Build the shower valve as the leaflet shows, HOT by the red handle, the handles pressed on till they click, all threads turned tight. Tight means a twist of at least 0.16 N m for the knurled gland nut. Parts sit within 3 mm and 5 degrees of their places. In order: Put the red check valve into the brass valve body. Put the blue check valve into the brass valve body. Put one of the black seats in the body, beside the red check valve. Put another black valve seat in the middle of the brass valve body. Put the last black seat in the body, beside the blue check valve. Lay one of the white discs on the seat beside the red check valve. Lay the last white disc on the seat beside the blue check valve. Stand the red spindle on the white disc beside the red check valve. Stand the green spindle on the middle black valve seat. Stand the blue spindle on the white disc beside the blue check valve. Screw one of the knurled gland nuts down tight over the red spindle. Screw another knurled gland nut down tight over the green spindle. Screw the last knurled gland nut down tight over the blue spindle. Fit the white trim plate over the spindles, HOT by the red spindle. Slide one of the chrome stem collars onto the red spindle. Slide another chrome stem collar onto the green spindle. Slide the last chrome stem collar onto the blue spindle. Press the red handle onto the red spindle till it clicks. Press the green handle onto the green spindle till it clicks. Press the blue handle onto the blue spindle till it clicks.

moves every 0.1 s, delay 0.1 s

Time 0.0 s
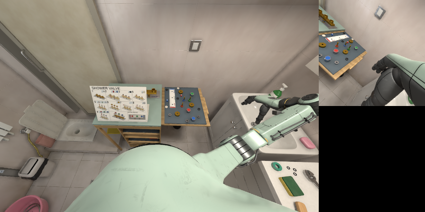C553 R640642346500600500489500599115t519487648i527625649m505626650r484626645e576617283

hold
Rm500498500
Ri497500500m500477498r500488501
Ri495500500m501448482r500451492
Ri493500499m502435455r502430465
Rm502452449r503439438
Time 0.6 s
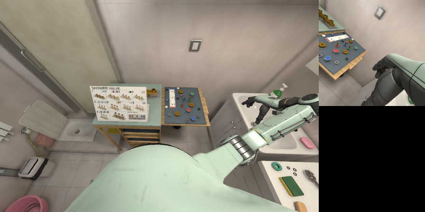C553 R640642346500600500489500599099t519487648i524624649m506587641r483593643e576617283

Rm502479463r504471444
Rm501495485
Rm501498492
Rm500500494
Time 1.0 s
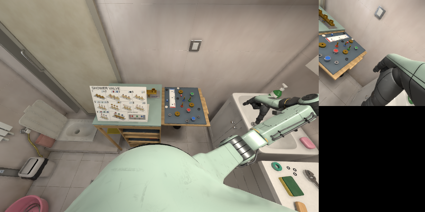C553 R640642346500600500489500599080t520487647i520621650m508553595r487548581e576617283

Rm500500496r500500499 B500500497
B500500491
B500500481
B500500472
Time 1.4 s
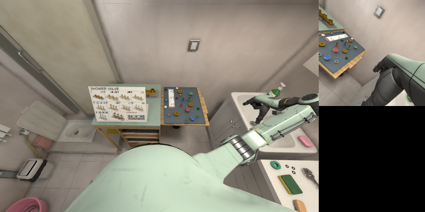C553 R640642346500600500489500599080t520487647i520621650m508553590r487548580e576617284

R501500498 B500500464
B500500456
B500500449
B500500444
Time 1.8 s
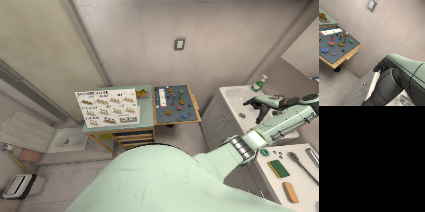C553 R640642346500600500489500599080t520487647i520621650m508553590r487548580e575617285

R501499499 B500500440
B500500437
B500500436
B500500436
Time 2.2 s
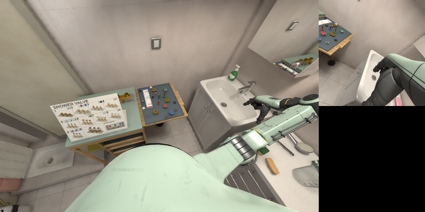C553 R641642346500600500489500599080t520487647i520621650m508553590r487548580e575617285

R499500500 B500500437
B500500440
B500500443
B500500449
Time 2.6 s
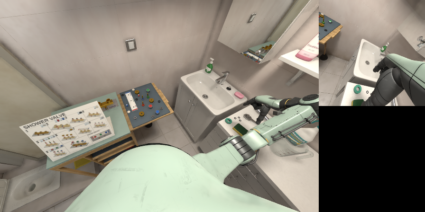C553 R640642346500600500489500599080t520487647i520621650m508553590r487548580e577617283

B500500455
R499500501 B500500462
B500500471
B500500480
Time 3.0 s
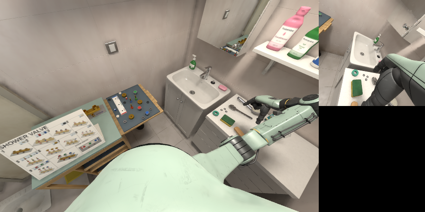C553 R640642346500600500489500599080t520487647i520621650m508552590r487548580e576617284

R499500501 B500500489
R498499502 B502500496
B510500500
R499500501 B523500500
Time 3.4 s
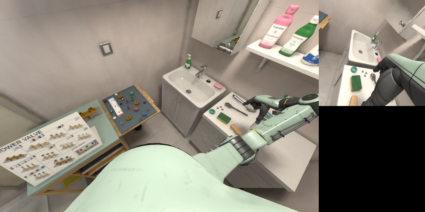C553 R640642347500600500489500599080t520487647i520621650m508552590r487548580e576617284

B535500500
B544500500
B550500500
B553500500
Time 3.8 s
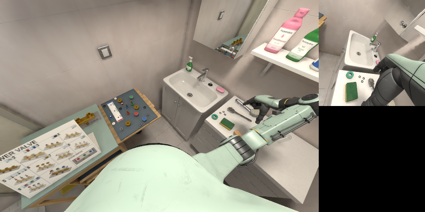C553 R640642346500600500489500599080t520487647i520621650m508552590r487548580e577617280

B553500499
B551500499
B545500499
B537500500
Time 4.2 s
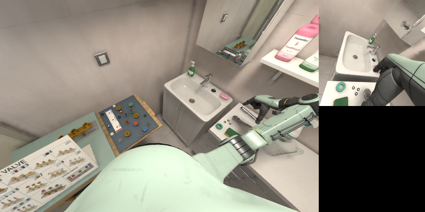C554 R640642346500600500489500599080t520487647i520621650m508552590r487548580e576617283

B526500500
B513500500
B503500503
B499500510
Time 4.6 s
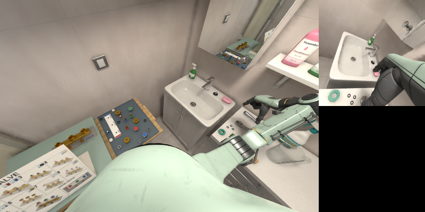C554 R640642346500600500489500599080t520487647i520621650m508552590r487548580e576617283

B499500520
B500500529
R498501504 B500500538
B500500546
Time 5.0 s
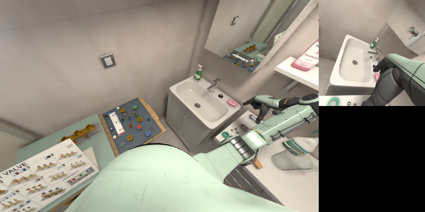C553 R640642346500600500489500599080t520487647i520621650m508552590r487548580e577617282

B500500552
R499499499 B500500557
B500500561
B500500563
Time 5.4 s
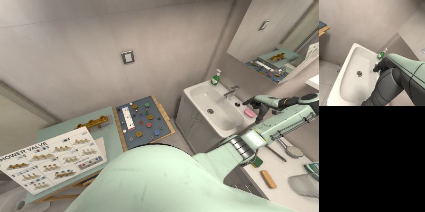C553 R640642347500600500489500599080t520487647i520621650m508552590r487548580e578617282

B500500563
B500500562
B500500560
B500500556
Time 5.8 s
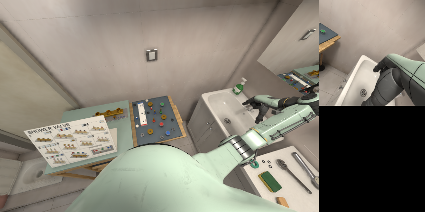C553 R640642347500600500489500599080t520487647i520621650m508553590r487548580e576617284

B500500551
B500500544
B500500536
B500500527
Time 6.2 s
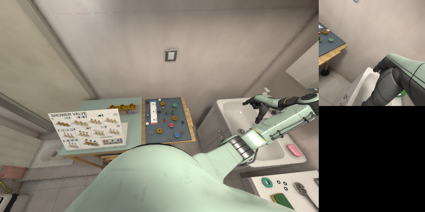C553 R640642347500600500489500599080t520487647i520621650m508552590r487548580e577617282

R501500498 B500500518
R502500498 B500500508
hold
hold
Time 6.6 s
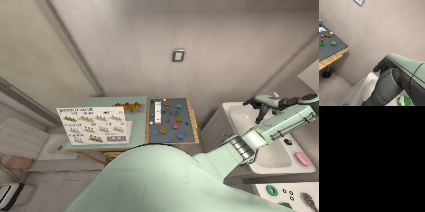C553 R640642346500600500489500599080t520487647i520621650m508552590r487548580e576617283

hold
hold
hold
R500504500e500504500
R500511500e500512500
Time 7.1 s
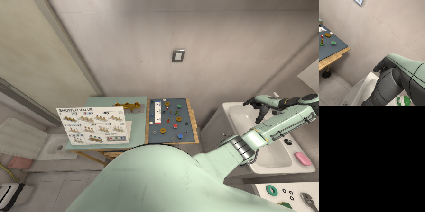C553 R640642346500600500489500599080t520487647i520621650m508552590r487548580e577617283

R500519500e500519500
R500524500e499522500
R500525500e499522500
R499521500e500521500
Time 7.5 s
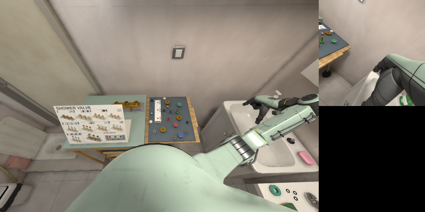C553 R640643346500600500489500599080t520487647i520621650m508552590r487548580e576619283

R499514500e501519501
R500506500
R500501500
hold
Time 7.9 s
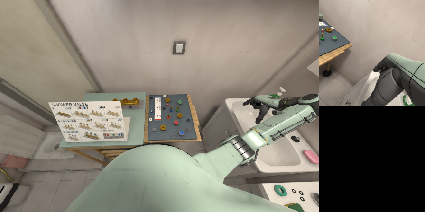C553 R640642346500600500489500599080t520487647i520621650m508552590r487548580e576617283

R499501500
hold
R498501501t500502500i500499500
R490503504500498500500t500505501i500496500
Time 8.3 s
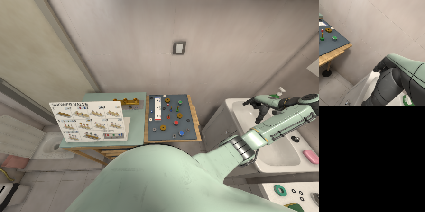C553 R640642347500600500489500599079t520488648i520620650m508552590r487548580e576617283

R479506508500496500500t500508501i500493500
R468509514500494500500t500509501i500494499
R460512519500493500500t500511500
R456514521500492500500t500511500i500495499
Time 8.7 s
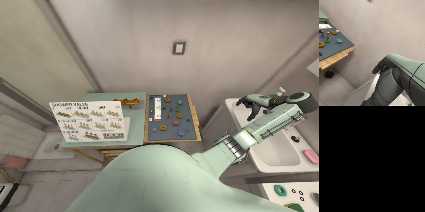C553 R627646352500600500481500598063t520498649i520610650m508552590r487548580e569625286

R454514521500492500500t500511500i500493500
R454513520500492501500t500509499i499490496
R455513520500492501500t500510493i500489490
R455514520500492501500t501511485i501490485
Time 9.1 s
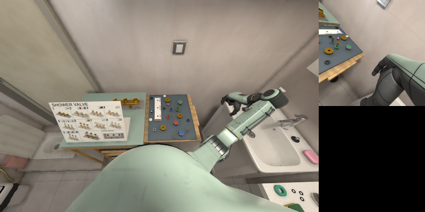C553 R607652362501600500469500595044t520512647i520598646m508552590r487548580e558633290

R455514520500491501500t501510483i502491484
R455513520500491500500t501506488i502492490
R455513520500492500500t502506493i502491495
R455514521500492501500t501508497i501490499
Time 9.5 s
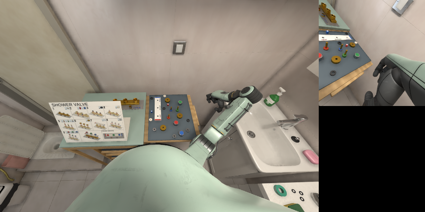C553 R587658371501600500457500590027t522523630i522586631m508552590r487548580e548639293

R455514521500492501500t501510498i501495500
R455514520500492501500i501495500
R455513520500492500500t500503500i500497500
R455513520500492500500i500497500
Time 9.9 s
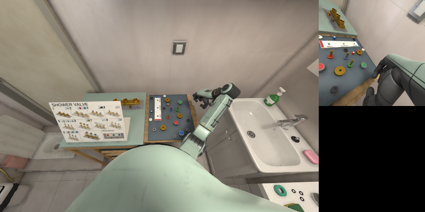C553 R570663379500600500448501585015t522532628i523579630m508552590r487548580e541642296

R454513520501492501500t500501500
R455513521501492501500t500503500
R455514520500492500500t500501499i500498499
R455514520500492500500t500507497i501492497m500500497r500500497
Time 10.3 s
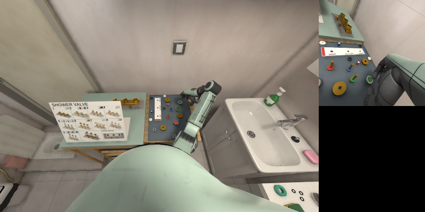C553 R550669388500600500437500578012t522534629i523578630m508552590r487548580e532644300

R455514520501492501500t500502500i500499500m500500499r499500500
R456517520501492501500t501505499i501496499m500500499r500500499
R458521518500492500500t500498502i499504502m500500502r500500502
R464527516500492500500r500500501
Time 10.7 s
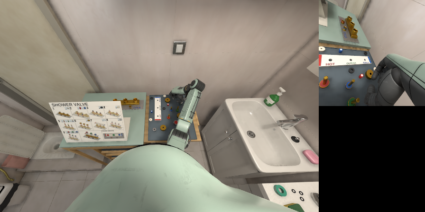C553 R528678398500600499427501568006t523538628i524574629m508552588r487548579e522644305

R471532514501492501500
R482531508501494501500
R492526503501496500500
R498515501
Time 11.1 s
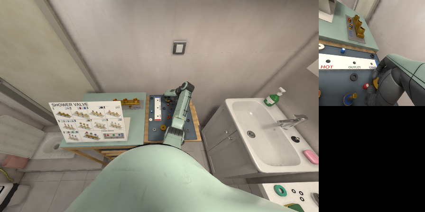C553 R519691401500600499421501561010t522535629i523577631m508552590r486548580e518643307

R500504500501499500500
hold
hold
R500505501
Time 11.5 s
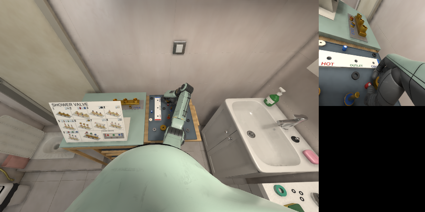C553 R519692402500600500420500560010t522535629i523577631m508552590r486548580e518643307

R500509501
R500510500
R500509500t500502500i500498500
R500507500t500505500i501495500
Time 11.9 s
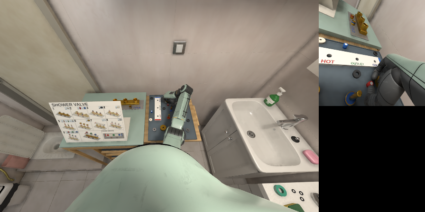C553 R519696402500600500420500560009t522536629i523576631m508552590r486548580e518643307

R500503500i501495500
Ri501495500
Ri500495500
Rt500496500i500499500
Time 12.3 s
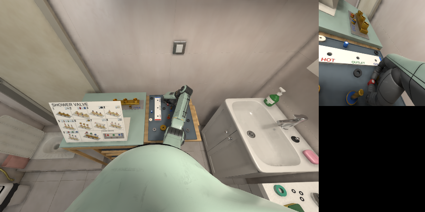C553 R519697402500600500420500560003t522540629i524571631m508552590r486548580e518643307

Rt500499499i500498499m500500499r500500499
Rt501502497i501497497m500500496r500500496
Rt501506497i501494497
Rm500500496r500500496
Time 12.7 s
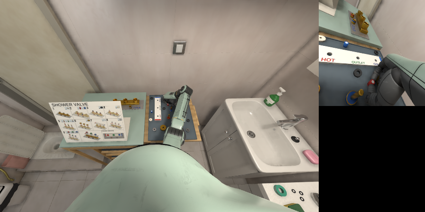C553 R519697402500600500420500560003t523539628i525569630m508552587r486549577e518644307

Rt500504499m500500496r500500497
Rt500505499m500500496r500500497
Rm500500496r500501497
R500496500i501495499m500500496r500501497
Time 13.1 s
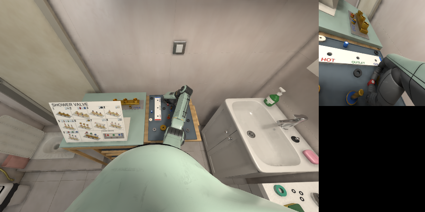C553 R519697402500600500420500560002t522540628i525568630m508553582r486549573e518644307

R499489500500499500500
R493481499500496500500t501505498i501495498m500500496r500501497
R482475498500491500500
R469475497500488500500t501506498m500501497r500501497
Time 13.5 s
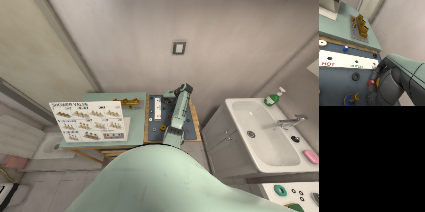C553 R516691402500600500418500557002t522539628i525568631m508553578r486550570e518643307

R457481495500487500500r500501498
R449488494499486500500m500501499
R447493494499485501500r500501499
R447495494500485501500
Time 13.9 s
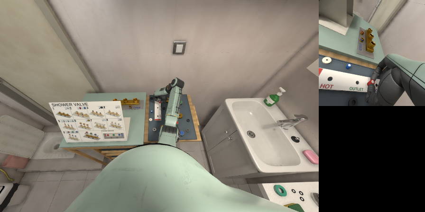C553 R497684399501600500408501538002t522540628i525568630m508554576r486551568e512643310

R448496494500486501500
R448496493499486500500
R447496493499486500500
R447496494500485501500
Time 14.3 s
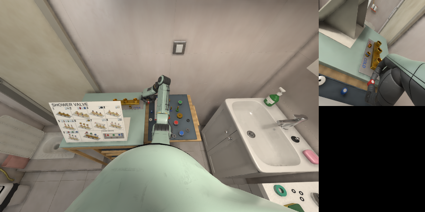C553 R474682397501600500401501517002t522540628i525568630m508554576r486552567e502642312

R448496494500485501500
R448496494500486501500
R447496493500486501500
R447495494500486501500
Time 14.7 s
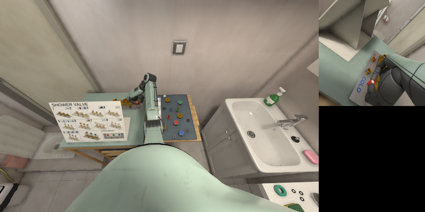C553 R451680394500600500400500495002t522540628i525568630m508554576r486552567e491638316

R448496494500486500500
R449499494500486500500
R449503494500486501500
R458508494500488501500
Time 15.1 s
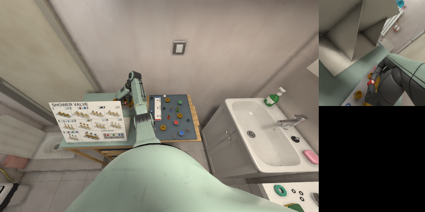C553 R425680391501600499405500470002t522540628i525568630m508554576r486552567e476628323

R472514496500490501500
R485513498501494501500
R495506500501498501500
hold
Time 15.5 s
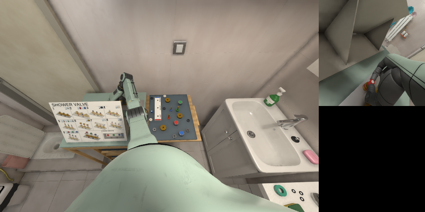C553 R416684390500600500408500461002t522540628i525568630m508554576r486552567e471623326

hold
hold
R499503501498500502500
R499505502497500503500
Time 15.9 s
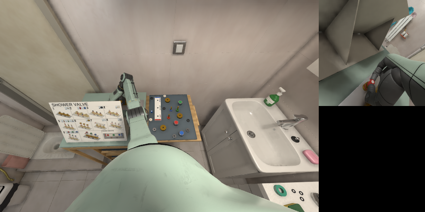C553 R416685390499600500408499461002t522540628i525568630m508554576r486552567e471623326

R500507502498500502500
R500509501
R500506500
hold
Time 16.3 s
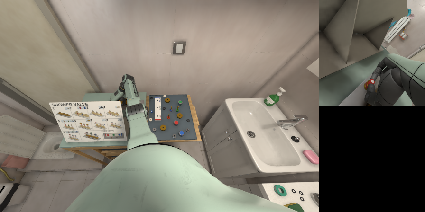C553 R416688391497600497408496461002t523540628i525568630m508554576r486552567e471619328

hold
Rt500503499i500497499
Rt499500500i500499500
Rt500499500i500501500
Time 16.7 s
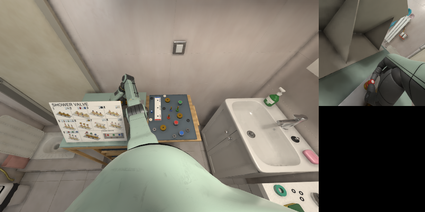C553 R416688391497600498408496461002t523540628i524568630m508554576r486552567e471620328

Rt500499500
Rt500498500i500501500
Ri500501500
Rt500493500i500505499m500500501r500500501
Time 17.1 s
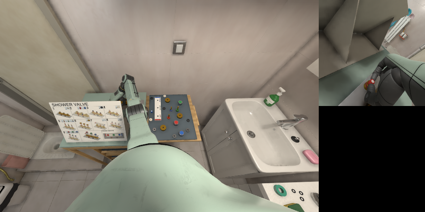C553 R416688390497600498408496461004t524539628i524570631m508554576r486552567e471620328

Rt499492501i499508500m500499506r500499503
Rt498492501i499507500m500498509r500497509
R501502501t497493501i499503500m500498509r500498508
R503497502499501500500m500500507r500498512
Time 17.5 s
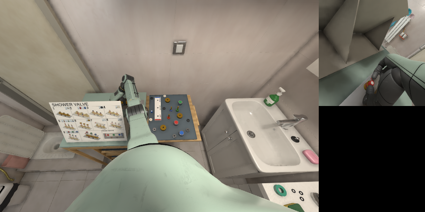C553 R416688390497600498408496461012t524533628i524578631m508552584r486549574e471620328

R505488502499503500500t496496501i500499500m500501505r500500511
R512485500499505500500t497499500r500500507
R522488498500509500500r500501500
R528493496500512500500t499502500m500500501r500500497
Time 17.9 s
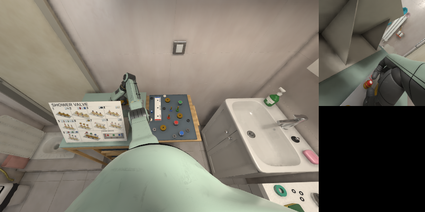C553 R421683390497600498405496470015t521530629i523577631m508553589r486549583e475628323

R533497495499514499500t501504500r500500497
R541500495499517499500t502505500
R548502495500519499500
R550502494500520499500t501502500
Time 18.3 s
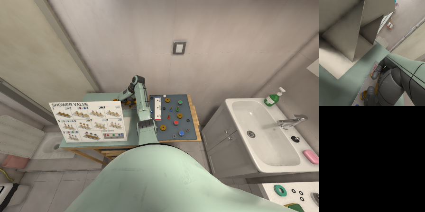C553 R438682388497600499400497494011t522535629i523577631m508552589r486549580e486641312

R550503494500521499500
R550503495500521499500
R549504495499521498500
R549505495499521498500
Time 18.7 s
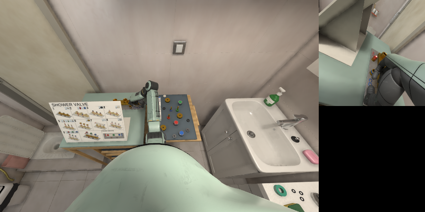C553 R457683386497600500403497522010t522536629i523577631m508552589r486549580e493648303

R549507495500520498500
R547510495500520499500
R538514496500518499500
R525518497500514499500
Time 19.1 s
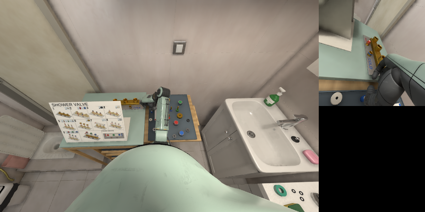C553 R480688384499600500416499554010t522536629i524577631m508552589r486549580e501656290

R513516499500509498500
R505508500
hold
R500500500500500500500
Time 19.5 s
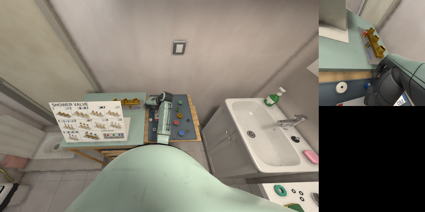C553 R484692384500600500420500560010t522536629i524577631m508552589r486549580e502657287

hold
R499502500
R499506499
R500509499
R500510500
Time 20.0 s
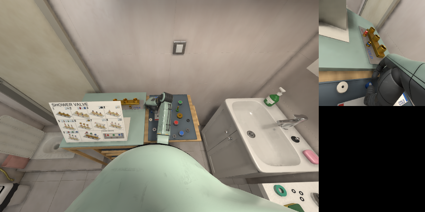C553 R483694383500600500420500560010t522536629i524577631m508552589r486549580e502657286

R500509500t500502500i500497500
R500505500t500504500i501495500
R500502500
Rt500503500i501495500
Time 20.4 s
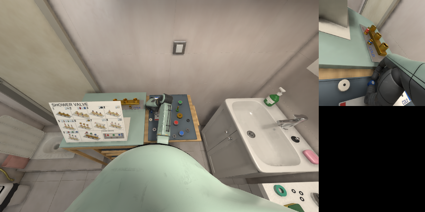C553 R483697383500600500420500560006t522538629i524574631m508552589r486549580e502658286

Ri500495500
Ri500495500
Rt500498499i500499499
Rt500501498i500498498m500500498r500500498
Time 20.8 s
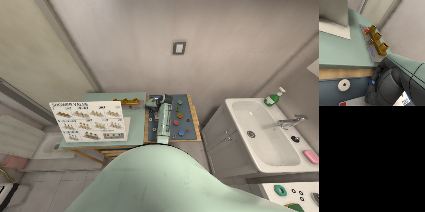C553 R483697383500600500420500560003t522538629i524569631m508552589r486549580e502658286

Rt501504497i501497497m500500496r500500496
hold
Rt501506499i501495499m500500496r500500496
R500496500500499500500t500505499m500500496r500500497
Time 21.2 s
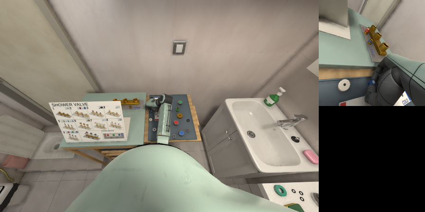C553 R483697383500600500420500560002t523540628i525569629m508553585r486549576e502658286

R499490500500498500500m500500496r500500497
R495483501500493500500t500506498i501494498m500500496r500501497
R488478502500486500500m500500496r500501497
R478478504500481500500r500501497
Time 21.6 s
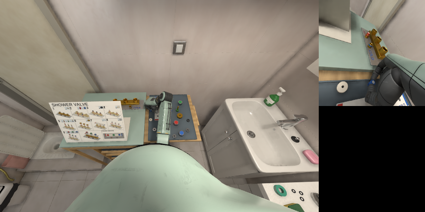C553 R482691384500600500416500554001t522540628i525568631m508553581r486549572e502657288

R468481506499477500500m500500497r500501497
R461486507499475500500
R459491507500475500500m500501498r500501498
R458494507500475500500
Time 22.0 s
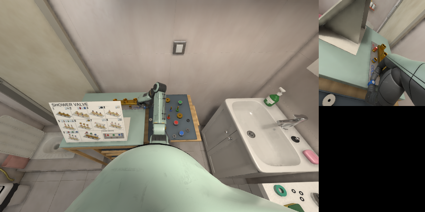C553 R467684386500600500402500521001t522540628i525568631m508553577r486550569e499650300

R458496507500475500500
R458497507500476501500
R458499507500476501500
R463501506500478500500
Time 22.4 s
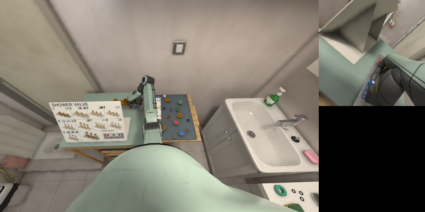C553 R446683390500600500402500478002t522540628i525568631m508554576r486551568e487637317

R471503504500483500500
R482503502500489501500
R493501501500495501500
hold
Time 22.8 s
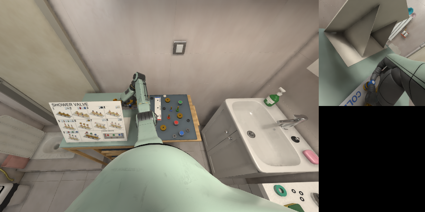C553 R438684391500600500408500461002t522540628i525568631m508554576r486551568e482628324

hold
hold
R500502500499500502500
R500503500499500503500
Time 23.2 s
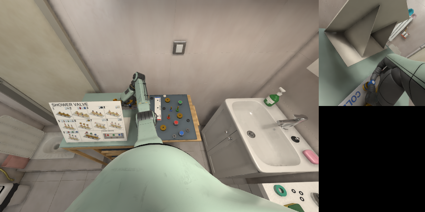C553 R438684391499600499408499461002t522540628i525568631m508554576r486551568e482628324

R500503500499500504500
R500505500499500503500
R500507500
R500508500
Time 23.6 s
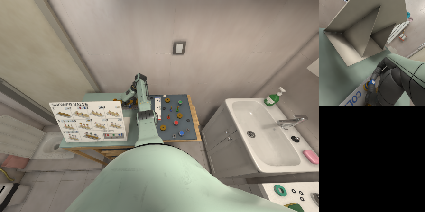C553 R437687391495600498408494461002t522540628i525568631m508554576r486551568e483628325

hold
hold
Rt501504499i500496498r500501499
R501502500499500500500t500501499i500498499r500500499
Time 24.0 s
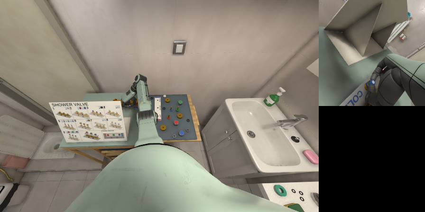C553 R437688391495600498408495461002t522540628i525568631m508554576r486551568e483628325

Rt500499500i500501500r500499500
Rr500499501
Rt500499500i500501500r500500501
Rt500498500i500501500
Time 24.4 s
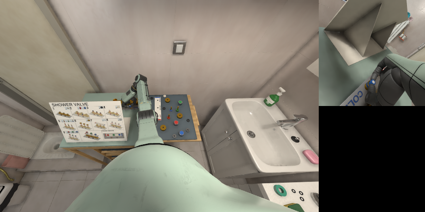C553 R437688391495600497408494461003t522539628i525570631m508554576r486551568e483628325

Rt500496500i500503500
Rt500492502i499508500m500499504r500499502
Rt500492502i499509500m500500507r500496505
Ri499505500m500500507r500498509
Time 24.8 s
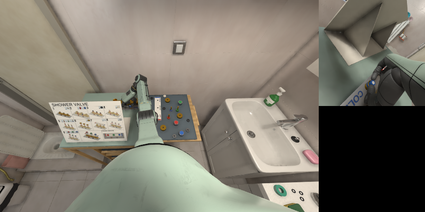C553 R437688391495600497408494461012t523533629i524577630m508553580r486549570e483628325

R500498501t499494500i499503500m500500507r500500508
R500490501500503500500t499493499i499503500m500499506r500500508
R500479501500507500500t499493499m500499505r500500508
R505471503500514499500r500500503
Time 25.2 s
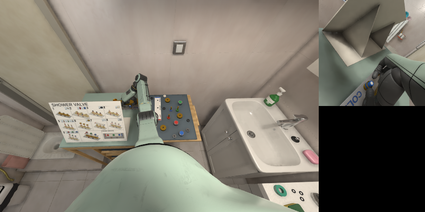C553 R438683391495600498406494466022t522526629i523581630m508552588r486548581e484630323

R512468508500521499500t500502500r500501499
R522477514500524499500t500505500
R529489520500525499500t500506500r500500498
R532501522500525499500
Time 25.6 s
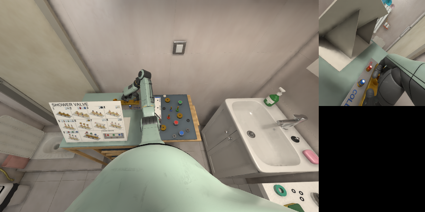C553 R446673397496600500400496500019t522529628i523581630m508552589r486549580e489635319

R532508522500525500500
R532513522500526499500
R532514522500526499500
R532515521500525499500
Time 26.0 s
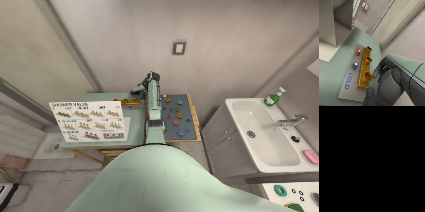C553 R459677406497600500406497533017t522530628i523581630m508552589r486549580e494638317

R531516521500525498500
R531517522500525498500
R530518521501525499500
R529521520501525499500
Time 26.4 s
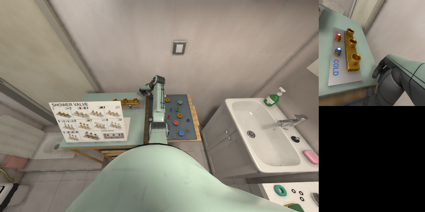C553 R474685416498600500428499570017t522530628i523581630m508552589r486549580e499641314

R525523517500524498500
R517522512500520498500
R510519507501515499500
R504512503501508499500
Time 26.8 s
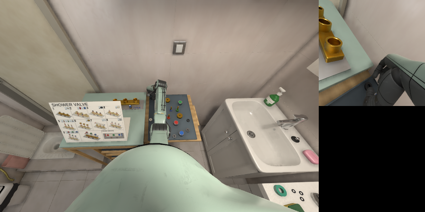C553 R482693421499600499451500587017t522530628i523581630m508552589r486549580e499642312

hold
hold
hold
hold
hold
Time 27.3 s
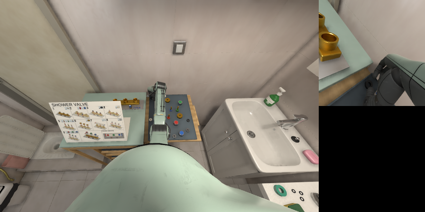C553 R483695422500600500454500589017t522530628i523581630m508552589r486549580e499643311

R499500500
hold
hold
hold
R500507500
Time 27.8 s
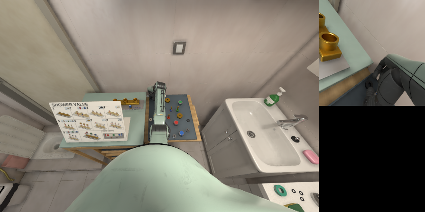C553 R482695422500600500454500589017t522530628i523581630m508552589r486549580e499643311

R500512499t500499500i500498500
R500509499t500503500i500495500
R500504500
Rt500504500i500495500
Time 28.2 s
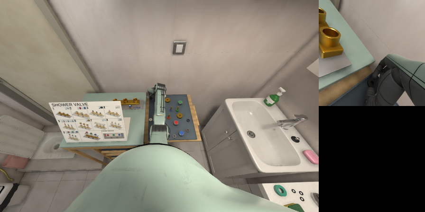C553 R482699422500600500454500589015t522531629i523578631m508552589r486549580e499643311

Rt500504500i500495500
Rt500504500i500495500
Rt500504500i501495500
Rt500500499i500499499
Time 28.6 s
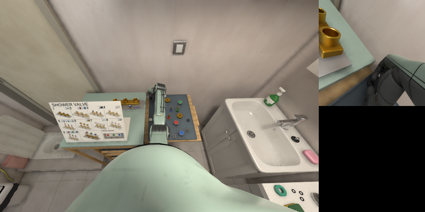C553 R482699422500600500454500589009t522534629i524573631m508552589r486549580e499643311

Rt500502498i500498498m500500498r500500498
Ri500497498m500500496r500500496
Rt500503499
R500500500i501496499m500500496r500500496
R500494500500499500500m500500496r500500497
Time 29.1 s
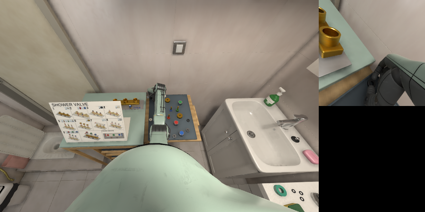C553 R482699422500600500454500589008t522535628i524573630m508552585r486549576e499643311

R499486500500497500500m500500496r500500497
R495475499500493500500t500500499i500497499m500500497r500501497
R490467498500489500500m500501499
R479465495500485500500r500501500
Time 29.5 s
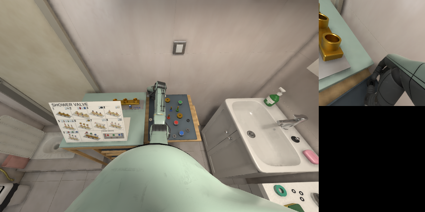C553 R481693421500600500449500586008t522535628i524573631m508552581r486549573e499642312

R468468492499482500500t500501500m500500501
R459475490499482500500
R455484488499482500500t500502500i501496499
R452490488500482501500t500503499i501496498m500500499r500500499
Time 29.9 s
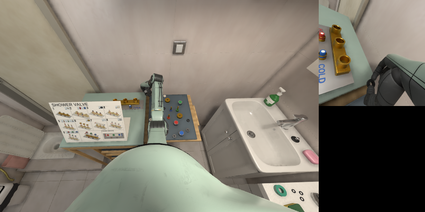C553 R466679418501600500428500569008t523535629i524573631m508552582r486550572e494638316

R451493488500482501500t500504499i501495498m500501498r500501498
R452495487499482500500t500504498m500501497
R451494488499482500500
R451494488500482501500r500500499
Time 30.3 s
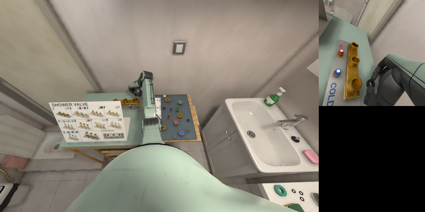C553 R445676412501600500412501547008t523535629i524573631m508553579r486551571e485634320

R452495487500482501500t500503498
R453496487499482501500
R452496488500482501500
R453500488500483500500m500500499
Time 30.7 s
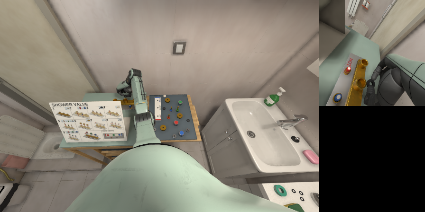C553 R426674407500600500403500524008t523535629i524573631m508553579r486551570e478629323

R456504488500484500500r500500499
R468510491500487501500
R481514495500490501500
R492510498
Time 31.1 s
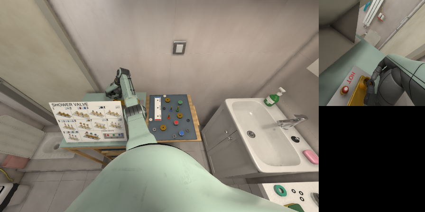C553 R408676403501600500400501499008t523535629i524573631m508553578r486551569e468619328

hold
hold
Rt499502499i500496499m500500502r500500502
R500500500500499500500m500500503
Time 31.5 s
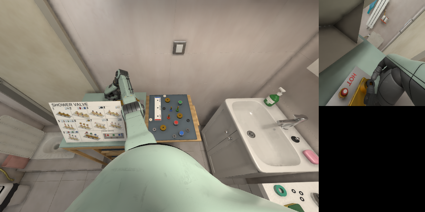C553 R405679402500600500400500495008t523535629i524573631m508553578r486551569e466616329

R500500501i501496498r500499503
R500502501m500499502
R501506500
R501506500
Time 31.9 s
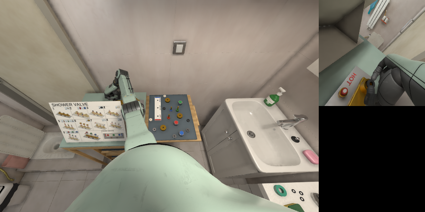C553 R405679402500600500400500494008t522535629i524573631m508553581r486550572e466615329

R500504500
Rt500501499i500498499
R500502500t500500501i500499500
Rt500499500i500501500
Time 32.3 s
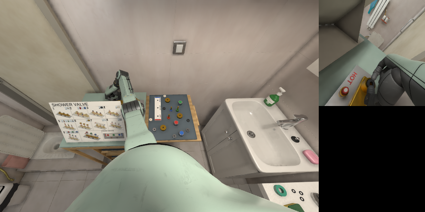C553 R405681402500600500400500494008t522535629i524573631m508552581r486550572e466615330

R501502500t500499500
Rt500498500i500502500
Rt500498500
Rt500493502i499507501
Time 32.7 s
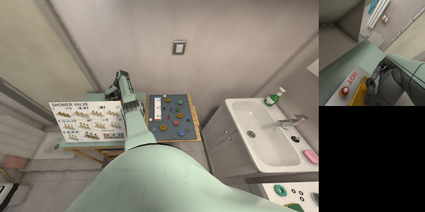C553 R405681402500600500400500494009t522535629i524573630m508552581r486550572e466615330

Rt500492500i498511500m500500504r500499504
Rt500492500i498511501m500500506r500499505
Rt500497499i498508500m500500506r500499506
R500497500500501500500t500502499i500501500m500500504
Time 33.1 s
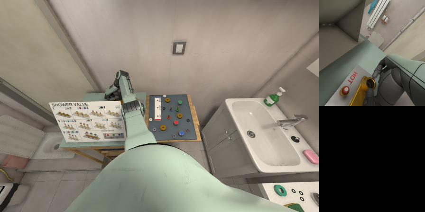C553 R406681402500600500400500494023t522526629i522584631m508552586r487549576e466615330

R502487499500504500500t500505500i500497500
R507479499500507500500m500500502r500500501
R518481498500509500500i500497500r500500501
R527487497500511500500t500501500
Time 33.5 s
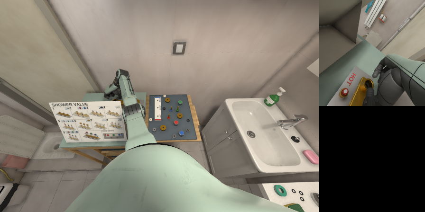C553 R407676402500600500400500500018t522530629i523583631m508552589r487548579e468620327

R531491497500512500500
R540495497500514500500
R549501496499517500500
R555505495499519500500
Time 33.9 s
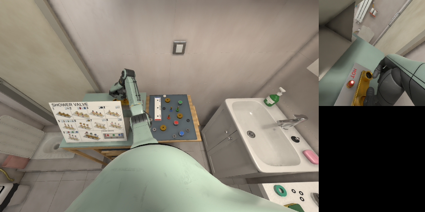C553 R424672401500600501402500522017t522531629i523582631m508552590r487548580e479636317

R555506495499519499500
R554507495499519499500
R554507495500520500500
R555507496500520500500
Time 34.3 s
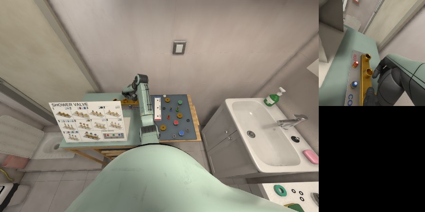C553 R447674398499600500413499549017t522531629i523582631m508552590r487548580e490647306

R555507496499519499500
R554507495499519499500
R554507495500519499500
R554506495500519499500
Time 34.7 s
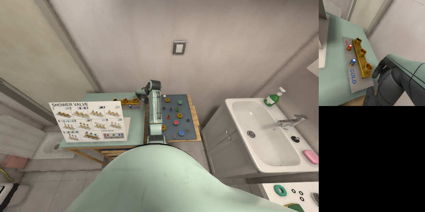C553 R471677396499600500431499573017t522531629i523582631m508552590r487548580e498653296

R554507495499519499500
R553509496499519499500
R553513496500519499500
R548521496500519499500
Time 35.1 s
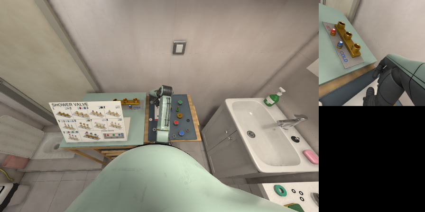C553 R495680394499600500455500589017t522531629i523582631m508552590r487548580e504656289

R540529496500518499500
R526531498500515499500
R513529499500512499500
R505518500500507499500
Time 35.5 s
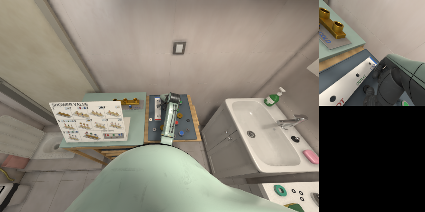C553 R509691393499600500477500597017t522531629i523582631m508552590r487548580e505658284

hold
hold
R499507500
R499512500t500501500i500498500
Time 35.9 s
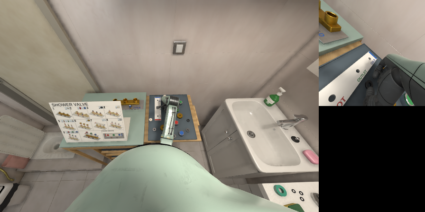C553 R510696393500600500483500599017t522531629i523582631m508552590r487548580e504659282

R500510500t501504500i501495500
R500504500i501495500
R500501500t500504500i500495500
Ri501495500
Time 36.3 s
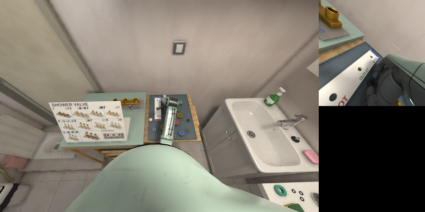C553 R510699393500600500483500598011t523534629i524577631m508552590r487548580e504659281

Rt500502500i501495500
Rt500498499i500499499
Rt500500498i500498498m500500498r500500498
Rt500502498i500498498m500499496r500500496
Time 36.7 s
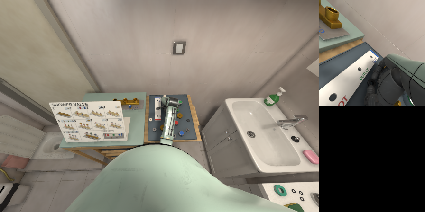C553 R510699393500600500483500598009t522535629i524574631m508552590r487548580e504659281

Ri500497499
R500500500m500500496r500500496
R500499500t500502500m500500496r500500497
R500493500i500496499m500500496r500500497
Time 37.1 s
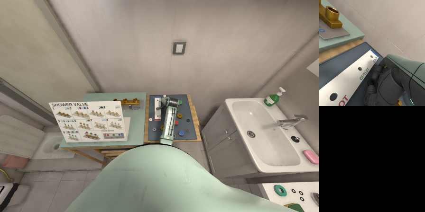C553 R510699392500600500483500598008t522536628i524574630m508552585r487548575e504659281

R498486500500498500500t500503499m500500496r500501497
R490478501500496500500
R481473503500494500500i501496499m500501497r500501497
R469475505500491500500
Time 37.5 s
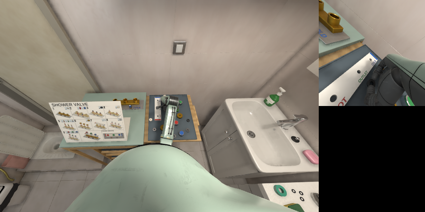C553 R508693392500600500480500598008t522536629i524574630m508552581r487549572e504659282

R458479506500490500500
R453484506500490500500m500501499r500501499
R452487506500490500500
R451490505499490501500
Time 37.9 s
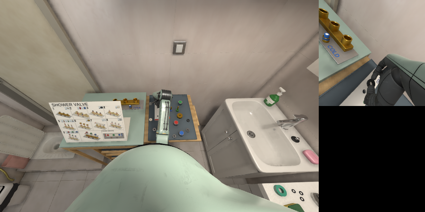C553 R489683395501600500464500593008t522536629i524574631m508553578r486550569e499656289

R451491506500490501500
R452491506500489501500
R451491506500489501500
R451491506500490500500
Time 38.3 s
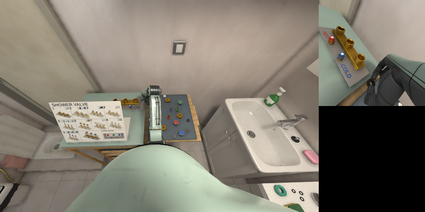C553 R468679398500600500450500587008t522536629i524574631m508553578r486551569e493653296

R451490506500490500500
R452491507500490501500
R452492507500490501500
R452496506501491501500
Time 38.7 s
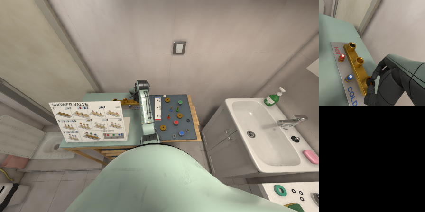C553 R448676400501600499439501579008t522536629i524574631m508553578r486551569e487649301

R455500505501491501500
R467508504500492501500
R480513503500494501500
R492510501
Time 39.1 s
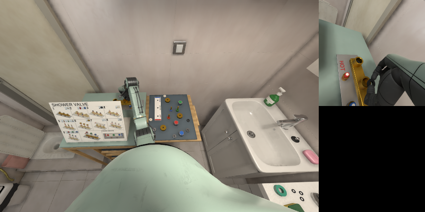C553 R429677403501600499428501569008t522536629i524574631m508553578r486551569e479643308

R499503500
hold
hold
hold
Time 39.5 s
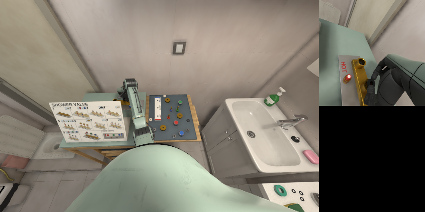C553 R427678403500600500427500568008t522536629i524574631m508553578r486551569e478643307

hold
R501500500
hold
R501500500
Rt501503499i500496498
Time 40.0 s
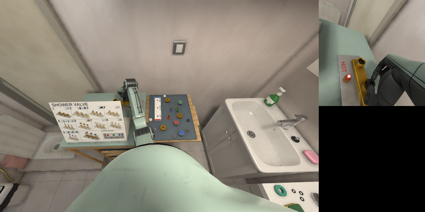C553 R428679403500600500427500568008t522536629i524574631m508553578r486551569e478643307

hold
hold
R500505500
R499509500
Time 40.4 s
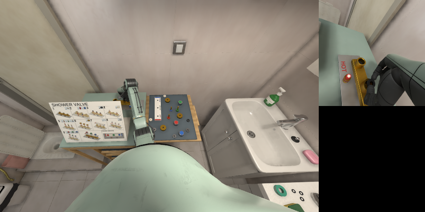C553 R428679403500600500427500568008t523536629i524574631m508553578r486551569e479643307

R499507500
R500503500t500502499
Rt500501500i500499500
R500503500t500500499i500501501
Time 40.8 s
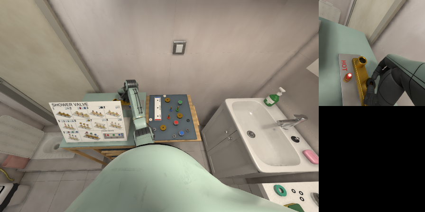C553 R427681403500600500427500568008t523536629i524573630m508553578r486551569e479644307

Rt500499500
Rt500499500i500502501
Rt500498500
R500503499t500496501i499505501
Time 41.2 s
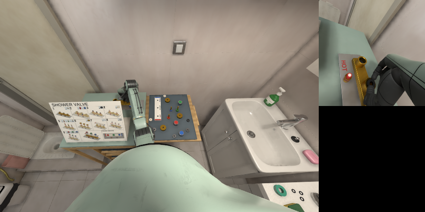C553 R427681404499600500427500568010t523535629i524573630m508553578r486551569e479644307

Rt500493501i498510501m500499503r500499503
Rt499493501i498511501m500499507r500499506
Rt499494500i498510501m500500507r500498508
R504497499i499503500m499500507r500499506
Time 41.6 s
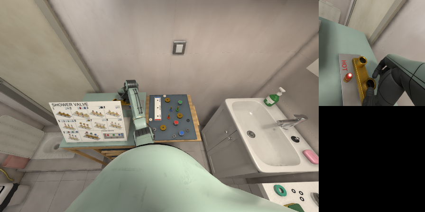C553 R427681403500600500427500568020t522529628i522584631m508552584r487549575e479644307

R511488497500502500500i500498500m499500505r500499504
R524485493501504500500t500502500r500500503
R538490488500505500500t500504500m500500502
R546496485499506500500t500504500i500499500
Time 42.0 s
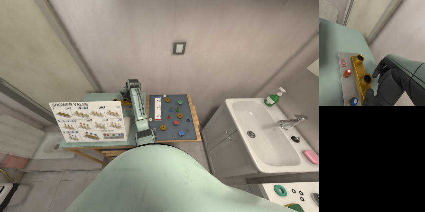C553 R438676400500600500430499572020t522528629i523583631m507552589r487548579e483647303

R549500485499506499500
R550503485499506499500
R549503485500507500500
R549502485500507500500
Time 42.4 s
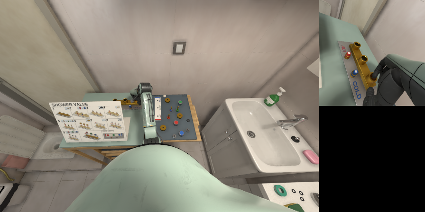C553 R459677393499600501438499578017t522531629i523582631m508552589r487549580e492654294

R549502485499506499500
R551503485499506499500
R551503485499507499500
R550503485499507499500
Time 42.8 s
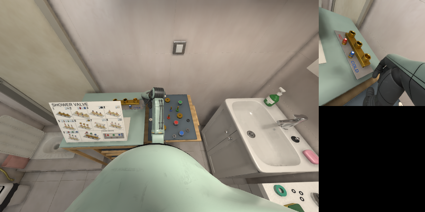C553 R481678387499600500446499584017t522531629i523582631m508552589r487549580e499658286

R550503485499507499500
R550503485499507499500
R549502485500506500500
R549502485500506500500
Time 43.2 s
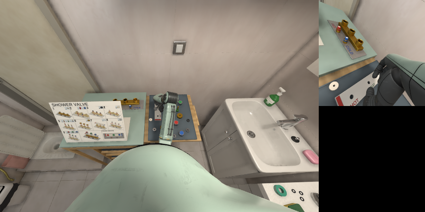C553 R503679380499600501455499589017t522531629i523582631m508552589r487549580e505660279

R550503485499507499500
R550503485499507499500
R550503485499506499500
R549502485500506499500
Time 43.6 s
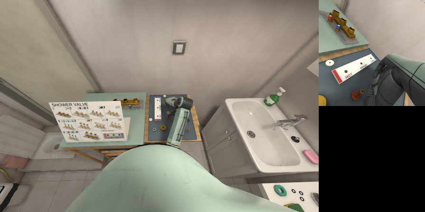C553 R525680373499600500464500593017t522531629i523582631m508552589r487549580e510660276

R549502485500507499500
R549505485499507499500
R548508486499507499500
R545516487500507499500
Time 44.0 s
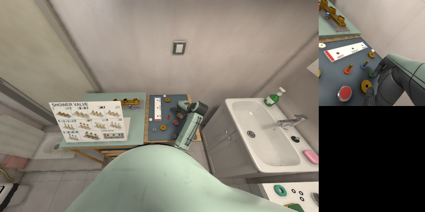C553 R546682366500600500474500597017t522531629i523582631m508552589r487549580e515660273

R539525488500506499500
R526528491499505499500
R513527496499504499500
R504519499500503499500
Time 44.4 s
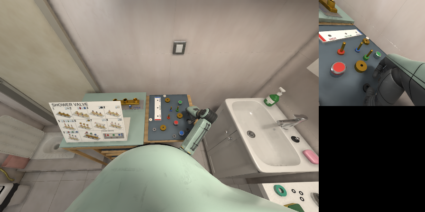C553 R558692363499600500481500598017t522531629i523582631m508552589r487549580e517661271

hold
hold
hold
hold
hold
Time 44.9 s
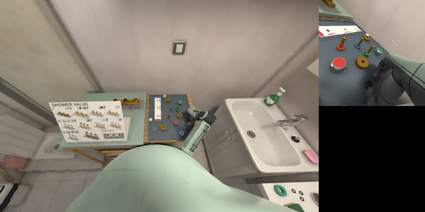C553 R559695362500600500483500599017t522531629i523582631m508552589r487549580e516661270

R499500501
hold
hold
R500506500
R500512500i500498500
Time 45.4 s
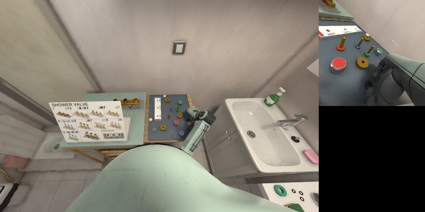C553 R558695363500600500483500599017t522531629i523582631m508552589r487549580e516661270

R500510500t500503500i501495500
R500504500i501495500
Rt500504500i501495500
R500501499t500503500i500495500
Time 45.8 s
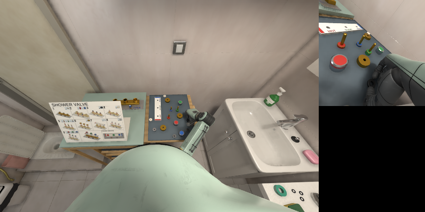C553 R559699363500600500483500599014t522533629i523579631m508552589r487549580e516661269

Rt500503500i500495500
Rt500502500i500495500
Rt500499499i500499499
Rt500501498i500497498m500500498r500500498
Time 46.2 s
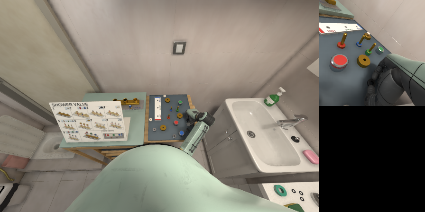C553 R559699363500600500483500599009t522535629i524574631m508552589r487549580e516661269

Ri501497498m500500496r500500496
Rt501503499
R500499500i501497499m500500496r500500496
R499492500m500500496r500500497
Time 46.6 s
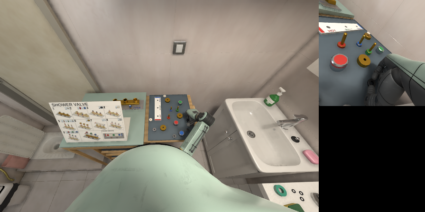C553 R559699363500600500483500599008t523536628i524574630m508552586r487549576e516661269

R497484501t500502499i500496499r500500497
R488476505500499500500m500500496r500501497
R476473509
R463476514500499500500t500503499m500500497r500501497
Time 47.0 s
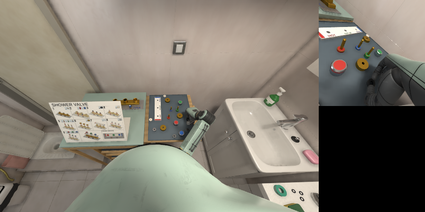C553 R556693363500600500482500598008t523536628i524574631m508552582r487549573e516661270

R455482517m500501497r500501498
R452487518500498501500
R451491519
R450493519
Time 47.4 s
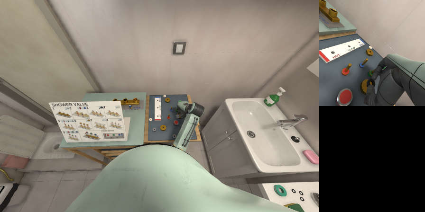C553 R538684370500600500481500598008t523536629i524574631m508553578r487550570e511661272

R449493519500499500500
R450493518500498500500
R450493518
R450492519501499501500
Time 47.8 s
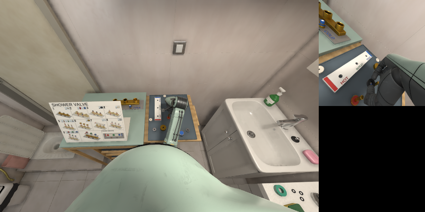C553 R516681379501600499479501598008t523536629i524574631m508554578r487550570e506661276

R450492519501498501500
R450493519
R450493519500499501500
R450493518500498501500
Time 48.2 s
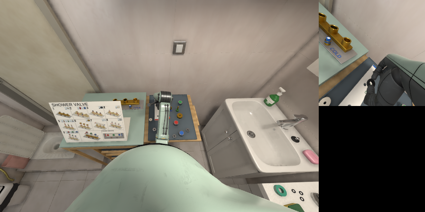C553 R493678387500600500477500597008t523536629i524574631m508554578r487550570e500659283

R450492519
R450492519501499500500
R451494518501499500500
R450497518501498500500
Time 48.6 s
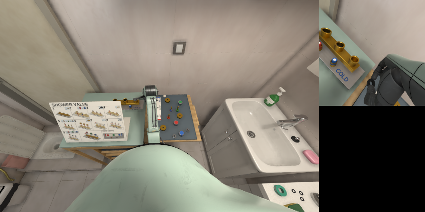C553 R468674397501600499475501597008t523536629i524574631m508554578r487550570e490654294

R453502517
R465509513
R479514508501499501500
R491510504
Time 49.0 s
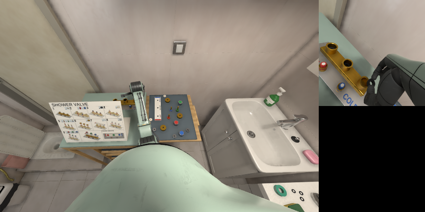C553 R451677403501600499474501596008t523536629i524574631m508554578r487550570e484650298

R498503501
hold
hold
hold
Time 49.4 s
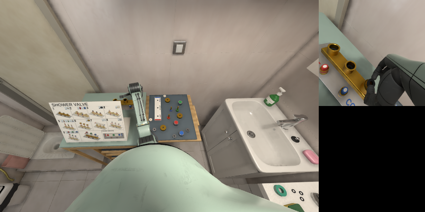C553 R449678404500600500473500596008t523536629i524574631m508554578r487550570e483650298

hold
R501500500
R501500499
hold
hold
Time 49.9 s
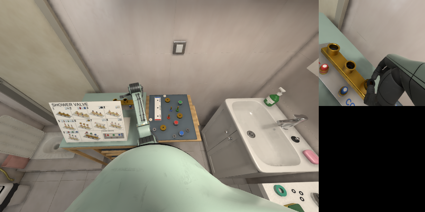C553 R449678404500600500473500596008t523536629i524574631m508554578r487550570e484651298

Rt499502499i501496498r500501499
hold
R501503500
R501508500
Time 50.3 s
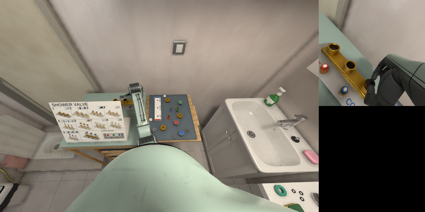C553 R449678404500600500473500596008t522536629i524574631m508554578r486551569e484651298

R500509500
R500506500
Rt500501499i500498499
R500503500t500501500i500500501
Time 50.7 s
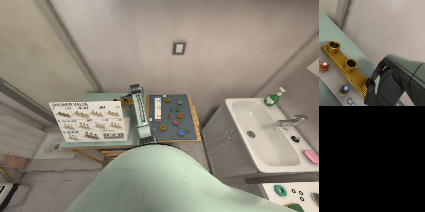C553 R449681404500600500473500596008t522536629i524574630m508554578r486551569e484651297

R500504500t500499500i500501500
hold
Rt500498500i500502500
Ri500503501
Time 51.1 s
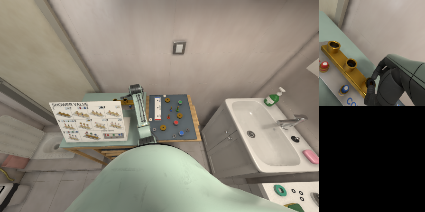C553 R449681404500600501473499596009t522535628i524574629m508554578r486551569e484651297

Rt500494501i499507501m500500501r500500501
Rt500493501i498510502m500499506r500498505
Rt500493501i498510502m500499508r500499506
R501502499t500495501m500499509r500499506
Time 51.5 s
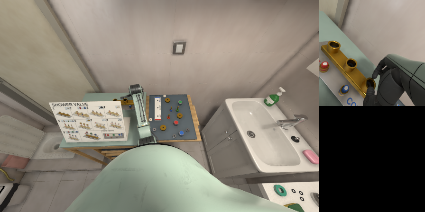C553 R449681404500600501473499596017t522531628i523581630m508553581r487550572e484651297

R504495494499501500500t500495502i500499500m500500506r500499506
R510489488499502500500t500497501
R519492477500504500500t500503500m500500502r500499503
R528501466500506500500m500500501
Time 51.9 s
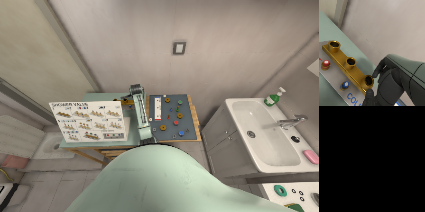C553 R453678400500600500475500597022t522526629i523582631m508552588r487549579e485652296

R533508461500507500500t500504500
R535511460500507500500
R535514460499506499500
R534516460499507499500
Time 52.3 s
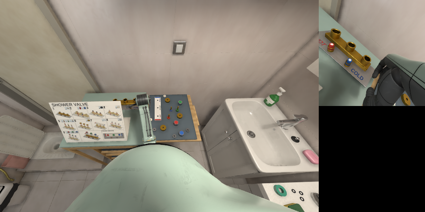C553 R469683381500600501486499599017t522531629i523582631m508552589r487549579e492661275

R532518462499507500500
R530521465499506500500
R523523474499505499500
R514523483499504499500
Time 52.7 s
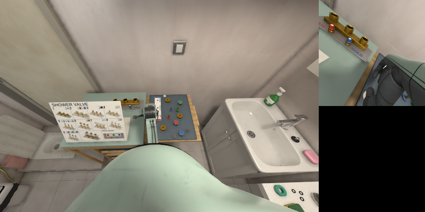C553 R481691367499600500495500600017t522531629i523582631m508552589r487549579e496665257

R506515492
hold
hold
R500500500
R501501500
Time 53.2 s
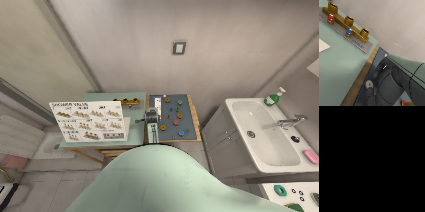C553 R483695364500600500497500600017t522531629i523582631m508552589r487549579e497665253

R501506500
R500511500500501500500i500498500
R500510500t500503500i501495500
R500505500t500503500i501495500
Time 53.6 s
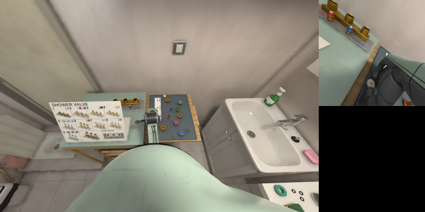C553 R483699364500600500498500600016t522531629i523580631m508552589r487549579e497665252

Rt500504500i501495500
Ri500495500
Rt500503500i500495500
Rt500499500i500495500
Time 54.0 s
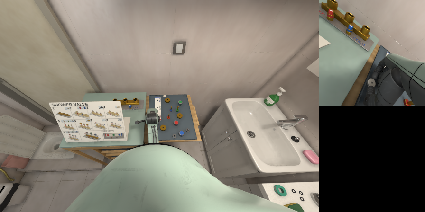C553 R483699364500600500498500600010t522535629i524576631m508552589r487549579e497665252

Rt500500499i500498499
Rt501502498i501497498m500500497r500500497
Rm500500496
Rt500504499i500496499r500500496
Rm500500496r500500497
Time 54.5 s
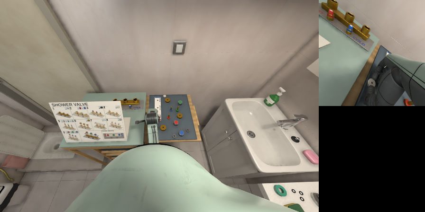C553 R483699364500600500498500600009t523535628i524574630m508552587r487549577e497665252

R498495503500498500500m500500496r500500497
R495488506500495500500i501496499m500500496r500500497
R489482513500490500500t501504499m500500496r500501497
R482479521500484500500
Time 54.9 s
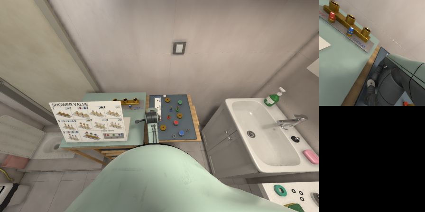C553 R482696366500600500494500600008t522536629i524573631m508552582r487549573e497665254

R476476527500479500500i501496498m500501497r500501497
R471474530500477500500
R468475530500476500500
R465476529500475501500
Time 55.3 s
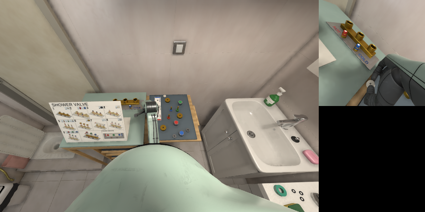C553 R472686376501600500466500594008t523536629i524573631m508553578r487550570e495662271

R463479528500475501500
R460481526500475501500
R457485523500475501500
R455489520500476501500
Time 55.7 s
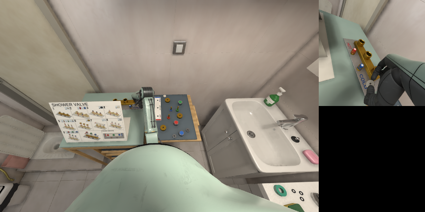C553 R453676390501600500430501571008t523536629i524573631m508553578r487550569e489652297

R453494517500476501500
R451498514500476501500
R452501511500476501500
R454503509501477501500
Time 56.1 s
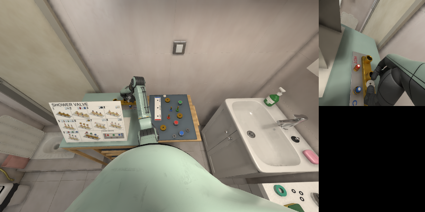C553 R435674396501600499411501545008t523536629i524573631m508553578r487550569e483644308

R459503508501480501500
R465504506500483501500
R468504506500485501500
R472505506501486501500
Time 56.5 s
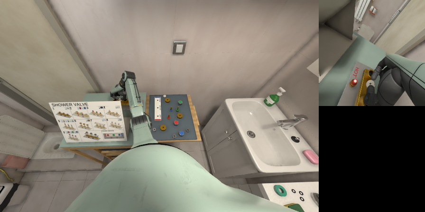C553 R415676400501600499401501512008t523536629i524573631m508553578r487550569e472627323

R477507505501488500500
R483508503500491500500
R491504501500495501500
hold
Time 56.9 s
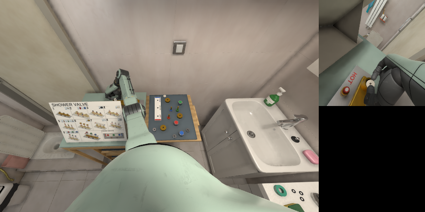C553 R406678402501600499400501496008t523536629i524573630m508553578r487550569e467616329

hold
R500497500499503500500
R500495500496506500500
R500497501493511500500
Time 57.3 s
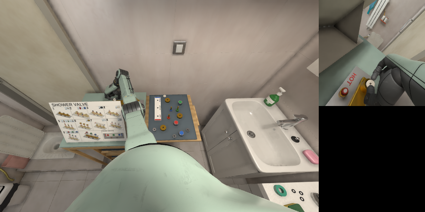C553 R406678402500600498400500498008t523536629i524573630m508553578r487550569e467616329

R501499502490516499500
R501500502487519500500
R501501503486520502500
R502501503486521503500
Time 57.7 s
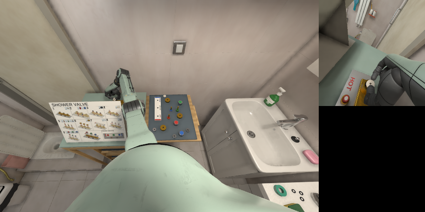C553 R406677402497598481403502522008t523536629i524573630m508553578r487550569e468613331

R502501502487521504500
R503502501488520505500
R503501501488519505500
R502501501490517505500
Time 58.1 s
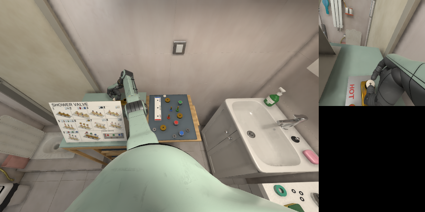C553 R406678402485593467412503548008t523536629i524573630m508553578r487550569e471617330

R502501501493513505500
hold
R500500500499502501500
hold
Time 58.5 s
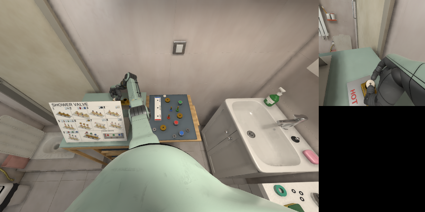C553 R406678402472588460422504563008t523536629i524573630m508553578r487550569e473622327

hold
hold
hold
R500505499
R500509498
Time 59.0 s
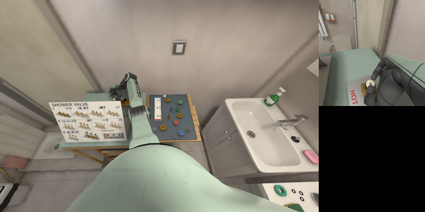C553 R406678402472587460423504564008t523536629i524573630m508553578r487550569e473622327

R499507499
R499503500i500497499r500501500
R500502500t500501500i500499500
Rt500499500i500501500r500499500
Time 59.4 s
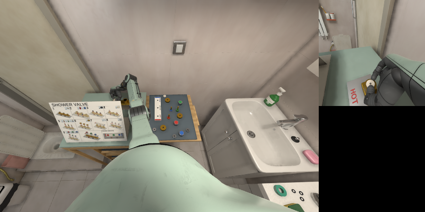C553 R406680402472587460423504563008t523536629i524573631m508553578r487550569e473622327

Rr500499500
Rt500498500i500502500
Rt500498500
Rt500496500i500504500
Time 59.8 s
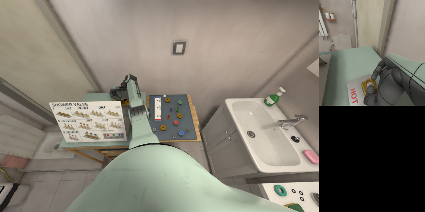C553 R406681402472587460423504563009t523535629i524574630m508553578r487550569e473622327

Rt500493500i499509500m500499503r500500503
Rt499495500i498510500m500499507r500499506
Rt500498500i498508500m500500507r500499507
R502492500500502499500t500502500i499502500m500500507r500499506
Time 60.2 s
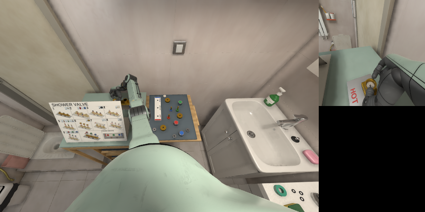C553 R406681402472587460423504563019t523529629i524582630m508552581r487549572e473622327

R505481501501505499500i500498500m500500505r500500504
R515479502503508498500r500500503
R528484504503511497500i500498500m500500502
R538490507503514497500
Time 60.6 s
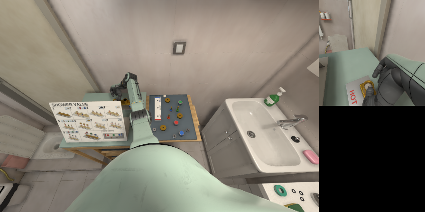C553 R411674403471589466429504571017t523531629i523582630m508552589r487548579e477631321

R546497510504516496500
R550504511504517495500
R551508511503518494500
R552510511503518494500
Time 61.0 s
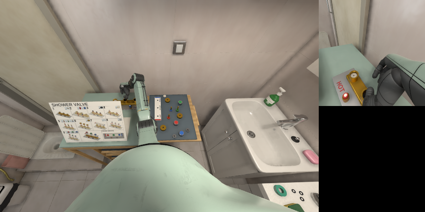C553 R431673408469593479449503586017t523531629i523582630m508552589r487548579e485640313

R553510511503518494500
R554510512503519493500
R553510512502519493500
R552510512502518493500
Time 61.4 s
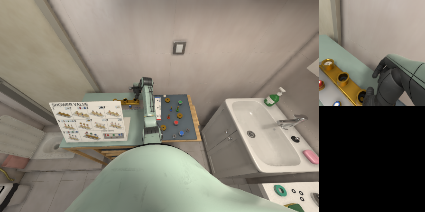C553 R454678413473596491476502597017t523531629i523582630m508552589r487548579e491646307

R552510512501518492500
R552510512501519492500
R552510513501519492500
R552510513500519492500
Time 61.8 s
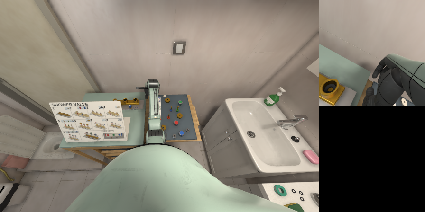C553 R474681418480598498500502600017t523531629i523582630m508552589r487548579e494647306

R552509513500518492500
R552511513499518492500
R550515512499519493500
R546518512499518493500
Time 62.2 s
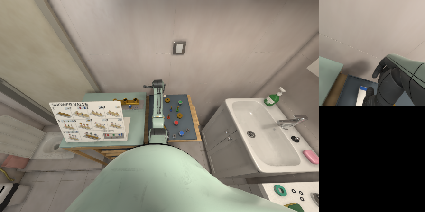C553 R500686424492600501531501595017t523531629i523582630m508552589r487548579e499644309

R534521509499515493500
R520521505499511495500
R509513502499506497500
hold
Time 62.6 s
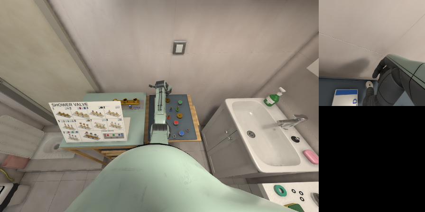C553 R513695427499600500550501587017t523531629i523582630m508552589r487548579e500641313

R500500500
hold
hold
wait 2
R500501501
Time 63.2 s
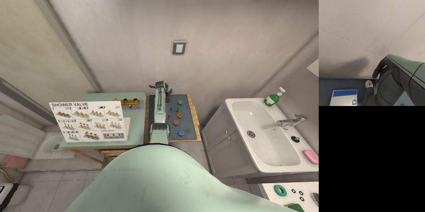C553 R513695427500600500550500586017t523531629i523582630m508552589r487548579e499641313

hold
hold
hold
R499506499
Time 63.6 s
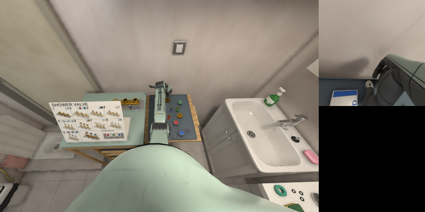C553 R513696428500600500550500586017t523531629i523582630m508552589r487548579e499641313

R499512499i500499500
R500510499t500504500i501495500
R500504500
Rt499504500
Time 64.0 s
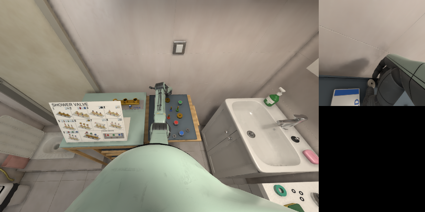C553 R513698428500600500550500586013t523533629i524579630m508552589r487548579e499641313

Ri500496501
Rt500502500i500496501
R499504498t500497500i500496501
Ri500496501
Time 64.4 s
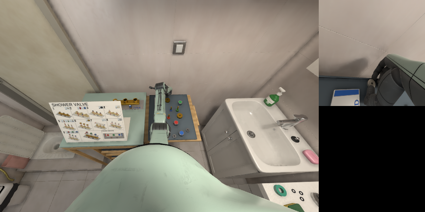C553 R513698428500600500550500586009t522535629i524575630m508552589r487548579e499641313

Rt500499500i500500501
Rt500504499i500499500m500500498r500500498
Rt500505498i500499499m500500496r500500496
R499503499t500504499i500498500
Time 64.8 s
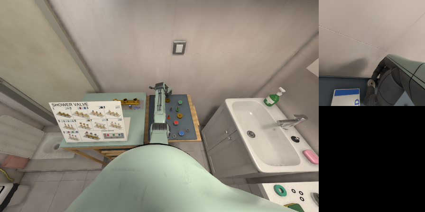C553 R513698428500600500550500586008t522535628i524574629m508552587r487548578e499641313

R496498498499499500500m500500496r500500496
R493493496499497500500m500500496r500500497
R482490493500493500500t501504499i501496499m500500496r500500497
R470488489500489500500m500500496r500501497
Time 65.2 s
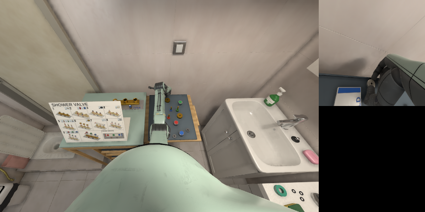C554 R511696426500600500547500588008t522536629i524574630m508552583r487548574e499642312

R461486485500486500500
R457484484500485500500t500504498m500501497r500501498
R455484483500484500500r500501498
R455484483499483500500
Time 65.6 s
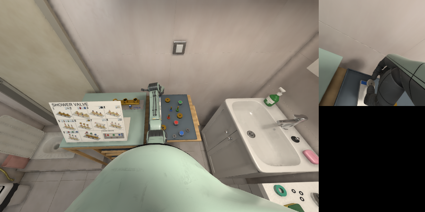C553 R491689419501600501525499597008t522536629i524573630m508553579r487550570e494648304

R454484483499483501500
R454484484499484501500
R455485483499484501500
R455484483499483501500
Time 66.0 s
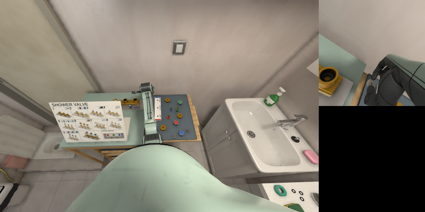C553 R471682412500600500500500600008t522536629i524573631m508553578r487550570e489650300

R455484484499483501500
R457485485500485500500
R465487487500488500500
R475490490499491501500
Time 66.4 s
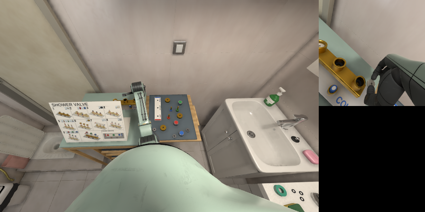C553 R454677406501600501480499598008t522536629i524573631m508553578r487550570e485650299

R487495495499495501500
R496498499
hold
hold
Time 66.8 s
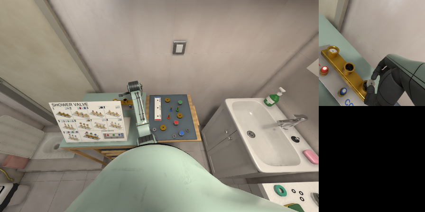C553 R449675404500600500473500596008t522536629i524573631m508553578r487550570e483650299

R500500500
R500497500e500497500
R501492500e501491500
R501486500e501485500
R500481500e500481500
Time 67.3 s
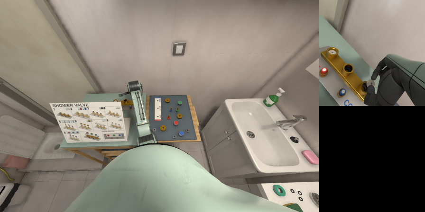C553 R449675404500600500474500596008t522536629i524573631m508553578r487550570e483650299

R500476500e500479501
R500474500e500478502
R500476500e500479501
R500479500e500480500
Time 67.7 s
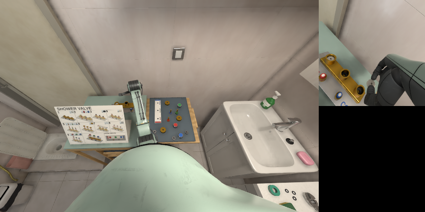C553 R449673404500600500474500596008t522536629i524573631m508553578r487550570e483651300

R500481500e500480500
R500481500e500480500
R500480500t500503499i500495497r500501500e500480500
R500479500e500480500
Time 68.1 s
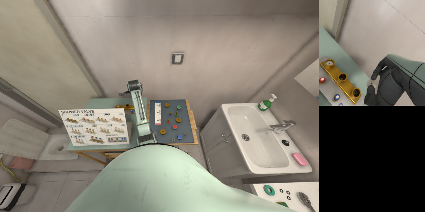C553 R449673404500600500474500596008t522536629i524573631m508553578r487550569e483649300

R500481500e501480499
R500480500e500480500
R500480500e500480500
R500480500e500480500
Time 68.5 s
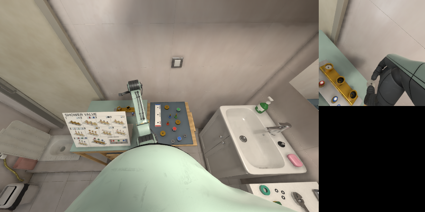C553 R449673404500600500474500596009t522535630i524573630m508553578r487551570e483649300

R500481500e501480499
R500480500e501480499
R500480500e501480499
R500484500e501481498
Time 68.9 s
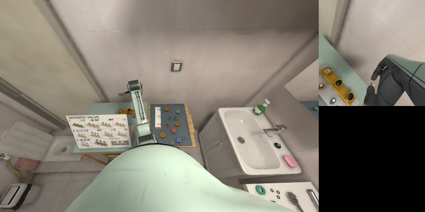C553 R449673404500600500474500596009t522535630i524573630m508553578r487551570e483650300

R500490500e501485498
hold
hold
R500499500
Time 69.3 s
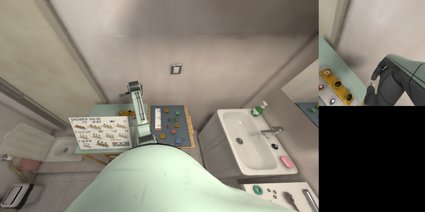C553 R449675404500600500474500596009t522535630i524573630m508553578r487551570e483650299

hold
hold
R500511499
R500525500500499500500
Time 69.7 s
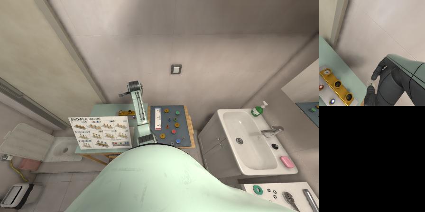C553 R449677404500600500474500596009t522535630i524573630m508553578r487551570e483650299

R500538500
R500547500
R500552499
R500552500
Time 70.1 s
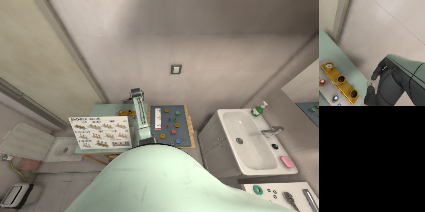C553 R449696404500600499473501596009t522535630i524573630m508553578r487551570e484653295

R501553500501500501500
R501551499
R500542499
R500530500
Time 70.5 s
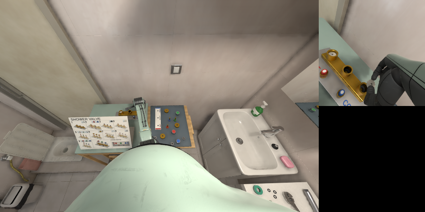C553 R449718403500600499472501596009t522535630i524573630m508553578r487551570e485653294

R500515500
hold
hold
R500500500
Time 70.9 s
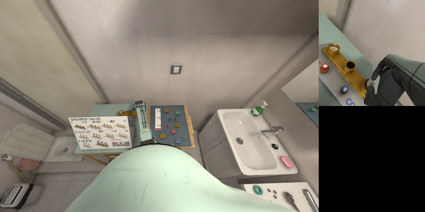C553 R449722404500600500473500596009t522535630i524573630m508553578r487551570e485653294

R500501500
R499504500
R499507500
R499506501
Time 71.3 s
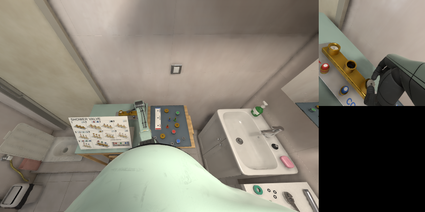C553 R449723404500600500473500596009t522535630i524573630m508553578r487551570e485653294

Ri500497499
R500502500t500501500i500499500
Rt500499500i500501500
hold
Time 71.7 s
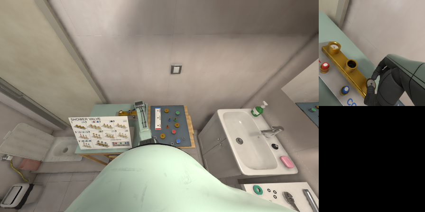C553 R449724404500600500473500596009t522535629i524573630m508553578r487551570e485653294

Rt500498500i500501500
Rt500498500i500502500
Rt500496500i499504500
Rt500493501i499507500m500499503r500499503
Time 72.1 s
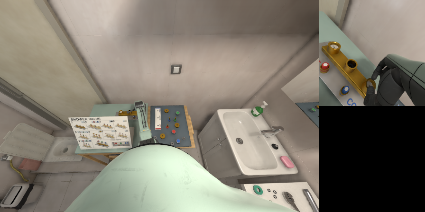C553 R449724404500600500473500596011t522534629i524575630m508553578r487551570e485653294

Rt500494500m500499507r500498506
R500500499m500499508r500498507
Rt500500499m500500507r500499506
Rt500503499m500500504r500499504
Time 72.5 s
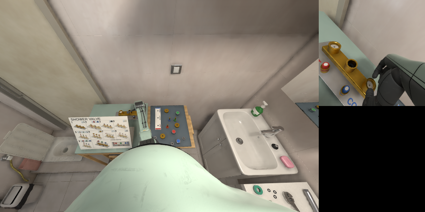C553 R449725404500600500473500596020t522528629i523581630m508552587r487549577e485653294

Rm500500503
Rr500500502
Rt500501500r500500501
R503495498t500503500i500497500
R509487495t500504500i500496500
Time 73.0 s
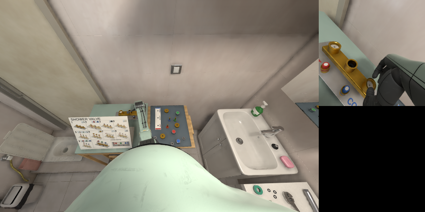C553 R449724404500600500473500596017t522531628i523581630m508552589r487548580e485653294

R521486490t500504500
R535491484t500503500i500497500
R545498478t500502500
R548502477t500499500i500499500
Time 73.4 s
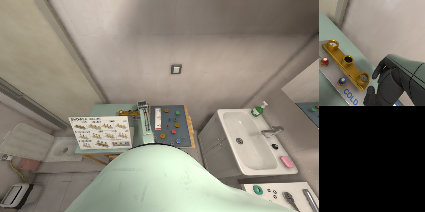C553 R458720399500600500473500596011t522535628i523577630m508552589r487548580e489657287

R548504477t500501499i500497499m500500497r500500497
R547505477t500501500i500500501m500501500r500500501
R547505477t500501500i500499500r499500500
R548505476t500501501i500501501m500500502r500500502
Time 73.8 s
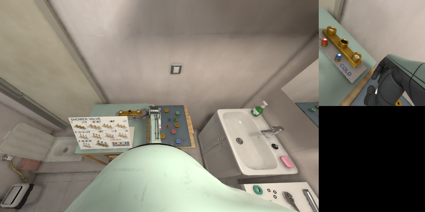C553 R481721388499600501472499596009t522536628i524575630m508552588r487548579e498662272

R549505476
R549505477
R548506478
R547507478
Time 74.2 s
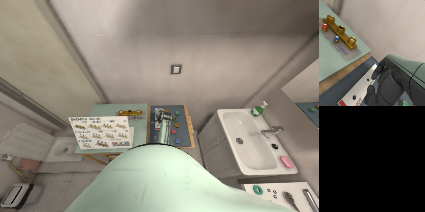C553 R502723377499600501472499596008t522537629i524576631m508552590r487548580e501664264

R541507480
R531509485
R518509491
R507504497
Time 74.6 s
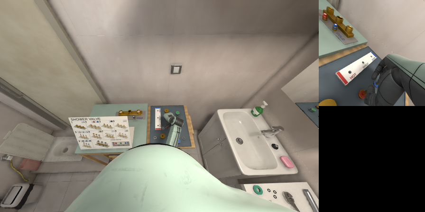C553 R518726370499600501472499596008t522537629i524576631m508552590r487548580e502664261

hold
hold
hold
R500500500
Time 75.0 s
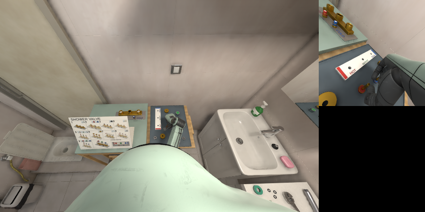C553 R519727369500600500473500596008t522537629i524576631m508552590r487548580e503664261

R500501500
R500506500
R499511499
R499513499
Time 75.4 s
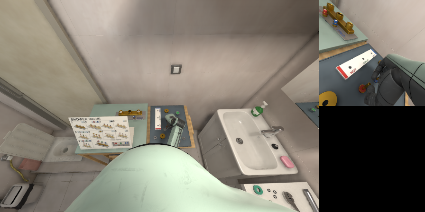C553 R519730369500600500473500596008t522537629i524576631m508552590r487548580e503664261

R500512500t500501500i500498500
R501508500t500504500i500495500
R500503500
Ri501495500
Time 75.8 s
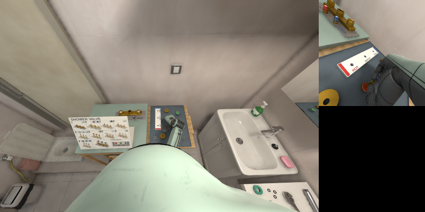C553 R519733369500600500473500596003t522540629i524572631m508552590r487548580e503664261

Rt500502500i501495500
Rt500502500i501495500
Rt500503500i500495500
Rt500500499i500499499
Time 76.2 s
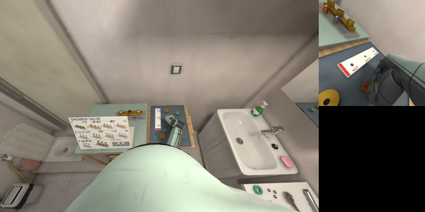C553 R519733369500600500473500596000t522541629i525568631m508552590r487548580e503664262

Rt500502498i500498498m500500499r500500498
Rt501504497i501496497m500499496r500500496
hold
R500499500t501505498i501495498m500500496r500500496
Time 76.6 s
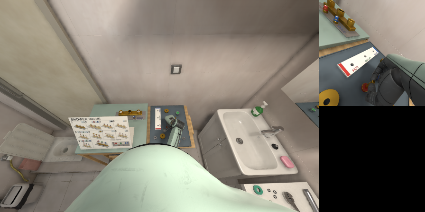C553 R519733369500600500473500596000t522542628i525567630m508552586r487548577e503664261

R497495501m500500496r500500497
R492489504500498500500m500500496r500500497
R480486510500496500500m500500496r500500497
R468483517500494500500m500500496r500501497
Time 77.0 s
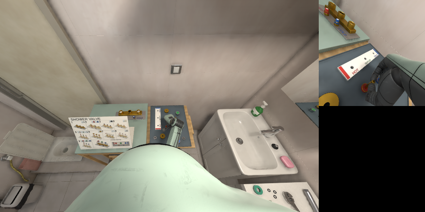C553 R517730370500600500471500596000t522542628i525566630m508552582r487548573e503664262

R460482521500492500500
R456480523500491500500m500500497r500501497
R455479523500491500500
R455479523500492501500m500501498r500501497
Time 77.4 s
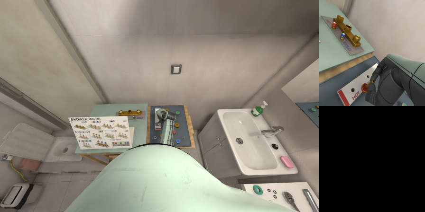C553 R499722380501600500459500591000t522542628i525566630m508552578r487550570e502663268

R455480523500492501500
R454481522500491501500
R453482522500491501500m500502499r500501499
R452482521500491501500
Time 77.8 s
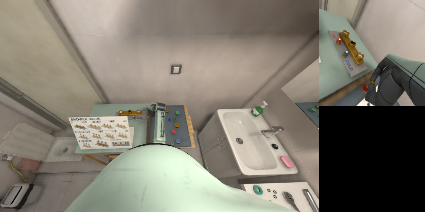C553 R479714390500600500448501585000t522542628i525566630m508553577r487550568e498660279

R451483519501491501500
R451485518501491501500
R451488517500492501500
R450489515500492501500
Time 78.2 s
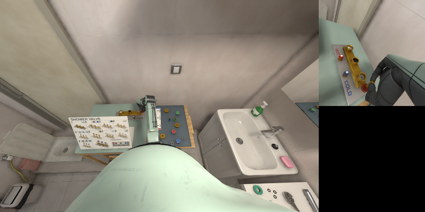C553 R457707398500600500437500577000t522542628i525566630m508555576r487551567e492655291

R448493512501491501500
R447497509501491501500
R447503504500492500500
R447508500500492500500
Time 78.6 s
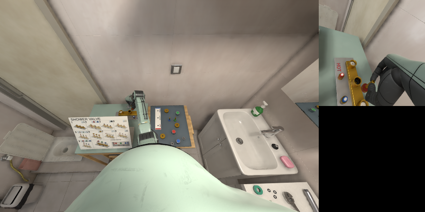C553 R434705403500600500427500568000t522542628i525566630m508555576r487551567e483648302

R448512497501491501500
R451513497501492501500
R461514497501494501500
R473513498501495501500
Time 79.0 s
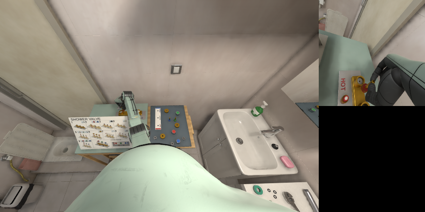C553 R412710402501600499419501559000t522542628i525566630m508555576r487551567e473640310

R487508499
hold
hold
hold
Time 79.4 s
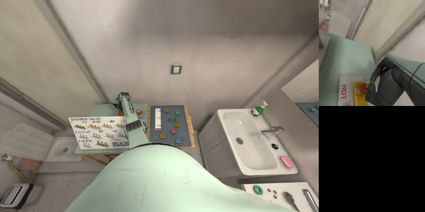C553 R406713402500600500417500556000t522542628i525566630m508555576r487551567e468636313

R500504501501500502500
R499508502501500503500
R500510502501500502500
R500509501
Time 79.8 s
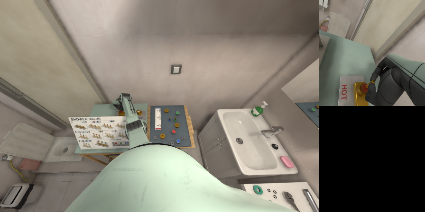C553 R406716403497600501417497556000t522542628i525566630m508555576r487551567e469635313

R501506499
hold
hold
R500500500t500502499i500498499
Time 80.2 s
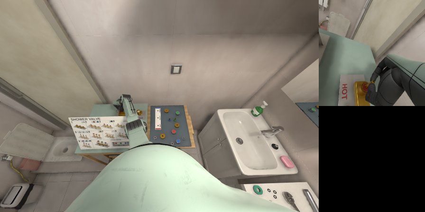C553 R406717402497600502417497556000t522542628i525566630m508555576r487551567e469635314

Rt500500499i500499500
Rt500499500i500501500
hold
Rt500499500i500501500
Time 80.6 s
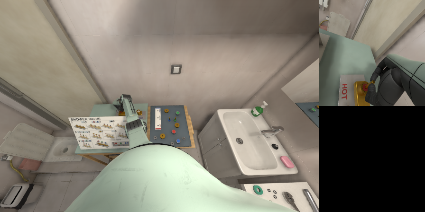C553 R406717402497600502417497556001t522541628i525567631m508555576r487551567e469635314

Ri500501500
Rt500495500i499506499m500500501r500500501
Rt500494500i499509499m500499506r500498506
Ri499507500m500500507
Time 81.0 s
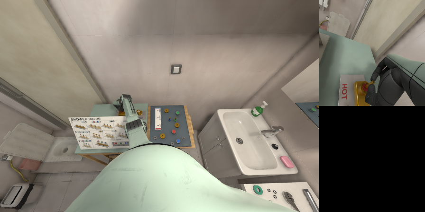C553 R406717402497600502417497556008t522537628i524573630m508554578r487551569e469635314

Rt500499501m500500507r500499506
R500493500t500501501m500500506r500499507
R500482500t500502500m500499505r500499506
R509478499500501500500m500499505
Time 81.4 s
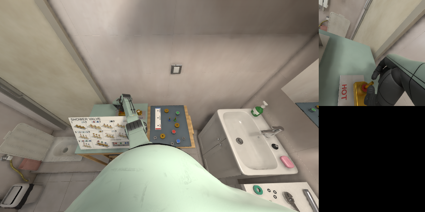C553 R406714402497600502417496556010t522536629i524576631m508553586r487549578e469637312

R525482497500502499500r500500502
R539489496499504500500
R548496495499505500500
R553502494499505499500
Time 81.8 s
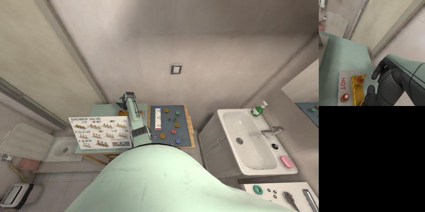C553 R418708401497600502420497560009t522537628i524576631m508553589r487549580e475643307

R554505494499505499500
R554505494500505500500
R555505495500505499500
R556506494499505499500
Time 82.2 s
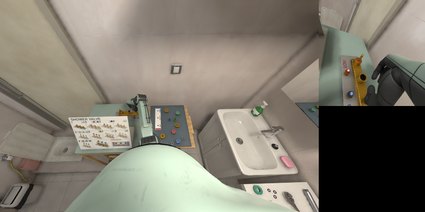C553 R442710398497600502425497566009t522537628i524576631m508553589r487549580e486651298

R556506495499505499500
R556506494499505499500
R555505495499505499500
R554505494499505499500
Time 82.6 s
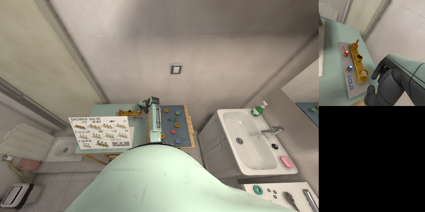C553 R469712395498600501431498572009t522537628i524576631m508553589r487549580e497656290

R554505494499505499500
R554505494500505499500
R554505495500505499500
R554505494499505499500
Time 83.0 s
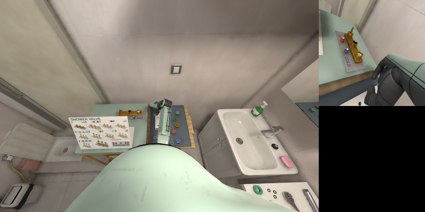C553 R490714393499600502435498576009t522537628i524576631m508553589r487549580e502657287

R554505494499505499500
R554505495499506499500
R554505495499506499500
R554506494500505499500
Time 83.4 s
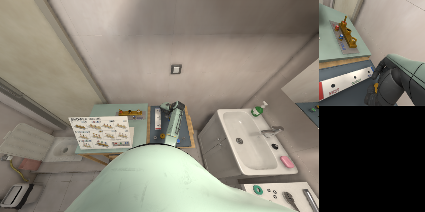C553 R514716390499600501442499582009t522537628i524576631m508553589r487549580e509657286

R553510494500505499500
R546514495499505499500
R532518497499504499500
R519517498
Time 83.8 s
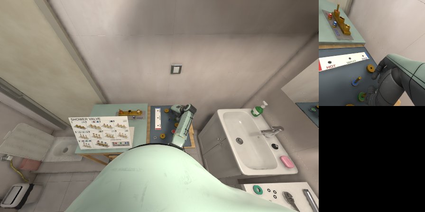C553 R535721388499600500448500586009t522537628i524576631m508553589r487549580e517655288

R508510499500501499500
hold
hold
R499500500
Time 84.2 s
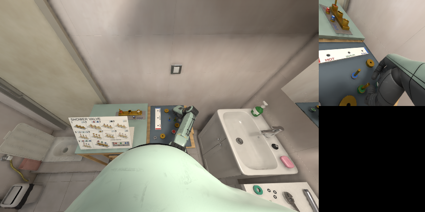C553 R539725388500600500450500586009t522537628i524576631m508553589r487549580e520654289

hold
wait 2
R499500501
hold
hold
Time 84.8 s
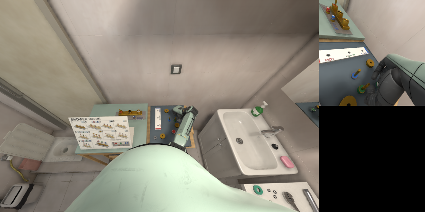C553 R539725388500600500450500586009t522537628i524576631m508553589r487549580e519654289

R501505499
R501511499
R500513499
R500511499t500501500i500498500
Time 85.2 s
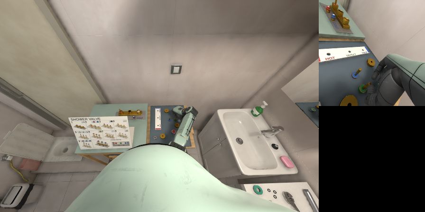C553 R539728388500600500450500586009t522537628i524576631m508553589r487549580e520654289

R500508500t500504500i500495500
hold
Ri500495500
Rt500502500i500495500
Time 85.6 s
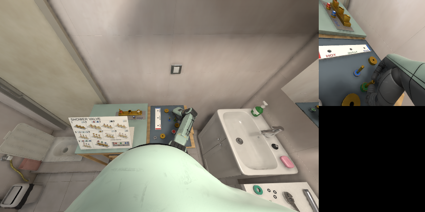C553 R539731387500600500450500586003t522540628i524572631m508553589r487549580e520653290

Ri500495500
Rt500503500i500495500
Rt500499500i500498500
Rt500501499i500498498m500500499
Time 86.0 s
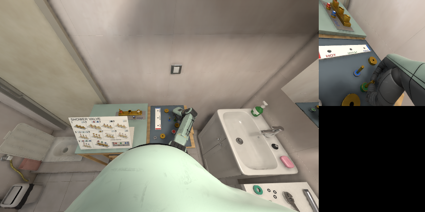C553 R539731388500600500450500586000t522541629i524567631m508553589r487549580e520653290

Rt501503498i501497497m500500496r500500497
Rt501505497i501496497r500500496
R500499500t501506498i501495498m500500496
R500493500m500500496r500500497
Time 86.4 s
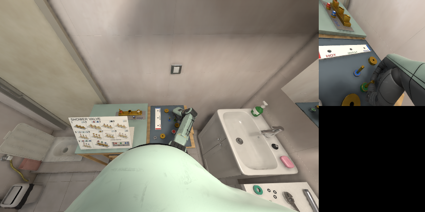C553 R539731387500600500450500586000t522542628i525566630m508553586r487549577e520653290

R500484500m500500496r500500497
R499473500m500500496r500500497
R497463500m500500496r500501497
R490457501r500501497
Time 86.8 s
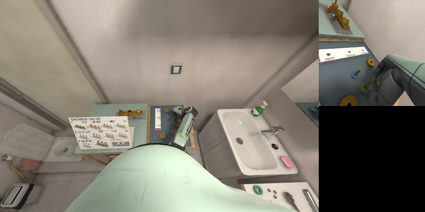C553 R539724387500600500450500586000t522542628i525566630m508553582r487549573e519654288

R480456502500499501500m500500497r500501497
R468464505m500501497r500501497
R458475506499499500500
R451487507
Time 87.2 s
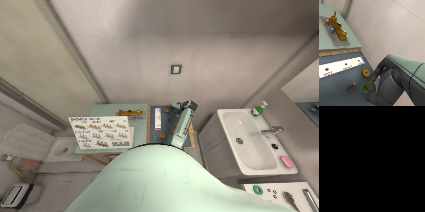C553 R530706389500600501449499586000t522542628i525566630m508553577r487550570e515656287

R448496507m500500499r500501498
R448501507500499501500
R449503507
R449503507
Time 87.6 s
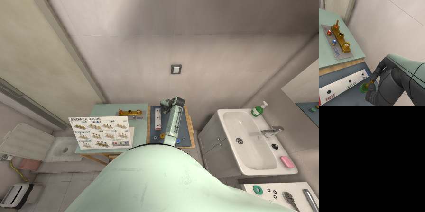C553 R506704392500600500448500585000t522542628i525566630m508554576r487551567e506657286

R448503507
R448502507500499500500
R449502507
R449503506501499501500
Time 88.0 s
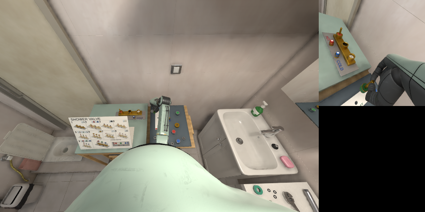C553 R486705395500600499448501585000t522542628i525566630m508554576r487551567e500657287

R449503506
R449502507
R449502507
R449503507500499500500
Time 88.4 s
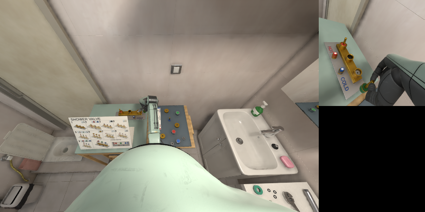C553 R463706398500600500447500585000t522542628i525566631m508554576r487551567e493656290

R449503507
R450503507
R452505506501499501500
R462507505
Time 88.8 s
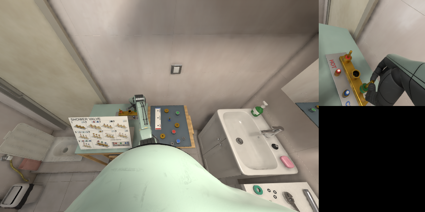C553 R440708401500600499446501584000t522542628i525566630m508554576r487551567e484652296

R474507503
R487504502
hold
hold
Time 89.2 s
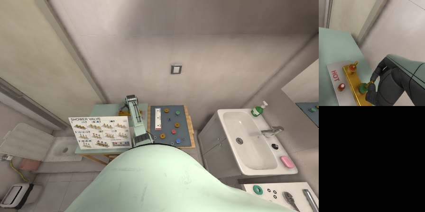C553 R428711403500600500445500584000t522542628i525566631m508554576r487551567e478648300

R501500499
hold
hold
hold
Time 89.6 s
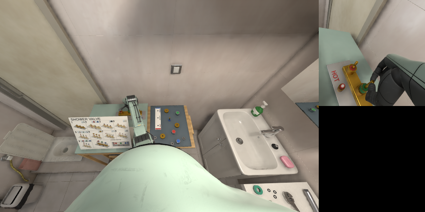C553 R428711403500600500445500584000t522542628i525566631m508554576r487551567e478649300

hold
hold
R500503501
R500508503
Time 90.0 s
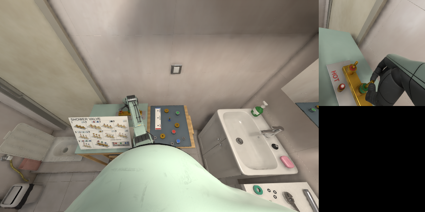C553 R428711403500600500445500584000t522542628i525566631m508554576r487551567e478649300

R500512503
R500514501
R500509500
hold
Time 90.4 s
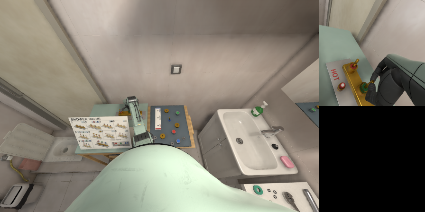C553 R428717404500600500445500584000t522542628i525566631m508554576r487551567e478648301

R500499500
hold
Rt501503499i501497499
Rt500501500i500499500
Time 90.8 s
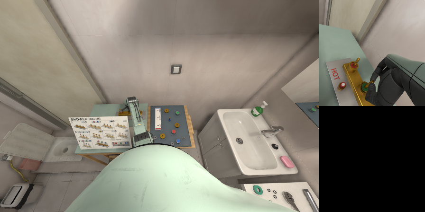C553 R428717404500600500445500584000t522542628i525566631m508554576r487551567e478648301

Rt500499500i500501500
hold
Rt500499499i500501499
hold
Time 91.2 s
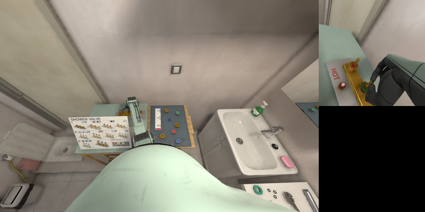C553 R428717404500600500445500584001t522541628i525568631m508554576r487551567e478648301

Rt500497500i499503500
Rt500494500i499508500m500499504r500499504
Rm500499507r500497507
Rm500500507r500497508
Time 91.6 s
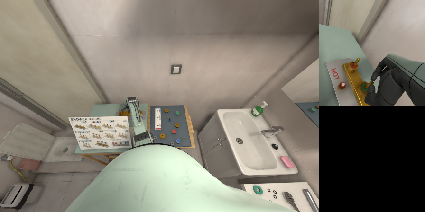C553 R428717404500600500445500584009t522536628i524574630m508553579r487550571e478648301

R500498499t500499501m499500507r500499507
R500488499t500501501m499500507r500500506
R503479499
R519481497
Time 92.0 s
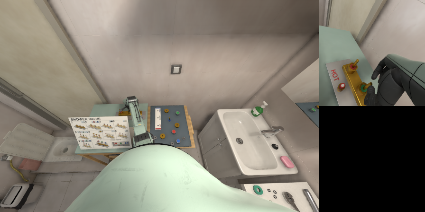C553 R428712404500600500445499584010t522536629i524576631m508553588r487548579e479648300

R538489494m500500502
R550498493
R553505492
R553510491
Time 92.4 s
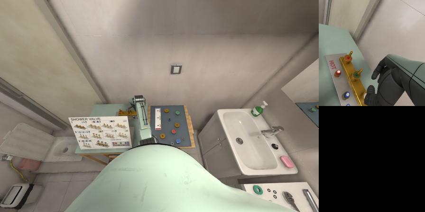C553 R447710401499600501445499584009t522536629i524576631m508553590r487548579e487654294

R553511491
R553510492
R553510492
R554510492
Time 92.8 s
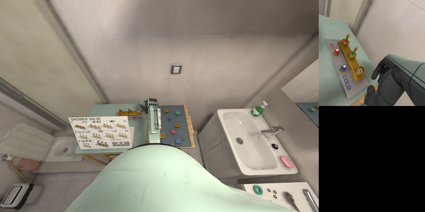C553 R468714397499600501445499584009t522536629i524576631m508553590r487548579e494656289

R554510492
R553511491
R553511491
R553510492
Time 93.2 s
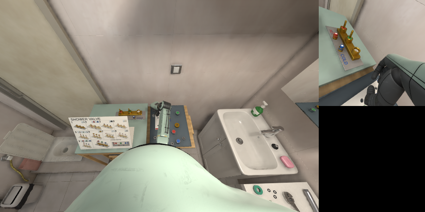C553 R492718393499600500445499584009t522536629i524576631m508553590r487548579e501658285

R553510492
R552511492
R549511492
R539512494
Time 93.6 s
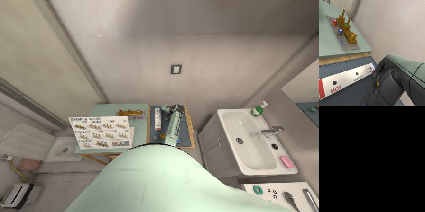C553 R515723390499600500445499584009t522536629i524576631m508553590r487548579e509657285

R528512495
R514507498
R504502500
hold
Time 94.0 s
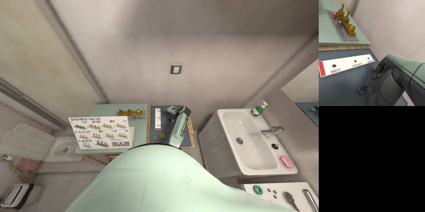C553 R525727388499600500445499584009t522536629i524576631m508553590r487548579e514656287

hold
R499506499
R499511498
R499513499
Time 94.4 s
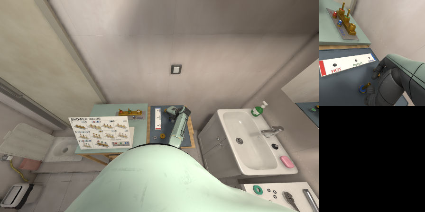C553 R525730388499600500445500584009t522536629i524576631m508553590r487548579e514656287

R499512500t500501500i500498500
R500508500t500505500i500495500
R500503500
Ri500495500
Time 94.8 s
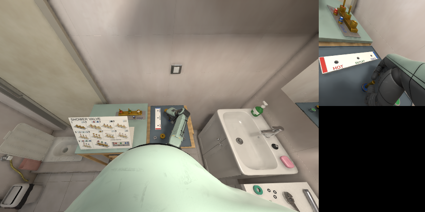C553 R525733388500600500445500584004t522539629i524573631m508553590r487548579e514655288

Ri500495500
Ri500495500
Rt500503500i500495500
Rt500504500i501495500
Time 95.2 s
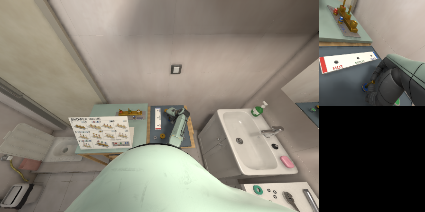C553 R525733388500600500445500584000t522541629i524568631m508553590r487548579e514655288

Rt500501499i500499499
Rt501502497i501497497m500500498r500500498
Rt501504497i501495496m500500496r500500496
hold
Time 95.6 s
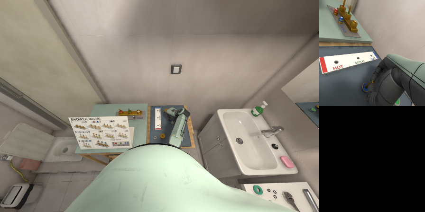C553 R525733388500600500445500584000t522541628i525567630m508553589r487549578e514655288

R497495500t501505498m500500496r500500496
R492490501m500500496r500500497
R481488504r500500497
R469488507i501496498m500500496r500501497
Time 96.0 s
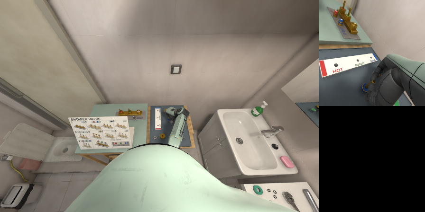C553 R522731388500600500445500584000t522542628i525566630m508553583r487549573e513656287

R459486509
R455485510m500500496r500501497
R453484510
R453484510m500500497r500501497
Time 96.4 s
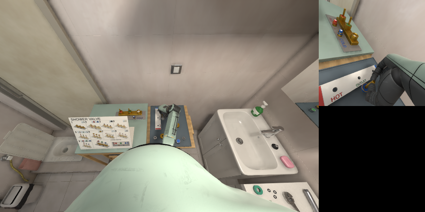C553 R501723393500600500445500584000t522542628i525566630m508553579r487550570e506657286

R453484510m500501497
R453484510
R453484510r500501499
R453484510
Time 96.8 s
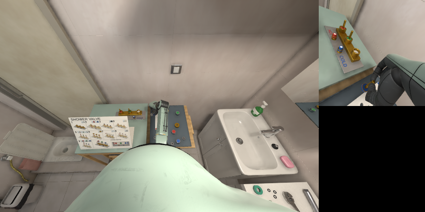C553 R483717396500600500445500584000t522542628i525566630m508554576r487551568e500657288

R452484510
R452485510
R453489509
R456494509
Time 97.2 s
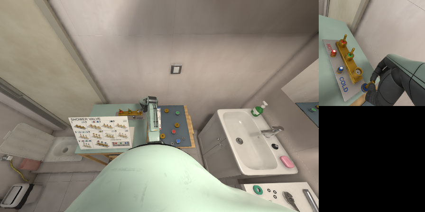C553 R459710402500600500445500584000t522542628i525566630m508554576r487551567e491654294

R467503507
R479509505
R491508502
R498502500
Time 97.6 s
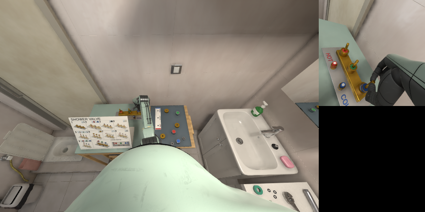C553 R449713404500600500445500584000t522542628i525566630m508554576r487551567e487652297

hold
hold
R500504502
R499509503
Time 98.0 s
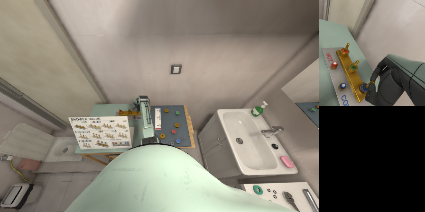C553 R449713404500600500445500584000t522542628i525566630m508554576r487551567e487652297

R500510503
R500509501
hold
R500501499
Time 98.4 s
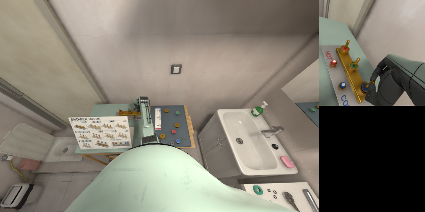C553 R449717405500600500445500584000t522542628i525566630m508554576r487551567e487651298

hold
hold
Rt501503499i500497499
Rt500501500i500499500
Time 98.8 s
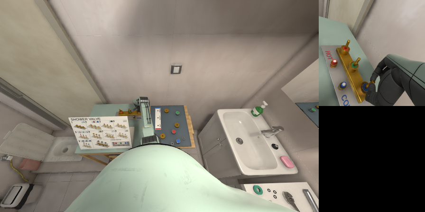C553 R449717405500600500445500584000t522542628i525566630m508554576r487551567e487651298

Rt500499500i500501500
hold
Rt500499499i500501499
hold
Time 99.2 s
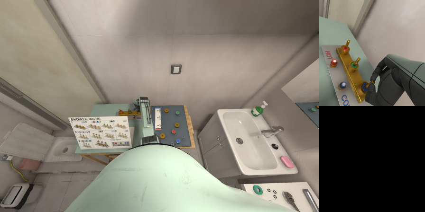C553 R449717405500600500445500584001t522540628i525568631m508554576r487551567e487651298

Rt500497500i500503500
Rt500494500i499508500m500499504r500499504
Rt500495501m500500507r500499506
Rm500500507r500499507
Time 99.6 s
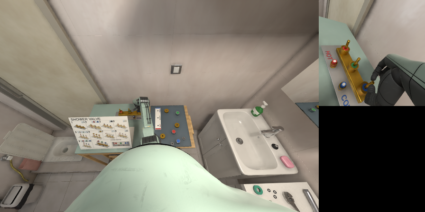C553 R449717405500600500445500584007t522536628i525573630m508553578r487551569e487651298

R500499500t500500501m500500507r500499507
R500491500t500501500m500499506r500499506
R501483500m500499506r500499505
R507483500500501500500t500501500
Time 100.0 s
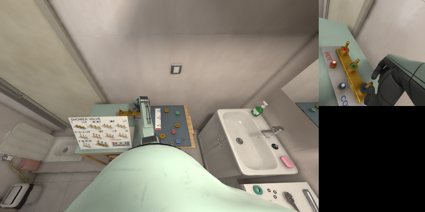C553 R449715405500600500445500584009t522536629i524576630m508553587r487549578e487651298

R512488501500502500500r500499501
R509494501
hold
hold
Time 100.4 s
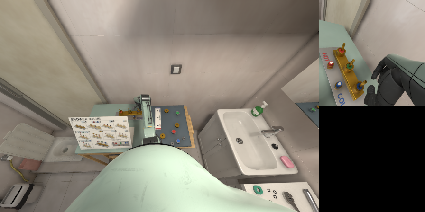C553 R452710405499600501447499585009t522536629i524576630m508552589r487548580e488652297

R500500501
Ri499500501
Rt501497505i499504506m500500505
Rt500484515i498520517m499502522
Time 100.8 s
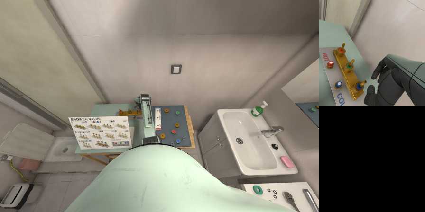C553 R452710405500600500447499585010t522536630i523577632m508552590r487548579e489652297

Rt501470520i504537519m498526549
Rt501458514i506541511m500561553
Rt499467505i506527502m501564536
Rt497481498i505511498m502544512
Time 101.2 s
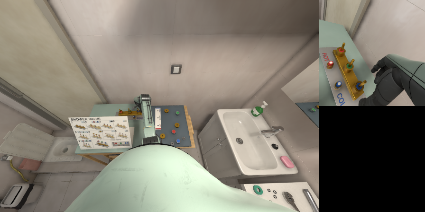C553 R452710405500600500447499585086t523499650i527619651m506591646r487548579e488652297

Rt497493498i503503499m501522500
hold
Rt499499500
R502500500t499503501i500495501m500497500
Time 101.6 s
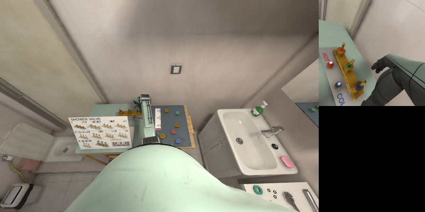C553 R452710405500600500447499585115t520488648i531625649m508624650r487548579e488652297

R511503501500502500500t500506501i500492501m500493500
R523507503500504500500t500510501i500489501m500490500
R536511505500506500500t500510500i500490500m500489500
R545513507500508500500t500511500i500490500m500489501
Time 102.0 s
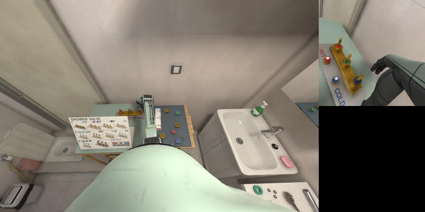C553 R462713407500600500452500588097t520497649i531613650m508615650r487548579e492652297

R549514507500508500500t500511500i500490500m500489501
R550514506500508500500t500511500i500489500m500489500
R550514507500508499500t500511500i500489500m500489500
R550515507500508499500t500510500i500489500m500489500
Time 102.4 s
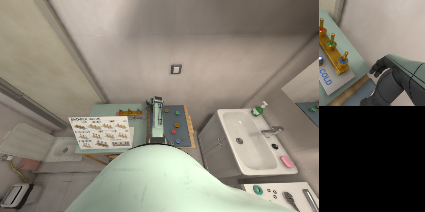C553 R481719409499600500461500592074t520509649i530601650m508602650r487548579e497652297

R551515507500509499500t500509500i500496500m500495500
R551515507500509500500t500503500i500496500m500495500
R549515507500508500500t500502500
R546515507500507499500t500499500m500498500
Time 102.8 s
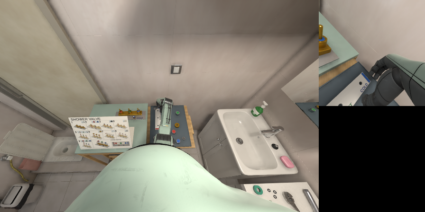C553 R504725412499600500474500597057t520518649i530594650m508594650r487548579e504650301

R537515505500506499500t500505499i500497499m500497499r500500498
R526513503501505499500t500502500i501500500m501500500r500500501
R512508501501503499500i500501500r500500501
R503503500m500501500
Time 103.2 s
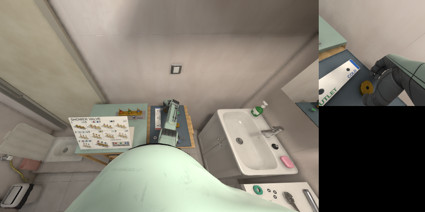C553 R518732414499600500482500598052t520520649i531592650m508592650r487548579e511646306

hold
hold
hold
R500505500
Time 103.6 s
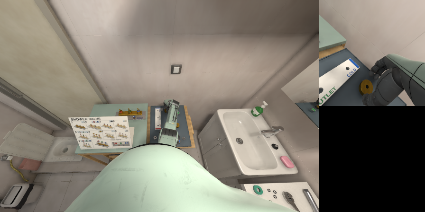C553 R518732414500600500482500598054t520520649i530593650m508592650r487548580e511645306

R499510499
R499512500
R500510501t500502500i500498500m500499500
R500507500t500505500i500495500m500495500
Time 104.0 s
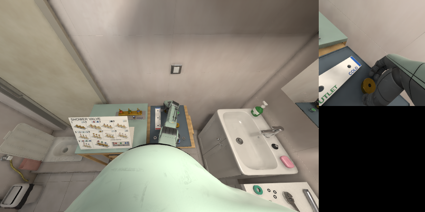C553 R518736414500600500482500598054t520520649i530593650m508592650r487548580e511644308

Rt500505500
R500500500t500505500i500495500m500495500
Rt500505500i500495500m500495500
Rt500504500i500495500m500495500
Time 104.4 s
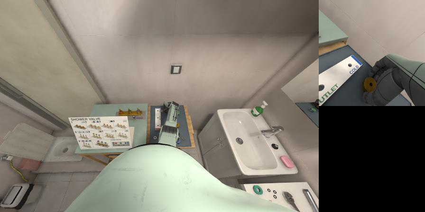C553 R518737414500600500482500598043t520525649i530587650m508587650r487548580e512643309

Rt500499500i500495500m500495500
Rt500504499i500498500m500499500r500500499
Rt500512498i500496499m500497499r500500497
Rt501520496i499494498m500495498r500500496
Rt501520496i499493498m500493497
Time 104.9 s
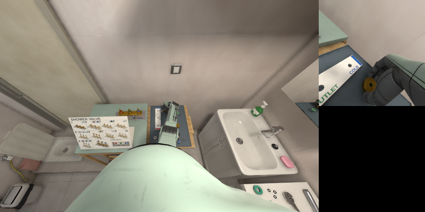C553 R518737414500600500482500598038t520526649i531584650m508584650r487548577e512643309

Rt501520496i499491498m500491497r500500496
Rt501519496i499490498
R500499501r500500497
R500493500r500501497
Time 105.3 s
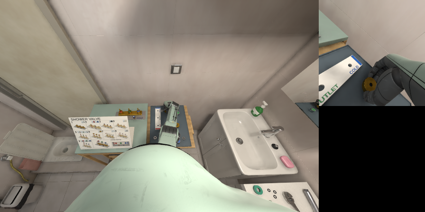C553 R518737414500600500482500598037t520527649i531584650m508584650r487548573e512643309

R500484500500498500500
R499472500500495500500r500501497
R497461499500493500500
R490454498500491500500r500501497
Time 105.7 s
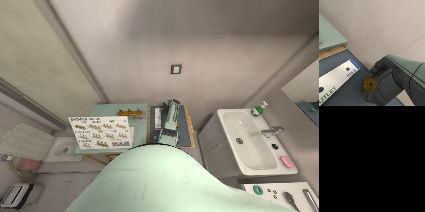C553 R518728414500600500477500597037t519527649i531583650m508584650r487549570e511646306

R481454497500490500500
R468461497499490501500
R458471495499490501500t502519495r500502499
R451481495499489500500
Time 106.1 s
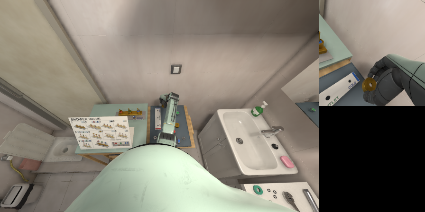C553 R507710413500600501464499593037t519527649i531583650m508584650r487550568e508649302

R447489494499489500500
R447494494499490501500
R447495493500490501500
R447495493500489501500
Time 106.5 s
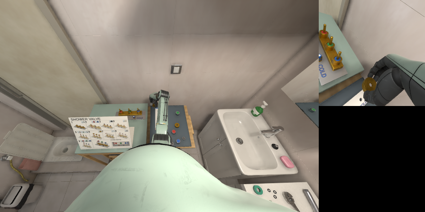C553 R485705410500600500449500586037t520528649i531584650m508584650r487552567e501650301

R447495493500489500500
R447495494500490500500
R447495494500490501500t502518496
R447496494500490501500
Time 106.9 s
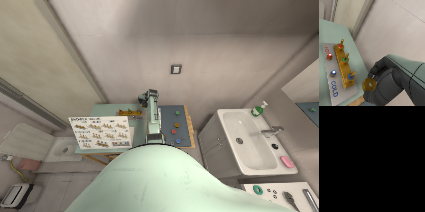C553 R458703407500600500435500576036t520528648i531583650m508584650r487552567e492649302

R447496493500490501500
R448495493500490501500
R448494494500490501500
R447496494500489500500
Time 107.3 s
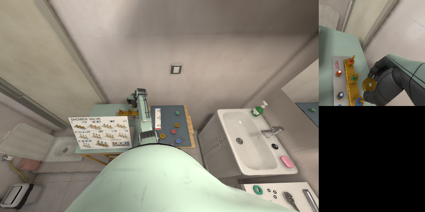C553 R435701404500600500424500565036t520528649i531583650m508584650r487552567e483646305

R447497494500490500500
R448500493500490501500
R452504494500490501500
R465510495500492501500
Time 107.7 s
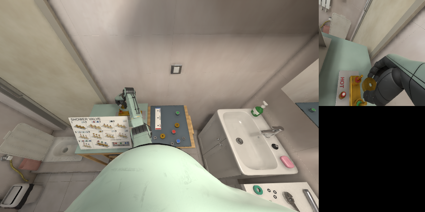C553 R415702402500600500415500553036t520528649i531583650m508584650r487552567e475641309

R479514497500495501500
R491511499
R498503501501499501500
R501499500
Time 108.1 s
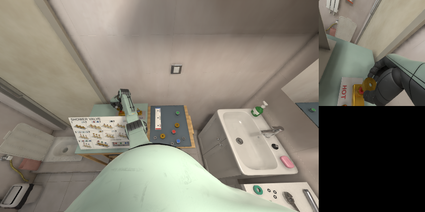C553 R406706401500600500412500548036t520528649i531583650m508584650r487552567e469636313

hold
R501500500
R500505501
R500511501
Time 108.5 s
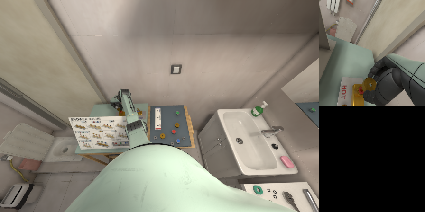C553 R406707401500600500412500547036t520528649i531583650m508584650r487552567e469636313

R501518501
R501522500
R500524500
R499523500
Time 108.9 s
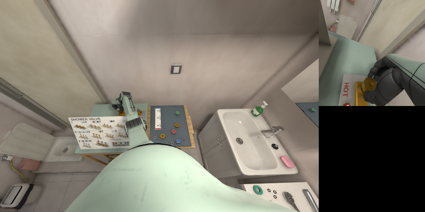C553 R406717401500600500412500547036t520528649i531583650m508584650r487552567e468632316

R500514500
R500505500500501500500
R501501500500505500500
R501501500500509500500
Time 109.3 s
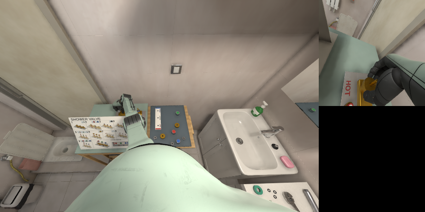C553 R406720401500600500413500549036t520528649i531583650m508584650r487552567e467629319

R500502500500513500500
R500501500501516500500
R501502499501517499500
R500502500500517499500
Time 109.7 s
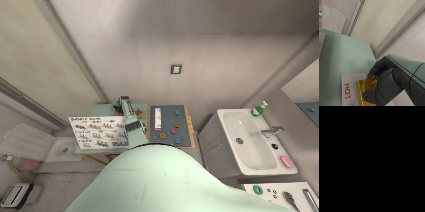C553 R406720401499600500424499566036t520528648i531583650m508584650r487552567e468636312

R500502500500511500500
hold
hold
R501501500t501513498i499493499m500493498
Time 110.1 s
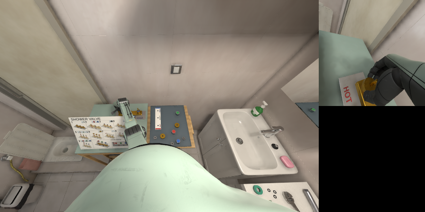C553 R406720401499600500434499575036t520528649i531583650m508584650r487552567e467640308

R500501500499501499500t500504499i500498499m500498499
R499502500497509497500t500499500i500501500m500501500
R500502500495517496500
R502502497496513497500i500501500m500501500
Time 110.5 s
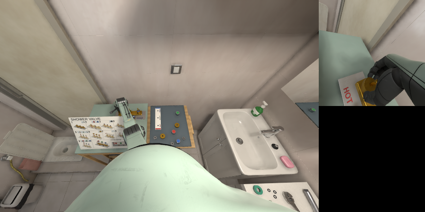C553 R406720401502600496444504583040t520526649i532585650m508586650r487552567e465638308

R505501495498505498500t500499500
R513501499t500497500i499502500m500501500
R519501506
R512502511m500500499
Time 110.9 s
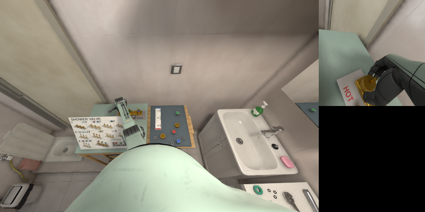C553 R410720402503600495448506585047t520525649i532593650m508588650r487552567e467639308

R499503513i499494499
R490501514i499494499
R488500506i500499500r500498504
R490499494r500499506
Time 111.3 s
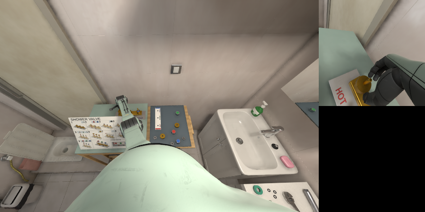C553 R408721406503600494448507585047t519522649i531587649m508589649r487552567e463632314

R490499488t502504500r500498506
R487500488t505505500
R484500493t505506500
R482501497t505507500
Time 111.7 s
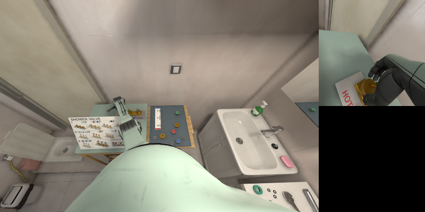C553 R404721403504600494448507585049t517520649i531587650m508589649r487550574e461633313

R488500496t504508499
R499499490
R507499484t501506499
R514498490t499500500r500499502
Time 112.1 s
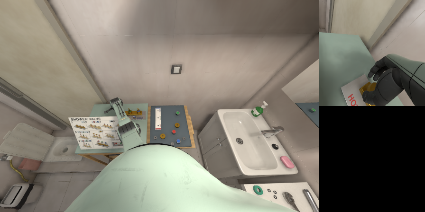C554 R402721398504600494448507585041t522527648i531587650m508589649r487550574e462638307

R519499503t498497501r500499503
R522501511m499495500r500499503
R523502513t498497500m499492499
R516502513t499499500m499493499
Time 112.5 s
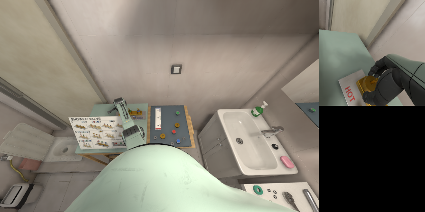C553 R408720400503600495447506585047t521525649i532592650m508591650r487548577e466640306

R503502512m500498500
R492501513i499495499m500501500
R489500510i500498500r500500501
R490500499i500501500
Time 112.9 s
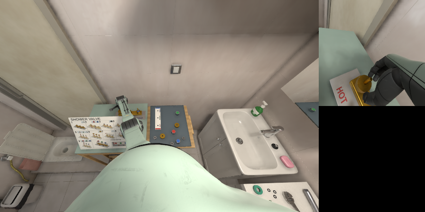C553 R408721406503600494448507585046t519523649i531587650m508587650r487548577e463633314

R490500490i500501500r500500501
R488500487t503506500r500500501
R484499491t504506499
R483500496500500500500t505507499
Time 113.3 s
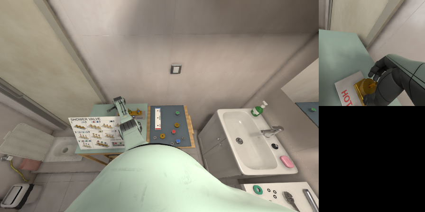C553 R403721403504600494448507585049t517520649i531588650m508588650r487548579e460633313

R485500497t505508499
R495499493t504509499
R505499487t501508499
R512499486t499502500
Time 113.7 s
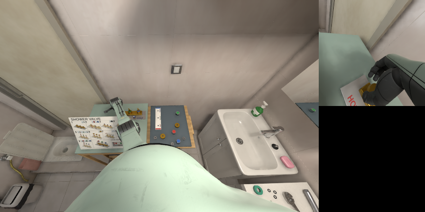C554 R401721399504600494448507585041t522528648i531588650m508588650r487548579e462636308

R517498497t498497501
R521500508t498496501
R523502513m500493498
R520502513m500492498
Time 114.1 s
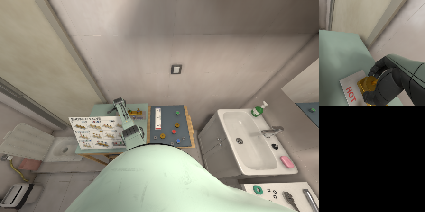C553 R408720400503600495447506585047t520525649i531591650m508592650r487548579e465639307

R509502512i499495500
R496501512i499494500m500500501
R489501513
R489501504i500499500r500500501
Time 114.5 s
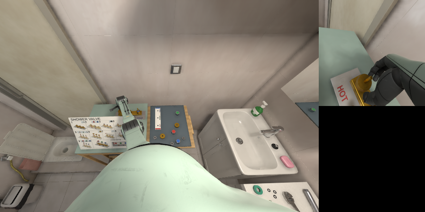C553 R408721406503600494447507585045t519523649i531587650m508588650r487548579e462630316

R491500493i500501500
R489500488
R486500488t505505500
R483500493t505506500
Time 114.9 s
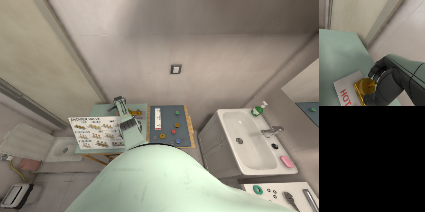C553 R404721403504600494447507585049t517520649i531588650m508588650r487548580e461633313

R483501498t505507500
R490500496t504508499
R501499489t502509499
R509499484
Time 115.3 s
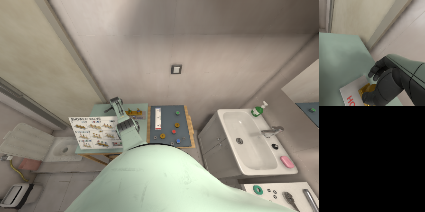C554 R401721400504600494448507585044t522525649i531588650m508588650r487548580e460632312

R515498491t498499500
R519499504t498497501
R522501512t498496500m499495498
R523502513m499492498
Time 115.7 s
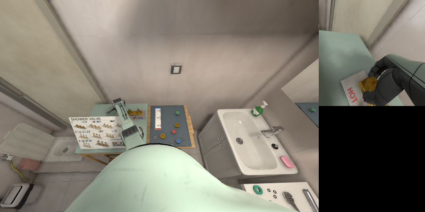C553 R408721400503600495447506585047t520525649i531591650m509592651r487548580e466639307

R519502508m499494498
Ri499494499m500499500
R503500499
Ri499493499
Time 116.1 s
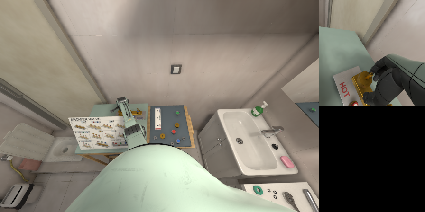C553 R411721402503600494448507585046t520524648i531593650m508587649r487548580e467639308

Ri499492499m500501500
R497501502i499491499
R493501507i500491499
R490501511
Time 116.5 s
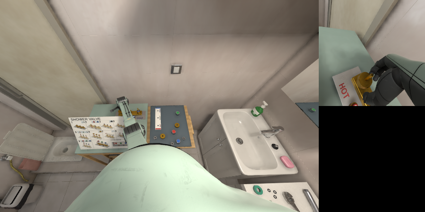C553 R410721404504600494448507585043t520524648i530586650m508588650r487548580e465636311

R489501509
R491500499i500503500
R491500491i500505500
R488500488t503505500
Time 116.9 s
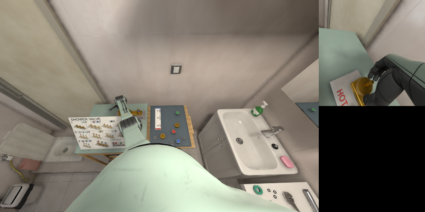C553 R407722404504600494447507585047t516520648i531586649m508588650r487548580e462632314

R485500491t504506500
R483500496t504507500
R485500498t504508500i500500501
R494500493t503509500
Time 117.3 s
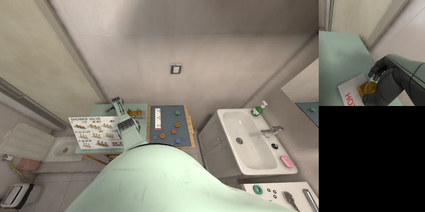C553 R401722402504600494447507585048t520521649i531588650m508588650r487548580e459631313

R504499487t502508499
R510498486t500505499
R515498495t499498500
R520500507t498496501
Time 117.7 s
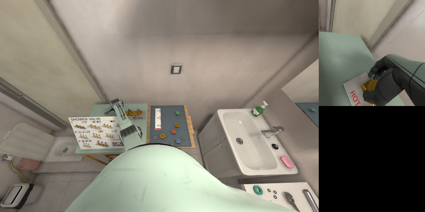C553 R403721398503600495447506585043t521528648i531588650m509594651r487548580e463640306

R524502513m499494499
R522502513t499498500m499492499
R511502512i499496499m500495499
R498501511i499494499m500499500
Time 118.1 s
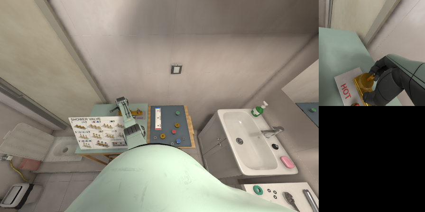C554 R411721402503600494447507585046t520525649i531592651m508587650r487548580e466639308

R491501513i499496499m500501500
R489501507i500499500
R490500495i500501500
R490500489
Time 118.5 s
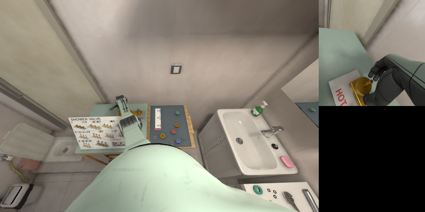C554 R407722405504600494447507585048t516520649i530587650m508588650r487548580e462631315

R487500488t505505500
R484500492
R482501497t505506500
R487500497t504508499
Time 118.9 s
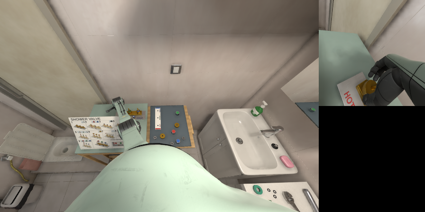C553 R402722402504600494447507585049t519520649i530588650m508588650r487548580e460632313

R498499492t503509499
R507499485t501507499
R512498487t499501500
R517499499t498497500
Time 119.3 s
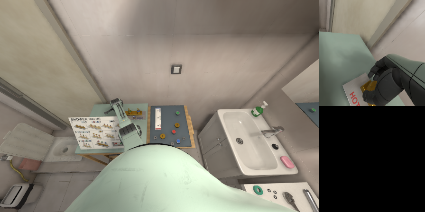C553 R402721397504600494448507585041t522528648i531588650m508589650r487548580e462637308

R521501509
R523502513t498497500m500492498
R519502513m500493498
R508502512i499495500m500497500
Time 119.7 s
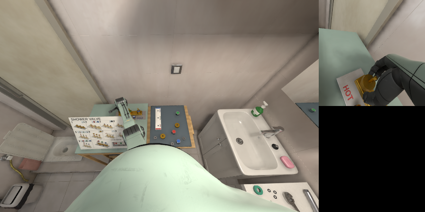C554 R410721401503600494447507585046t520525648i531593650m508588649r487548580e466639307

R495501512i499494500m500501501
R489501512i500498500
R490500504
R491500493i500501500
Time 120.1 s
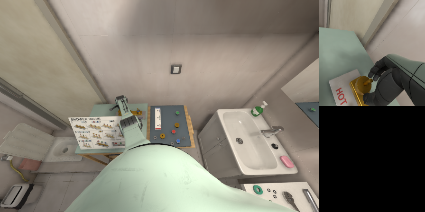C553 R408722406504600494447507585048t517520648i530587650m508588650r487548580e462629316

R489500487t503505500i500501500
R486500488
R483500493t506506501
R483501498t505507500
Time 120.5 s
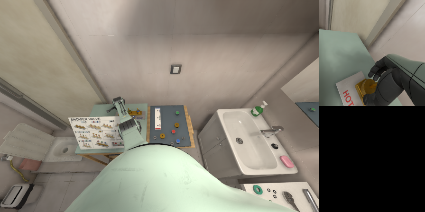C553 R403722403504600494447507585049t517520649i530588650m508588650r487548580e461633313

R490500496t504508500
R501499490t502508499
R509499484t500506499
R514498490t498500500
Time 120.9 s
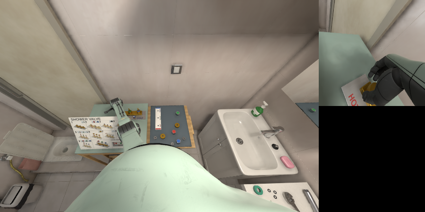C554 R401722399504600494448507585042t522527649i530588650m508588650r487548580e461634310

R518499503t498497500
R522501511t498496500
R523502513m499492498
R516502512m499493498
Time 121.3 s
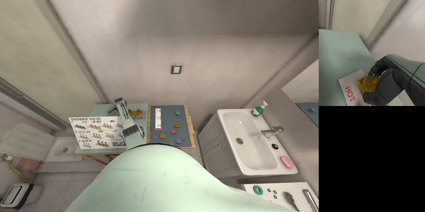C553 R409721401503600494447506585047t520525649i531592650m508591651r487548580e466639307

R504502511i499494499m500498499
R493501512m500501500
R489501511
R490500502i500501500
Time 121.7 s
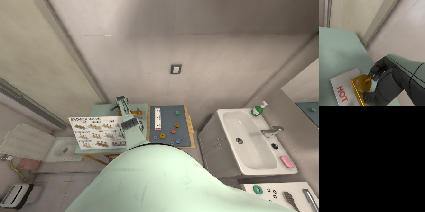C553 R408722406504600494447507585046t519522649i530587649m508588649r487548580e462630316

R491499491
R489500487t503505500
R486500489t504506500
R483500495t505506500
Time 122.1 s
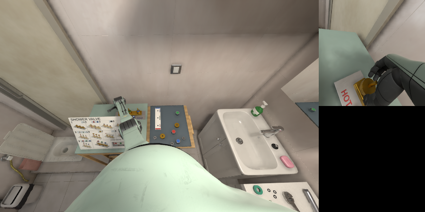C553 R404722403504600494447507585049t517520649i531588650m508588650r487548580e461633313

R483501498t504507500
R492500495t503508500
R503500489t501508499
R510499484t500506499
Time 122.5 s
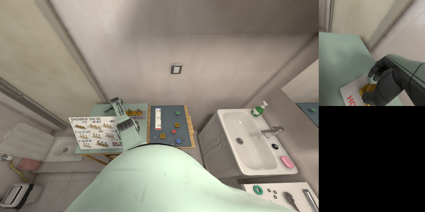C554 R401722400504600494448507585043t521525649i531588650m508588650r487548580e460632312

R514498491t499500500
R518499504t498496500
R522502512m500494499
R524502513m499492498
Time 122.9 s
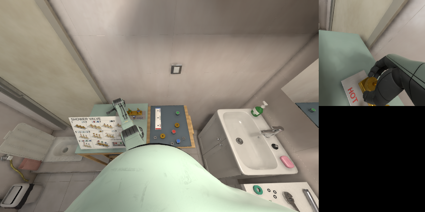C553 R408721400503600495447506585047t520525648i531591650m508592650r487548580e466639307

R516502512m500493499
R502501512i499494500m500499500
R492501513i499494500
R489501510i500498500m500502500
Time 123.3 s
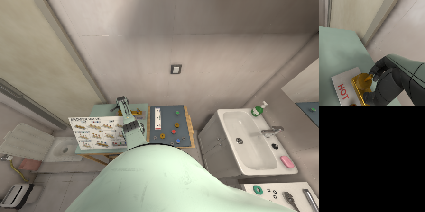C553 R410722405503600494447507585044t520524648i531588650m508586649r487548580e465635312

R490501499i500501500
R492500491m500501500
R495500491t504504500i500501500
Rt505505500
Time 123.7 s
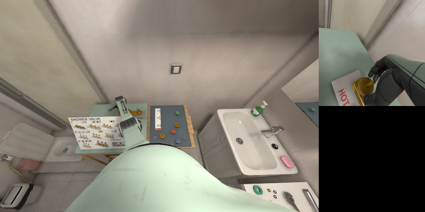C553 R406722404504600494447507585048t516521648i530588650m508588649r487548580e462632314

hold
Rt505506500
R498500499t504503500i500498500m500498500
R498499494t503502500i500495500m500496500
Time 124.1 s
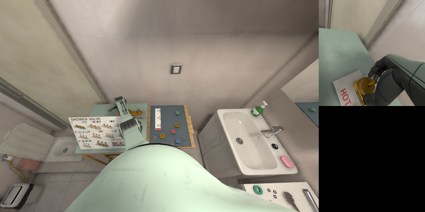C553 R407722404504600494447507585048t517521649i530588650m508588650r487548580e462633313

R497498490m500496500
Rt500501500i500495500m500496500
R501500498500501500500i501500500m500499500
R502501499500506500500t500505499i500498499m500498499r500500499
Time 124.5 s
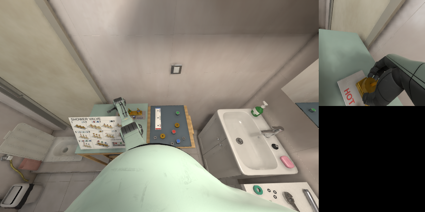C553 R406722401503600494448507585043t520522649i531584650m508585650r487548580e464636310

R502501499500512500500t501512498i499495498m500495498r500500497
R501500499500516500500t501518497i498491498m500491497r500500496
R501500499500519500500t501516497i499490498
R501500499500520500500t502516497i499490498m499490497r500500497
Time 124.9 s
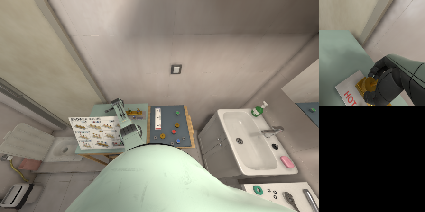C553 R406722401501600494468507595037t518528648i531584650m509585649r487548576e462637307

R501500499500520499500t503515497i499490498r500500497
R502500499500520499500t505515497r500500497
R502500499500519500500r500500497
R501500499500512500500t506516497r500501497
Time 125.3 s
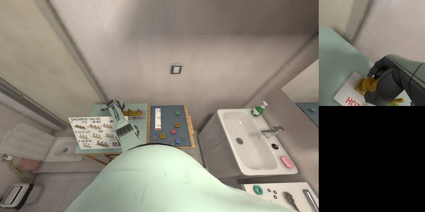C553 R406722401499600493497507600037t517528648i532583650m508584649r487548573e458635307

hold
Rt507516497r500501497
R500500499
hold
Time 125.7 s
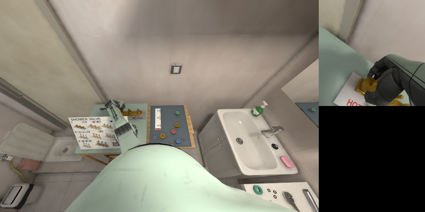C553 R406722401499600493500507600036t517528648i532583650m508584649r487550570e457635307

R500500499500502500500t508516497i497490498r500502498
R501500499500506500500
R501500499500509499500
R500500499500507499500
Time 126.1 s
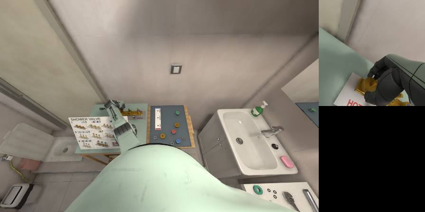C553 R406722401499600493505507600037t517528648i531583650m508584649r487552567e456634308

hold
hold
Rt506511498i498493498m500493498
R500499499499500500500t502503500i500498500m500498500
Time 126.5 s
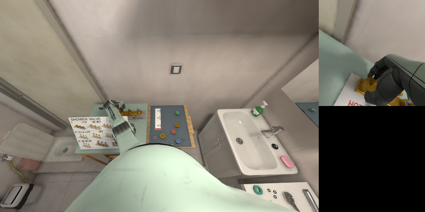C553 R406722401499600494509506599037t517528648i531583650m508584649r487552567e455633308

R500500499500492500500t500499500i500501500m500501500
R500500499500484500500
R500500499500480500500t500499500i500501500m500501500
R500500500500479501500
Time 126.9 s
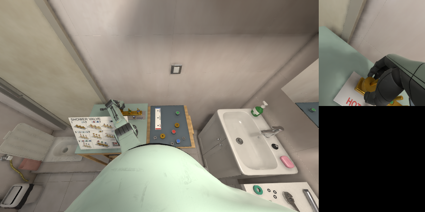C553 R406722401501600493492507599040t517526648i531586650m507586650r487552567e457635307

R500501499500479501500t500498500i500501500m500501500
R499500500500479500500
R500500500500479500500m500501499
R501499500500480501500t502502501i499497500m501500500r500497513
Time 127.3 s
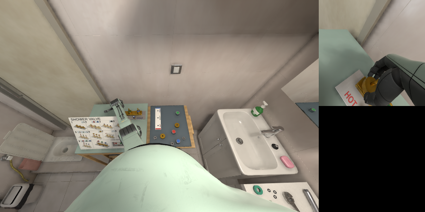C553 R406722401503600494461507592043t517525648i532587650m507587650r487552567e462637307

R502500500500488501500t502505501i499494500
Ri499497500m501501501
Rt501501500m500499500
R500500500t501508498i499495498m500496499r500500499
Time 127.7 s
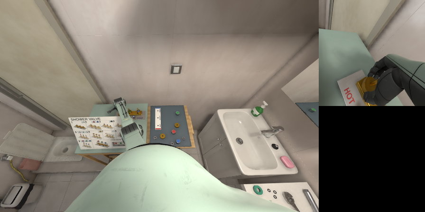C553 R406722401503600495447506585041t518526649i531586651m508588650r487549580e464637309

Rt502515497i499491498m499493498r500500496
Rt502520495i499488497m499491497
Rt502516496i499490498m500494498r500500496
R500500500500501500500t501514497i499491498m500495499r500500497
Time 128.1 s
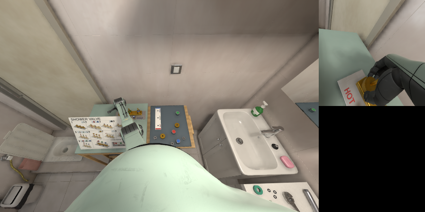C553 R406722401503600494448506585038t518528648i531585650m508586649r487549576e464637309

R500499500500505500500r500500497
R500499500500511500500r500500497
R501500501500516500500r500501497
R501499501500519499500t504515497m500494498r500501497
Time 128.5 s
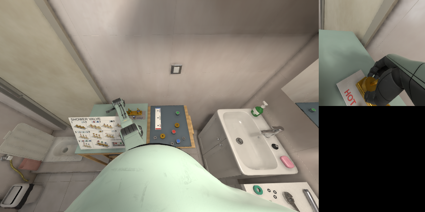C553 R406722401502600494458506590038t516528648i532585650m508586650r487549572e463638308

R501499501500520499500t505517496i498490498m500493498r500501497
R501500500500520500500t505519496i498489498m500492498r500501497
R501500500500520500500t506519496
R501500500500519499500t508518496r500501498
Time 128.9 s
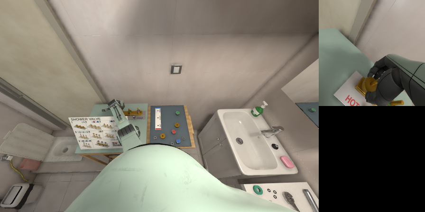C553 R406722401500600493490507599036t514529648i532584650m508585649r487550568e459636307

R500500500500512499500t509518496r499501499
hold
R499500499t511518496
hold
R499500499500501500500
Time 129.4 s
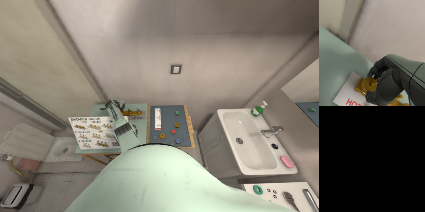C553 R406722401500600493500507600036t514529648i532584650m508584649r486551567e457635307

hold
Rt511518496i497488497
R499501499500505500500
R499501499500510500500
Rt512518496
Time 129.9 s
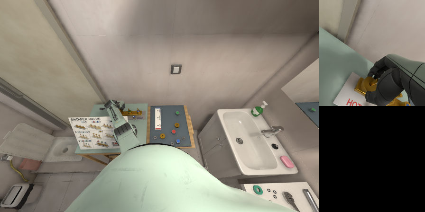C553 R406722401499600493507507600036t515529648i532584650m508584649r486551567e455633308

R498501499500503500500
R499501499
hold
R500501500500502500500
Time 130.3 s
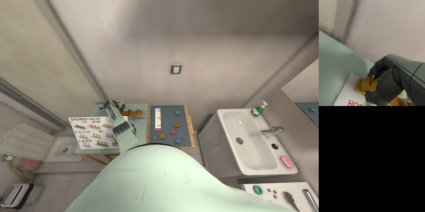C553 R406722401499600493509507599036t516529648i532584650m508584649r486551567e455633308

R500501500500506500500t512518496
R499501500500510500500
R499501500500508500500
hold
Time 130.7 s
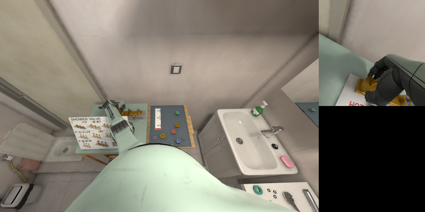C553 R406722401498600493517507598036t516529648i532584650m508584649r486551567e453631310

Rt513519496
hold
R500499500t510514497i498491498m499495498
R500490500t503505499i499497499m500498499
R500479500t499500500i500501500m500501500
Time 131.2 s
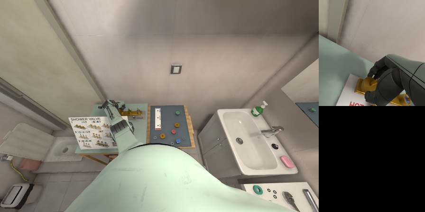C554 R406720401499600493518507598037t518528648i532585650m508584649r486551567e454632308

R501470499500498500500t498499500
R504470497500494500500t498494501i500505501m500504501r500499503
R506472496500492500500t501492500i500506500m500507500r500499506
R512477493500491500500t502492500i499507500m500508500r501499506
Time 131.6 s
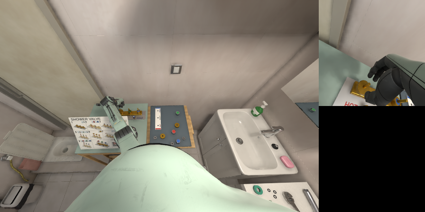C553 R407707401499600494511506599042t517526648i531587650m508587649r486550570e458639303

R518481490500490499500t502494500m500505500r501499507
R522482488501490499500r500499506
R529486484501488500500t501498501r500499505
R537494479501485500500t501499500r500499503
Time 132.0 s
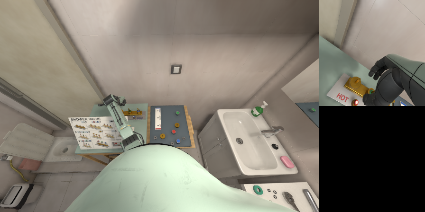C553 R415700396500600496498504600053t518520648i531592650m508592649r486549577e465646297

R543500477501484500500
R545504475500483500500
R546506474500483500500
R546507474501483500500
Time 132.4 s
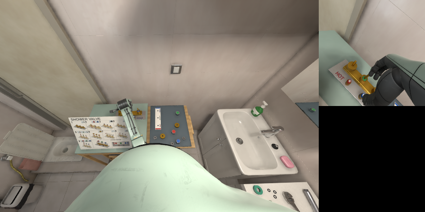C553 R434700386500600498474502597054t519519648i530592650m508592649r487548579e479657284

R546507475501483500500
R546507475500483501500
R547506475500486501500
R548506475500491500500
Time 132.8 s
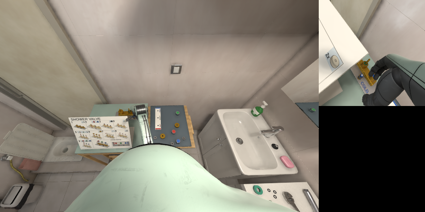C553 R456703373499600500449499586054t519519648i530592650m508592649r487548579e493663267

R547507475500495500500
R546507475
R546506475
R546506475499500499500
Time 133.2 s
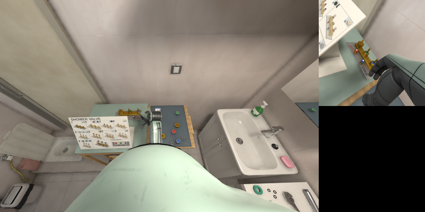C553 R477705362499600501445498584054t519519648i530592650m508592649r487548579e498665255

R546508475
R545510475
R543517476
R540525478
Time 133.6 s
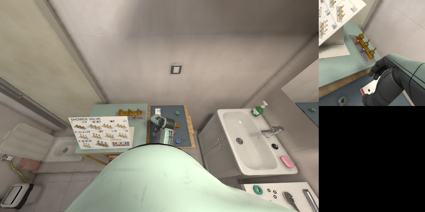C553 R496710352499600501445499584054t519519648i530592650m508592649r487548579e497665246

R532535483
R523542488
R513541492
R506533496
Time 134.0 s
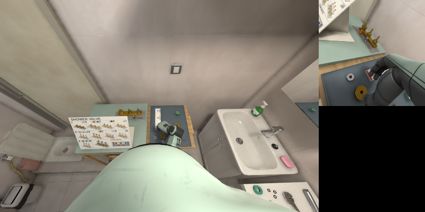C553 R506726346499600500445499584054t519519648i530592650m508592649r487548579e496665243

R502521499
hold
R500501500
hold
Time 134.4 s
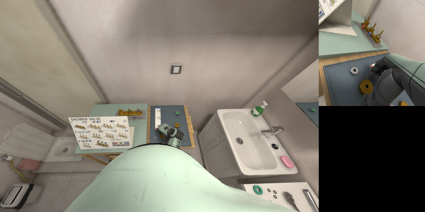C553 R507732346499600500445500584054t519519648i530592650m508592649r487548579e496665244

hold
R500503500
R499508499
R499511499
R499512499i500499500
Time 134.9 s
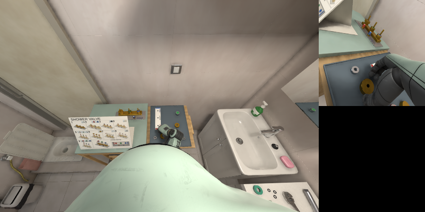C553 R507734345500600500445500584054t519519648i530592650m508592649r487548579e496665244

R500509500t500504500i500496500m500497500
R500505500t500505500i500495500m500496500
Ri500495500m500496500
Rt500504500i500495500m500496500
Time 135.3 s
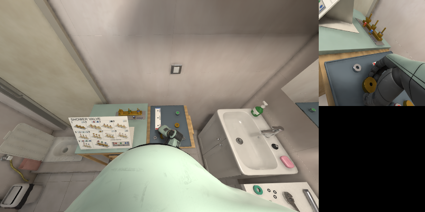C553 R507737345500600500445500584047t519523648i530588650m508589649r487548579e496665244

R500500500t500503500i500495500m500496500
Rt500503501i500499500m500496501
Rt500499500m500496500
Rm500499500
Rt500507499i500494499m500498499r500500499
Rt501514497i499491498m500495498r500500497
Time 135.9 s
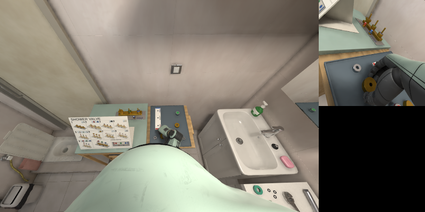C553 R507737345500600500445500584041t519525649i531585650m508585650r487548579e496665244

Rt501519496i499489498m500492497r500500496
hold
Rm500492498r500500497
R499497501r500500497
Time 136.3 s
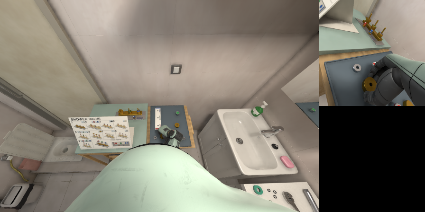C553 R507737345500600500445500584037t519527648i531584650m508584649r487548575e496665244

R496492503500499500500r500500497
R488488509500498500500t502517497r500501497
R478487516500496500500r500501497
R470485522500494500500
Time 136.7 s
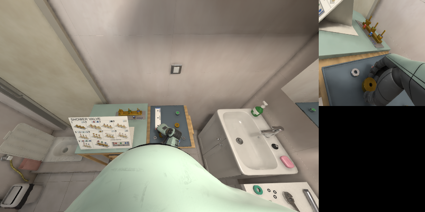C553 R503734348500600500444500583037t519527648i531584650m508583649r487549572e497665245

R464483526500494500500t502517496r500501497
R461482527500493501500
R461481527500493501500
R462481527501493501500r500502499
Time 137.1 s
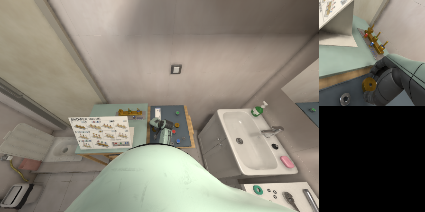C553 R487727359500600500435501576037t519527649i531584650m508583650r487550568e499665253

R462482528501493501500
R461482528500493501500
R460481528500493501500
R461481527501493501500
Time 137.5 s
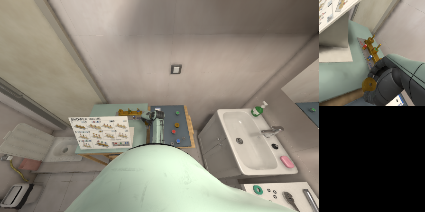C553 R468718373500600500427500568037t519527648i531584650m508584650r487552568e497663270

R462482527501493501500
R462482527500493500500
R462481528500493500500
R462481528500493501500
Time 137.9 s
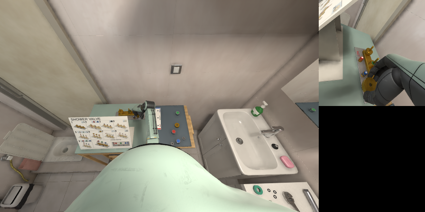C553 R453711384501600500421501561037t519527648i531584650m508583650r487552568e493659283

R462482528501494501500
R462485527501494501500
R462488526501493501500
R468496522501494500500
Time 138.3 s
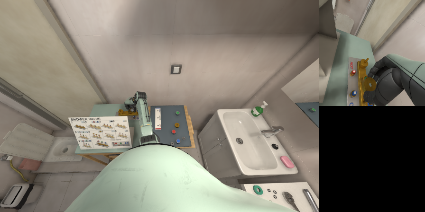C553 R436704396500600499415500552037t519527648i531584650m508583650r487552568e486650299

R478506516500496500500
R489509508500498501500
R497504503501499501500
hold
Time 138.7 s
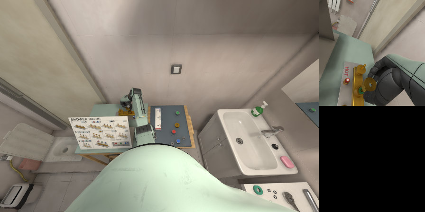C554 R427706402500600499412501547037t519527648i531584650m508583650r487552568e480642310

hold
R501501500
R500504501
R500508501
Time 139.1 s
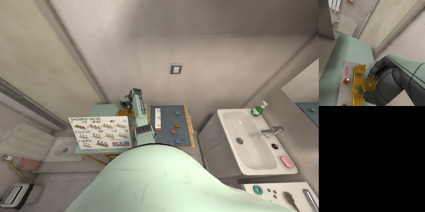C553 R427706402500600500412500547037t519527648i531584650m508583650r487552568e480642310

R501511500
R501513499
R500516500
R500519500t503517497i499490498
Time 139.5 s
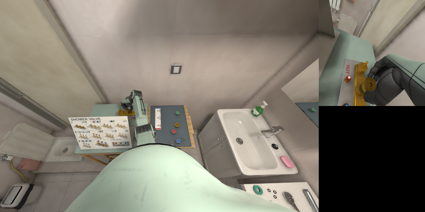C553 R427712402500600500412500547037t519527648i531584650m508584650r487552568e480641310

R500520500
R500517500
R500511500
R500504500501501500500
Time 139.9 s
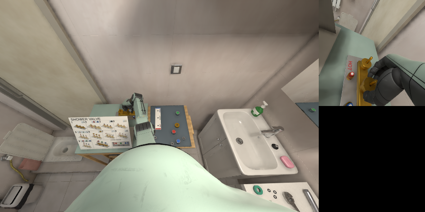C553 R427720402500600500412500547037t520527649i531584650m508583650r487552568e479639312

R501501499500505500500
R501502499500509500500
R500502499500513500500
R500501499500516500500
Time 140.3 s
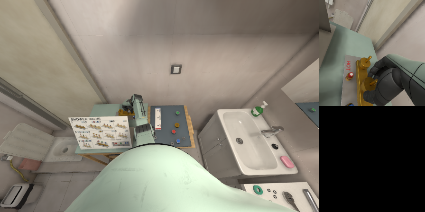C553 R427720402500600500417500556037t520528649i531584650m508583650r487552568e479641311

R500502499500517500500
R500502499500516500500
R500501499501511500500
hold
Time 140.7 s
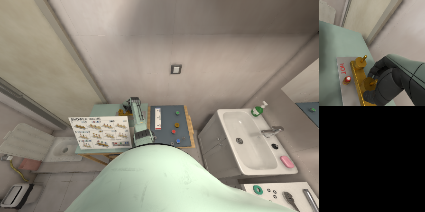C553 R427720402500600500432500574037t520528649i531584650m508583650r487552568e479646304

hold
hold
Rt501509498i499495499m500496499
R499501499498500499500t499500500i500499500m500499500
R498502500494501495500t500499500i500501500m500501500
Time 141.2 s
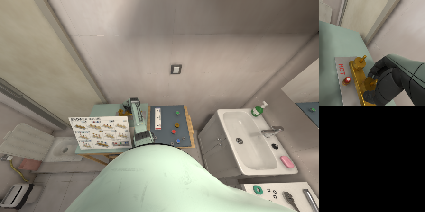C553 R427720402500600500434500575037t520527649i531584650m508584650r487552568e479647303

R498503501490502492500
R502502497493502494500t501500500i500501500m500501500
R506499496t501499500i500501500
R512499501t500497500i500503500m500502500
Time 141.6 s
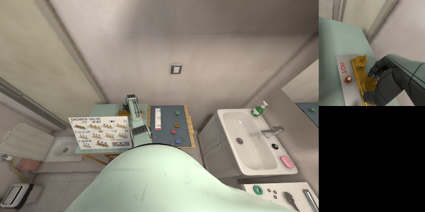C554 R428720401508599491436512576043t520526649i532588651m508588650r487552568e476642307

R517500509t500497500m500501499
R508502515i499498499m500500499
R492504517i498495499m500499500
R486502510m500499500r500500501
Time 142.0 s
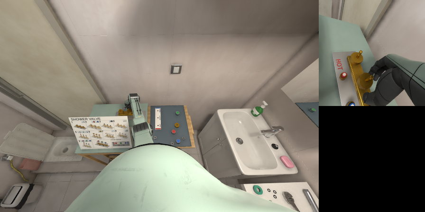C553 R430721406508599490436512576047t519523649i532590650m508589649r487552568e476639312

R490500496500500499500r500498505
R491499487t501504500r500498505
R488499486t503505500r500498504
R485500491t504506499
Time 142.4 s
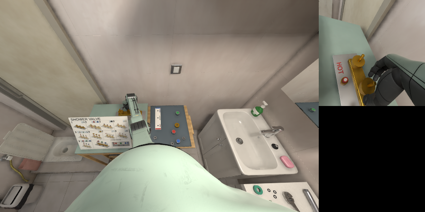C553 R426721404509599490436513576050t517519649i531589650m508588650r487550572e473637313

R483501495t505507499
R491499493
R504496485t502508499
R514496488t500505500
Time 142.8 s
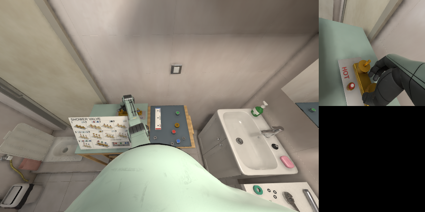C554 R422721400509599490436513576045t521525648i531589650m508588650r487549573e472639310

R520498502t499499500r500499503
R522500513t498497501r500499504
R522501517m499493499
R513502516m499492499
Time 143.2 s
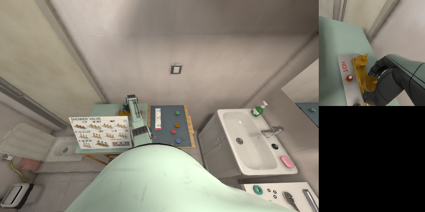C553 R429720402508599490436512576048t520525649i532593650m509591650r487548576e476643308

R499503515i499494500m500497500
R488502513m500501500
R488501502i500499500m500502500r500500501
R491501491
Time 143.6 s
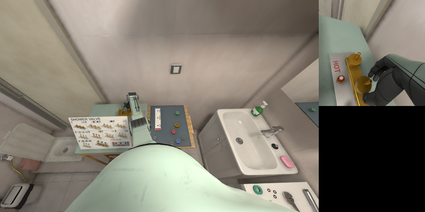C553 R428722407509599490436513576048t517521649i531588650m508588650r487548577e473635316

R490501486t502504499r500500501
R487500488t504505499r500500501
R484500492t505507499
R485500495
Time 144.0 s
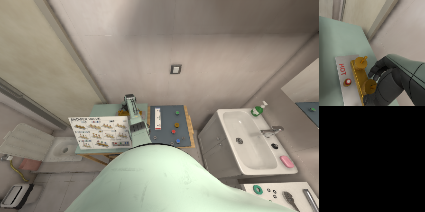C553 R423722403509599490436513576050t518519649i531588650m508588650r487548578e472638312

R496498489t504509499
R509496484
R518498493t500502500
R522499508t498498501r500500501
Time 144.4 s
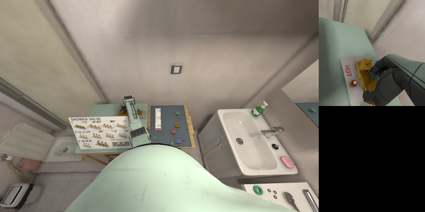C553 R425721398508599491436512576043t522527648i531588650m509592651r487548579e475644306

R523501516t498497501
R520502517m499492499
R507503516t499499500m500495499
R492503515500500500500i499494499m500499500
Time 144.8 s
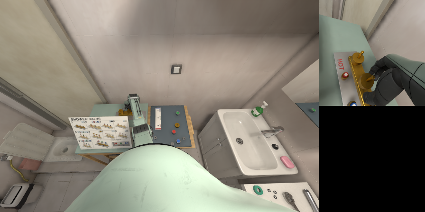C554 R431721405508599490436513576045t520525649i531590650m508587650r487548579e476639312

R487501507m500501500
R490501495i500499500
R490500488t502503500i500501500
R488500487t504504500
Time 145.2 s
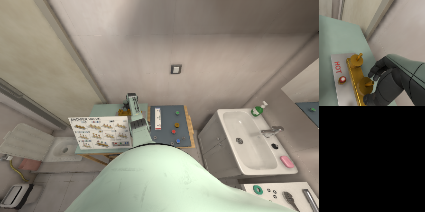C553 R427722405509599490436513575048t516520649i531587650m508588650r487548579e473637313

R485500490t505506500i500501500
R483500494t506507499
R491499493t504509499
R504497486
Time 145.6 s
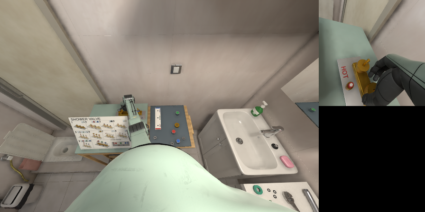C553 R422722401509599490436513576046t521523649i531588650m508588650r487548579e472639310

R515497487t501506499
R520498501t499499500
R522499513t498497500
R522501517t498496501m500493499
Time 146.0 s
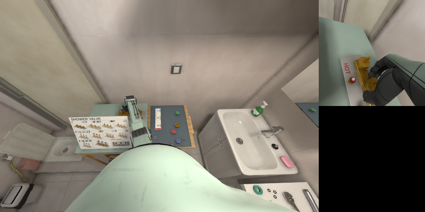C553 R428721401508599491436512575046t521526648i531591650m508593651r487548579e476643308

R518502513m500493499
Ri499495500m500498500
Ri499494500m500501500
Ri499493500
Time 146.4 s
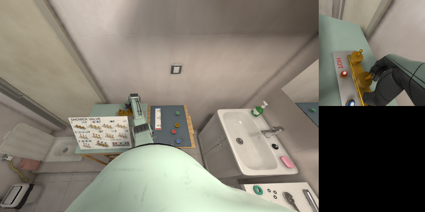C554 R432721404508599490436513576047t520524649i531593650m508587650r487548579e477641310

Ri499492499
R498502503i499491499
R490503509i499490498
R486503510
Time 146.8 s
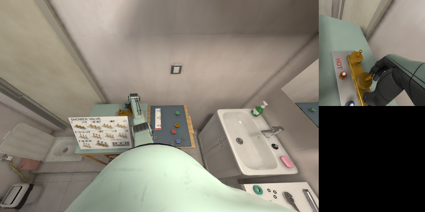C553 R430722406508599490436513576044t520524649i530585650m508588650r487548579e475637314

R488501501i500499500
R492500491i501504501
R490501487t502505500i501505501
R487501488t504506500
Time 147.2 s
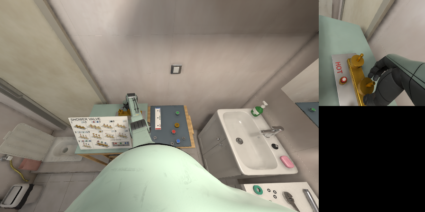C553 R427722405509599490436513575048t516520649i531585650m508588650r487548579e473636314

R484500492t504507499
R486501495t505508499
R497499490t503509499
R509496484t501508499
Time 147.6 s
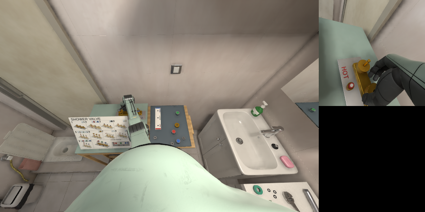C553 R422722401509599490436513576047t521522649i531588650m508588650r487548579e472638311

R518497493t500503500
R521499508t498498500
R522501516t498497501m499495499
R520502517t498497500m499492498
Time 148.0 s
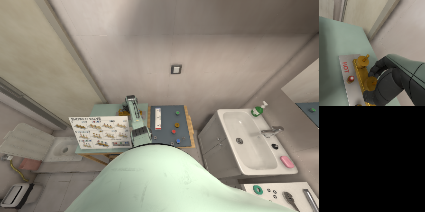C553 R429721402508599491435512575046t520526648i532592650m508591650r487548579e476642309

R507503515
R493503515t500499500i499495499m500499500
R487501508m500501500
R490500495m500502501
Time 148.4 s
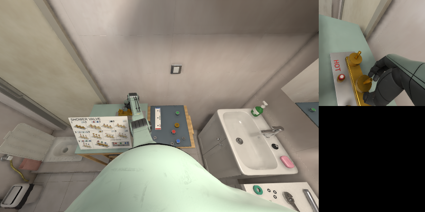C553 R428722408508599490436513575046t518522649i531587650m508587649r487548579e473634317

R491501487i500501500
R489501486t504504500
R485501490t505505500
R483501494t505507500
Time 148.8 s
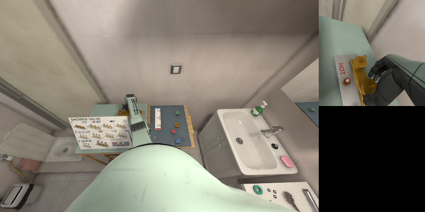C553 R425722403508599490436513575049t517520649i531588649m508589650r487548579e473638313

R490500494
R503498487t502509499
R513497486
R519498498t499501500
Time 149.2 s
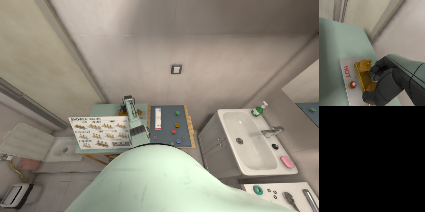C554 R424721398508599491436513576042t522527648i531588650m508590650r487548579e475643305

R521499511t498497500
R522501516m500494498
R516502517m500492498
R503503516i499495500m500497499
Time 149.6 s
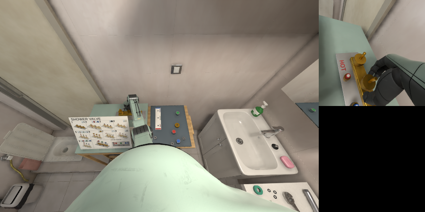C554 R431722404508599490436513575046t520525649i532592650m508588650r487548579e477640310

R490503514i499494500
R487501504i500498500m500501500
R491500492i499500500
R490500487i500501500
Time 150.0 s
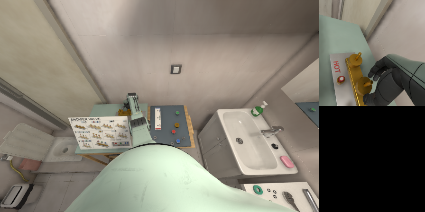C553 R428722406508599490436513575047t516521649i531587650m508588649r487548579e474636315

R488500487t504504500
R485500491t505506500
R483501495t505507500
R492500492t504508500
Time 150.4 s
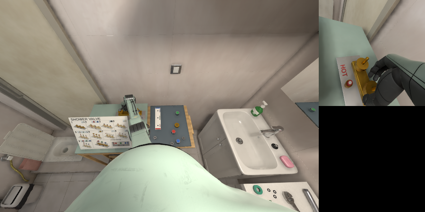C553 R422722402508599490436513576049t520520649i531588650m508588649r487548579e471638312

R506497485t502509499
R516497488
R520498503t498499500
R522500513t498497500
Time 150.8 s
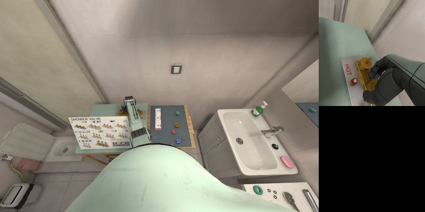C553 R426721400508599491436512575044t522528648i531588650m509594651r487548579e475643307

R522501517t498496500m499493499
R513502516t499498500m499493499
R499504515m500498500
R488503512i499496499m500501500
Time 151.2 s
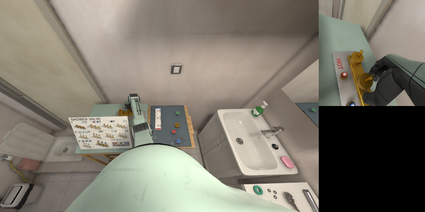C553 R430722406508599490436513575044t520524648i531589650m508587649r487548579e475637314

R488501501i500499500
R491500490
R490500486
R487500487t505505500i500501500
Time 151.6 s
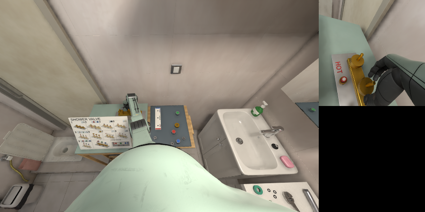C553 R426722404509599490436513575048t516520649i531588650m508588650r487548579e473637313

R484501492t505506500
R485501495t505507500
R496498490t504508500
R509497484t502508499
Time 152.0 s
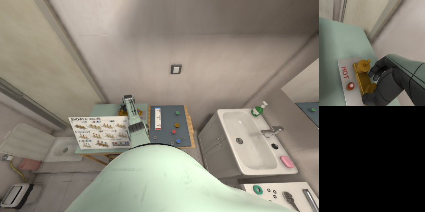C553 R421722401509599490436513576047t521522649i531588650m508588650r487548579e472638312

R518498492t500503499
R521498507t498498500
R522500515
R520502517m499492499
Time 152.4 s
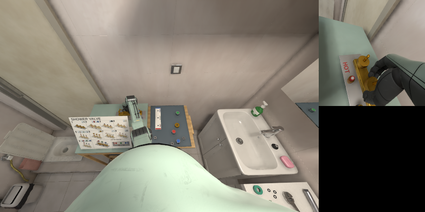C553 R429721402508599491435512575047t521526649i532592650m508592650r487548579e476642309

R509503516t499498500i499495500m500494499
R494503515t499499500m500499500
R487501509
R490500497
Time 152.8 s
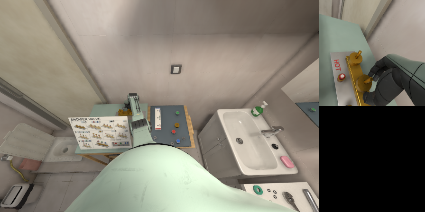C553 R428722407508599490436513575046t518522649i531587650m508587650r487548579e473634317

R494501491i500501500m500501500
R496501492t504503500
Rt506504500
Rt505505500
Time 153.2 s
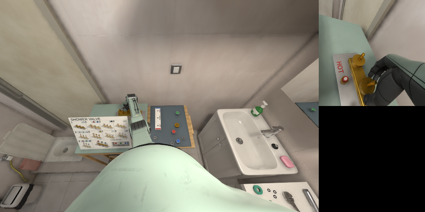C553 R427723405508599490436513575048t516521649i531588650m508588650r487548579e473637314

Rt506506500
R498499498t503502500i500496500m500497500
R499498492i500494500m500495500
R499498490t502502500
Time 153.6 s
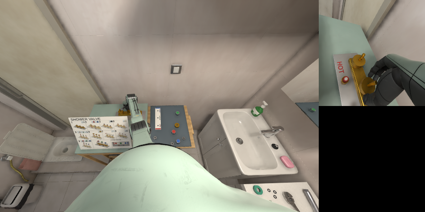C553 R427722404508599490436513575047t518521649i531586650m508587650r487548579e473637313

Ri500494500m500495500
R502500498500503500500t500502500i500498500m500499500
R502501499500508500500t500508499i499496499m500496499r500500499
R502501499499513500500t501515498i499493498m500494498r500500496
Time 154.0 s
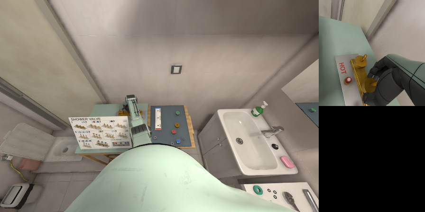C554 R427722402507599490440512579041t519524649i531583650m508585650r487549579e475641308

R502500499499518500500t502519496i499490497m500490497
R502500499500521500500r500500496
R502500499500522499500t504519496i498488497m499488496r500500497
R502500500500523499500r500500497
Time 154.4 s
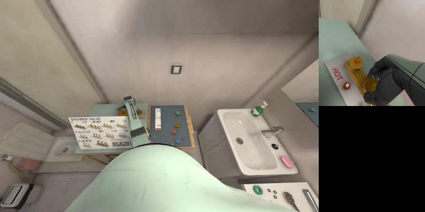C553 R427722402504599488461513591038t517527648i532582650m509585650r487549575e474643306

R503500500500523500500r500501497
R503500499500523500500t506519496r500501497
R502500499500523499500
R502500499500522499500r500501497
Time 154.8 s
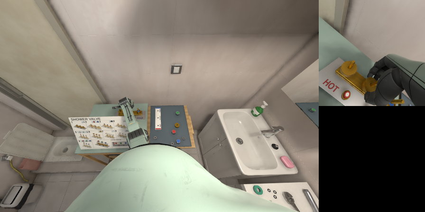C553 R427722402499599487494512599037t516526648i532582650m508584650r487550571e471644304

R503500499499523499500
R502500499499519499500t510519496r500501498
R499500498500510499500t511519496i497487497m500490497r500501498
hold
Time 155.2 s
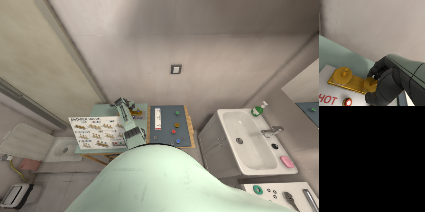C553 R427722402497599488522512597037t518527648i532582650m508583650r487551568e467641305

hold
R501500498499506500500
R501500498499510500500
hold
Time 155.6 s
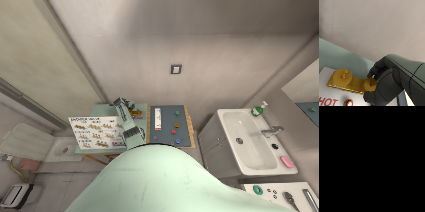C554 R427722402496599488529513595037t519527648i532582650m508583650r487551567e465640306

hold
R501500498499502500500
hold
hold
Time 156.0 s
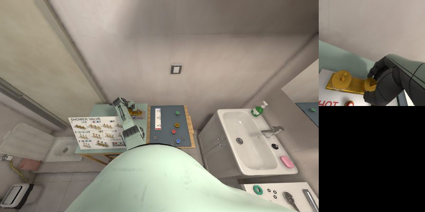C553 R427722402495599488531513594037t519527648i531582650m508584650r487551567e465640306

R501501498500506499500
R501501498500511500500
R501500498499509500500
R501499498t506514498i498491498m499491498
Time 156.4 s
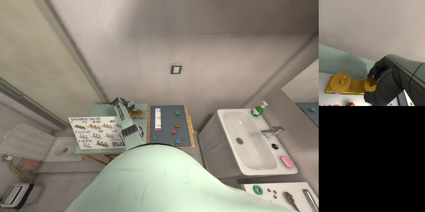C553 R427722403494599489540513591036t518527648i531582650m508584650r487551567e464638307

R501489498t502505499i499497499m500497499
R501476498t500499500i499500500m500501500
R503463498500499500500i500499500
R508459495501497499500t498495500i501503500m500504500r500499502
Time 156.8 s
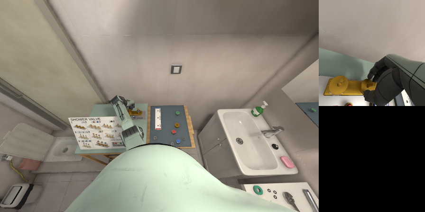C554 R428715402494599489540513591034t519529648i531581650m508583650r487551567e464640306

R520466493501496499500t500494500i500508500m500506500r500498506
R533475492500496500500t501492500i500510500m500508500
R543488490500496500500t501494501r500499507
R549499488501495499500i500504500r500499507
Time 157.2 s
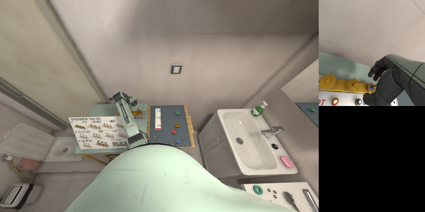C553 R438702399495599490535511593050t519521648i531590650m508590650r487549573e471647299

R552507487501495499500
R552511486501495499500
R551513486501495499500t500501500r500500501
R551513487501495499500r500500501
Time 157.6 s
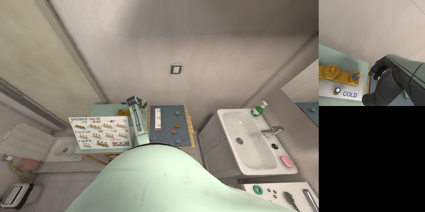C553 R461705394497600492528508596054t519519649i531593650m508592650r487548579e483656288

R551512487501496499500
R550512487501496500500
R550512487501496500500
R551513487502496499500
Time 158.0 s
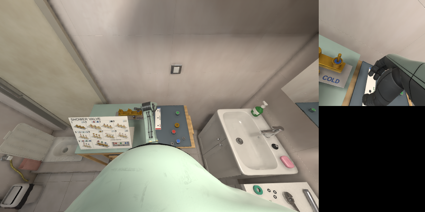C553 R486711387498600494521507598054t519520649i531593650m508592650r487548580e495661275

R551513487502495499500
R550512486501495499500
R550512487501496499500
R550513487502496500500
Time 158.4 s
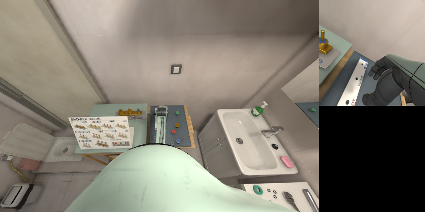C553 R506716382499600496514504599054t519520649i531593650m508592650r487548580e499663269

R550513487502496500500
R550513486501496499500
R549516487501496499500
R547519488501496499500
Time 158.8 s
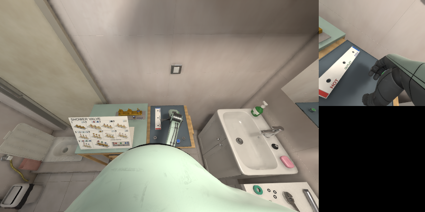C553 R528722376499600498508502600054t519520649i531593650m508592650r487548580e503664265

R536522491501496499500
R522522494501497499500
R511515497
R503506499
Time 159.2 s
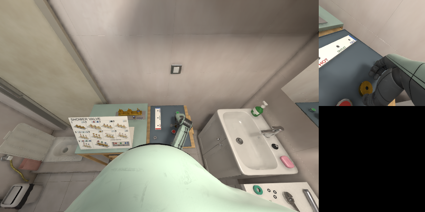C553 R542732373499600500502500600054t519520649i531593650m508592650r487548580e507663266

hold
hold
R499504500
R499510499
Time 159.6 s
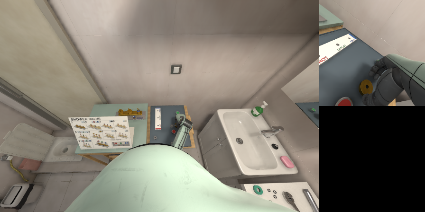C553 R542733373500600500503500600054t519520649i531593650m508592650r487548580e507663266

R499512499
R499511500t500502500i500498500m500498500
R500507500t500505500i500494500m500495500
R500503500t500505500
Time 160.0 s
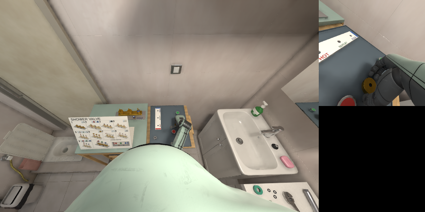C553 R541737372500600500503500600050t519521649i531591650m508590650r487548580e508663267

Rt500505500i500494500m500495500
Rt500505500i500494500m500495500
Rt500505500i500494500m500495500
Rt500500499i500499500m500495500
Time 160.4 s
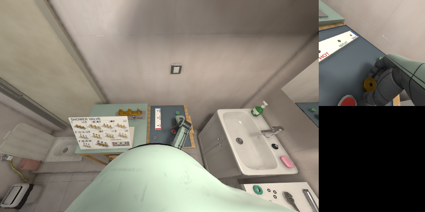C553 R541737372500600500503500600040t519525649i531584651m508585650r487548580e508663267

Rt501507499i499497499m500498499r500500499
Rt501514497i499494498m500495498r500500497
Rt502518496i499492498m500494497r500500496
Rm500494498
R500500500i499492499m500493498r500500497
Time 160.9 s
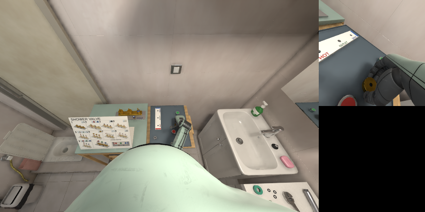C553 R541737372500600500503500600038t519527648i531583650m508584650r487548576e508663267

Ri499491498r500500497
Rt501517497r500500497
R497495501500499500500m500492498r500501497
R492490502500497500500r500501497
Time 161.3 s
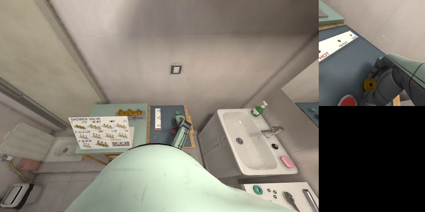C553 R541737372500600500502500600037t519527649i531583650m508584650r487549572e507663267

R481487506500494500500t502518496r500501497
R470486510500491500500i498491498r500501497
R462484513500488500500
R457482515501487501500
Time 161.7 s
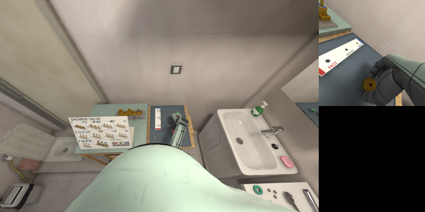C553 R531731376500600500492500600037t519527649i531583650m508584650r487550569e506663267

R455482515500486501500r500502499
R455482515500486501500
R455482515500486501500
R455482515500486501500
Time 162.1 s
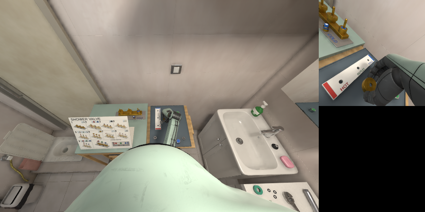C553 R512724382500600500471500596037t519527649i531583650m508584650r487552568e504662271

R455482515500486501500
R454481515500486501500
R454482515500486501500
R455482515500486501500
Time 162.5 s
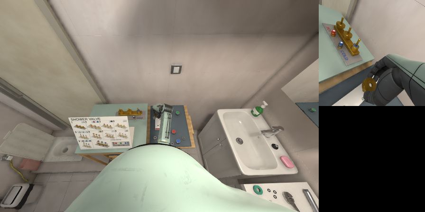C553 R489715390500600500449500586037t519527649i531583650m508584650r487552568e501660281

R456482515500486501500
R456481515500487501500
R455482515500487500500
R455483514500486500500
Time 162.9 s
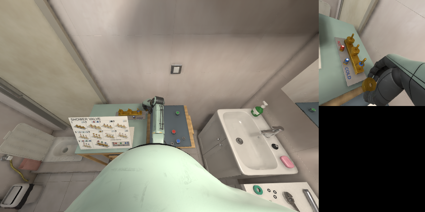C553 R469707396501600500432501573037t519527649i531583650m508584650r487552568e496655292

R455486514501486501500
R457491514501487501500
R467501511500490501500
R479509507500493501500
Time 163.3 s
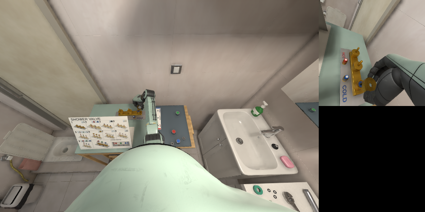C553 R452703402501600500420500560037t519527649i531583650m508584650r487552568e491650301

R491507503500496501500
R498502500
hold
hold
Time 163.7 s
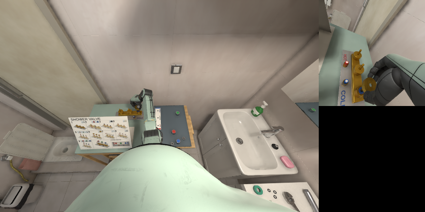C553 R448706403500600500417500556037t519527649i531583650m508584650r487552568e489647305

R501505501
R500511501
R500518500
R500522500
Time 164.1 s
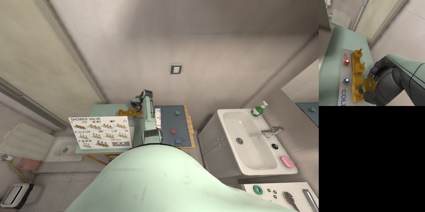C553 R449711403500600500417500556037t519527649i531583650m508584650r487552568e489646306

R500524500
R500522500
R500515499
R500506500501501500500
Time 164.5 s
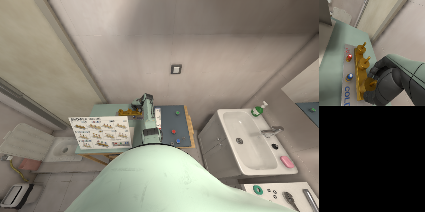C553 R449720403500600499417500556037t519527649i531583650m508584650r487552568e489645307

R501501500501504500500m499491497
R501501499500509500500
R500501500500513500500
R500501500500516500500
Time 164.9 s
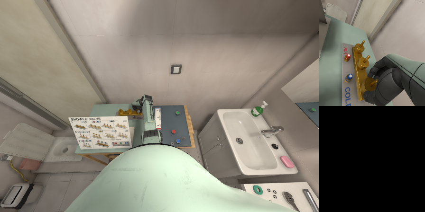C553 R449720403500600500423500563037t519528648i531583650m507584650r487552568e489647305

R500500500500517500500
R500500500501517500500
R500501500501511500500
hold
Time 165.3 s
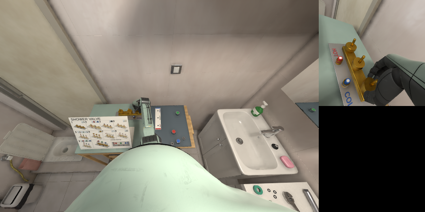C553 R448720403500600500440500580037t519528648i531583650m507584650r487552568e488651299

hold
R502501498494500496500t501513498i499493499m500494498
R505500497489500492500t500504499i500498499m500498499
R512501502492500494500t500498500i500499500m500499500
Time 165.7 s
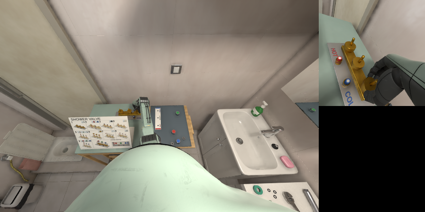C553 R449720403503600495441506581037t520529648i531585651m507585650r487552568e487650300

R517502508496500497500i499498500m500499500
R508503514t499497500i499497500
R493504516m500502500
R488503506t500496500i500500499m500503500
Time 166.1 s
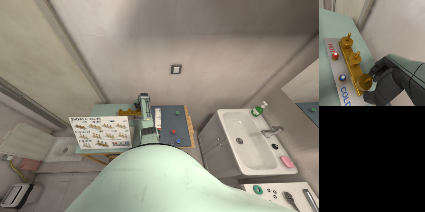C553 R451721407507599489442513580040t520527648i531586651m507585650r487552568e485644308

R489501493t500498500i500503499m500503500r500499503
R488501487
R486500488t504503500
R484500493t505505500
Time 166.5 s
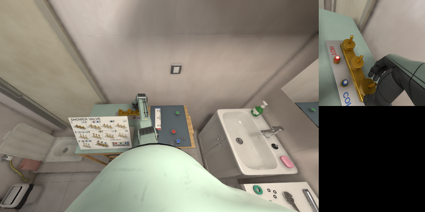C553 R447721405508599489442513580049t516519648i531588650m507588650r487551570e484644308

R485501496t505506500
R495499490t504507500
R507496483t502507500
R517497492t500503500r500499501
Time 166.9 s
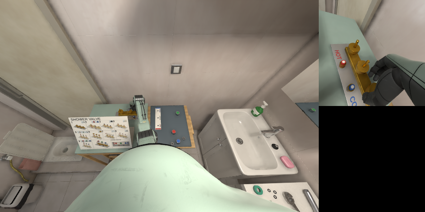C554 R444721400508599489442513580045t521524649i531589650m507588650r487551571e483646304

R522499506t498499500r500498504
R524501515m500495499
R520502516m500492498r500499503
R506503517t499499500i499495500m500495499
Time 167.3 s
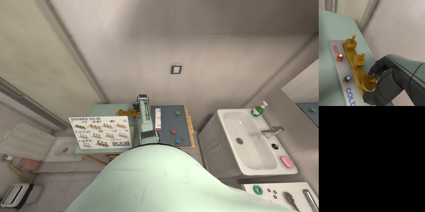C553 R452720404507599490442513580047t520525649i532593650m508589650r487549574e486647304

R491503516m500499500
R487501505m500501500r500500502
R490501493r500500503
R489501488i500501500m500501500
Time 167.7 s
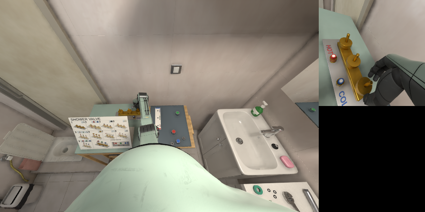C553 R449721407508599489442513580047t516521649i531587650m508588649r487549577e484643309

R486500489t505504500r500500501
R484500493t505506500
R484501495t505507499
R494499490t504508499
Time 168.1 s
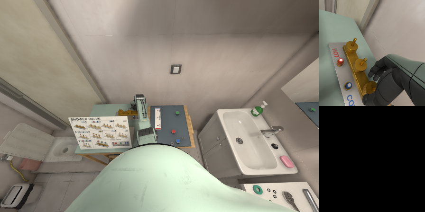C553 R443721403508599489442513580049t520520649i531588650m508588650r487549578e482645307

R508497484t503508499
R518497492t500503500
R522498506t498498500r500500501
R523501514
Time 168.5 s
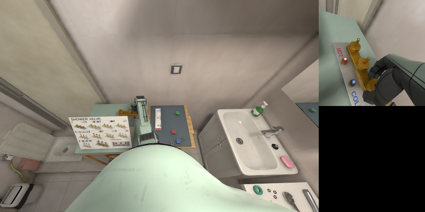C553 R447720400507599490442513580045t522527648i531588650m508594651r487549578e484649302

R520502515m500493499
R506504517i499495500m500496500
R491504516m500499500
R487501505m500501500
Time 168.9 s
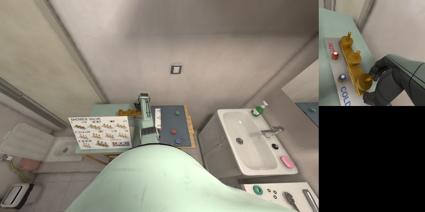C553 R451722407507599489442513580044t520525648i531588650m508587650r487549579e486644308

R490500493501500500500t500500501i499500500r500500501
R489501488i500501500
R486501489t504504501
R484501493t505506500
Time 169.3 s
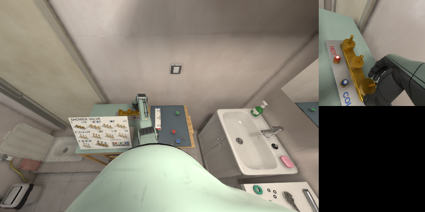C553 R447722405508599490442513580050t516519649i531588650m508588650r487549579e484644308

R484501496t505508500
R495498490t504509499
R508496483t502509499
R517498491t500504499
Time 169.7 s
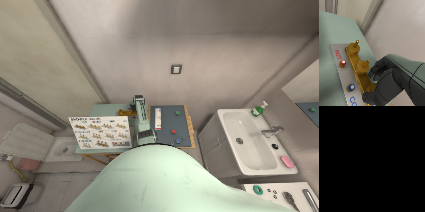C554 R445721399508599490442513580042t522527649i531588650m508588650r487549579e484648301

R521499506t498498500
R524500515m500495499
R520502516m499492499
R506504517t499498500i499495499m500495499
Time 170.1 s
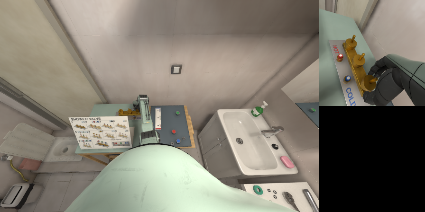C554 R453721404507599490441512580046t520525649i532593651m508588650r487549579e487646305

R491504516i499494499m500499500
R487501505i499498500m500501500
R490500493
R489500488i500501500
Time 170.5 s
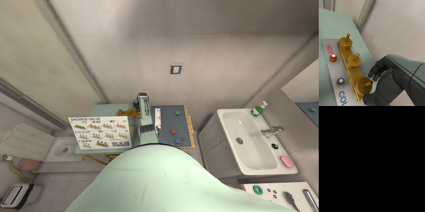C553 R449722407508599489442513580048t516521649i530587650m508588650r487549579e484643309

R486500489t504504500
R484501493t505506500
R484501496t506508500
R495498490
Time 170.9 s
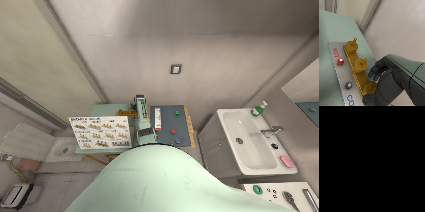C553 R443722404508599489442513580049t520520649i531588650m508588650r487549579e482645307

R508497483t502509499
R517498491t500503499
R522499506t498498500
R524500514
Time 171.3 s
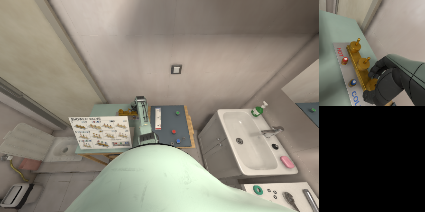C553 R447721400507599490441512580044t522528648i531588650m509594651r487549579e484649301

R521501514m499493498
R515502508i499495500m500495499
R507500502t499499500i499493500m500499500
hold
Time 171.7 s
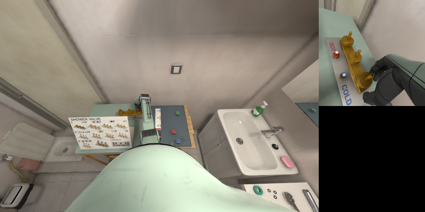C554 R454721405507599490442512580046t520525649i531592650m508587649r487549579e487646305

Ri499493499m500501500
R499501500i499492499m500501500
R492503507i499491499
R485504512i500492499
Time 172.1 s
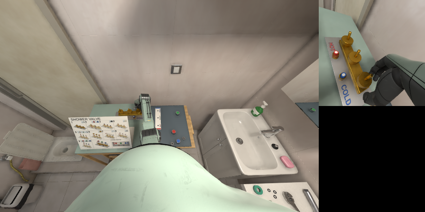C553 R453721406507599490442513580045t519524649i530589650m508588650r487549579e487646306

R486502505i500496499
R490501493i500503500
R489500487t503504500
R486500489t505505500i500504501
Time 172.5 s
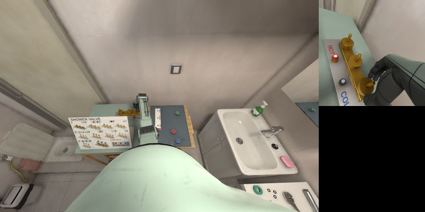C553 R447722405508599489442513580048t516520649i530586650m508588650r487549579e483644308

R484501494t506506499
R485500496t505508499
R495498490t504509499
R508496484t502508500
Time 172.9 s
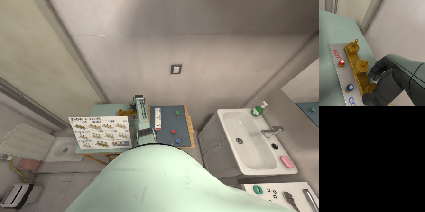C554 R443722402508599490442513580044t521524648i530588650m508588650r487549579e483646304

R518497492t500504500
R521499506t498498500
R523501514t497496500
R520502515m499492499
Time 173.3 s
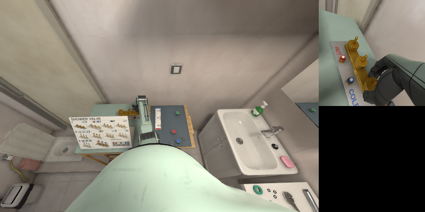C553 R449721402507599490441512580045t521527648i531590651m508593651r487549579e485648303

R507504517
R491504516i500494499m500499500
R487501505i500498499m500501500
R490500493i500500499
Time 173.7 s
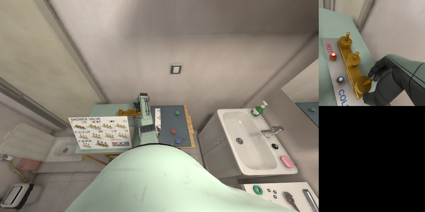C553 R450722408507599489442513580046t517521649i531587650m508587650r487549579e484642311

R489501488t502503500i500501500
R486501489t504504500
R483501493t505506500
R484500496t505507500
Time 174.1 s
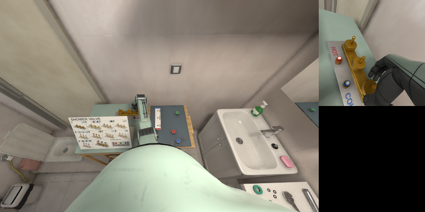C553 R444722404508599490442513580050t518519649i531588650m508588650r487549579e482645307

R495498490t504509500
R508497483
R517498491t500504500
R522499506t499498500
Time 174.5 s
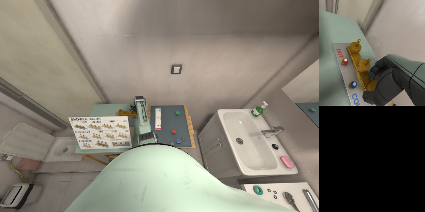C553 R446721399507599490441512580043t521527649i531588650m508592651r487549579e484649301

R524500514t498497500
R520502516m500493499
R506504517m500495499
R491504516i499494500m500499500
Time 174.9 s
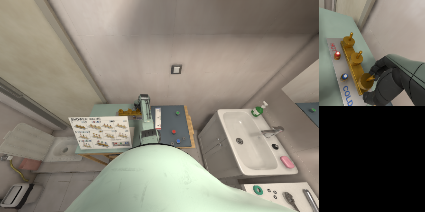C554 R453722405507599490442513580045t520525649i531591650m508588650r487549579e486646305

R487501505i500498500m500501500
R490500493i499500500
R489500487i500501500
R486500488t504504500
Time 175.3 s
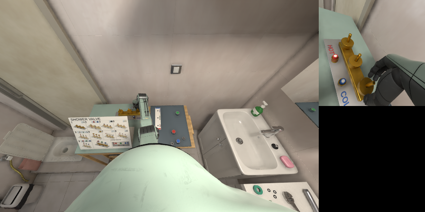C553 R448722405508599489441513580048t516520649i530588650m508588650r487549579e484644308

R484501494t505506500
R484501496t505507499
R495498490t504508499
R508497484t502508499
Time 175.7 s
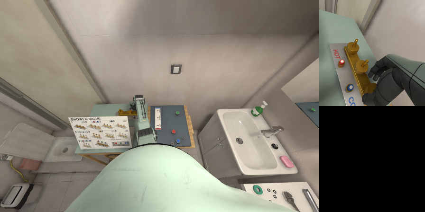C553 R443722403508599490442513580046t521522649i531588650m508588650r487549579e482645307

R517498492t500502500
R521499506t498498500
R524500514
R520502516m499493499
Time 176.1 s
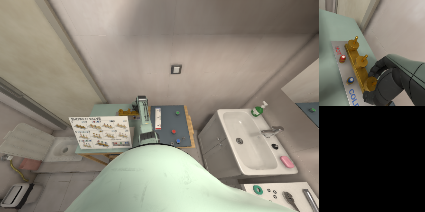C553 R449721402507599490441512580046t521526648i531591650m508593651r487549579e485648303

R506504517m500495499
R491503516i499494499m500499499
R487501505i500498500m500501500
R490500492
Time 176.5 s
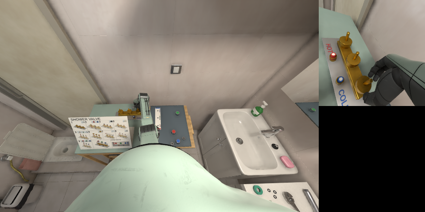C553 R450722408507599489442513580047t517521648i531587650m508587649r487549579e484642311

R489501487t502503500i500501500
R486501488t505504500
R483500493
R484500496t506507500
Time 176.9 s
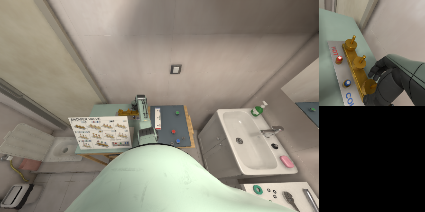C553 R445722404507599490442513580049t518519649i531588650m508588650r487549579e483645307

R495498490t504508500
R507496485t501504500i500499500m500498500
R515499495t498498500i500496500m500495500
R516500510t498496500
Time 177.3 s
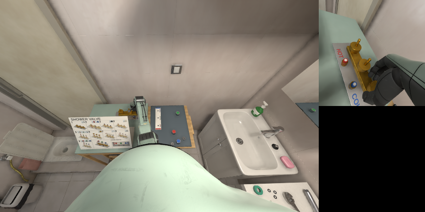C553 R446721400507599490442512580045t521524649i531587650m508590651r487549579e484648302

R512501512t498497500i500496500m500498499
R505502505499501500500i500496500
R501501501500506500500t500504500i500499500m500498499
R501500499500511500500t500511499i499496499m500495499r500500498
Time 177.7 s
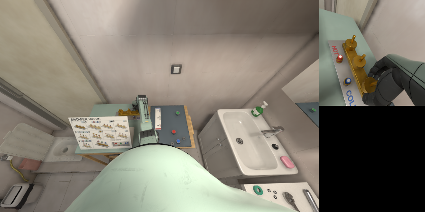C554 R448722403507599489445513582044t520522649i531584650m508587650r487549579e485647304

R501500499500516500500t501517497i499494498m500492498r500500496
R501500500500519499500t501518496i499491498m500491498
R501500500500513499500r500500497
Rt503517496i498490498m499489497r500500497
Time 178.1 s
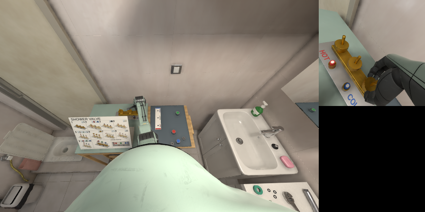C553 R448722403504599488463513592037t518528648i531584650m509586649r487549576e483648302

Rr500500497
Rt504516496i498490498r500500497
R501500500500502500500r500501497
R501500500500509500500
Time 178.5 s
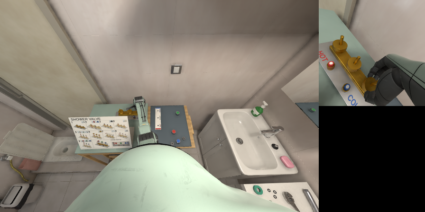C553 R448722403504599488465513593037t518528648i531584650m508585650r487549572e483648301

R502500500500518500500r500501497
R502500500500522500500
R502500500500522499500t505517496r500501497
R501500499499522499500
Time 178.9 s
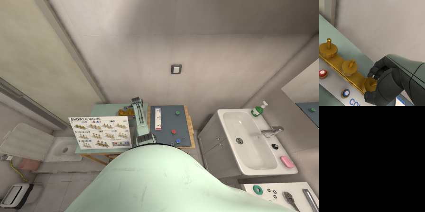C553 R449722403500599488490512599037t517528648i532583650m508584649r487550569e482649300

R501500500499522500500
R501500499500522500500t507517497r500501500
R501500499500521499500
R499500499500513499500t510518497
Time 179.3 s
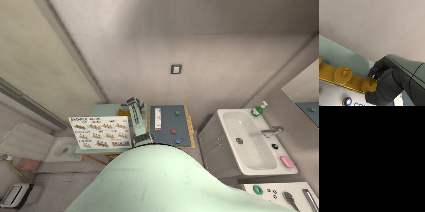C553 R449722403496599488522513597036t516528648i532584650m508583649r487551567e479649300

R497500500500505500500
hold
hold
R497500499499505500500t512518496i497489497m500494498
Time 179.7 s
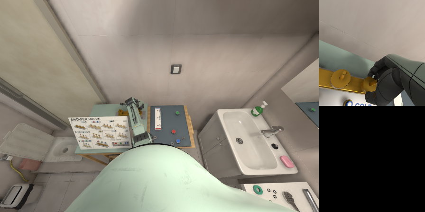C553 R449722403496599488529512595036t515528648i532584650m508582649r487552568e477648301

R497500499499509500500
R497500500500507500500
R498500500t513518496m500492498
hold
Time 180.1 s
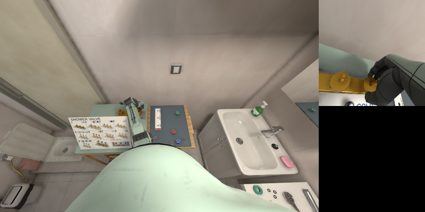C553 R449722403495599489537512592037t515528648i531584650m508583649r487552568e476647301

hold
R498500500499507500500t514519496m499492498
R498500500499512500500
R497500500500508500500
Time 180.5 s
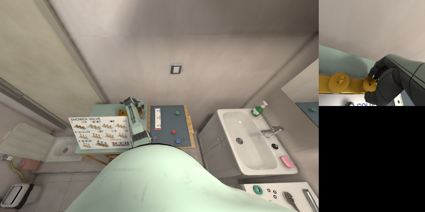C553 R449722403494599489545513588036t516528648i531584650m507581649r487552568e475646302

R496498501500503500500t511514497i499491498m500496498
R495490501t504505500i499497500m500499500
R497480500t500499500i499500500m500501500
R503471497501497500500i499500500
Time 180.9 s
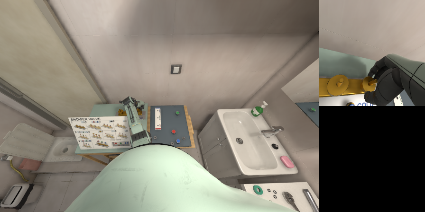C554 R449718403494599489547512587034t519530648i530584650m507582649r487552568e475647301

R513472490501492499500t498496500i500502500m500503500r500499501
R522473485501489499500t501494500i501506500m501507500r500498506
R526473483502487500500t502492500i501509500m501510501
R529473482502485500500t502492500i500509500m501510501r500499506
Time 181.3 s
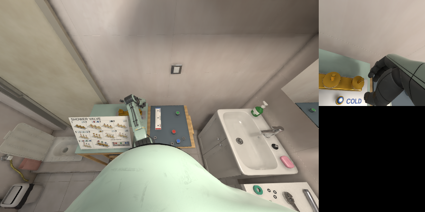C553 R457706398496600492534509594047t518523648i531590650m508588649r487550572e482654292

R530472481502484499500i500505500r500499506
R530470480503483499500r500499506
R531469479503483499500t501499500r500499504
R531470479503484499500
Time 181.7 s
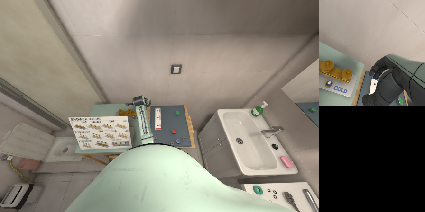C553 R471693389499600496511504599057t519518648i531595650m508594650r487549579e491660280

R530472480502484500500
R526476484502486500500
R519481488502489500500
R511489493501493500500
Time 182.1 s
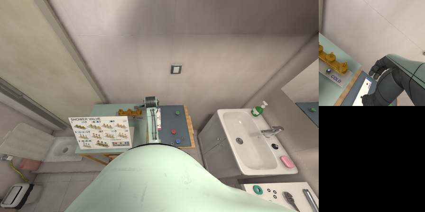C553 R482682382500600501491499600058t519518648i531595650m508594650r487548579e495662274

R504495497
hold
R500500501
hold
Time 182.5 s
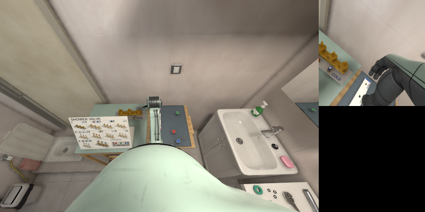C553 R483681381500600501488499599058t519518648i531595650m508594650r487548579e496662274

R500502500
R500506500e500505501
R500511500e500512501
R500516500e500518501
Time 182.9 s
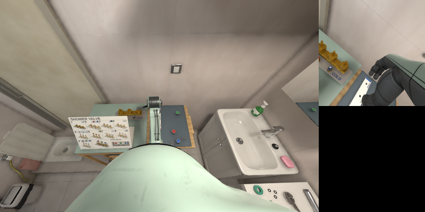C553 R483682381500600500488500599058t519518648i531595650m508594650r487548579e496661274

R500521500e500520500
R500525500e500521499
R500525500e500521498
R500522500e500521499
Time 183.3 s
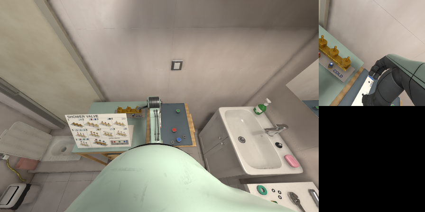C553 R483683381500600500488500599058t519518648i531595650m508594650r487548579e496662274

R500520500e500520500
R500520500e500520500
R500519500e500520501
R500520500e500520501
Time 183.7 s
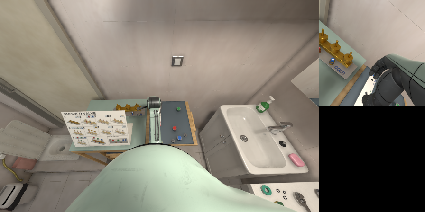C553 R483683381500600500488500599058t519518648i531595650m508594650r487548579e496662274

R500521500e500520500
R500520499e500520500
R500519499e500520501
R500519500e500520501
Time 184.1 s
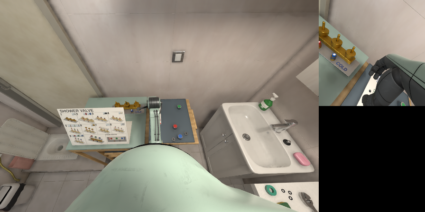C553 R483683381500600500488500599058t519518648i531595650m508594650r487548579e496662273

R500520500e500520501
R500521500e500520501
R500521500e500520501
R500520500e500520501
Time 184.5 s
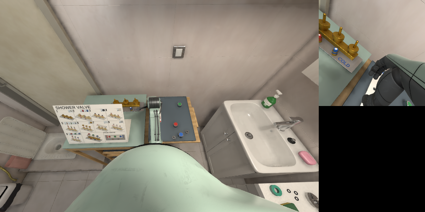C553 R483683381500600500488500599058t519518648i531595650m508594650r487548579e496661274

R500519500e500520501
R500519500e500520501
R500516500e500520502
R500511500e500517503
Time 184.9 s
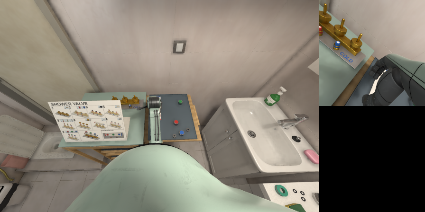C553 R483683381500600500488500599058t519518648i531595650m508594650r487548579e496661274

R500506500e500509502
hold
hold
hold
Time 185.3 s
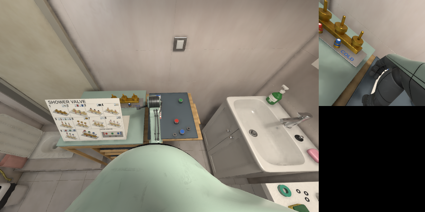C553 R483681381500600501488499599058t519518648i531595650m508594650r487548579e496662274

hold
Rt500499501i500501501m500499499
Rt500493502i498509502m499487494
Rt500482501i494520501m498469476
Rt500475499i493522499m499462455
Rt500477498i493521497m500473450
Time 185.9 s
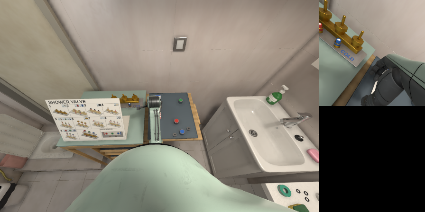C553 R483681381500600500488500599062t519510650i529605652m507579642r487548579e496662274

Rt500485498i494512497m501489466
hold
Rm501500495
hold
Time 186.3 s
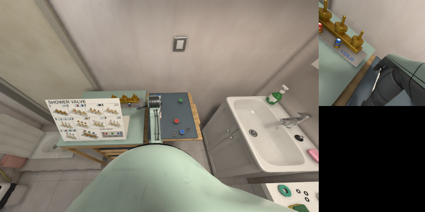C553 R483681381500600500488500599083t519487648i520626648m507553592r487548579e496662274

R501500501500497501500t500504501i499496501
R503500503499492502500t500508501i499493502
R506499505499486502500t500511501i500491501
R508499506499481503500t500511500i500490500
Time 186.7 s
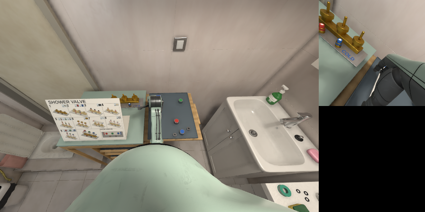C553 R484681382498600500483500598077t519491648i519622649m508553590r487548579e497661276

R509499507498478505500t500511500i500490500
R509499508498477505500t500511500i500490500
R509499508498476504500t500510499i500490500
R509499508497476504500t500510493i500489493
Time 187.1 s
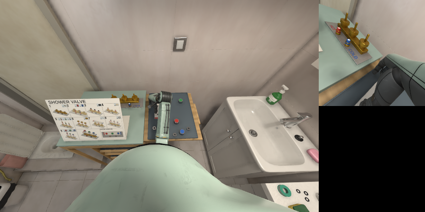C553 R487681385493600496448500586054t520507649i519607650m508553590r487548579e503657287

R509500508496477504500t501509490i501490488
R509501509496477504500t500503495i500496493
R509501509496476503500i500498495
R509501508496476503500t500501498i499500500
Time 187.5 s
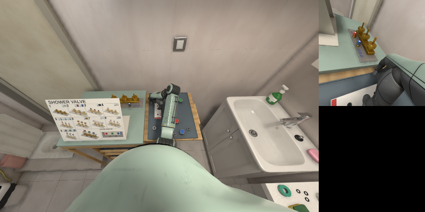C553 R491681388490599487421500561039t520516641i520596640m508553590r487548579e509648302

R508503508496477503500t500505496i500496499m500500499
R506504507496479502500t500502497i500500499
R505504506496480501500t500502500i501497499
R504505505497482500500t500498501i500502500
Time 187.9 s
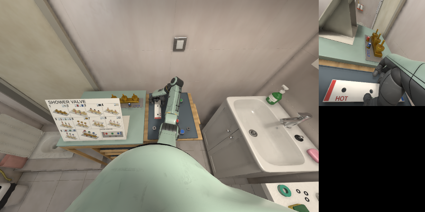C553 R494682391493597478405500531035t520519638i520594639m508553589r487548579e512636317

R503506504497483500500t500499499i500501500m500500501
R502506503497484500500t500499498
R501505502498486500500i500500499
R500504501498490500500
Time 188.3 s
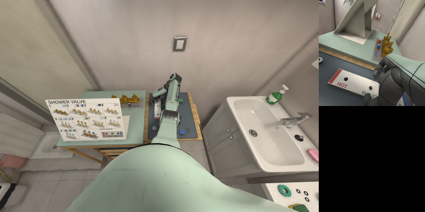C553 R496685392498596472400500505037t520518638i520595639m508553590r487548579e512623328

hold
hold
hold
R499509499
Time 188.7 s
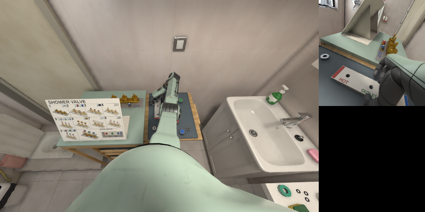C553 R496686392500596471400500499037t520518637i520594638m508553590r487548579e512620331

R499516499t500502497i500499497
R499513500t502505492i502495492
R500505501t502505492
R500502500t501504495i501496496
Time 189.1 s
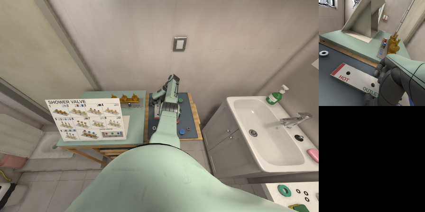C553 R496691392500596470400500499033t520520634i521592635m508553590r487548579e512619331

R500503500t500503498i500496499
R500505500t499498502i500495500
R500506500t499500502i500497499m500500499
Rt499505501i501494498m500500496r500500498
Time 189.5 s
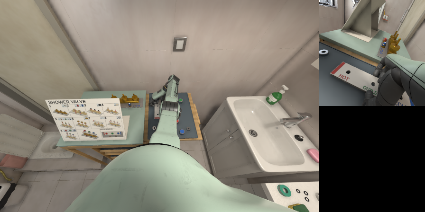C553 R496691393500596471400500499029t522522630i522589630m508553590r487548579e512618333

Rt499504500i500497499r500500496
Rm500500496
R500505500500500500500m500500497r500501497
hold
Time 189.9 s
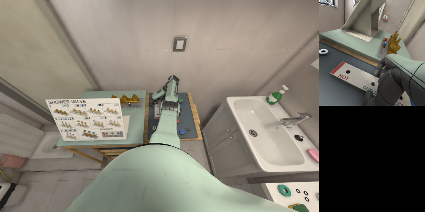C553 R496692393500596471400500499029t522522630i522589630m508553585r487549575e512618333

hold
R500494500500502500500
R500483500500505500500
R500474500500509500500t500504499
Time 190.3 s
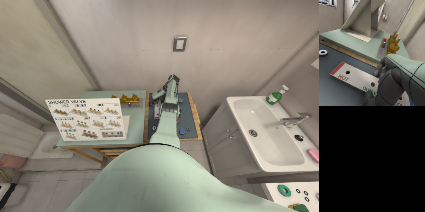C554 R496688392500596472400500502029t521522631i522588630m508553584r487549575e512622329

R499471499499512500500t501505498i501496499m500500499r500500499
R498471499499513500500t501506498i501495499m500500498r500500498
R494469500500515500500i501494499
R488466501499517501500t501507499m500500498r500501498
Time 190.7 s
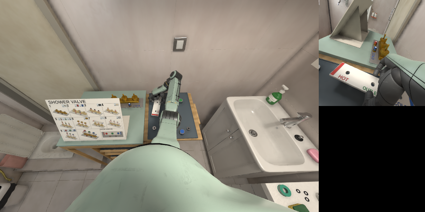C553 R494675392494596473402501522029t521523631i522589631m508553582r487549573e512631322

R481465502499519501500t501507498i501493498m500500498r500501498
R472467504500522500500t501508498i501492498m500500498
R463474504500523500500
R458481505499523501500t500510497i501491497m500500498r500500498
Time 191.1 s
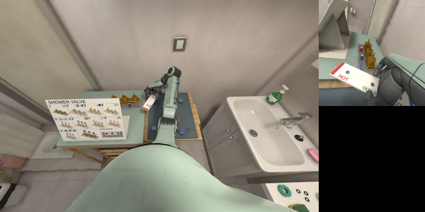C553 R484662394487596475412500548029t522523631i522588631m508553580r487550571e509635318

R455488506499523501500
R453492506500523500500t500511497i501489497m500501497r500501498
R453493506501523500500
R453492505501523500500
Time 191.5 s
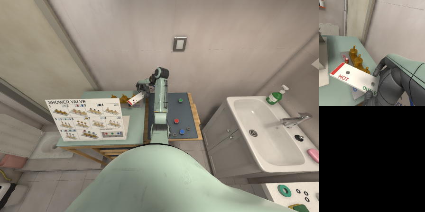C553 R461657397478596482438501579029t522523631i522588631m508554577r487551569e497643311

R452493505500523500500
R452494506500524500500t501511496m500500499r500500499
R453496506501524500500
R454500505501522500500
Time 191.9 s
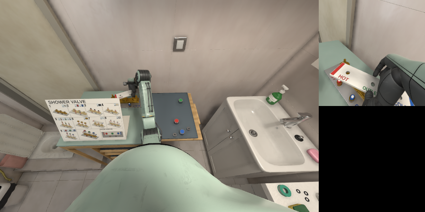C553 R443654400473596489466501594029t522523630i522588631m508554576r487551568e488645308

R459505504501520500500
R471511503501516500500
R484514502501511500500
R494508501501506500500
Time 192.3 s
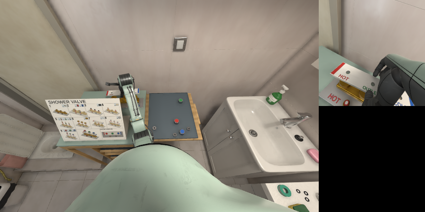C553 R428658402471596497493501600029t522523630i522589631m508554576r487551568e478646304

R498502500
hold
hold
hold
hold
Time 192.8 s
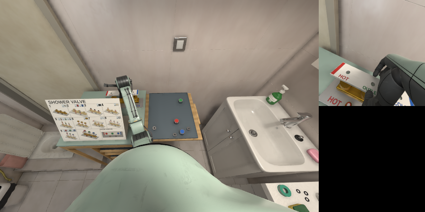C553 R426659402471596499496500600029t522523630i522589631m508554576r487551568e476646302

R502499500
hold
hold
hold
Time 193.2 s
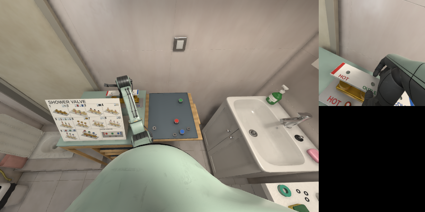C553 R427659402471596499496500600029t522523630i522589631m508554576r487551568e476646302

R500505500500500501500
R500510501500499502500
R500511500
R500510500
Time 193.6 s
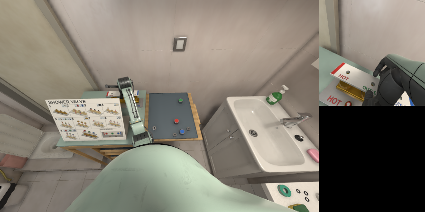C553 R427662402470595499495500600029t522523630i522589631m508554576r487551568e477647301

R500513500
R500517499
R500518499
R500515500
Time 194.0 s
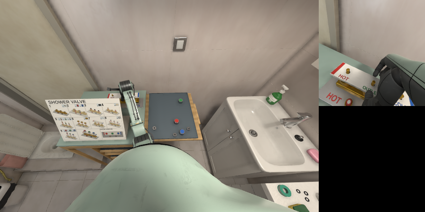C553 R427668402470595498495500600029t522523630i522589631m508554576r487551568e478649299

R500509500
Rt499511497
hold
R500502500
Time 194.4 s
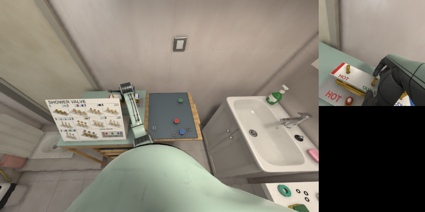C553 R427671402470595499495499600029t522523630i522589631m508554576r487551568e478650298

hold
R500502500500500500500
hold
Rt499508497i501491497
R500501500t500503499i501497499
Rt500500501i500500501
R500500500t500499502i500501502
R500499500t498499502i499501503
R500499500t499498503i499502503
R500498500t497496506i498503506
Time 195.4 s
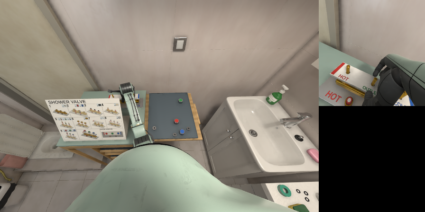C553 R427671402470595499495499600031t522522632i522590633m508554576r487551568e478650298

R500498500t497495508i498506509m500499504r500499503
R500496500t499500501i500500498m500498514r500497512
R501490500t503506491i502494491
R505482499500499499500t504510490i503490490
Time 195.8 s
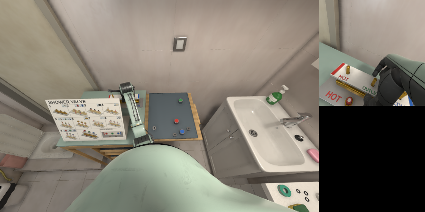C553 R427670402470595499495499600034t519519637i520592638m508552585r487549575e478649299

R519477494500496498500t501501497i500501501
R534476490500492496500t500504498i500498499m500501498r500500499
R545479487500491495500t499498499i500496499m500501500r499500500
R548484484500491495500t500501498i500498497r500500501
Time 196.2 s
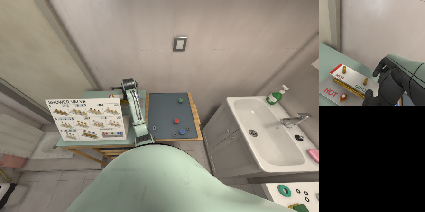C553 R435661400473596498489499599027t522524631i522589634m508552589r487548580e481649300

R547494478500491496500t500501499i500499499r500500501
R544501473500491495500t500503500i500499499
R541509467500491495500t501504499i501494498m500500499r500500498
R537514464500491495500t500501500i500499500m500499500r500500499
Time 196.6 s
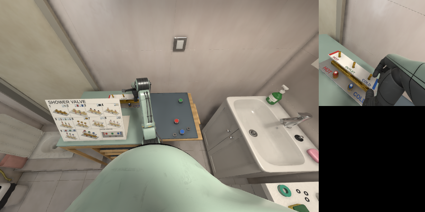C553 R457658389481598497475498597022t522527629i522584630m508553590r486548580e492655292

R534519462500491495500i500499500
R531522461500491495500t500504499i500497499m500500498r500500499
R528524460500491495500t500501500i500500501m499500500r500500501
R526526460501491495500t500502500i500499500
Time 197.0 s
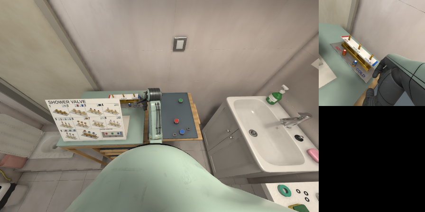C553 R471665374487599496464499593019t522529628i523582630m508552589r486548579e496660281

R526527459501491496500t500499501i499502501m500500501
R525527459501491496500i500501500
R524527461501491495500
R523527463501492495500i500501500
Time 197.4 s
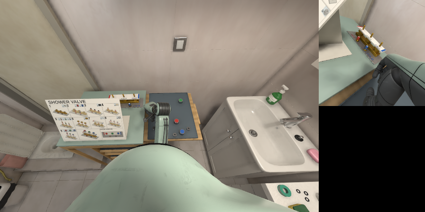C553 R483678354495600498450499586018t522530629i523582630m508552589r486548580e499665256

R518524471501493497500
R512519480501495498500
R506511490
hold
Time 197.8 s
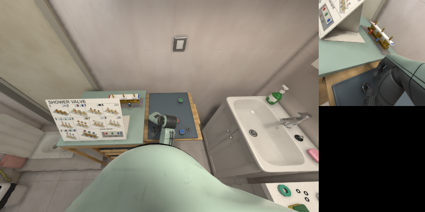C553 R491687343499600500442499581019t522530629i523583630m508552589r486548580e497665244

R500501500499500499500
hold
hold
R500508500
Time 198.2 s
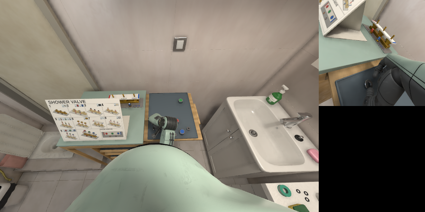C553 R491688343500600500442500581019t522530629i523583630m508552589r486548580e497665244

R499515500t500502500i500498500
R499513500t500505500i500495500
R500505500
Ri500495500
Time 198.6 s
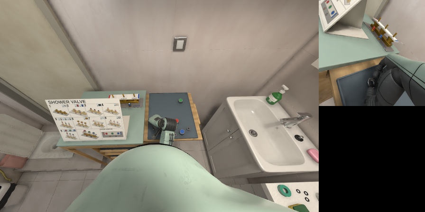C553 R491692343500600499442501581016t522531629i523581630m508552589r486548580e497665243

R500500500i500495500
Rt500501500i501495500
Rt500498499i500499499
Rt501501498i501498498m500500498r500500498
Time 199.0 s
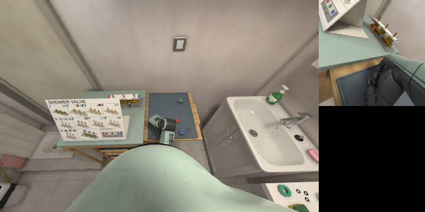C553 R491692343500600500442500581011t522534629i523576631m508552589r486548580e497665242

Rt501503498i501497498m500500496r500500496
Ri500498499
Rt500503499i500496499m500500496r500500496
Rt500503500m500500496r500500497
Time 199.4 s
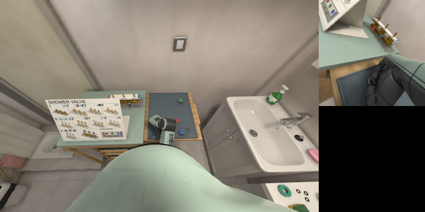C553 R491692343500600499442501581010t523535628i524576630m508552586r486548576e497665242

Ri501495499m500500496r500500497
Rm500500496r500501497
R499500500
Rm500500496r500501497
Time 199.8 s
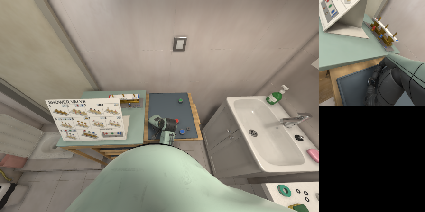C553 R491692343500600499442500582010t523535629i524576631m508553580r486549572e497665242

hold
Rm500501497r500501497
hold
R500497500
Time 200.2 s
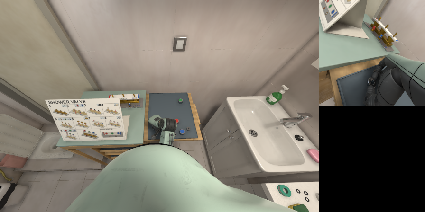C553 R490692343500600500442500582010t523535629i524575631m508553577r486550570e497665242

R500491500t500503498m500501499r500502499
R500487500
R500487500
R500490500
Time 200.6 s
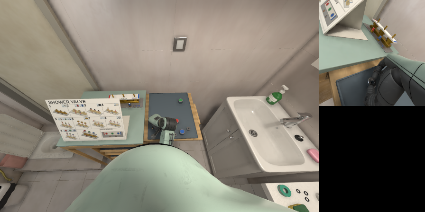C553 R490688343500600500442500582010t523535628i524576631m508554576r486552568e497665244

hold
hold
hold
R500499500
R500495500e500495500
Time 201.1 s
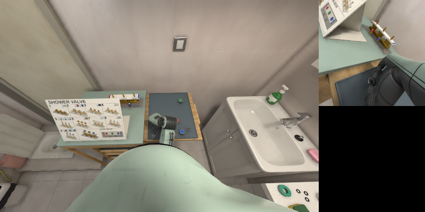C553 R490687343500600500442500582010t523535628i524576631m508554576r486552568e497665245

R500489500e500489500
R500484500e500483500
R500480500e500480500
R500476500e500479502
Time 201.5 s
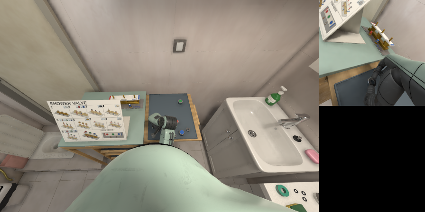C553 R490686343500600500442500582010t523535628i524576631m508554576r486552568e497665245

R500475500e500480502
R500477500e500480501
R500479500e500480500
R500480500e500480500
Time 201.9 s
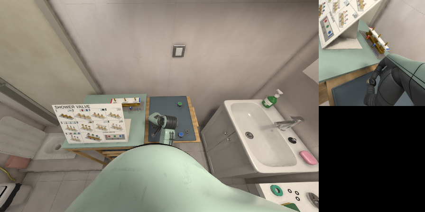C553 R490685343500600500442500582010t523535628i524576631m508554576r486552568e497665245

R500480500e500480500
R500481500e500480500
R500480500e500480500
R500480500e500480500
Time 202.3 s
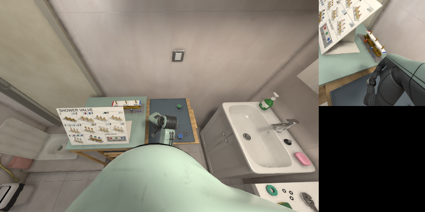C553 R490685343500600500442500582010t523535628i524576631m508554576r486552568e497665246

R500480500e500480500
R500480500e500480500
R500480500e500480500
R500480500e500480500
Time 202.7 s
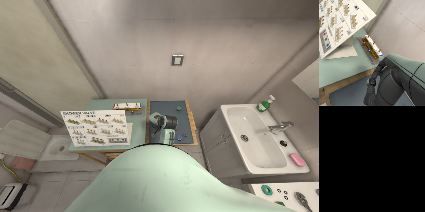C553 R490685343500600499442501582010t523535628i524576631m508554576r486552568e497665246

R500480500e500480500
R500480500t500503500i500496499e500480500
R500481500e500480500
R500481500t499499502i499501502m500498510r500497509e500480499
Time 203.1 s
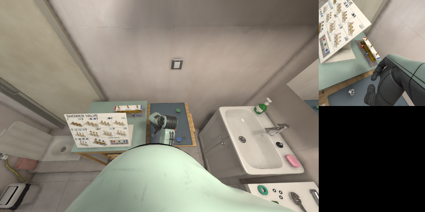C553 R490685343500600499442501582005t523538627i524571629m508554576r486552568e497665246

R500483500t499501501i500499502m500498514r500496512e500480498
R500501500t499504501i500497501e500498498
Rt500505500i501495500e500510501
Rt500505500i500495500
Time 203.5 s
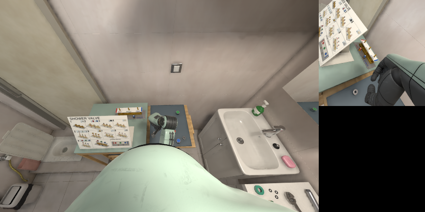C553 R490686343500600500442500581002t522540629i524569631m508552588r486548578e497665245

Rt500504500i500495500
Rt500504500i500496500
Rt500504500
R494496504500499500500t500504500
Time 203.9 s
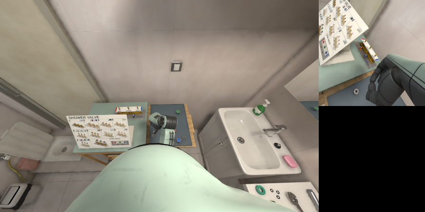C553 R490685343500600499442500582000t522545629i525563631m508552589r486548579e497665245

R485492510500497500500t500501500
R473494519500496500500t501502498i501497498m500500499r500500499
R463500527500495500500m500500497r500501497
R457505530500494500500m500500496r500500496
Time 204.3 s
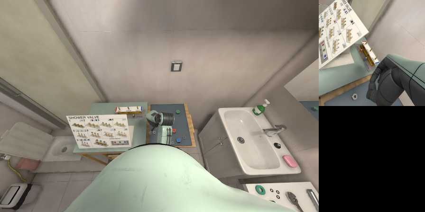C553 R484683347500600499439501579000t522547629i525563631m508552589r486548579e498665251

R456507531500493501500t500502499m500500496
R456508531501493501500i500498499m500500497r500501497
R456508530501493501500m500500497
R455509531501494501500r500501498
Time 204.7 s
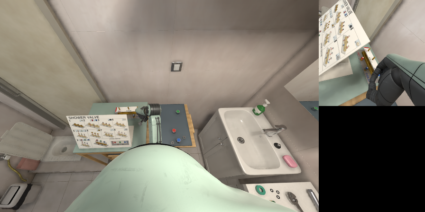C553 R465686361501600499432502573000t522547628i526562630m508552585r486549575e496664265

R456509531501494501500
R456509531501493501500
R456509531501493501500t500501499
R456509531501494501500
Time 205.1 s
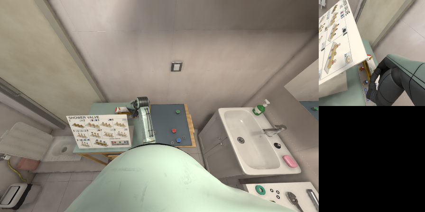C553 R443690376501600498423502564000t522547628i525562630m508552583r486550573e488658284

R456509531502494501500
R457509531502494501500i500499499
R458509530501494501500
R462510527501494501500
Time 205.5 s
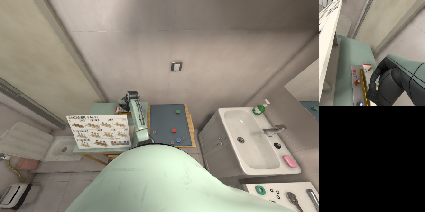C553 R426694388501600499418502558000t522547628i525562630m508552583r486550573e481652295

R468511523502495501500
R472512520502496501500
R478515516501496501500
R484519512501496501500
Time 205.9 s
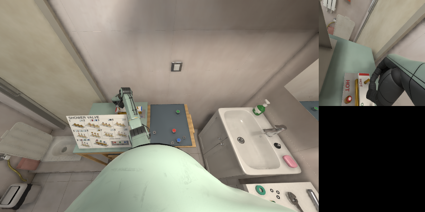C553 R410700399501600499413501550000t522547628i525562630m508552583r486550573e470638311

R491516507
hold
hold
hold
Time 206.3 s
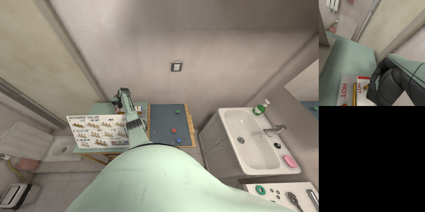C554 R406705402501600500412501548000t522547628i525562630m508552583r486550573e469635314

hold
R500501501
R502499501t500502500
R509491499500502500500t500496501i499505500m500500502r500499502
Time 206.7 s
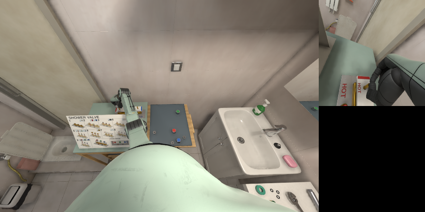C553 R406705402500600500412500548000t522547628i525562630m508552583r486550573e469635314

R519484497500504500500t500488502i498515501m500500503r500499505
R533483496500506500500t500484501i497519500r500499506
R543486495500507500500t500486501i498515500m500500503
R548490493499507500500m500500504
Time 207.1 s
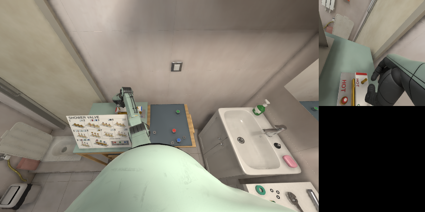C553 R417699401500600501416500554012t522534629i523578631m508552585r486548579e477643307

R549494490499508500500t501497499
R548500486499508499500t500500499i500501500
R546507481499508499500t500500499
R544512477499508499500
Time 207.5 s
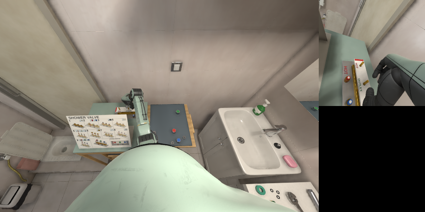C553 R438697396500600500423499564019t522530629i523583630m508552589r486548579e486652295

R542516475499508500500
R539519473500507500500
R537522471500507499500
R535523470499508499500
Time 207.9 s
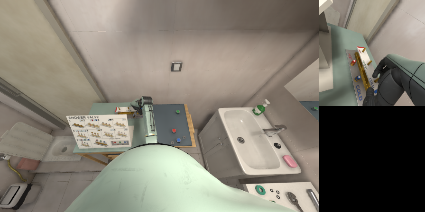C553 R454703386499600501430499571019t522530628i523583630m508552589r486548579e492659283

R534524470499508499500
R533525469500508499500
R532525469500508499500
R531525469499507500500
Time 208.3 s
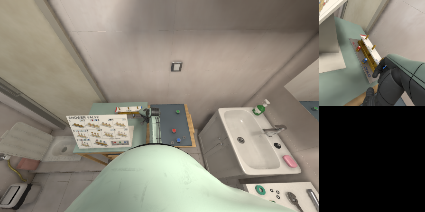C553 R469713372500600501439499579019t522530628i523583630m508552589r486548579e497664266

R531525470499507500500
R530526471500508499500
R527525473500507499500
R521522479500506499500
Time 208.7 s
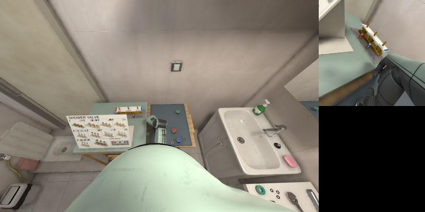C553 R484726357499600500450500587019t522530628i523583630m508552589r486548579e498665247

R514517487500504499500
R506509494
hold
hold
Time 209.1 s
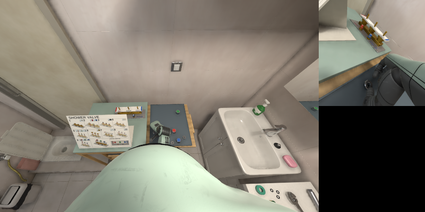C553 R489731353500600500454500589019t522530628i523583630m508552589r486548579e497665243

R500509501
R500516501t500501500i500498500
R499512500t500505500i500495500
R499505500
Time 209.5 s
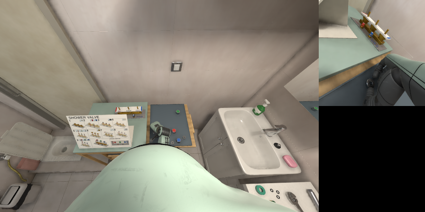C553 R489736353500600500454500589018t522530628i523582630m508552589r486548579e497665244

Ri501495500
Ri501495500
Rt500501500i500498500
Rt500499499i500499499
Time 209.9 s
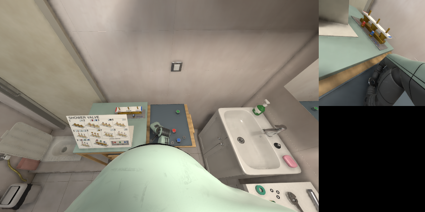C553 R489736353500600500454500589011t522534629i524577631m508552589r486548579e497665244

Rt500501498i500498498m500500497r500500497
Ri501497498m500500496r500500496
Rt501504499i501496499
Rm500500496r500500497
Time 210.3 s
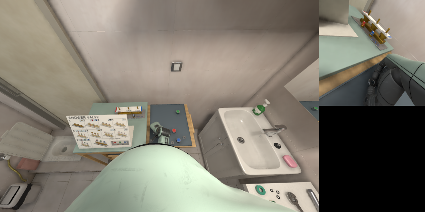C553 R489736353500600500454500589011t522534627i524576630m508552587r486548577e497665244

R500499500m500500496r500500497
R499493501i500496499m500500496r500500497
R497485503500499500500t500503499m500500496r500501497
R490478510500496500500i500495498m500500496r500501497
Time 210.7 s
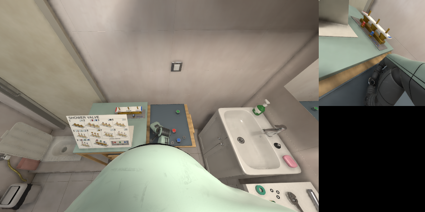C553 R489734353500600500454500589010t523535628i524576630m508552581r487548573e497665244

R481474519500494500500
R474472526500493500500m500501497r500501497
R469473530499492500500
R467473532499492501500
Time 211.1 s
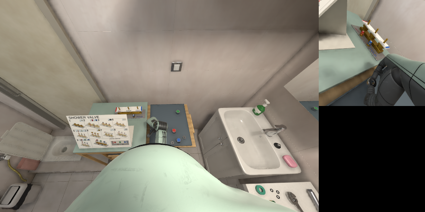C553 R479723362501600500446500584010t523535628i524576630m508553577r486550569e498665255

R466474533500492501500m500501499r500502498
R466475532500492501500
R465476531500492500500
R463476531500491500500
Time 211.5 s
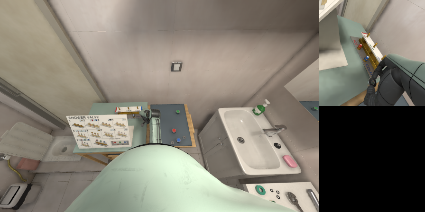C553 R466713374500600500437500578010t523535628i524576630m508554576r486552567e496663269

R462478531500491501500
R461479530501492501500
R460481528501492501500
R457484526500492501500
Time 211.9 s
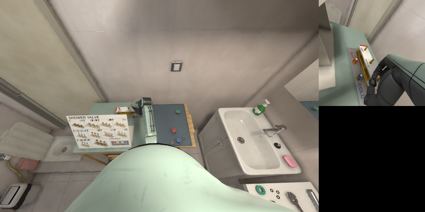C553 R447702390501600500426501568011t523535628i524576630m508554576r486552567e488655291

R455488523500492501500
R452495518501492501500
R450502514501492500500
R450507510501492500500
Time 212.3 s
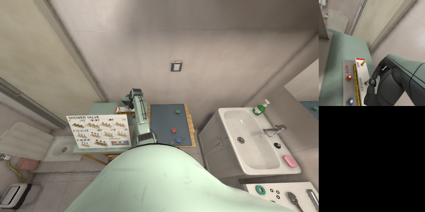C553 R430699398500600499419501559010t523535628i524576630m508554576r486552567e481647303

R453511506501493501500
R463514503501494501500
R474513503501495501500
R487508502
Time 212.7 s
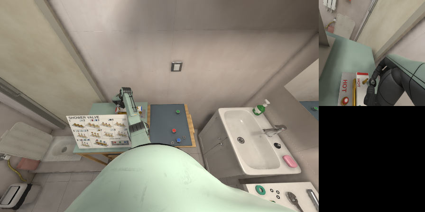C553 R410703402501600499413501550010t523535628i524576630m508554576r486552567e471637312

hold
hold
hold
hold
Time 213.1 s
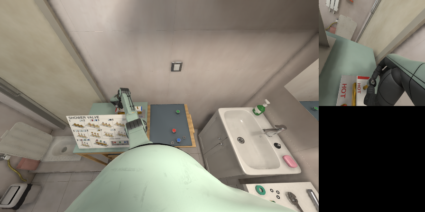C553 R406705402500600500412500548010t523535628i524576630m508554576r486552567e469635314

hold
R501501500
hold
hold
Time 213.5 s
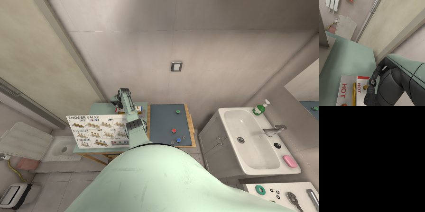C553 R406705402500600500412500548010t523535628i524576630m508554576r486552567e469635314

hold
R500505500
R501510501
R501511501
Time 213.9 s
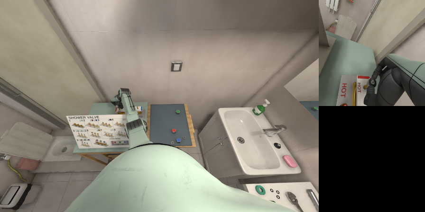C553 R406706402500600500412500548010t523535628i524576630m508554576r486552567e469635314

R500512500
R500515500
R500516500
R500510500
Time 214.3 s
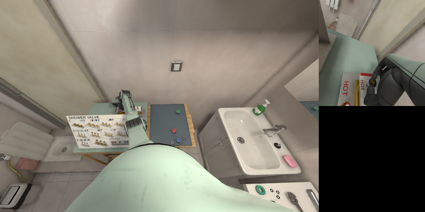C553 R407713402500600500412500548010t523535628i524576630m508554576r486552567e468632317

R500503500
R500500500
hold
Rt500502499i501496499
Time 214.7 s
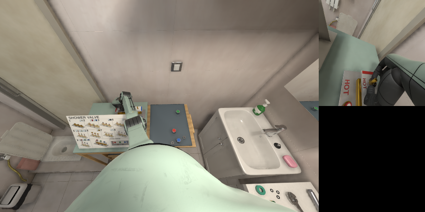C553 R407715402500600500412500548010t523535628i524576630m508554576r486552567e468632317

Rt500501500i500499500
Rt500499500i500501500
hold
Rt500499500
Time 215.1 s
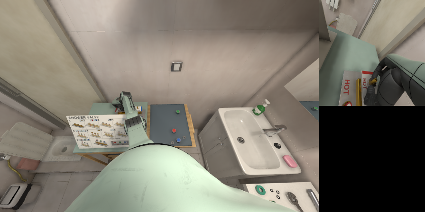C553 R407715402500600500412500548011t523535629i523577631m508554576r486552567e468632317

Rt500498500i500501500
Rt500496500i499503499
Rt500494501i499506499m500499504r500498504
Rt500496500i499505500m500498508r500497507
Rt500499500m500498509r500497509
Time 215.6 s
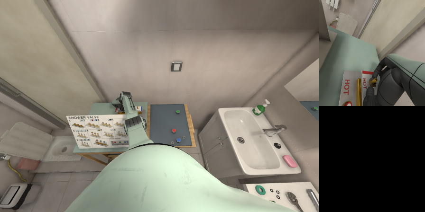C553 R407715402500600500412500548018t523530629i523580630m508554577r486552568e468632317

R500498500m500499508r500498507
R500488500m500500506r500499505
R503478499r500500503
R515477496r500500502
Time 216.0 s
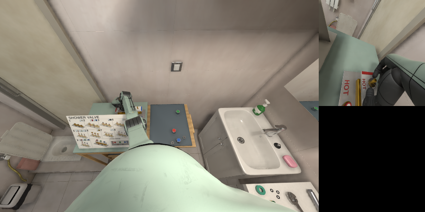C553 R407712402500600500412500548019t522529629i523583630m508552587r487548577e468633316

R527481493500499500500
R537484491499498500500r500500501
R546486489499498500500
R551490487
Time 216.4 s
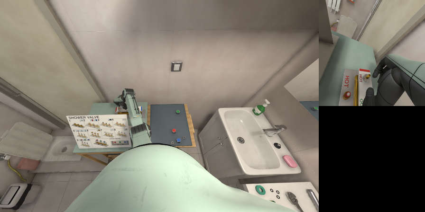C553 R419702399500600501411499546019t522529629i523583630m508552589r487548579e478644307

R552494484499498500500
R552496482
R552500480499498499500
R550504477
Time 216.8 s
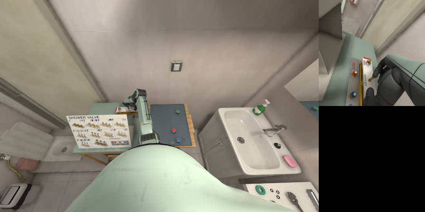C553 R439699393499600501411499545019t522529629i523583630m508552589r486548580e487650300

R549507475499498499500
R548508473
R547510472498498500500
R545513471498498500500
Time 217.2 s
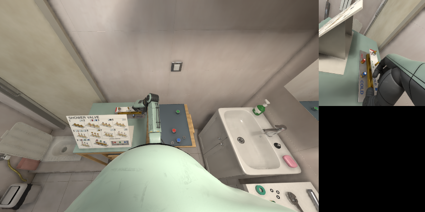C553 R461701382500600501410499543019t522529629i523583630m508552589r486548580e495657288

R544515470499498499500
R543516468
R542517468499498499500
R541518467
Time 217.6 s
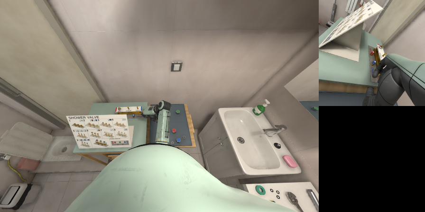C553 R480707369499600501409499541019t522529629i523583630m508552589r486548580e501661276

R540519466499498500500
R540520466
R540520467499498499500
R540520467
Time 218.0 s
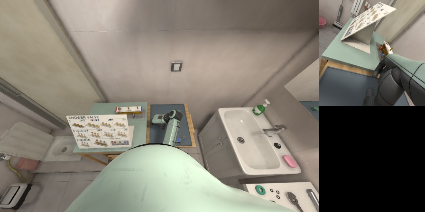C553 R498715355499600501408499538019t522529629i523583630m508552589r486548580e503664265

R540520467499498499500
R539521466499498499500
R539521467499498499500
R534520471
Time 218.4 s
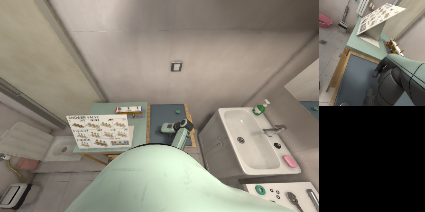C553 R517725338499600501407499536019t522529629i523583630m508552589r486548580e504665258

R525519478499499499500
R516515485499499499500
R507508493
R502502499
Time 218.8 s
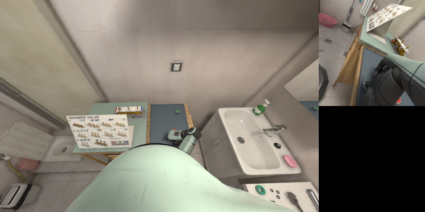C553 R527732330499600500406499534019t522529629i523583630m508552589r486548580e505665257

hold
hold
R499509500
R499516500t500502500i500498500
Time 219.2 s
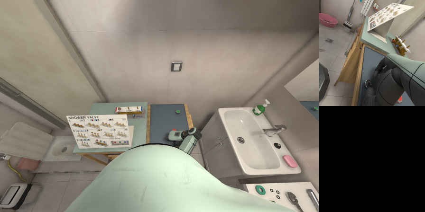C553 R527732330500600500406500534019t522529629i523583630m508552589r486548580e505665257

R499512500t500505500i501495500
hold
R500501500i501495500
Ri501495500
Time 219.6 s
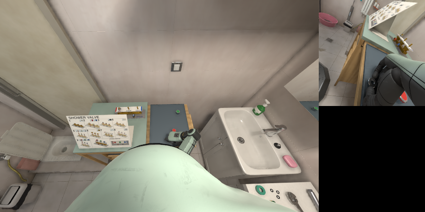C553 R527736330500600500406500534014t523533629i523579630m508552589r486548580e506664257

Ri500495500
Rt500498500i500499500
Rt500501499i500498499m500500499r500500498
R500500500t500503498i500498498m500500496r500500496
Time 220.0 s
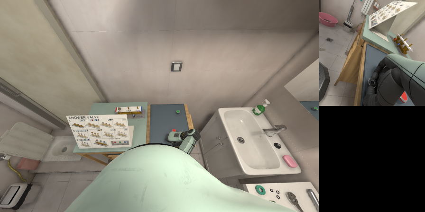C553 R527737330500600500406500534012t522533629i524576631m508552589r486548579e506664257

hold
Rt501504499i501495499m500500496r500500496
Ri501495499m500500496r500500497
Rt500503500m500500496r500500497
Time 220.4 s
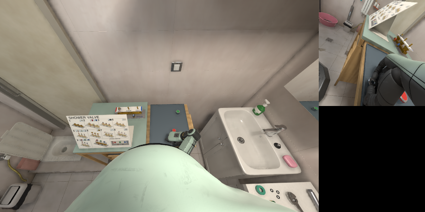C553 R527737330500600500406500534010t523535628i524576631m508552584r487548575e506664257

Rt500503499m500500496r500501497
R500499500m500500496r500501497
hold
Rm500500497r500501497
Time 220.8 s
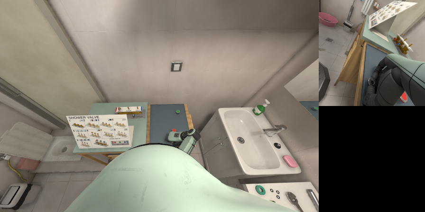C553 R527736330500600500406500534010t523535629i524575631m508552579r486549571e506664257

hold
Rm500501498r500501498
R498497501r500501498
R496493503
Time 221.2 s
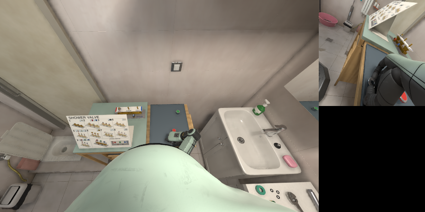C553 R527736330500600500406500534010t523535629i524575631m508553577r486550568e506664257

R488490508
R478489516500501500500
R469488523
R463486527500502500500
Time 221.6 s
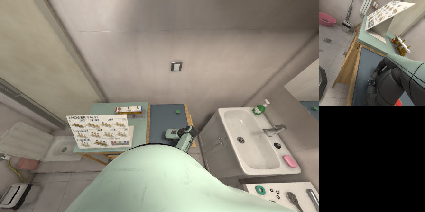C553 R520732335500600500406501535010t523535629i524575631m508553576r486551567e504665257

R461485529
R460485529501502501500
R460485529
R460485530501502501500
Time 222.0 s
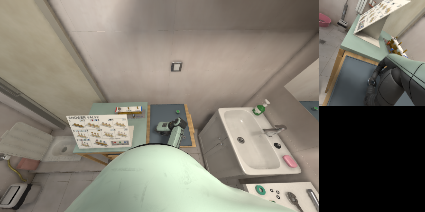C553 R503725347501600499407501537010t523535629i524575631m508553576r486551567e503664260

R460485531501502501500
R460485530501502501500
R460485530501502501500
R460485529501502501500
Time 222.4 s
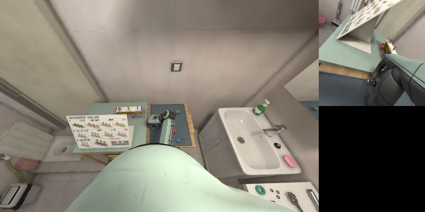C553 R485719360501600499408501540010t523535629i524575631m508553576r486551567e501663268

R460485529501502501500
R460485530
R460485530501502501500
R460485531
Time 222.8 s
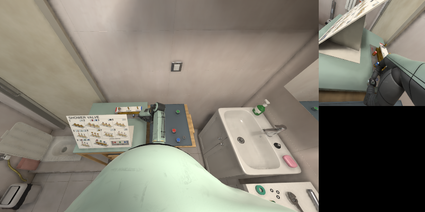C553 R467713374501600500409501542010t523535629i524575631m508553576r486551567e498660278

R460485530501502501500
R460484530
R461485530501502501500
R461485530
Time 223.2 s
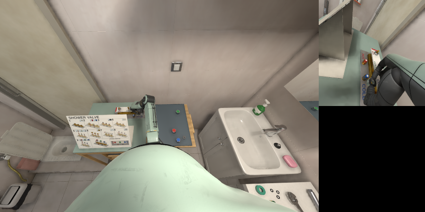C553 R450706387501600500410501544010t523535629i524575631m508553576r486551567e492655291

R460488530500502500500
R460491530501502500500
R466498525501502501500
R477507518
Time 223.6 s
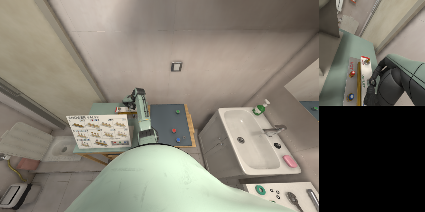C553 R432702399501600499411501546010t523535629i524575631m508553576r486551567e484646305

R489510510
R497505504
R500501501
hold
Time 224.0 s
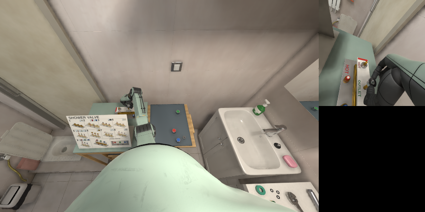C553 R427705403500600500412500547010t523535629i524575631m508553576r486551567e480641311

hold
R501505501
R501509501
R501511501
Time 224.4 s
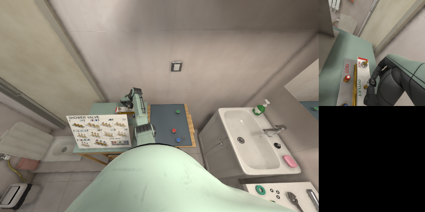C553 R428707403500600500412500547010t523535629i524575631m508553576r486551567e480641311

R500512500
R500515500
R500517500
R500511500
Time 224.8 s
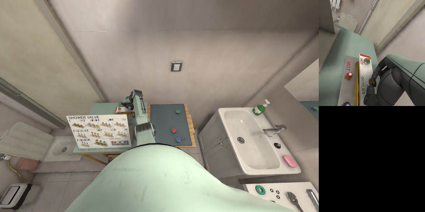C553 R428713403500600500412500547010t523535629i524575631m508553576r486551567e480640313

hold
hold
hold
hold
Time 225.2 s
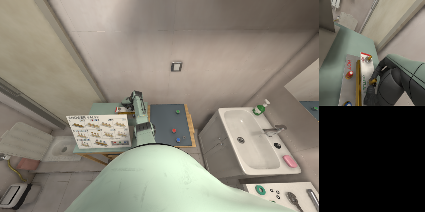C553 R428714403500600500412500547010t523535629i524575631m508553576r486551567e480640313

Rt500501500i500497499
Rt499500500i500499500
Rt500499500i500501500
hold
Rt500499499i500501499
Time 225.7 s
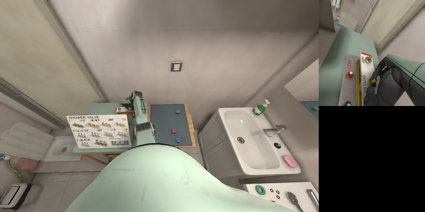C553 R428714403500600500412500547012t522534629i524577631m508553576r486551567e480640312

Rt500498500i500501500
Rt500494500i499505499m500500501r500500501
Ri499506500m500499506r500498506
Rt500497500m500498509
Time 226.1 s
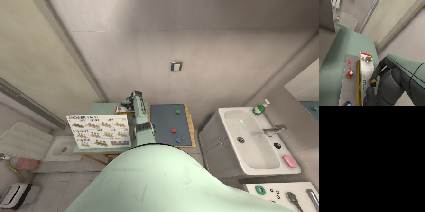C553 R428714403500600500412500547017t523530629i523580630m508553577r486551568e480640312

Rt500501500i500502500m500499509r500499506
R500494500m499500507r500499507
R500482500500501500500
R507475497500502500500m500501503r500499504
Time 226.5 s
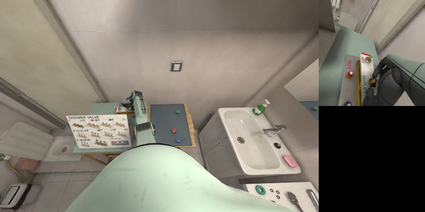C553 R428712403500600500412500547019t522530629i523583630m508552587r487549577e480641311

R518475491500504500500r500500502
R528479486500505500500
R538489481499506500500
R546500478499507500500
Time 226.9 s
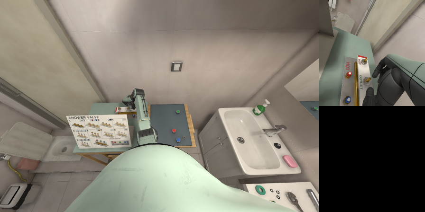C553 R437702399500600501415499553019t523530629i523583630m508553589r487548580e486649301

R548507477499507500500
R549510476499507499500
R549511476499507499500
R549511476499508500500
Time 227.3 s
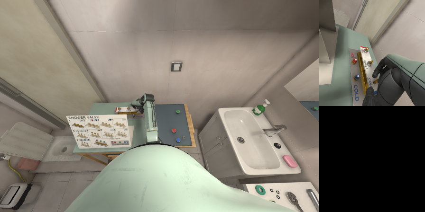C553 R455704390500600501421499561019t523530629i523583630m508553589r487548580e492656290

R549511476499508500500
R549511476499507499500
R549510477500507499500
R549511477500507499500
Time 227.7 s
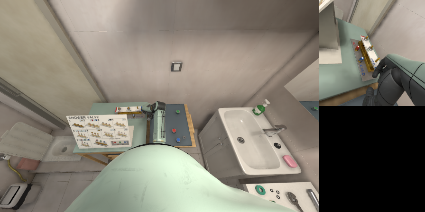C553 R476709379499600500428499570019t523530629i523583630m508553589r487548580e499661276

R549511477499507499500
R549511477499507499500
R549511476499508499500
R548511476499508499500
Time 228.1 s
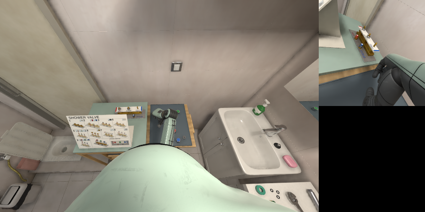C553 R498713369499600501436499577019t523530629i523583630m508553589r487548580e502664265

R549510476500507499500
R549510476500507499500
R549511477499507499500
R549511477499507500500
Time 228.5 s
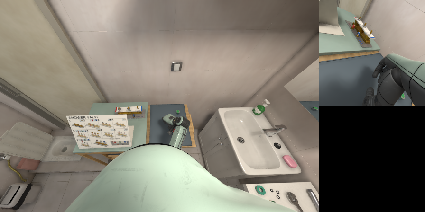C553 R519717359500600501445499584019t523530629i523583630m508553589r487548580e503665258

R549511477499508499500
R549513476499508499500
R547516477499507499500
R543518480499507499500
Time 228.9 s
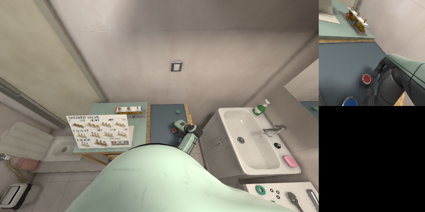C553 R543723347499600501456499590019t523530629i523583630m508553589r487548580e506665256

R531521485499506499500
R518521491499504499500
R508513496
hold
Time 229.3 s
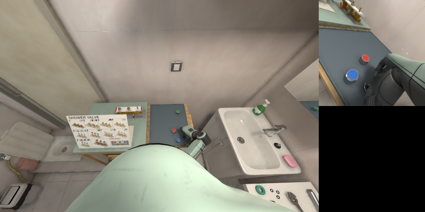C553 R554731341499600500463500593019t523530629i523583630m508553589r487548580e508664257

hold
hold
R500509501
R500516501t500501500i500498500
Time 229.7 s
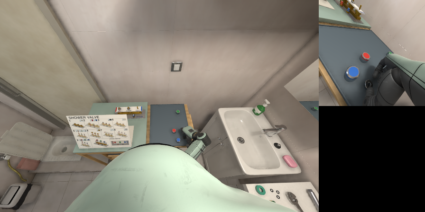C553 R554732341500600500463500593019t523530629i523583630m508553589r487548580e508664257

R500512500t500505500i501495500
R500505500
Ri501495500
Ri500495500
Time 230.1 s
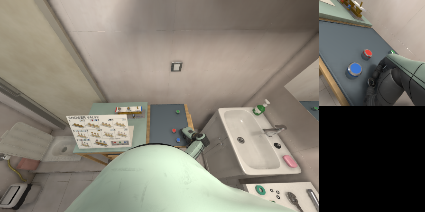C553 R554736341500600500463500593012t523534629i524579630m508553589r487548580e509664257

Rt500501500i500495500
Rt500498499i500499499
Rt500501498i500498498m500500497r500500497
Rt500503498m500499496r500500496
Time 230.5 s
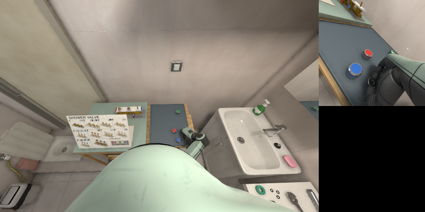C553 R554736341500600500463500593011t522534629i524576631m508553589r487548580e509664257

Rt500505499i500496499
Rm500500496r500500496
R500499500i501495499m500500496
R500493501t500504499m500500496r500500497
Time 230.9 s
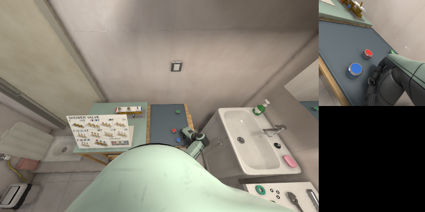C553 R554736341500600500463500593010t522535628i524576630m508552585r487548575e509664257

R498485501m500500496r500501497
R490477505500501500500m500500496r500501497
R482473511
R471475517m500501497r500501497
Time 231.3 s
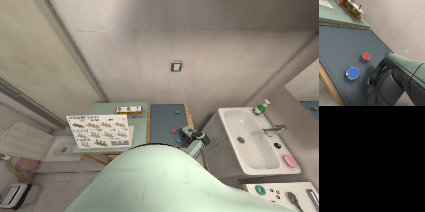C553 R552730342500600500464500593010t522535629i524576631m508552580r487549571e507664256

R462480522500501500500
R458485525
R457488526501501501500m500501499r500502499
R456490525501501501500
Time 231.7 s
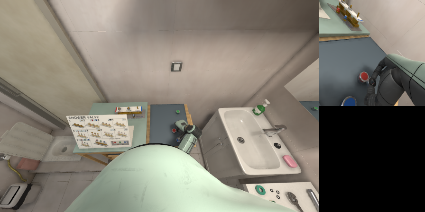C553 R538721351501600499465501594010t522535629i524576631m508553577r486550568e503665255

R456491525
R457491526501501501500
R457491526501502501500
R456491526
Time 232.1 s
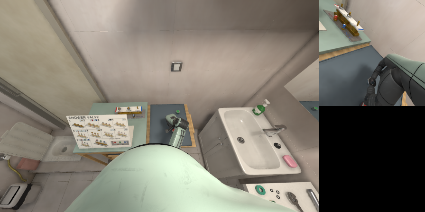C553 R516716364500600500467501594010t522535629i524576631m508554576r486552568e501665257

R456491526
R456491526500501500500
R457491526
R457490526501501501500
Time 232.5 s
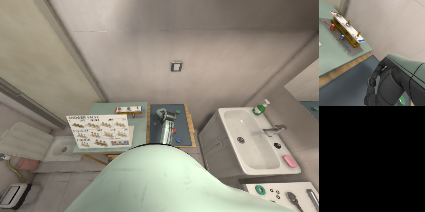C553 R496712376501600499469501595010t522535629i524576631m508554576r486552568e499664265

R457491526501501501500
R457491526501501501500
R456490525501501501500
R456490525501501500500
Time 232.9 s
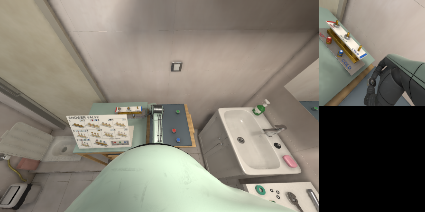C553 R477708387500600500470500596010t522535629i524576631m508554576r486552568e495661276

R457491525500501500500
R458492525
R460494524501501501500
R467498520
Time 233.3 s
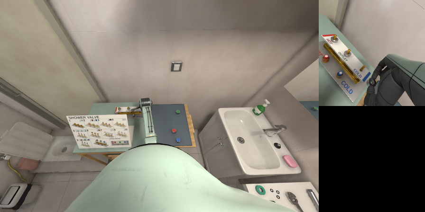C553 R460705397501600499472501596010t522535629i524576631m508554576r486552568e490657286

R477501514501501500500
R488501507
hold
hold
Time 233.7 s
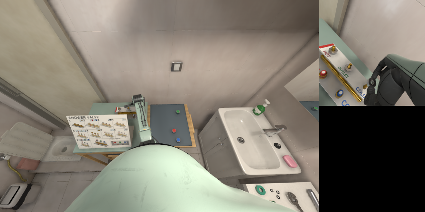C553 R450705404501600500473500596010t522535629i524576631m508554576r486552568e485653293

hold
hold
hold
R500505500
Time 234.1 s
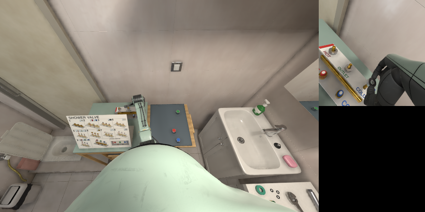C553 R450705404500600500473500596010t522535629i524576631m508554576r486552568e485654293

R501509500
R501511500
R500512500
R500515500
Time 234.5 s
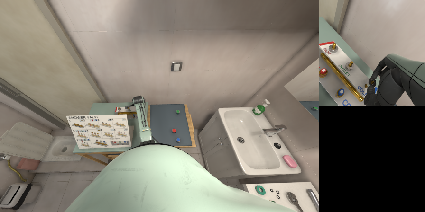C553 R450710404500600500473500596010t522535629i524576631m508554576r486552568e485654293

R500517500
R500511500
hold
hold
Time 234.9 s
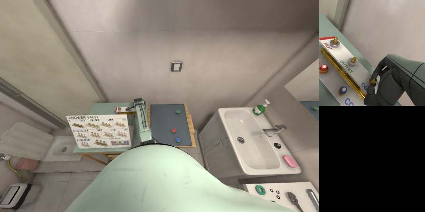C553 R450714404500600500473500596010t522535629i524576631m508554576r486552568e485654293

Rt501503499i501496498
Rt500501500i500499500
Rt500499500i500501500
hold
Rt500499500i500501500
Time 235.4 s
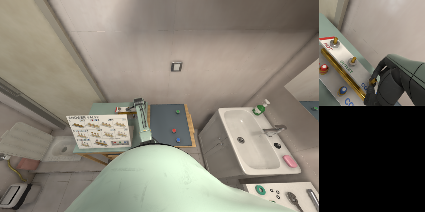C553 R450714404500600500473500596012t522534629i524577631m508554576r486552568e485654293

Rt500499500
Rt500496500i500503499
Rt500494500i499507499m500499504r500498503
Rt500496500i499505500m500500507r500499506
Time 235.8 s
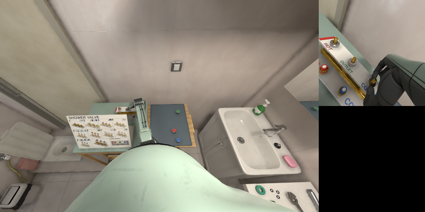C553 R450714404500600500473500596017t522530629i524580630m508554577r486552568e485654293

Rt500499500i499503500m500500507r500499506
R500498500m500500507r500499507
R500490500m500499506r500499505
R502483498m500499505r500498505
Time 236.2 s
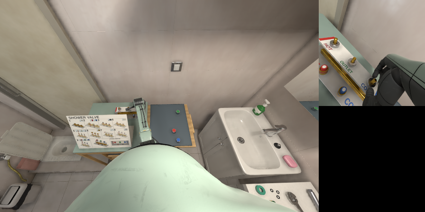C553 R450712404500600500473500596020t522529629i523583630m508553586r487550577e485654293

R515486491
R529493483
R537497478
R537498478m500500501
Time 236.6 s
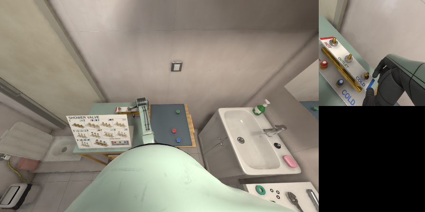C553 R458708399500600501473499596019t522529629i523583630m508552589r487548579e488656288

R531499482
R523500487
R512500493
hold
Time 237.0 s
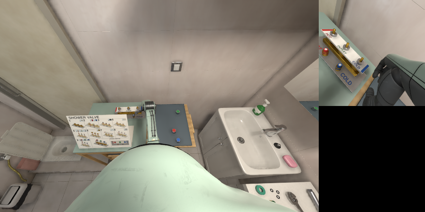C553 R470707391500600501473499596019t522529629i523583630m508552590r487548579e494660278

hold
hold
hold
Rt500498505i500504507m499500505
Rt500487515i501517517m498506526
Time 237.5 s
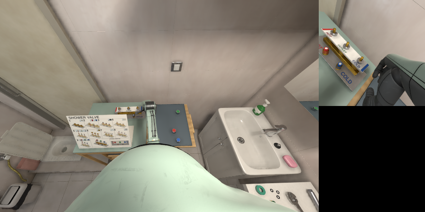C553 R470708391500600500473500596019t522529629i523583630m508552590r487548579e494660279

Rt502470519i503532519m498533551
Rt499466514i507532512m501563552
Rt498472504i507522502m502560532
Rt496486499m501543509
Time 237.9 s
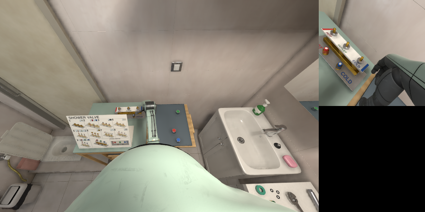C553 R470708391500600500473500596091t523497649i527619651m507596647r487548579e494660279

Rt498493498i502504499m501519500
Rm500509500
hold
hold
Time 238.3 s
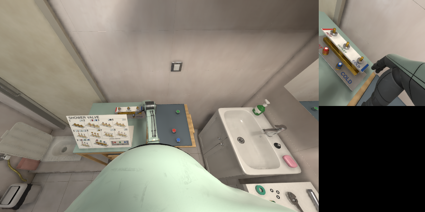C553 R470707391500600500473500596115t520488647i530625649m508625650r487548579e494660279

R509502495t500507502i500498501m500498500
R520504489t500511502i500495501m500494500
R530506483t500513501i500491500m500491500
R536507479t500512500i500490500m500489500
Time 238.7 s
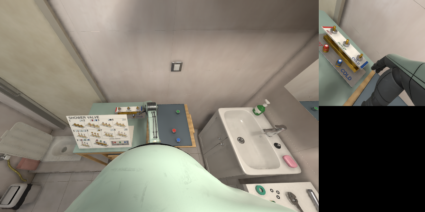C553 R476709388500600500473500596107t520495649i530621650m508622650r487548579e496662274

R540509476t499509499i500490499m500489500
R541509476t499509500i500490500m500489500
R540509476t500510500i500490500m500489500
R540509476t500511500i500490500m500489500
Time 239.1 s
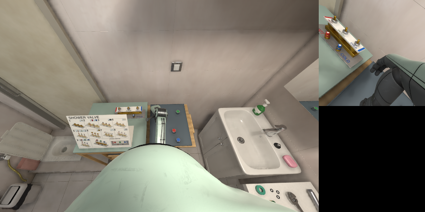C553 R491712379500600501473499596084t519506649i530609650m508610650r487548579e499664266

R541508476t500511500i500489500m500489500
R541508476t500510500i500489500m500489500
R542509475t500502500i500494500m500493500
R541510476t500501500i500499500m500498500r500500499
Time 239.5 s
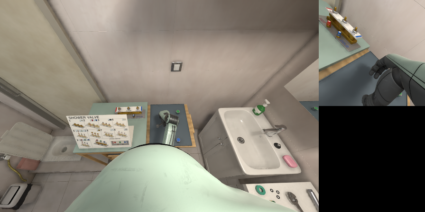C553 R509715368500600501473499596057t519519649i530595650m508596650r487548579e500665257

R540511477t500498500i500499500m500499500r500500501
R537511478t500503500i500495500m500496500
R529511483t500499500i500499500m500499500r500500501
R520511488t500504500i500499500m500498500r500500499
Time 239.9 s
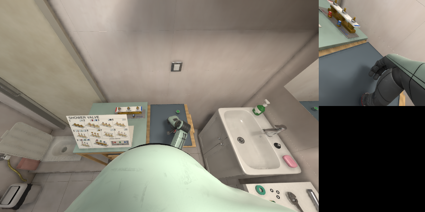C553 R527720358499600501473499596053t519520649i530592650m508592650r487548580e501665253

R510507494t500501500i500499500m500499500r500500499
R503502498t500501500i500499500m500499500
Rt500504500i500497500m500497500r500500499
Rt500501500i500499500m500499500r500500501
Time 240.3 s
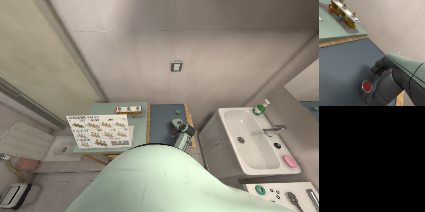C553 R532723354500600501473499596049t519522649i530590650m508590650r487548579e501665253

R500501500t500503500i500498500m500498500r500500501
R499507501t500499500i501500500m500501500
R499513501t499500500
R499515500t500499500m500501500
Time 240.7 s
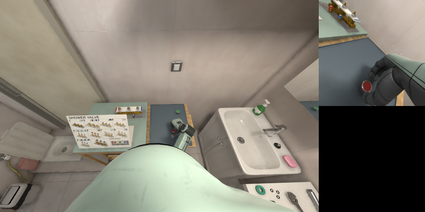C553 R532725355500600500473500596045t520524649i531588650m508588650r487548580e501665253

R500514500t500502500i500498500m500498500
R500510500t500505500i500495500m500495500
R500504500
Rt500505500i500495500m500495500
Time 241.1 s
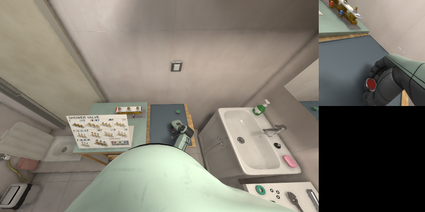C553 R532730355500600500473500596040t519526649i531585650m508586650r487548580e501665253

Rt500505500i500495500m500495500
Ri500495500m500495500
Rt500500499i500495500m500495500
Rt501508498i499496499m500496499r500500499
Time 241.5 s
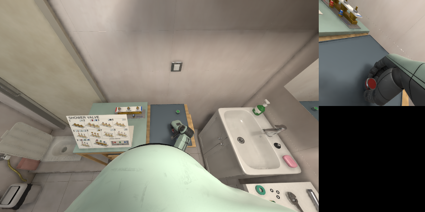C553 R532730355500600500473500596032t519530649i531581650m508581650r487548580e501665253

Rt502526493i498489497m500490496r500500497
Rt505542485i497482494m499483492r500500496
Rt505544482i497479493m499481491
R500499500t505543482i497477492m499479491r500500496
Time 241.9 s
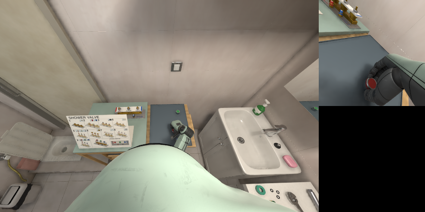C553 R532730355500600500473500596028t520532648i531580650m508580650r487548577e501665253

R497495501500499500500m500479491
R492491503500497500500r500500497
R481489507500492500500r500501497
R469489511500488500500
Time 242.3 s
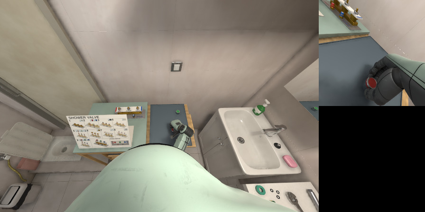C553 R529728356500600500470500595026t520534648i532580650m508579649r487548573e501665254

R460488515500485500500r500501497
R455487517500483500500
R454487517500482501500t504542482r500501497
R454487517500481501500
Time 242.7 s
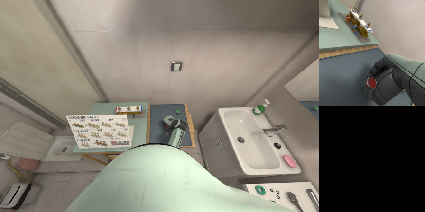C553 R512722362501600500448500585026t520534648i532580650m508579649r487550570e502665259

R454486517500481501500
R453486517500482501500r500502499
R453486517500482501500
R453486517500482501500
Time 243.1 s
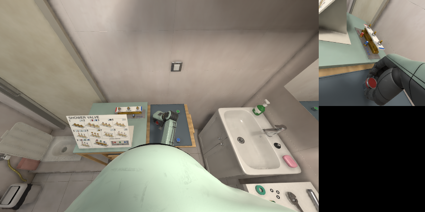C553 R494717369501600500429501570026t519534648i532580650m508579650r487551568e502663267

R453486518500482501500
R454487518500482501500
R454486517500485501500
R454486517500489501500
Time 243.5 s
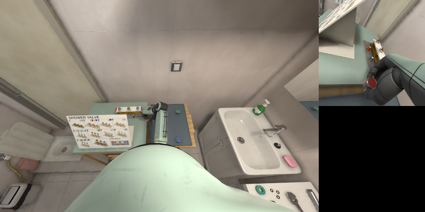C553 R471711377501600500411501545026t519534648i532580650m508579650r486552567e497658284

R453486517
R453486517500499501500
R453486517500500501500
R454486517
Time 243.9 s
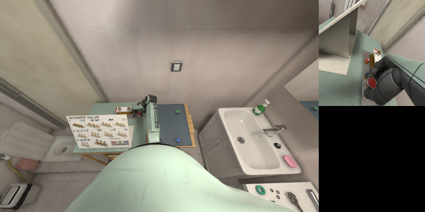C553 R452706384501600500408501539026t519534648i532579650m508579650r486552567e492655292

R454486517
R454486517
R454487518
R454488517
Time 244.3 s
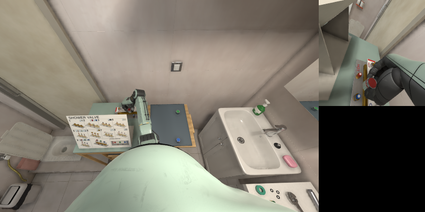C553 R429699392501600499408501538026t519534648i532579650m508579650r486552567e481646305

R454490517
R457495517
R468504513
R480511508t506541483i496476492
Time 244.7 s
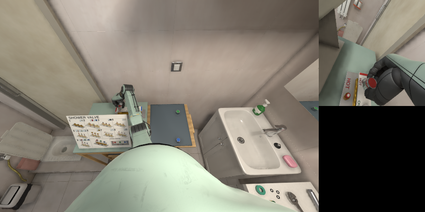C553 R412696399501600499408501538026t519534648i532579650m508579650r486552567e473638312

R491509503
hold
hold
hold
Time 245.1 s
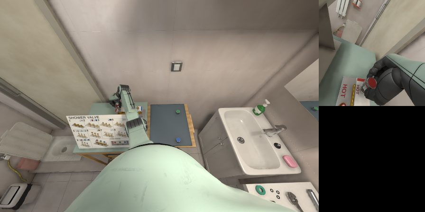C553 R406699401500600500408500539026t520534648i532579650m508579650r486552567e469634315

hold
R500500502
hold
R501500501
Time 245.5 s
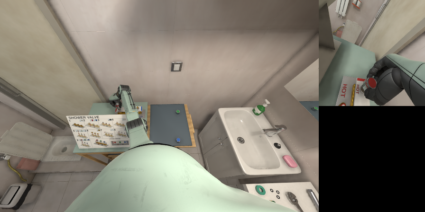C553 R406699401500600500408500539026t520534648i532579650m508579650r486552567e469634315

hold
hold
hold
R500505500
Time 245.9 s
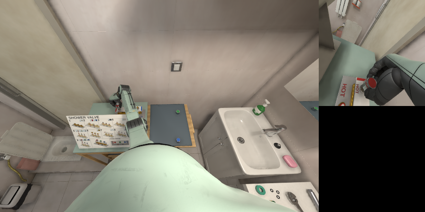C553 R407699401500600500408500539026t520534648i532579650m508579650r486552567e469634315

R500510500
R501513500
R501513500
R500513500
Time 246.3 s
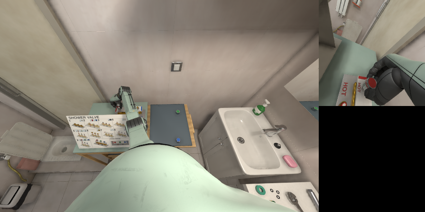C553 R407705401500600500408500539026t520534648i532579650m508579650r486552567e469633316

R500512500
R501514499
R501518499
R501518499t505542482i496478492
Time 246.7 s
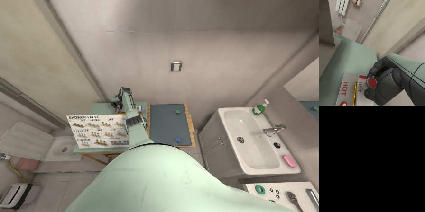C553 R405706403499600501408499539026t520534648i532579650m508579649r486552567e468631319

R502516498
R501510498
R501504498
R501499499
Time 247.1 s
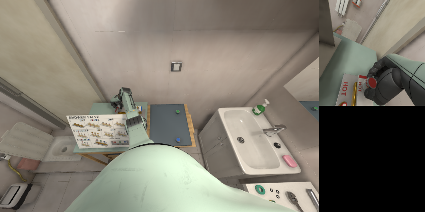C553 R406706402499600501408499539026t520534648i533579650m508579649r486552567e468632318

R502495499
R502494499
R501495499
hold
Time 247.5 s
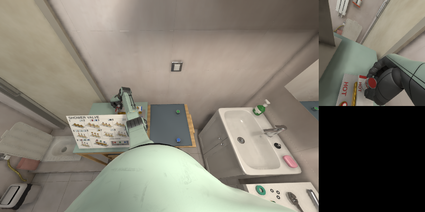C554 R407705401500600500408500539026t520534648i533579650m508579649r486552567e470633315

hold
R501497500
R501498500t504533488i496484495m499485494
Rt501512497i499494498m500495498
R501498500t500499500i501500500m501500500
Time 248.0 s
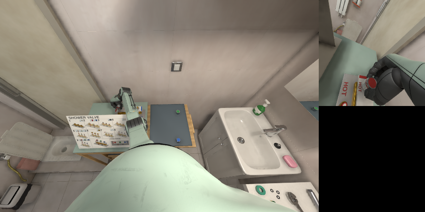C553 R407705401500600500408500539026t520533648i532579650m507579649r486552567e469633316

Ri501500500m501500500
Ri499500500m500501500
Rt500500499i499501500
Rt500498500i499503500m500503500
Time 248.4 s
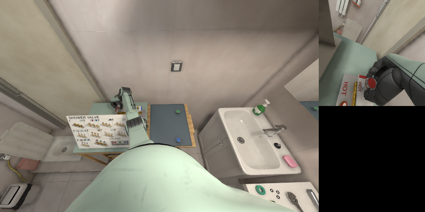C553 R407705401500600500408500539031t520531649i533581650m508581650r486552567e469633316

Rt500493500i499506500m500507500r500498503
Rt500491500i499509500m500510500r500497507
Rt500494500i498506500m500506500r500497508
Rt500498500i499502500m500502500r500498508
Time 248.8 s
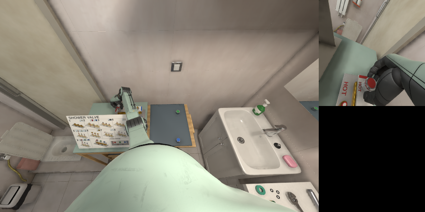C553 R407705402500600500408500539043t519525648i532587650m508588650r487550570e469633316

Ri499499500m500499500r500499505
R500498500r500500504
R500487500t500501500m500499500
R502475500
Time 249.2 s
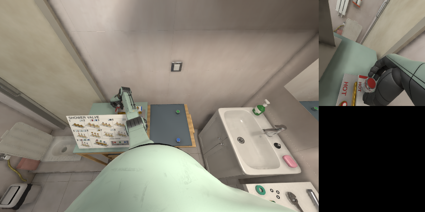C553 R407704402500600500408500539047t519523648i531589650m508589650r487548578e469633316

R513469500500503500500
R527471500500506500500
R541483501499507500500
R551497502499507500500
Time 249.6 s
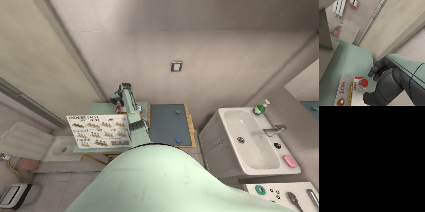C553 R412692402500600501410499543046t519524648i531589650m508589650r487549580e473638312

R555506502499508500500
R555510502499508499500
R554512502500508499500
R554512502500508499500
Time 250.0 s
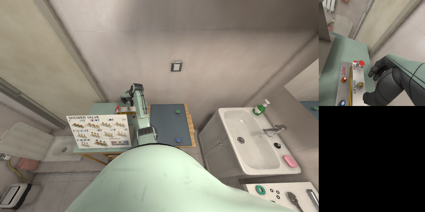C553 R435693402500600500415500553046t519524648i531589650m508589650r487549580e483645307

R555512501500508500500
R554511502500508500500
R554512502499508499500
R553511502499508499500
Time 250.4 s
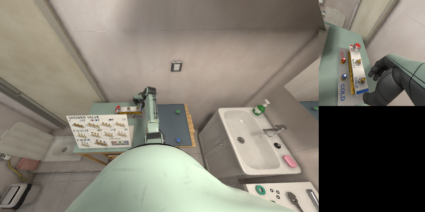C553 R462699403499600500423499564046t519524648i531589650m508589650r487549580e495650302

R553511501500508499500
R553510501500507499500
R554510502500507499500
R553511502500508500500
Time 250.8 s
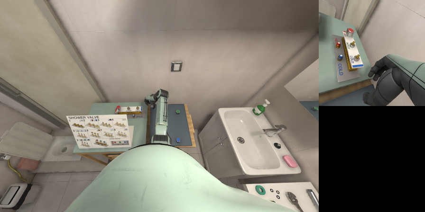C553 R483703404500600500430500572046t519524648i531589650m508589650r487549580e502651300

R553511502500508500500
R553511502500508499500
R553511501500508499500
R553510501500508499500
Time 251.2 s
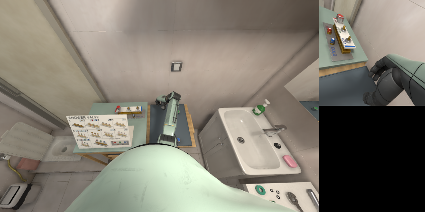C553 R509709404499600500441500581046t519524648i531589650m508589650r487549580e512650300

R553511502500508499500
R553512502500508499500
R551515502500508499500
R547518501501508499500
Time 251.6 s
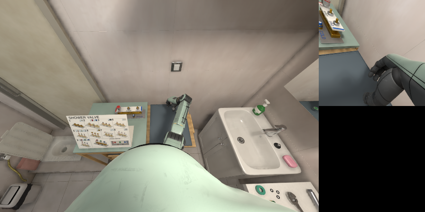C553 R533714405499600500451500587046t519524648i531589650m508589650r487549580e521645303

R534521501501506499500
R520521500500504499500
R509513500500503499500
hold
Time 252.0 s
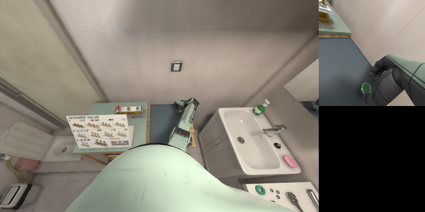C553 R546723405499600499459500591046t519524648i531589650m508589650r487549580e527641306

hold
hold
hold
hold
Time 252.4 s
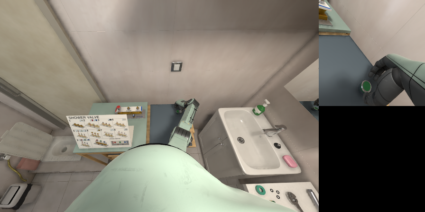C553 R546723405500600500459500591046t519524648i531589650m508589650r487549580e527642306

R499507500
R498514500
R499516500
R500514501t500501500i500498500m500499500
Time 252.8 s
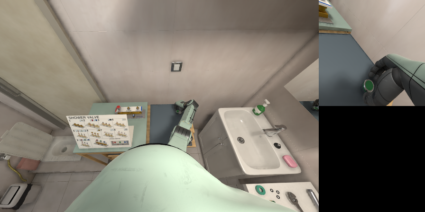C553 R546728405500600500459500591046t519524648i531589650m508589650r487549580e527640308

R500509500t500504500i500494500m500495500
R500504500
Rt500504500i500494500m500495500
Rt500504500i500494500m500495500
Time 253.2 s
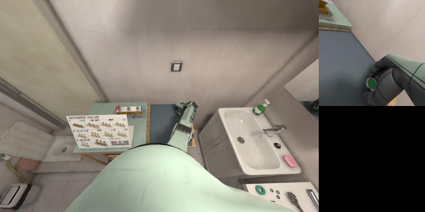C553 R546730405500600500459500591038t520527648i531583650m508584650r487549580e528638309

Ri500494500m500495500
Rt500499500i500499500m500495500
Rm500495500
Rt500501500i499497499m501500500
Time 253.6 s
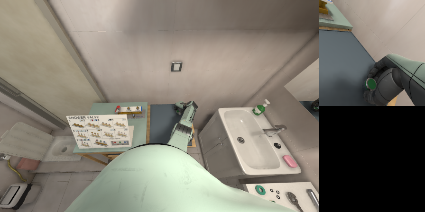C553 R546730405500600500459500591033t519527649i531580651m508579650r487549580e528638309

Rt501518496i499489497m500494497r500500498
Rt503532491i498483495m499488495r500500496
Rt503533490i498483495m499486494
Ri497482495r500500496
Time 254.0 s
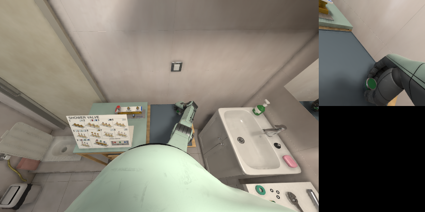C553 R546730405500600500459500591028t519531648i531579650m508577649r487549577e528638309

Rt504531490i497481494m500486494r500500497
R500499500r500500497
Rt504532489r500501497
hold
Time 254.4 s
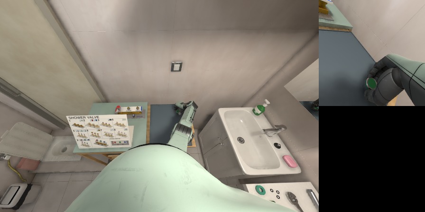C553 R546730405500600500459500591027t519531648i531579650m508577649r487549573e528639309

Rr500501497
hold
R498497500r500501497
R495492500
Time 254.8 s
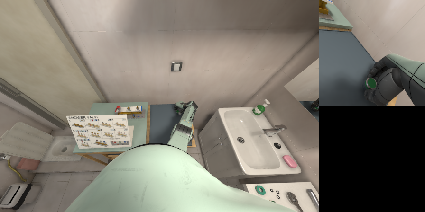C553 R546730405500600500459500591027t519532648i532579650m508577649r487550569e528639308

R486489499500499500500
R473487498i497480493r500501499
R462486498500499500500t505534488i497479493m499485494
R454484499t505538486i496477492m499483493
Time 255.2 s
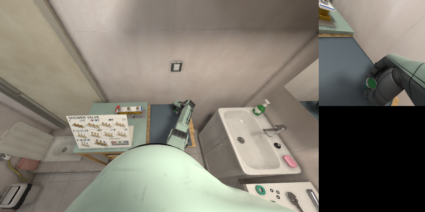C553 R537725405500600500458500591027t519532648i532579650m508577649r487551568e523644304

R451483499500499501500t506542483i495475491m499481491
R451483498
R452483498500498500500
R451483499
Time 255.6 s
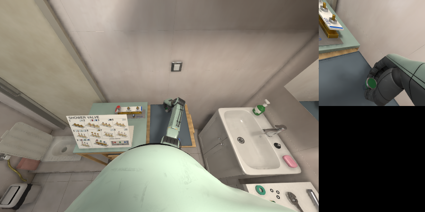C553 R514716404501600501457500590022t518535647i531580651m507572647r487551568e510652296

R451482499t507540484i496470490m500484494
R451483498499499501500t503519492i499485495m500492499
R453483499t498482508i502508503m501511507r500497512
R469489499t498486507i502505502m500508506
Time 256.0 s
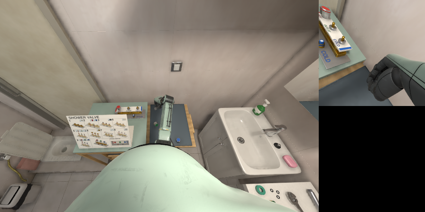C553 R495710404500600500456500590000t522556642i530565648m508561644r487551568e504654294

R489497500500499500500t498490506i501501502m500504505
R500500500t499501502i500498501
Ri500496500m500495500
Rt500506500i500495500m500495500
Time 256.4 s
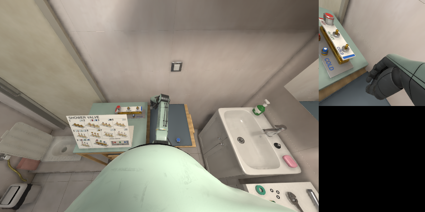C553 R489708404501600500455500589003t519545649i531568650m508567650r487548579e501654293

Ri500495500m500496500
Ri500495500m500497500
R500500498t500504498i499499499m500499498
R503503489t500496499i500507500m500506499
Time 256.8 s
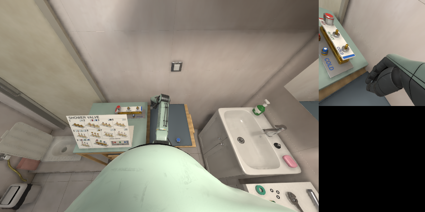C553 R489708404500600500455500589000t520549649i531563650m508563650r487548579e501654293

R507506479t500483500i500517501m500516500
R510508468t500474501i500523501m500522501
R512510460i500519500m500520501
R513512456m500512500
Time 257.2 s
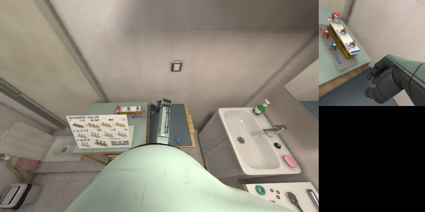C553 R493711390500600501455500589037t519528649i531585651m508584650r487548579e502660280

R513513454
R514513455
R514513456
R513514456
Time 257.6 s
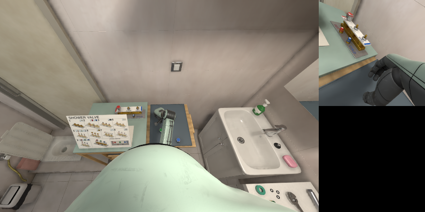C553 R499716370500600501455499589046t519524649i531589650m508589650r487548579e500664261

R512515459
R510514469
R506512480
R503507491
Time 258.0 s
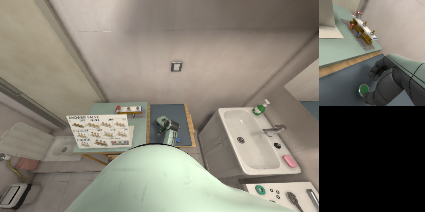C553 R503722358500600501455499589046t519524649i531589650m508589650r487548579e498665251

R501503497
hold
hold
R500506500
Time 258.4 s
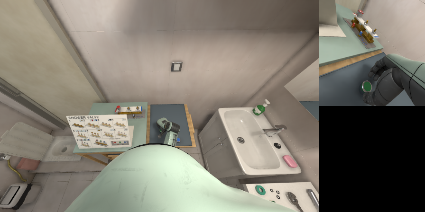C553 R504723355500600500455500589046t519524649i531589650m508589650r487548579e498665248

R500513500
R500516501
R500514501t500504500i500498500m500498500
R500509500t500507500i500495500m500495500
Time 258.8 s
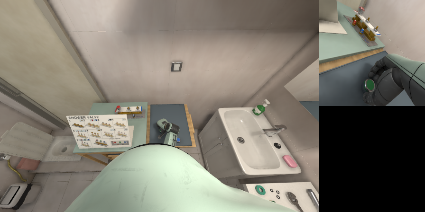C553 R504729356500600500455500589045t519524649i531589650m508589650r487548579e498665249

R500504499t500507500i500495500
Rt500506500i500495500m500495500
Rt500505500i500494500m500495500
Rt500499500i500494500m500495500
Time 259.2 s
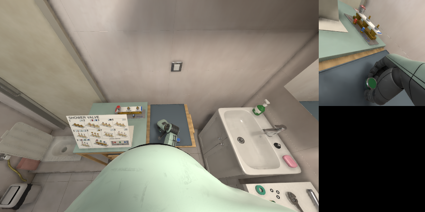C553 R504730356500600500455500589033t520531649i531583650m508583650r487548579e498665249

Rt500507498i499496499m500497499
Rt502525492i498490497m500490496r500500497
Rt505542484i498483494m499484493r500500496
Rt505544481i498479493m499481492
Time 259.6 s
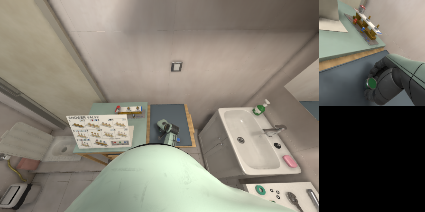C553 R504730356500600500455500589028t520534648i531581650m508581649r487549577e498665248

Ri497478493m499480492r500500497
R499499500i497477492r500500497
R499493501t506541482m499480491r500500497
R498485501t505535486i497480493m500483493r500501497
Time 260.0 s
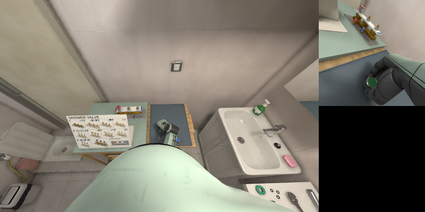C553 R503730355500600500455500589026t519535648i531581650m508580649r487549574e498665248

R493476504500499500500t504529490i497483495m500486495r500501497
R485471509r500501497
R474470516r500501497
R466472521t504532488m500485494
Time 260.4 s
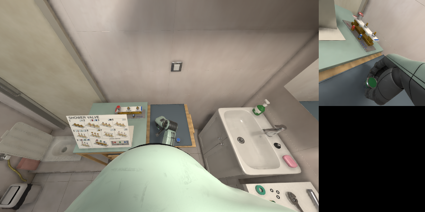C553 R497717360501600500454500589027t519535648i531581650m508580649r487550569e498665251

R461476524500499501500t505536486i497480494m499483493r500501498
R460480524t505540483i497478493m499481492r500502499
R459482525500499501500t506541482i497477492m499480491
R459482525
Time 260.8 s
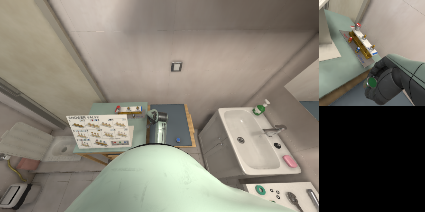C553 R482709369500600500453500588026t519535648i531581650m507580649r486552568e498665258

R459482524500499500500m500481492
R459482524
R459482525
R459482525501499501500
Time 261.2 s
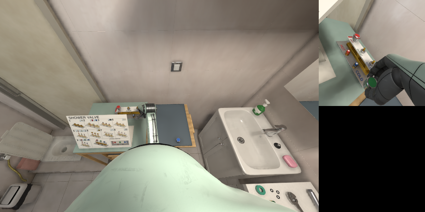C553 R461700381501600499452501588026t519535648i531581650m508580649r486552568e493661275

R459482525
R459482524
R459483525500499500500
R459487525
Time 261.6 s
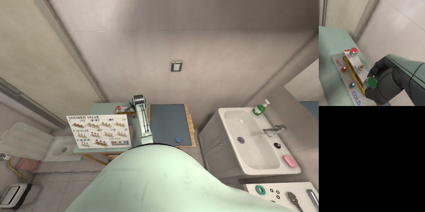C553 R445694391501600500452501587026t519535648i531581650m508580649r486552568e488658285

R461498524501499501500
R464509522
R477518514
R490521506
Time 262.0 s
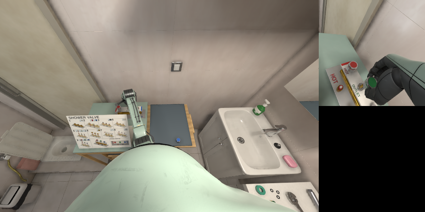C553 R428695402501600499450501587026t519535648i531581650m508580649r486552568e478649299

R498515501
hold
Rt506538484m500482493r500500499
Rt505532488i497481494m500485494
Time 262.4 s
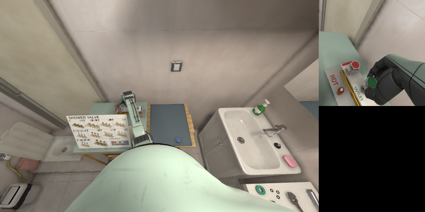C553 R427699402500600500450500587026t519535648i531581650m508580649r486552568e477649298

Rt504529490i497483495m500487495
hold
R501503500500499501500
R503508499499499502500
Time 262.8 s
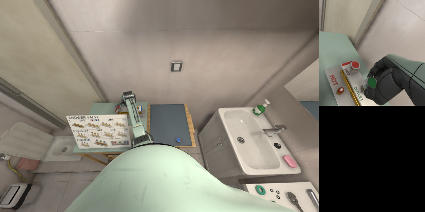C553 R427699402500600500450500587027t520535648i531581650m508580649r487552567e478649298

R503513499499500502500
R501515500
R500515500
R500513500
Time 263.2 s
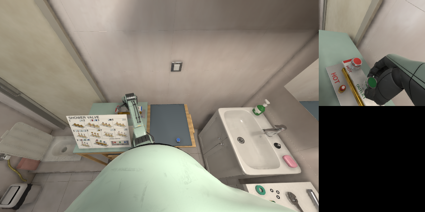C553 R428705402497600499450499587027t520535648i531581650m508580649r487552567e479650298

R501513499t504532489i497482495m499486495
R501518499t504536486i497480493m499484493
R501520500t505540483i497479493m499482492
Rt505542482i497478493m500481492
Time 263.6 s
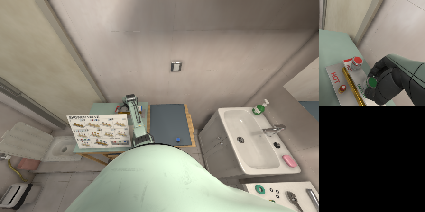C553 R427707404496600501450498586026t519535648i531580649m507579648r487552567e478650300

R501514499m500482493
R501507499
R501502499
R501497499
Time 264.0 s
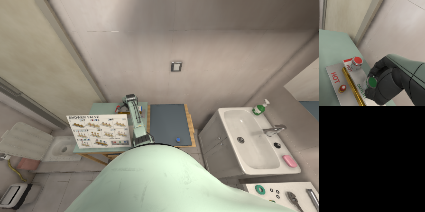C553 R428706403497600500450499587026t519535648i531581649m508579649r486552567e479650299

R501495499
Rt505539484i497479494m499483493
Rt505540483m499482492
Rt505542482i497477493m499481492
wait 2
R501499500
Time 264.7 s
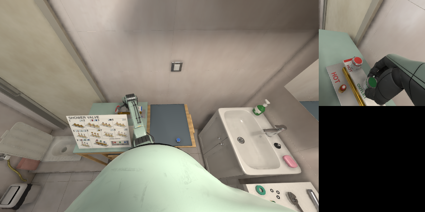C554 R428705402497600499450499587026t519535648i531581650m507579649r487552567e479650297

Rt502522493i499488497m500490496
R501499500t500499500i500499500m500499500
Ri500501500m500501500
hold
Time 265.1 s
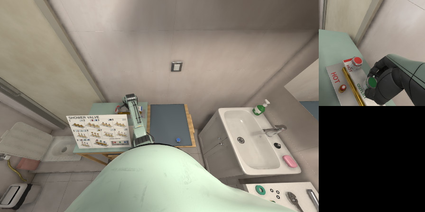C553 R428705402497600500450499587028t519533649i531582650m507580650r486552567e479650298

Rt500501500i500501500m500501500
Rt500500499i500501500m500501500
Rt500496500i499505500m500505500r500500501
Rt500490500i499509500m501510500r500498505
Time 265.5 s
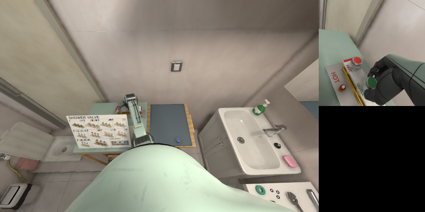C553 R428705402497600499450499587032t519532648i531584650m507582650r487552567e479650298

Rt500490500i500509500r500496508
Rt500494500i500504500m501504500r500497508
Rt500499500i500499500m501499500r500499507
Ri500497500r500500505
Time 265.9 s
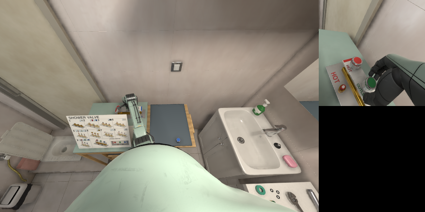C553 R428705402498600499450499587050t519523648i531593650m507591650r487549574e479650298

R500494500i500497500
R500482500r500500502
R504472497
R513469492
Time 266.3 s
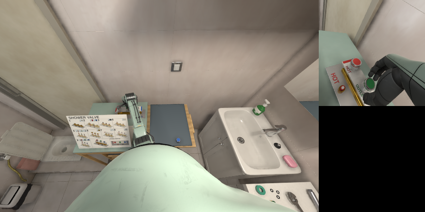C553 R428702402497600499450499587047t519523649i530589650m508589650r487549579e479650298

R525477485500499500500
R536490478
R542502474499499500500
R544509474499499499500
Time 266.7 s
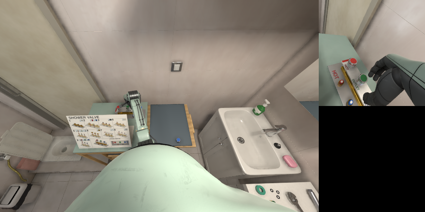C553 R440692394497600500449498586046t519523649i530589650m508589650r487549580e486656289

R544512474499499499500
R543513474499499499500
R543514474499498499500
R543514474
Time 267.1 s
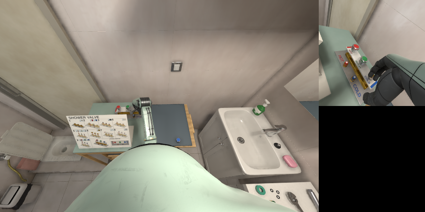C553 R459697383498600500448499585046t519523649i530589650m508589650r487549580e494661275

R543513474
R543513474499499500500
R543513474
R542513474500499499500
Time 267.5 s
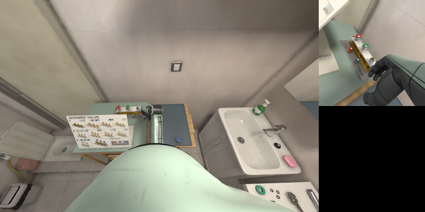C553 R478702371498600500446499584046t519523649i530589650m508589650r487549580e498664263

R542513474500499499500
R543513474499499499500
R543513474499499499500
R542513474499499499500
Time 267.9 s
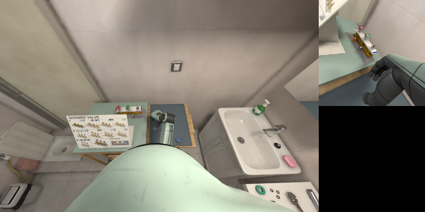C553 R494707361498600500445499584046t519523649i530589650m508589650r487549580e499665256

R543513474499499499500
R543513475499499499500
R543513475499499499500
R542513474500499498500
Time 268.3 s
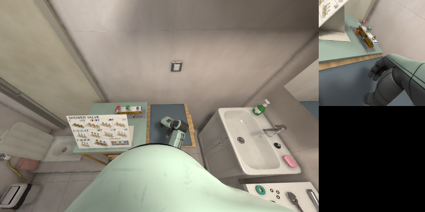C553 R513713350498600500444499583046t519523649i530589650m508589650r487549580e499665250

R542514474
R541515475499499499500
R536515479
R527514485499499499500
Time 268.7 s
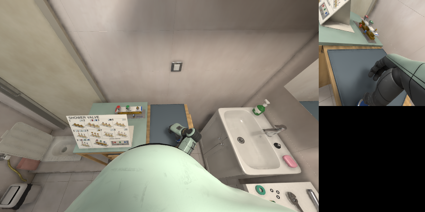C553 R532719338499600501442498582046t519523649i530589650m508589650r487549580e500665249

R516511491
R507505496
hold
hold
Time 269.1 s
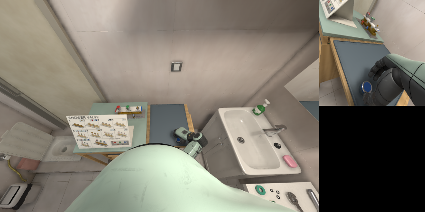C553 R539723334500600501442499581046t519523649i530589650m508589650r487549580e501665251

hold
R500507500
R500514500
R499516500
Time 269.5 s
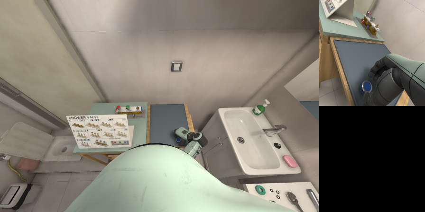C553 R539724334500600500442500581046t519523649i530589650m508589650r487549580e501665251

R499514501t501501500i500498500m500498500
R500509501t501505500i500495500m500495500
Ri500495500
Rt500504500i500495500m500495500
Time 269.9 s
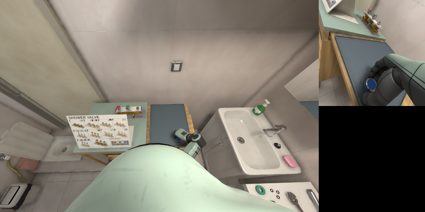C553 R539730334500600500442500581043t519524649i530587650m508587650r487549580e501665251

R500500499t500504500i500495500m500495500
Rt500504500i500495500m500495500
Rt500504500i500495500m500495500
Rt500507499i500496499m500497499
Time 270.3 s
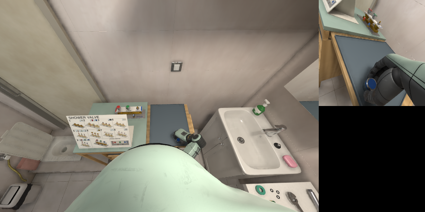C553 R539730334500600500442500581033t520529649i531581650m508581650r487549580e501665251

Rt502524494i499489497m499490496r500500497
Rt504539485i498482493m499483492r500500496
Rt505543482i497479492m499481491
R499499501t505543482i497477492m499479491r500500497
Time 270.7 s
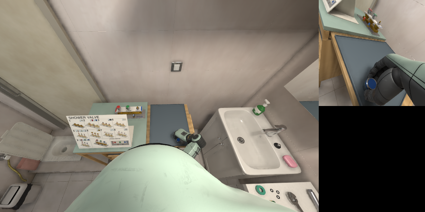C553 R539730334500600500442500581028t519532648i531579650m508579649r487549577e501665251

R497495502r500500497
R493490505i497476492r500500497
R483488513r500501497
R473488521r500501497
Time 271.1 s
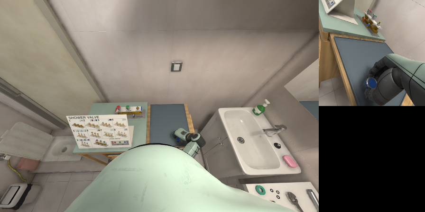C553 R537727335500600500442500581027t519533648i532580650m507579649r487549573e500665250

R465486526
R462485529r500501497
R460484530
R460483531
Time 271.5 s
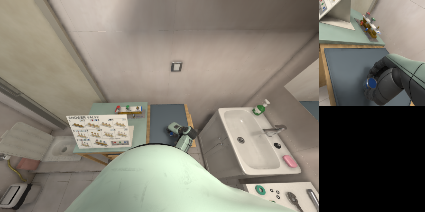C553 R522721347501600500442501581027t519533648i532579650m507579649r487550570e500665252

R460484530r500501498
R460484530
R460484531
R460484531
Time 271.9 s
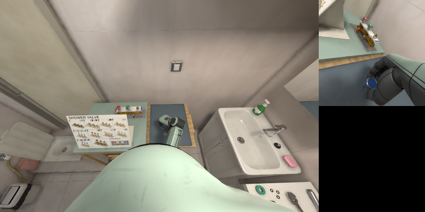C553 R506715359501600500442501581027t519533648i532579650m507579649r486551568e501665256

R460484530
R460483530
R460484531
R460484531
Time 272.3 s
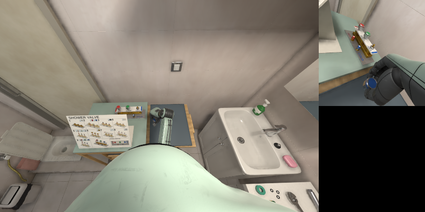C553 R488708372501600500442501581027t519533648i532579650m507579649r486551567e500663266

R460484530
R460483530
R461484530
R460485531
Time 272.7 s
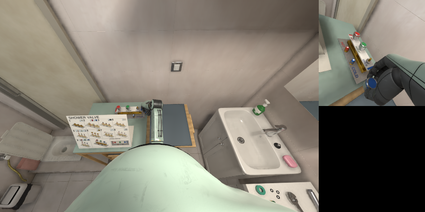C553 R471701386501600500442501581027t519533648i532579650m507579649r486551567e496660280

R460488531
R462492529t507541482i496475491
R471502522
R482510513
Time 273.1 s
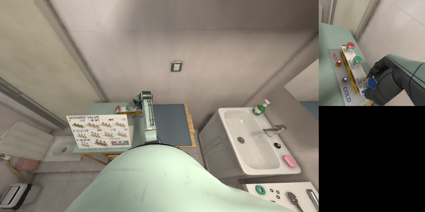C553 R452696400500600500442501581026t520533648i532579650m507579649r486551567e488652296

R493509506
hold
hold
hold
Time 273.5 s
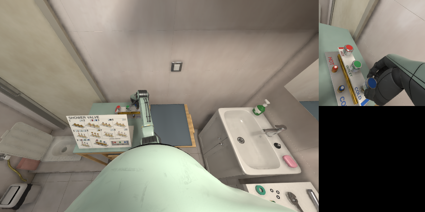C553 R448699403500600500442500581026t520533648i532580650m507578649r486551567e487651298

hold
R501505500500500502500
R502510500499500503500
R502513500
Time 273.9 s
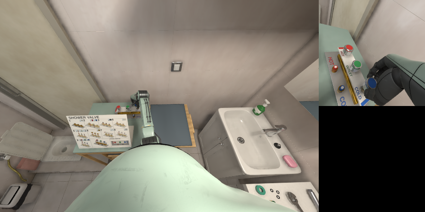C553 R449701403498600500442499581026t520533648i532579650m507578649r486551567e488652297

R501514500
R500514500
R500512499
R500514499
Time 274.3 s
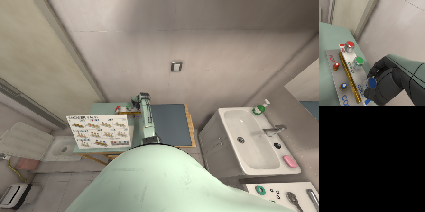C553 R449705403497600500442499581026t520533648i532579650m507578649r486551567e488652297

R500518499
R500518499t504542483i496477493
R501516499
R501510499
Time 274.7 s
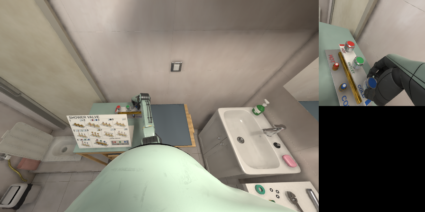C553 R448706405497600501442498581025t520533648i532579650m507577649r486551567e488652299

R500504499
R500499499
R501495499
R501494499
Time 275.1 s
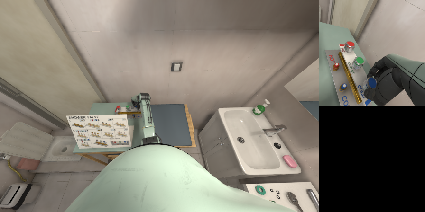C554 R449705403497600499442499581026t520534648i532579650m507578649r486551567e488652297

hold
hold
R501497500
R501499500t504532488i496482494m500484493
Rt501511497i499494498m500494498
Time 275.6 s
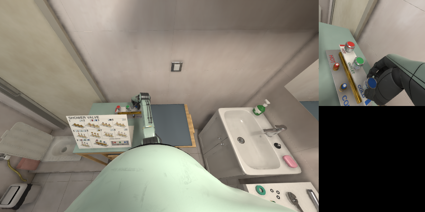C554 R449705403497600499442499581026t520533648i532579650m507578650r486551567e488652297

Rt500499500i501500500m500501500
Ri501501500
Rm500501500
Rt500501500i499501500
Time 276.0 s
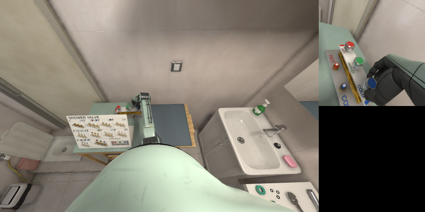C553 R449705403497600500442499581031t520531648i533581650m507580650r486551567e488652297

Rt500498500i499503500m500502500
Rt500494500i499506500m500507500r500499504
Rt500491500i499509500m501511499r500497507
Rt500494500i499505500m501508500r500497508
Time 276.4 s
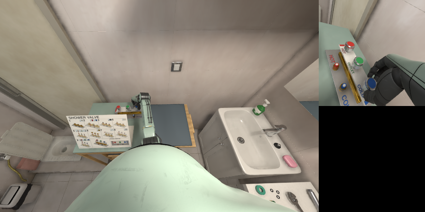C553 R449705403497600500442499581039t520527649i532586650m507585650r487551569e488652297

Rt500498500m501502500r500499507
Rr500500505
R500498500i500499500r500500504
R500489500
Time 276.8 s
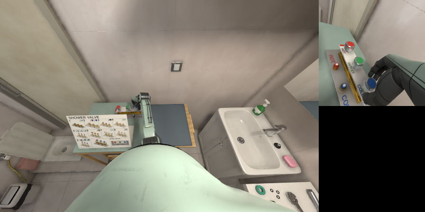C553 R449705403497600499442499581047t520523649i531589650m508589650r487548578e488652297

R501480499
R510479496
R521482492
R530483489
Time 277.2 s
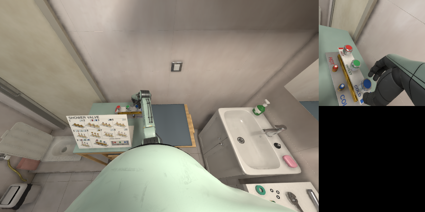C553 R454696401497600500442499581046t520523649i531589650m508589650r487548580e490653296

R536483487
R537484486
R535486487
R528489490
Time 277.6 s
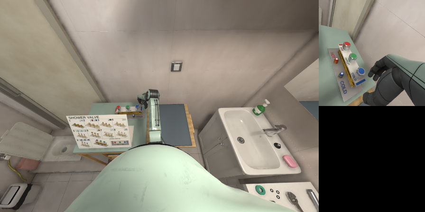C553 R469689396497600500442498581046t520523649i531589650m508589650r487548580e496655291

R521492493
R511496496
hold
hold
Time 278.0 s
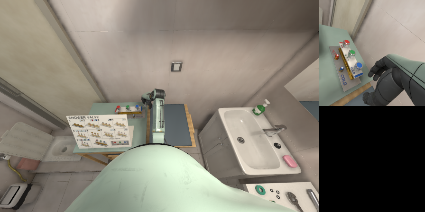C553 R474687393497600500442498581046t520523649i531589650m508589650r487548580e498656290

R500500500
hold
hold
hold
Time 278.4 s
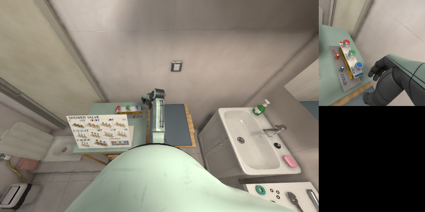C553 R475687393497600499442499581046t520523649i531589650m508589650r487548580e498656290

hold
hold
hold
hold
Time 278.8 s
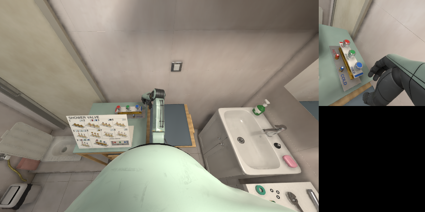C553 R475687393497600499442499581046t520523649i531589650m508589650r487548580e498656290

done
